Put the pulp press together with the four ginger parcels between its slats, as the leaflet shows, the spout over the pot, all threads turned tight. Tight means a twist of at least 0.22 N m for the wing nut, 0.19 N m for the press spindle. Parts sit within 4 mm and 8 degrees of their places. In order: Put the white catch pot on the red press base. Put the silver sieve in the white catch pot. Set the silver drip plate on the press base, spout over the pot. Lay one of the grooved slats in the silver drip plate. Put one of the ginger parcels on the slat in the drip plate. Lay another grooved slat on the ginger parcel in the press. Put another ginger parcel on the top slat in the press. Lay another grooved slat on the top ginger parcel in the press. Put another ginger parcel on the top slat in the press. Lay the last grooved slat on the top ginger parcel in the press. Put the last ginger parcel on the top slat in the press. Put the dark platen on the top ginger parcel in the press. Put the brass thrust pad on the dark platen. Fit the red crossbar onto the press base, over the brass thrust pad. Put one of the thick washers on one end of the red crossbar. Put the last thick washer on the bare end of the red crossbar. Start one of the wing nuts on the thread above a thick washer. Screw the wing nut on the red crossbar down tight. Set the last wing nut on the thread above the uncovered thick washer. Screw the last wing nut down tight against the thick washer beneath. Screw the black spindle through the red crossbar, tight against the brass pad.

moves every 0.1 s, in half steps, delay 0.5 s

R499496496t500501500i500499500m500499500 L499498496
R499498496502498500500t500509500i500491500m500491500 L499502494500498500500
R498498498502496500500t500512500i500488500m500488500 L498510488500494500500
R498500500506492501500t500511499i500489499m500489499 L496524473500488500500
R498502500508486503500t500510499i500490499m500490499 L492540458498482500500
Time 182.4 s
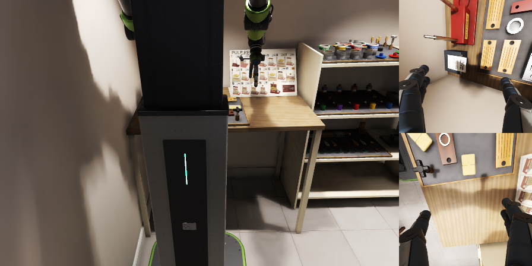C529 R570620615500600500504500600126t500425646i512574647m488574647e557535552 L441603649502588548496548412126t500575645i512426647m488426647e437541551

R496504499510478503500t500511500i500489500m500489500 L489558440498474500500
R496506501512472504500t500512500i500488500m500488500 L485570423496468499500
R494504501514466504500t500512500i500488500m500488500 L482582402496460501500
R494504499516462504500t500512500i500488500m500488500 L480586390494456501500
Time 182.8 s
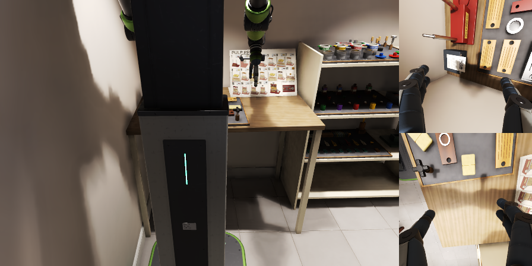C529 R570620615500600500503500600111t500435646i512563647m488563647e556535551 L441604648501588548498548412126t500575645i512426647m488426647e437541550

R494502497516460504500t500502500i500499500m500499500 L482588378494454501500
R495502493514460504500t500508500i500494500m500494500 L483582374494454501500
R496500489512458502500t500504500 L484578368491454503500
R494498485510458502500t500505500 L484572366491454503500
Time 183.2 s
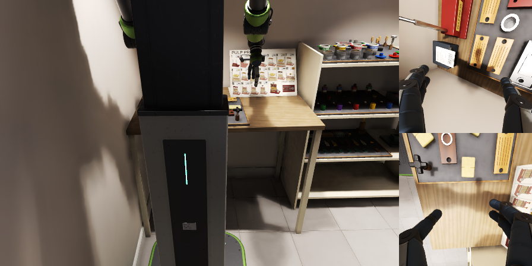C529 R569622616497600506490494599084t500449645i512549647m488549647e556538548 L439615638494589546511546412126t500575645i512426647m488426647e436547543

R494494483508458501500t500506500i500496500m500496500 L485566362490454502500
R497494479506458499500t500515498i500489499m500489499 L485560360490454502500
R497492477506458499500t500505500i500496500m500496500 L487552358490454502500
R498492473505458497500t500495500i500502500m500502500 L490548355490454502500
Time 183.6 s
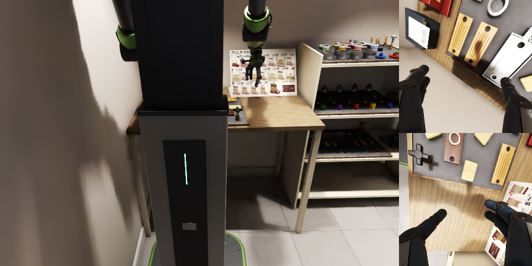C529 R568622616492599513468485594067t500458646i512542647m488542647e554544542 L435629618482590539534543417126t500575645i512426647m488426647e436557527

R498488471505460497500t500492501 L492542353489456504500
R501488468503460494500 L492536351489456504500
R501486464501460494500 L494530351487456504500
R504484462501458494500 L497524350487456504500
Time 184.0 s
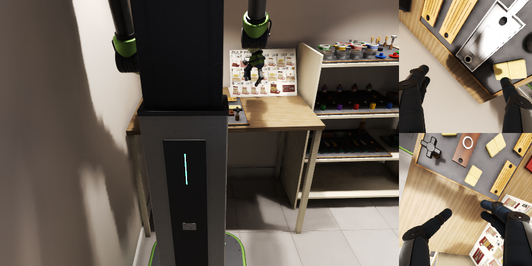C529 R568622613488598515446481582047t500469645i512533646m488533646e552549535 L432641595471592527555539426126t500575645i512426647m488426647e435563510

R506482462499460494500 L499518350485456504500
R506480460499460492500 L499512348485456504500
R509480457498460490500 L501506348485456504500
R509478455496460489500 L503500349485456506500
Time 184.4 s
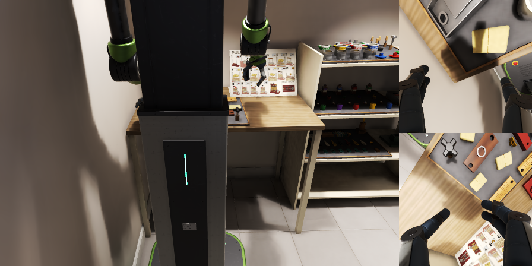C529 R568620609487598514428481566058t500462646i512537646m488537646e551554528 L430648570463592513572537441126t500575645i512426647m488426647e434565492

R511476453496462489500 L507494349485456506500
R511474451494462487500 L507490349483456506500
R513474451494464487500 L510484356483458506500
R513474453494466487500 L510482366485460506500
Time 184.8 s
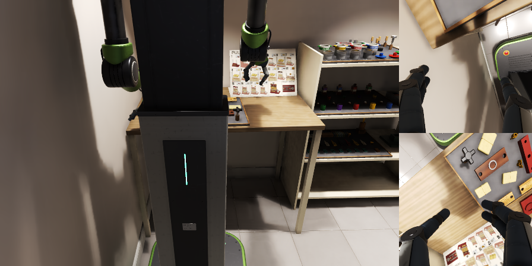C529 R568617602488599511413484547058t500462646i512537646m488537646e549558520 L430651545460592495584535458126t500575645i512426647m488426647e434565475

R512476461494472489500 L509480386487466506500
R511478467493478491500 L508480406487472504500
R508484477495486493500 L506484432491480503500
R506490485497490495500 L505490454494488501500
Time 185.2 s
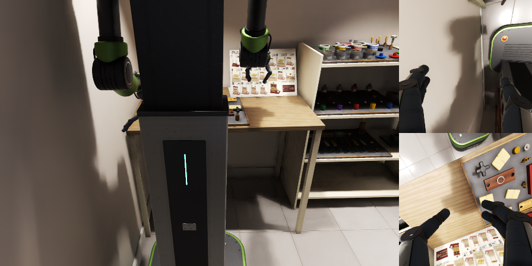C529 R570613594493600506404491526058t500462646i512537646m488537646e548561511 L430650519461589477591535478126t500575645i512426647m488426647e433561458

R503494490 L504494474496492501500
hold
L501498496
hold
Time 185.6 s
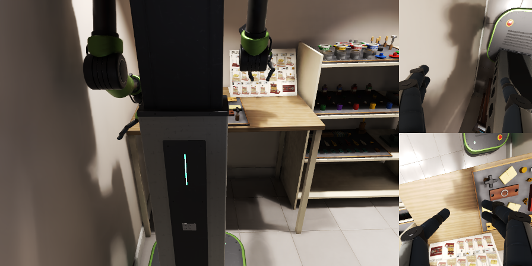C529 R572609588498600501401498511058t500462646i512537646m488537646e547563505 L432646500464586463593536494126t500575645i512426647m488426647e433555445

hold
hold
hold
R498498498
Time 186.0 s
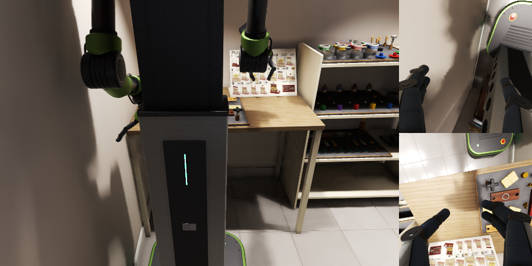C529 R573608586500600500400500508058t500462646i512537646m488537646e547563503 L432645495465584459593537497126t500575645i512426647m488426647e432554441

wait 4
B499498504
B498496511
B496492519
B495489526
B493486534
B492484541
B491480547
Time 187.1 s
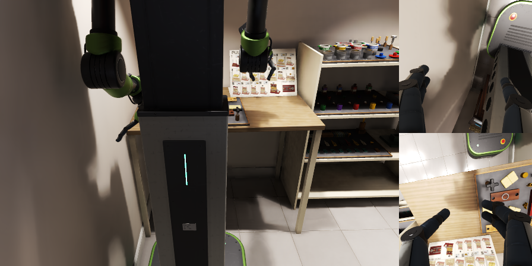C529 R573608587500600500400500507058t500462646i512537646m488537646e547563503 L432645495465584459593537498126t500575645i512426647m488426647e433554441

B490477554
B489475560
B488474565
B487471570
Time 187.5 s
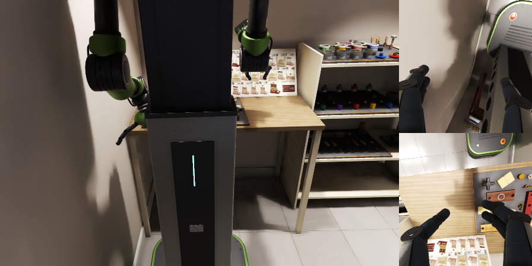C529 R568608590500600500400500500058t500462646i512537646m488537646e548563505 L434645489468584456593537504126t500575645i512426647m488426647e439554435

B486469575
B486467579
B485466582
B485465584
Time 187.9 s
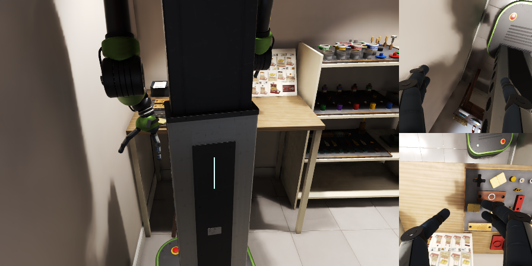C529 R557608597500600500401500485058t500462646i512537646m488537646e550563509 L440645476475584452591537518126t500575645i512426647m488426647e453554424

B485464586
B485463587
B484463588
B484464588
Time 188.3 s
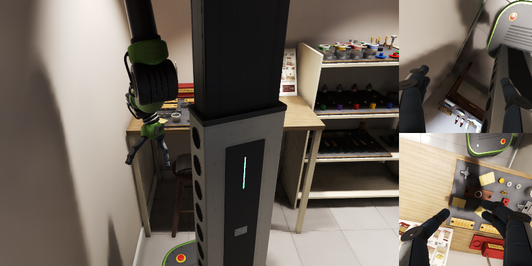C529 R540608602500600500407500464058t500462646i512537646m488537646e552563516 L452645460486584448585537537126t500575645i512426647m488426647e475554411

B485464587
B485464586
B485465584
B485467581
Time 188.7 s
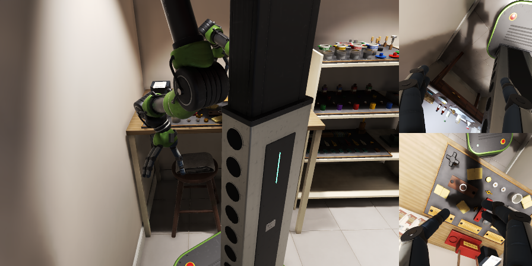C529 R520608605500600500418500443058t500462646i512537646m488537646e553563523 L469645445499584446573537557126t500575645i512426647m488426647e504554403

B486468577
B487470573
B488472568
B488474563
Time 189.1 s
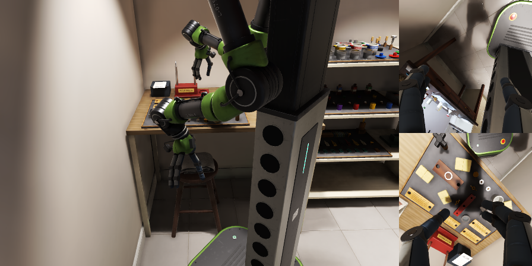C529 R499608602500600500435500424058t500462646i512537646m488537646e551563531 L490645434513584448557537573126t500575645i512426647m488426647e534554403

B489476558
B490478552
B491481545
B492484538
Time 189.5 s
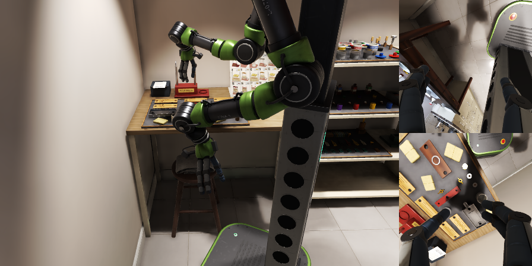C529 R482608595500600500454500411058t500462646i512537646m488537646e548563538 L510645429524584452539537584126t500575645i512426647m488426647e560554409

B494488531
B496491524
B497494516
B498497508
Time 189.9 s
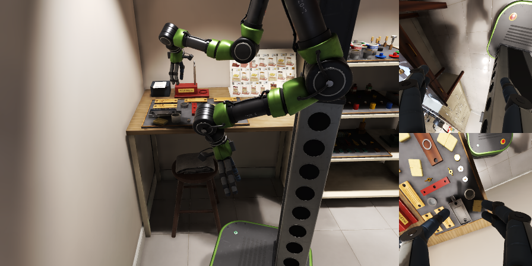C529 R470608587500600500470500405058t500462646i512537646m488537646e545563542 L526645429532584457524537590126t500575645i512426647m488426647e579554417

hold
R502498498
hold
hold
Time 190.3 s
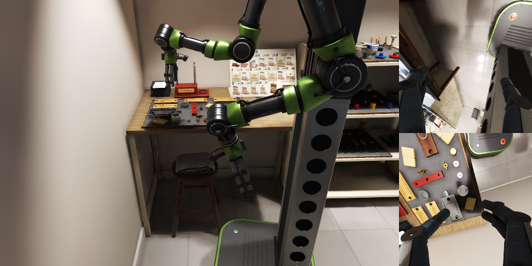C529 R464608582500600500479500402058t500462646i512537646m488537646e543563544 L535645430536584460515537592126t500575645i512426647m488426647e588554423

hold
R502502500 L502504500
R502512500e500514500 L502514500e500514500
R502528498e500530500 L502528500e500528500
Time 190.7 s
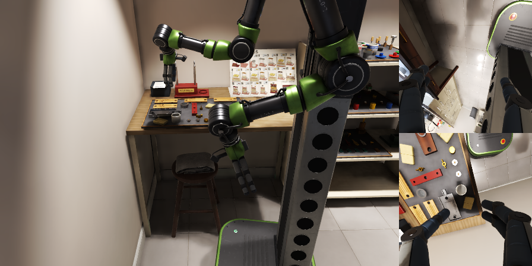C529 R463608581500600500480500402058t500462646i512537646m488537646e543563544 L536645430537584460514537592126t500575645i512426647m488426647e590554424

R502544498e500544500 L502544498e500544500
R502556498e500550500 L502556498e498552502
R502562500e500552500 L502562498e496554501
R502560500e500552500 L500560500e496554499
R502554500e500552500 L502556500e498552500
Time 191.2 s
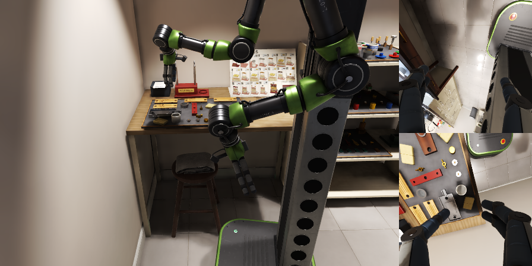C529 R463609581500600500480500402058t500462646i512537646m488537646e543564544 L536646430537584460514537592126t500575645i512426647m488426647e589554424

R502548500e500552500 L502550500e500552500
R502548498e500552500 L502548500e502552500
R502548498e500552500 L502548500e502552500
R502552498e500552500 L502552500e500552500
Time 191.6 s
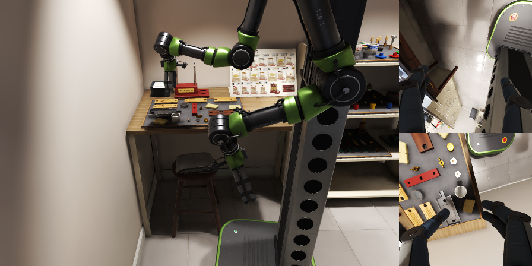C529 R463618581500600500480500402058t500462646i512537646m488537646e543572544 L536655430537584460514537592126t500575645i512426647m488426647e589562424

R502550500e500552500 L502552498e500552500
R502550500e500552500 L502552498e500552500
R500550500e500552500 L500550498e500552500
R500550500e500552500 L502550500e500552500
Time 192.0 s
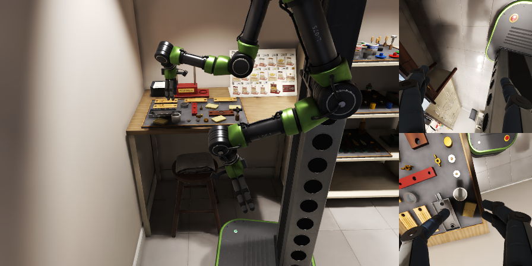C529 R463627581500600500480500402058t500462646i512537646m488537646e543580544 L536664430537584460514537592126t500575645i512426647m488426647e589571424

R500544500e498552500 L502546500e502552498
R502534498e498548500 L502534500e504546499
hold
hold
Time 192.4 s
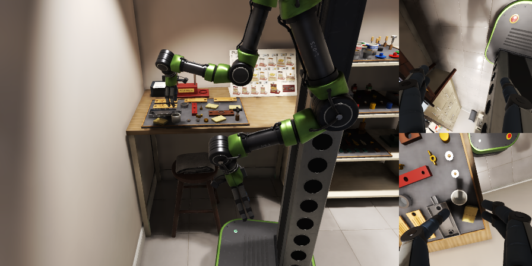C529 R463636581500600500480500402058t500462646i512537646m488537646e543589544 L536673430537584460514537592126t500575645i512426647m488426647e589580424

R502500500 L500502500
hold
hold
hold
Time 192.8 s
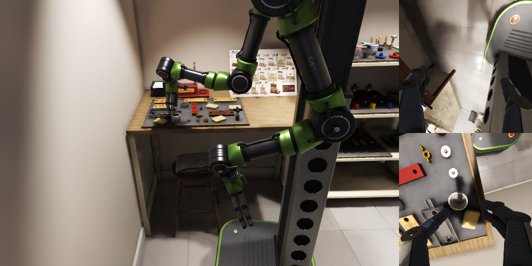C529 R463643581500600500480500402058t500462646i512537646m488537646e543598544 L536681430537584460514537592126t500575645i512426647m488426647e589588424

Rt500491500i500491500m500491500
Rt500486500i500489500m500489500
Ri500489500m500489500
hold
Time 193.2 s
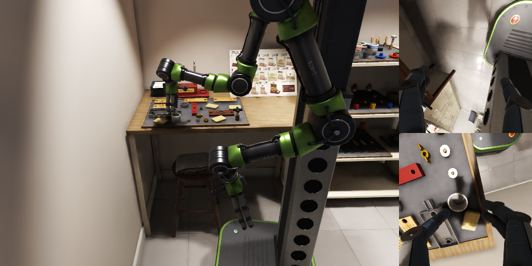C529 R463644581500600500480500402058t500462646i512537646m488537646e543600544 L536681430537584460514537592126t500575645i512426647m488426647e590590424

hold
hold
hold
hold
hold
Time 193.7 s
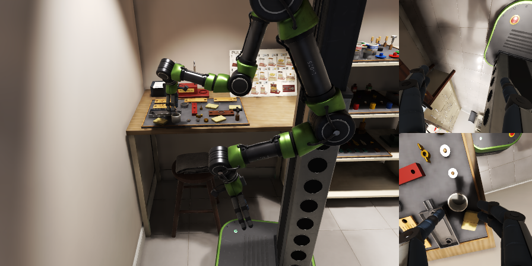C529 R463644581500600500480500402060t500450646i512528646m488528646e543600544 L536682430537584460514537592126t500575645i512426647m488426647e590590424

R505522505
R508546511500502500500
R508566511
R505566507
R504548501
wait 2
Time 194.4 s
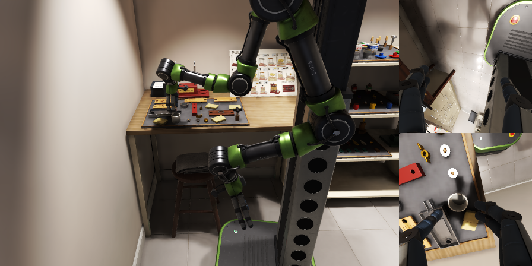C529 R463645581500600500480500402059t500448646i512525646m488525646e543600544 L536682430537584460514537592126t500575645i512426647m488426647e590590424

hold
hold
Rt500504500i500496500m500496500
hold
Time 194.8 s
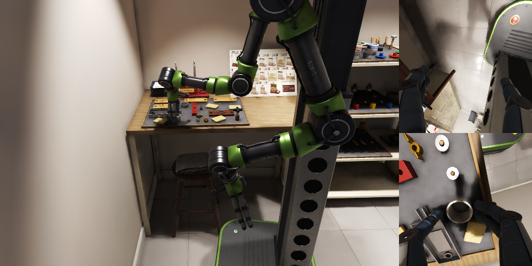C529 R464656583501600499479500402059t500448646i512525646m488525646e544600545 L536682430537584460514537592126t500575645i512426647m488426647e590590424

Rt500504500i500495500m500495500
Rt500504500i500496500m500496500
Rt500505500i500496500m500496500
Ri500496500m500496500
Rt500505500i500496500m500496500
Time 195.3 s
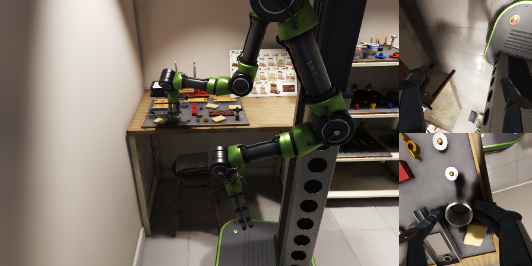C529 R464657582500600500479500402058t500449646i512524646m488524646e544600544 L536682430537584460514537592126t500575645i512426647m488426647e590590424

Rt500500499i500495500m500495500
Rt500502500i500499500m500499500
Rt500506500i500497499m500497499
Rt500510499i500496498m500496498
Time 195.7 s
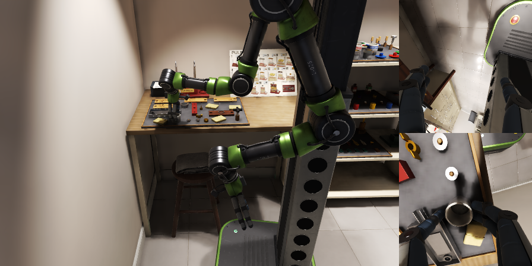C529 R464657582500600500479500402047t500455646i512518646m488518646e544600544 L536682430537584460514537592126t500575645i512426647m488426647e590590424

Rt500510499i500495498m500495498
R502490502t500510499i500493497m500493497
R505472507i500492497
R512450526502496500500
R526434553502492500500
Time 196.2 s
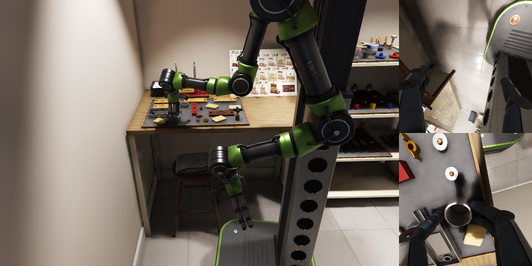C529 R464657582500600500479500402043t500456645i512516647m488516647e544600544 L536682430537584460514537592126t500575645i512426647m488426647e590590424

R540428581500488500500
R551426603500486500500
R557432618500484500500
R560440626502482500500
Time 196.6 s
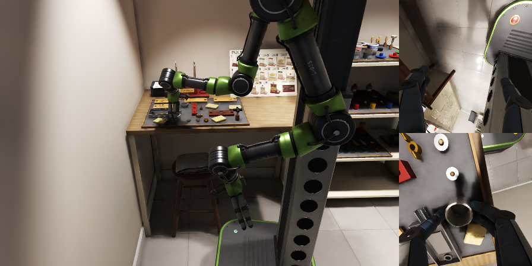C529 R464655583500600500479500402041t500458645i512516646m488516646e544600545 L536682430537584460514537592126t500575645i512426647m488426647e590590424

R561454629502482500500
R563464631502482500500
R563474629502482500500
R559482620502484500500
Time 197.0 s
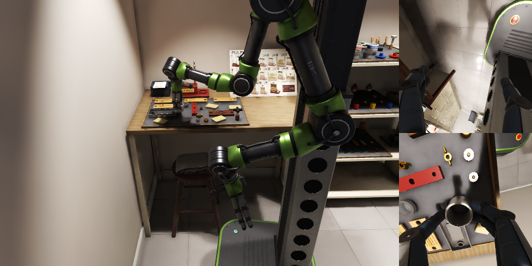C529 R469644594500600499485499401041t500458645i512516646m488516646e546600546 L536682430537584460514537592126t500575645i512426647m488426647e589590424

R549490601502486500500
R537494576502490500500
R531498561502492500500
R529498561502492500500
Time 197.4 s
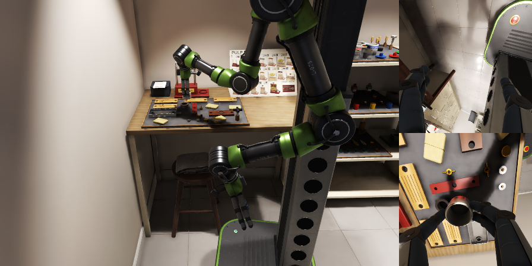C529 R480636616500600499495499400041t500458645i512516646m488516646e547600550 L536682430537584460514537592126t500575645i512426647m488426647e590590424

R535498578502490500500
R544500600500486500500
R548500621500486500500
R549500631502486500500
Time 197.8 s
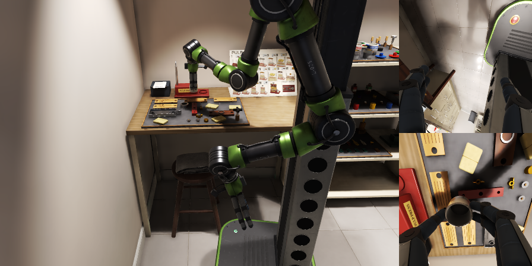C529 R489633634500600499504499400041t500458645i512516646m488516646e547599556 L536682430537584460514537592126t500575645i512426647m488426647e590590424

R540502625502490500500
R528502605502492500500
R516502581
R507502558
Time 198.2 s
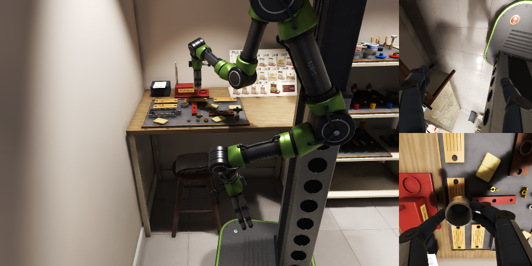C529 R494634647500600500510500401041t500458645i512516646m488516646e546598562 L536682430537584460514537592126t500575645i512426647m488426647e590590424

R502512553
R499530559
R499546559
R501556545
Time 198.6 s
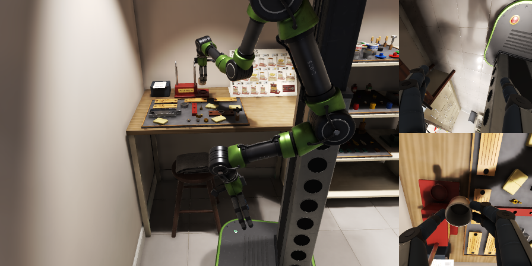C529 R501634668500600499517499401041t500458645i512516646m488516646e544593575 L536681430537584460514537592126t500575645i512426647m488426647e590590424

R500550524
R501538508
R500520500
hold
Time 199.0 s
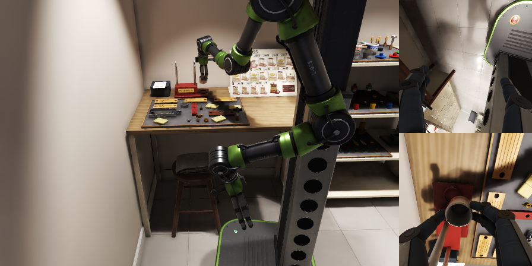C529 R502637678500600499518499402041t500458645i512516646m488516646e542589583 L536682430537584460514537592126t500575645i512426647m488426647e590590424

hold
hold
hold
R502498498
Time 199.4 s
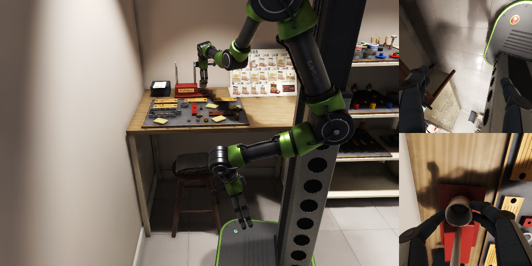C529 R502646685500600499518499402041t500458645i512516646m488516646e540585589 L536681430537584460514537592126t500575645i512426647m488426647e590590424

hold
hold
hold
hold
R500496498
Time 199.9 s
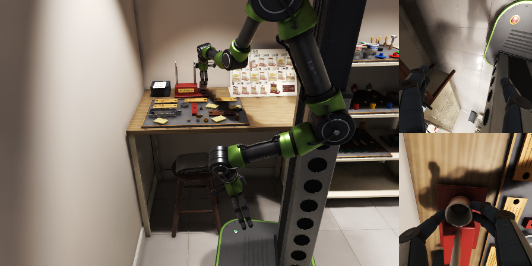C529 R502647685500600500518500402041t500458645i512516646m488516646e540585589 L536682430537584460514537592126t500575645i512426647m488426647e590590424

hold
R501496496
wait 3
R500512498500500498500
R500526498498500498500
R500534498
R500530498498500498500
R500522498
R500516498
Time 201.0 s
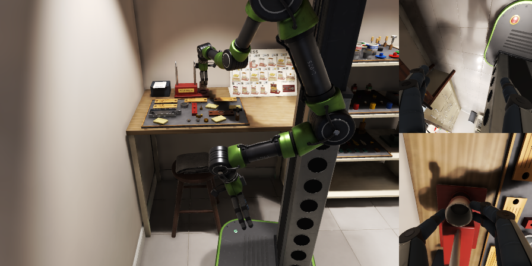C529 R502647684500600500518500402041t500458645i512516646m488516646e540585588 L536682430537584460514537592126t500575645i512426647m488426647e590590424

hold
hold
hold
hold
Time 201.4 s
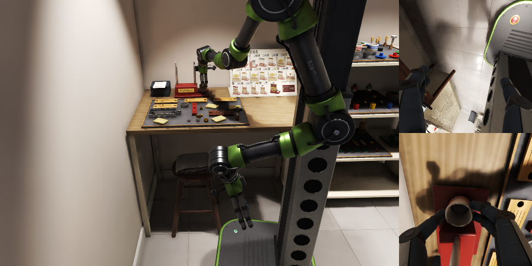C529 R502652684501600499518498402041t500458645i512516646m488516646e540584590 L536682430537584460514537592126t500575645i512426647m488426647e590590424

Rt500490499i500503499m500503499
hold
Rt500490499
Rt500494500i500505500m500505500
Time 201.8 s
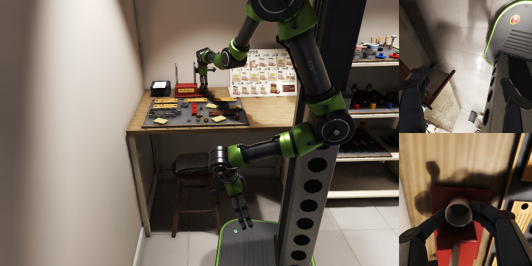C529 R502655684502600499518498402041t500458645i512516646m488516646e539584590 L536682430537584460514537592126t500575645i512426647m488426647e590590424

Rt500498501i500506501m500506501
Rt500501501
hold
hold
hold
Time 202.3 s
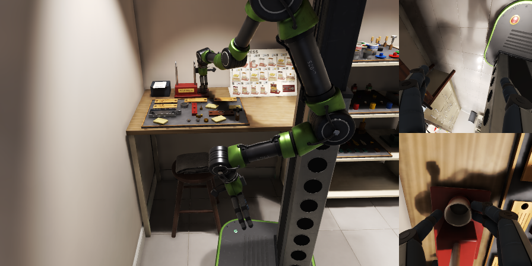C529 R502655684502600499518498402054t500448644i512519645m488519645e539584590 L536682430537584460514537592126t500575645i512426647m488426647e590590424

R503476496
R504452488
R505430464
R508424432
R514444397500498500500
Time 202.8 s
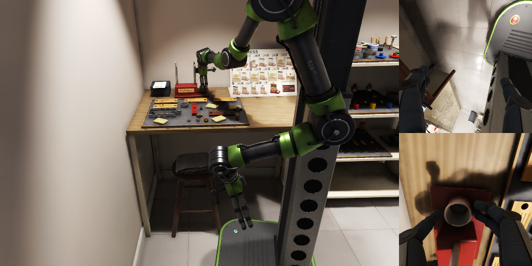C529 R502655684502600499518498402059t500448645i512524646m488524646e539584590 L536682430537584460514537592126t500575645i512426647m488426647e590590424

R518468371
R516492355500498502500
R508502352500498502500
R488506353
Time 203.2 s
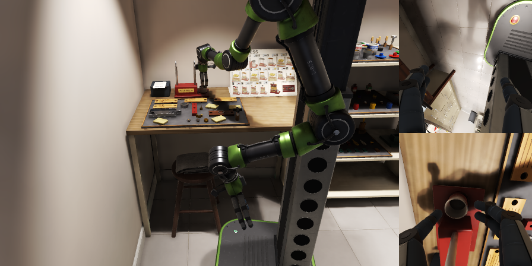C529 R502647682502600499518499402059t500448645i512524646m488524646e540586588 L536681430537584460514537592126t500575645i512426647m488426647e590590424

R464508361500498500500
R429508382500498500500
R401508404
R383506432498498502500
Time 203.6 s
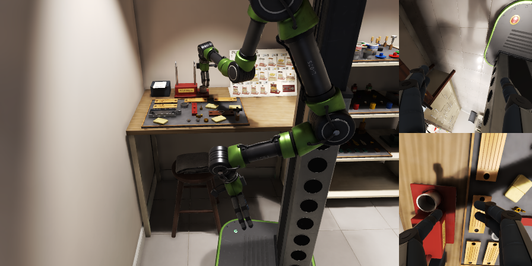C529 R504642661501600500519500402059t500448645i512524646m488524646e546595571 L536682430537584460514537592126t500575645i512426647m488426647e589590424

R382506450
R402512467500498502500
R427518477
R460520486
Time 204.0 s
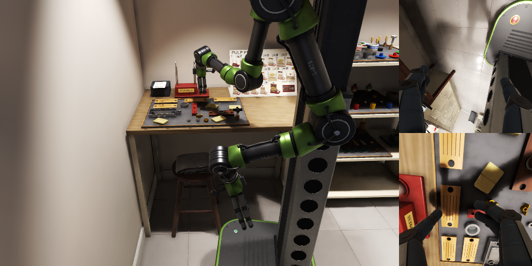C529 R497643639500600501520501402059t500448645i512524646m488524646e552600554 L536682430536584460514537592126t500575645i512426647m488426647e590590424

R481516491
R496510497
R500504498
hold
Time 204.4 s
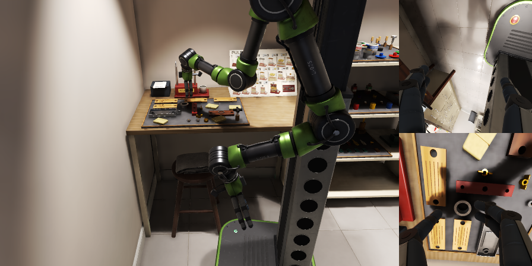C529 R478645631500600500521500402059t500448645i512524646m488524646e546599555 L536682430537584460514537592126t500575645i512426647m488426647e589590424

hold
hold
R502522498
R503544496
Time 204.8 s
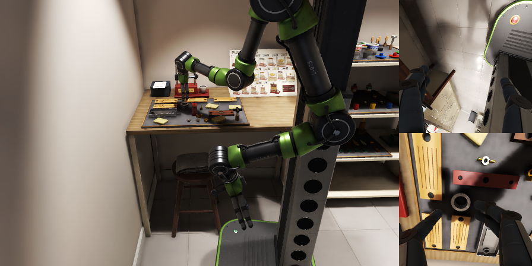C529 R474648629500600500521500402059t500448645i512524646m488524646e543598556 L536682430537584460514537592126t500575645i512426647m488426647e590590424

R503562496
R500560498500500500500
R500542498
R500522498
hold
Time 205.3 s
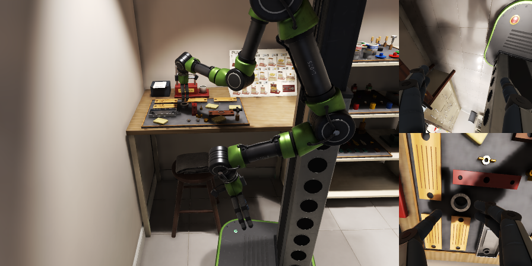C529 R474650629500600500521500402059t500448645i512524646m488524646e543598556 L536682430537584460514537592126t500575645i512426647m488426647e590590424

R502500498
hold
hold
hold
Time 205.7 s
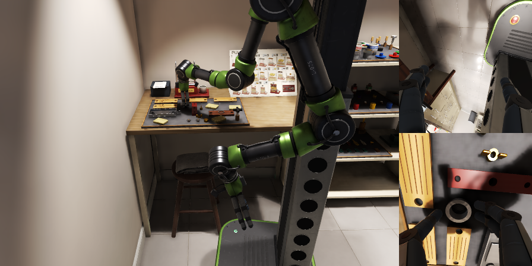C529 R474659629500600500521500402059t500448645i512524646m488524646e543598556 L536682430537584460514537592126t500575645i512426647m488426647e590590424

hold
R502498500
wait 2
Rt500506500i500496500m500496500
hold
Rt500505500i500496500m500496500
Rt500505500i500496500m500496500
Rt500505500i500496500m500496500
Rt500505500i500496500m500496500
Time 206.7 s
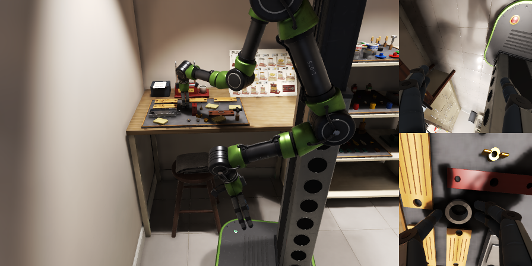C529 R474659629500600500521500402059t500448645i512524646m488524646e543598556 L536682430537584460514537592126t500575645i512426647m488426647e590590424

Rt500505500i500496500m500496500
Rt500500501i500499500m500496500
Rt500503500i500498499m500499499
Rt500507499i500496498m500497498
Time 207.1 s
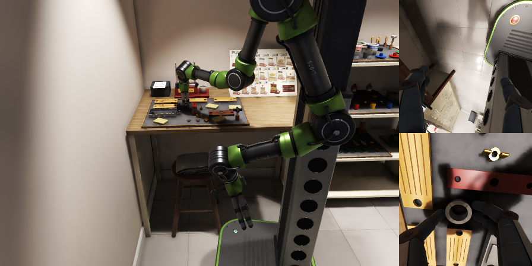C529 R474659629500600500521500402048t500454645i512519646m488519646e543598556 L536682430537584460514537592126t500575645i512426647m488426647e590590424

Rt500511499i500494498m500495498
R502496500
R505480505t500509499i500493498m500493498
R514460514
R534444540
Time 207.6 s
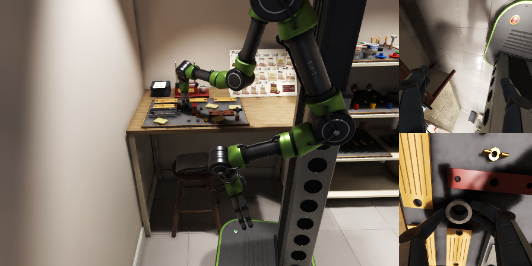C529 R474659629500600500521500402042t500457646i512516647m488516647e543598556 L536682430537584460514537592126t500575645i512426647m488426647e590590424

R559438566500502500500
R578438587
R583444594500504500500
R573454582
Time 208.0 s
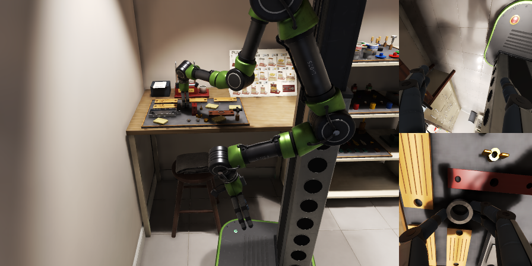C529 R474659630500600500521500402040t500460645i512517646m488517646e543598556 L536682430537584460514537592126t500575645i512426647m488426647e590590424

R559464566
R546472554
R543474553
R545472574500502500500
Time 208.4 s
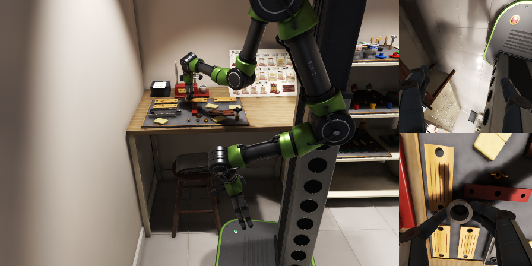C529 R482649639500600500520500402040t500460645i512516646m488516646e545598559 L536682430537584460514537592126t500575645i512426647m488426647e589590424

R550474599
R540482625
R526496633
R511510615
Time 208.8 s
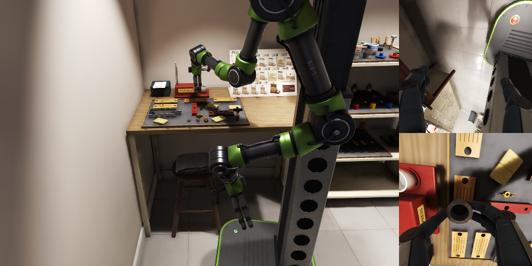C529 R493643651500600500519500402040t500459645i512516646m488516646e546597564 L536682430537584460514537592126t500575645i512426647m488426647e590590424

R503518585
R501522549
R501518522
hold
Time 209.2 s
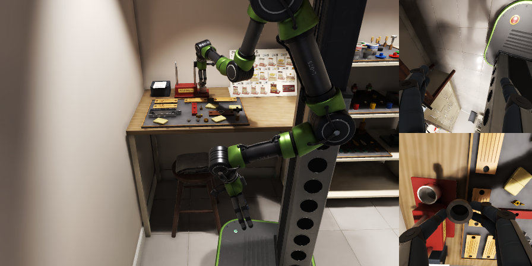C529 R500639666500600499518500402040t500460645i512516646m488516646e544594574 L536682430537584460514537592126t500575645i512426647m488426647e590590424

hold
hold
R500500498
hold
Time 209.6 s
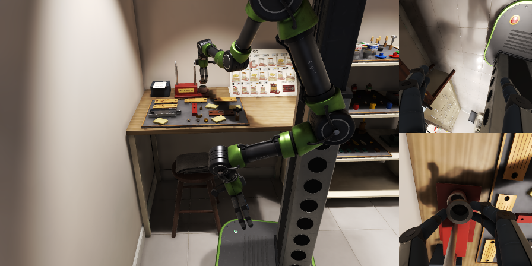C529 R502642683500600499518499402040t500459645i512516646m488516646e541586587 L536681430537584460514537592126t500575645i512426647m488426647e590590424

hold
hold
hold
hold
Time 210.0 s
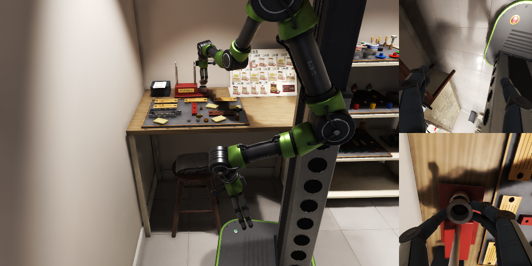C529 R502643684500600500518500402040t500459645i512516646m488516646e541586588 L536682430537584460514537592126t500575645i512426647m488426647e590590424

hold
R503496496
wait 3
R500512500
R500526502500500498500
R500532502
R500530500
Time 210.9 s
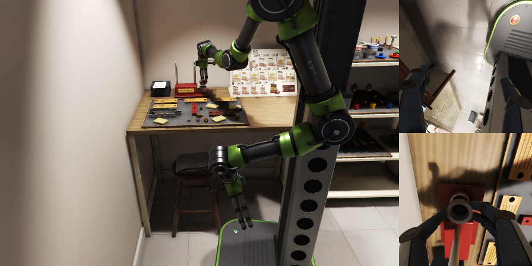C529 R502643684500600500518500402040t500459645i512516646m488516646e541586588 L536682430537584460514537592126t500575645i512426647m488426647e590590424

R502522498
R502516498
R502510498
hold
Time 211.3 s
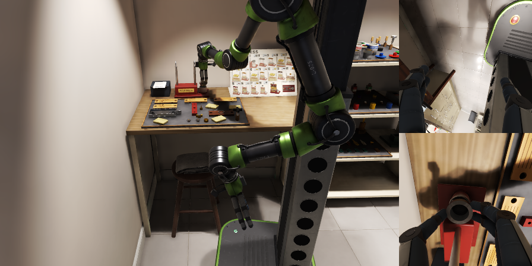C529 R502646684500600500518500402040t500459645i512516646m488516646e540585588 L536682430537584460514537592126t500575645i512426647m488426647e590590424

hold
hold
Rt500490500i500503500m500503500
Ri500503499m500503499
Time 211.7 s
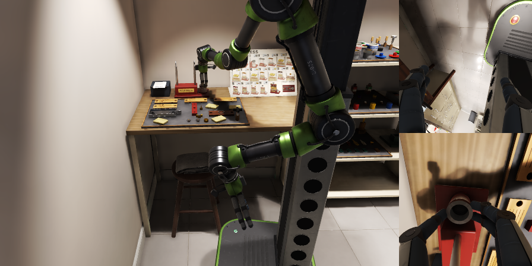C529 R502650685501600500518500402040t500459645i512516646m488516646e540585589 L536682430537584460514537592126t500575645i512426647m488426647e590590424

Rt500490499
Rt500490499i500504500m500504500
Rt500493500i500505501m500506501
Ri500506501m500506501
Rt500497501i500506501m500506501
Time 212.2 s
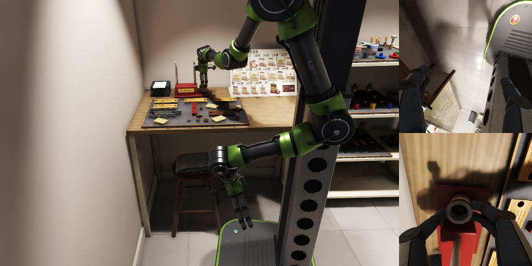C529 R502651685501600500518500402045t500455645i512517646m488517646e540585589 L536682430537584460514537592126t500575645i512426647m488426647e590590424

Rt500497501i500505501m500506501
Rt500497500i500505500m500505500
Rt500496500i500505500m500505500
Rt500496500i500505500m500505500
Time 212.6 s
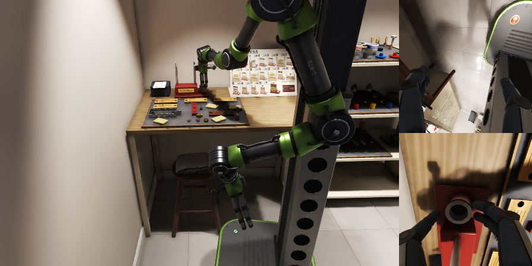C529 R502651685501600500518500402061t500444645i512522646m488522646e540585589 L536682430537584460514537592126t500575645i512426647m488426647e590590424

Ri500505500m500505500
Ri500505500m500505500
Ri500504500
R501486494
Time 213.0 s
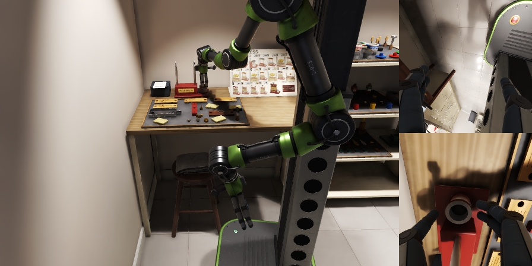C529 R502651685501600500518500402071t500440646i512528647m488529647e540585589 L536682430537584460514537592126t500575645i512426647m488426647e590590424

R502468488
R503454464500502500500
R505450428500504500500
R504454391500506500500
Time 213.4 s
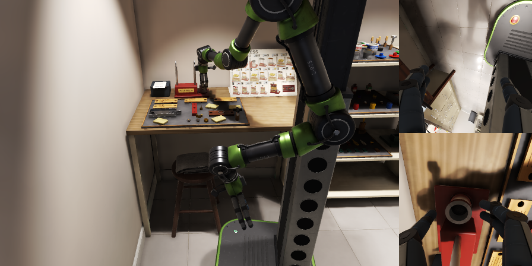C529 R502651685501600500518500402080t500437646i512534647m488534647e540585589 L536682430537584460514537592126t500575645i512426647m488426647e590590424

R504460365500506500500
R496466352500506500500
R485474348498506500500
R462482351498506500500
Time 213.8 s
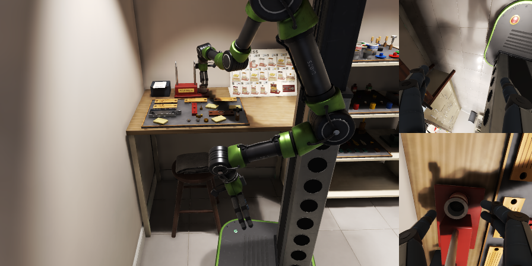C529 R502646682501600500518500402082t500437646i512535647m488535647e541586587 L536681430537584460514537592126t500575645i512426647m488426647e590590424

R440490359498508500500
R419498368498508500500
R403504378498508500500
R392508388498508500500
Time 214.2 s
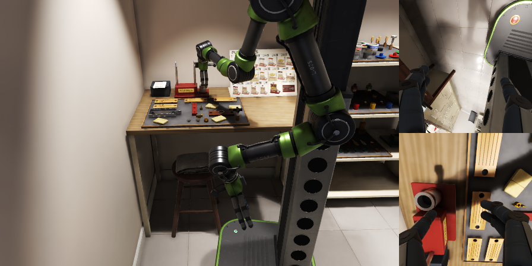C529 R501640660500600501514501401082t500437646i512535647m488536647e545595570 L536682430537584460514537592126t500575645i512426647m488426647e589590424

R384512397498508500500
R379514405500508502500
R376514408500506502500
R378514411500506502500
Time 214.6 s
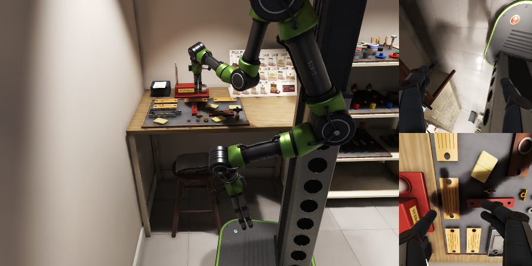C529 R491638637500600501510500400082t500437646i512535647m488536647e549599556 L536682430536584460514537592126t500575645i512426647m488426647e590590424

R382514413500506500500
R398516424500506500500
R420520439
R449524460498504502500
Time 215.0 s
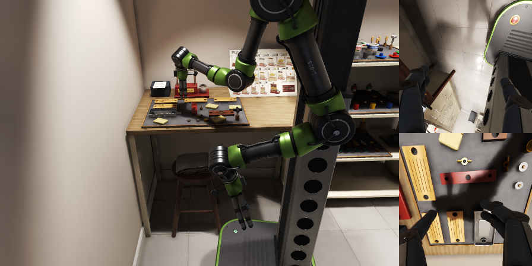C529 R471640620500600500505500400082t500437646i512535647m488536647e543599554 L536682430536584460514537592126t500575645i512426647m488426647e589590424

R475522480
R489516492
R498508498
hold
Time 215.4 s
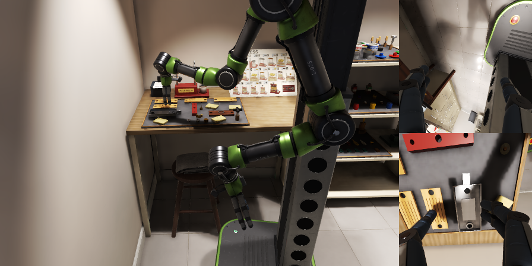C529 R451643606501600501502501400082t500437646i512535647m488536647e531595554 L536682430537584460514537592126t500575645i512426647m488426647e590590424

hold
hold
hold
hold
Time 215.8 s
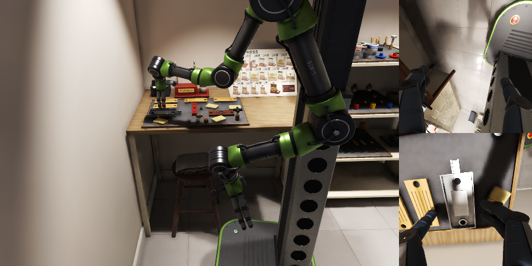C529 R446647603500600500500500400082t500437646i512535647m488536647e527594554 L536682430537584460514537592126t500575645i512426647m488426647e590590424

R504500501
hold
hold
R502498500
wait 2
R500522500
R500544500
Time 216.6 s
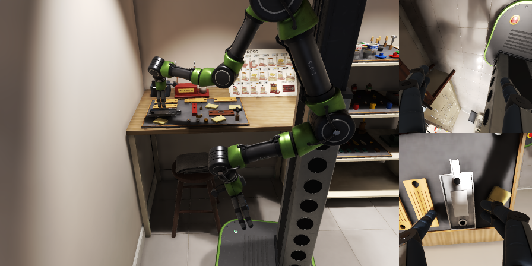C529 R446647603500600500500500400082t500437646i512535647m488536647e527594554 L536682430537584460514537592126t500575645i512426647m488426647e590590424

R502562498
R502560498
R502542498
hold
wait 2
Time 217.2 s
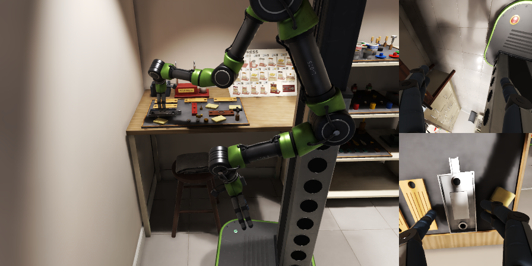C529 R446652603500600500500500400082t500437646i512535647m488536647e527594554 L536682430537584460514537592126t500575645i512426647m488426647e590590424

Rt500504500i500496500m500496500
Rt500505500i500495500m500495500
Ri500495500m500495500
Rt500505500i500495500m500495500
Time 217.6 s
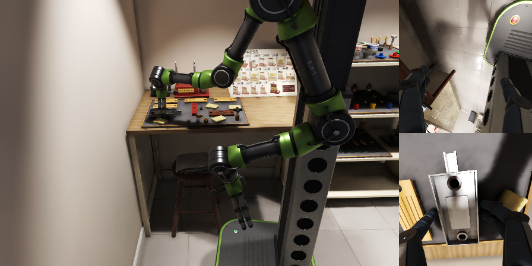C529 R446659603500600500500500400082t500437646i512535647m488536647e526593554 L536682430537584460514537592126t500575645i512426647m488426647e590590424

Rt500505500i500495500m500495500
Rt500505500i500494500m500495500
Rt500503500i500497499m500498499
Rt500508501i500494498m500494498
Rt500514501i500490497m500491497
R502496500t500515501m500490498
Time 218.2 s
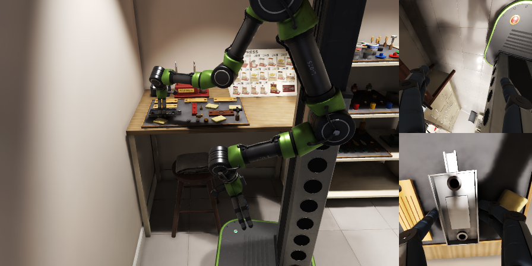C529 R446659603500600500500500400070t500443646i512530647m488530647e526593554 L536682430537584460514537592126t500575645i512426647m488426647e590590424

R502480502t500515501i500489498m500489498
R504460511
R512432530
R522414554
R531400577
R537396593
R538394599
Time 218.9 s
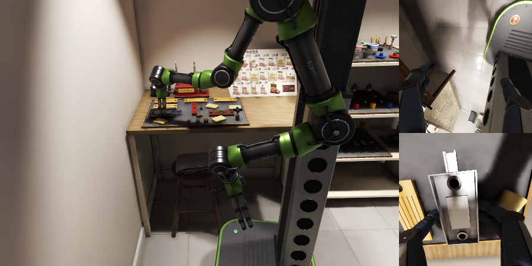C529 R446658603500600500500500400067t500445646i512529647m488529646e526594554 L536682430537584460514537592126t500575645i512426647m488426647e590590424

R539394601
R537396601
R539398601
R539400603
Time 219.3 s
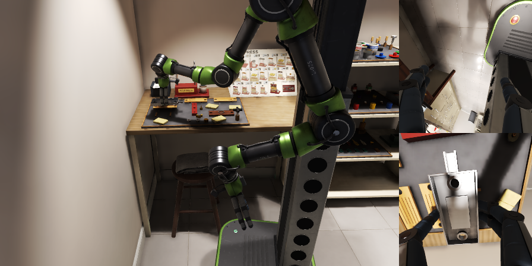C529 R450644612500600500500500400067t500445646i512529647m488529647e527594556 L536682430537584460514537592126t500575645i512426647m488426647e590590424

R542402608
R544410612
R545418616
R548434623
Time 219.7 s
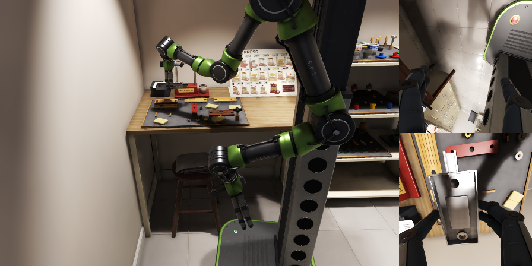C529 R456626630500600499500499400067t500445646i512529647m488529647e526591564 L536682430537584460514537592126t500575645i512426647m488426647e590590424

R549448627502500500500
R549466627
R546480620
R540492599
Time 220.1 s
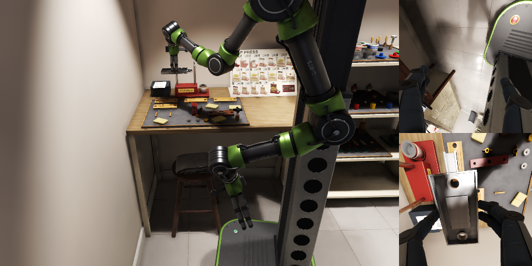C529 R463611648500600499500499400067t500445646i512529647m488529647e523586574 L536682430537584460514537592126t500575645i512426647m488426647e590590424

R529500573
R520504543
R511504524
R505502509
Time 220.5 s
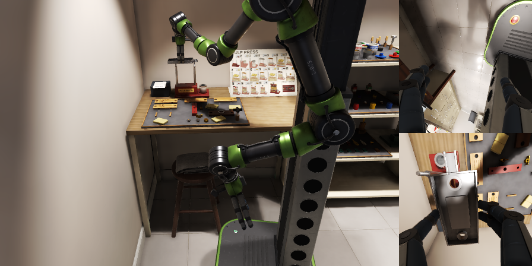C529 R471603670500600499500499400067t500445646i512529647m488529647e522578588 L536682430537584460514537592126t500575645i512426647m488426647e590590424

hold
hold
hold
hold
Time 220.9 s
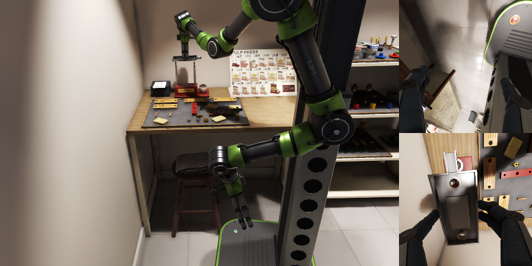C529 R476604682500600499500499400067t500445646i512529647m488529647e523572596 L536681430537584460514537592126t500575645i512426647m488426647e590590424

hold
hold
R503494496
R501494494
hold
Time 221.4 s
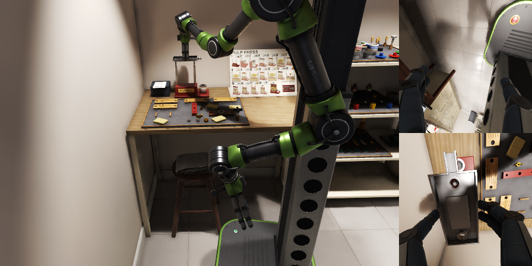C529 R476605683500600500500500400067t500445646i512529647m488529647e523572597 L536682430537584460514537592126t500575645i512426647m488426647e590590424

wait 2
R500510500
R497524504502500502500
R497538504
R500542502
R500534498
R503522496
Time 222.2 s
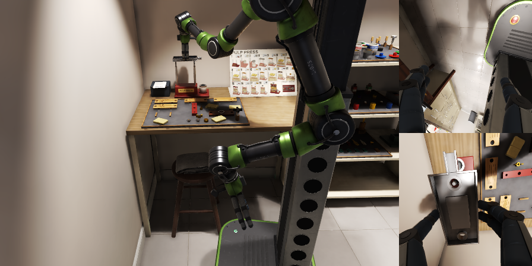C529 R476604683500600500500500400067t500445646i512529647m488529647e523572596 L536682430537584460514537592126t500575645i512426647m488426647e590590424

hold
R503502496
hold
hold
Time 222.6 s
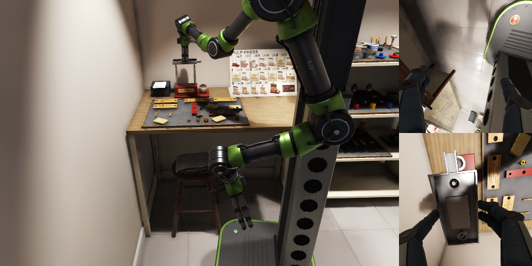C529 R475610684499600500500500400067t500445646i512529647m488529647e524573596 L536682430537584460514537592126t500575645i512426647m488426647e590590424

hold
R502500498
R502506498
R502518498
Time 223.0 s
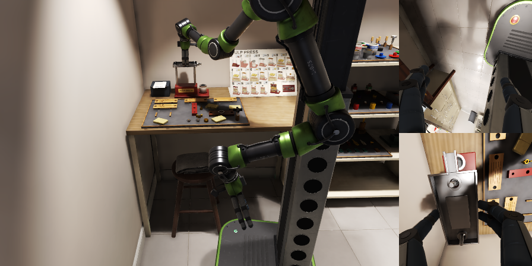C529 R475614684499600500500500400067t500445646i512529647m488529647e524574595 L536682430537584460514537592126t500575645i512426647m488426647e590590424

R502530498
R502556498
R502580498
R502598498502502500500
R502604498
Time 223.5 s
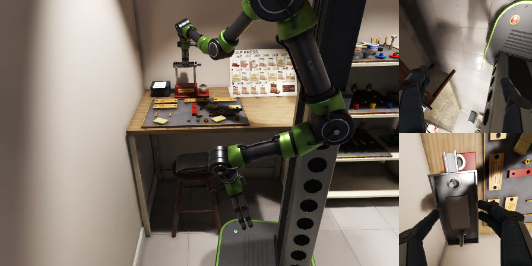C529 R476614684499600500500500400067t500445646i512529647m488529647e524574595 L536682430537584460514537592126t500575645i512426647m488426647e590590424

R503596496
R501578496
R501554496
R500532498
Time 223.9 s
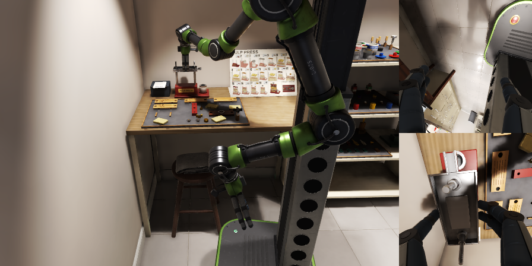C529 R476623684499600500500500400067t500445646i512529647m488529647e525574595 L536682430537584460514537592126t500575645i512426647m488426647e590590424

R502514498
hold
hold
hold
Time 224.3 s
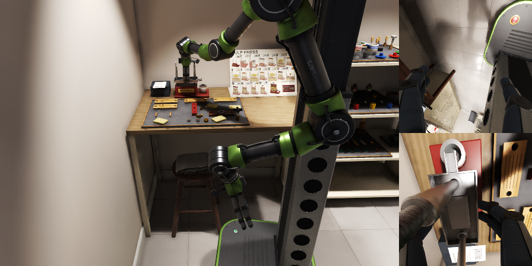C529 R476640684499600501500501400067t500445646i512529647m488529647e525574595 L536682430537584460514537592126t500575645i512426647m488426647e590590424

Rt500493500i500506500m500506500
Rt500492500i500507500m500507500
Rt500491499i500507500m500507500
Rt500496499i500503500m500503500
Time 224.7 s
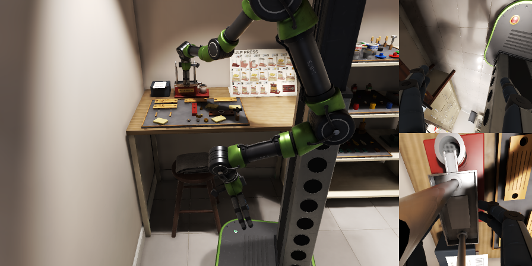C529 R476645684499600501500501400067t500445646i512529647m488529647e524573595 L536682430537584460514537592126t500575645i512426647m488426647e590590424

R503500496t500501500i500499500m500499500
Rt500503500m500498500
Rt500503500i500498500
hold
Rm500499500
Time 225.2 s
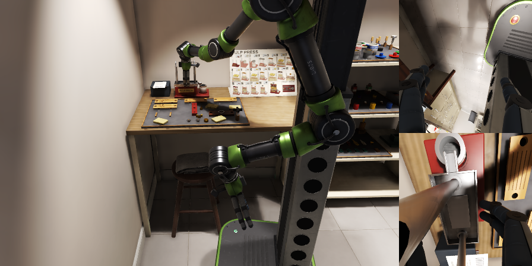C529 R476645684499600501500501400080t500437646i512534647m488534647e524573595 L536682430537584460514537592126t500575645i512426647m488426647e590590424

hold
hold
R501472496
R496446489
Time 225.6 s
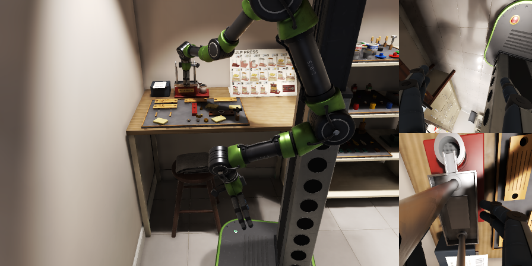C529 R476645684499600501500501400077t500439645i512533647m488533647e524574595 L536682430537584460514537592126t500575645i512426647m488426647e590590424

R484430469
R474434445498500500500
R471458439
R472482443
R471502441
R464512432
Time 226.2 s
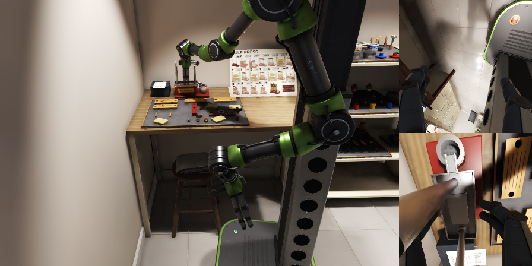C529 R475640683499600501499501400077t500439645i512533647m488533647e525575594 L536682430537584460514537592126t500575645i512426647m488426647e590590424

R452520406
R441526384498498500500
R431530366
R428532362
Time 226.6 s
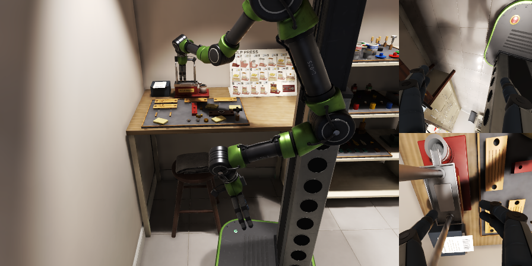C529 R470634674499600500499500400077t500439645i512533647m488533647e524579589 L536682430537584460514537592126t500575645i512426647m488426647e590590424

R430532362498500500500
R433532368498500500500
R446532393
R460534419
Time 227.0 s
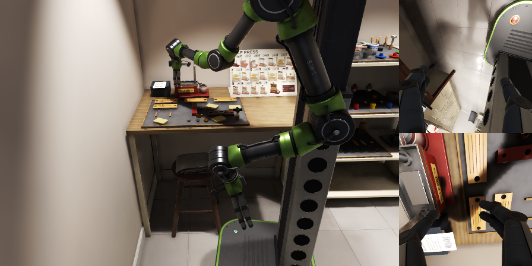C529 R461638658499600500500500400077t500439645i512533647m488533647e523583581 L536682430536584460514537592126t500575645i512426647m488426647e590590424

R479530452
R489524476
R497514491
hold
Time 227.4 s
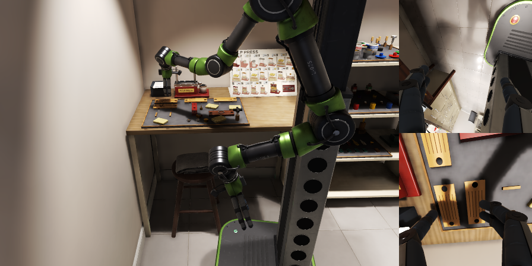C529 R449643636499600500500500400077t500439645i512533647m488533647e521587570 L536682430537584460514537592126t500575645i512426647m488426647e590590424

hold
hold
hold
hold
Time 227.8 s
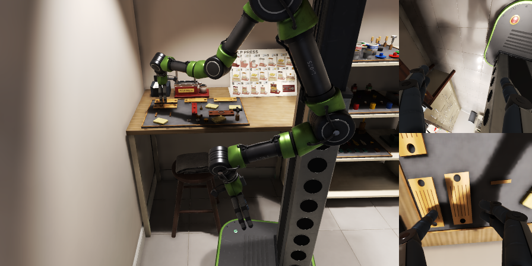C529 R445649628500600499500499400077t500439645i512533647m488533647e519587566 L536682430537584460514537592126t500575645i512426647m488426647e590590424

hold
R502500500
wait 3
Rt500507500i500493500m500493500
hold
hold
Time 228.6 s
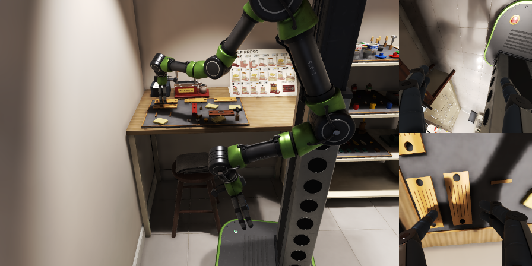C529 R445649628500600499500499400077t500439645i512533647m488533647e519587566 L536682430537584460514537592126t500575645i512426647m488426647e590590424

hold
hold
hold
hold
hold
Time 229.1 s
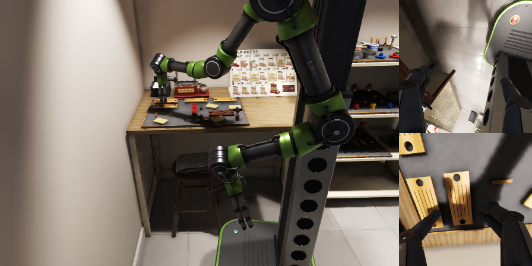C529 R445649628500600499500499400065t500445645i512528647m488527647e519587566 L536682430537584460514537592126t500575645i512426647m488426647e590590424

hold
R502520498
R504544499
R504562499
R502560498
R502542498500500500500
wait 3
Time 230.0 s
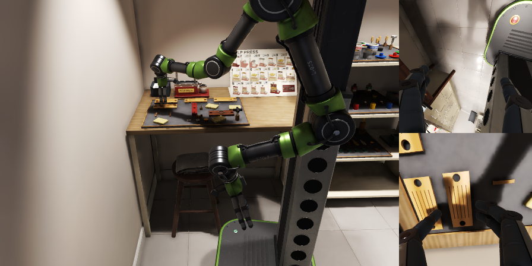C529 R445652628500600499500499400063t500446645i512526647m488526647e519587566 L536682430537584460514537592126t500575645i512426647m488426647e590590424

Rt500505500i500495500m500496500
Rt500506500i500494500m500495500
Rt500506500i500494500m500495500
Rt500506500i500494500m500495500
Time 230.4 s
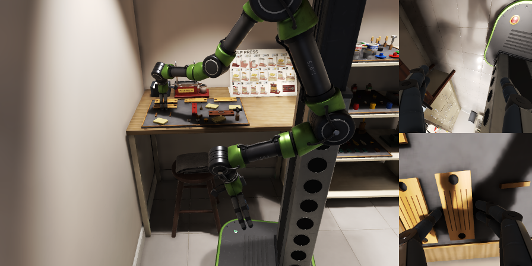C529 R445661628500600499500499400063t500446645i512526647m488526647e517586567 L536682430537584460514537592126t500575645i512426647m488426647e590590424

Rt500501500i500494500m500495500
Rt500502500i500498499m500499499
Rt500509500i500494497m500495498
Rt500517499i500490496m500491497
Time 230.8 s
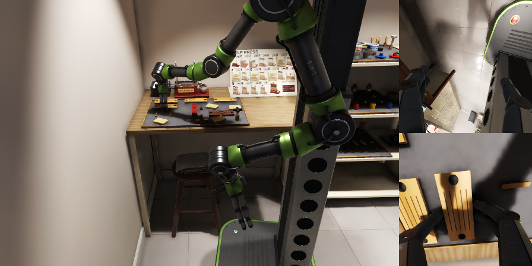C529 R445661628500600499500499400054t500451645i512522647m488522647e517586567 L536682430537584460514537592126t500575645i512426647m488426647e590590424

Rt500521498i500487495m500488496
R500494500i500486495m500487496
R502478502i500485495m500486496
R505454509
R516424527
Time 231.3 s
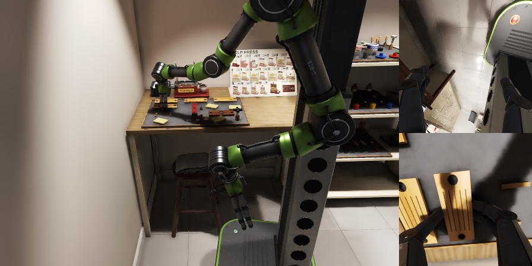C529 R445661628500600499500499400051t500452645i512520647m488520646e517586567 L536682430537584460514537592126t500575645i512426647m488426647e590590424

R527402547
R538386567
R543378577
R546374586
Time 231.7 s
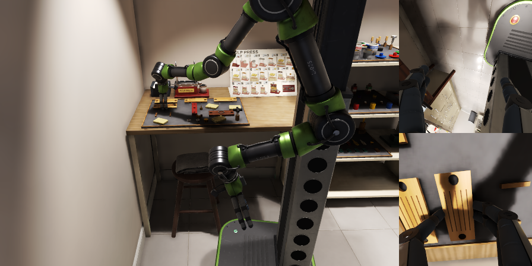C529 R445660628500600499500499400049t500454645i512520647m488520646e517586567 L536682430537584460514537592126t500575645i512426647m488426647e590590424

R545374588
R547376590
R549380592
R552388597
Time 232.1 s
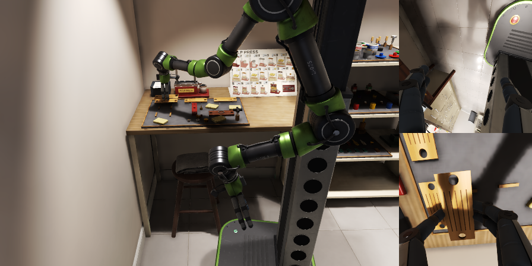C529 R448646634500600499500499400049t500454645i512520647m488520647e520587569 L536682430537584460514537592126t500575645i512426647m488426647e590590424

R557400604
R562426613
R563452615
R555476601
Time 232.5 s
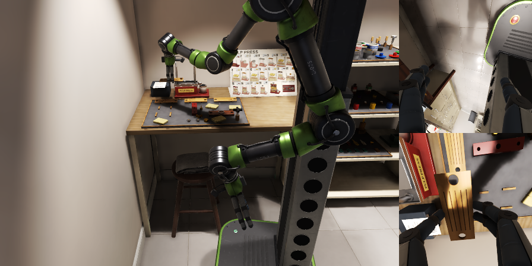C529 R456625649500600499500499400049t500454645i512520647m488520647e520584576 L536682430537584460514537592126t500575645i512426647m488426647e590590424

R543492579
R529502551
R516506527
R509504509
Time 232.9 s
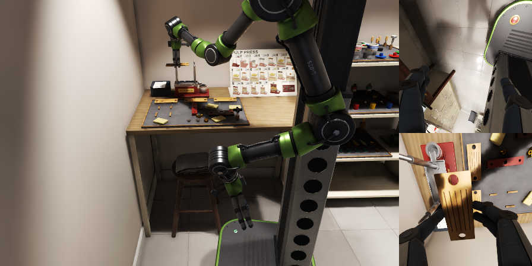C529 R465608667500600498500498400049t500454645i512520647m488520647e520577588 L536682430537584460514537592126t500575645i512426647m488426647e590590424

hold
hold
hold
R502512502500502502500
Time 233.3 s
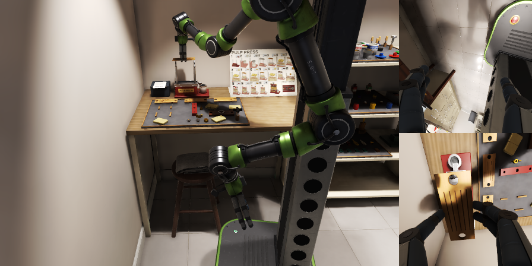C529 R473606682500600498500498400049t500454645i512520647m488520647e522571597 L536681430537584460514537592126t500575645i512426647m488426647e590590424

R503526505499502504500
R503540505
R504544503
R502536498
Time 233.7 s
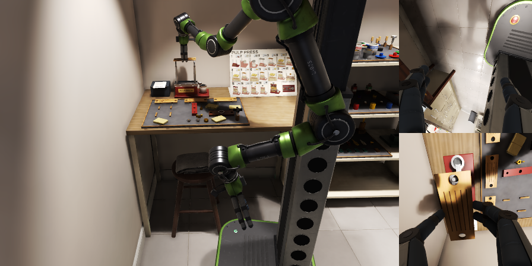C529 R474607683500600498500498400049t500454645i512520647m488520647e522570597 L536682430537584460514537592126t500575645i512426647m488426647e590590424

R502524498
R503512496
hold
hold
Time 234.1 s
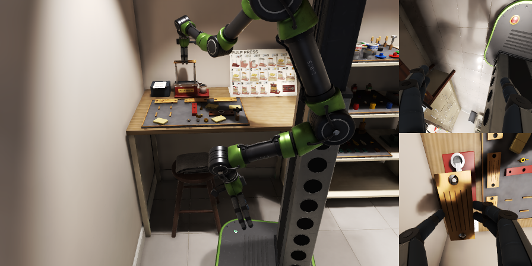C529 R474611684498600498499498400049t500454645i512520647m488520647e523571598 L536682430537584460514537592126t500575645i512426647m488426647e590590424

hold
R501498496
R501500494
R501506494
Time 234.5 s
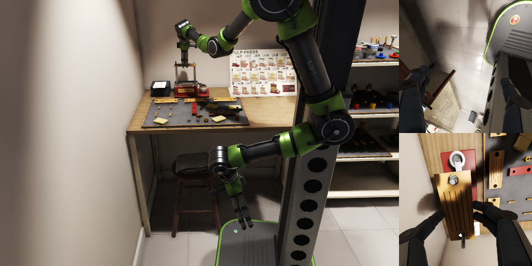C529 R474616685498600498500498400049t500454645i512520647m488520647e523572597 L536682430537584460514537592126t500575645i512426647m488426647e590590424

R501516494
R501536496
R500556498
R502580498
R502592498
R503590496
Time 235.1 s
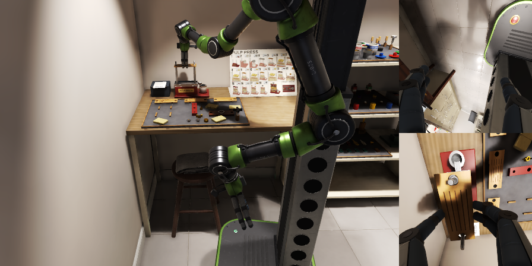C529 R474617684498600498499498400049t500454645i512520647m488520647e523572597 L536682430537584460514537592126t500575645i512426647m488426647e590590424

R502576498
R502552498
R500532498502500502500
R502514498
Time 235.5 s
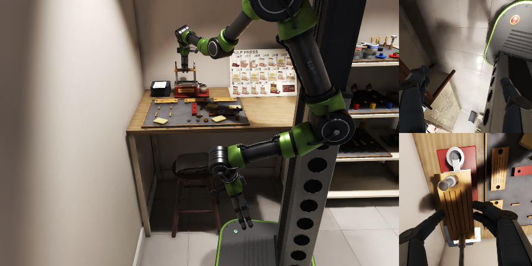C529 R474625684498600498499498400049t500454645i512520647m488520647e524573596 L536682430537584460514537592126t500575645i512426647m488426647e590590424

hold
hold
hold
Rt500494500i500506500m500504500
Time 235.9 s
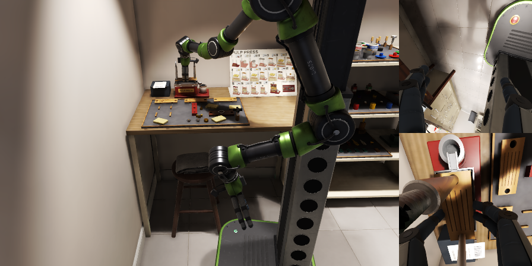C529 R474639684498600498500498400049t500454645i512520647m488520647e523572597 L536682430537584460514537592126t500575645i512426647m488426647e590590424

Rt500489500i500507500m500507500
Rt500486499i500506499m500507500
R501498496t500493500i500505500
Rt500503500i500501500m500500499
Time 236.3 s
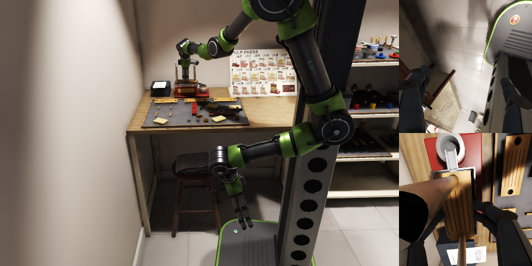C529 R474642684498600498500498400049t500454645i512520647m488520647e524572596 L536682430537584460514537592126t500575645i512426647m488426647e590590424

Rt500507501i500499501m500498500
Ri500498500
Rt500503500
Rt500502500i500499500
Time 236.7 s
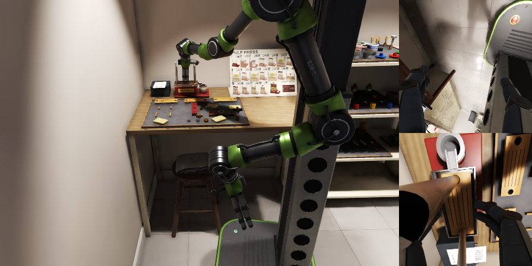C529 R474642684498600498500498400066t500443645i512525646m488526647e524572596 L536682430537584460514537592126t500575645i512426647m488426647e590590424

hold
hold
R503478492
R503462478500504500500
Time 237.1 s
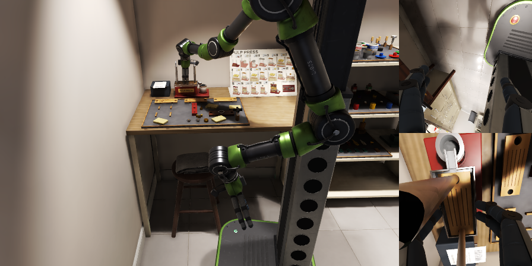C529 R474642684498600498500498400059t500449645i512525646m488525647e524572596 L536682430537584460514537592126t500575645i512426647m488426647e590590424

R507464442500510500500
R509480402500516498500
R512500368500520498500
R513510350500522498500
R520516343500524498500
R530520345500524498500
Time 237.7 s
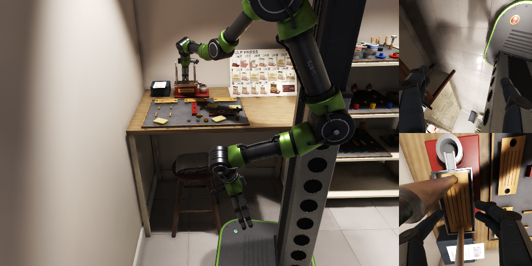C529 R474638682498600499498499400058t500450645i512525647m488525647e524574595 L536681430537584460514537592126t500575645i512426647m488426647e590590424

R549520352498526498500
R569522363498526498500
R596520385498526498500
R619520409498526498500
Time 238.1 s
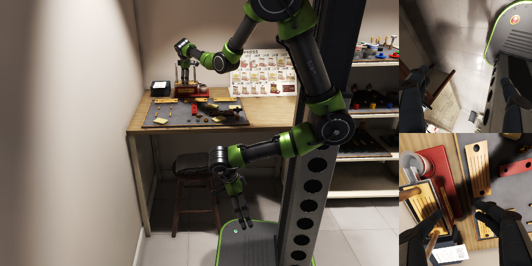C529 R476638661498600500487499401058t500450645i512525647m488525647e529586580 L536682430537584460514537592126t500575645i512426647m488426647e590590424

R633518435498524498500
R635518452498520498500
R612520468498516498500
R584524478500512498500
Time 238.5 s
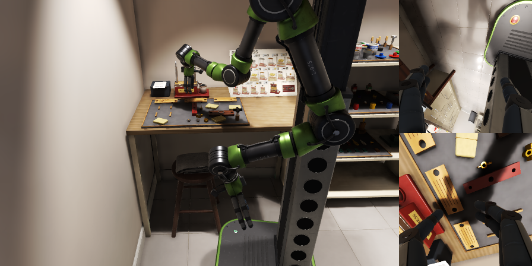C529 R484641637499600500473500404058t500450645i512525647m488525647e539596562 L536682430537584460514537592126t500575645i512426647m488426647e590590424

R548526487
R525522494
R509514497
hold
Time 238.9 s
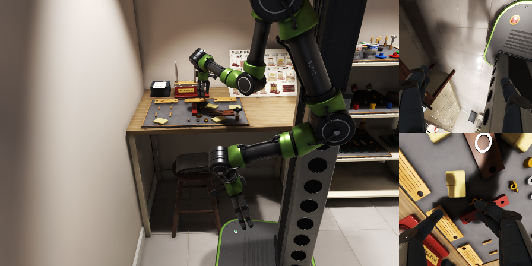C529 R505644626499600500460500408058t500450645i512525647m488525647e554601548 L536682430537584460514537592126t500575645i512426647m488426647e589590424

hold
hold
R500522498
R500546498
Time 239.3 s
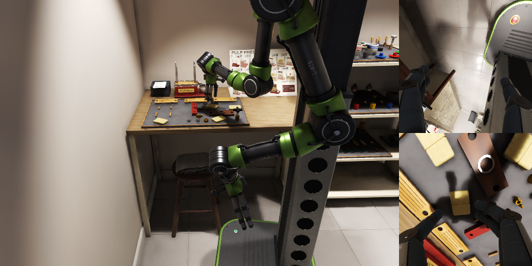C529 R513648624500600500456500410058t500450645i512525647m488525647e561602542 L536682430536584460514537592126t500575645i512426647m488426647e590590424

R501564496
R500562498
R500544498
hold
hold
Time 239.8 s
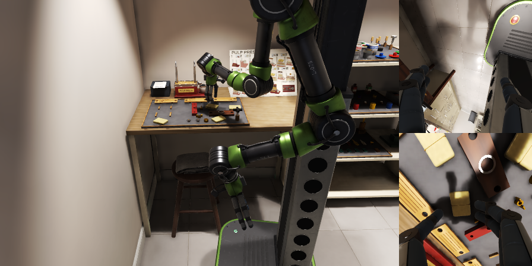C529 R514650624500600500456500410058t500450645i512525647m488525647e561602542 L536682430536584460514537592126t500575645i512426647m488426647e589590424

hold
hold
Rt500505500i500495500m500495500
hold
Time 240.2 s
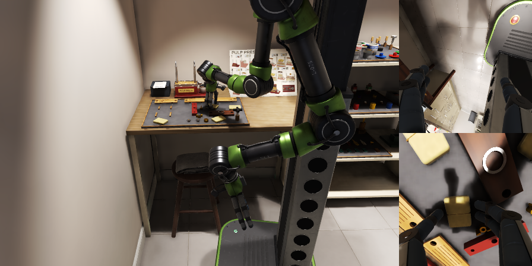C529 R513660624500600500456500410058t500450645i512525647m488525647e561602541 L536682430536584460514537592126t500575645i512426647m488426647e590590424

Rt500505500i500495500m500495500
Rt500505500i500495500m500495500
Rt500505500i500495500m500495500
Rt500501500i500495500m500495500
Rt500503500i500498499m500498499
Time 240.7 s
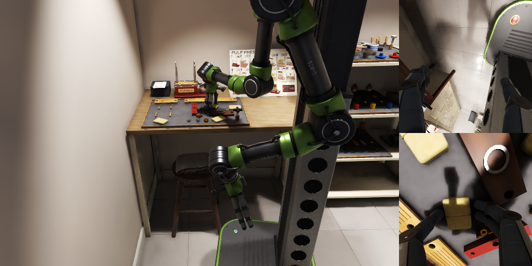C529 R513661623500600500456500410056t500451646i512524647m488524647e561602541 L536682430536584460514537592126t500575645i512426647m488426647e590590424

Rt500507500i500496498m500496498
Rt500511499i500494497m500494497
hold
Ri500493498m500493498
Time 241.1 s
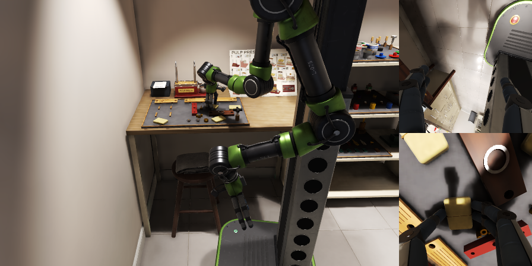C529 R513661623500600500456500410045t500456646i512518647m488518647e561602541 L536682430537584460514537592126t500575645i512426647m488426647e590590424

R502496500
R500480502
R495458507500498500500
R484430526500494500500
R471410544500490500500
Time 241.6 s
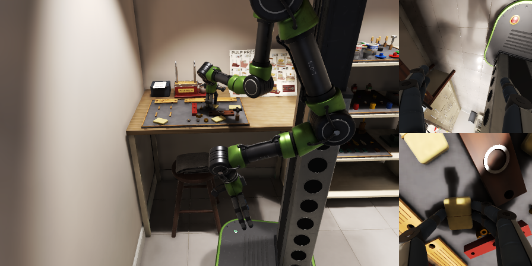C529 R513661623500600500456500410044t500457645i512518646m488518646e561602541 L536682430537584460514537592126t500575645i512426647m488426647e590590424

R460394563500488500500
R452386574500484500500
R450384579500482500500
R447382581500482500500
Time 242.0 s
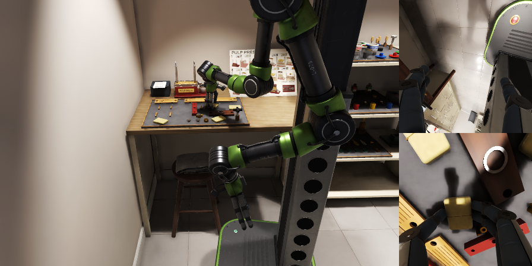C529 R513658624500600500457500410044t500457645i512518647m488518647e561602542 L536682430536584460514537592126t500575645i512426647m488426647e590590424

R447384581500482500500
R447386583500482500500
R444390587500480500500
R439396592500480500500
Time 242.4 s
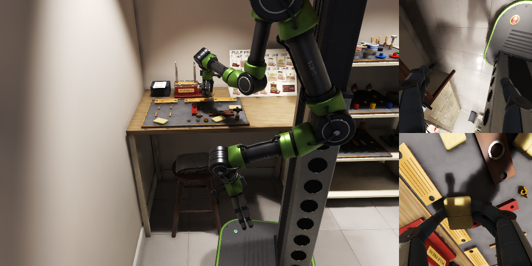C529 R508642633500600500462500407044t500457645i512518647m488518647e554601550 L536682430536584460514537592126t500575645i512426647m488426647e590590424

R435406597500478500500
R432420603502476502500
R431444607502476502500
R433468605502476502500
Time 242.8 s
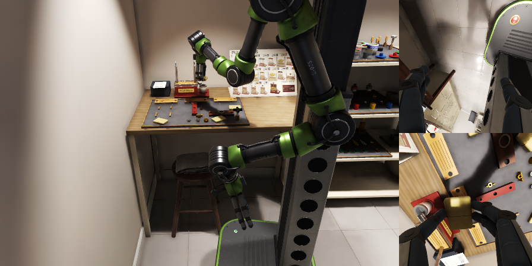C529 R499623647500600500473500404044t500457645i512518647m488518647e543596566 L536682430537584460514537592126t500575645i512426647m488426647e590590424

R444486591502480500500
R455498568502484500500
R471504542
R485508522502494502500
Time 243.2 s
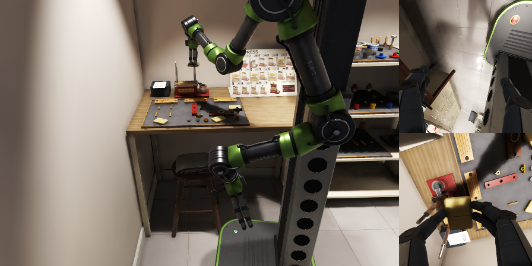C529 R488607664501600499485500401044t500457645i512518647m488518647e531586583 L536682430537584460514537592126t500575645i512426647m488426647e590590424

hold
hold
hold
hold
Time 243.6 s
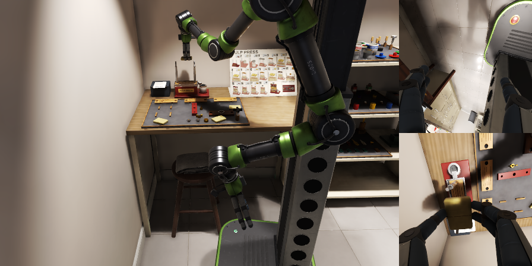C529 R478603680501600499498499400044t500457645i512518647m488518647e524573595 L536682430537584460514537592126t500575645i512426647m488426647e590590424

hold
R502518498500500498500
R504540501499498496500
R504568501499498494500
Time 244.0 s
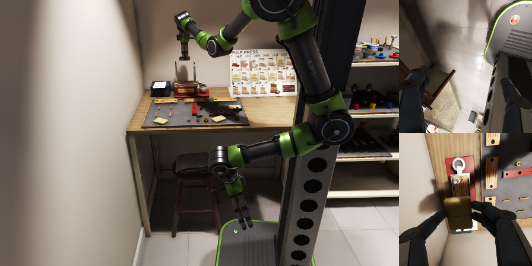C529 R475604684500600500500500400044t500457645i512518647m488518647e523571597 L536682430537584460514537592126t500575645i512426647m488426647e590590424

R502582500
R502594498
R503600496
R503600496
R503596496
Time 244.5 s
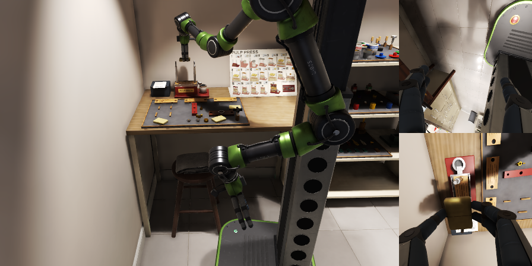C529 R476607684501600500500500400044t500457645i512518647m488518647e523571597 L536682430537584460514537592126t500575645i512426647m488426647e590590424

R500582498
R502566498
R500542498
R502526498
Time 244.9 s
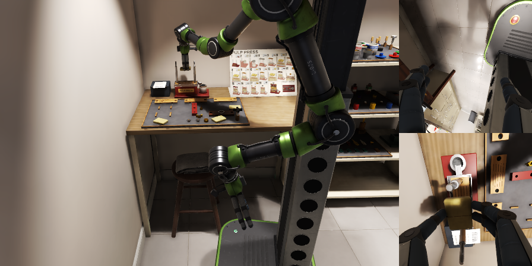C529 R476623684503600499501499400044t500457645i512518647m488518647e523572596 L536682430537584460514537592126t500575645i512426647m488426647e590590424

hold
hold
hold
Rt500490500i500503500m500503500
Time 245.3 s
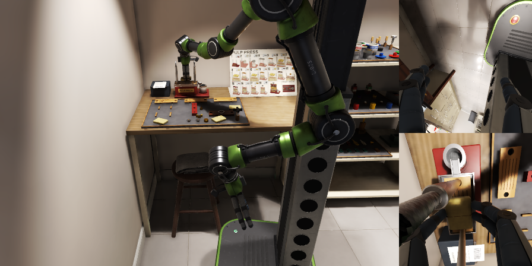C529 R476638684503600499501499400044t500457645i512518647m488518647e523572596 L536682430537584460514537592126t500575645i512426647m488426647e590590424

Ri500503499m500503499
Rt500490499
R501498496t500492499i500504500m500504500
Rt500497500i500505501m500505501
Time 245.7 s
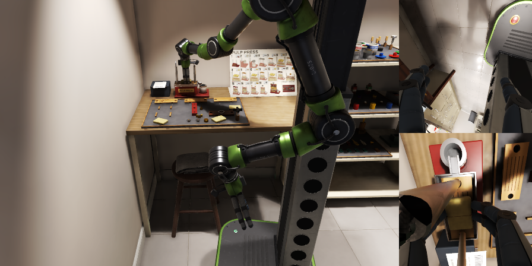C529 R476641684503600499501499400044t500457645i512518647m488518647e523572597 L536682430537584460514537592126t500575645i512426647m488426647e590590424

Rt500500501i500505501m500505501
hold
R502498498m500503500
Rt500501500
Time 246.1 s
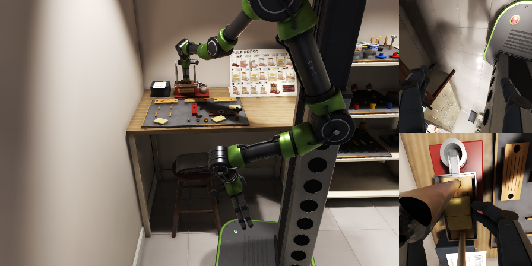C529 R476641684503600499501499400055t500448645i512520646m488520646e523572596 L536682430537584460514537592126t500575645i512426647m488426647e590590424

Rm500501500
hold
hold
R503478492
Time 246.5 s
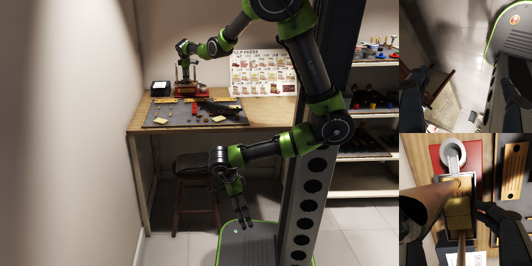C529 R476642684503600499501499400063t500445646i512525647m488525647e523572596 L536682430537584460514537592126t500575645i512426647m488426647e590590424

R507460483
R517446454
R530446420
R536456386
R526468366498500502500
R488492369
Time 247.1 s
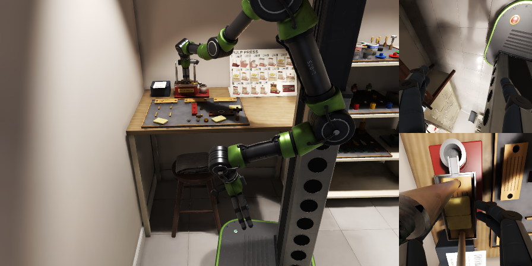C529 R476640684503600499501499400063t500446646i512526647m488526647e523572596 L536682430537584460514537592126t500575645i512426647m488426647e590590424

R443518384498502502500
R402540412498502502500
R382552436
R376556453
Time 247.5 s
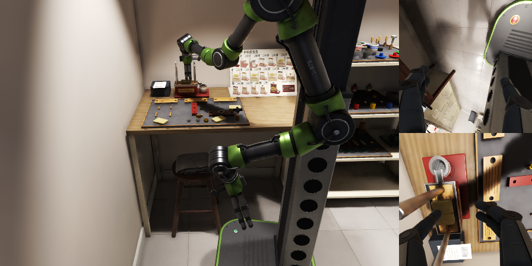C529 R480632671502600500501500400063t500446646i512526647m488526647e529583586 L536682430537584460514537592126t500575645i512426647m488426647e590590424

R382554462500500502500
R407550470
R437544478
R466534487
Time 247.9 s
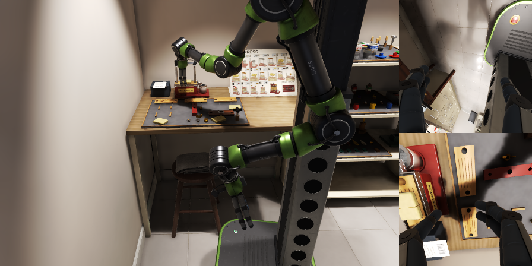C529 R470635652501600499500499400063t500446646i512526647m488526647e530589574 L536682430536584460514537592126t500575645i512426647m488426647e590590424

R483524493
R496514497500500502500
R500504500
hold
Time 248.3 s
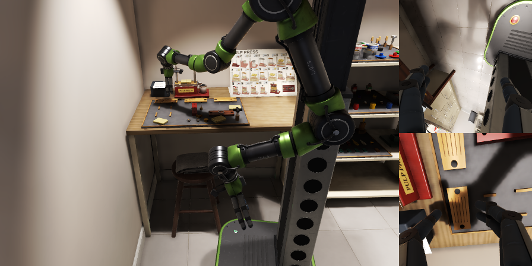C529 R451645647501600499500499400063t500446646i512526647m488526647e519583575 L536682430537584460514537592126t500575645i512426647m488426647e590590424

hold
R501516504
R501538508
R500554510
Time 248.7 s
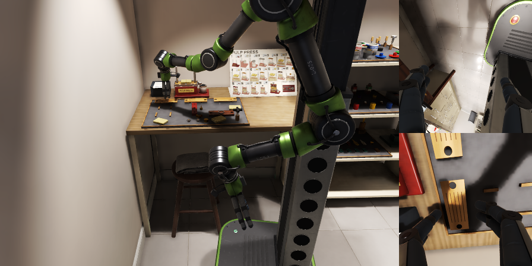C529 R448649646501600498500498400063t500446646i512526647m488526647e515581576 L536682430537584460514537592126t500575645i512426647m488426647e590590424

R501554506
R500538500
R501522494
R501508492
R501502492
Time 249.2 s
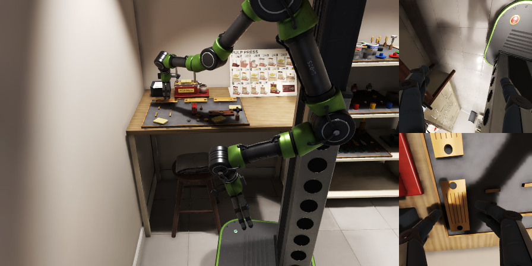C529 R448652647500600498500498400063t500446646i512526647m488526647e514580577 L536682430537584460514537592126t500575645i512426647m488426647e590590424

R502502490
R501504492t500501500
Rt500502500
hold
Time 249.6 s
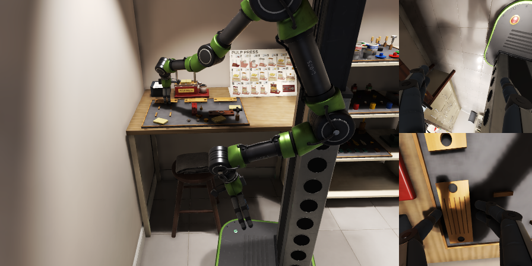C529 R448660647500600498500498400063t500446646i512526647m488526647e512577580 L536682430537584460514537592126t500575645i512426647m488426647e590590424

hold
Rt500500501
Rt500499500
hold
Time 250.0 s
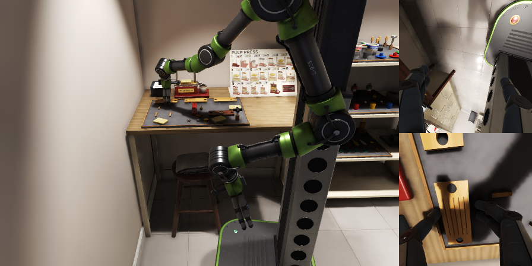C529 R447660646500600499500499400063t500446645i512526647m488526647e512577579 L536682430537584460514537592126t500575645i512426647m488426647e590590424

Rt500504500i500495500m500495500
Rt500505500
Rt500505500i500495500m500495500
Rt500505500i500495500m500495500
Rt500505500i500495500m500495500
Rt500499500i500499500m500495500
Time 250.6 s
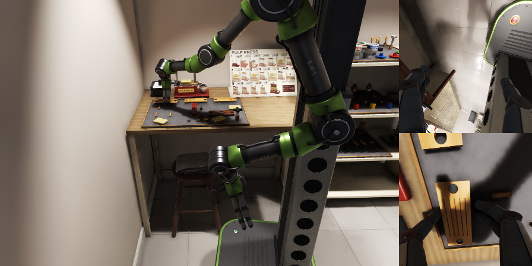C529 R447661646500600498500498400063t500446645i512525647m488526647e512577579 L536682430537584460514537592126t500575645i512426647m488426647e590590424

Rt500503500i500496499m500498499
Rt500511500i500492497m500493498
Rt500519499i500487496m500490496
Rt500521498i500486495m500488495
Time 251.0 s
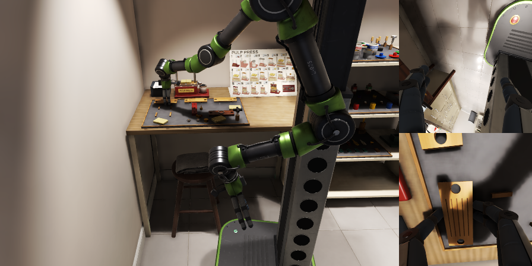C529 R447661646500600498500498400052t500451645i512521647m488520647e512577579 L536682430537584460514537592126t500575645i512426647m488426647e590590424

R502486498i500485495m500486495
R504468499
R508438503
R514410512
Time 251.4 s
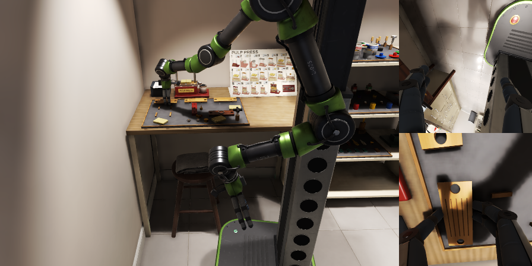C529 R447661646500600498500498400050t500452646i512519647m488518647e512577579 L536682430537584460514537592126t500575645i512426647m488426647e590590424

R521382523
R528368529
R531358535
R535356538
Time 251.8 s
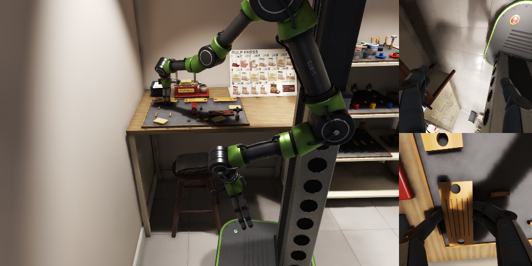C529 R448658646500600498500498400049t500453645i512519647m488518646e513578578 L536682430537584460514537592126t500575645i512426647m488426647e590590424

R538360544
R544366553
R557380567
R571402582
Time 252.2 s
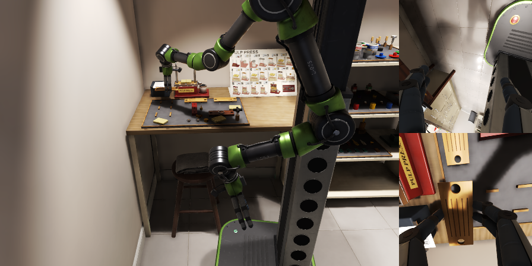C529 R451639650500600499500499400049t500453645i512519647m488518646e517581577 L536682430537584460514537592126t500575645i512426647m488426647e590590424

R579432593
R584462600
R577484593
R566496575
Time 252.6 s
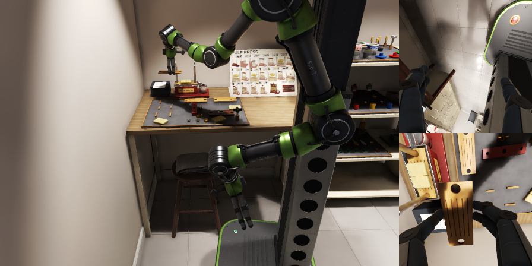C529 R457616658500600499500499400049t500453645i512519647m488518646e518580582 L536682430537584460514537592126t500575645i512426647m488426647e590590424

R545502551
R528506529
R514504514
R508502503502502500500
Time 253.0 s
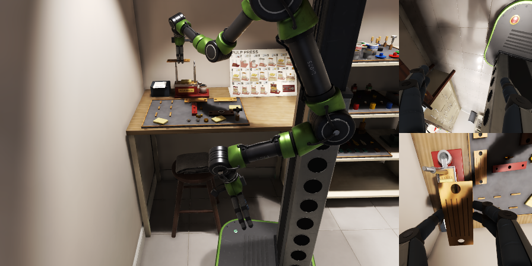C529 R470605674500600498500498400049t500453645i512519647m488518646e521575591 L536682430537584460514537592126t500575645i512426647m488426647e590590424

hold
hold
hold
hold
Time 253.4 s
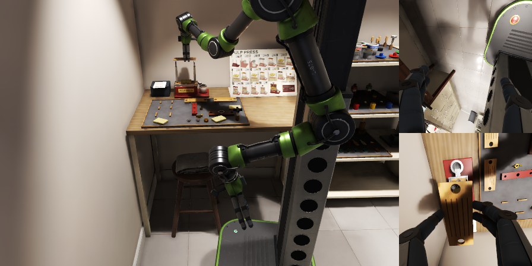C529 R478606683500600498500498400049t500453645i512519647m488518646e524572597 L536681430537584460514537592126t500575645i512426647m488426647e590590424

hold
R501498496
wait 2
R498510500500494500500
R498526502500492500500
R498540502500492500500
R500544500
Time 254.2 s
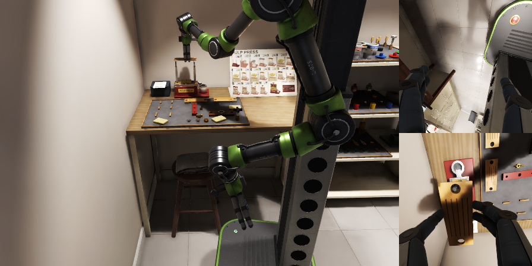C529 R478607683500600499499499400049t500453645i512519647m488518646e524573597 L536682430537584460514537592126t500575645i512426647m488426647e590590424

R500536498500498500500
R502526498
hold
R503504496
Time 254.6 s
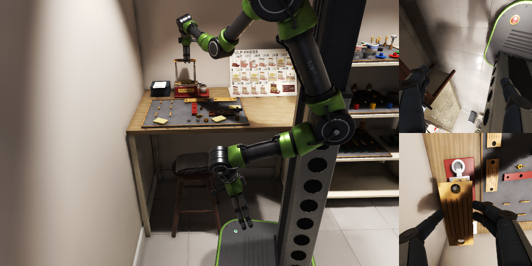C529 R478609683500600499502499400049t500453645i512519647m488518646e524573597 L536682430537584460514537592126t500575645i512426647m488426647e590590424

hold
hold
hold
R500506498
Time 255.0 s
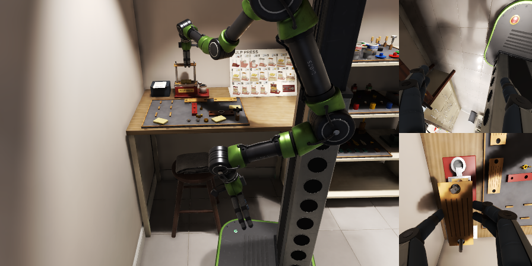C529 R477616684501600498504498400049t500453645i512519647m488518646e525574596 L536682430537584460514537592126t500575645i512426647m488426647e590590424

R502518498
R503536496
R503554496
R503574496
R502588498
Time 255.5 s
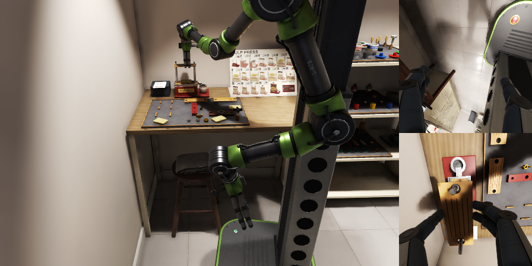C529 R478616684500600498504498400049t500453645i512519647m488518646e525574596 L536682430537584460514537592126t500575645i512426647m488426647e590590424

R502586498
R500572498
R500548498
R501530496
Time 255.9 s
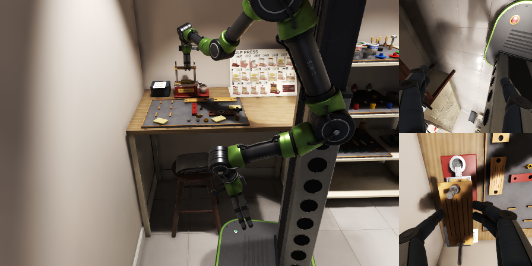C529 R478621684500600498504498400049t500453645i512519647m488518646e526574595 L536682430537584460514537592126t500575645i512426647m488426647e590590424

hold
R503504496
hold
hold
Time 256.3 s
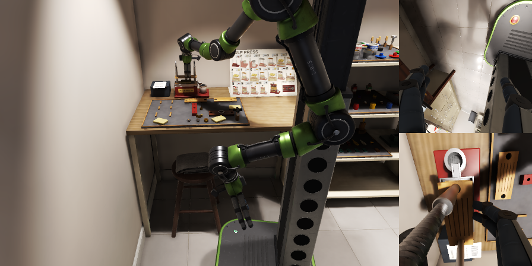C529 R478636684501600498504498400049t500453645i512519647m488518646e526575595 L536682430537584460514537592126t500575645i512426647m488426647e590590424

hold
Rt500494500i500506500m500506500
Rt500491500i500507500m500507500
Rt500489500m500507500
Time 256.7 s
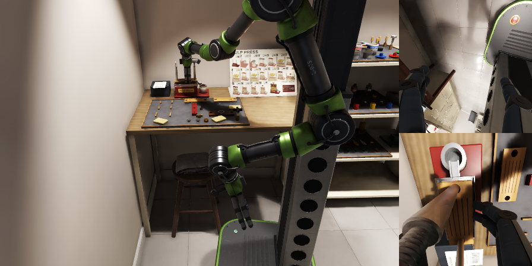C529 R478640683501600498504498400049t500453645i512519647m488518646e526575595 L536682430537584460514537592126t500575645i512426647m488426647e590590424

Rt500496500i500503500m500503500
Rt500503500i500499500m500499500
Rt500505500i500498500
Rt500504500i500498500m500498500
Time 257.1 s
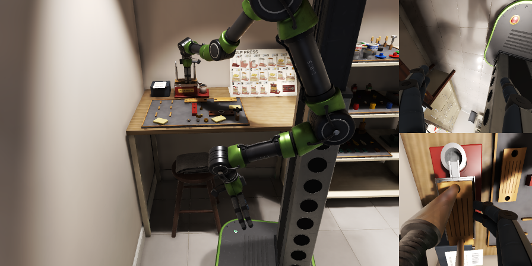C529 R478640683500600498504498400053t500451645i512521647m488520646e526575595 L536682430537584460514537592126t500575645i512426647m488426647e590590424

R500498498500498500500
Ri500499500
Rt500501500
R502496498
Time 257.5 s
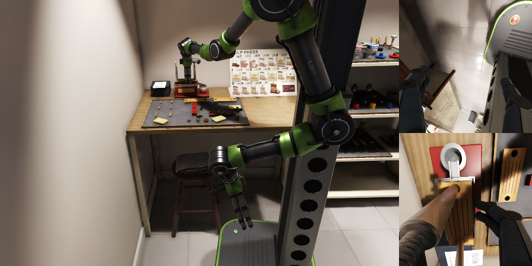C529 R478640683500600498504498400061t500446645i512525647m488524646e526575595 L536682430537584460514537592126t500575645i512426647m488426647e590590424

hold
hold
hold
R501472496
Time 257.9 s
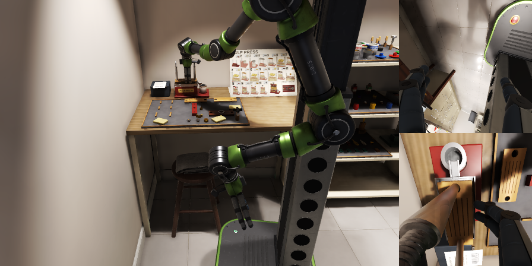C529 R477640683501600498504498400057t500449645i512523647m488523646e526575595 L536682430537584460514537592126t500575645i512426647m488426647e590590424

R498448488500502500500
R487430455500508500500
R476436417500512500500
R465464381500518500500
R459492360500520500500
R454516349498524500500
R452524347498524500500
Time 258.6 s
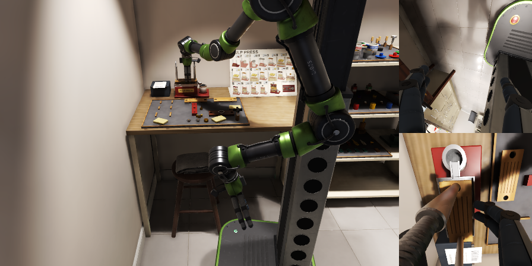C529 R477637683500600498504498400057t500449645i512523647m488523646e526575595 L536682430537584460514537592126t500575645i512426647m488426647e590590424

R452528347498524500500
R454526347498524500500
R454526347498524500500
R454526347498524500500
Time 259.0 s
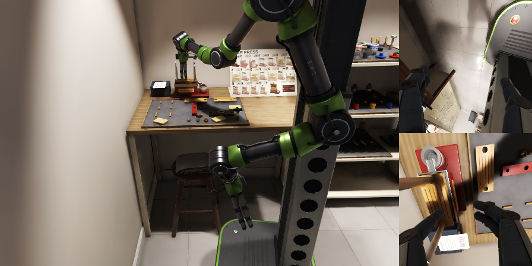C529 R472629667500600499495499400057t500449645i512523647m488523646e526583584 L536682430537584460514537592126t500575645i512426647m488426647e590590424

R452526347498522500500
R452526349498522500500
R452526349498524500500
R454526349500524500500
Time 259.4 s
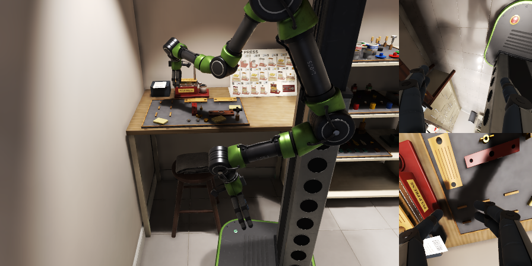C529 R463634642500600498482498402057t500449645i512523647m488523646e526589570 L536682430537584460514537592126t500575645i512426647m488426647e590590424

R454526353500522500500
R457526360498522500500
R465526385498518500500
R474528415498514500500
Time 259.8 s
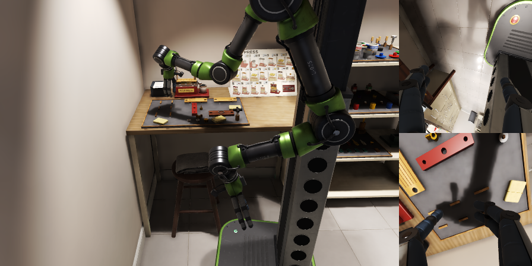C529 R455638616499600498468498405057t500449645i512523647m488523646e525592560 L536682430537584460514537592126t500575645i512426647m488426647e590590424

R487528452
R496524475
R499514492
hold
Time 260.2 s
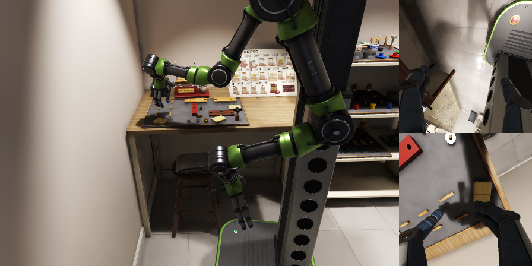C529 R446643591499600499456499410057t500449645i512523647m488523646e522592552 L536682430537584460514537592126t500575645i512426647m488426647e590590424

hold
hold
hold
hold
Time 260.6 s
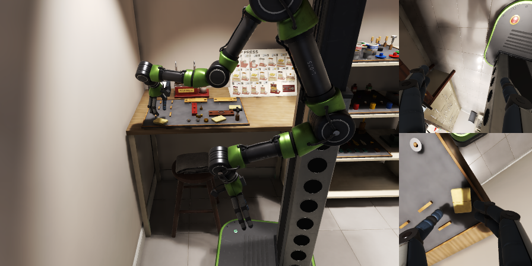C529 R443648580499600499450498413057t500449645i512523647m488523646e519591549 L536682430537584460514537592126t500575645i512426647m488426647e590590424

hold
R502500502
hold
hold
R502498500
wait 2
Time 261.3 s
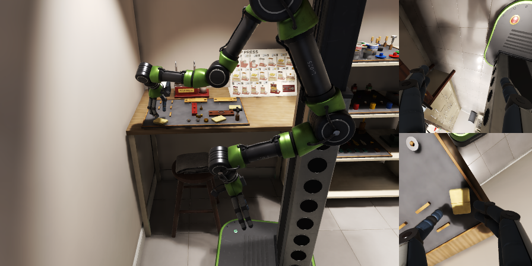C529 R443649580499600498450498413057t500449645i512523647m488523646e519591549 L536682430537584460514537592126t500575645i512426647m488426647e590590424

R502520498498500502500
R503544496
R503560496497500504500
R500560498
R500540500
R502520500
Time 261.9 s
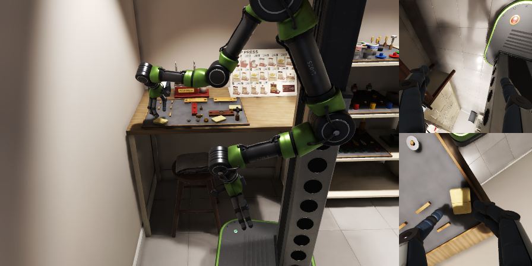C529 R443649580499600498450498413057t500449645i512523647m488523646e519591549 L536682430537584460514537592126t500575645i512426647m488426647e590590424

R502504500500500500500
hold
hold
hold
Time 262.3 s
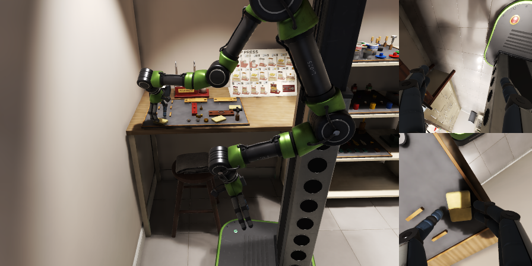C529 R443657580498600497450496413057t500449645i512523647m488523646e519591549 L536682430537584460514537592126t500575645i512426647m488426647e590590424

Rt500505500i500495500m500495500
hold
Rt500505500i500494500m500495500
Rt500505500i500494500m500495500
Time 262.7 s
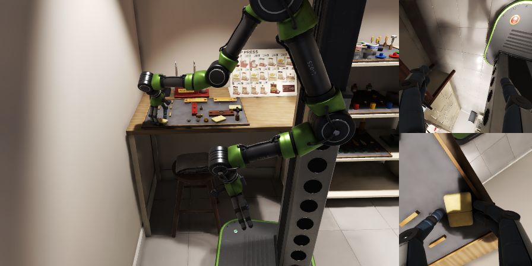C529 R443660580498600497450496413057t500449645i512523647m488523646e519591549 L536682430537584460514537592126t500575645i512426647m488426647e590590424

Rt500505500i500494500m500495500
Rt500501500i500498499m500499500
Rt500504500i500497498m500498499
Rt500508500i500494498m500495498
Rt500510499i500493497m500494497
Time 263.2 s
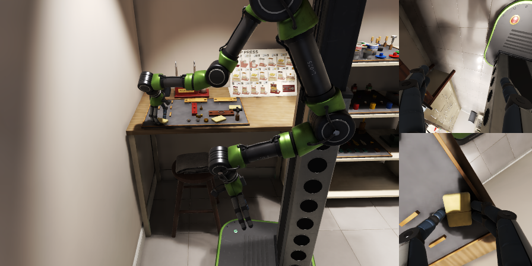C529 R443660580498600497450496413047t500454645i512518647m488518647e519591549 L536682430537584460514537592126t500575645i512426647m488426647e590590424

R502496500m500494498
R503480505t500510499i500492497m500494498
R506462515500498500500m500493498
R514444543500494500500
R523434574500488500500
R533432604500484500500
R538432621500482500500
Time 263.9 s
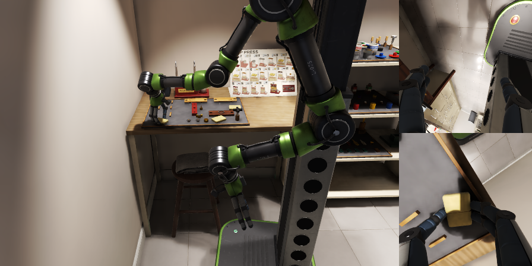C529 R443660580498600497450496413043t500456645i512517647m488517646e519591549 L536682430537584460514537592126t500575645i512426647m488426647e590590424

R539432629500482500500
R539432631500482500500
R539432631502482500500
R541432632502482500500
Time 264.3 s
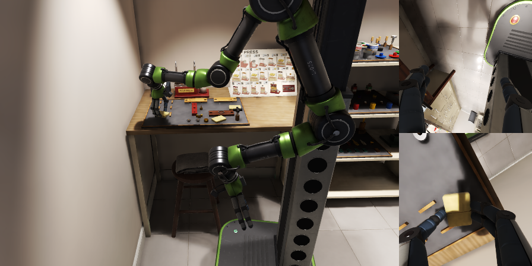C529 R445651588498600496454496411043t500456645i512517647m488517646e521591551 L536682430537584460514537592126t500575645i512426647m488426647e590590424

R541432630502480500500
R541432630502480500500
R539432629502480500500
R541432632502482500500
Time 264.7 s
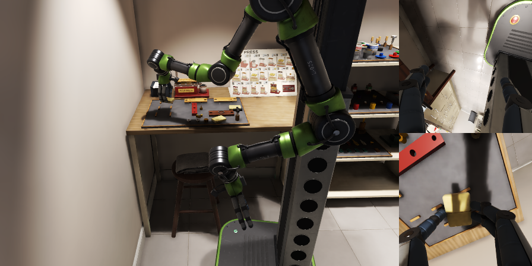C529 R451640610498600495464495407043t500456645i512517647m488517646e523592557 L536682430537584460514537592126t500575645i512426647m488426647e590590424

R541430632502482500500
R541430630502482500500
R541430630502482500500
R539432627502482500500
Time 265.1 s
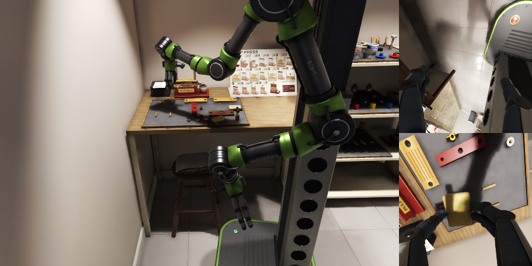C529 R458629632499600495475495403043t500456645i512517647m488517646e523589566 L536682430537584460514537592126t500575645i512426647m488426647e590590424

R538434625502482500500
R537438615502484500500
R532448596500486500500
R525460573502490500500
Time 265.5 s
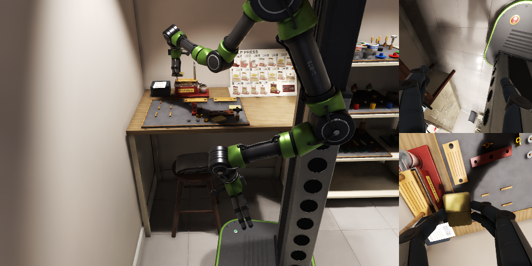C529 R465617654499600496485496401043t500456645i512517647m488517646e522584578 L536682430537584460514537592126t500575645i512426647m488426647e590590424

R515478547502492500500
R510490526
R505498509
R504498503
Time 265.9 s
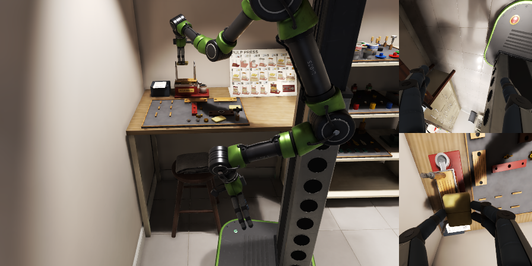C529 R471607675500600496496496400043t500456645i512517647m488517646e521574592 L536682430537584460514537592126t500575645i512426647m488426647e590590424

hold
hold
hold
hold
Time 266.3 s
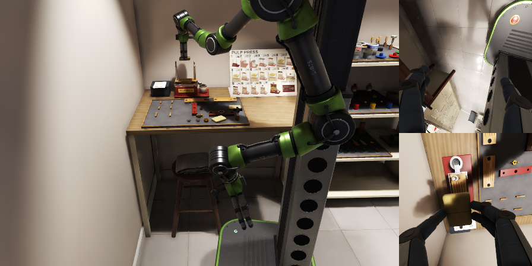C529 R474604684500600496500496400043t500456645i512517647m488517646e521569599 L536682430537584460514537592126t500575645i512426647m488426647e590590424

hold
R501496496
R501496494
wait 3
R502520498500500502500
R502544498499500504500
R504576499
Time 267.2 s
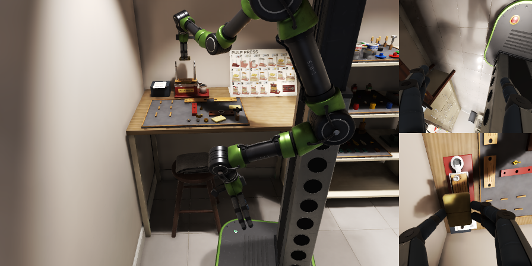C529 R474604684500600496500496400043t500456645i512517647m488517646e521568599 L536682430537584460514537592126t500575645i512426647m488426647e590590424

R502592498499500504500
R503604496
R503606496
R503596496
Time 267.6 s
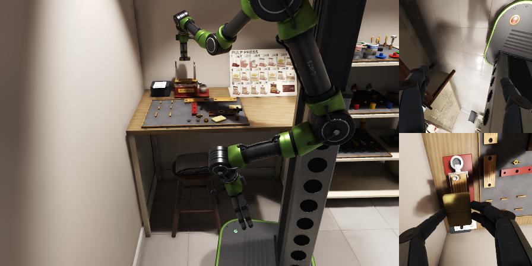C529 R474605684500600496500496400043t500456645i512517647m488517646e522569599 L536682430537584460514537592126t500575645i512426647m488426647e590590424

R503578496
R502552498
R500532498
R500514498
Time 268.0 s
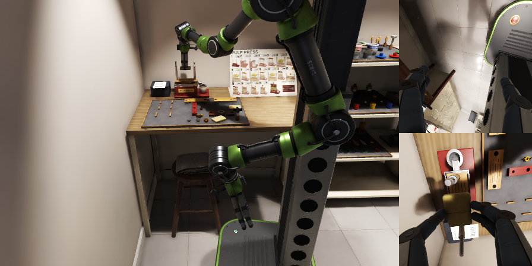C529 R474621684498600495500495400043t500456645i512517647m488517646e523571597 L536682430537584460514537592126t500575645i512426647m488426647e590590424

hold
Ri500493498
hold
hold
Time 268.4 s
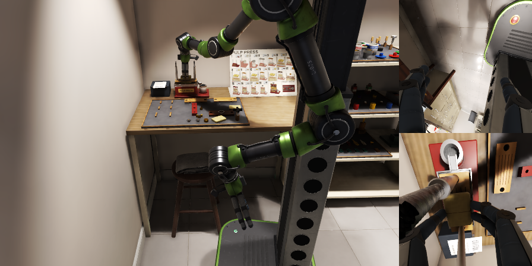C529 R474635684498600495500495400043t500456645i512517647m488517646e524572597 L536682430537584460514537592126t500575645i512426647m488426647e590590424

R502496500
R502496502
hold
R502498500
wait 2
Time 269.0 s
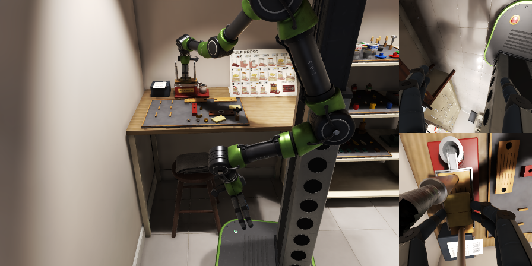C529 R474636684498600496500496400043t500457645i512517647m488517647e524572597 L536682430537584460514537592126t500575645i512426647m488426647e590590424

hold
R502496498t500504500i500496499m500496499
R502494498t500499500i500499500m500499500
Rt500498500i500501500m500501500
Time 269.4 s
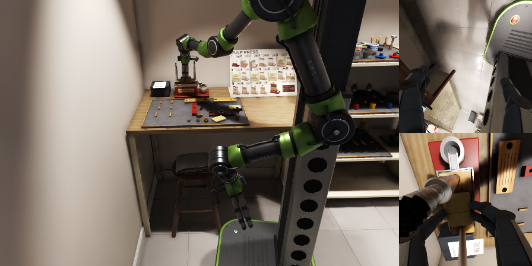C529 R474636684498600496500496400043t500457645i512517647m488517647e523571597 L536682430537584460514537592126t500575645i512426647m488426647e590590424

R503490496498500500500t500498500i500503500m500503500
R504476488t500497500i500504500m500504500
R508458477t500493500i500512500m500512500
R517450442t500485500i500525500m500526500
R529452405502500500500t500489500i500526500m500526500
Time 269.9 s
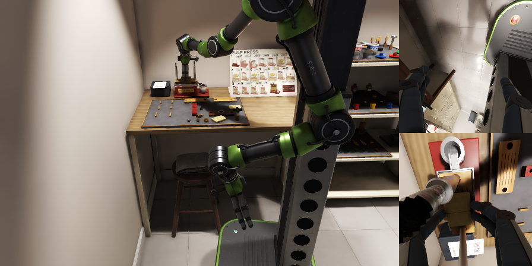C529 R474636684498600496500496400045t500455645i512517647m488517647e523571598 L536682430537584460514537592126t500575645i512426647m488426647e590590424

R546460373t500495500i500518499
R561472362502500498500t500502500
R588492374t500505500
R613514398t500507500
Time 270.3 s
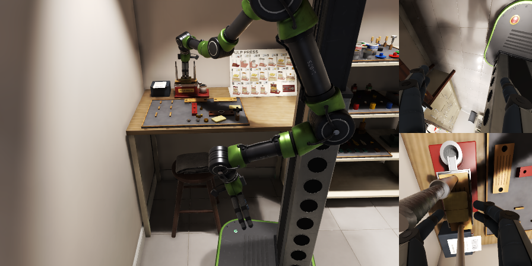C529 R475632682498600495500495400059t500449645i512526647m488525647e524572597 L536682430537584460514537592126t500575645i512426647m488426647e590590424

R634534429500500498500t500507500
R646548455
R649558476500498498500
R649562488500498498500
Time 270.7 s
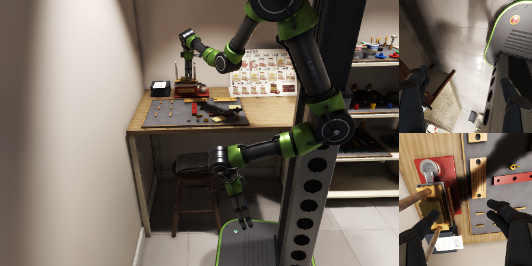C529 R482625663498600497500497400088t500443645i512547647m488547647e532586581 L536682430537584460514537592126t500575645i512426647m488426647e590590424

R645564494
R636562496502500498500
R612558497
R581550498
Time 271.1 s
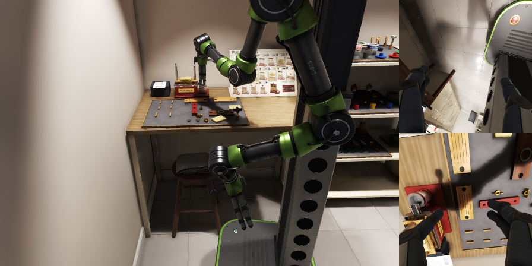C529 R504631651498600497500497400081t500450645i512548646m488548647e546597565 L536682430536584460514537592126t500575645i512426647m488426647e589590424

R547540499
R522528499
R508516499
hold
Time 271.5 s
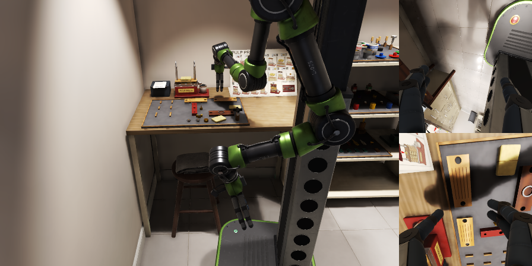C529 R528642650499600498501498400081t500450645i512548646m488548647e556600554 L536682430536584460514537592126t500575645i512426647m488426647e590590424

hold
hold
hold
hold
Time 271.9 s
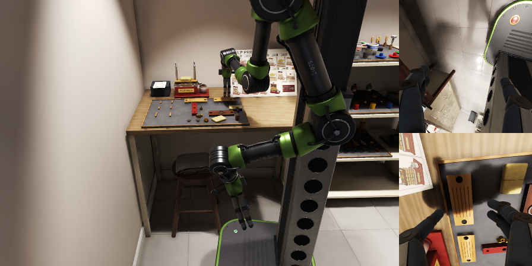C529 R536649650499600498501498400081t500450645i512548646m488548647e559601550 L536682430536584460514537592126t500575645i512426647m488426647e590590424

hold
R500500500
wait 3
R502506500t500504500i500496500m500496500
R502512502t500505500i500495500
R501518504t500505500i500495500m500496500
R501520504t500505500i500495500m500495500
R502522502t500504500i500496500m500495500
R504526503t500505500i500496500m500497500
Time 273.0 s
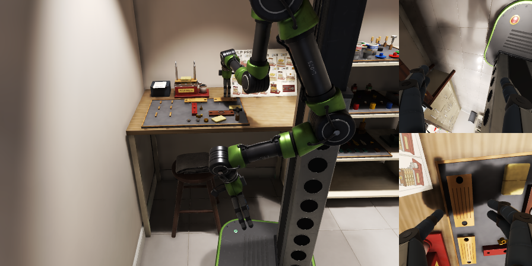C529 R536649650499600498501498400081t500450645i512548646m488548647e559601550 L536682430536584460514537592126t500575645i512426647m488426647e590590424

R502534502t500502500i500499500m500498500
R502540500
R501534496
R501522494
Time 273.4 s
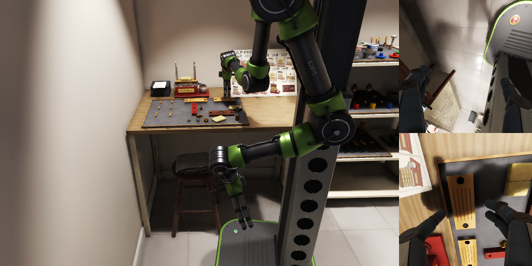C529 R536652651499600498501498400070t500456645i512542646m488543647e559601551 L536682430536584460514537592126t500575645i512426647m488426647e590590424

R501510492
R501504492
hold
hold
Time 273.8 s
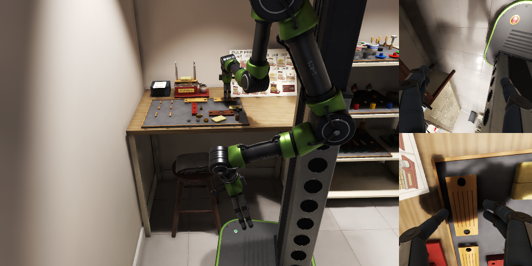C529 R536658651499600498501498400064t500460645i512540646m488540647e559601551 L536682430536584460514537592126t500575645i512426647m488426647e590590424

hold
Rt500504500i500496500m500496500
Rt500505500i500495500m500495500
Rt500505500i500495500m500495500
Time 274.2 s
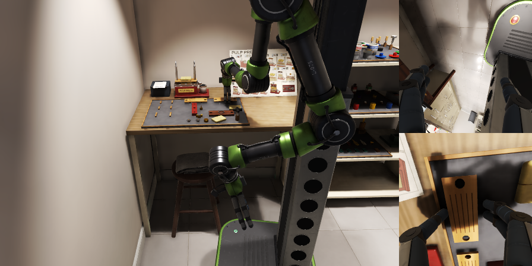C529 R536661650499600498501498400063t500459645i512540646m488540647e559601550 L536682430536584460514537592126t500575645i512426647m488426647e590590424

Rt500505500i500495500m500495500
Rt500505500i500495500m500495500
Rt500501500i500499500m500495500
Rt500503499i500498499m500497499
Rt500510498i500493499m500493499
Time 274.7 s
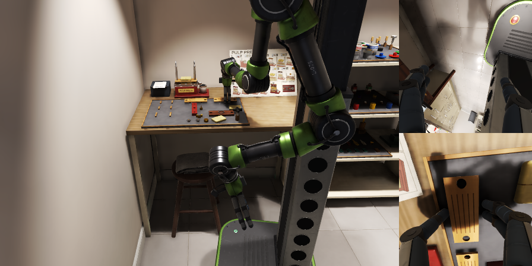C529 R536661650499600498501498400058t500462645i512537646m488537647e559601550 L536682430536584460514537592126t500575645i512426647m488426647e590590424

Rt500517496i500488498m500488497
Rt500519496i500486498m500486497
R500496498m500485497
R496480499t500518496i500485498
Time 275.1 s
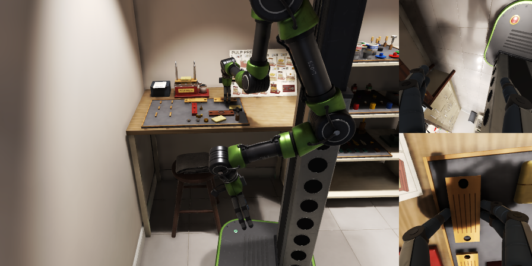C529 R536661650499600498501498400052t500465646i512534647m488533647e559601550 L536682430536584460514537592126t500575645i512426647m488426647e590590424

R491456503i500485497
R474426514
R456402526500500498500
R438386537
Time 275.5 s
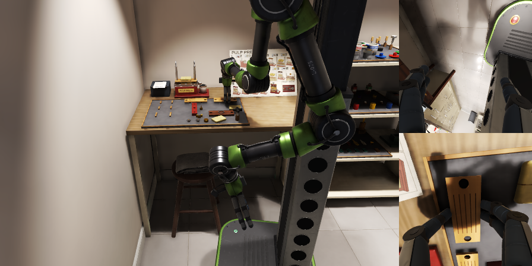C529 R536661650499600498501498400049t500467645i512533646m488533647e559601550 L536682430536584460514537592126t500575645i512426647m488426647e590590424

R427380543
R422376547
R420376547
R420376547
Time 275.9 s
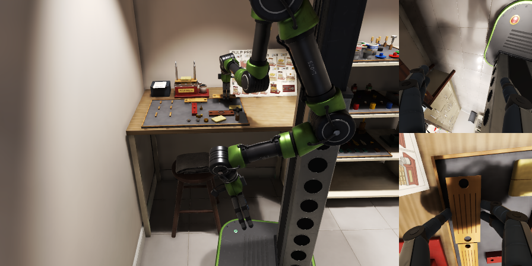C529 R534653651499600499501499400049t500467645i512533647m488533647e559601551 L536682430536584460514537592126t500575645i512426647m488426647e590590424

R416378548
R411382551
R405390554
R398406559500502502500
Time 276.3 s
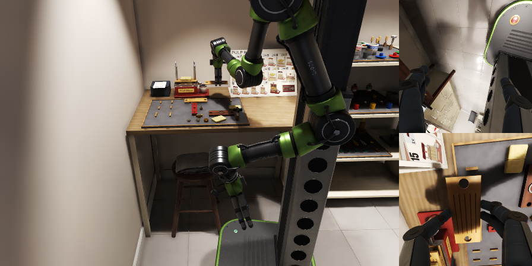C529 R522633659500600499501499400049t500467645i512533647m488533647e554599562 L536682430536584460514537592126t500575645i512426647m488426647e590590424

R389424564
R385458567
R387492564
R405514552
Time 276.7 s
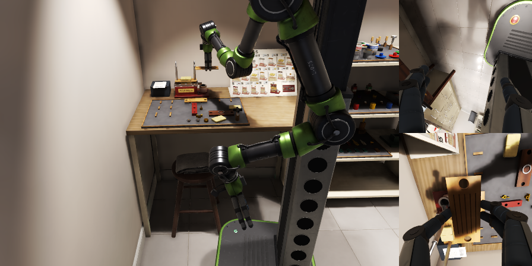C529 R508613668501600498501498400049t500467645i512533647m488533647e544592578 L536682430537584460514537592126t500575645i512426647m488426647e590590424

R429520540
R456518526
R478516513
R491510505
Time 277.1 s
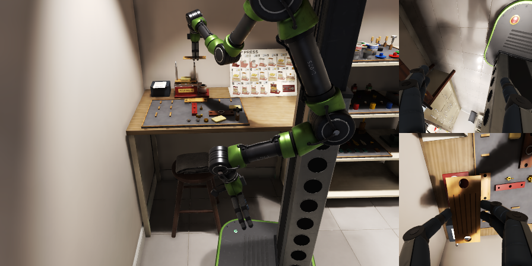C529 R489602679500600498500498400049t500467645i512533647m488533647e531579593 L536682430537584460514537592126t500575645i512426647m488426647e590590424

hold
hold
hold
hold
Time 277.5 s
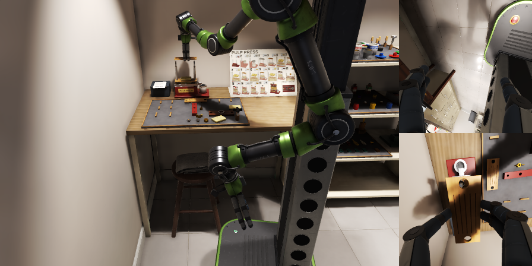C529 R477606687500600498500498400049t500467645i512533647m488533647e523569599 L536682430537584460514537592126t500575645i512426647m488426647e590590424

hold
hold
R505496497
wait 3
R500512498500496498500
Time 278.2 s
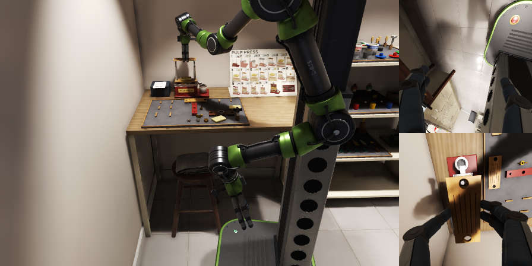C529 R476607687500600498500498400049t500467645i512533647m488533647e523569600 L536682430537584460514537592126t500575645i512426647m488426647e590590424

R500528498498494498500
R500542498498494498500
R502544498
R502534498
R502524498
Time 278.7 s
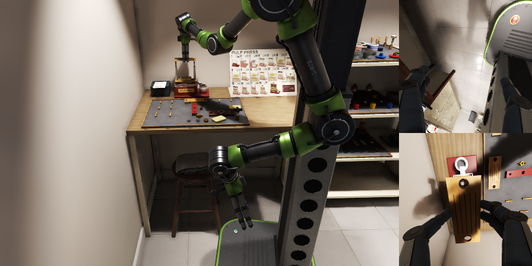C529 R476607687500600498500498400049t500467645i512533647m488533647e523569600 L536682430537584460514537592126t500575645i512426647m488426647e590590424

hold
hold
hold
hold
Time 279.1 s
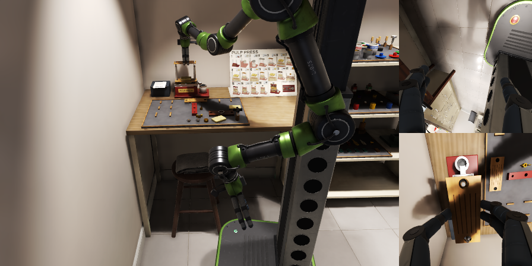C529 R476613687501600497503497400049t500467645i512533647m488533647e523569599 L536682430537584460514537592126t500575645i512426647m488426647e590590424

R502506498
R502516498
R503530496
R503540496
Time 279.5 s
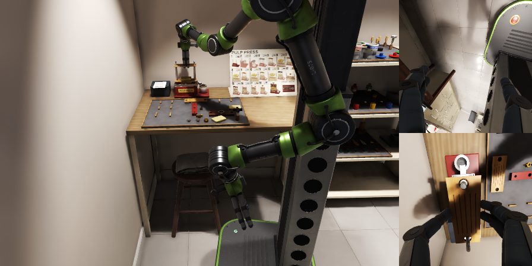C529 R476616687501600497503497400049t500467645i512533647m488533647e523570599 L536682430537584460514537592126t500575645i512426647m488426647e590590424

R501558496
R500570498
R500568498
R502556498
R502536498
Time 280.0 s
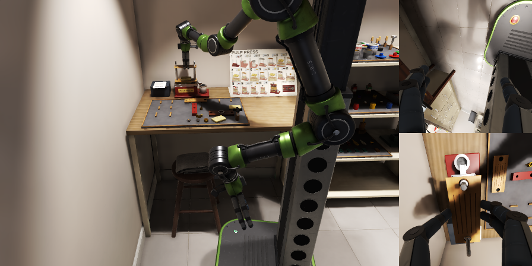C529 R476619687501600497503497400049t500467645i512533647m488533647e523570599 L536682430537584460514537592126t500575645i512426647m488426647e590590424

R502522498
hold
R503502496
hold
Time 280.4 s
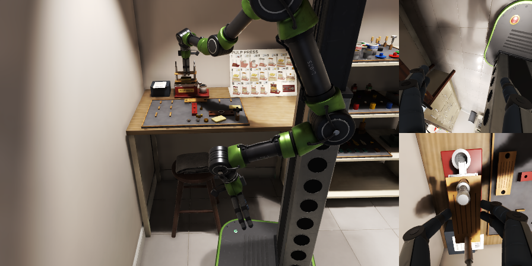C529 R476630687501600497503497400049t500467645i512533647m488533647e523570599 L536682430537584460514537592126t500575645i512426647m488426647e590590424

hold
hold
Rt500513498i500488498m500489498
R500496498t500504499i500496499m500496499
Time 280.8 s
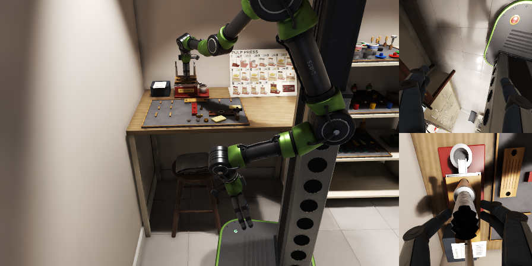C529 R476635687501600497503497400049t500467645i512533647m488533647e523570599 L536682430537584460514537592126t500575645i512426647m488426647e590590424

Rt500499500i500501500m500501500
R500492498t500498500i500502500m500502500
R503476490t500497500i500503500m500503500
R505458479t500497500i500504500m500504500
R513452443i500503500
R520454406t500498500i500501500
R530464371500502500500
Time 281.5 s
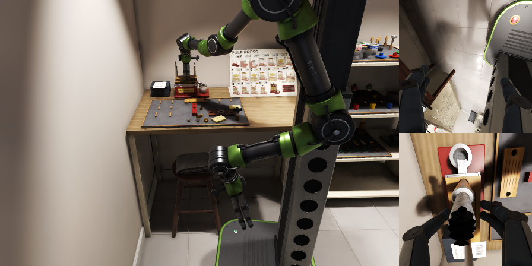C529 R476635687501600498503497400051t500466645i512534647m488533647e523570599 L536682430537584460514537592126t500575645i512426647m488426647e590590424

R538470356500504500500
R553480352500504500500
R572492361500504500500
R592508372
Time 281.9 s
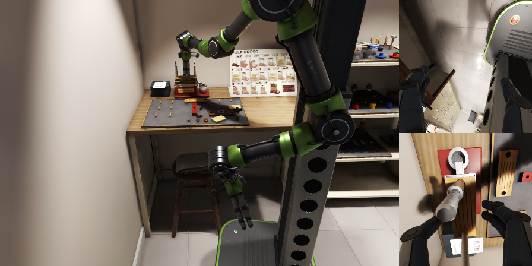C529 R476630684501600498503498400058t500463645i512538647m488537647e525573596 L536681430537584460514537592126t500575645i512426647m488426647e590590424

R610520389500504500500
R624532404
R632538417498504500500
R636544430498504498500
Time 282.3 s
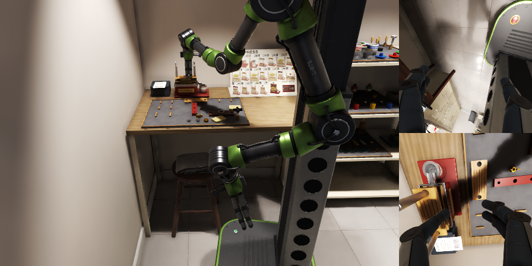C529 R482625662500600499501499400059t500462645i512538647m488538647e533588578 L536682430537584460514537592126t500575645i512426647m488426647e590590424

R637548438500504498500
R638550442500504498500
R638552444500504500500
R635550448500504500500
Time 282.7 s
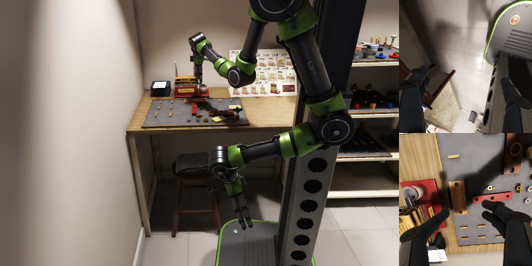C529 R498627643500600500499500400059t500462645i512538647m488538647e547598560 L536682430537584460514537592126t500575645i512426647m488426647e590590424

R627548451
R603546461
R573544471502502498500
R543536484
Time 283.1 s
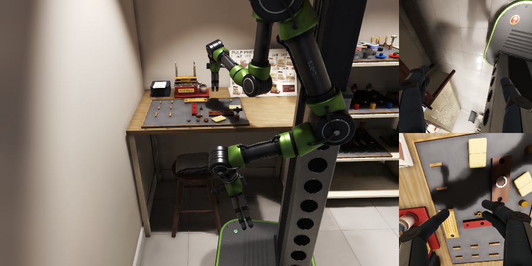C529 R521635631500600500497500400059t500462645i512538647m488538647e561602541 L536682430537584460514537592126t500575645i512426647m488426647e589590424

R520528491
hold
hold
hold
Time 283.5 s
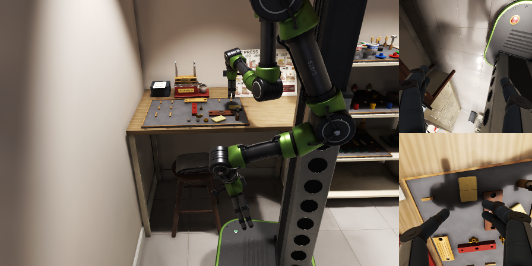C529 R542644623499600499496499400059t500462645i512538647m488538647e567600524 L536682430536584460514537592126t500575645i512426647m488426647e589590424

R500500500
hold
hold
hold
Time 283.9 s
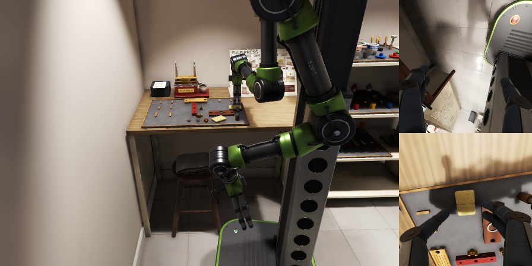C529 R548649621500600500495500400059t500462645i512538647m488538647e567599519 L536682430536584460514537592126t500575645i512426647m488426647e590590424

hold
R498500502
hold
hold
R500500500
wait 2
R500522500t500502500i500499500m500499500
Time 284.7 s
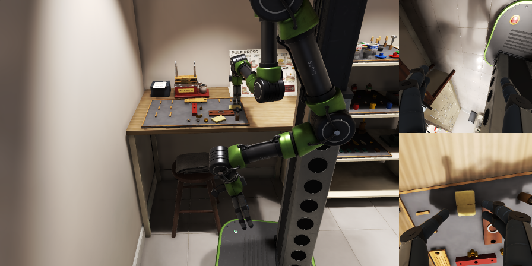C529 R548649621500600500495500400059t500462645i512538647m488538647e567599519 L536682430536584460514537592126t500575645i512426647m488426647e590590424

R500546498t500505500i500496500m500496500
R500564498t500501500i500499500m500499500
R500562498t500504500i500496500m500496500
R500544500t500500501i500499500m500499500
Rt500499500i500499500m500499500
Rt500499500
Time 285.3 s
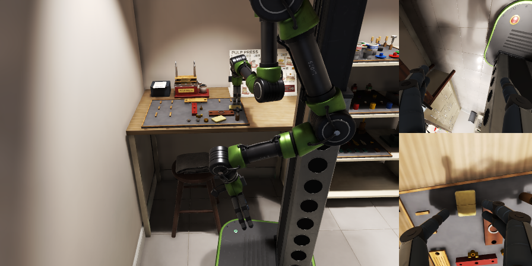C529 R548651621500600500495500400058t500463645i512537647m488538647e567599520 L536682430536584460514537592126t500575645i512426647m488426647e590590424

hold
hold
Rt500505500i500495500m500495500
hold
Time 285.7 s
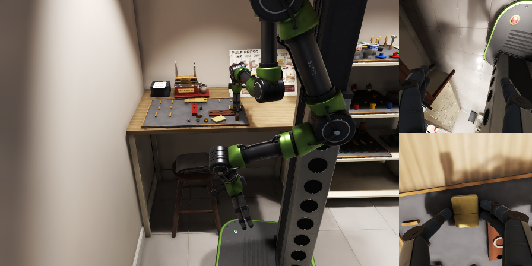C529 R548660621500600500495500400052t500465646i512535647m488535647e567599520 L536682430536584460514537592126t500575645i512426647m488426647e590590424

Rt500505500i500495500m500495500
Rt500502500i500495500m500495500
Rt500503499i500498499m500498499
Rt500507499i500496499m500496499
Rt500510497i500494498m500494498
Rt500509498
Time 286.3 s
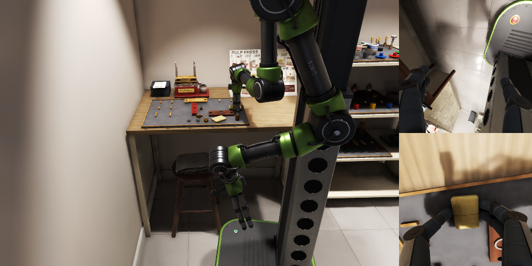C529 R548661621500600500495500400047t500468646i512532647m488532647e567599520 L536682430536584460514537592126t500575645i512426647m488426647e590590424

R498488500t500509498i500492499m500492499
R495468503
R481442517
R458420538
R436404559
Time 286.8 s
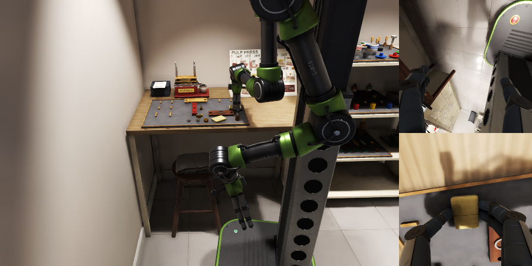C529 R548661621500600500495500400044t500469645i512530647m488530647e567599520 L536682430536584460514537592126t500575645i512426647m488426647e590590424

R420398573498498500500
R411394580
R409394581
R409394581500498502500
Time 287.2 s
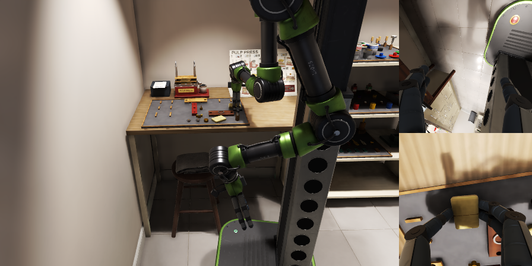C529 R547657622500600501495501400044t500470645i512530647m488530647e567600520 L536682430536584460514537592126t500575645i512426647m488426647e590590424

R409394581
R407396581500498502500
R405400583500498500500
R402406586500498500500
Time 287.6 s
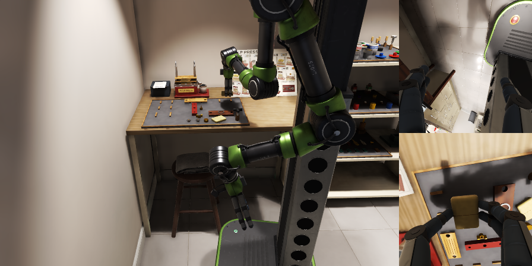C529 R535640633500600500495500400044t500470645i512530647m488530647e564602536 L536682430536584460514537592126t500575645i512426647m488426647e590590424

R399414590500496500500
R395426593
R390440599
R388458598502498502500
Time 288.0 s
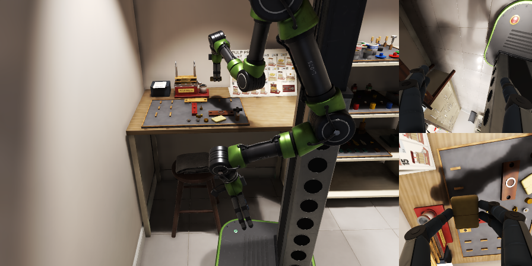C529 R519623647500600500496500400044t500470645i512530647m488530647e554600558 L536682430536584460514537592126t500575645i512426647m488426647e590590424

R388476598502498502500
R400490588
R416498572502498500500
R442502550
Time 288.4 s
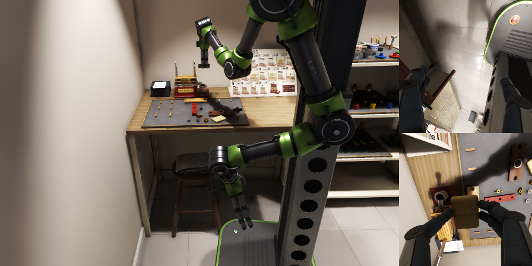C529 R502608663500600499498499400044t500470645i512530647m488530647e540591578 L536682430537584460514537592126t500575645i512426647m488426647e590590424

R465506529
R484506514
hold
hold
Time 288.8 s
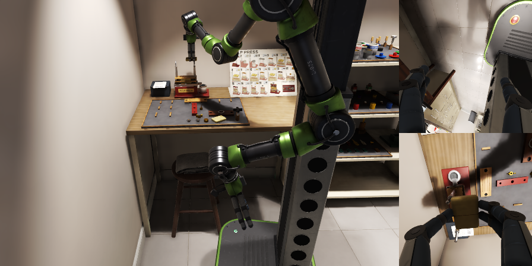C529 R483604680500600499499499400044t500470645i512530647m488530647e527576594 L536682430537584460514537592126t500575645i512426647m488426647e590590424

hold
hold
R502498498
hold
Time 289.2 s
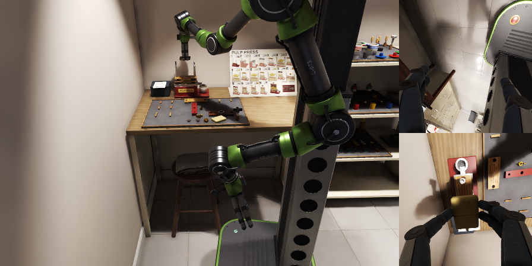C529 R475605687501600499500499400044t500470645i512530647m488530647e522568600 L536682430537584460514537592126t500575645i512426647m488426647e590590424

R505496497
hold
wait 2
R503518496500500502500
R503538496499498504500
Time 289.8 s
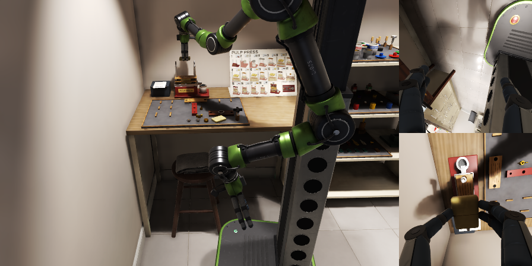C529 R475605687500600500500500400044t500470645i512530647m488530647e522568600 L536682430537584460514537592126t500575645i512426647m488426647e590590424

R503566496
R502580498
R502592498500500502500
R502590498
R503578496
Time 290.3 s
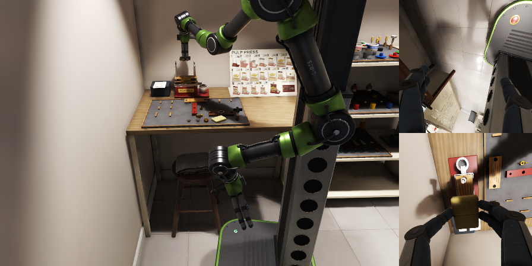C529 R475605687500600500500500400044t500470645i512530647m488530647e522569599 L536682430537584460514537592126t500575645i512426647m488426647e590590424

R501562496
R501542496
R501524496
R502510498
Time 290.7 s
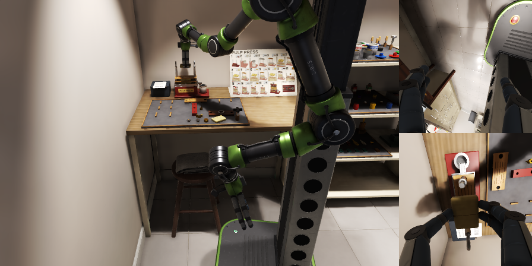C529 R476618687499600499501499400044t500470645i512530647m488530647e524571598 L536682430537584460514537592126t500575645i512426647m488426647e590590424

hold
hold
hold
Rt500506499i500494498m500494498
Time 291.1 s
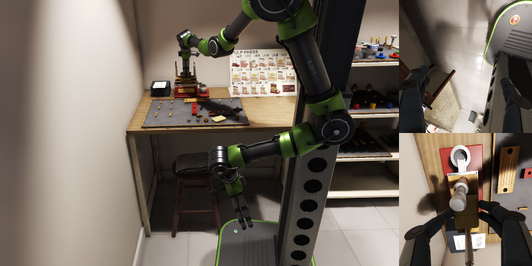C529 R475630687498600499501499400044t500470645i512530647m488530647e524572598 L536682430537584460514537592126t500575645i512426647m488426647e590590424

Rt500502500i500498500m500498500
R503494496t500499500i500501500m500501500
R503490496t500498500i500502500m500502500
R503474492t500497500i500503500m500503500
R506458485t500496500i500504500m500504500
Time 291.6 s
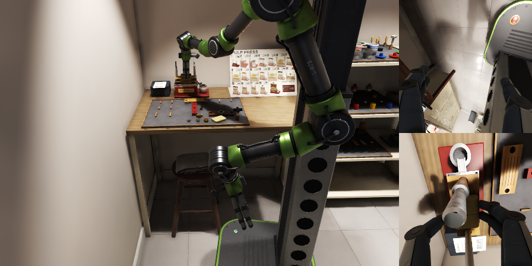C529 R476632687498600499501499400044t500470645i512530647m488530647e524572598 L536682430537584460514537592126t500575645i512426647m488426647e590590424

R517444456t500494500i500506500m500506500
R530442426
R543470393498500498500
R549508378
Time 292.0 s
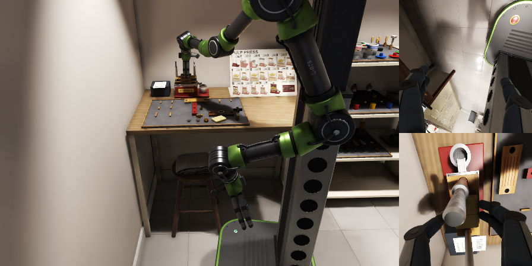C529 R476631687498600499501499400047t500468645i512532647m488532647e524572597 L536682430537584460514537592126t500575645i512426647m488426647e590590424

R551550374
R549576380498500498500
R542594397
R533602418498500498500
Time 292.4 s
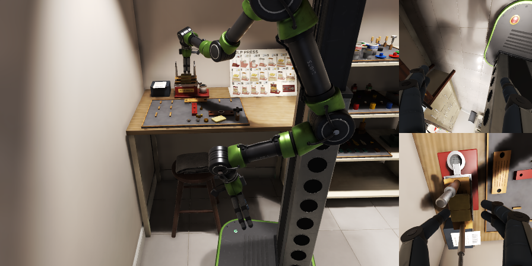C529 R478624682498600500500500400058t500462645i512537647m488537647e527577593 L536682430537584460514537592126t500575645i512426647m488426647e590590424

R523594445
R513578468
R506554485
R503534492
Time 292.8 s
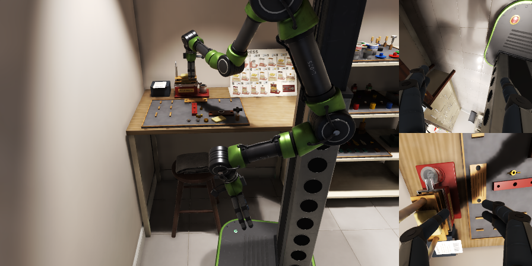C529 R485629662499600499501499400060t500461645i512538647m488538647e536590576 L536682430537584460514537592126t500575645i512426647m488426647e590590424

R503516496
hold
hold
hold
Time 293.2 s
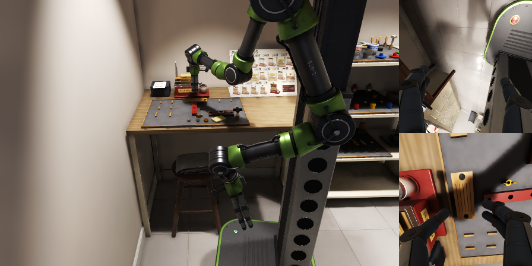C529 R489645650500600499501499400060t500461645i512538647m488538647e542596566 L536682430536584460514537592126t500575645i512426647m488426647e589590424

R520506501
R536516503
R546532505
R540542504
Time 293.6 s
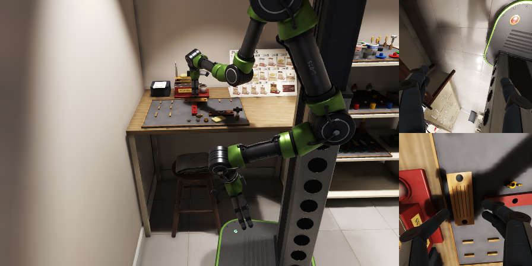C529 R490649650500600499501499400060t500461645i512538647m488538647e543596565 L536682430537584460514537592126t500575645i512426647m488426647e589590424

R528548500
R512544498
R505530495
R501516492
R501506492
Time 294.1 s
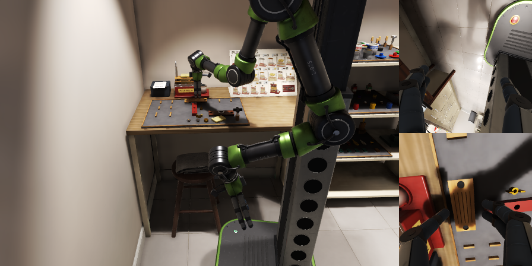C529 R494652650500600499501499400060t500461645i512538647m488538647e545597564 L536682430537584460514537592126t500575645i512426647m488426647e589590424

R501504492
hold
hold
hold
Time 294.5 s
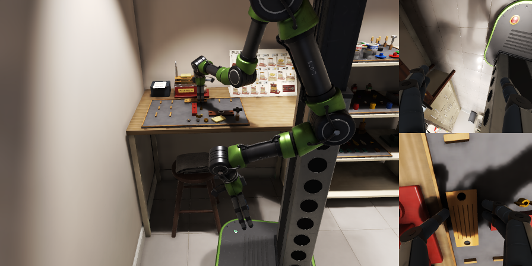C529 R497660650500600498501498400060t500461645i512538647m488538647e546598563 L536682430537584460514537592126t500575645i512426647m488426647e590590424

Rt500504500i500496500m500496500
Rt500505500i500495500m500495500
Rt500505500i500495500m500495500
Rt500505500i500495500m500495500
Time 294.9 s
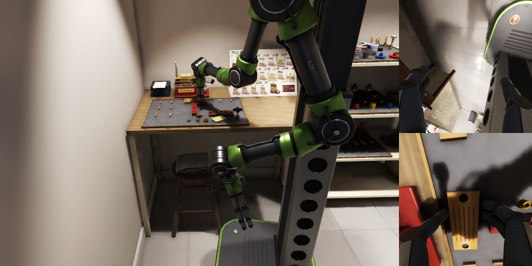C529 R497661649500600499501499400060t500461645i512538647m488538647e547598562 L536682430537584460514537592126t500575645i512426647m488426647e590590424

Rt500499500i500500499m500494500
Rt500501500i500499500m500499500
Rt500508499i500494499m500495499
Rt500516496i500489498m500491497
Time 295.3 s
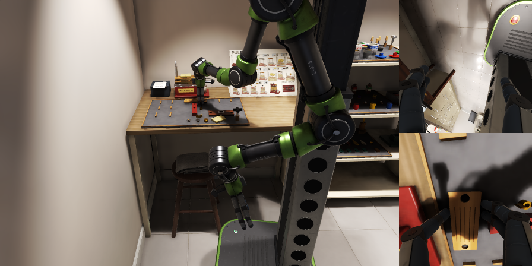C529 R497661649500600499501499400055t500464645i512536647m488535647e547598562 L536682430537584460514537592126t500575645i512426647m488426647e590590424

R500494498t500519495i500486497m500487497
R500476498i500486497m500486497
R500452500t500517496i500484497m500485497
R499418504
R497392510
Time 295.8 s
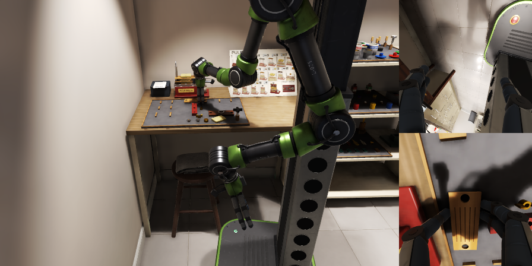C529 R497661649500600499501499400051t500465646i512534647m488532647e547598562 L536682430537584460514537592126t500575645i512426647m488426647e590590424

R493372519
R490364529
R485362542
R480364552
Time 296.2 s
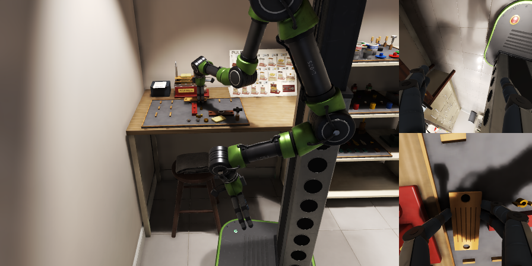C529 R497658649500600499500499400049t500467645i512534647m488532647e547598562 L536682430537584460514537592126t500575645i512426647m488426647e590590424

R477368561
R473372569
R470380576
R467392586
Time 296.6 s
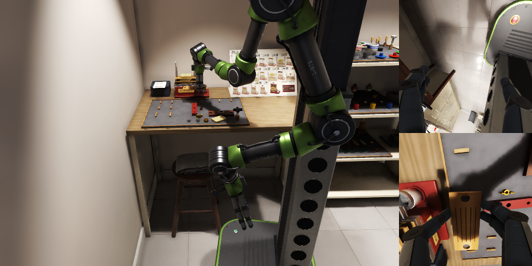C529 R496639652500600499500499400049t500467645i512534647m488532647e545597565 L536682430537584460514537592126t500575645i512426647m488426647e589590424

R464428594
R463466598
R469500582
R477516561
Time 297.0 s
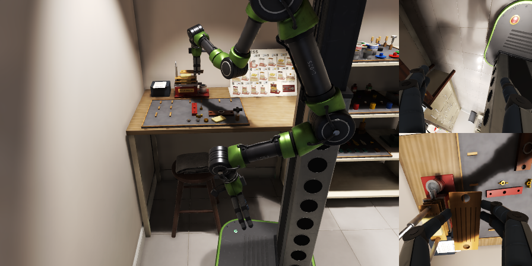C529 R492616662500600499501499400049t500467645i512534647m488532647e537590578 L536682430537584460514537592126t500575645i512426647m488426647e589590424

R486520536
R493516517
R499508506
hold
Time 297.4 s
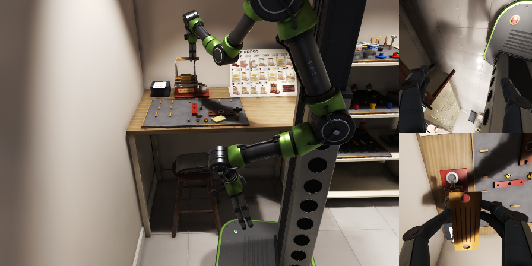C529 R486603678500600498501498400049t500467645i512534647m488532647e529578593 L536682430537584460514537592126t500575645i512426647m488426647e590590424

hold
hold
hold
hold
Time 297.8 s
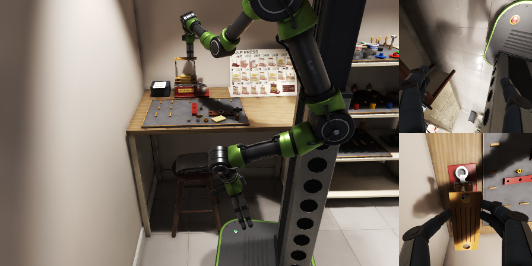C529 R483606687500600498500498400049t500467645i512534647m488532647e526572599 L536682430537584460514537592126t500575645i512426647m488426647e590590424

R498510498500492500500
R494524499498486500500
R496540499498486500500
R498544500
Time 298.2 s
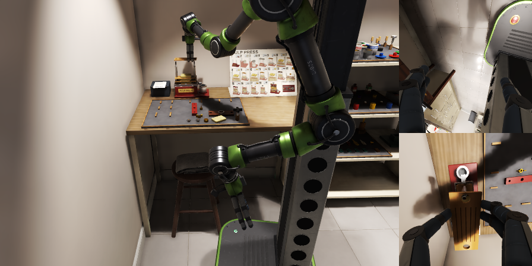C529 R483607687500600498501498400049t500467645i512534647m488532647e527572599 L536682430537584460514537592126t500575645i512426647m488426647e590590424

R500538498
R502526498
R502512498
hold
hold
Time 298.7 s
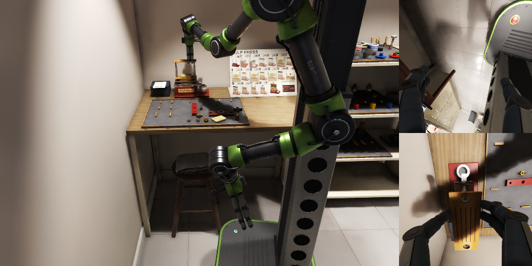C529 R482610687500600498506498400049t500467645i512534647m488532647e527572599 L536682430537584460514537592126t500575645i512426647m488426647e590590424

hold
R503500496
R503504496
R503512496
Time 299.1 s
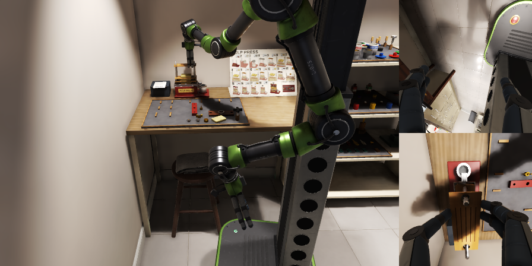C529 R482616687500600497507497400049t500467645i512534647m488532647e527573598 L536682430537584460514537592126t500575645i512426647m488426647e590590424

R502520498
R502536498
R502550498
R503556496
R503550496
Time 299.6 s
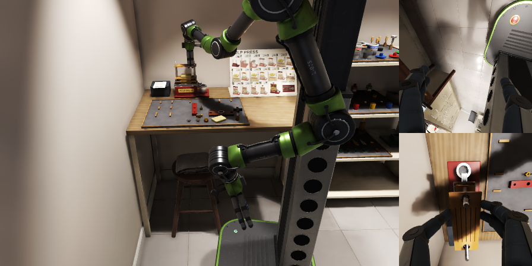C529 R482617687500600498507498400049t500467645i512534647m488532647e527573598 L536682430537584460514537592126t500575645i512426647m488426647e590590424

R503536496
R502524498
hold
hold
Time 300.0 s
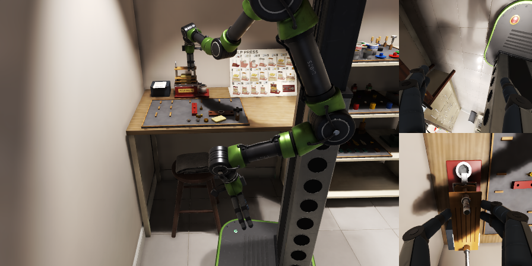C529 R482622687500600497507497400049t500467645i512534647m488532647e528574597 L536682430537584460514537592126t500575645i512426647m488426647e590590424

hold
Rt500513498i500488498m500489498
Rt500504499i500496499m500496499
R502494498t500499500i500501500m500501500
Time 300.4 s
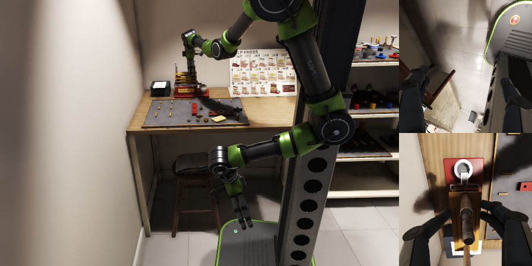C529 R482630687500600497507497400049t500467645i512534647m488532647e528574597 L536682430537584460514537592126t500575645i512426647m488426647e590590424

R501490496t500498500i500502500m500502500
R499476492500498500500t500497500i500503500m500503500
R495462481t500496500i500504500m500504500
R479454452500494500500t500496500m500504500
R464454420500490500500i500501500
R450460389500484500500
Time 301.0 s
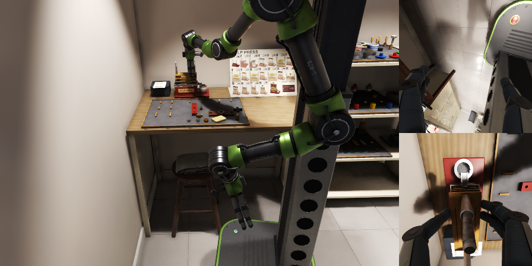C529 R482630687500600498507498400051t500466645i512535647m488533647e528574597 L536682430537584460514537592126t500575645i512426647m488426647e590590424

R446468374500482500500
R456480362500480500500
R471494356500480500500
R498510354500478500500
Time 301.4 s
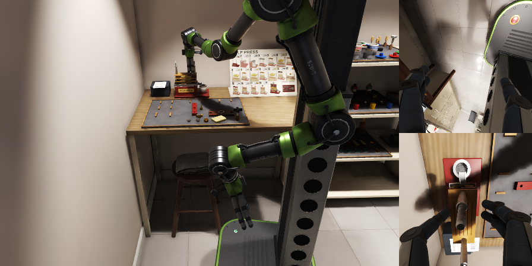C529 R481626685500600498509498400059t500462645i512538647m488537647e528576595 L536681430537584460514537592126t500575645i512426647m488426647e590590424

R520524355500478500500
R541536361500478500500
R555544365500478500500
R566550372500480500500
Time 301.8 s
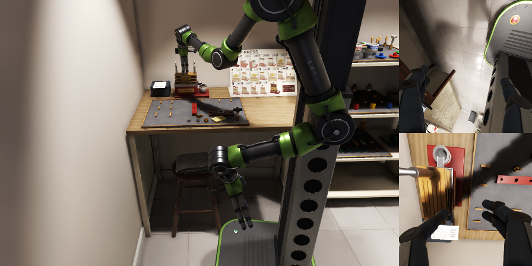C529 R472620666500600498518498402061t500461645i512539647m488538647e528584583 L536682430537584460514537592126t500575645i512426647m488426647e590590424

R573554378498480500500
R577556382498480500500
R580558387500480500500
R577556390500482500500
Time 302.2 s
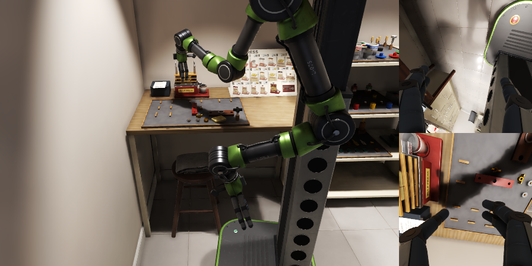C529 R473623642500600500531499405061t500461645i512539647m488538647e536594567 L536682430537584460514537592126t500575645i512426647m488426647e590590424

R572552396500482502500
R560542414500486502500
R546532434500488500500
R529522458
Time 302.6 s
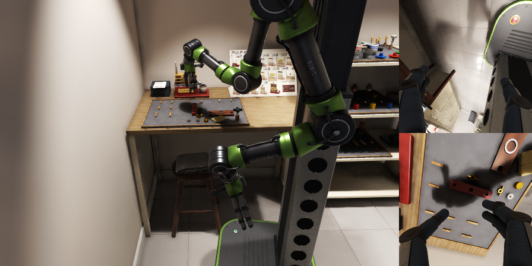C529 R484632620500600500542500409061t500461645i512539647m488538647e552601549 L536682430537584460514537592126t500575645i512426647m488426647e589590424

R518514474
hold
hold
hold
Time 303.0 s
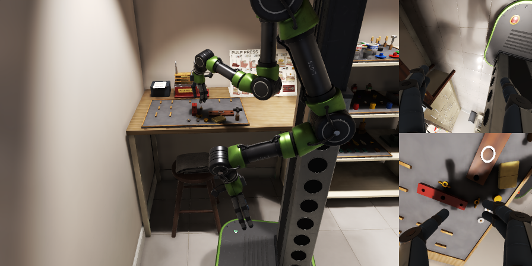C529 R496641603500600500551500414061t500461645i512539647m488538647e570601533 L536682430537584460514537592126t500575645i512426647m488426647e589590424

hold
hold
R500500500500498500500
hold
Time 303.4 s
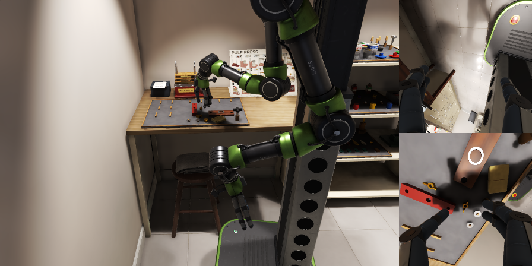C529 R500644597500600500554500416061t500461645i512539647m488538647e576600529 L536682430536584460514537592126t500575645i512426647m488426647e589590424

hold
R500500500
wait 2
R500500500 B496502500
B485506500
B470512500
B458516500
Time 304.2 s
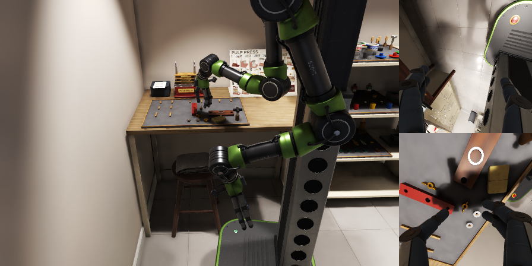C529 R500644597500600500554500416061t500461645i512539647m488538647e576600529 L536682430536584460514537592126t500575645i512426647m488426647e590590424

B454518500
B459516500
B472511500
B488505500
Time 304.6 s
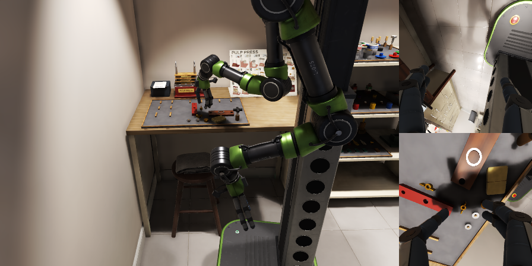C529 R502645596501600500554499416061t500461645i512539647m488538647e578600527 L539682429537584460514537592126t500575645i512426647m488426647e592590422

hold
hold
hold
hold
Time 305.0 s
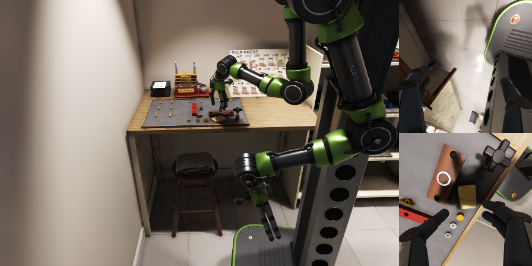C529 R521643584499600501554501416061t500461645i512539647m488538647e595600518 L557682418536585461514537592126t500575645i512426647m488426647e608590413

hold
hold
hold
hold
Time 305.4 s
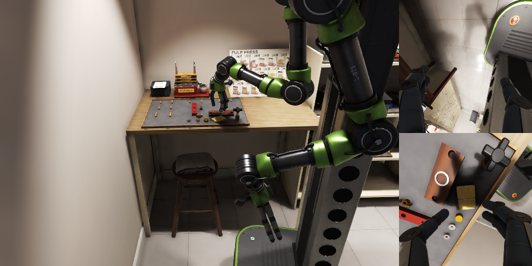C529 R520645585501600500554500416061t500461645i512539647m488538647e597600517 L556682418537584460514537592126t500575645i512426647m488426647e610590411

hold
hold
hold
R502500498
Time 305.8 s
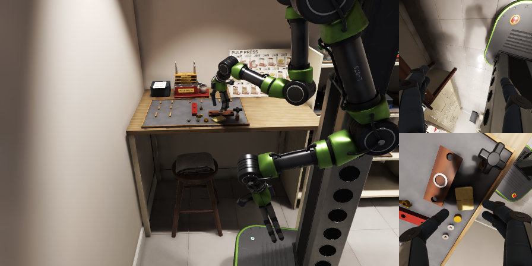C529 R521644584500600500554500416061t500461645i512539647m488538647e597600516 L558682417536584460514537592126t500575645i512426647m488426647e610590411

R500512500
R498526502
R498528502
R500524502
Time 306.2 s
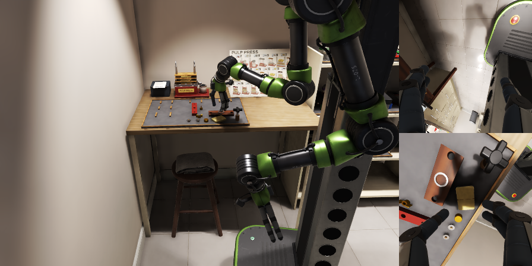C529 R521644585500600500554500416061t500461645i512539647m488538647e597600516 L557682418537584460514537592126t500575645i512426647m488426647e610590411

hold
hold
hold
hold
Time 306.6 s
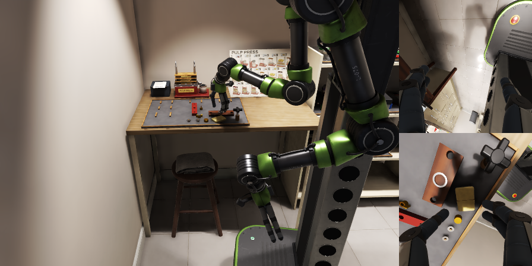C529 R521647585500600500554500416061t500461645i512539647m488538647e597600516 L557682418536584460514537592126t500575645i512426647m488426647e610590411

R502522498t500502500i500498500m500498500
R505546497t500506500i500496500m500496500
R505564497t500502500i500499500m500499500
R502564498i500499500
R502544500
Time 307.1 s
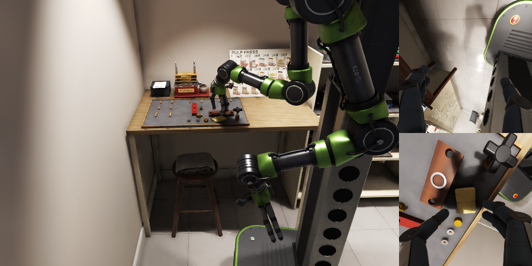C529 R521649585500600500554500416061t500461645i512539647m488538647e597600516 L557682418536584460514537592126t500575645i512426647m488426647e610590411

R500522500
R500506500
hold
hold
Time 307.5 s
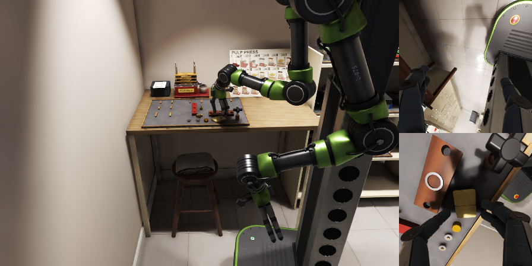C529 R521655584500600500554500416055t500464645i512536647m488536647e598600516 L557682418536584460514537592126t500575645i512426647m488426647e610590411

Rt500504500i500496500m500496500
Rt500505500i500495500m500495500
Ri500495500m500495500
Rt500504500i500495500m500495500
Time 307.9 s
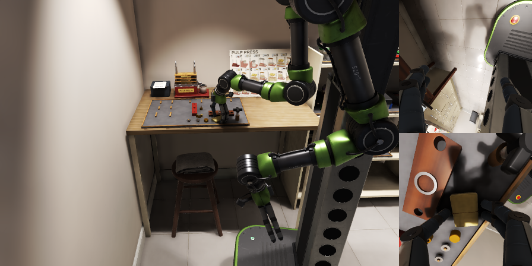C529 R521661585500600500554500416056t500463645i512536647m488537647e598600516 L557682418536584460514537592126t500575645i512426647m488426647e610590411

Rt500504500i500495500m500495500
Rt500499500i500499500m500495500
Rt500502500i500498500m500498500
Rt500506499i500496499m500497499
Rt500510498i500493498m500495498
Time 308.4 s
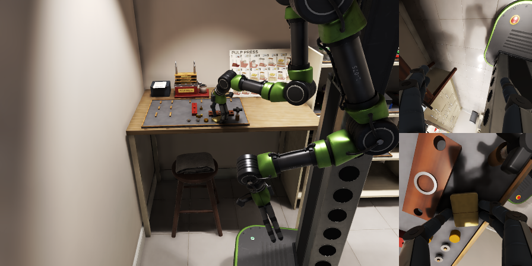C529 R521661584500600500554500416047t500468645i512531647m488531647e598600516 L557682418536584460514537592126t500575645i512426647m488426647e610590411

hold
R500496500t500509498i500493498m500493498
R501478506500502502500i500493499m500493499
R499458518500504502500
R496440550500508500500
R493432586500514500500
R492428618500518500500
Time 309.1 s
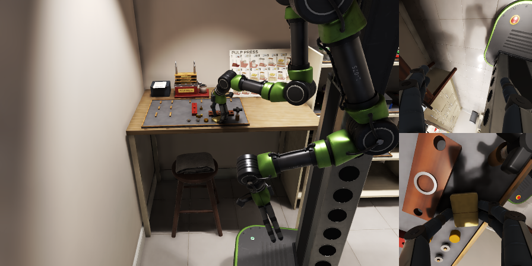C529 R521661584500600500554500416044t500469645i512530646m488530646e598600516 L557682418536584460514537592126t500575645i512426647m488426647e610590411

R492428634500522500500
R491428642500522498500
R490428644500522498500
R490428644500522498500
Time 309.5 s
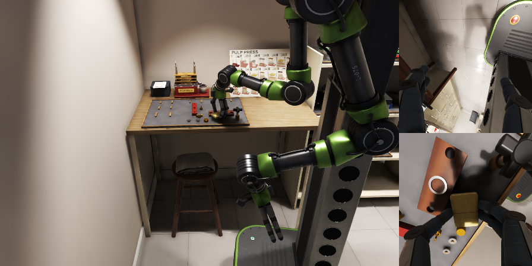C529 R521654589499600500552500414044t500469645i512530647m488530646e596600516 L557682417536584460514537592126t500575645i512426647m488426647e610590411

R492426644500524500500
R492426642502524500500
R491426642502524500500
R491426642502522500500
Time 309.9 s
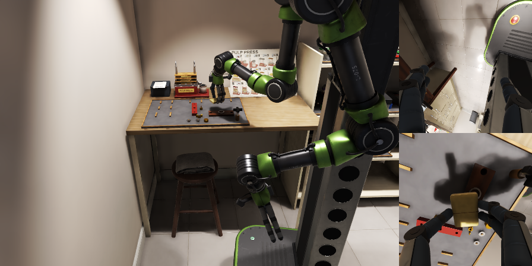C529 R519642611499600500541500409044t500469645i512530647m488530646e583602528 L557682418537584460514537592126t500575645i512426647m488426647e610590411

R491426642502522500500
R492426642502522500500
R493426641502522500500
R491426638502522500500
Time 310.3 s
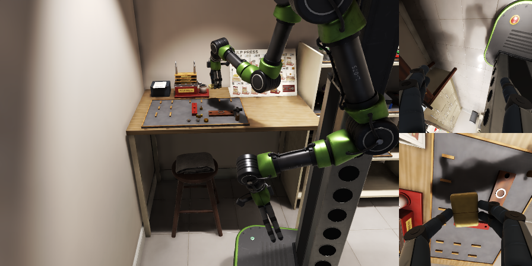C529 R518630636500600499528499404044t500469645i512530647m488530646e570599547 L557682418537584460514537592126t500575645i512426647m488426647e610590411

R492430630502522500500
R493440610502518498500
R495452584502514500500
R498468554502510500500
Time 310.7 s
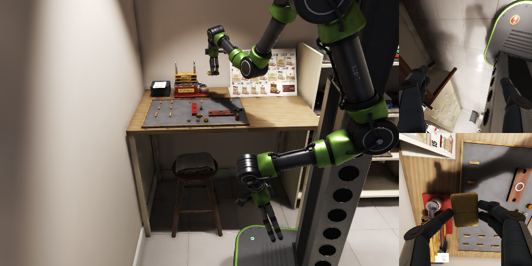C529 R517618661500600499515499401044t500469645i512530647m488530646e560589568 L557682418537584460514537592126t500575645i512426647m488426647e610590411

R499480530
R500488514
hold
hold
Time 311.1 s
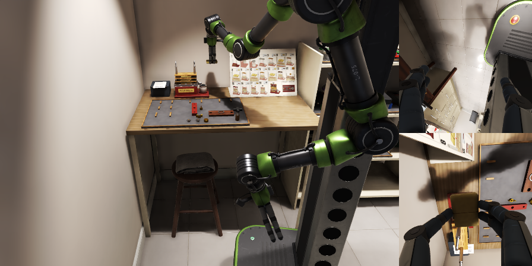C529 R515608682500600499503499400044t500469645i512530647m488530646e553573588 L557682418537584460514537592126t500575645i512426647m488426647e610590411

hold
hold
hold
R503496496
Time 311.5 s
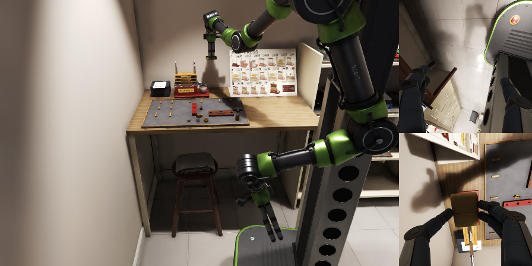C529 R515605688500600500500500400044t500469645i512530647m488530646e551566594 L557682418537584460514537592126t500575645i512426647m488426647e610590411

R505496495
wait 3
B501500500
B507501500
B519504500
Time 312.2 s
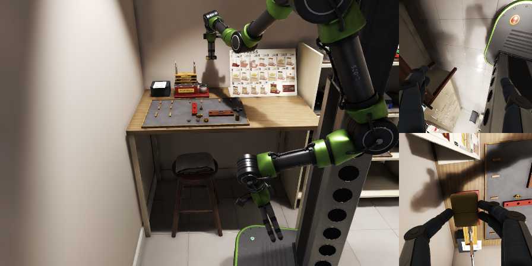C529 R515605688500600500500500400044t500469645i512530647m488530646e551566594 L557682418537584460514537592126t500575645i512426647m488426647e610590411

B533507500
B544509500
B552510501
B555510501
B553510500
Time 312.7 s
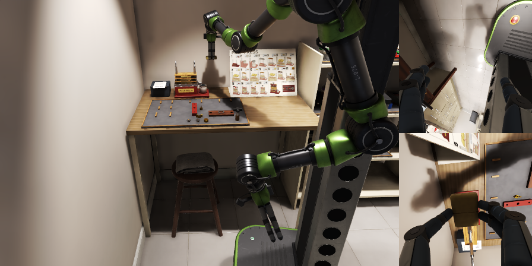C529 R515604688500600500500500400044t500469645i512530647m488530646e551566594 L556681418536584460514537592126t500575645i512426647m488426647e609590411

B546509500
B536507500
B524504500
R509494497 B511502500
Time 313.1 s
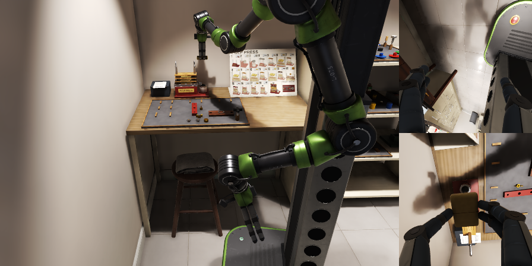C529 R497604687500600500500500400044t500469645i512530647m488530646e534566593 L539682417536584460514537592126t500575645i512426647m488426647e592590411

hold
hold
hold
hold
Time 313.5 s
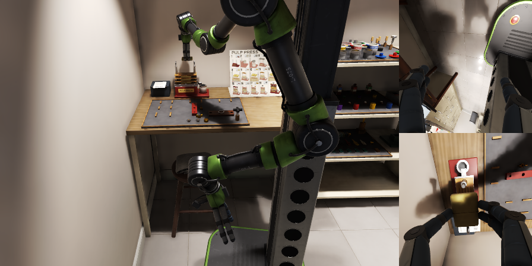C529 R476605687500600500500500400044t500469645i512530647m488530646e514566593 L519682417537584460514537592126t500575645i512426647m488426647e573590410

hold
hold
hold
hold
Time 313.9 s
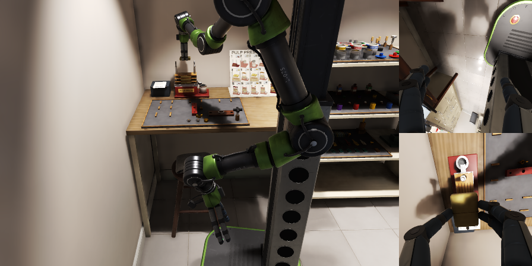C529 R475604687500600500500500400044t500469645i512530647m488530646e511567593 L517681417536584460514537592126t500575645i512426647m488426647e570589410

hold
R503516496
R501538496
R501564496
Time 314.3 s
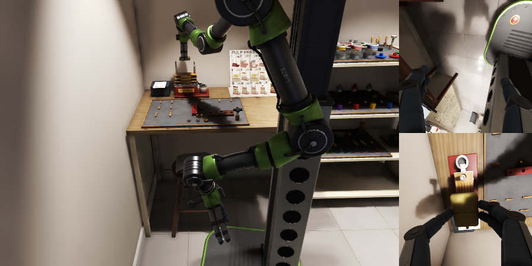C529 R474605687500600500500500400044t500469645i512530647m488530646e511566593 L516682417537584460514537592126t500575645i512426647m488426647e570590410

R502574498502500500500
R502572498
R504558499
R502538498
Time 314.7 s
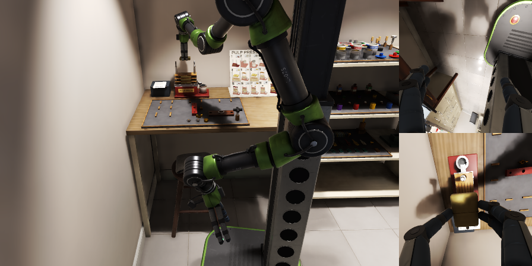C529 R474605687500600500500500400044t500469645i512530647m488530646e511566593 L517681417537584460514537592126t500575645i512426647m488426647e570590410

R503522496
R501510496
hold
hold
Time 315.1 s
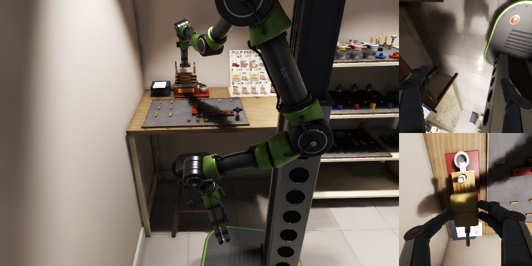C529 R474617687500600500500500400044t500469645i512530647m488530646e511568591 L516682417537584460514537592126t500575645i512426647m488426647e570590410

hold
R502508498
R502518498
R503522496
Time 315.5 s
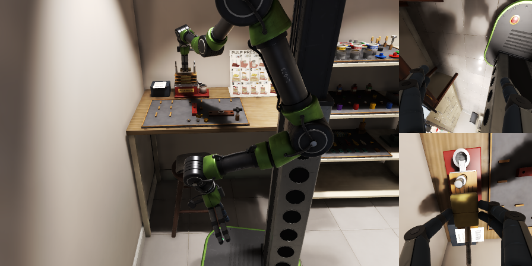C529 R474622687500600501500501400044t500469645i512530647m488530646e512569591 L516682417537584460514537592126t500575645i512426647m488426647e570590410

R503516496
R503508496
R502502498
hold
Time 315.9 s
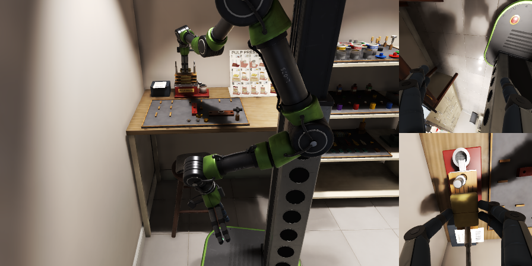C529 R474623687500600501500501400044t500469645i512530647m488530646e512569591 L516682417537584460514537592126t500575645i512426647m488426647e570590410

hold
hold
Rt500504499i500496499m500497499
Rt500499500i500499500m500499500
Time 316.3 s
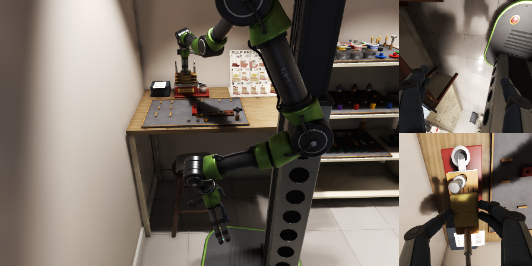C529 R474627687500600501500501400044t500469645i512530647m488530646e512569591 L516682417537584460514537592126t500575645i512426647m488426647e570590410

R500494498t500499500i500502500m500502500
R503488496t500498500i500503500m500503500
R503468494t500497500i500504500m500504500
R508446489t500492500i500508500m500508500
R521422467
R540410439
R561422406
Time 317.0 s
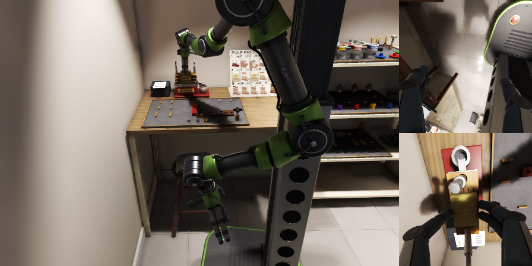C529 R474627687500600501500501400047t500467645i512531647m488531646e512569591 L516682417537584460514537592126t500575645i512426647m488426647e570590410

R574444384
R583478369
R586502363
R587528366
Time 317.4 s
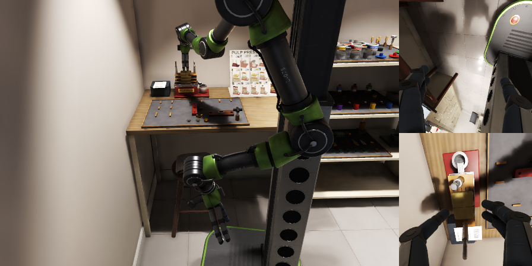C529 R476618684500600501500501400061t500460645i512538647m488538647e513571589 L516682417537584460514537592126t500575645i512426647m488426647e570590410

R585546367
R582560373
R580570375
R577576378
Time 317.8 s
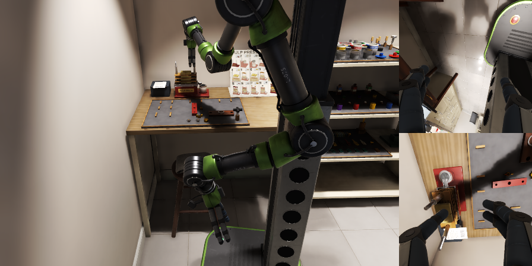C529 R488609666499600502500502400063t500459645i512539647m488539646e520584576 L517682417537584460514537592126t500575645i512426647m488426647e570590410

R577582380
R574584384
R572584384
R572582388498500500500
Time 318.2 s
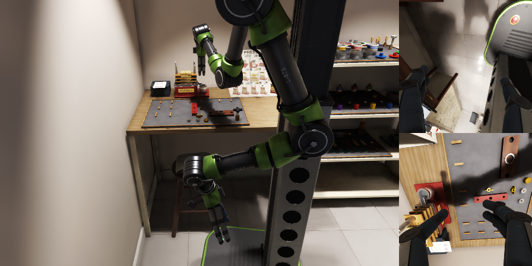C529 R501617644499600501500501400063t500459645i512539647m488539646e530596556 L517682417537584460514537592126t500575645i512426647m488426647e570590410

R567578393
R556572413
R538562437
R522546465
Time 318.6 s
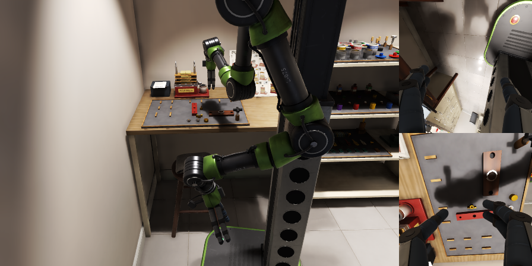C529 R514631624499600501500501400063t500459645i512539647m488539646e541602531 L517682417537584460514537592126t500575645i512426647m488426647e570590410

R511532483
R505518495
hold
hold
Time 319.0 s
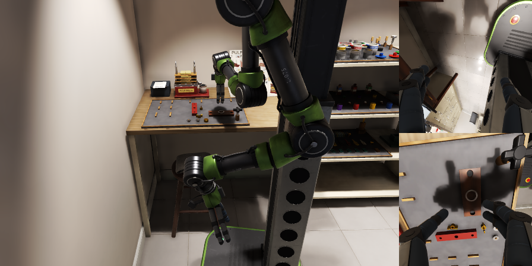C529 R524644607499600500500500400063t500459645i512539647m488539646e548600509 L517682416537584460514537592126t500575645i512426647m488426647e570590410

hold
hold
hold
R498500502
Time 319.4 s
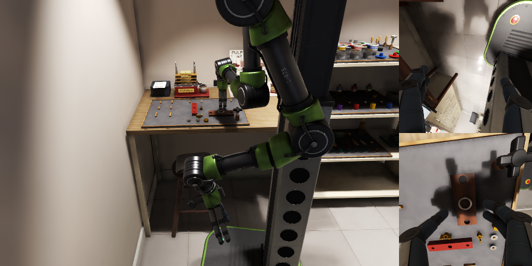C529 R526649603499600500500500400063t500459645i512539647m488539646e549598503 L517682416537584460514537592126t500575645i512426647m488426647e570590410

hold
R498502502
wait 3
R498522500
R496544499
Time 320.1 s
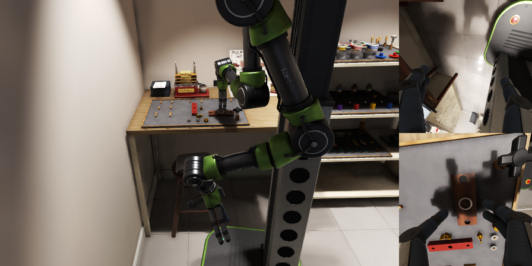C529 R526649604500600500500500400063t500459645i512539647m488539646e549599503 L517682416537584460514537592126t500575645i512426647m488426647e570590410

R496562499
R498560500
R500544500
R500522500
hold
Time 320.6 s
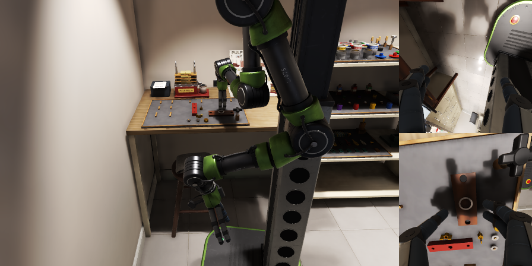C529 R526650604500600500500500400063t500459645i512539647m488539646e549599503 L517682416537584460514537592126t500575645i512426647m488426647e570590410

hold
hold
Rt500505500i500495500m500495500
hold
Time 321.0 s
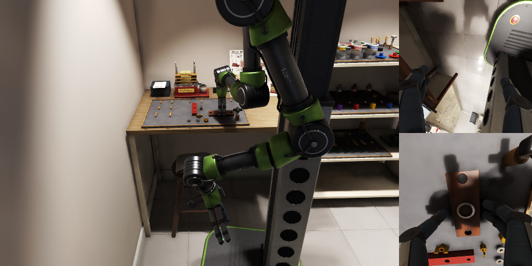C529 R525660604500600500500500400063t500459645i512539647m488539646e549599503 L517682416537584460514537592126t500575645i512426647m488426647e570590410

Rt500505500i500495500m500495500
Rt500505500i500495500m500495500
Rt500505500i500495500m500495500
Rt500500501i500499500m500499500
Rt500506499i500496499m500496499
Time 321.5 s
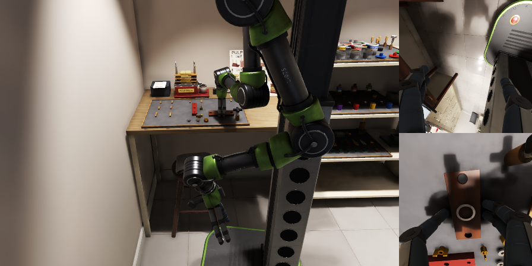C529 R525661604500600500500500400059t500462645i512537647m488537646e549599503 L517682416537584460514537592126t500575645i512426647m488426647e570590410

Rt500512497i500491498m500491498
Rt500516496i500488498m500488498
Ri500488498
R498488502t500515497i500487498m500487498
R495468505
R486442524
R470420548
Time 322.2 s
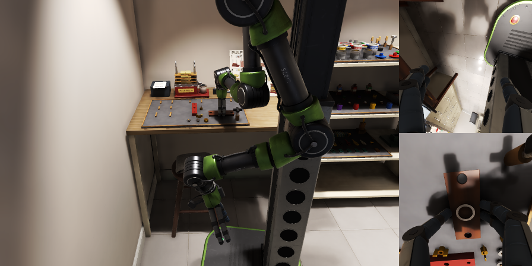C529 R525661604500600500500500400049t500467645i512533647m488533646e549599503 L517682416537584460514537592126t500575645i512426647m488426647e570590410

R454406574
R444396591
R436394600
R436392602
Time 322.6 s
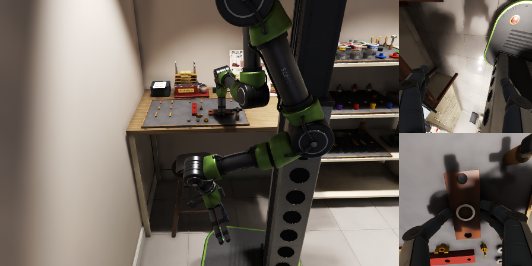C529 R525658604500600500500500400049t500467645i512533647m488533647e549599504 L517682416537584460514537592126t500575645i512426647m488426647e570590410

R434394603
R436394604
R434396603
R433400605
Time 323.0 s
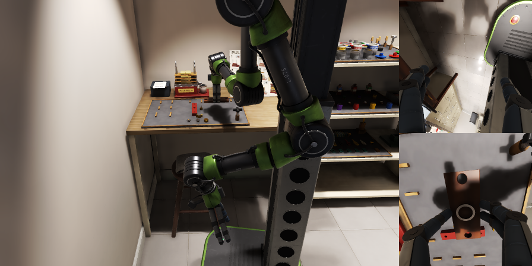C529 R518642617500600500500500400049t500467645i512533647m488533647e546601516 L517682416537584460514537592126t500575645i512426647m488426647e570590410

R431406609
R428412614500500500500
R423424620
R421440623
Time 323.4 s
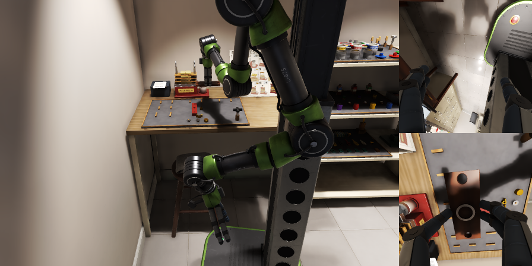C529 R507625634500600500500500400049t500467645i512533647m488533647e538601539 L517682417537584460514537592126t500575645i512426647m488426647e570590410

R420458625
R422476626
R428490612
R441498592
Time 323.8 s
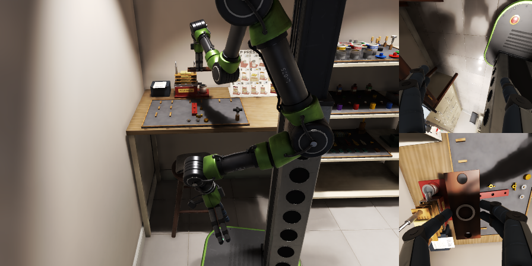C529 R495610654500600499500499400049t500467645i512533647m488533647e527593562 L517682417537584460514537592126t500575645i512426647m488426647e570590410

R460502565
R478506537
R489508517
hold
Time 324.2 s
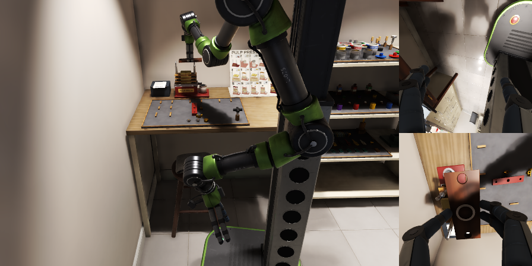C529 R482603675500600499500499400049t500467645i512533647m488533647e517579582 L516682417537584460514537592126t500575645i512426647m488426647e570590410

R500500500
hold
hold
hold
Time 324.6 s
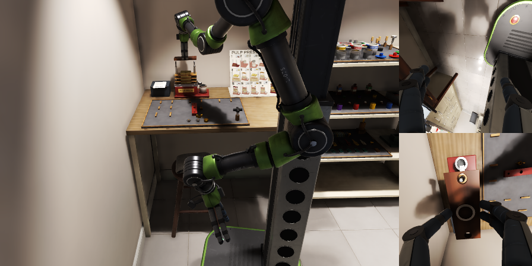C529 R475604687500600499500499400049t500467645i512533647m488533647e511566593 L516682417537584460514537592126t500575645i512426647m488426647e570590410

hold
R505496497
R505496495
hold
R503496496
hold
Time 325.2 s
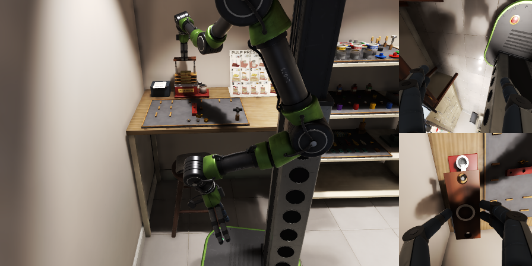C529 R474605687500600500500500400049t500467645i512533647m488533647e511566593 L516682417537584460514537592126t500575645i512426647m488426647e570590410

hold
R500512498
R498528498502500502500
R498542498
R500542498
R500534498
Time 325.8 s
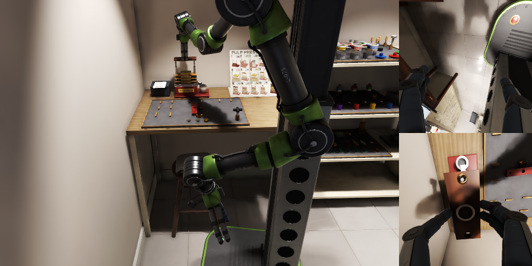C529 R475605687500600500500500400049t500467645i512533647m488533647e511566593 L516682417537584460514537592126t500575645i512426647m488426647e570590410

R502522498
R502510498
hold
hold
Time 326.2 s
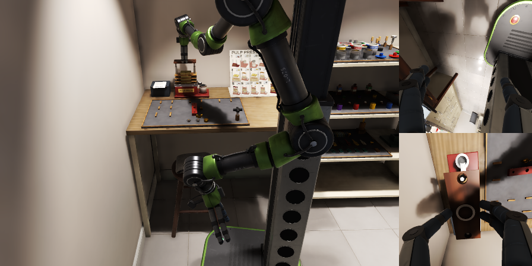C529 R474610687499600500500500400049t500467645i512533647m488533647e511567592 L516682417537584460514537592126t500575645i512426647m488426647e570590410

hold
R503506496
R503518496
R503534496
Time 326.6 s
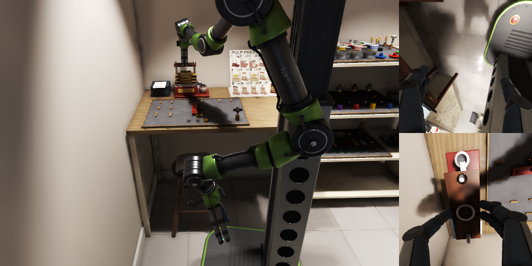C529 R474614687499600500500500400049t500467645i512533647m488533647e511568592 L516682417537584460514537592126t500575645i512426647m488426647e570590410

R502544498
R502540498
R502530498
hold
R500504498
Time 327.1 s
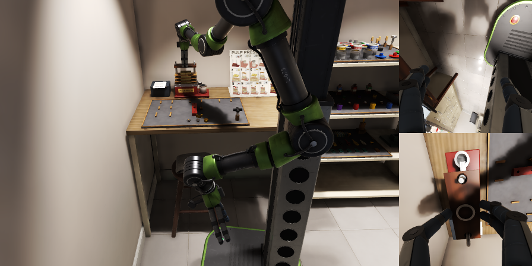C529 R474616687499600500500500400049t500467645i512533647m488533647e512568591 L516682417537584460514537592126t500575645i512426647m488426647e570590410

hold
hold
hold
hold
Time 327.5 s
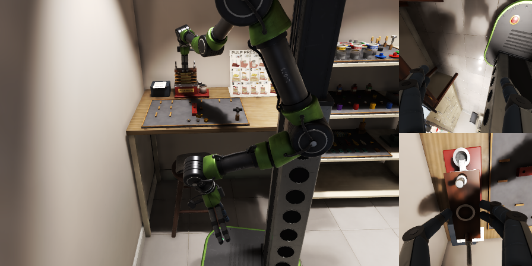C529 R474623687499600500500500400049t500467645i512533647m488533647e512569591 L516682417537584460514537592126t500575645i512426647m488426647e570590410

Rt500511498i500490498m500490498
R503496496t500504500i500497500m500497500 L500500498
R503494496t500499500i500501500m500501500
R503492496t500498500i500502500m500502500
R503478492500502500500t500497500i500503500m500503500
R507464481500504500500t500497500i500503500m500503500
R516462448500510500500i500503500m500503500
R528470411500514500500
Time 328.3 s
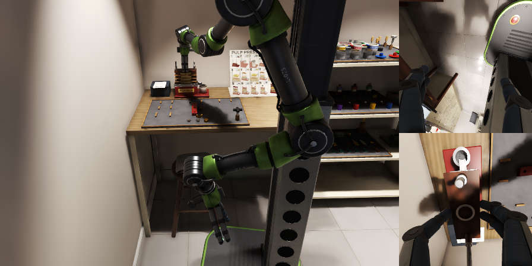C529 R474623687499600500500500400050t500466645i512533647m488533647e512569591 L516682417537584460514537592126t500575645i512426647m488426647e570590410

R536482380500520500500t500499500
R541492363498522500500
R544498355498524500500
R545500353498526498500
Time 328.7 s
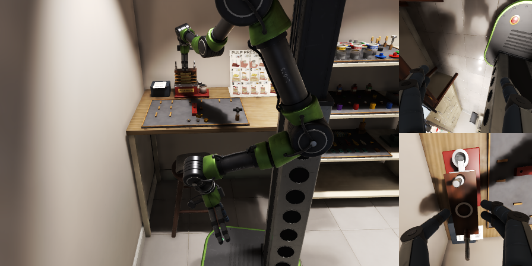C529 R475619686499600501499501400057t500463645i512536647m488536647e512570590 L516682417537584460514537592126t500575645i512426647m488426647e570590410

R545502353498526498500
R545506353498526498500
R545514353496524499500
R544520355496524499500
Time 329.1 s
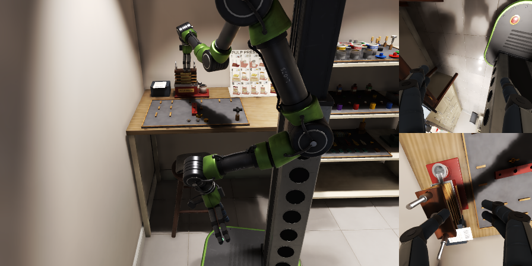C529 R480617667499600501488501401059t500462645i512538647m488538647e516583577 L516682417537584460514537592126t500575645i512426647m488426647e570590410

R544530357496524499500
R544538359498524498500
R541550363498524498500
R541560367498522500500
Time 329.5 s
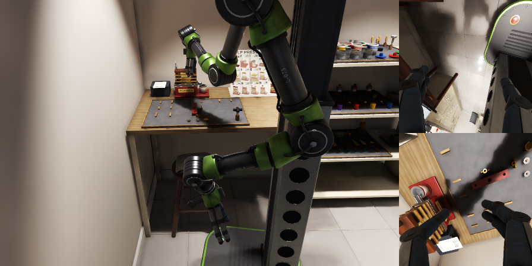C529 R487617642499600502473501404059t500462645i512538647m488538647e523594559 L516682417537584460514537592126t500575645i512426647m488426647e570590410

R540570373498522500500
R539578376498522500500
R536578384498520500500
R532576394498518500500
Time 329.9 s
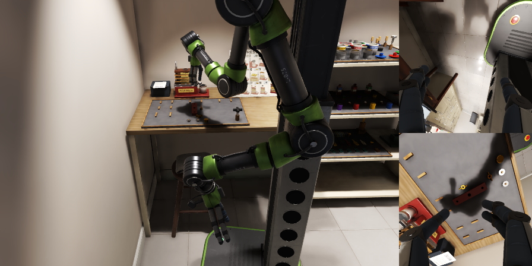C529 R494622618499600501460501408059t500462645i512538647m488538647e533600540 L516682417537584460514537592126t500575645i512426647m488426647e570590410

R526566419498514500500
R519558444498510500500
R511542469
R504530484
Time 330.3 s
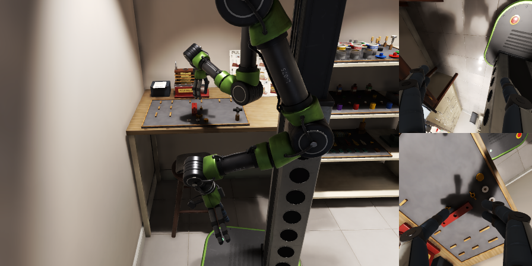C529 R500634597500600501449500414059t500462645i512538647m488538647e546602522 L516682416537584460514537592126t500575645i512426647m488426647e570590410

hold
hold
hold
hold
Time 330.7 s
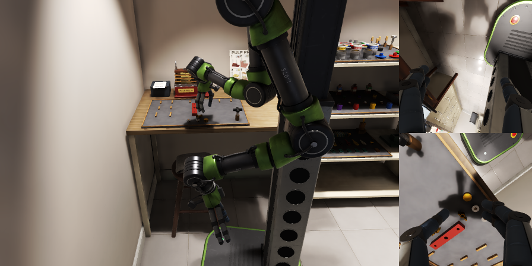C529 R504645583500600500442500419059t500462645i512538647m488538647e557600513 L517682416537584460514537592126t500575645i512426647m488426647e570590410

R500500500
hold
R498502502
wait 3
R500504500500506500500t500503500i500496500m500497500
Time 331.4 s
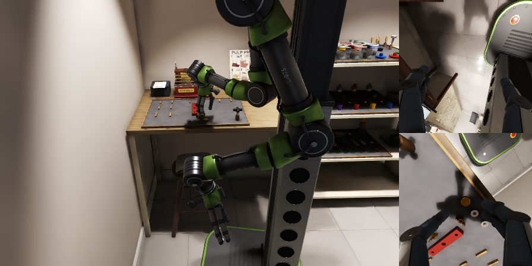C529 R504648582500600500442500419059t500462645i512538647m488538647e559599512 L517682416537584460514537592126t500575645i512426647m488426647e570590410

R500508500500510500500t500512500i500488500m500488500
R502512500500514500500i500488500m500488500
R502514502500514500500t500502500i500498500m500498500
R502514500500514500500t500506499i500495499m500495499
R500514500500514500500t500501500i500498500m500498500
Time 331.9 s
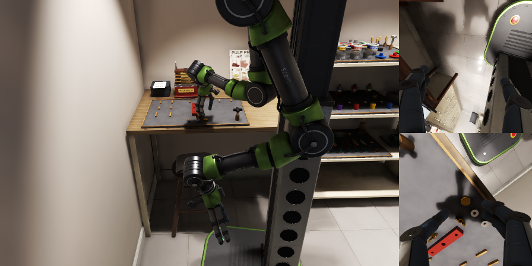C529 R504649582500600500442500419059t500462645i512538647m488538647e559599512 L516682416537584460514537592126t500575645i512426647m488426647e570590410

R500512500500514500500t500505499i500495499m500495499
R500514500500514500500t500501501i500498500m500498500
R502518500500514500500t500502500i500498500m500498500
R502524500500514500500t500500501i500501500m500500501
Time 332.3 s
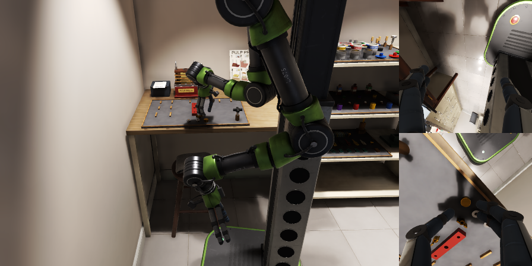C529 R504651583500600500436500424041t500471645i512529647m488529647e558599513 L516682416537584460514537592126t500575645i512426647m488426647e570590410

R502532500i500501500
R500540500t500499500
R500532498
hold
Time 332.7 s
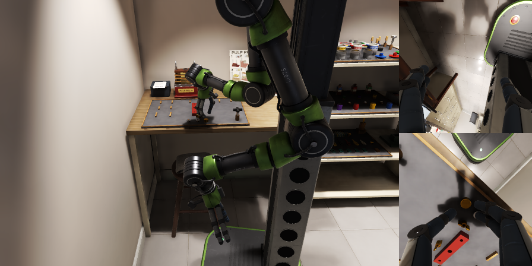C529 R504653583500600500430500429033t500475645i512524646m488525646e557600514 L516682416537584460514537592126t500575645i512426647m488426647e570590410

Rm500500499
hold
hold
Rt500505500i500495500m500495500
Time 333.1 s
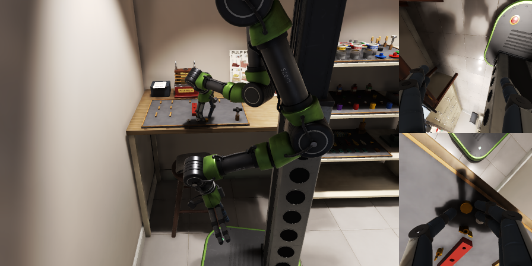C529 R504659583500600500426500433034t500474646i512525647m488525647e556600514 L516682416537584460514537592126t500575645i512426647m488426647e570590410

Rm500496500
Rt500505500i500495500m500496500
Rt500505500i500495500m500496500
Rt500505500i500495500m500496500
Rt500505500i500495500m500496500
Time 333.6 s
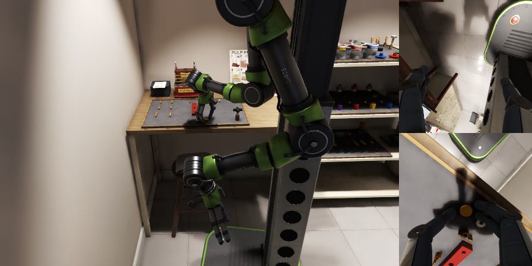C529 R504660583500600500426500433034t500474645i512525647m488525646e556600514 L517682416537584460514537592126t500575645i512426647m488426647e570590410

Rt500499500i500498500m500496500
Rt500499500i500500499m500496500
R500500500m500495500
Rt500502500i500498500m500500499
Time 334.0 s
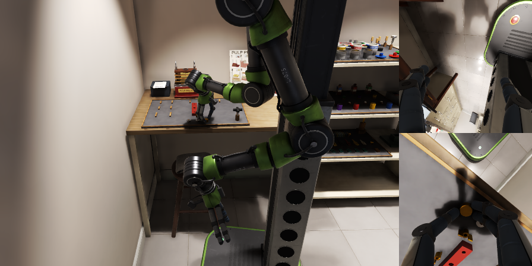C529 R504660583500600500426500433021t500481645i512519647m488519646e556600514 L516682416537584460514537592126t500575645i512426647m488426647e570590410

Rt500506498i500496499m500498499
Rt500509496i500493498m500496498
R499490504t500507498i500495499m500496499
R499472508t500505499
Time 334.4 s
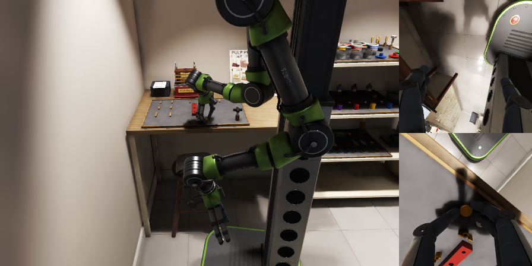C529 R504660583500600500426500433019t500481646i512517646m488515647e556600514 L516682416537584460514537592126t500575645i512426647m488426647e570590410

R492454529500496500500
R483442560500492500500i500494498
R472438593500488498500t500505498
R466438616500486498500
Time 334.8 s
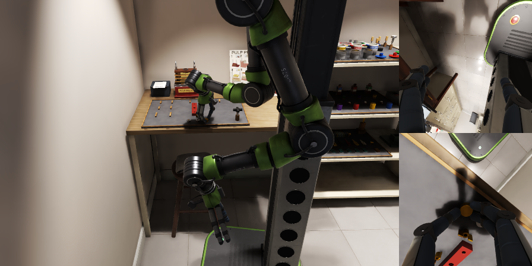C529 R504660583500600500426500433016t500483645i512517646m488515646e556600514 L516682416537584460514537592126t500575645i512426647m488426647e570590410

R462438628500482498500
R462438632502482500500
R459438633502482500500
R460438631502482500500t500506498i500493498m500495499
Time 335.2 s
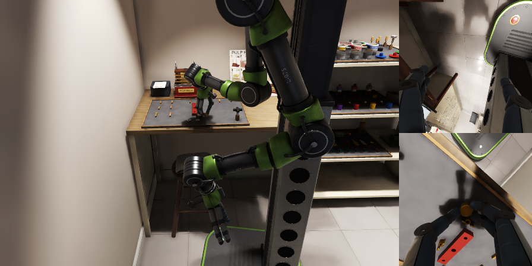C529 R502653589499600500428499431016t500483645i512517647m488515646e553601516 L517682416537584460514537592126t500575645i512426647m488426647e570590410

R460438631502482500500t500507497i500493497m500495498
R462438632502482500500m500494498
R462438632502482500500
R462436632502482500500t500507498m500495498
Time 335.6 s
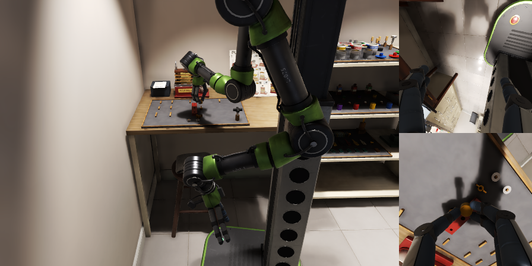C529 R496643610500600499435500424016t500483645i512516647m488515646e540602529 L516682417537584460514537592126t500575645i512426647m488426647e570590410

R462436632502482500500i500493498
R462436632502482500500
R462438632502482500500
R462438630502482502500
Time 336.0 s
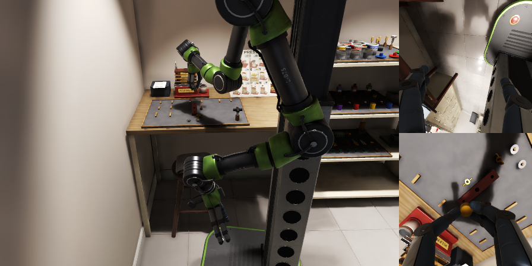C529 R490633633500600499443500418015t500483645i512516646m488515646e528598547 L516682417537584460514537592126t500575645i512426647m488426647e570590410

R462438628502482502500
R463438622502482502500
R470450607502486500500
R475468585502488500500
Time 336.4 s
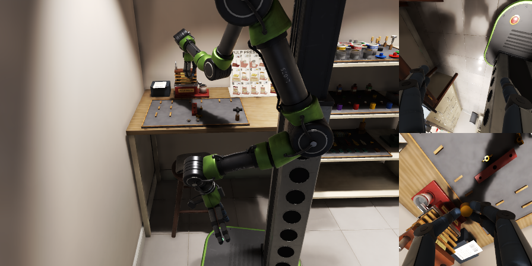C529 R483623656501600499452500412015t500483645i512516646m488514646e518589566 L516682417537584460514537592126t500575645i512426647m488426647e570590410

R483488556
R491502531
R496508512502498502500
Rt500506499m500496499
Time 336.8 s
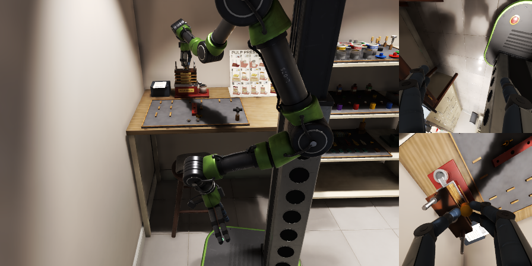C529 R477613678500600499462499408015t500483645i512516646m488514646e511574585 L516682417537584460514537592126t500575645i512426647m488426647e570590410

Rt500504499i500494498m500497499
hold
R503498496t500505498
Ri500495498
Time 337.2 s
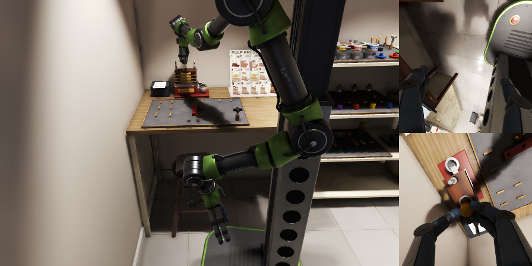C529 R474611688501600499466500406015t500483645i512516646m488514646e507562594 L516682417537584460514537592126t500575645i512426647m488426647e570590410

hold
hold
hold
hold
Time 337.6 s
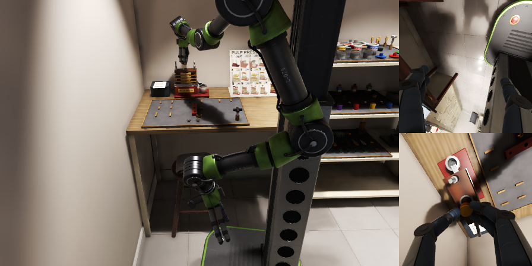C529 R474612688500600500466500406016t500482646i512516646m488514646e507562595 L516682417537584460514537592126t500575645i512426647m488426647e570590410

R503496494
R503494494
hold
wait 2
R502512498
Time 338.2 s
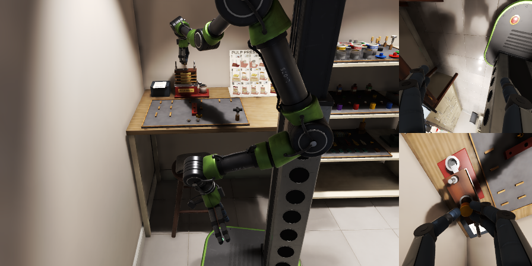C529 R474612688500600500466500406016t500483645i512516646m488514646e507562595 L516682417537584460514537592126t500575645i512426647m488426647e570590410

R502526498498500500500
R502536498
R502534498
R503526496
R503518496
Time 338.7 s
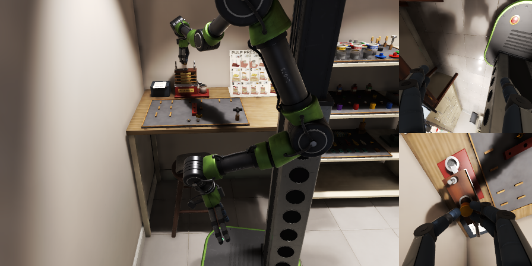C529 R474611688500600500466500406016t500483645i512516646m488514646e508563594 L516682417537584460514537592126t500575645i512426647m488426647e570590410

hold
hold
hold
hold
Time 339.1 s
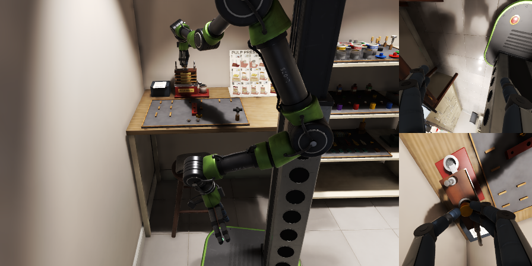C529 R474617688500600499466499406016t500483645i512516646m488514646e507562595 L516682417537584460514537592126t500575645i512426647m488426647e570590410

Rt500502499i500497499m500499499
R500496498t500501500i500499500m500499500
R500494498t500499500i500502500m500501500
R500490498t500497500i500503500m500503500
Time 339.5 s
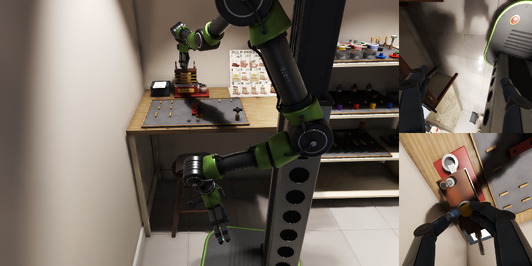C529 R474620688500600499466499406016t500483645i512516646m488514646e508562594 L516682417537584460514537592126t500575645i512426647m488426647e570590410

R502480498t500496500i500504500m500504500
R502468498t500492500i500508500m500509500
R503464496t500494500m500508500
R503466496t500496500m500506500
R503474496
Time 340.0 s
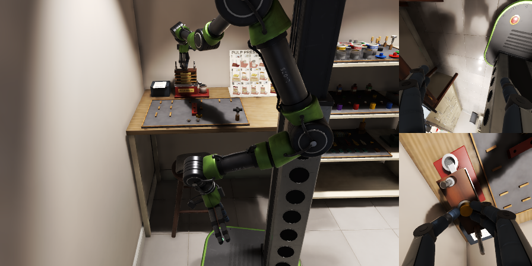C529 R474619688500600499466499406019t500481646i512518647m488516646e507562595 L516682417537584460514537592126t500575645i512426647m488426647e570590410

R500480498
Rm500501500
hold
hold
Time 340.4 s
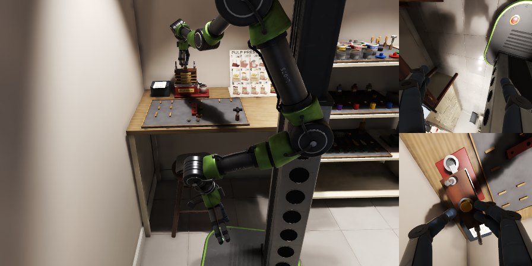C529 R474615688500600499466499406033t500474646i512525647m488524646e507562595 L516682417537584460514537592126t500575645i512426647m488426647e570590410

hold
R503492496 L502496498
R503480496e500480502 L502484498e500484498
R502462498e500462502 L502466498e498466498
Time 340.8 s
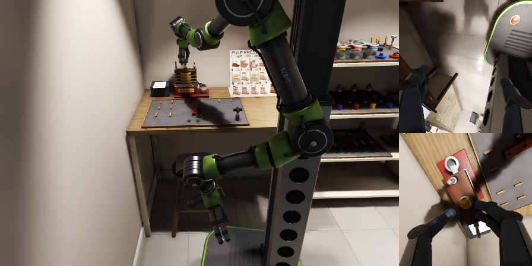C529 R474612688500600499466499406036t500473646i512526647m488526646e507562595 L516682417537584460514537592126t500575645i512426647m488426647e570590410

R502444498e499446504 L500448498e500450500
R502432498e499442504 L500436498e502444498
R503434496e500442502 L500436498e502444498
R503438496e500442502 L502440498e502444498
R503440496e500442502 L502444498e500444498
R502446498e500442502 L502450498e498446500
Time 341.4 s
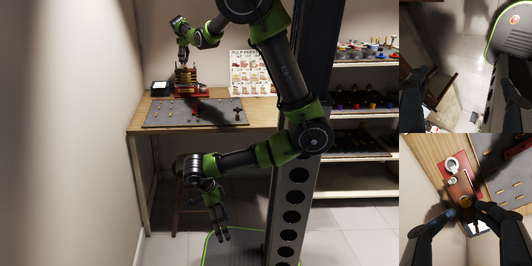C529 R474610688500600499466499406036t500473646i512526647m488526646e507560595 L516679417537584460514537592126t500575645i512426647m488426647e570588410

R502460498e500448502 L502462498e494454499
hold
hold
hold
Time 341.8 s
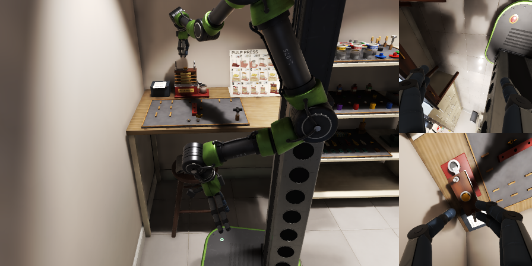C529 R474599688500600499466499406036t500473646i512526647m488526646e507550595 L516669417536584460514537592126t500575645i512426647m488426647e570578410

hold
hold
R505508481500508502500
R510522463500518502500
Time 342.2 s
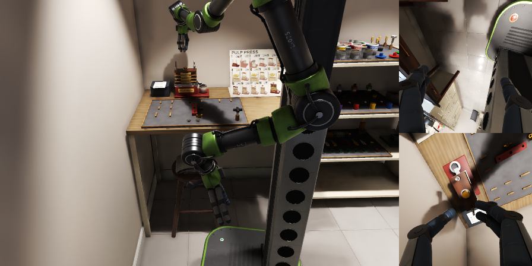C529 R474592688500600499466499406036t500473646i512526647m488526646e507542595 L517662417537584460514537592126t500575645i512426647m488426647e570570410

R516548436500532500500
R519564414500544500500 L501500496
R524582394500554500500
R526590385500560500500
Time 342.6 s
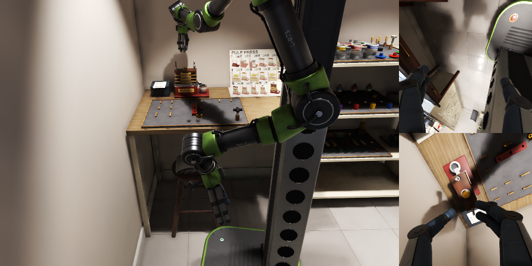C529 R474592688500600499466499406036t500473646i512526647m488526646e507542595 L516661417537584460514537592126t500575645i512426647m488426647e570570410

R528594381500562498500
R528594381498562498500
R528594381498562498500
R528594381498562500500
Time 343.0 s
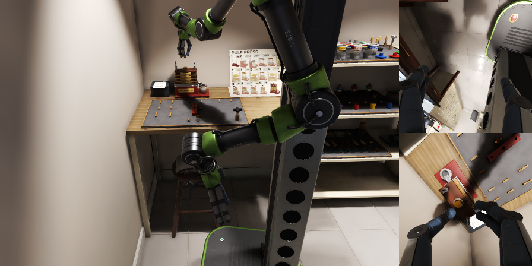C529 R476600677499600499449498414036t500473646i512526647m488526646e509550589 L516661417537584460514537592126t500575645i512426647m488426647e570570410

R528596381500564500500
R528594381500562498500
R528592385498560498500
R526586393498556498500
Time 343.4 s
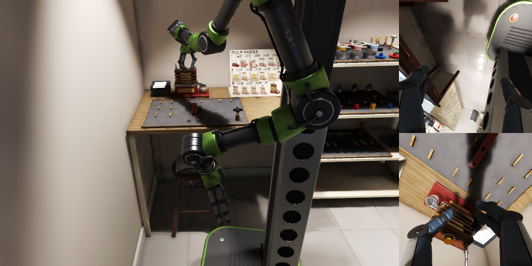C529 R480616658499600500422499438036t500473646i512526647m488526646e512562575 L516661416537584460514537592126t500575645i512426647m488426647e570570410

R521576414498546500500
R515564440500532500500
R509546467500518500500
R504530484
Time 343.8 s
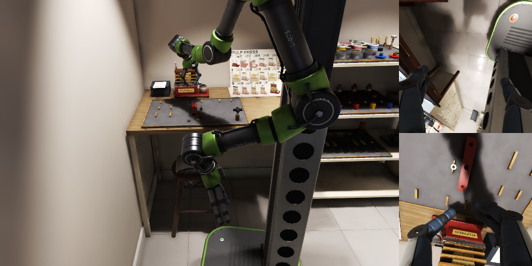C529 R484633638499600500405499470036t500473646i512526647m488526646e517570563 L516661417537584460514537592126t500575645i512426647m488426647e570570410

hold
hold
hold
hold
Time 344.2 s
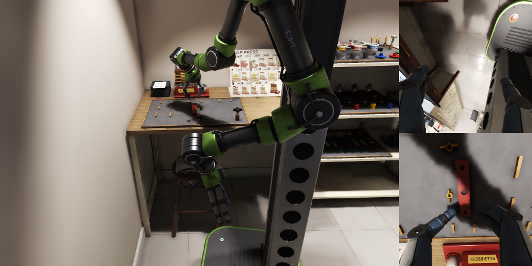C529 R488646624500600500400500495036t500473646i512526647m488526646e521574555 L516661416537584460514537592126t500575645i512426647m488426647e570570410

hold
hold
hold
R500500500
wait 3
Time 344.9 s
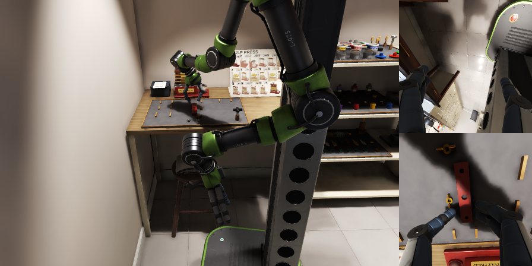C529 R488649623500600500400500497036t500473646i512526647m488526646e521575555 L516661416537584460514537592126t500575645i512426647m488426647e570570410

R500520498500494500500
R500544498500488500500
R503562496500486500500
R502562498
R502542498
hold
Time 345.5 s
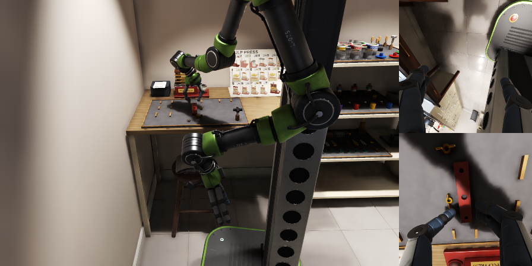C529 R488649623500600500400500497036t500473646i512526647m488526646e521574555 L516661416537584460514537592126t500575645i512426647m488426647e570570410

R500504498
hold
hold
hold
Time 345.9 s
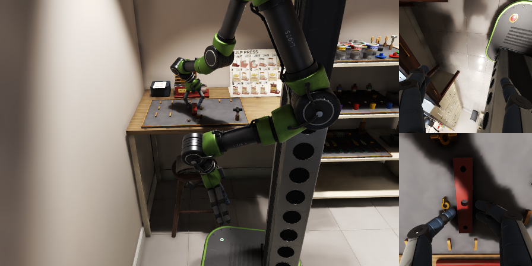C529 R488659623500600500400500490036t500473646i512526647m488526646e519574557 L516661416537584460514537592126t500575645i512426647m488426647e570570410

Rt500505500i500495500m500495500
hold
Rt500505500i500495500
Rt500499500i500495500m500496500
Ri500499500m500496500
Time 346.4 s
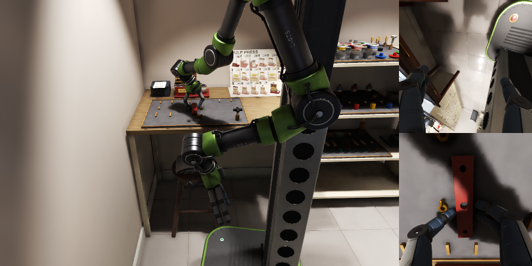C529 R488661623500600500400500490036t500473646i512526647m488526646e519573557 L516661416537584460514537592126t500575645i512426647m488426647e570570410

Rm500495501
Rt500502499i500498499m500500499
Rt500511497i500492498m500495498
Rt500518494i500487496m500488496
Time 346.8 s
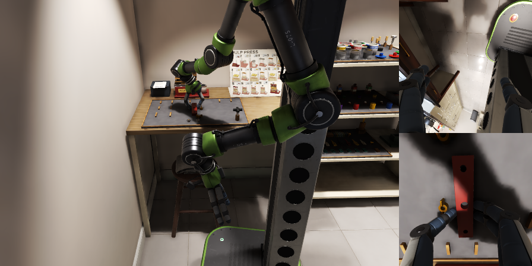C529 R488660623500600500400500490028t500476646i512522647m488521646e519573557 L516661416537584460514537592126t500575645i512426647m488426647e570570410

R502498498t500522491i500483494m500484494
R502488500500498500500
R499468504500496500500i500483494m500484494
R495444519500486500500i500482494
R487420545500468500500t500520493
R481402570500450500500
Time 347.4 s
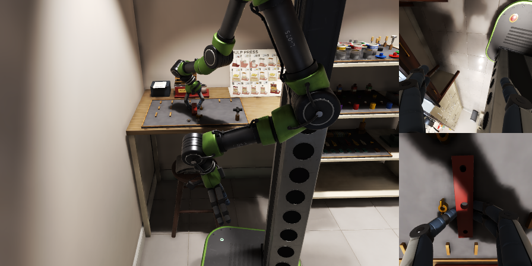C529 R488661623500600500400500490025t500477645i512520646m488519646e519573557 L516661417537584460514537592126t500575645i512426647m488426647e570570410

R474392591502438500500
R473388601502430500500
R472390605500428500500
R472390605500426500500
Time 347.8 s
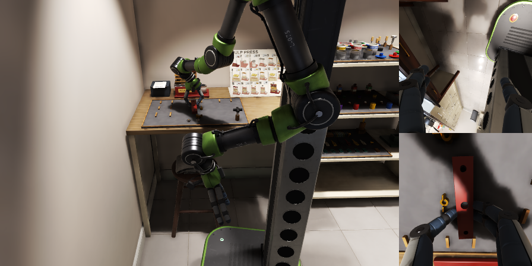C529 R487656625500600500401500486024t500478645i512520647m488519646e519574557 L516661417537584460514537592126t500575645i512426647m488426647e570570410

R472390603502426500500
R472390603502426500500
R472388603502426500500
R472388605502426500500
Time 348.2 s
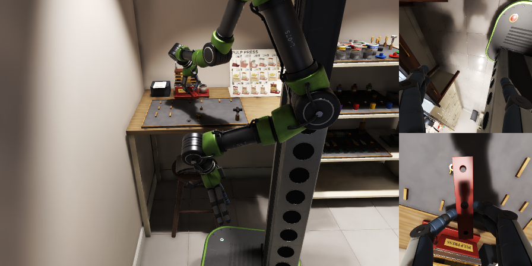C529 R483639640500600500412500452024t500478645i512520647m488519646e518571561 L516661417537584460514537592126t500575645i512426647m488426647e570570410

R472390605502426500500
R472396605502426500500
R472408603502428500500
R477440585502438500500
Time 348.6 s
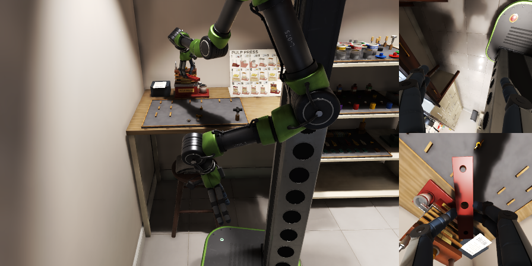C529 R478621658500600499441499419024t500478645i512520647m488519646e514566570 L516661417537584460514537592126t500575645i512426647m488426647e570570410

R485488558502458500500
R494520527502478500500
R499528508
R500518498
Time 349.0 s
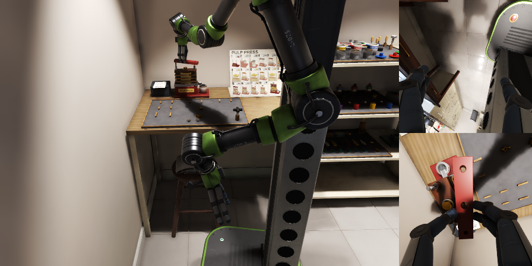C529 R473604677500600499480499402024t500478645i512520647m488519646e511557582 L516661417537584460514537592126t500575645i512426647m488426647e570570410

R501506496i500482492
hold
hold
R503496496
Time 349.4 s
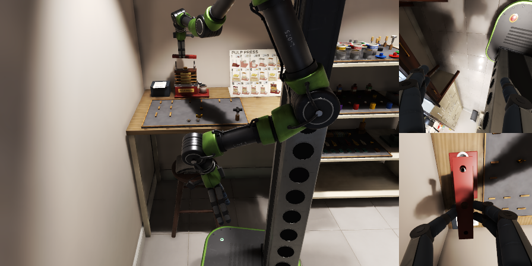C529 R470602687500600500504500400024t500478645i512520647m488519646e510547592 L516661417537584460514537592126t500575645i512426647m488426647e570570410

hold
R503496496500498500500
hold
hold
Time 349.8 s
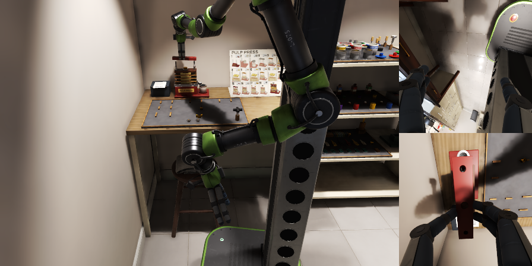C529 R470604687500600500504500400024t500478645i512520647m488519646e510547592 L516661417537584460514537592126t500575645i512426647m488426647e570570410

R503494496500500500500
hold
hold
hold
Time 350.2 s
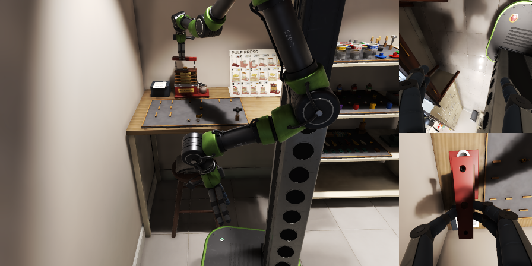C529 R470604687500600500505500400024t500478645i512520647m488519646e510547592 L516661417537584460514537592126t500575645i512426647m488426647e570570410

hold
R503490496
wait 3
R503494496
R503498496501500496500
R505502497501500492500
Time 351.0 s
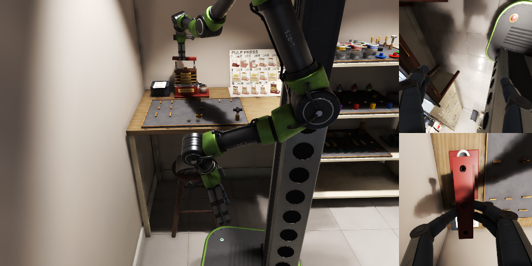C529 R470604687500600500505500400024t500478645i512520647m488519646e510547592 L516661417537584460514537592126t500575645i512426647m488426647e570570410

R505506497501500492500
R505508497501500494500
R505508497
R505508497500500498500
R505508497
R503508496
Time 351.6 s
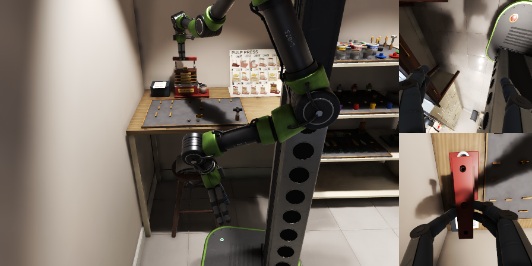C529 R470605687502600500505500400024t500478645i512520647m488519646e509547592 L516661417537584460514537592126t500575645i512426647m488426647e570570410

R502508498
R502508498
R502508498
R503508496
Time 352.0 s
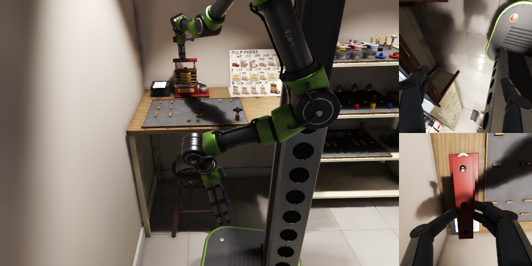C529 R471608687504600500505500400024t500478645i512520647m488519646e509546592 L516661417537584460514537592126t500575645i512426647m488426647e570570410

R503508496
R503510496
R503508496t500519493i500481492
R503508496
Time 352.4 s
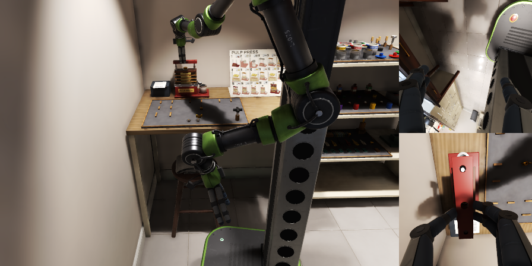C529 R471610687505600500505500400024t500478645i512520647m488519646e509546592 L516661417537584460514537592126t500575645i512426647m488426647e570570410

hold
hold
hold
hold
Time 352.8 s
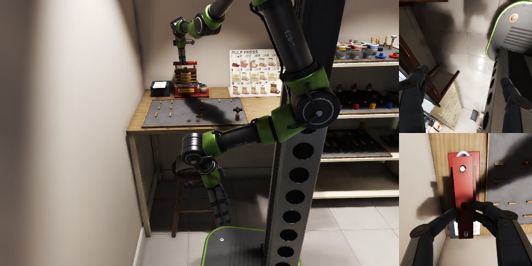C529 R471612687505600500505500400024t500478645i512520647m488519646e508545592 L516661417537584460514537592126t500575645i512426647m488426647e570570410

R503498496t500514495i500487495m500488496
Rt500501502i500501502m500503503
Rt500478506i500525506m500529506
Rt500458504i500545502m500542503
Rt500453498m500541499
Ri500526496m500529495
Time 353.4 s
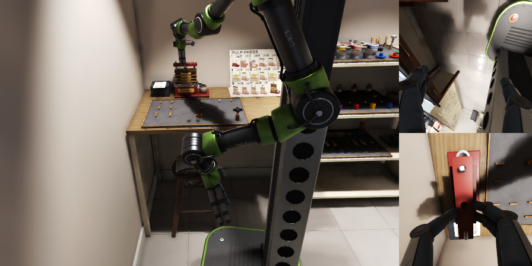C529 R471614687505600500505500400024t500478645i512520647m488519646e508545593 L516661417537584460514537592126t500575645i512426647m488426647e570570410

R502498498t500485495i500517495m500517495
hold
Ri500506498
R503486494t500508499i500493499m500493499
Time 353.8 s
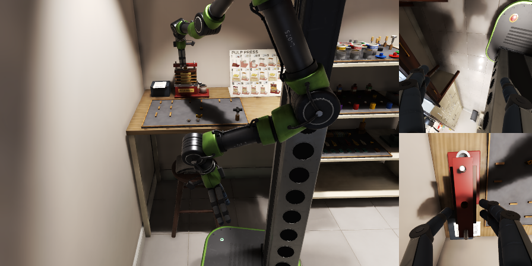C529 R471614687505600500505500400069t500457651i512543652m488543652e508545593 L516661417537584460514537592126t500575645i512426647m488426647e570570410

R504468488t500512500i500488500m500488500
R509454467500504500500t500511500i500489500m500489500
R516450432500508502500t500511500i500489500m500489500
R526456395500514502500t500511500i500489500m500489500
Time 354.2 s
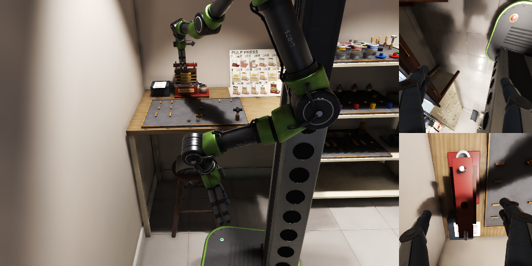C529 R471614687505600500505500400126t500426646i512572647m488572647e508545593 L516661417537584460514537592126t500575645i512426647m488426647e570570410

R532462367500516502500t500511500i500489500m500489500
R534476354500518502500t500511500i500489500m500489500
R535496348498520502500t500511496i500489495m500489495
R537520350498520500500t500511492i500489491m500489491
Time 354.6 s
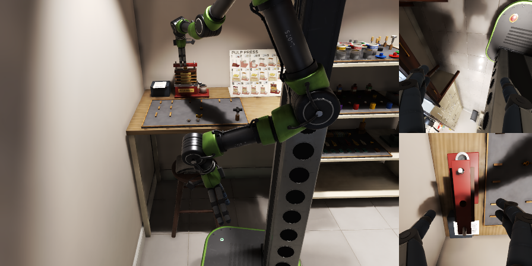C529 R471610685505600500505500400109t500436646i512562647m488562647e509548591 L516661417537584460514537592126t500575645i512426647m488426647e570570410

R536538354498520500500t500513485i500487485m500487485
R534554359498518500500t500512487i500488488m500489488
R533564361498518502500t500511492i500489493m500489493
R531574365498518502500t500500499i500501500m500501500
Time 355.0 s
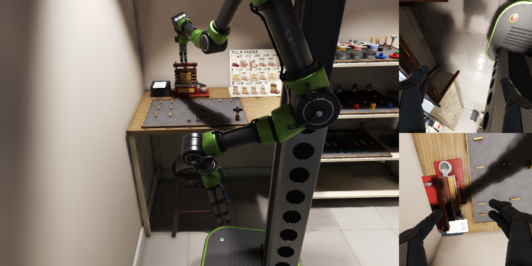C529 R475604666503600501496501400082t500450646i512549647m488549647e515564574 L516661417537584460514537592126t500575645i512426647m488426647e570570410

R532580369500516502500t500507497i500495498m500495498
R531584373500516500500t500502499i500498499m500498499
R531586375500516500500t500508497i500494498m500494498
R529586375500516502500t500502500i500497500m500497500
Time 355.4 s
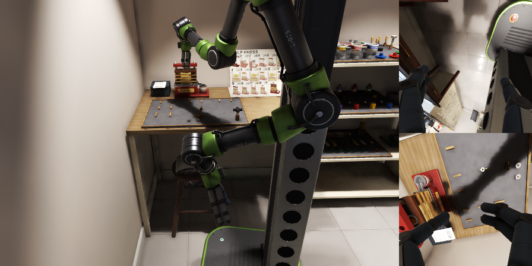C529 R481609642502600500485501401049t500466632i512531633m488532633e523575555 L516661417537584460514537592126t500575645i512426647m488426647e570570410

R529586375500516502500t500504499i500497499m500497499
R529584379498516502500t500499502i500500501m500500501
R530582383498516502500
R525574401500514502500t500499501
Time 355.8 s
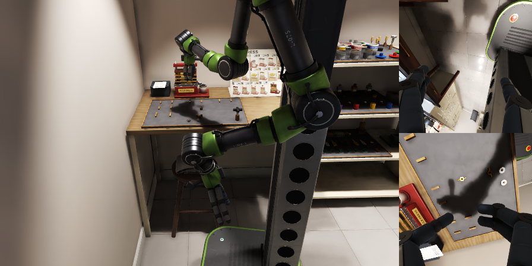C529 R485622620501600500475500403037t500473629i512526630m488526630e534581536 L516661416537584460514537592126t500575645i512426647m488426647e570570410

R520566424
R511552453500506500500
R506538477
R502522490
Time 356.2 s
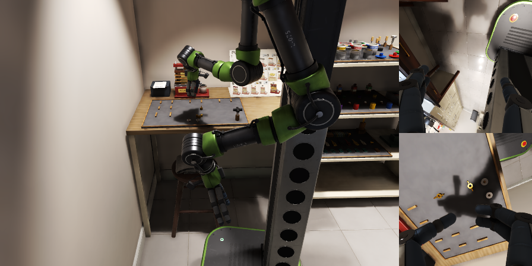C529 R490637599500600500466501406030t500476628i512523630m488523630e546581523 L516661416537584460514537592126t500575645i512426647m488426647e570570410

R500510498
hold
hold
hold
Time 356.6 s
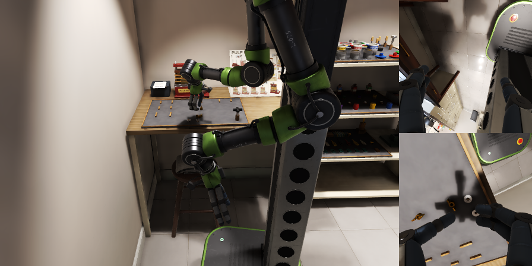C529 R493648584500600501460501408032t500475629i512524631m488524631e555580517 L517662416537584460514537592126t500575645i512426647m488426647e570570410

hold
hold
R500502502
hold
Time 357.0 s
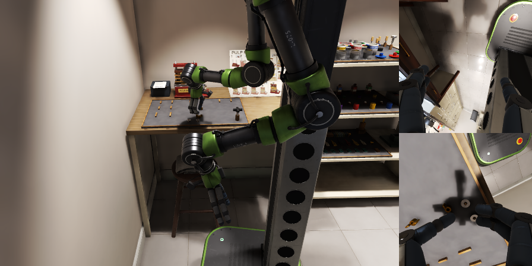C529 R494651583500600500459500409032t500475629i512524631m488524631e555580517 L517661416537584460514537592126t500575645i512426647m488426647e570570410

R500502502
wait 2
R500524500
R498548500
R500566498
R500564498
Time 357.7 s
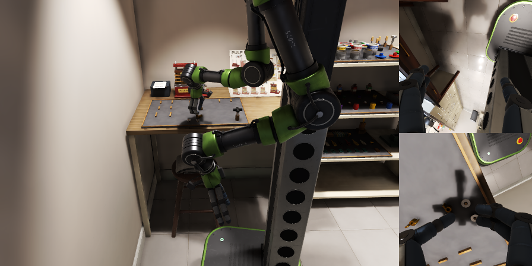C529 R493652584500600500459500409032t500475629i512524631m488524631e555580517 L516661416537584460514537592126t500575645i512426647m488426647e570570410

R500544498
R500522500
hold
hold
hold
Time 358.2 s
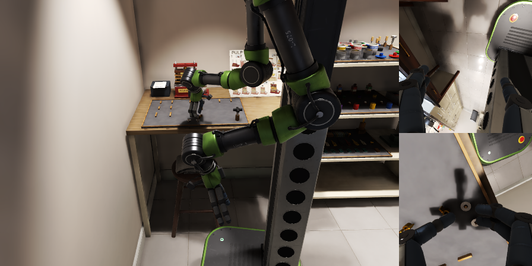C529 R493658584500600500460500409032t500475629i512524631m488524631e553581518 L517662416537584460514537592126t500575645i512426647m488426647e570570410

Rt500504500i500496500m500496500
Rt500505500i500495500m500495500
Rt500505500i500495500m500495500
Rt500505500i500495500m500495500
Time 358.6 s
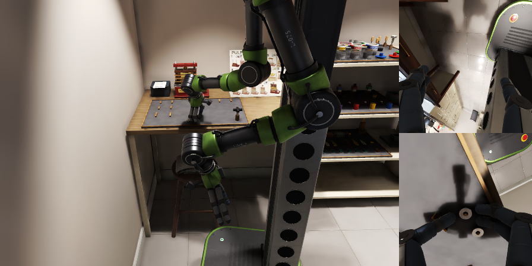C529 R493664584500600500460500409032t500475629i512524631m488524631e552581519 L517661416537584460514537592126t500575645i512426647m488426647e570570410

Rt500505500i500495500m500495500
Rt500505500i500495500m500495500
Rt500505500i500495500m500495500
Rt500505500i500495500m500495500
Rt500505500i500495500m500495500
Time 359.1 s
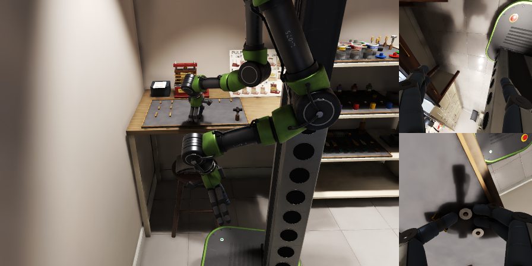C529 R493664584500600500460500409024t500479629i512520631m488520631e552581519 L516661416537584460514537592126t500575645i512426647m488426647e570570410

Rt500501499i500499499m500499499
Rt500502498i500498498m500498498
Rt500503497i500497497m500497497
R500498500t500504498
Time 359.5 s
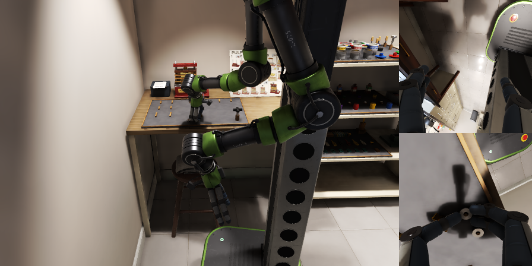C529 R493664584500600500460500409012t500486629i512514631m488514631e552581519 L516661416537584460514537592126t500575645i512426647m488426647e570570410

R499480504
R496460514500498500500i500497499m500497499
R486440540502496500500
R475428571504492499500
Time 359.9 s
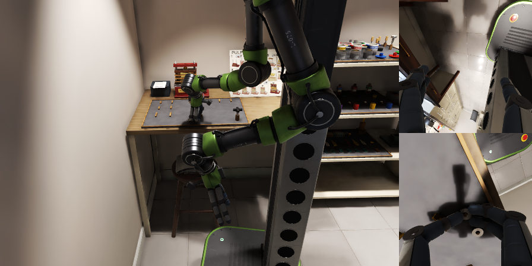C529 R493663584500600500460500409008t500487629i512513631m488513631e552581519 L517662416537584460514537592126t500575645i512426647m488426647e570570410

R464424602506488499500
R460424619507486497500
R458428627507484497500
R458428629509484497500
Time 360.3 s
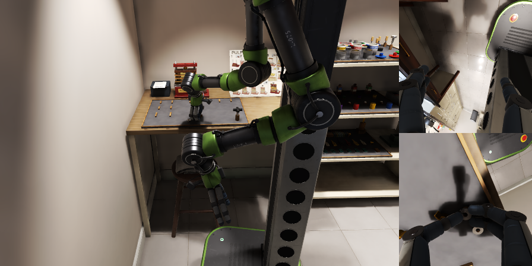C529 R493661584500600500460500408008t500487629i512513630m488513630e552581519 L516661416537584460514537592126t500575645i512426647m488426647e570570410

R458426631509484497500
R458424629509486497500
R456424629508486499500
R456426629508484499500
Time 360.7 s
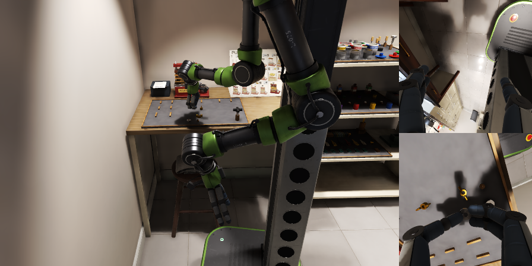C529 R488649599500600503465503406008t500488629i512513631m488513631e545582524 L517662416537584460514537592126t500575645i512426647m488426647e570570410

R456426629508484499500
R458426629510484500500
R458426627510486500500
R458424627510486500500
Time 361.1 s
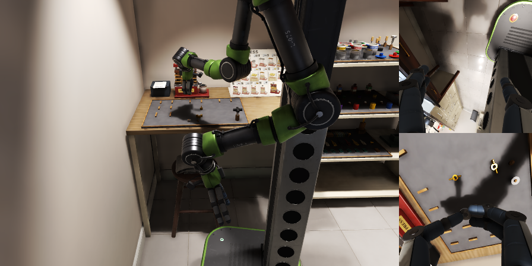C529 R481637621502600507474507404008t500488629i512513631m488513631e533581536 L516661416537584460514537592126t500575645i512426647m488426647e570570410

R456424627508484499500
R458424627508484499500
R459426623508484501500
R462430616508486501500
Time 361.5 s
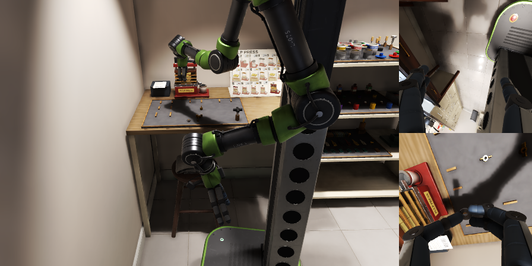C529 R473625643502599511483511402008t500488629i512513631m488513631e522576552 L516661416537584460514537592126t500575645i512426647m488426647e570570410

R469442596508488501500
R477456573
R487476547506494501500
R492488525
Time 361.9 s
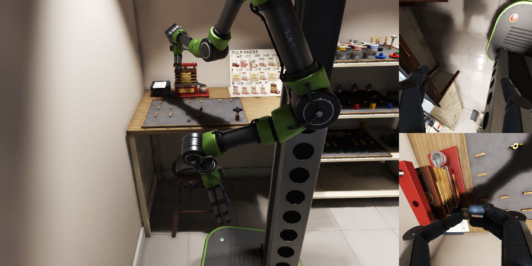C529 R466613666502599515492515402008t500488629i512513631m488513631e513566569 L516661417537584460514537592126t500575645i512426647m488426647e570570410

R497496510
R500498502
hold
hold
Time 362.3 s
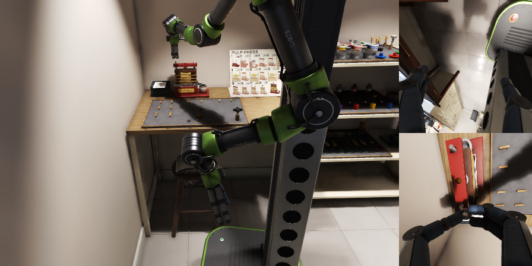C529 R461603684501598519499519402008t500488629i512513631m488513631e507554583 L516661417537584460514537592126t500575645i512426647m488426647e570570410

hold
hold
hold
hold
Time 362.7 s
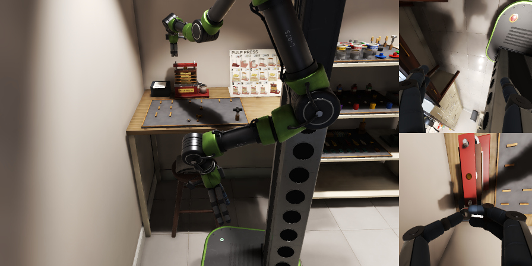C529 R459602687500598521501521402008t500488629i512513631m488513631e505551585 L516661417537584460514537592126t500575645i512426647m488426647e570570410

hold
R503496494
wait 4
R500516498490500500500
R500534498482500501500
R502546498480500501500
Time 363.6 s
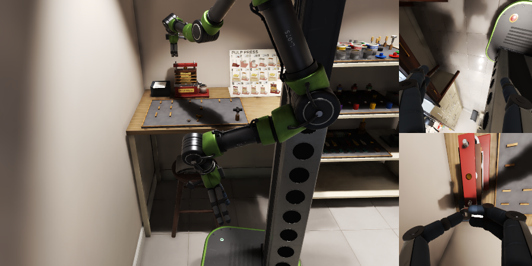C529 R460602687500598521500521402008t500488629i512513631m488513631e506551585 L516661417537584460514537592126t500575645i512426647m488426647e570570410

R502544498486500500500
R502528498
R503512496
hold
hold
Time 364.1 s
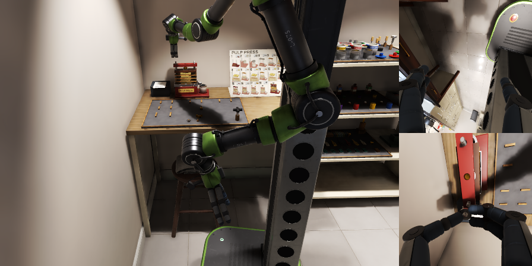C529 R459604687500599516500516401008t500488629i512513631m488513631e505549587 L516661416537584460514537592126t500575645i512426647m488426647e570570410

hold
hold
R502500498
R500504500
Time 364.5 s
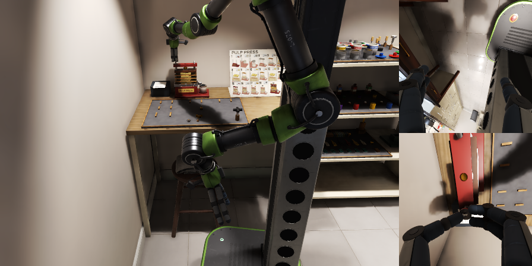C529 R459610687500600510500510400008t500488629i512513631m488513631e504545590 L516661417537584460514537592126t500575645i512426647m488426647e570570410

R500508498
R500510498
R503512496
R502512498
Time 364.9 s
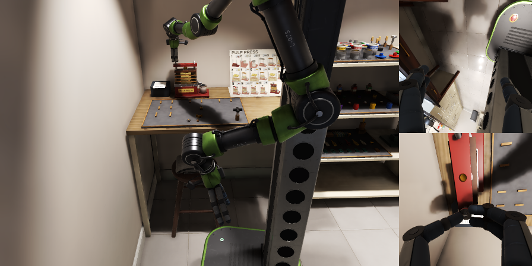C529 R459611687500600510500510400008t500488629i512513631m488513631e504545590 L516661417537584460514537592126t500575645i512426647m488426647e570570410

R502508498
hold
R503500496
hold
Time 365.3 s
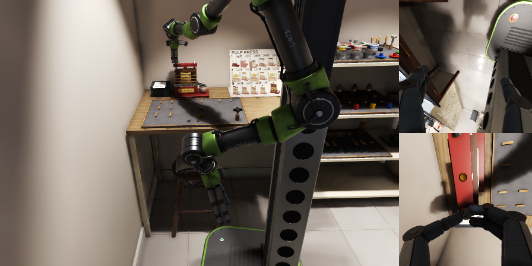C529 R459612687500600510500510400008t500488629i512513631m488513631e504544590 L516661417537584460514537592126t500575645i512426647m488426647e570570410

hold
Rt500502499i500498500m500499500
R503496496t500501500i500500501m500500501
R503494496t500498500i500502500m500502500
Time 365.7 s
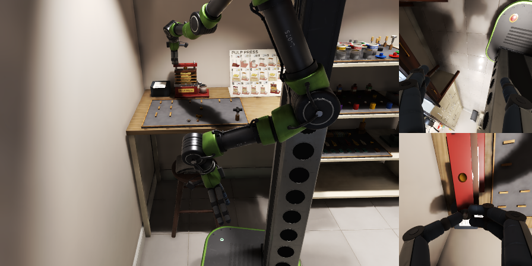C529 R459614687500600510500510400008t500487629i512513631m488513631e503544591 L516661417537584460514537592126t500575645i512426647m488426647e570570410

R503490496t500497500i500503500m500503500
R503478492t500496500i500505500m500505500
R505464481t500492500i500508500m500508500
R512462447498500500500t500491500i500508499m500508499
R522470410t500493500i500506499
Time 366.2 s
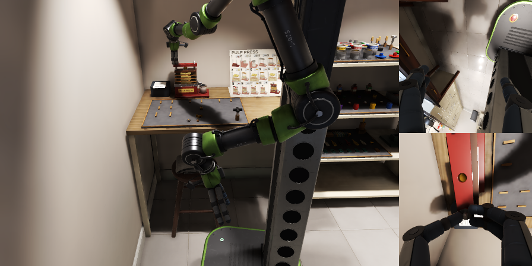C529 R459614687500600510500510400009t500487629i512513632m488513631e503544591 L516661417537584460514537592126t500575645i512426647m488426647e570570410

R529486377496500499500m500503500
R532496359496500501500
R534510354494500501500
R534524354
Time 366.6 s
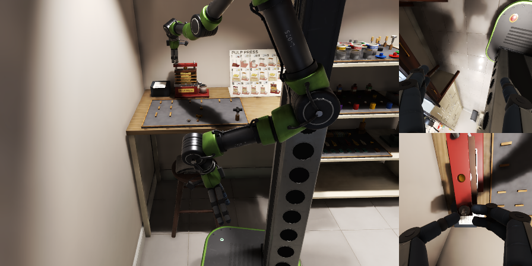C529 R460611685500599510500510401022t500481629i512519631m488519631e504546589 L516661417537584460514537592126t500575645i512426647m488426647e570570410

R534538357494500499500
R532548359494500499500
R531554363494500499500
R531560365494500499500
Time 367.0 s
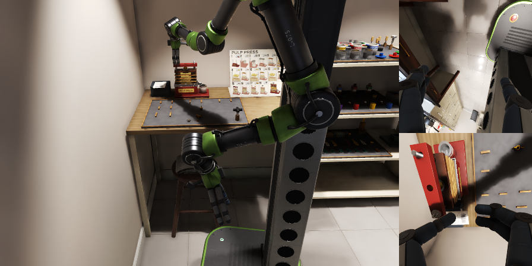C529 R464608666499600509500509400031t500476629i512524631m488523631e511562574 L516661416537584460514537592126t500575645i512426647m488426647e570570410

R532566367
R530570369496500499500
R530572371496500499500
R529574373496500499500
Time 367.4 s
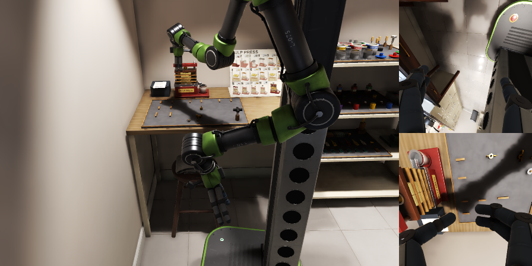C529 R469615642499600506500506400031t500475629i512524631m488523631e520574556 L516661417537584460514537592126t500575645i512426647m488426647e570570410

R529574373494500499500
R531574375
R529572379
R527568389496500499500
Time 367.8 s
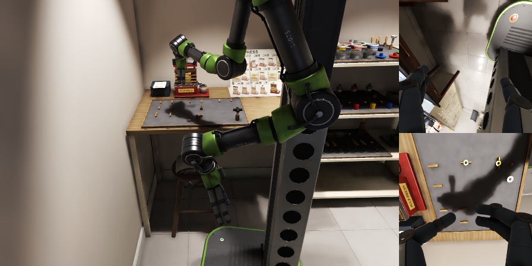C529 R473626620500600504500504400031t500475629i512524631m488523631e531580539 L516661416537584460514537592126t500575645i512426647m488426647e570570410

R521560412
R515552440496500501500
R509540467
R504528484
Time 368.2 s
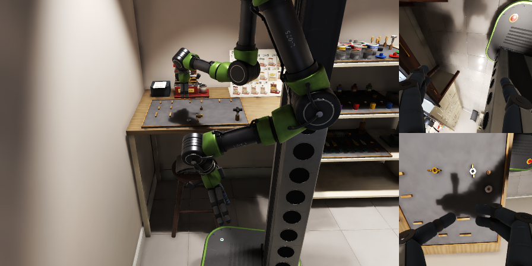C529 R478638599500600502500502400031t500475629i512524631m488523631e543582526 L516661416537584460514537592126t500575645i512426647m488426647e570570410

hold
hold
hold
R500500500
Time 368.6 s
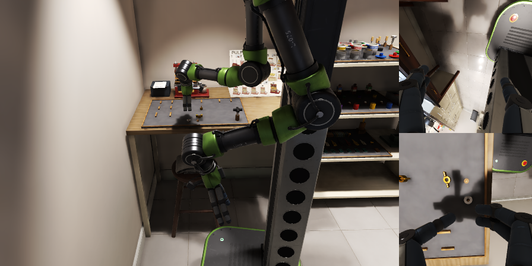C529 R481648584500600500500500400031t500475629i512524631m488523631e552581520 L517662416537584460514537592126t500575645i512426647m488426647e570570410

hold
hold
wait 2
R500502502
hold
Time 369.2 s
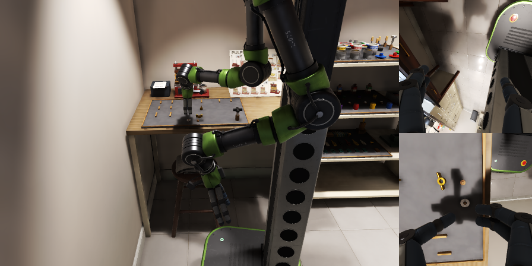C529 R481651583500600500500500400031t500475629i512524631m488523631e553581519 L517661416537584460514537592126t500575645i512426647m488426647e570570410

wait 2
R502524500
R502548500
R502566500
R500564500
R500544500
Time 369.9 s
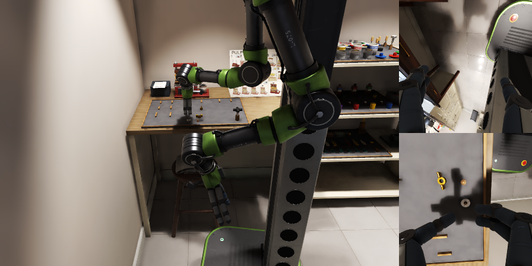C529 R481652583500600500500500400031t500475629i512524631m488523631e553581520 L516661416537584460514537592126t500575645i512426647m488426647e570570410

hold
hold
hold
R502500498t500504500i500496500m500496500
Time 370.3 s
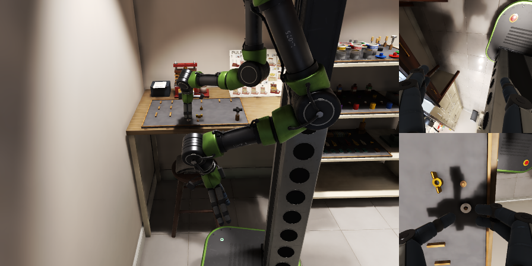C529 R481659584500600499500499400031t500475629i512524631m488523631e551581520 L517661416537584460514537592126t500575645i512426647m488426647e570570410

Rt500505500i500495500m500495500
Rt500505500i500495500m500495500
Rt500505500i500495500m500495500
Rt500505500i500495500m500495500
Rt500505500i500495500m500495500
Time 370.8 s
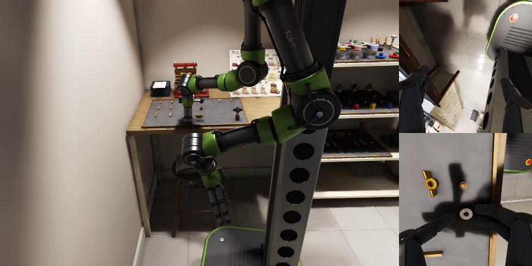C529 R481663584500600500500500400031t500475629i512524631m488523631e550581521 L516661416537584460514537592126t500575645i512426647m488426647e570570410

Rt500505500i500495500m500495500
Rt500505500i500495500m500495500
Rt500500499i500499499m500499499
Rt500501498i500498498m500498498
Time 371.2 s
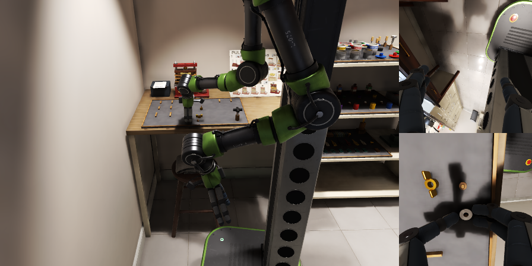C529 R481664584500600500500500400020t500481629i512518631m488518631e550581521 L516661416537584460514537592126t500575645i512426647m488426647e570570410

R500498500t500503498m500497498
R499482504m500498499
R500462512
R502440541502502500500t500504498i500498499m500497499
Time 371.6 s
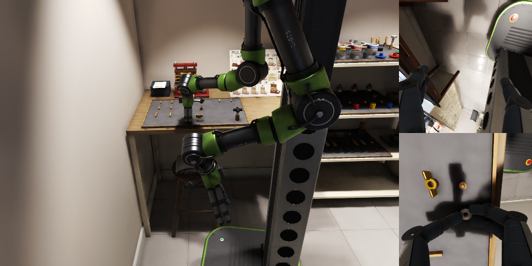C529 R481663584500600500500500400010t500487629i512514631m488513631e550581521 L516661416537584460514537592126t500575645i512426647m488426647e570570410

R505428572504504499500
R507424602506506499500
R508426619508506499500
R507426628508506499500
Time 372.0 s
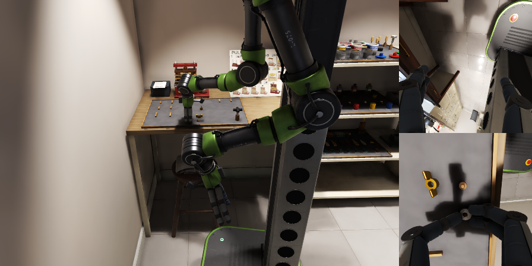C529 R481663584500600500500500400010t500486629i512513630m488513631e550581521 L516662416537584460514537592126t500575645i512426647m488426647e570570410

R508426631508506499500
R508426631508506499500
R509426629510506500500
R509426629510506500500
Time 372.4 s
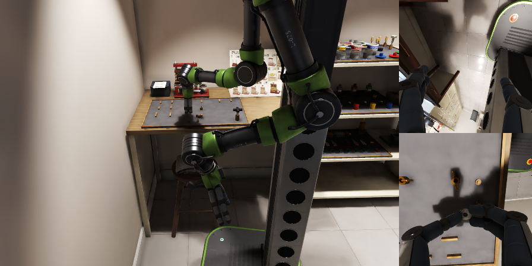C529 R482652593500600501499501400010t500487629i512513630m488513631e548581522 L517662416537584460514537592126t500575645i512426647m488426647e570570410

R509426629508506499500
R508426631508508499500
R510426631508508499500
R510424631510506498500
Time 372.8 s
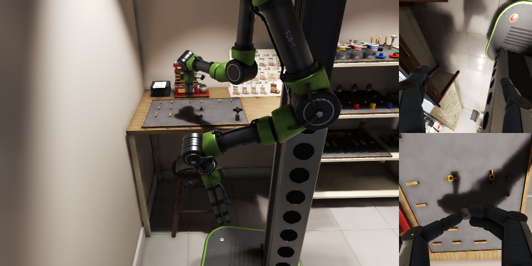C529 R483640615500600505495505400010t500487629i512513630m488513631e539582530 L516661416537584460514537592126t500575645i512426647m488426647e570570410

R508424631510506498500
R509424629508506499500
R509424627508506499500
R510426623508506499500
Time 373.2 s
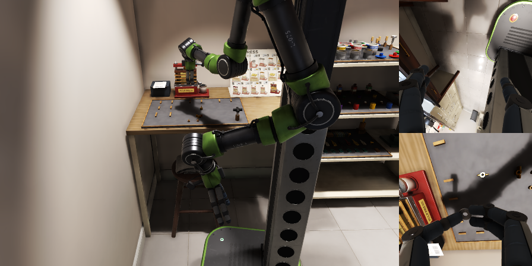C529 R485628638500600510491510401010t500487629i512513630m488513631e531579543 L516661416537584460514537592126t500575645i512426647m488426647e570570410

R507432614508506499500
R506444594508504499500
R505458572506504499500
R505476545
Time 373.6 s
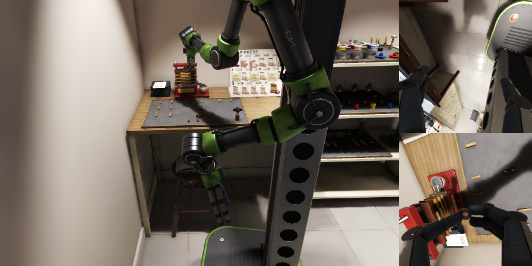C529 R486615660502599515488515402010t500487629i512513630m488513631e524574560 L516661417537584460514537592126t500575645i512426647m488426647e570570410

R504488527
hold
R502498502502500500500
hold
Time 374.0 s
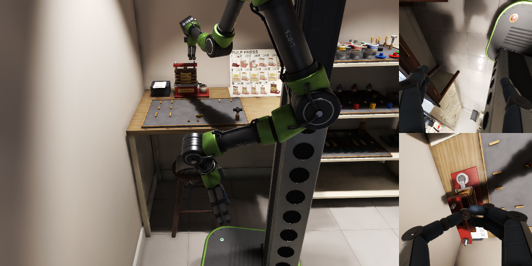C529 R488604681503598518485519403010t500487629i512513630m488513631e519564575 L516661417537584460514537592126t500575645i512426647m488426647e570570410

hold
hold
hold
hold
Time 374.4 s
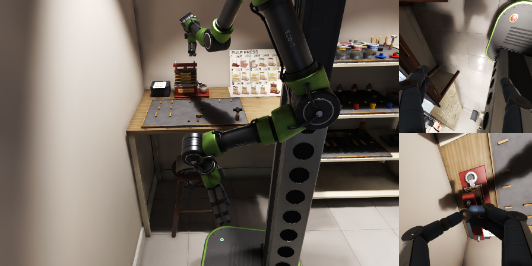C529 R488602687504598520484520403010t500487629i512513630m488513631e518561580 L516661417537584460514537592126t500575645i512426647m488426647e570570410

hold
hold
R503496496
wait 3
R502516498491500505500
R504534499484500510500
R504546501482500511500
R504546499487500508500
R502530498i500498500m500497498
hold
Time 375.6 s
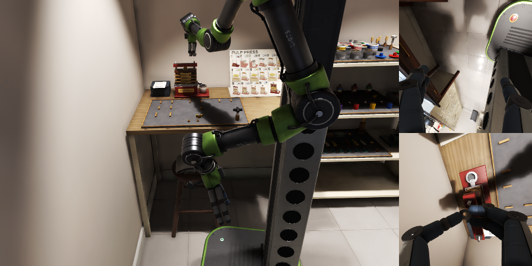C529 R488602687504598520484521404010t500487629i512513630m488513631e518561580 L516661417537584460514537592126t500575645i512426647m488426647e570570410

hold
hold
R503500496
R502504498
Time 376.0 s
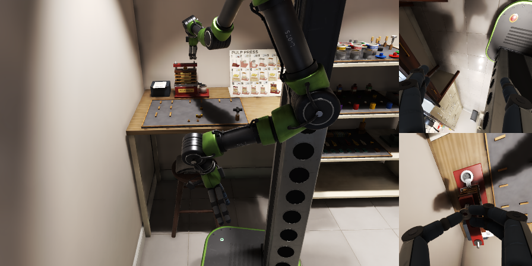C529 R488608687499599512483511402010t500487629i512513630m488513631e519559583 L516661417537584460514537592126t500575645i512426647m488426647e570570410

R502508498
R500510498
R500510498
R500510498
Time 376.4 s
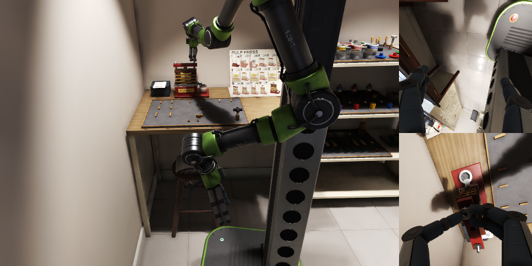C529 R488610687498599511483510402010t500487629i512513631m488513631e519558584 L516661417537584460514537592126t500575645i512426647m488426647e570570410

R500510498
R502508498
hold
hold
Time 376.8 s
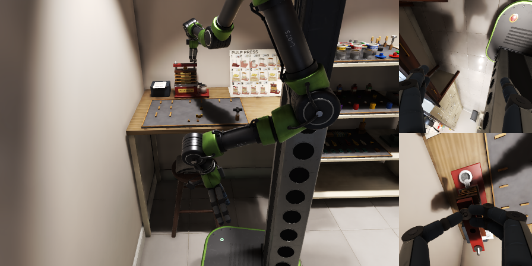C529 R489612687498599510483510402010t500487629i512513631m488513631e519558584 L516661417537584460514537592126t500575645i512426647m488426647e570570410

hold
R501496496t500503498m500498499
R501494496t500501500i500499500m500499500
Rt500499500i500501500m500501500
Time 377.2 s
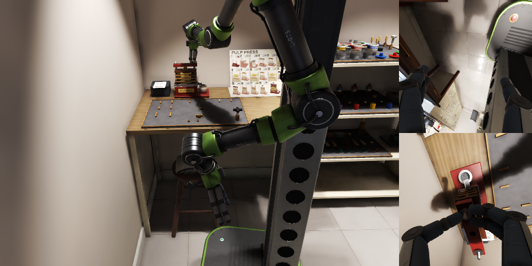C529 R488614687498599511483510402010t500487629i512513631m488513631e519558584 L516661417537584460514537592126t500575645i512426647m488426647e570570410

R503490496t500498500i500502500m500502500
R503478490t500496500i500504500m500504500
R503464480498498500500t500494500i500506500m500505500
R506462446498496500500i500504500m500504500
R508470410496492499500
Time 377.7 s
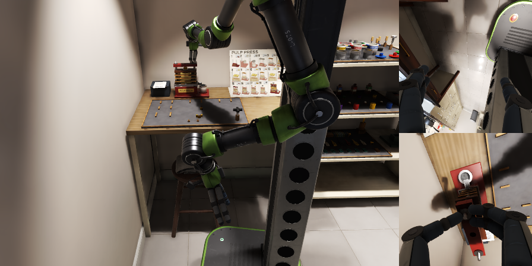C529 R488614687498599511483510402010t500487629i512513631m488513631e519558584 L516661417537584460514537592126t500575645i512426647m488426647e570570410

R513488377496490499500
R513502360494488499500
R514520354494488499500
R514534354494488499500
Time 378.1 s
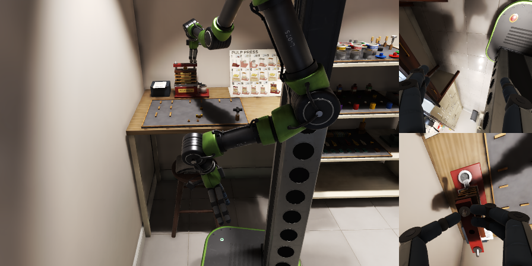C529 R489611686498599510483510402017t500483629i512517631m488517631e519559583 L516661417537584460514537592126t500575645i512426647m488426647e570570410

R511548358494490499500
R513558362494490499500
R513564364494490499500
R512568366494490499500
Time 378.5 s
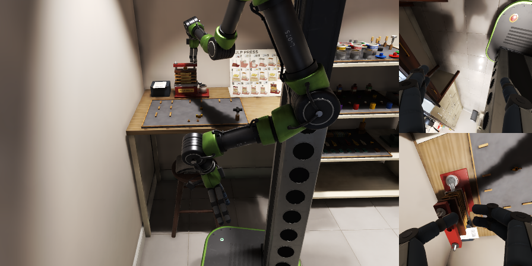C529 R490608669498600509488508401022t500480629i512519631m488519631e523569569 L516661417537584460514537592126t500575645i512426647m488426647e570570410

R512572370494490497500
R511576372494490497500
R511578372494490499500
R511578374494490499500
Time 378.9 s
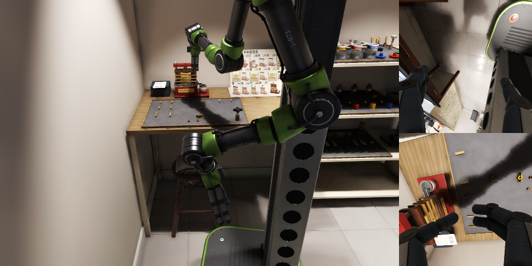C529 R491615645498600506494506400022t500480629i512519631m488519631e530578549 L516661416537584460514537592126t500575645i512426647m488426647e570570410

R512576380496490499500
R511572390496490499500
R509562414
R505554440496496499500
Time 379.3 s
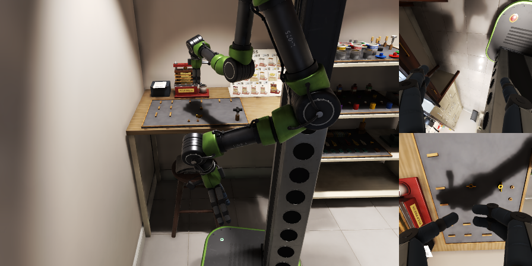C529 R493627623499600503500503400022t500480629i512519631m488519631e539581531 L516661416537584460514537592126t500575645i512426647m488426647e570570410

R503540466498498500500
R502528484
R501514494
hold
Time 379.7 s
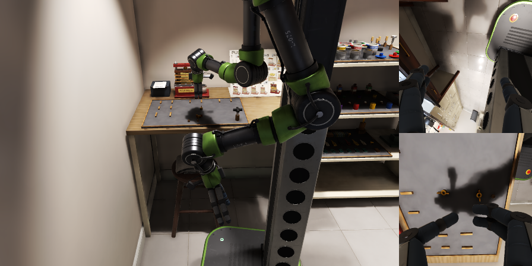C529 R494641603500600501506501400022t500480629i512519631m488519631e549581517 L516661416537584460514537592126t500575645i512426647m488426647e570570410

hold
hold
hold
hold
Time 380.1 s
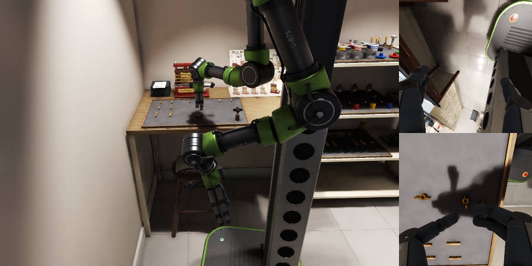C529 R495648595500600499508499400022t500480629i512519631m488519631e553580514 L517661416537584460514537592126t500575645i512426647m488426647e570570410

R500500502
R500502502
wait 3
R500518500
R500538500
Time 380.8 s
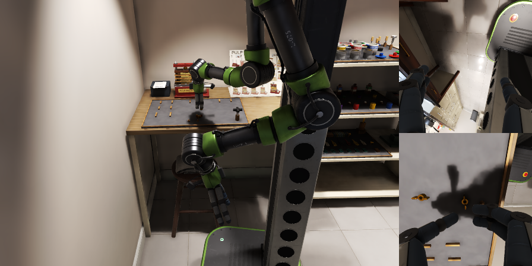C529 R495649595500600499508499400022t500480629i512519631m488519631e553580514 L517661416537584460514537592126t500575645i512426647m488426647e570570410

R502558500
R500564500
R502562500
R500554500
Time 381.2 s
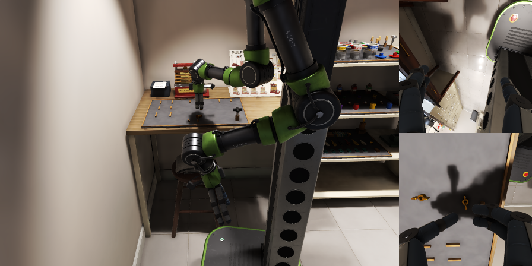C529 R495649595500600499508499400022t500480629i512519631m488519631e553580514 L517661416537584460514537592126t500575645i512426647m488426647e570570410

R502536498
R500518500
hold
hold
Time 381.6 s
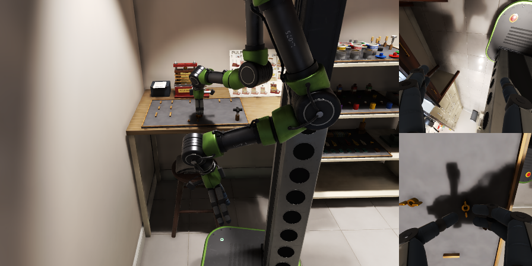C529 R495659595500600499508499400022t500480629i512519631m488519631e552581515 L517661416537584460514537592126t500575645i512426647m488426647e570570410

hold
Rt500504500i500494499m500496500
hold
Rt500504501m500496501
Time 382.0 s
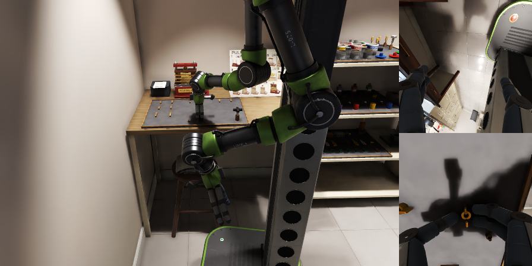C529 R495664595500600499508499400022t500480629i512519631m488518630e551581517 L517661416537584460514537592126t500575645i512426647m488426647e570570410

Rt500504500i500495500m500496500
Rt500505500i500495500m500496500
Rt500505500i500495500m500495500
Rt500499500i500501500m500495500
Rt500502498i500499499m500499499
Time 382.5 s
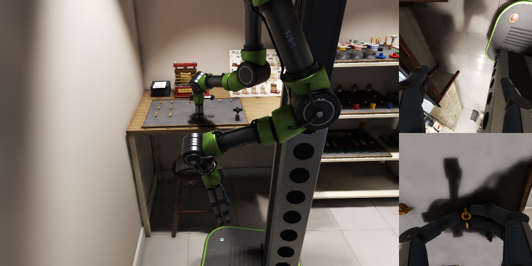C529 R495665595500600499508499400014t500483629i512514630m488515630e551581517 L516662416537584460514537592126t500575645i512426647m488426647e570570410

Rt500506496i500496498m500498498
Rt500507496i500495498
R502488502m500497498
R501468506500502500500m500496498
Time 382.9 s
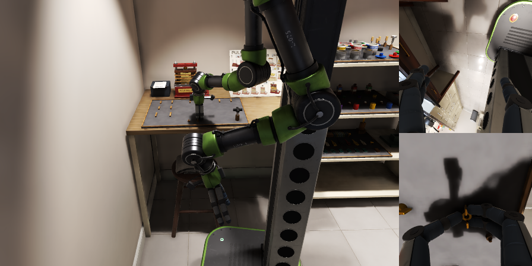C529 R495665595500600499508499400007t500487630i512511631m488511631e551581517 L517661416537584460514537592126t500575645i512426647m488426647e570570410

R498444526500514500500
R496424556500528500500i500495497
R491410588500544500500
R489404610500552500500
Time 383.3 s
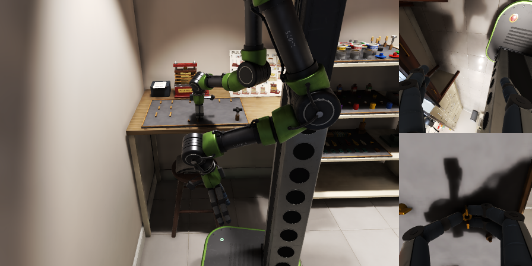C529 R495665595500600499508499400006t500488629i512511631m488511630e551581517 L517661416537584460514537592126t500575645i512426647m488426647e570570410

R488400622500558500500
R489400626498560500500t500506497i500494497m500495497
R489398626498562498500t500507497i500493497m500494497
R491398624500562498500
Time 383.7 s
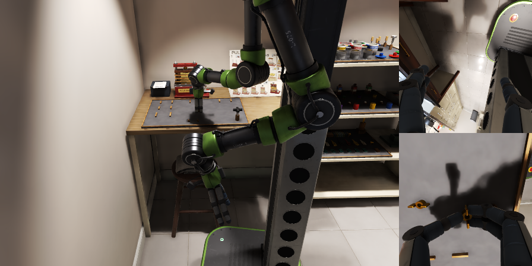C529 R495655600500600499499499400006t500488629i512511630m488511630e550581518 L517661416537584460514537592126t500575645i512426647m488426647e570570410

R489398624500562498500
R489398624500560498500
R489398624500560498500
R489398624500560500500
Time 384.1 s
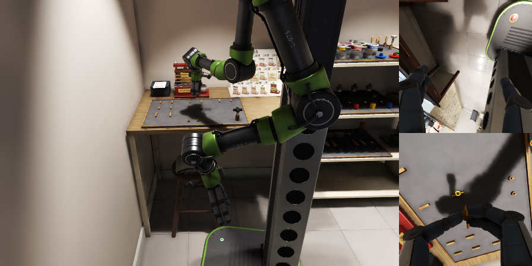C529 R493639621499600499466499406006t500488629i512511630m488511630e539581532 L516661416537584460514537592126t500575645i512426647m488426647e570570410

R492398622500560500500
R490400618500560500500
R492410604500552498500
R493426584500542500500
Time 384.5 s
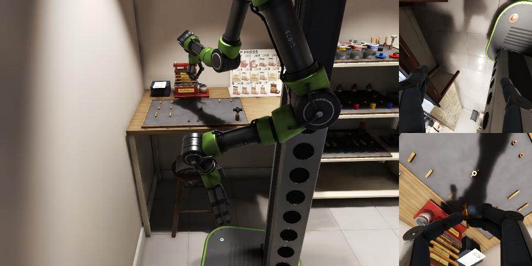C529 R491622642499600499435499424006t500488629i512510630m488510630e526576553 L516661416537584460514537592126t500575645i512426647m488426647e570570410

R497446558500530500500
R501464536502520500500
R501478518502512500500
hold
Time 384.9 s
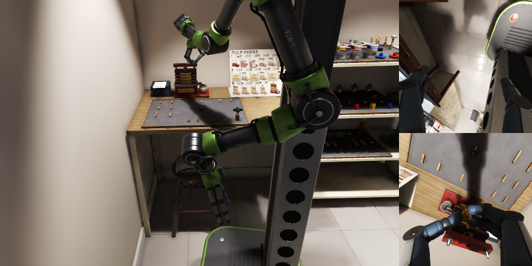C529 R489606663499600499413499452006t500488629i512510630m488510630e516563576 L516661417537584460514537592126t500575645i512426647m488426647e570570410

hold
hold
hold
hold
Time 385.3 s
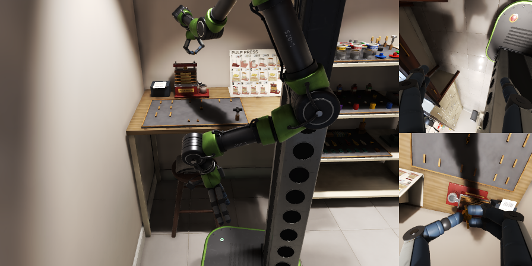C529 R489597673499600499405499468006t500488629i512510630m488510630e511549590 L516661417537584460514537592126t500575645i512426647m488426647e570570410

hold
hold
R503496496
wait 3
R501498496 B504499500
B514496500
B527493500
B540489500
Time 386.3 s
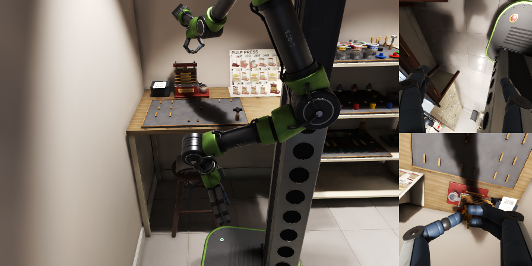C529 R489597674499600500405499469006t500488629i512510630m488510630e511548591 L516661417537584460514537592126t500575645i512426647m488426647e570570410

B548487500
B550486500
B546488500
R507494495500500500500 B537490500
R513490492 B523494500
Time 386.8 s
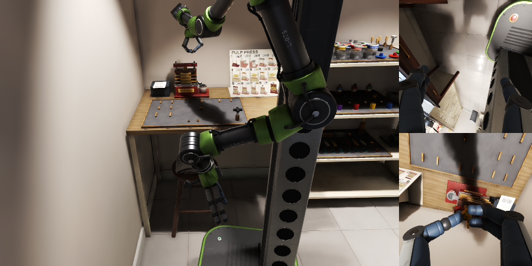C529 R485596675498600500405498469006t500488629i512510630m488510630e506548593 L513661418536585461514537592126t500575645i512426647m488426647e565570412

hold
hold
hold
hold
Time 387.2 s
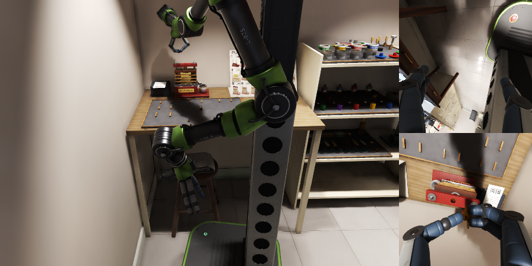C529 R464598685499600500405499469006t500488629i512510631m488510630e487548602 L492662428537584460514537592126t500575645i512426647m488426647e546570421

hold
hold
hold
hold
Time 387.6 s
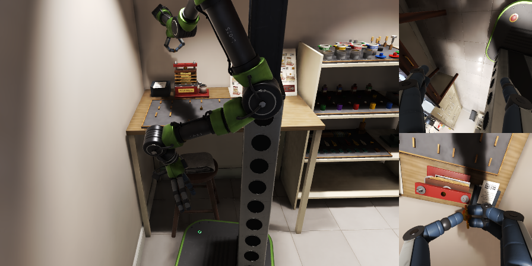C529 R460597687499600500405499469006t500488629i512510631m488510630e482549604 L487661430537584460514537592126t500575645i512426647m488426647e541569424

hold
hold
hold
hold
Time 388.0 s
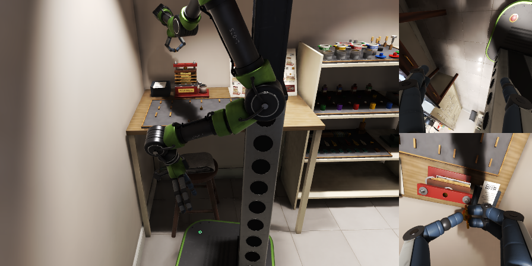C529 R460597687499600500405499469006t500488629i512510631m488510630e482548604 L487661430537584460514537592126t500575645i512426647m488426647e541570423

R502514498497500504500
R505526497495500507500
R509530497495500509500
R507522497495500507500
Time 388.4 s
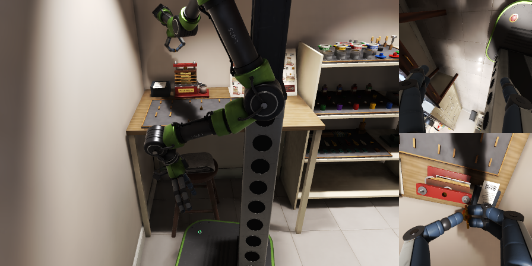C529 R460596687499600500405499469006t500488629i512510631m488510630e482548604 L488661430537584460514537592126t500575645i512426647m488426647e541570424

R507512497497500506500
R503504496t500506497i500493496
hold
hold
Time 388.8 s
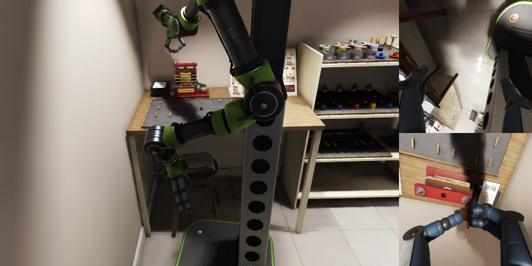C529 R460599687498600498405497469006t500488629i512510631m488510630e482548605 L487661430537584460514537592126t500575645i512426647m488426647e541570423

hold
hold
hold
hold
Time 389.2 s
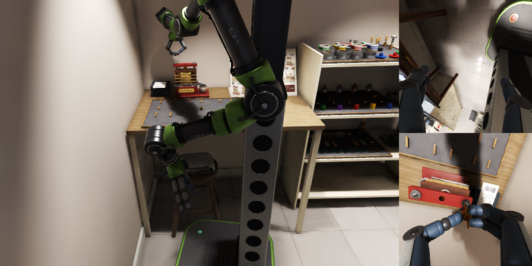C529 R461602687494600496405493469006t500488629i512510630m488510630e483548605 L487661430537584460514537592126t500575645i512426647m488426647e541570424

R500514500502500500500
R496532499504500499500
R496544499
R496544499
R500528500
hold
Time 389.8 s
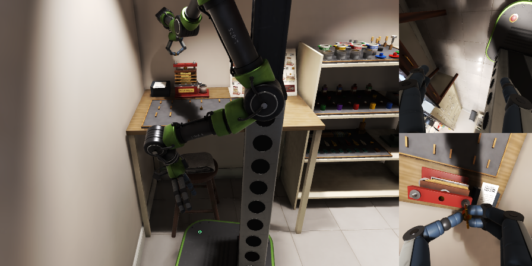C529 R460602687494600496405493469006t500488629i512510630m488510630e483548605 L487661430537584460514537592126t500575645i512426647m488426647e541570424

R502502498
hold
R503498496
hold
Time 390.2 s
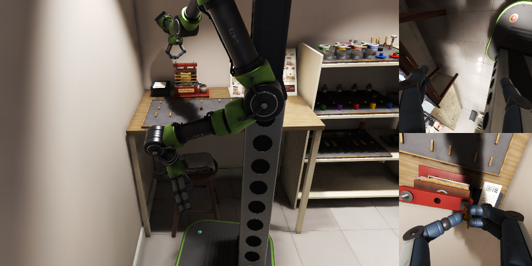C529 R460608687495600497405494469006t500488629i512510630m488510630e483548605 L487661430537584460514537592126t500575645i512426647m488426647e541570424

R503498496
R503500496
R503502496
R502506498
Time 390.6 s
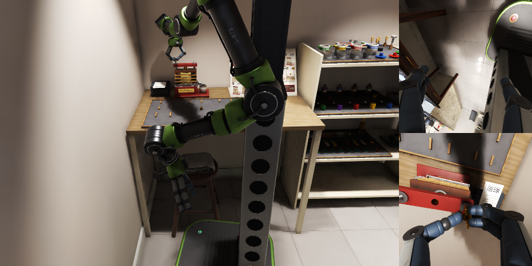C529 R460610687494600498405494469006t500488629i512510630m488510630e483548605 L487661430537584460514537592126t500575645i512426647m488426647e541570424

R502508498
R502510498
R500512498
R500512498
R500510498
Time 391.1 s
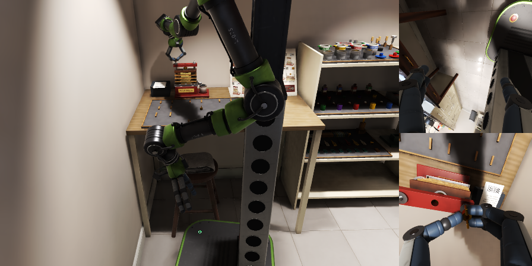C529 R460611687494600498405494469006t500488629i512510630m488510630e483548605 L487661430537584460514537592126t500575645i512426647m488426647e541570424

R502496498
hold
hold
hold
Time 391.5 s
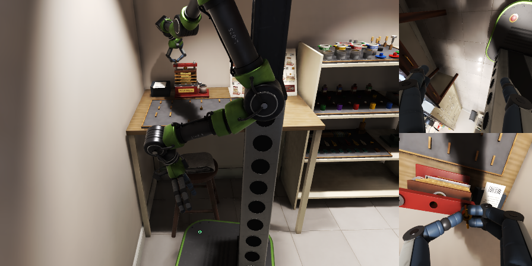C529 R460613687495600498405494469005t500488629i512510630m488510630e483548605 L487661430537584460514537592126t500575645i512426647m488426647e541570423

hold
hold
R500498500502512500500
R500498498502524500500
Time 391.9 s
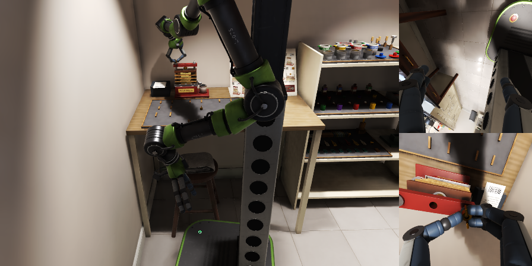C529 R460613687494600498405494469006t500488629i512510630m488510630e483548605 L487661430537584460514537592126t500575645i512426647m488426647e541570423

R500498498500532500500
R500498498500534500500
R500498500500524500500
R502498500500514500500
hold
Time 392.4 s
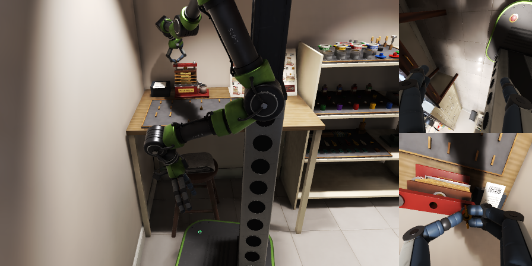C529 R460613687494600498405494470006t500488629i512510630m488510630e483548605 L487661430537584460514537592126t500575645i512426647m488426647e541570423

hold
hold
R498494500500500498500t500505498i500495497m500496497
R496492501501500496500t500502499i500498499m500498499
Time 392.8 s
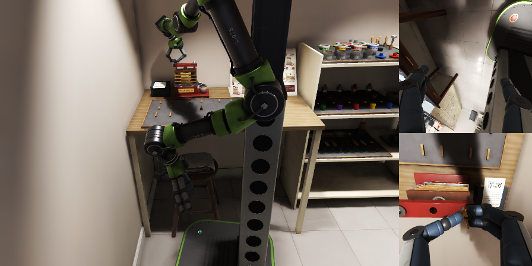C529 R460613687494600499401494488005t500488629i512510630m488510630e482544608 L487661430537584460514537592126t500575645i512426647m488426647e541570423

R498488500501500494500t500499500i500501500m500501500
R503486494503498494500t500498500i500502500m500502500
R506484477503496494500t500497500i500504500m500504500
R502486458501492494500t500496499i500504499m500505500
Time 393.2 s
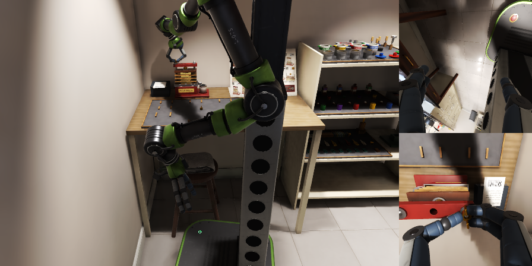C529 R460613687494600499401494490005t500488629i512510630m488510630e481543608 L487661430537584460514537592126t500575645i512426647m488426647e541570423

R482488445501490496500t500489500i500513500m500512500
R457490447500488498500m500513500
R437496472500488498500m500509500
R433502504500486500500i500504500
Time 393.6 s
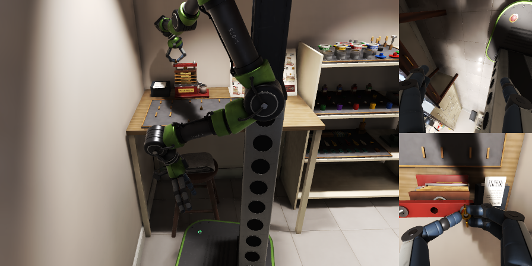C529 R460612687497600500401497490009t500485630i512511631m488511630e481543608 L487661430537584460514537592126t500575645i512426647m488426647e541570423

R450508535500480500500
R474510551500472500500
R506506552500468500500
R530500543500466500500
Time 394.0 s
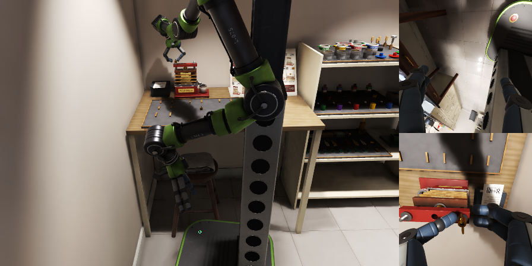C529 R457610680499600500401499485029t500476630i512521630m488522630e481551601 L487661430537584460514537592126t500575645i512426647m488426647e541570424

R547498523502472502500
R556498504502480502500t500498500
R554500480502486500500
R541500460500488500500
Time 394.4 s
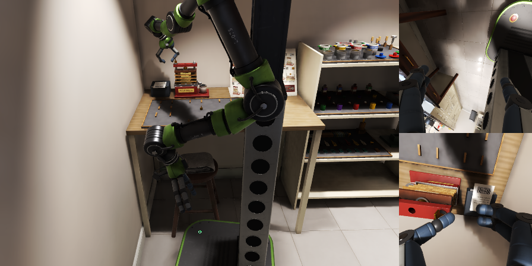C529 R448612684500600500403500474035t500474630i512525630m488526630e474542605 L487661430537584460514537592126t500575645i512426647m488426647e541570423

R516500446500488500500t500498501
R495498443500488500500
R470498455500488500500
R455498475500488500500
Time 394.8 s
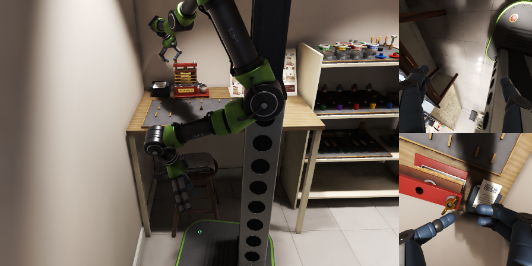C529 R453612689500600500409500458034t500475629i512525630m488526630e478544606 L487661430537584460514537592126t500575645i512426647m488426647e541570424

R451498503500488500500t500502499
R457498528500488500500t500503499
R476498549502488502500t500503499
R501498557500486500500
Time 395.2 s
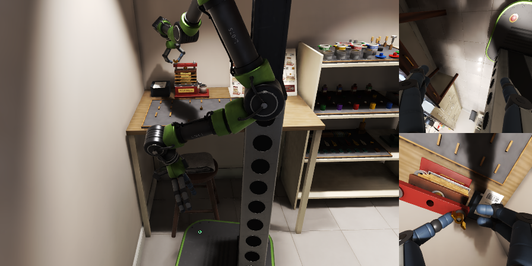C529 R458612683500600500413500451037t500472630i512525630m488526630e483555597 L487661430537584460514537592126t500575645i512426647m488426647e541570424

R530502545500486500500
R549502526500486500500
R555502496500488502500
R551498469500488502500t500497502
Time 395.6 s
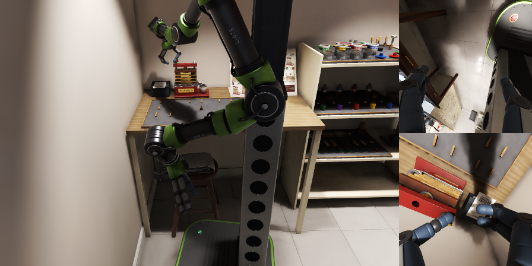C529 R451612680500600500416500446036t500472630i512525630m488526630e480554597 L488662429536584460514537592126t500575645i512426647m488426647e541570423

R530496450500488502500
R507496442502488500500
R479498452500488500500
R461500466500488500500
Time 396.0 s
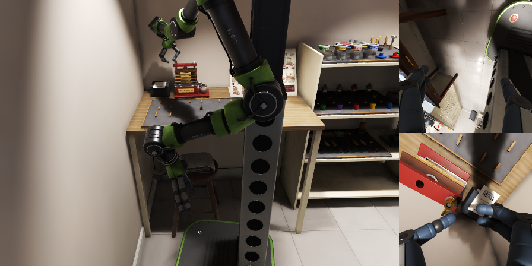C529 R453612688501600500420501439033t500476628i512525630m488526630e480550601 L487661430537584460514537592126t500575645i512426647m488426647e541570423

R453500493500488500500
R453500515500488500500t500503499
R465498541500488500500t500503499
R486498554500486500500
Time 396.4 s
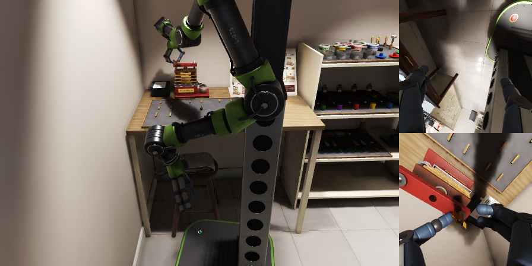C529 R459612682500600500425500434037t500472630i512525630m488526630e485559594 L488661430537584460514537592126t500575645i512426647m488426647e541570424

R514500553500486502500
R541504537500486502500
R555502508500484502500t500497501
R557498482502480500500t500496502
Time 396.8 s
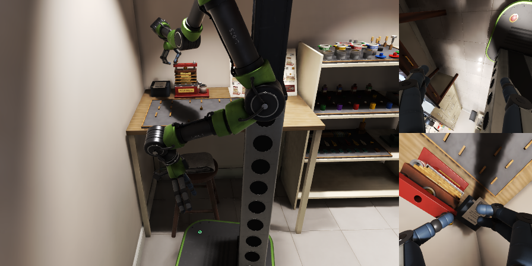C529 R453612679500600500429500429036t500473630i512525630m488526630e483560592 L488662429536584460514537592126t500575645i512426647m488426647e541570423

R543496458502478500500
R523496445500476500500t500497501
R494498446500476500500
R472500457500476500500
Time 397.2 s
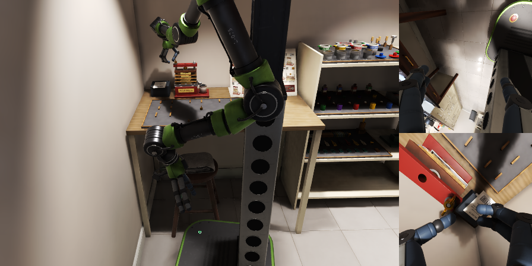C529 R453613686500600500435500424033t500476628i512525630m488526630e482555597 L487662430537584460514537592126t500575645i512426647m488426647e541570423

R456500481500476500500t500502499
R453500503500476502500t500504499
R459500530500474502500t500504499
R474498549500474500500
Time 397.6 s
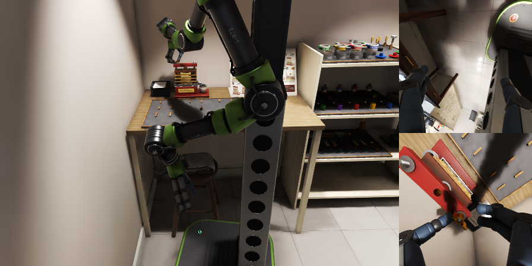C529 R460613682500600500445500417037t500471630i512525630m488526630e488563590 L488661430537584460514537592126t500575645i512426647m488426647e541570424

R500502553500474500500
R530504545500474500500t500497502
R553502522500476502500
R563498497500476502500t500497502
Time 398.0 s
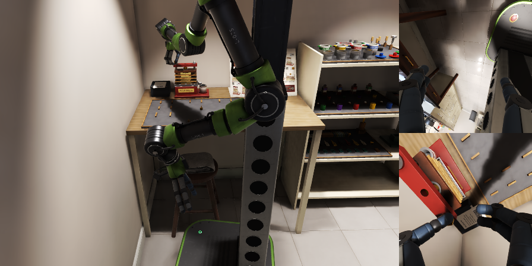C529 R456613677500600500456500410036t500473629i512525630m488526630e489566586 L488661429536584460514537592126t500575645i512426647m488426647e541570423

R555494470500476502500t500497501
R536496451500476500500
R508498447500476500500
R483500453500476500500
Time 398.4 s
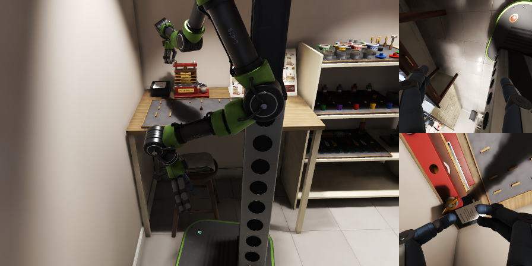C529 R454613684500600500470500405033t500476628i512525630m488526630e487562590 L487662430537584460514537592126t500575645i512426647m488426647e541570423

R464500472500476500500t500502499
R453500493500476502500t500503499
R452500521500476502500t500503499
R463500541500476500500
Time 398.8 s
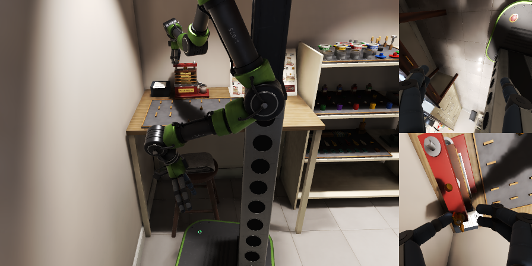C529 R463613682500600500484500401038t500471631i512525630m488526630e493567586 L488661430537584460514537592126t500575645i512426647m488426647e541570424

R485502548500482500500
R511504546t500496502
R525502532
R526498516t500496502
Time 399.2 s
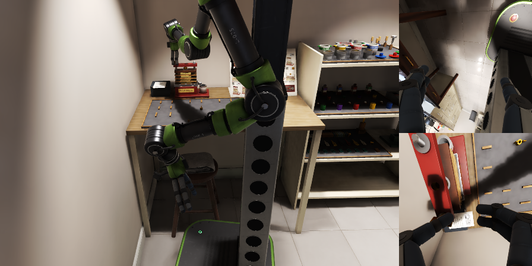C529 R460613677500600500497500400036t500473629i512525630m488526630e494570581 L488661430536584460514537592126t500575645i512426647m488426647e541570423

R520494503
R510494498t500497501
hold
hold
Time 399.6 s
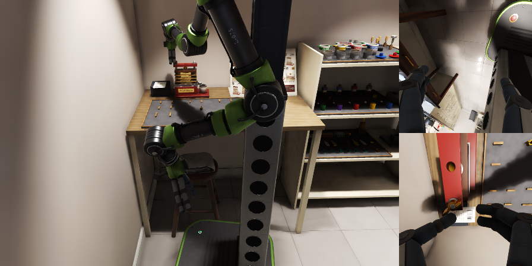C529 R456613683500600500508500400033t500476628i512525630m488526630e492566587 L487662429537584460514537592126t500575645i512426647m488426647e541570423

hold
Rt500501500
Rt500502499i500495500m500492500
R502496500t500501499m500490500
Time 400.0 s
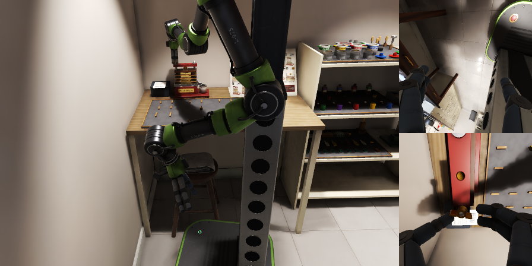C529 R459613685500600500508500400036t500472630i512525630m488526630e493566588 L488661430537584460514537592126t500575645i512426647m488426647e541570424

R500496502500498500500i500495500m500495500
R497496504500496500500i500495500m500495500
R497498504500494500500i500495500
R495498503t500502499i500499500m500499500
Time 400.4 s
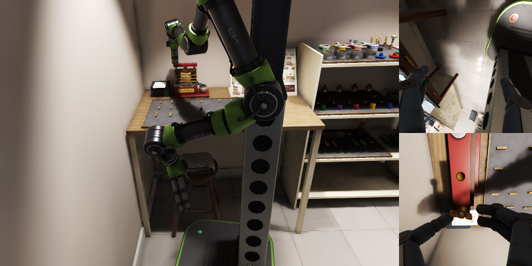C529 R459613685500600500508500400037t500471630i512525630m488526630e493566588 L487661430537584460514537592126t500575645i512426647m488426647e541570423

R495498503502508500500t500508497i500497498m500496498
R495496503502530500500t500513494i500493496m500492496
R497496504502552500500t500515492i500490495m500490495
R499496504500564500500t500512495i500491497m500491497
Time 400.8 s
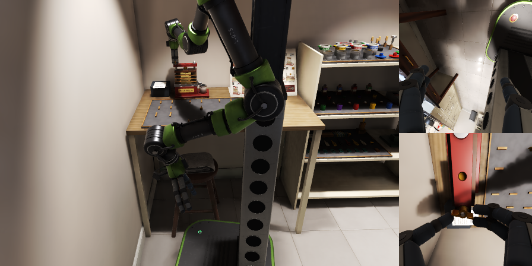C529 R459613686500600500509500400030t500472630i512520630m488518630e493565589 L487661430537584460514537592126t500575645i512426647m488426647e541570423

R499496504500570500500i500491497m500494498
R499498504500570500500t500503501i500492498m500496500
R501498504500572500500t500500503i500493498m500499502
R502500502500570500500t500498504i500494499m500501503
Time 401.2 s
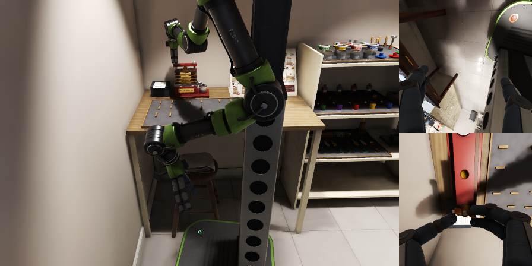C529 R458613687500600500505500400017t500480626i512515629m488513629e492564590 L487661430537584460514537592126t500575645i512426647m488426647e541570423

R502500502500572500500t500497504m500502503
R502502502500572500500i500495499
R502502502500572500500t500497503i500496499m500502501
R502504502500572500500t500496504
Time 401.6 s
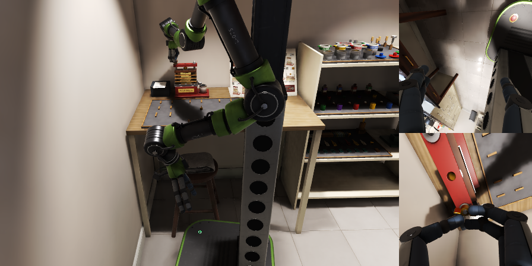C529 R458613688500600500468500405002t500489623i512513629m488504625e489561593 L487661430537584460514537592126t500575645i512426647m488426647e541570423

R502504502500564500500i500497499m500501501
R502504502498552500500i500503499m500507501
R502504502498536500500m500508501
hold
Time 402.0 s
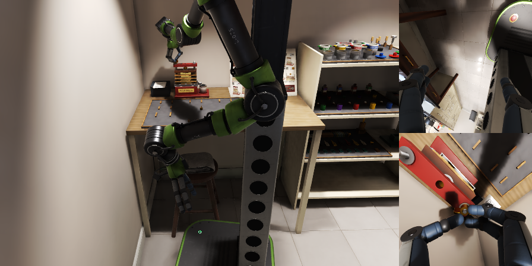C529 R458613688500600500433500426003t500488625i512512631m488505629e485556598 L487662430537584460514537592126t500575645i512426647m488426647e541570423

Rt500495504
Rm500502500
hold
Ri500502500
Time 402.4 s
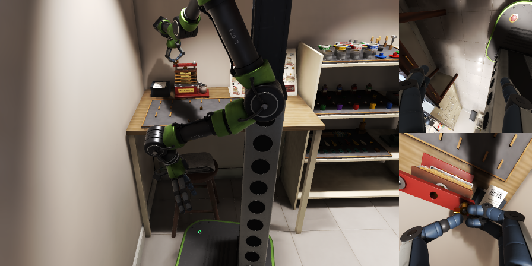C529 R459612688500600501411500455005t500488626i512512631m488508630e481548604 L487662429537584460514537592126t500575645i512426647m488426647e541570423

R498504500502500502500
R498502500502492502500t500494504i500503500m500501500
R498502500500482502500t500492504i500505500m500503500
R498500500500478502500t500491504i500506500m500504500
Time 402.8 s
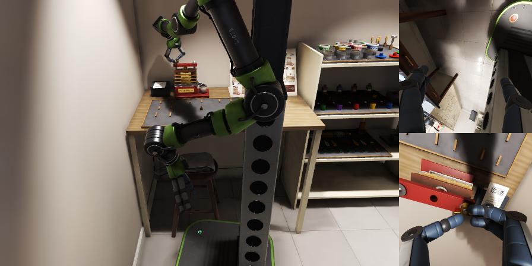C529 R459612688501600500408501462008t500489625i512513631m488515630e480546606 L487662430537584460514537592126t500575645i512426647m488426647e541570423

R498494500500478502500t500493503i500506500
R499474496t500496501i500505500
R504454488t500499500i500504500
R520450463500508500500
R540468433500516500500i500500501
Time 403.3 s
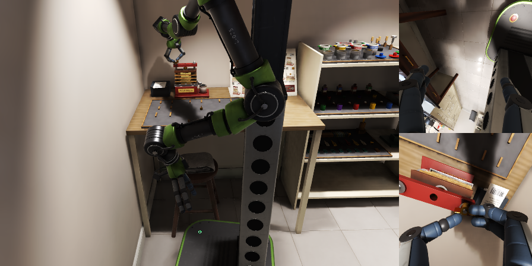C529 R459613689501600500410501456015t500484628i512514630m488517630e481548604 L487661430537584460514537592126t500575645i512426647m488426647e541570423

R559506406500524500500i500499500
R567542393500526500500
R570566385498528500500i500499500
R570576385498528500500
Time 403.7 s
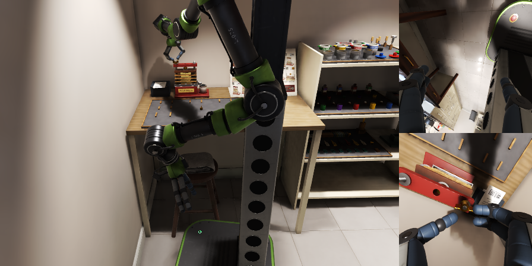C529 R459608688500600500414500449024t500479629i512520630m488519630e482551602 L487661430537584460514537592126t500575645i512426647m488426647e541570423

R570576385498530502500
R570576387498530502500
R570576387498530500500
R570574385498528500500
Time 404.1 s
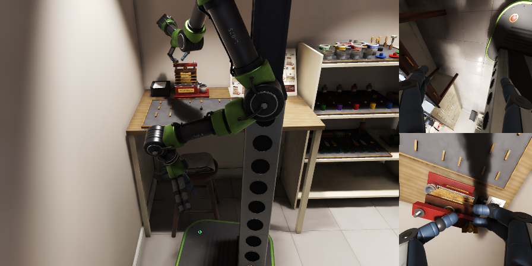C529 R467610673500600501408500461023t500479629i512520631m488519630e488562591 L487661430537584460514537592126t500575645i512426647m488426647e541570424

R570576385498528500500
R568574387500528500500
R565574393500528500500
R562570400500526500500
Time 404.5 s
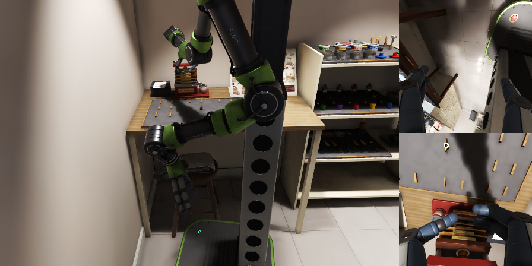C529 R479623654499600501403499478023t500479629i512519631m488519630e497574574 L487661430537584460514537592126t500575645i512426647m488426647e541570423

R549562420498520500500
R533552444498514500500
R517540470
R508528487
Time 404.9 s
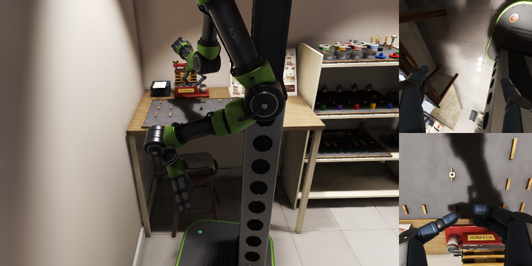C529 R490636635499600500400499494023t500479629i512519631m488519630e506580557 L487661430537584460514537592126t500575645i512426647m488426647e541570423

hold
R502506498
hold
hold
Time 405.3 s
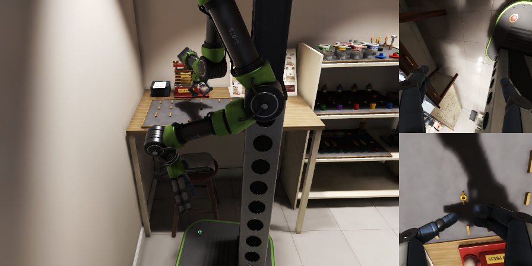C529 R497646622499600500400499506023t500479629i512519631m488519630e512581544 L488661429537584460514537592126t500575645i512426647m488426647e541570423

hold
hold
hold
hold
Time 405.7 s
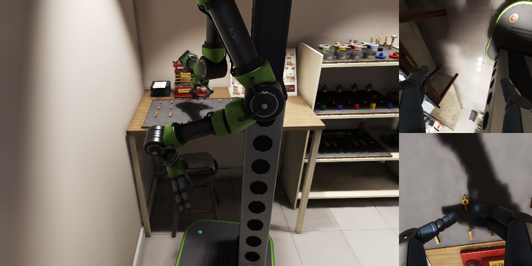C529 R498649622499600500400499506023t500479629i512519631m488519630e512582543 L487661430537584460514537592126t500575645i512426647m488426647e541570423

R500500500
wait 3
R500518500
R498538500
R498558500500502500500
R500564500
R500562500
R502554500502500500500
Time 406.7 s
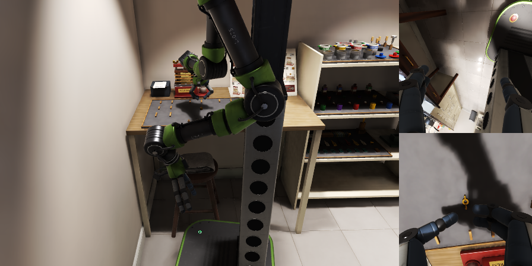C529 R498649622499600500400499506023t500479629i512519631m488519630e512582543 L487661430537584460514537592126t500575645i512426647m488426647e541570423

R500536500
hold
R500504498
hold
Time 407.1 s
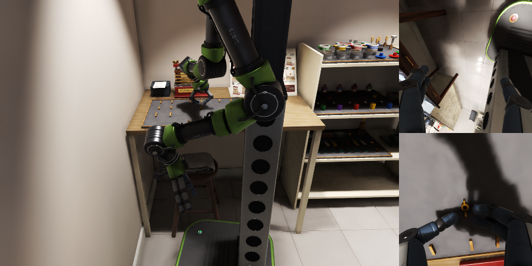C529 R498659622499600500400499507023t500479629i512519631m488519630e511581545 L487661430537584460514537592126t500575645i512426647m488426647e541570423

hold
hold
Rt500504500i500496500m500496500
Rt500505500i500495500m500495500
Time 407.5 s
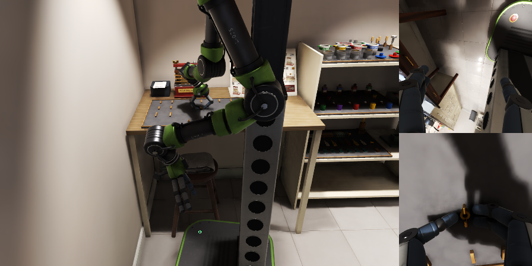C529 R498665622499600500400499507023t500479629i512519631m488519630e510581547 L487661430537584460514537592126t500575645i512426647m488426647e541570423

Rt500505500i500495500
Rt500505500i500495500m500495500
Rt500505500i500495500m500495500
Rt500505500i500495500m500495500
Rt500499500i500500499m500495500
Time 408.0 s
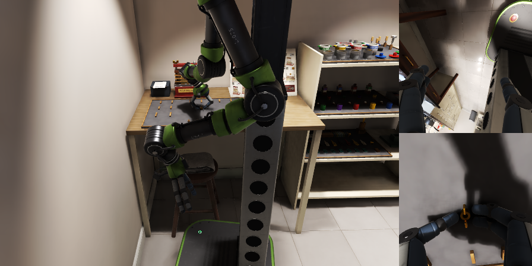C529 R498665622499600500400499507019t500481629i512518631m488517630e511581547 L487661430537584460514537592126t500575645i512426647m488426647e541570423

Rt500502498i500498498m500499499
Rt500506496i500495497m500498498
Rt500508495i500494497m500497497
R500496500t500506497i500495498m500498498
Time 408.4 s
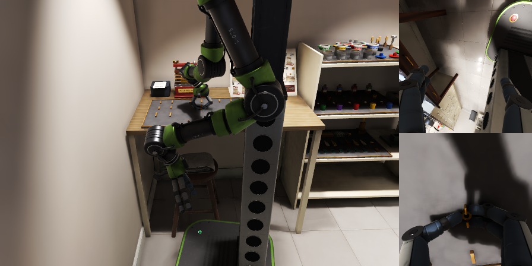C529 R498665622499600500400499507009t500487630i512513631m488512631e511581547 L487661430537584460514537592126t500575645i512426647m488426647e541570423

R499480504t500504498m500498499
R498460510
R495436532500498500500
R492418555500496500500
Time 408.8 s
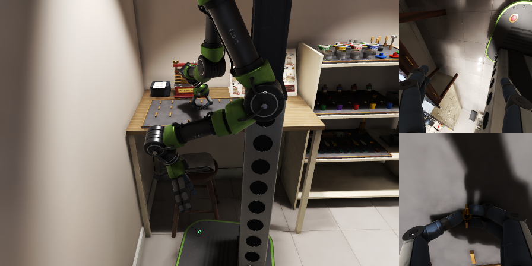C529 R498665622499600500400499507006t500488629i512512630m488510630e511581547 L487661430537584460514537592126t500575645i512426647m488426647e541570423

R488406581500494500500
R485402597500492500500
R484400605500492500500
R484398607500492500500
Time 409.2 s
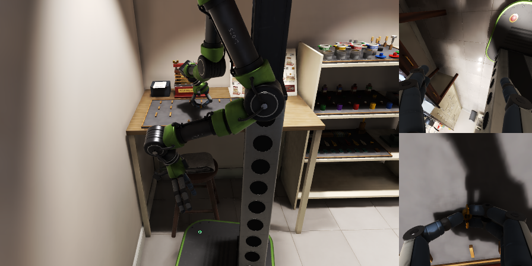C529 R498661623499600501400499507006t500488628i512512631m488510630e511581547 L487661430537584460514537592126t500575645i512426647m488426647e541570423

R484398605500492500500
R484396605500492500500
R484398605500492498500
R484396605500492500500
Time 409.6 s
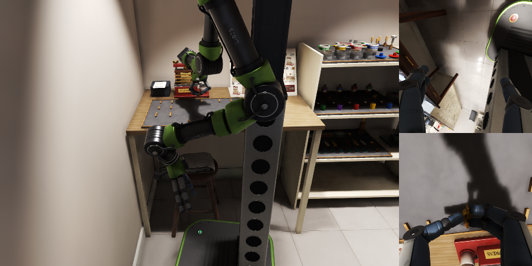C529 R496646636499600501400499503006t500488628i512512631m488510630e508580554 L487661430537584460514537592126t500575645i512426647m488426647e541570423

R484398605500492500500
R484398603500492500500
R485400601502492500500
R486408593502492500500
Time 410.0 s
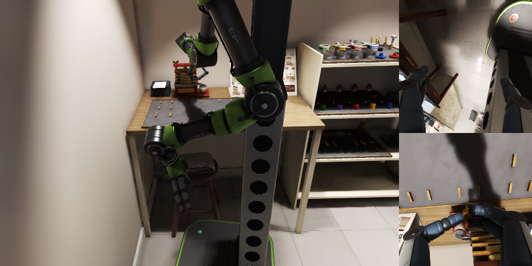C529 R493629655499600500400499498006t500488628i512512631m488510630e503576570 L487661430537584460514537592126t500575645i512426647m488426647e541570423

R488428577502494500500
R491454559t500504499i500494497
R497480536500498500500
R499498518
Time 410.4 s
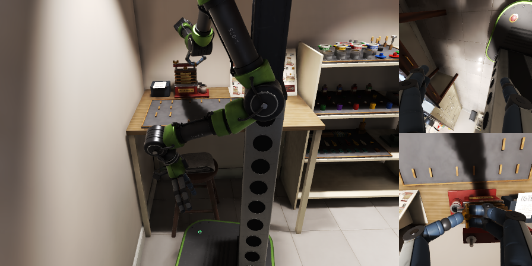C529 R490612673499600500400499494006t500488628i512512631m488510630e499567588 L487661430537584460514537592126t500575645i512426647m488426647e541570423

R501504504
hold
hold
hold
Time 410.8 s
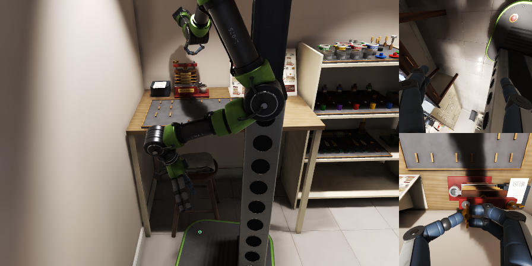C529 R488601686499600500400499490006t500488629i512512631m488510630e495557601 L487661430537584460514537592126t500575645i512426647m488426647e541570424

hold
hold
hold
hold
hold
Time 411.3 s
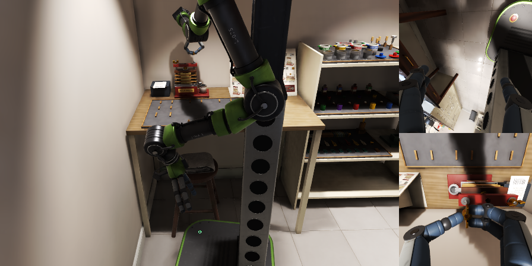C529 R488601688499600500401499490006t500488629i512512631m488510630e495554603 L487661430537584460514537592126t500575645i512426647m488426647e541570424

hold
R503496496
hold
hold
R501498496
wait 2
R502516498497500504500
R504534499493498505500
R506546499491498507500
R504546499
R504532499495500503500
hold
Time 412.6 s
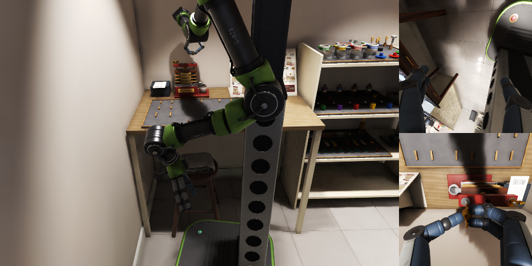C529 R488601687499600500401499490006t500488629i512512631m488510630e495555603 L487661430537584460514537592126t500575645i512426647m488426647e541570424

hold
hold
hold
hold
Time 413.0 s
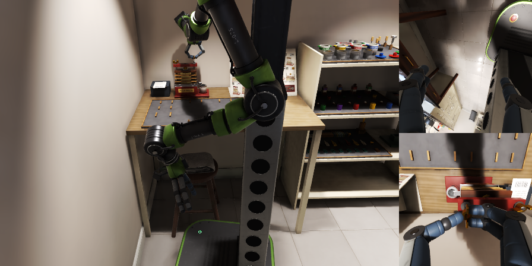C529 R489609687496600495401496489006t500488629i512512631m488510630e496553604 L487661430537584460514537592126t500575645i512426647m488426647e541570424

R500500498
R500502498502500500500
R500506498
R501508496
R503510496
R502512498
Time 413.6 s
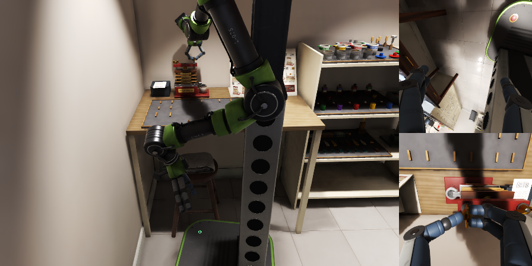C529 R489610687495600495401495489006t500488629i512512631m488510630e496553605 L487661430537584460514537592126t500575645i512426647m488426647e541570424

R502512498
R500512498
R500498498t500505497i500493497m500497499
Rt500506496
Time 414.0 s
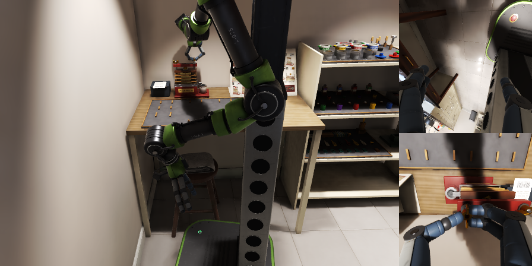C529 R489612687495600496401495489006t500488629i512512631m488510630e496553605 L487661430537584460514537592126t500575645i512426647m488426647e541570424

Ri500493497
Rt500506497
hold
hold
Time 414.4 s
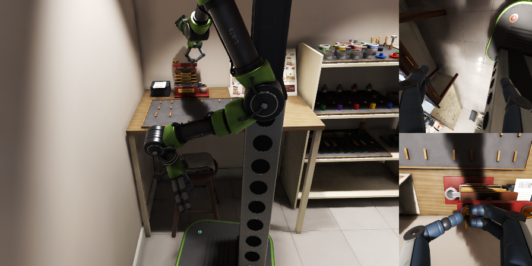C529 R489613687495600496401495489006t500488629i512512630m488510629e496553605 L487661430537584460514537592126t500575645i512426647m488426647e541570424

R502498498500512500500
R502498498500524500500
R502498498500532500500
R500498498500534500500
R500498498500524500500i500492496m500496499
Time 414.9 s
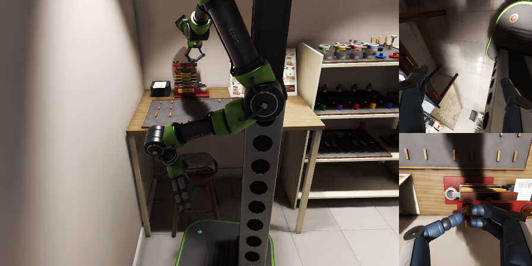C529 R489613687495600495401495489005t500489629i512512631m488510630e496553604 L487661430537584460514537592126t500575645i512426647m488426647e541570423

Rt500507496m500496498
hold
hold
R498494500t500505497i500494497m500497499
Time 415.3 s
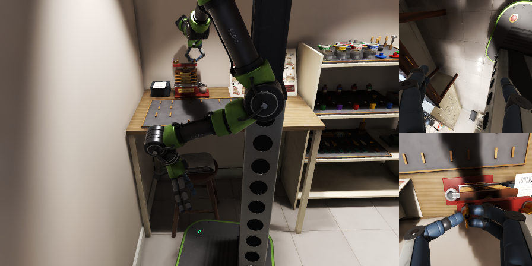C529 R489613687495600496400495500005t500489629i512512631m488510630e496552606 L487661430537584460514537592126t500575645i512426647m488426647e541570423

R496492497503500496500t500502499i500498499m500499500
R499488496505500495500t500499500i500501500m500501500
R502488490505500493500t500498500i500502500m500502500
R500486474505492495500t500497500i500504500m500504500
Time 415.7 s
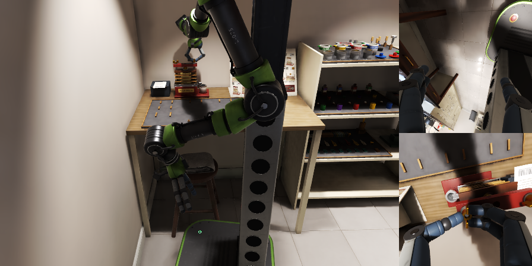C529 R489613687494600496401495510005t500489629i512512631m488509630e496550607 L487661430537584460514537592126t500575645i512426647m488426647e541570423

R495488455503484494500t500496500i500505500m500505500
R472490445501478496500t500489500i500511500m500512499
R449490452503478496500t500489500i500510500m500513500
R434494484500484498500m500509500
R433502518500490500500
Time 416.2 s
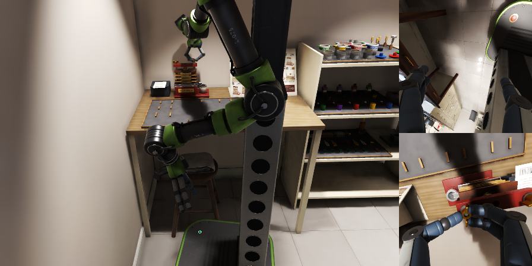C529 R489612687497600498401497510008t500487629i512513631m488510630e495551606 L487661430537584460514537592126t500575645i512426647m488426647e541570424

R456508548500490500500m500501500
R485512558500484502500
R516508553500478502500
R539500538500476502500
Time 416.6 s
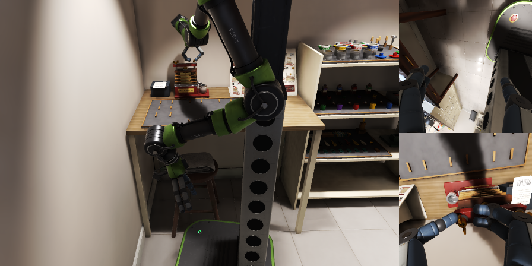C529 R485610680500600500400500500028t500477629i512522631m488521630e494559598 L487661430537584460514537592126t500575645i512426647m488426647e541570424

R552496514502476500500
R554496492502476500500
R546500466502480500500
R530500450500484500500
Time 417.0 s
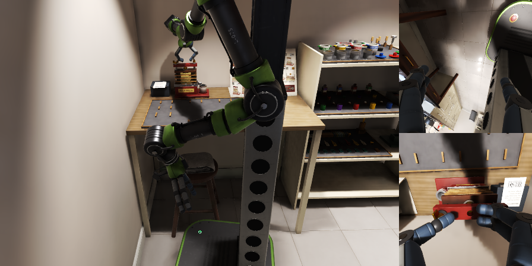C529 R476612686500600500400500493035t500474629i512526631m488525630e489552604 L487661430537584460514537592126t500575645i512426647m488426647e541570423

R504500444500486500500
R482498447500488500500
R461498466500488500500
R451498487500488500500
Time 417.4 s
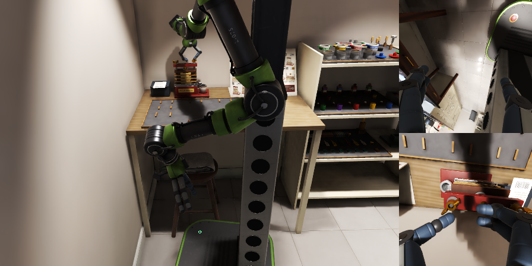C529 R483612691500600500402500479035t500474629i512526631m488525630e493552604 L488661430537584460514537592126t500575645i512426647m488426647e541570424

R455498515500488500500
R466498535500488500500
R490500551502488500500t500502500
R514500553502486500500
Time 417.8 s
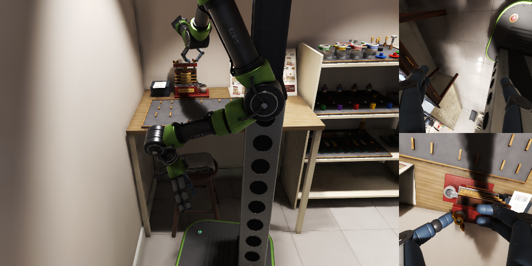C529 R486612683500600500405499470036t500472630i512526631m488525630e495561595 L487661430537584460514537592126t500575645i512426647m488426647e541570424

R539502538500486500500t500499501
R554504514500486502500
R553500484500488502500t500497502
R544498460500488502500t500496502
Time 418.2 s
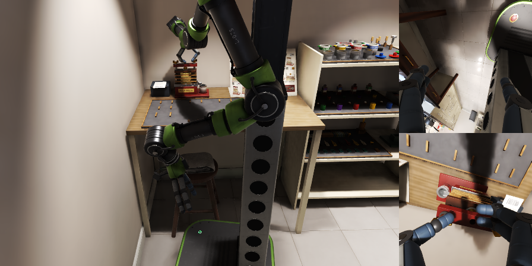C529 R479612682500600499407500464036t500473629i512526631m488525630e492560596 L488662429537584460514537592126t500575645i512426647m488426647e541570423

R519496444500488500500
R492496444500488500500
R468498459500488500500
R453500479500488500500t500500499
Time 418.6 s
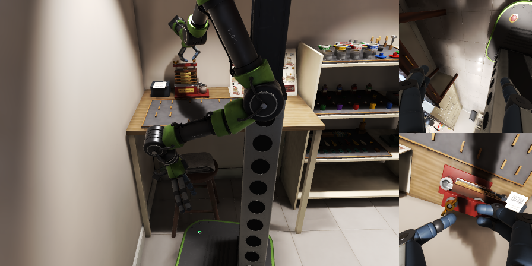C529 R482612689500600500410500456032t500476629i512526631m488525630e494557599 L487661430537584460514537592126t500575645i512426647m488426647e541570423

R453500505500488500500t500502499
R459500528500488500500t500503498
R478498549502488500500t500503499
R502500555502486500500t500502499
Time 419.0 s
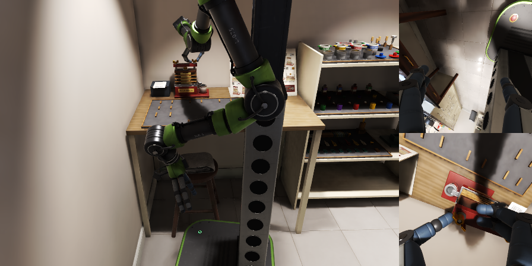C529 R487612682500600500413500450037t500472631i512526631m488525630e497565591 L488661430537584460514537592126t500575645i512426647m488426647e541570424

R530502545500486500500
R549504526500486502500t500497502
R555502496500488502500
R551500469500488502500t500496502
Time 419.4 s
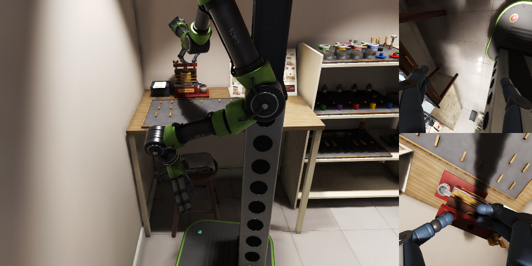C529 R480612680500600499417500445036t500472630i512526631m488525630e495564590 L488662429536584460514537592126t500575645i512426647m488426647e541570423

R530496450500488500500
R507496442500488500500t500498501
R479498452500488500500
R460500470500488500500
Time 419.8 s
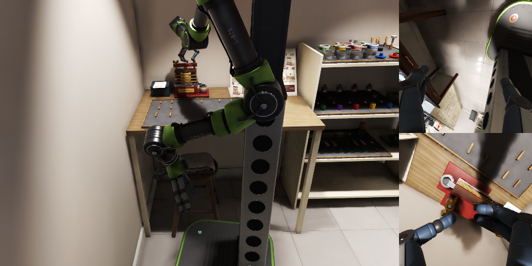C529 R482613688501600500421500438032t500476628i512526631m488525630e495561595 L487662430537584460514537592126t500575645i512426647m488426647e541570423

R452500497500488500500
R455500519500486500500t500503499
R469498542502482502500t500503499
R490500553502478502500
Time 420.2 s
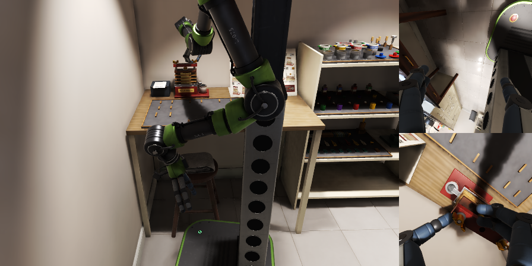C529 R488613682500600500426500433037t500471630i512526631m488525630e499567588 L488661430537584460514537592126t500575645i512426647m488426647e541570424

R517502551500476502500
R543506535498476500500
R558502507500476500500t500496502
R558500478500474500500t500496502
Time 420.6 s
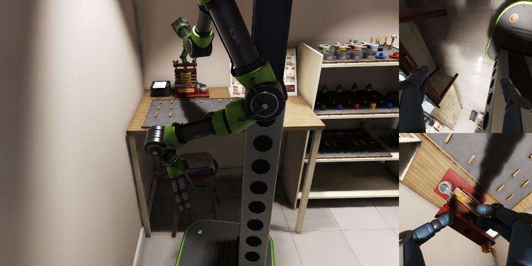C529 R482613679500600499430500428036t500473630i512526631m488525630e497568586 L488661429536584460514537592126t500575645i512426647m488426647e541570423

R541496456502474500500t500497501
R521496444502476500500
R492498446500476500500
R470498459500476502500
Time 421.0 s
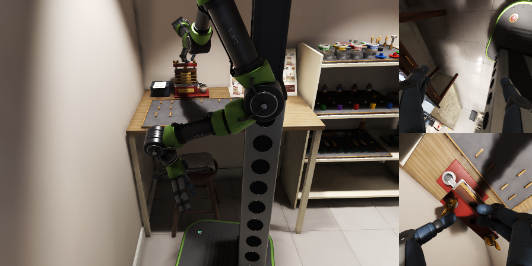C529 R482613686500600500440500420032t500476628i512526631m488525630e498565590 L487662430537584460514537592126t500575645i512426647m488426647e541570423

R456500485500476500500t500502499
R454500509500476502500t500503499
R462500535500474502500t500503499
R480500550500476502500
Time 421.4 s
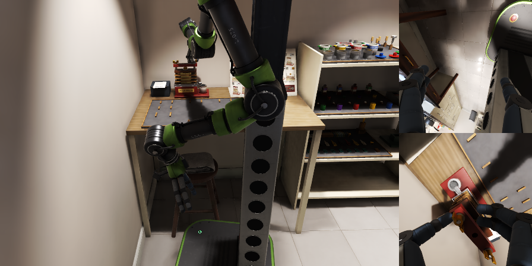C529 R490613682500600500453500412037t500471630i512526631m488525630e502570583 L488661430537584460514537592126t500575645i512426647m488426647e541570424

R505502549500482500500
R529504539t500497502
R535502524500496500500t500496503
R531500509t500496502
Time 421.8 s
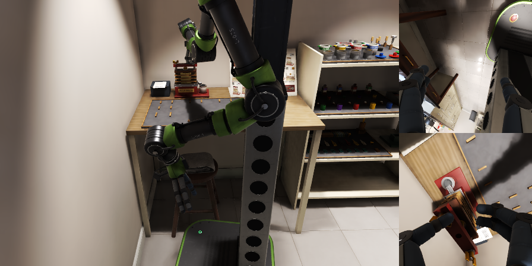C529 R486613677500600500464500407036t500473629i512526631m488525630e502572579 L488661430536584460514537592126t500575645i512426647m488426647e541570423

R518496499t500496502
Rt500497501
hold
R502498498
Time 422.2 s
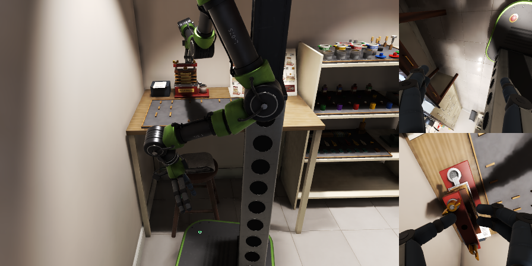C529 R484613684500600500475500403032t500476628i512526631m488525630e501569584 L487662430537584460514537592126t500575645i512426647m488426647e541570423

Rt500501499
hold
Rt500510499i500495500m500492500
R502496500500502500500t500511499m500490500
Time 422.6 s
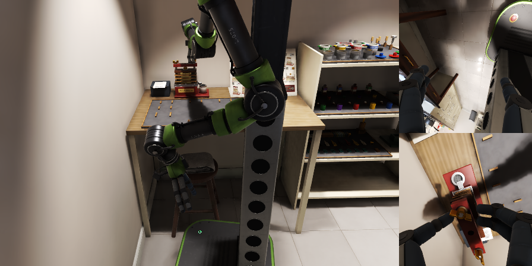C529 R488613685500600500476500403037t500472631i512526631m488525630e503569585 L488661430537584460514537592126t500575645i512426647m488426647e541570424

R500498502500504500500t500506499i500495500m500495500
R499498504500506500500t500501499i500495500m500496500
R497498504500506500500i500495500
R497496506502506500500t500504498i500499499m500498499
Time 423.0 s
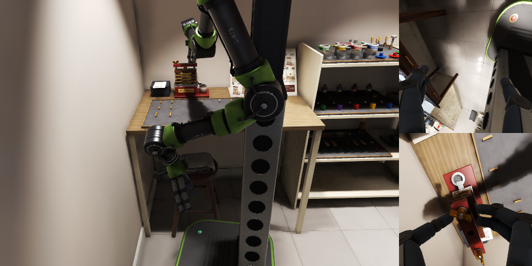C529 R488613685500600500476500403037t500472630i512526631m488525630e503569585 L487661430537584460514537592126t500575645i512426647m488426647e541570423

R499496506502516500500t500508497i500497498m500496498
R499498508500536500500t500511495i500496497m500493497
R501498506500554500500i500495497m500493496
R501498504500562500500t500506498i500495499m500494498
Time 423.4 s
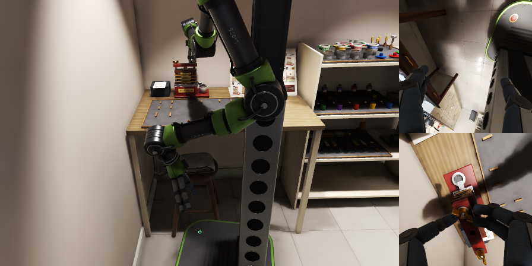C529 R488614686500600499474499403023t500479630i512520631m488518630e503569586 L487661430537584460514537592126t500575645i512426647m488426647e541570424

R502498500500564500500t500495504i500501502m500504502
R502498500500564500500t500493505i500502503m500505503
R502498500500564500500t500492505i500502503
R502498500500564498500t500495503i500502502
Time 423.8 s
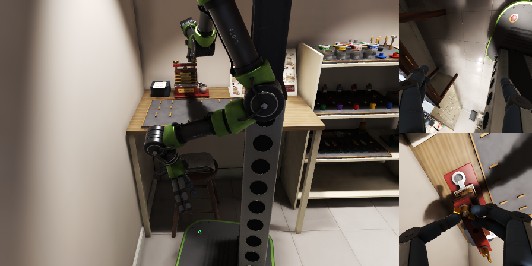C529 R487613687500600500465500406013t500486627i512516629m488515630e502568587 L487661430537584460514537592126t500575645i512426647m488426647e541570423

R502498500500564498500t500497502
R502498500500564500500i500501501
R504498501500564500500
R504498501500564500500t500500499
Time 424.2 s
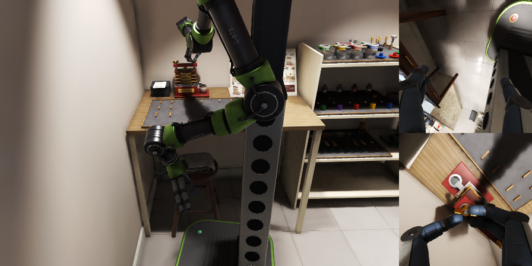C529 R487613688499600500434500425012t500485628i512515630m488514629e499564592 L487661430537584460514537592126t500575645i512426647m488426647e541570423

R504498501498560500500t500501499
R502498500498548500500
R502498500498532500500t500502499
R500498500500518500500
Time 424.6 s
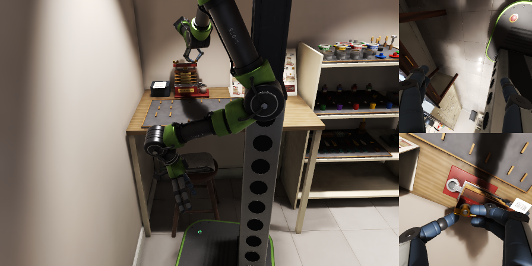C529 R488613689500600500411500454018t500481631i512515631m488515630e496560597 L487661430537584460514537592126t500575645i512426647m488426647e541570423

Rt500503498i500501500
hold
hold
R500496500500506500500t500503499
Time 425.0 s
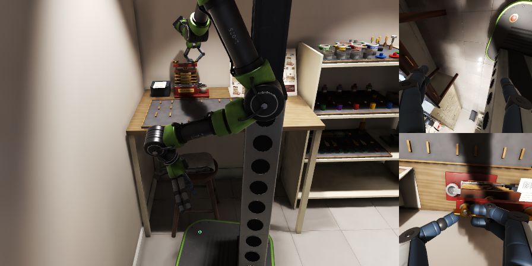C529 R488613689500600500401500487018t500481631i512516631m488515630e495554603 L487661430537584460514537592126t500575645i512426647m488426647e541570423

R500496500500514500500t500503499
R500496500500520500500
R500498500500524502500
R500498500500524502500
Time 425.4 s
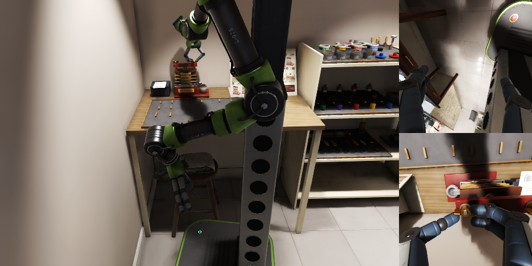C529 R488613689500600500400500495017t500482630i512516631m488515630e494552605 L487661430537584460514537592126t500575645i512426647m488426647e541570423

R500498500500524502500
R500496500500524500500
R500498500500524500500
R500498500500524500500
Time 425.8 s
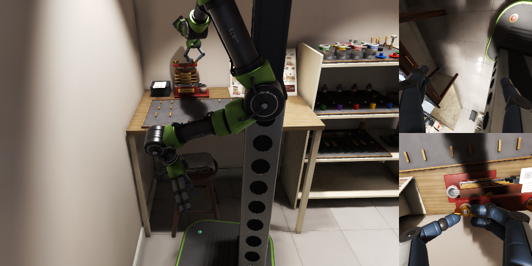C529 R489613689501600500400501502015t500483630i512516631m488515630e494551606 L487661430537584460514537592126t500575645i512426647m488426647e541570423

R500498500500524502500
R500498500500520502500
R500498500500516502500
hold
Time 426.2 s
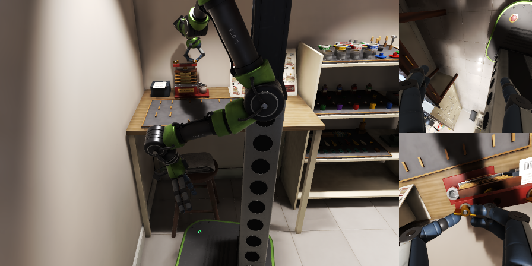C529 R489613689500600500401500516015t500483629i512516631m488515630e494548609 L487661430537584460514537592126t500575645i512426647m488426647e541570423

hold
hold
R500498498500500500500
hold
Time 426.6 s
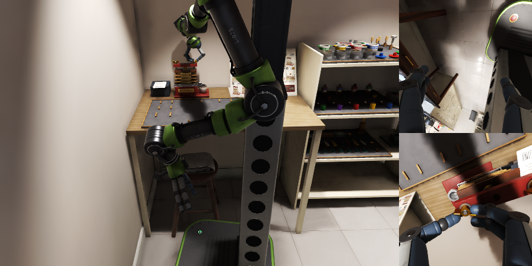C529 R489613689500600500404500529015t500483629i512516631m488515630e494545611 L487661430537584460514537592126t500575645i512426647m488426647e541570423

hold
hold
R500498498500500500500i500499500
Ri500499500
hold
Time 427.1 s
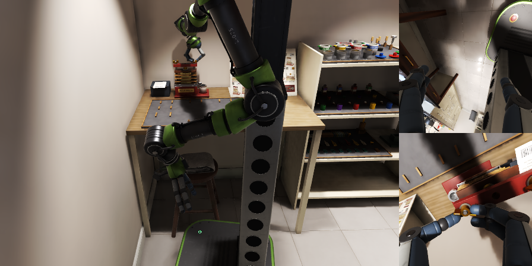C529 R489613689500600500405500532015t500483629i512516631m488515630e494545612 L487661430537584460514537592126t500575645i512426647m488426647e541570423

hold
Rt500501499i500501500m500501501
Rt500495499i500506500m500506501
Rt500494499i500507500
Ri500508500m500504500
Rt500496500
Ri500504500
Ri500501500
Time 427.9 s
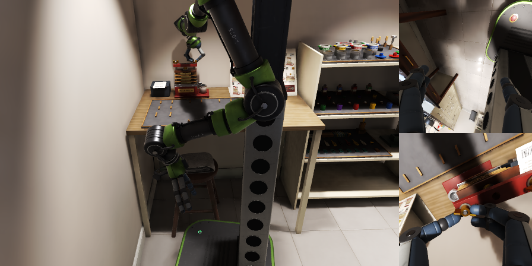C529 R489613689501600500405501531016t500483629i512516631m488516631e494545612 L487661430537584460514537592126t500575645i512426647m488426647e541570424

R503488496t500501500i500499500m500499499
R500474498500502502500t500504499i500496499m500497499
R500464500502498502500t500507497i500494498m500495498
R500462500502494502500
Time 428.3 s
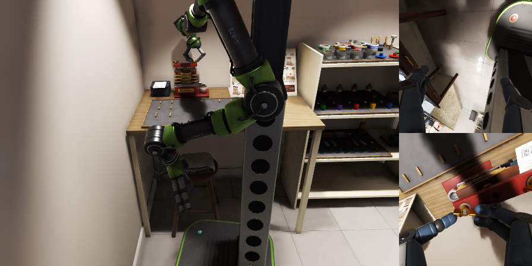C529 R489613689501600500405501532029t500477629i512524630m488521631e494545612 L487661430537584460514537592126t500575645i512426647m488426647e541570424

R503470496500482500500t500498502i500500501m500503501
R503480494500470500500
R501490492500460500500
R501496492500456500500
R501498492500454500500
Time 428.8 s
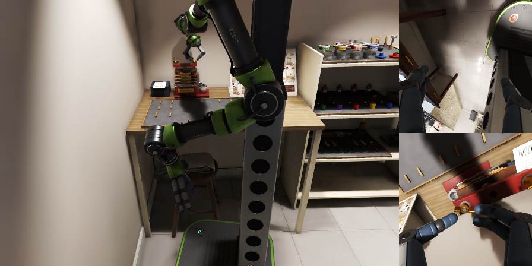C529 R489610689500600500405500532023t500480627i512521630m488518630e494545611 L487661430537584460514537592126t500575645i512426647m488426647e541570424

R501498492500454498500
R501498492500454498500
R501498492502454500500
R503500492502454500500
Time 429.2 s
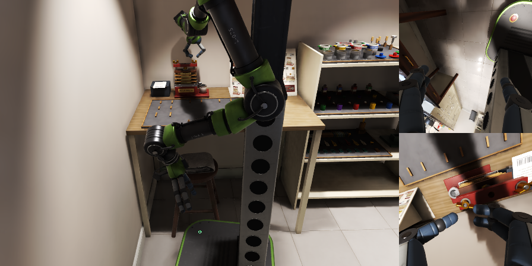C529 R489607689500600500402500518025t500479629i512521631m488520631e495549608 L487661430537584460514537592126t500575645i512426647m488426647e541570424

R503498492502454500500
R503498492500454500500
R503498492500454500500
R503502492500458500500
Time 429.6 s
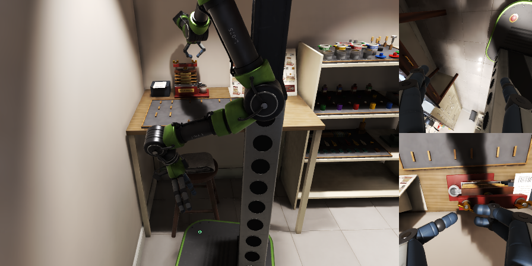C529 R489607688500600500400500491026t500478629i512521631m488521631e495554603 L487661430537584460514537592126t500575645i512426647m488426647e541570424

R501510494502466500500
R501518494502478500500
R501528496
R500528498500496500500
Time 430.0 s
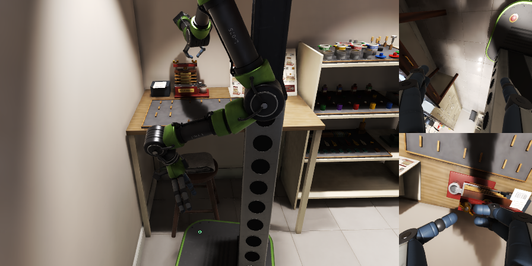C529 R489607687500600500406500465026t500478629i512521631m488521631e496559598 L487661430537584460514537592126t500575645i512426647m488426647e541570423

R500526498
R500516498
hold
hold
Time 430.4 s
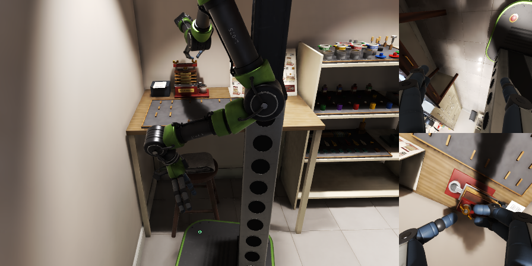C529 R489608686500600500416500446026t500478629i512521631m488521631e498563594 L487661430537584460514537592126t500575645i512426647m488426647e541570423

hold
R503498496t500505500i500495500m500495500
hold
Rt500501500i500499500m500499500
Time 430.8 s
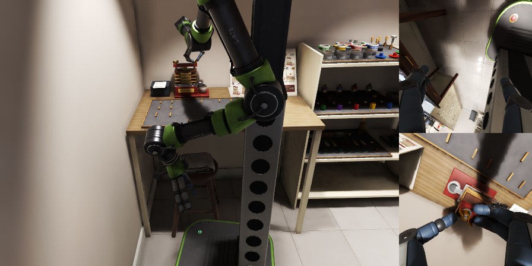C529 R489613686500600500417500444026t500478629i512521631m488521631e498563593 L487661430537584460514537592126t500575645i512426647m488426647e541570423

R500498498500502502500t500504498i500497499m500497499
R500498498500510500500t500501500i500499500m500499500
R500498498500518500500t500503499i500497499m500497499
R501498496500524500500t500505497i500496498m500496498
R499498496500528500500t500499500i500500501m500499500
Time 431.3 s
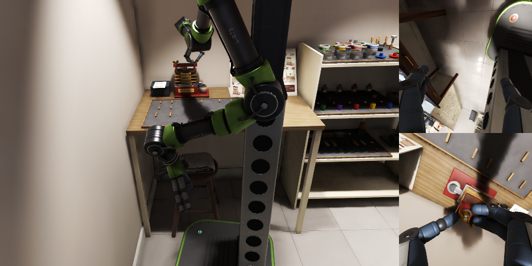C529 R489613686500600500417500444019t500482629i512518631m488518631e498563593 L487661430537584460514537592126t500575645i512426647m488426647e541570423

R498496498500528500500t500498502i500501501m500500501
R498498498500528500500m500500501
R500498498500528500500
R500498498500530500500
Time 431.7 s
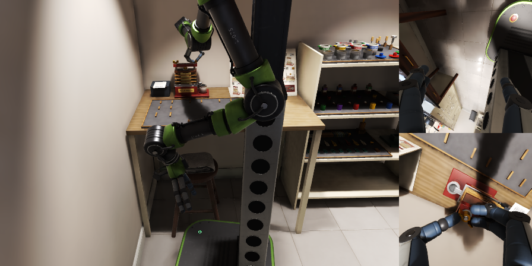C529 R489613686500600500415500448015t500484629i512516630m488516630e498563594 L487661430537584460514537592126t500575645i512426647m488426647e541570423

R500500498500530500500t500501500
R500500498500528500500
R500500498500524500500t500502499
R500500498500518500500m500497498
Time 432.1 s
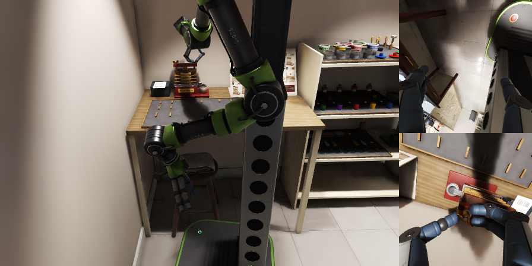C529 R489613686500600500407500462016t500482630i512515630m488516631e497561596 L487661430537584460514537592126t500575645i512426647m488426647e541570423

R500500498500514500500t500503499m500496498
R500500498500512500500
R500498498500510500500t500503499m500495498
R500498498500510500500
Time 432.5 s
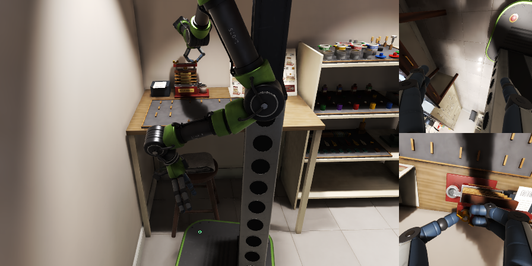C529 R489613686500600500402500478018t500482630i512515630m488518632e496558599 L487661430537584460514537592126t500575645i512426647m488426647e541570423

R500500498500510500500m500494497
R500500498502512500500t500504498
R500498498502512500500m500493497
R500498498500512500500
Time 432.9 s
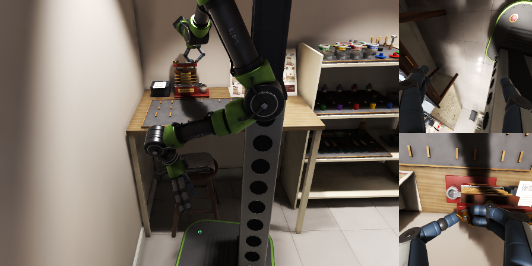C529 R489613686500600500401500486018t500482630i512515630m488518631e495557601 L487661430537584460514537592126t500575645i512426647m488426647e541570423

R500498498500512500500t500504498m500492497
R500498498500512500500
R500498498500512500500t500505498
R500498498500512500500m500491496
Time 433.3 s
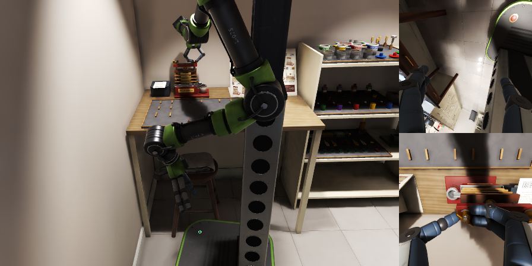C529 R488613686500600500400500491018t500482630i512515630m488518631e495556601 L487661430537584460514537592126t500575645i512426647m488426647e541570423

R500498498500512500500
R500498498502512500500
R500498498502512500500t500506498m500490496
R500498498500512500500
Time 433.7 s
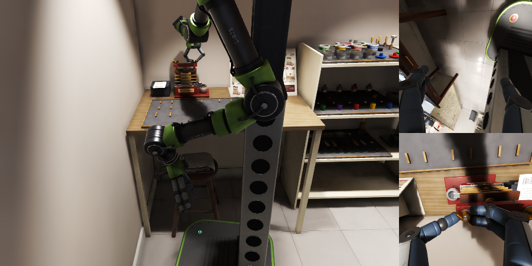C529 R488613686500600500400500497018t500482630i512515630m488518631e495555602 L487661430537584460514537592126t500575645i512426647m488426647e541570423

R500498498500498500500t500506497m500490495
Rm500489495
Rt500507497
Rm500489494
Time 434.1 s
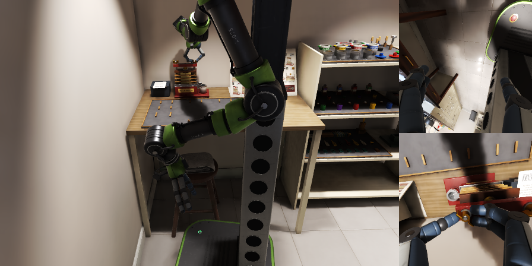C529 R488613686500600500400500503018t500482630i512515630m488518631e495554603 L487661430537584460514537592126t500575645i512426647m488426647e541570423

hold
R503498496500500500500t500501497i500505500m500494495
R503496496500490500500t500493497i500512500m500502495
R503494496500480500500t500491497m500504495
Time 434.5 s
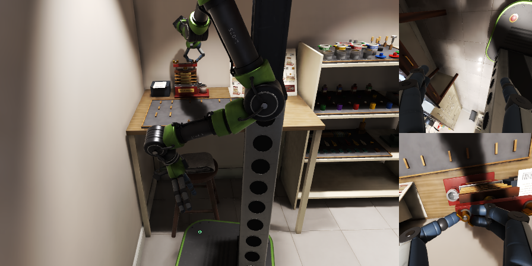C529 R488613686499600500400499503017t500482630i512515630m488517631e495554604 L487661430537584460514537592126t500575645i512426647m488426647e541570423

R502492498502476500500t500491499m500506497
R503490494502478500500t500494501m500508501
R508478489t500497502m500507503
R514470476t500499502m500505504
R530478448
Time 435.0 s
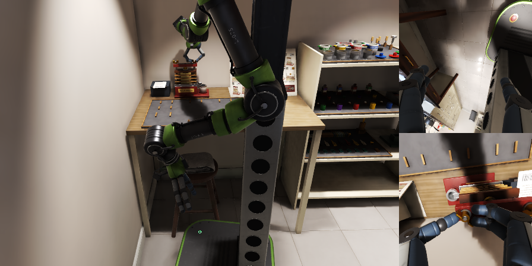C529 R488613686499600500400499501021t500481628i512520631m488517630e495555603 L487661430537584460514537592126t500575645i512426647m488426647e541570424

R547498416
R564516388498502500500
R570526375
R572530369
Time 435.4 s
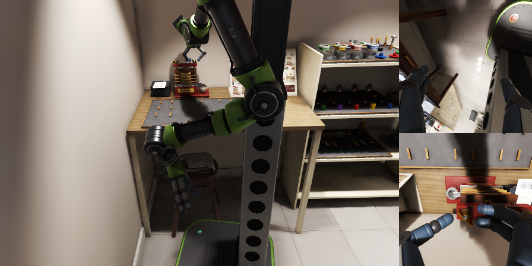C529 R488612685499600500401499488037t500472628i512527631m488525628e496557600 L487661430537584460514537592126t500575645i512426647m488426647e541570424

R572532369500502500500
R572534369500504500500
R572534371498506500500
R572534371498508498500
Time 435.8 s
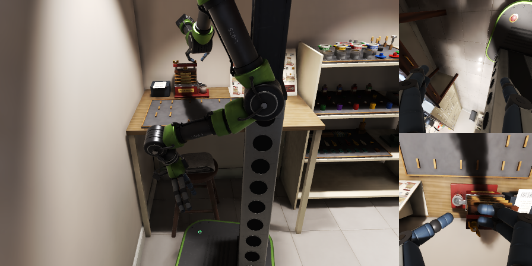C529 R495610674499600500401499488039t500471629i512527631m488527631e500566589 L487661430537584460514537592126t500575645i512426647m488426647e541570423

R572534371498512498500
R572534369500516498500
R572534369500520500500
R572534369498526500500
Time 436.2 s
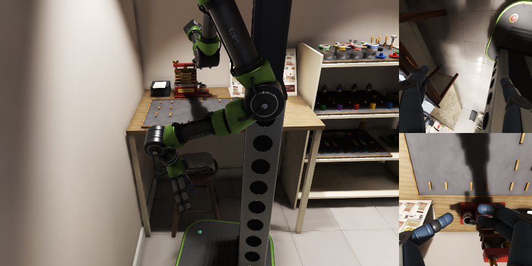C529 R507616652499600501401499489039t500471629i512527631m488527631e507577567 L487661430537584460514537592126t500575645i512426647m488426647e541570423

R570534371498534500500
R570534371498542500500
R570534373498548500500
R569534377498550498500
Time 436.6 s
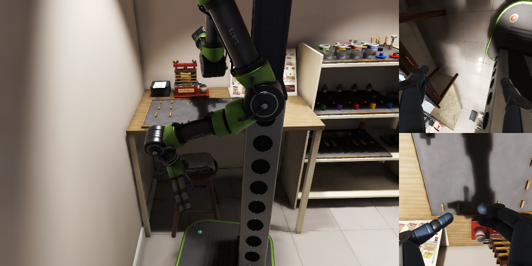C529 R519622631499600500400499496039t500471629i512527631m488527631e513581545 L488661430537584460514537592126t500575645i512426647m488426647e541570423

R562532388498548498500
R548534410500538498500
R534534438500526498500
R519530467498514498500
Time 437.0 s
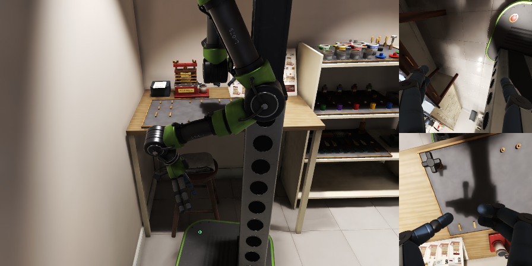C529 R531628609499600500401499514039t500471629i512527631m488527631e513581525 L488661430537584460514537592126t500575645i512426647m488426647e541570423

R508524485
hold
R500506498500502500500
hold
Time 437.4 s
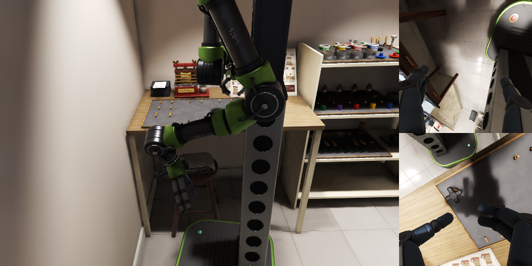C529 R541633589499600500408499540039t500471629i512527631m488527631e507577512 L488661429537584460514537592126t500575645i512426647m488426647e541570423

hold
R500500500
hold
hold
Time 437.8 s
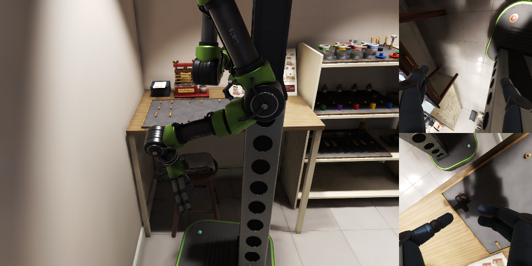C529 R543638585500600500411500546039t500471629i512527631m488527631e505577510 L488661429537584460514537592126t500575645i512426647m488426647e541570423

R499502504
hold
hold
hold
hold
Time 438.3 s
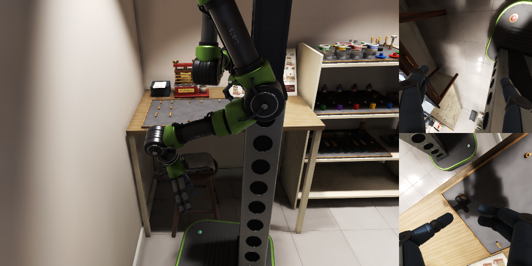C529 R543638585500600500411500546039t500471629i512527631m488527631e505577510 L488662429537584460514537592126t500575645i512426647m488426647e541570423

R502504502500512500500
R504510503500526500500
R506514503500538500500
R508520503500542500500
R506538503500536500500
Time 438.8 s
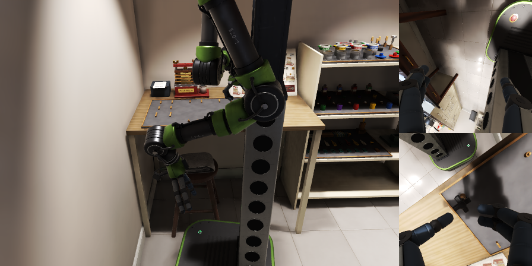C529 R543638585500600500411500546039t500471629i512527631m488527631e505577510 L488661429537584460514537592126t500575645i512426647m488426647e541570423

R504556503500524500500
R502564498498514500500
R500560498
R500540500500502500500
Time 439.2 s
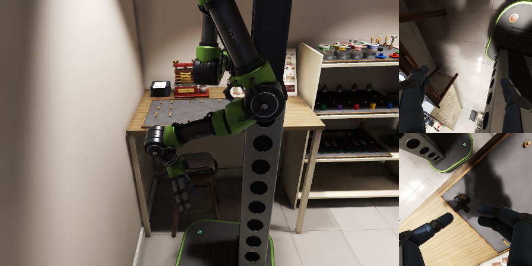C529 R544640585500600500419500559039t500471629i512527631m488527631e506577513 L488661429537584460514537592126t500575645i512426647m488426647e541570423

hold
R500506500
hold
hold
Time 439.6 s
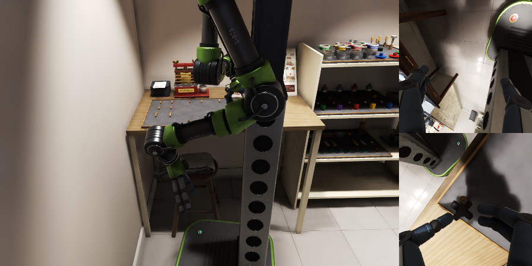C529 R545649586500600500428500570039t500471629i512527631m488527631e506579517 L488661430537584460514537592126t500575645i512426647m488426647e541570423

hold
hold
Rt500504500i500496500m500496500
Rt500505500i500495500m500495500
Rt500505500i500495500m500495500
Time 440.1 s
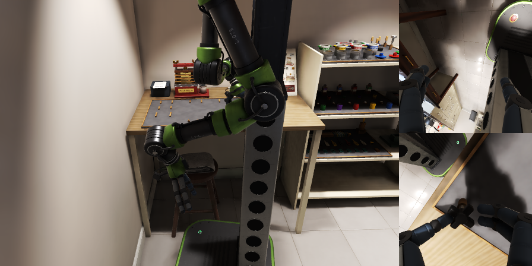C529 R545653586500600500429500570039t500471629i512527631m488527631e506579518 L488661430537584460514537592126t500575645i512426647m488426647e541570423

Rt500505500i500495500m500495500
Rt500502499i500499499m500499499
Rt500505497i500497498m500496498
Rt500509495i500494497m500493497
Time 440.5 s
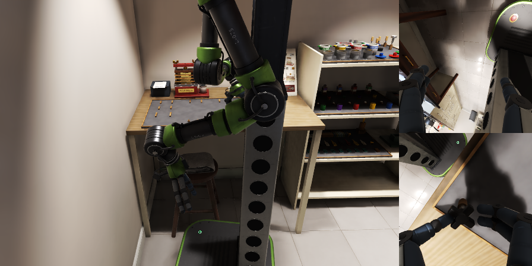C529 R545653586500600500429500570035t500473629i512525631m488525631e506579518 L488661430537584460514537592126t500575645i512426647m488426647e541570423

Rt500510495i500493497m500492497
R500496500i500492498
R500474500m500492497
R497450504500496500500
R487424516500482500500i500493497
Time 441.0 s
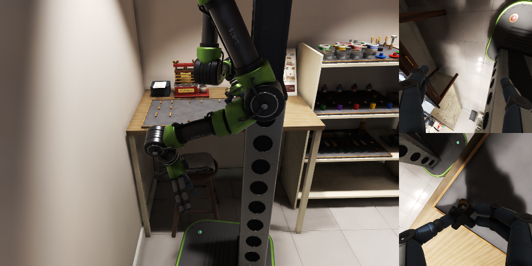C529 R545653586500600500429500570029t500477629i512523630m488523631e506579518 L488661430537584460514537592126t500575645i512426647m488426647e541570423

R475414535500466500500
R459424556500446500500
R451442569500432500500
R444456576500424500500
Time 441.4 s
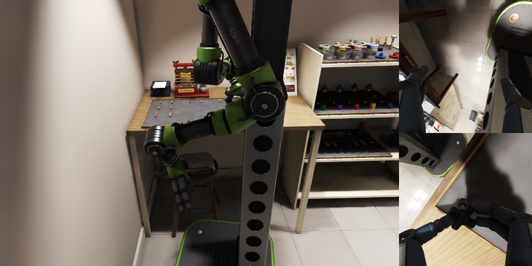C529 R545651586500600500429500570028t500477628i512522630m488522631e506579518 L488661430537584460514537592126t500575645i512426647m488426647e541570423

R441460580500420500500
R436458585500420500500
R433456593500422502500
R426452602502426502500
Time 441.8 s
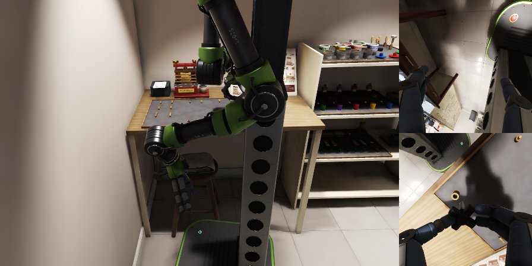C529 R540638592500600500415500553028t500477628i512522630m488522631e508579517 L488662429537584460514537592126t500575645i512426647m488426647e541570423

R419448609502432502500
R416446615502442500500
R414444616502452500500
R413444618500464500500
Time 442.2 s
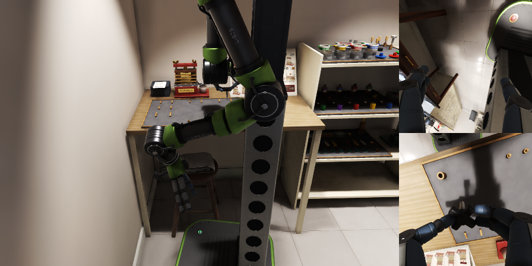C529 R530631606501600499400501510028t500477628i512522630m488522631e513580521 L488661430537584460514537592126t500575645i512426647m488426647e541570423

R414442616500474502500
R414442616500482502500
R416442617502490502500
R416442617502494500500
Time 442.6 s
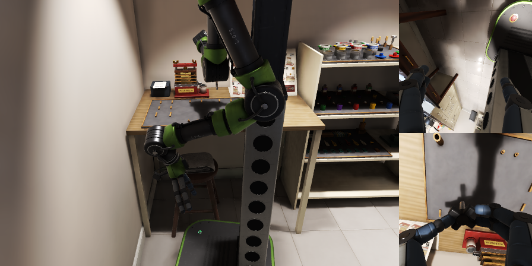C529 R517622625500600500404500472028t500477628i512522630m488522631e514581534 L488661430537584460514537592126t500575645i512426647m488426647e541570423

R414442616502496500500
R414442616
R414442614502496502500
R418442613
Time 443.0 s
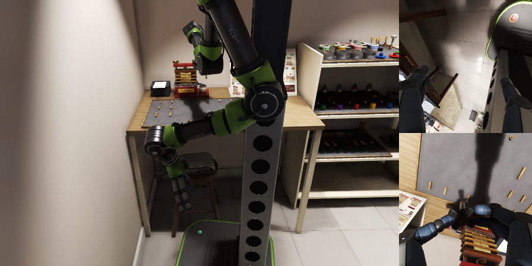C529 R502613645500600499410500457028t500477628i512522630m488522631e509580555 L487661430537584460514537592126t500575645i512426647m488426647e541570423

R421446605502496502500
R436460587
R452478565
R472496538
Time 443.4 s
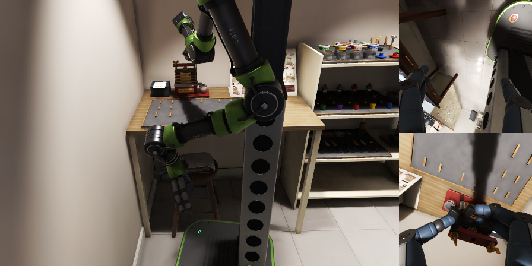C529 R488604665501600499411500455028t500477628i512522630m488522631e501573577 L487661430537584460514537592126t500575645i512426647m488426647e541570423

R487504518
R495506503
Rt500508497m500492496
hold
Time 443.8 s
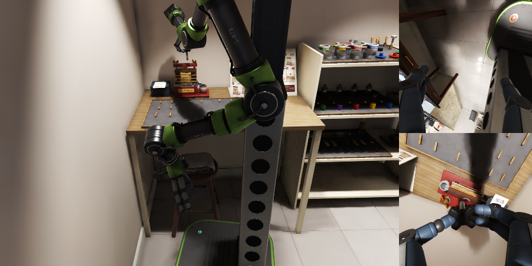C529 R475596683500600499412500453028t500477628i512522630m488522631e492560595 L487661430537584460514537592126t500575645i512426647m488426647e541570423

R502498498
hold
hold
hold
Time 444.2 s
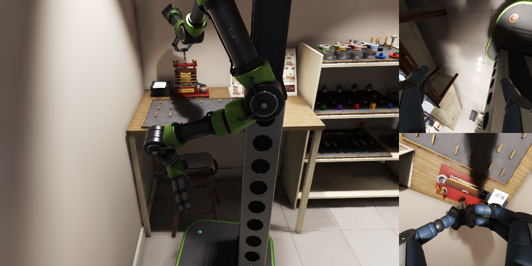C529 R473597687500600500412500453028t500477628i512522630m488522631e489556600 L487661430537584460514537592126t500575645i512426647m488426647e541570424

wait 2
R503496494
hold
R503494494
hold
R503496496
hold
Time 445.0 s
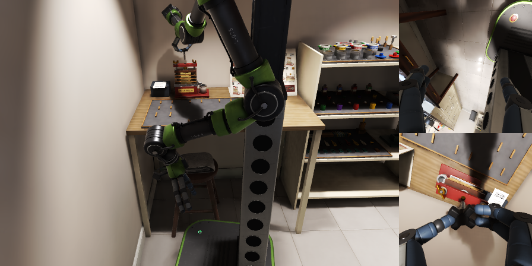C529 R473597687500600500412500453028t500477629i512522630m488522630e489556600 L487661430537584460514537592126t500575645i512426647m488426647e541570424

hold
R502518498498500502500
R504536499497500506500
R504536499
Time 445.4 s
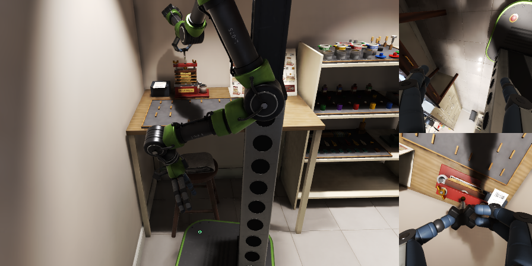C529 R473597687500600500412500453028t500477629i512522630m488522630e489556599 L487661430537584460514537592126t500575645i512426647m488426647e541570424

R505520497497500504500
hold
hold
R500496498
hold
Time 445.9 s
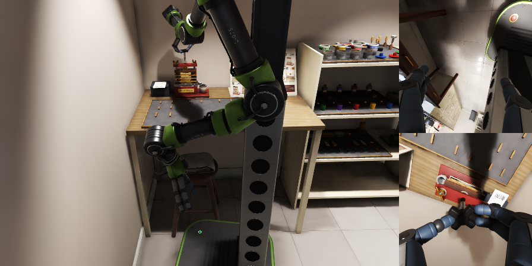C529 R473599687499600499412498453028t500477629i512522630m488522630e490556599 L487661430537584460514537592126t500575645i512426647m488426647e541570423

hold
hold
R500500498
R500502498
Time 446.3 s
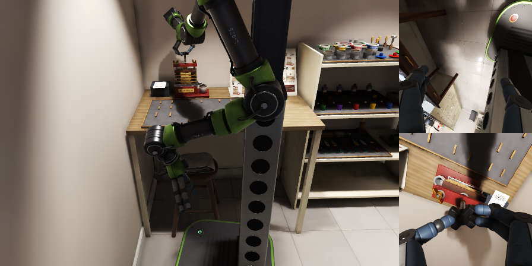C529 R473602686497600498412496453028t500477629i512522630m488522630e490556599 L487661430537584460514537592126t500575645i512426647m488426647e541570424

R501506496
R501508496
R503512496
R502512498
R500510498502500500500
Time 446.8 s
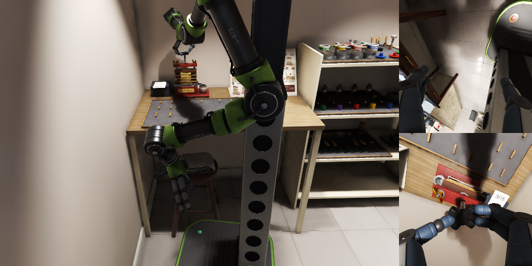C529 R473602687497600498412496453028t500477629i512522630m488522630e490556600 L487661430537584460514537592126t500575645i512426647m488426647e541570423

R500496498500500500500
hold
hold
hold
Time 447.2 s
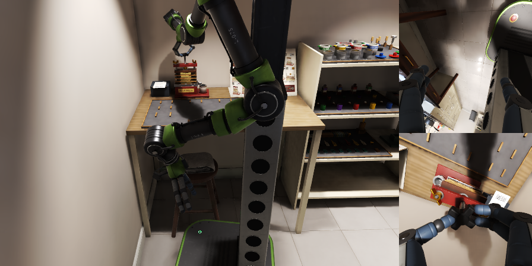C529 R473604687497600498412496453028t500477629i512522630m488522630e490556599 L487661430537584460514537592126t500575645i512426647m488426647e541570424

hold
hold
R500498500502516500500
R500498500502532500500
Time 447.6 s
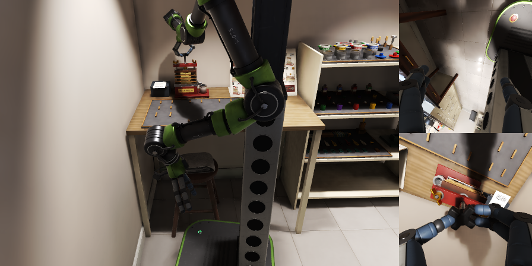C529 R473604686497600497412496453028t500477629i512522630m488522630e490556599 L487661430537584460514537592126t500575645i512426647m488426647e541570423

R500498500500544500500
R500498500500548500500
R500498502500550500500i500493497m500493498
R500498500500548500500
R500498500500534500500
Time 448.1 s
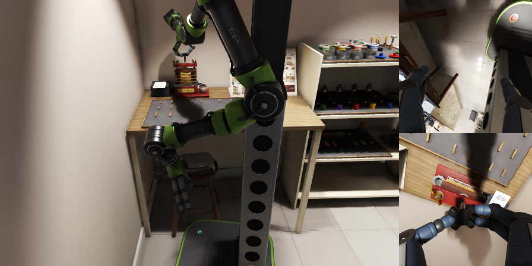C529 R473604687497600498411497455028t500477629i512521630m488522630e490556600 L487661430537584460514537592126t500575645i512426647m488426647e541570423

hold
hold
R500498498500502500500
hold
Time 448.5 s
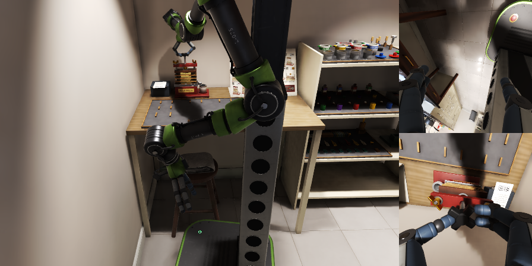C529 R473604687497600499402497479028t500477629i512521630m488522630e489552603 L487661430537584460514537592126t500575645i512426647m488426647e541570423

hold
R504498499500496498500t500504499i500496499m500496499
R506496499500492498500t500499500i500499500m500499500
R505490497501488496500t500499500i500501500m500501500
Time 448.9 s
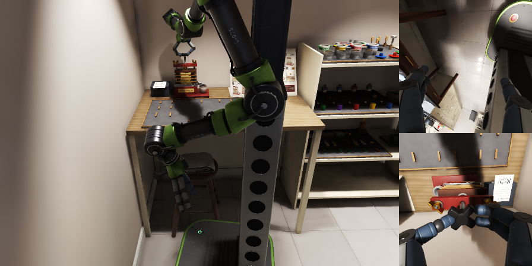C529 R473604687497600500400497494028t500477629i512521630m488522630e488550605 L487661430537584460514537592126t500575645i512426647m488426647e541570423

R501484492501488496500t500497500i500503500m500503500
R490486470501484496500t500497500i500503500m500504500
R478490446500480498500t500493500i500507500m500507500
R456498445500480498500t500493500
R435498462500484498500t500495500
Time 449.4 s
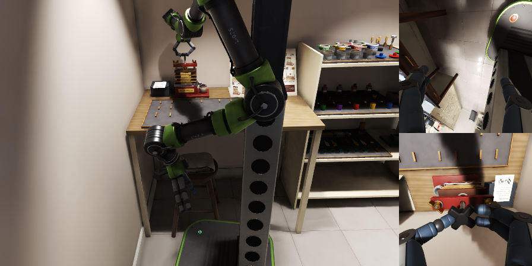C529 R473604687497600500400497493029t500476629i512522630m488522631e488550605 L487661430537584460514537592126t500575645i512426647m488426647e541570423

R431500504500490500500t500498499
R442502538
R474502563500494500500t500502499
R508500570500492500500t500502500
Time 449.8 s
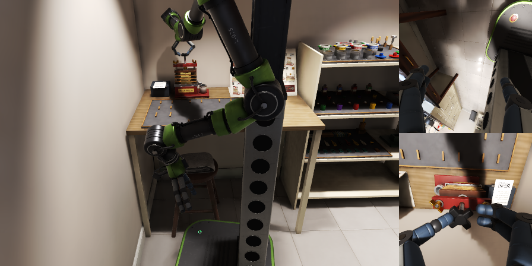C529 R472602684499600500401499484039t500471630i512526631m488527631e488554601 L487661430537584460514537592126t500575645i512426647m488426647e541570424

R547500552500488500500
R571500525500488502500t500501501
R575502483500488502500
R562500451502488502500t500499501
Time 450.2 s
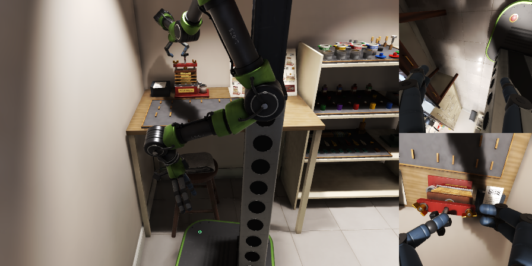C529 R461602682500600500403500477049t500465629i512530631m488531631e483552601 L487662429537584460514537592126t500575645i512426647m488426647e541570423

R529500428500488500500
R498500421500488500500t500498501
R461500437500488500500
R437500462500488500500
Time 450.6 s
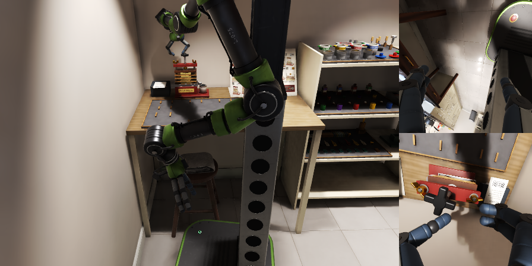C529 R465603691500600499404500472045t500468629i512531631m488531631e483545607 L487661430537584460514537592126t500575645i512426647m488426647e541570423

R433500502500488500500
R442500536500488500500t500503499
R473500561500486500500
R506500570500486500500
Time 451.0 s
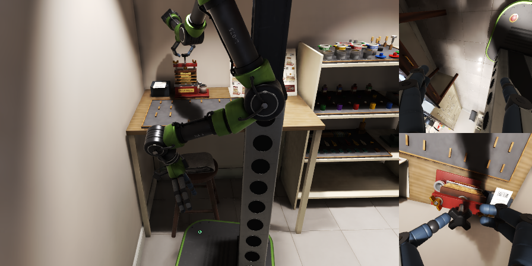C529 R472603683500600500406500465047t500467630i512531631m488531631e489558597 L488661430537584460514537592126t500575645i512426647m488426647e541570424

R544502553500486500500t500501500
R569502527500488502500t500499500
R577500487502488502500
R566500453502488502500t500497501
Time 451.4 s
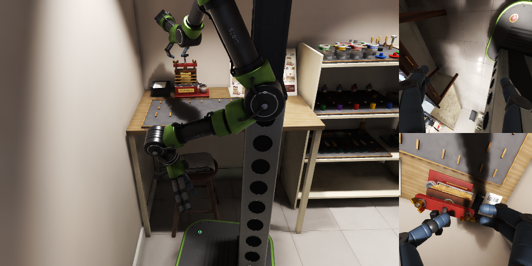C529 R462603680500600500409500459047t500466630i512531631m488531631e485557596 L487662429537584460514537592126t500575645i512426647m488426647e541570423

R533498430502488500500
R498500421500488500500t500498501
R461500437500488500500
R437502462498488500500
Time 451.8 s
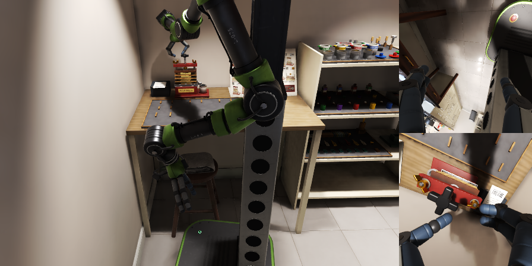C529 R466604690501600499412500452044t500470629i512531631m488531631e485552602 L487661430537584460514537592126t500575645i512426647m488426647e541570423

R433500502500488500500
R442500534500488500500
R473500561500488500500t500503500
R503500571500486500500t500502500
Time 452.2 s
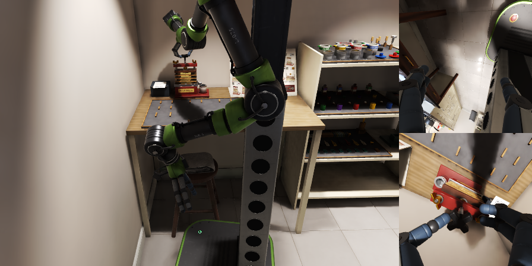C529 R473604681500600500416500446047t500466630i512531631m488531631e491562592 L488661430537584460514537592126t500575645i512426647m488426647e541570424

R544502557500486500500
R568502531500486500500
R576500489500488502500t500498500
R565498455502488502500t500497500
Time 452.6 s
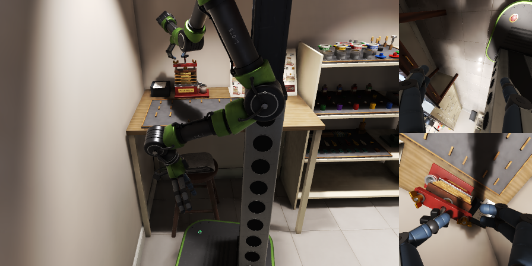C529 R463604678500600500420500440047t500467630i512531631m488531631e487561592 L487662430537584460514537592126t500575645i512426647m488426647e541570423

R535498428502488500500t500497500
R502500421500488500500
R465500436500484500500t500499500
R441502461500480500500t500501500
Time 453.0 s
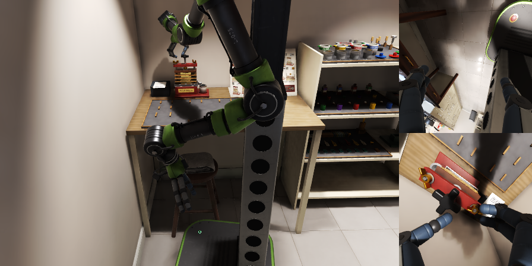C529 R467605688501600499425500434044t500470629i512531631m488531631e488557598 L487661430537584460514537592126t500575645i512426647m488426647e541570423

R434502498500478500500
R443502532500476500500t500503500
R473500561500476500500
R508500570500474500500t500501500
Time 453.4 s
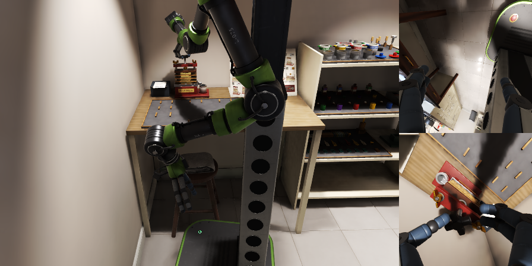C529 R474605680500600500430500429048t500466630i512531631m488531631e494566588 L488661430537584460514537592126t500575645i512426647m488426647e541570424

R546502556500474500500
R570502529500474502500
R578500490500476502500t500498501
R571498456500476502500
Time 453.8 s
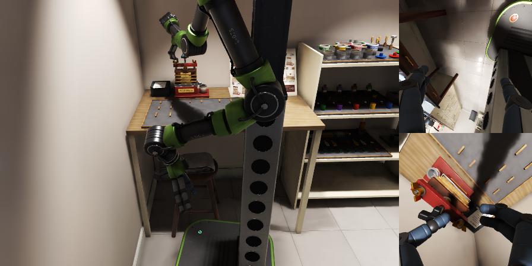C529 R465605677500600500439500421047t500467629i512531631m488531631e491566587 L488662429537584460514537592126t500575645i512426647m488426647e541570423

R541498431500476500500t500498501
R508500422500478500500t500499500
R469500441500484500500
R445502463
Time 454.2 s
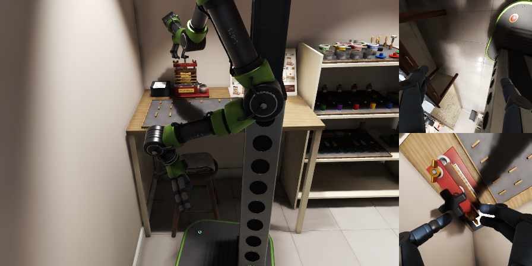C529 R468606687501600499451500413044t500469629i512531631m488531631e492563592 L487661430537584460514537592126t500575645i512426647m488426647e541570423

R445500490t500503499
R457498502
R477484507
R493470509
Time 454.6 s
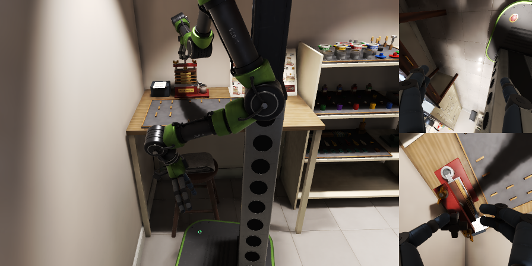C529 R477606678500600500464500407048t500466630i512531631m488531631e498570582 L488661430537584460514537592126t500575645i512426647m488426647e541570424

R509466524
R524474542
R532488557
R533500562
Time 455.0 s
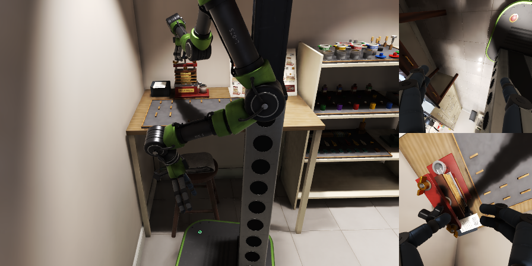C529 R469606674500600499467500406046t500468629i512531631m488531631e496570580 L488661430536584460514537592126t500575645i512426647m488426647e541570423

R524514544
R513528522
R505532505
R503528496
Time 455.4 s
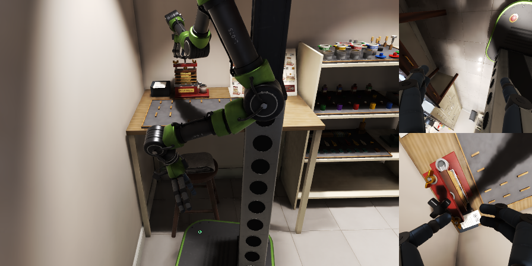C529 R469602678500600499467499405045t500468629i512531631m488531631e495568584 L487661430537584460514537592126t500575645i512426647m488426647e541570423

R501518496
R501508496
hold
hold
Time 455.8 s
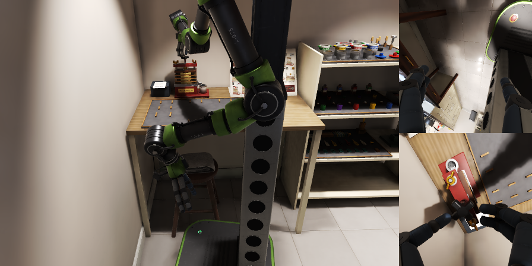C529 R473604686500600499468499405045t500468629i512531631m488531631e496565590 L487661430537584460514537592126t500575645i512426647m488426647e541570423

hold
hold
R502496498t500505500i500495500m500495500
hold
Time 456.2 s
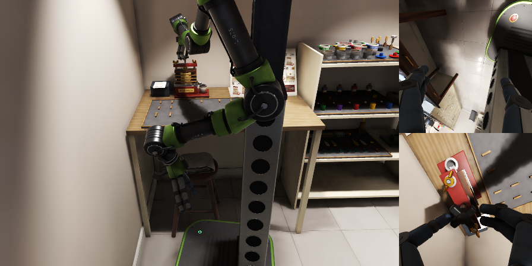C529 R474608686500600499467499405045t500468629i512531631m488531631e496565589 L487661430537584460514537592126t500575645i512426647m488426647e541570423

R502496498502500500500t500505500i500495500m500495500
Rt500499500i500495500m500495500
Ri500499500m500495500
R500498498502502500500m500495500
R500498498500516500500i500501500m500495500
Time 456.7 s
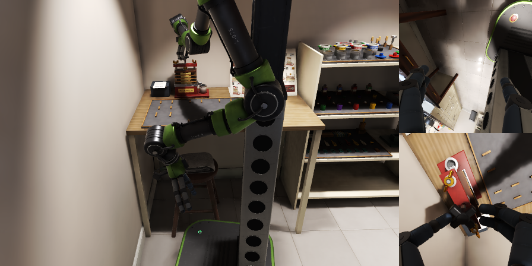C529 R474608686500600499467499405041t500470629i512528631m488528631e496565589 L487661430537584460514537592126t500575645i512426647m488426647e541570423

R500498500500530500500i500499500m500499500
R500498500500542500500t500505498i500496498m500497498
R500498500500546500500t500510496i500492497m500494497
R500498500500546500500t500514493i500489495m500490495
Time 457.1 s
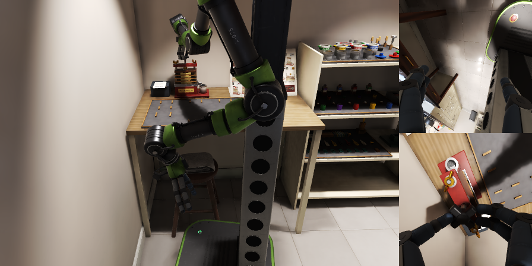C529 R474608686500600500467500405036t500471629i512526631m488522631e496566589 L487661430537584460514537592126t500575645i512426647m488426647e541570423

R498496502500548500500t500512494i500489496m500488495
R498496502500548500500i500491496
R498494502500548500500t500511495i500489496m500486494
R500496502500542500500
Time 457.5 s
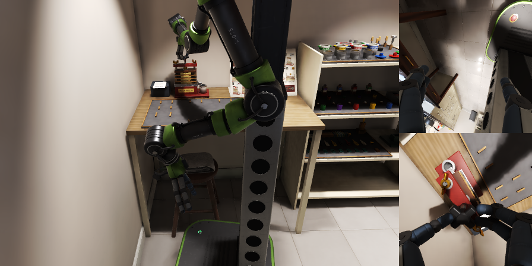C529 R474608686500600500452500412033t500473628i512525630m488521631e495565590 L487661430537584460514537592126t500575645i512426647m488426647e541570423

R500496502500536498500
hold
hold
R502494502502506500500
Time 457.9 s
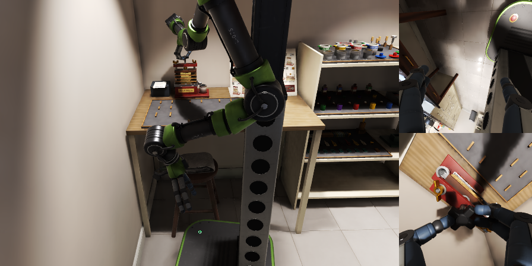C529 R473609686500600500430500428027t500477627i512522629m488521630e493562593 L487661430537584460514537592126t500575645i512426647m488426647e541570423

hold
hold
R502496502500502500500
hold
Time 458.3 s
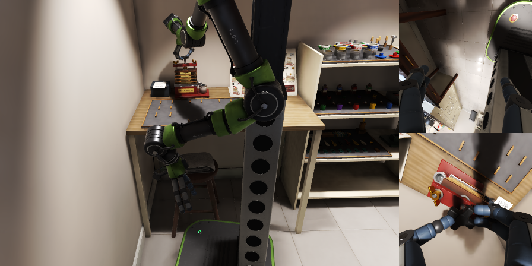C529 R473608686500600500419500442027t500476627i512521629m488520630e491559596 L487661430537584460514537592126t500575645i512426647m488426647e541570423

hold
hold
R502494502t500506498i500495499m500493498
Rt500499500i500499500m500499500
R502492502t500499500i500501500m500501500
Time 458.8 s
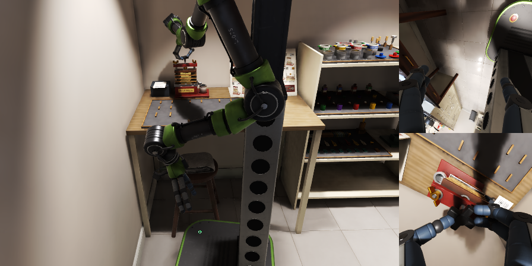C529 R473608686500600500418500443027t500476627i512520629m488520630e491559596 L487661430537584460514537592126t500575645i512426647m488426647e541570423

R502490500t500498499i500503499m500502499
R505470495t500497499i500504499m500503499
R511450481500498500500t500492505i500510501m500510501
R527440445500492500500t500487513i500513509m500516509
R544446408500488500500t500492508i500511508m500513508
R561456376500484500500t500495504i500507506m500506505
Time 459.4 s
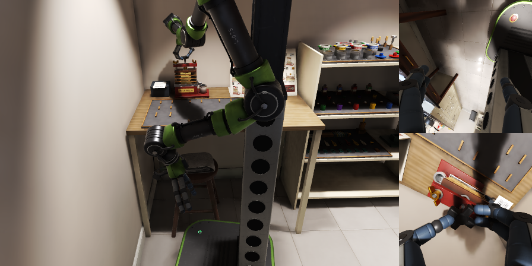C529 R473608686500600500418500443030t500475628i512522630m488522631e490559596 L487661430537584460514537592126t500575645i512426647m488426647e541570423

R567460363500482500500
R570466359498480500500
R565468364498480500500
R556474385498484500500
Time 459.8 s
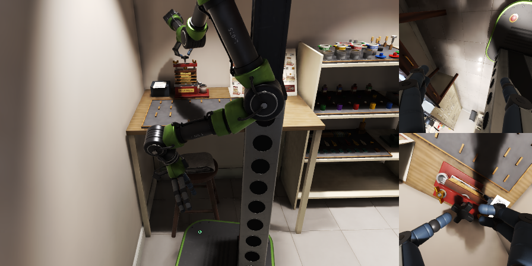C529 R474602684500600500418500442048t500466633i512531633m488532634e491561594 L487661430537584460514537592126t500575645i512426647m488426647e541570424

R544480410498486500500
R529486440
R518492462
R509496481498498500500
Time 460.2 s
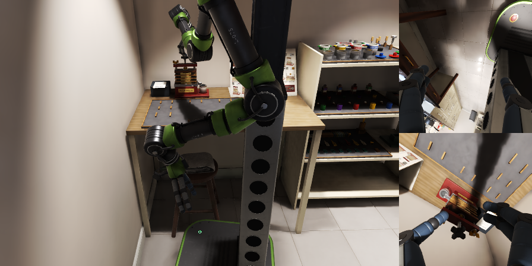C529 R484595663500600501424501434060t500462637i512538639m488538639e499573577 L487661430537584460514537592126t500575645i512426647m488426647e541570423

hold
hold
hold
hold
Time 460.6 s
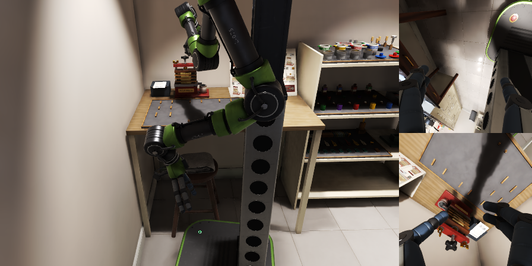C529 R492591646500600501430500428060t500461637i512538639m488538639e505578563 L487661430537584460514537592126t500575645i512426647m488426647e541570423

hold
hold
R500500500
hold
hold
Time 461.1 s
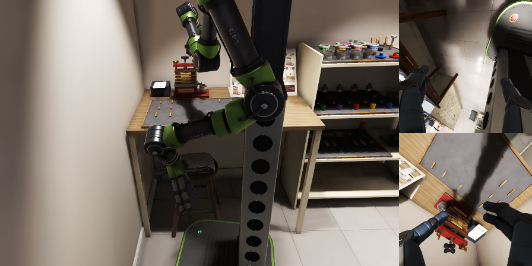C529 R493591644500600500431500428060t500461637i512538639m488538639e506579561 L487661430537584460514537592126t500575645i512426647m488426647e541570423

R500498498
hold
hold
hold
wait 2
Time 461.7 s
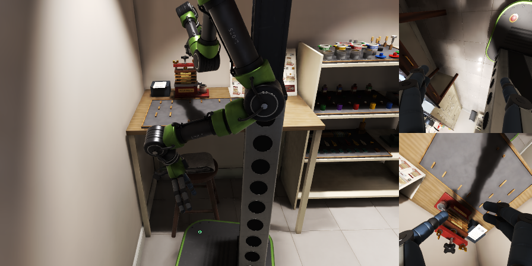C529 R493591644500600500431500428060t500461637i512538639m488538639e506579561 L487661430537584460514537592126t500575645i512426647m488426647e541570423

hold
hold
hold
hold
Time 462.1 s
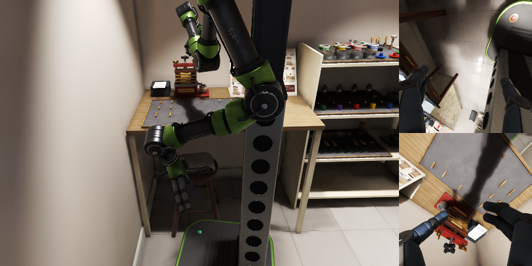C529 R493591644500600500431500428060t500461637i512538639m488538639e506579561 L487661430537584460514537592126t500575645i512426647m488426647e541570423

hold
hold
hold
hold
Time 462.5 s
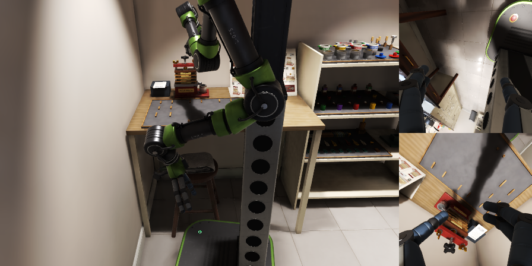C529 R493591644500600500431500428060t500461637i512538639m488538639e506579561 L487661430537584460514537592126t500575645i512426647m488426647e541570423

done
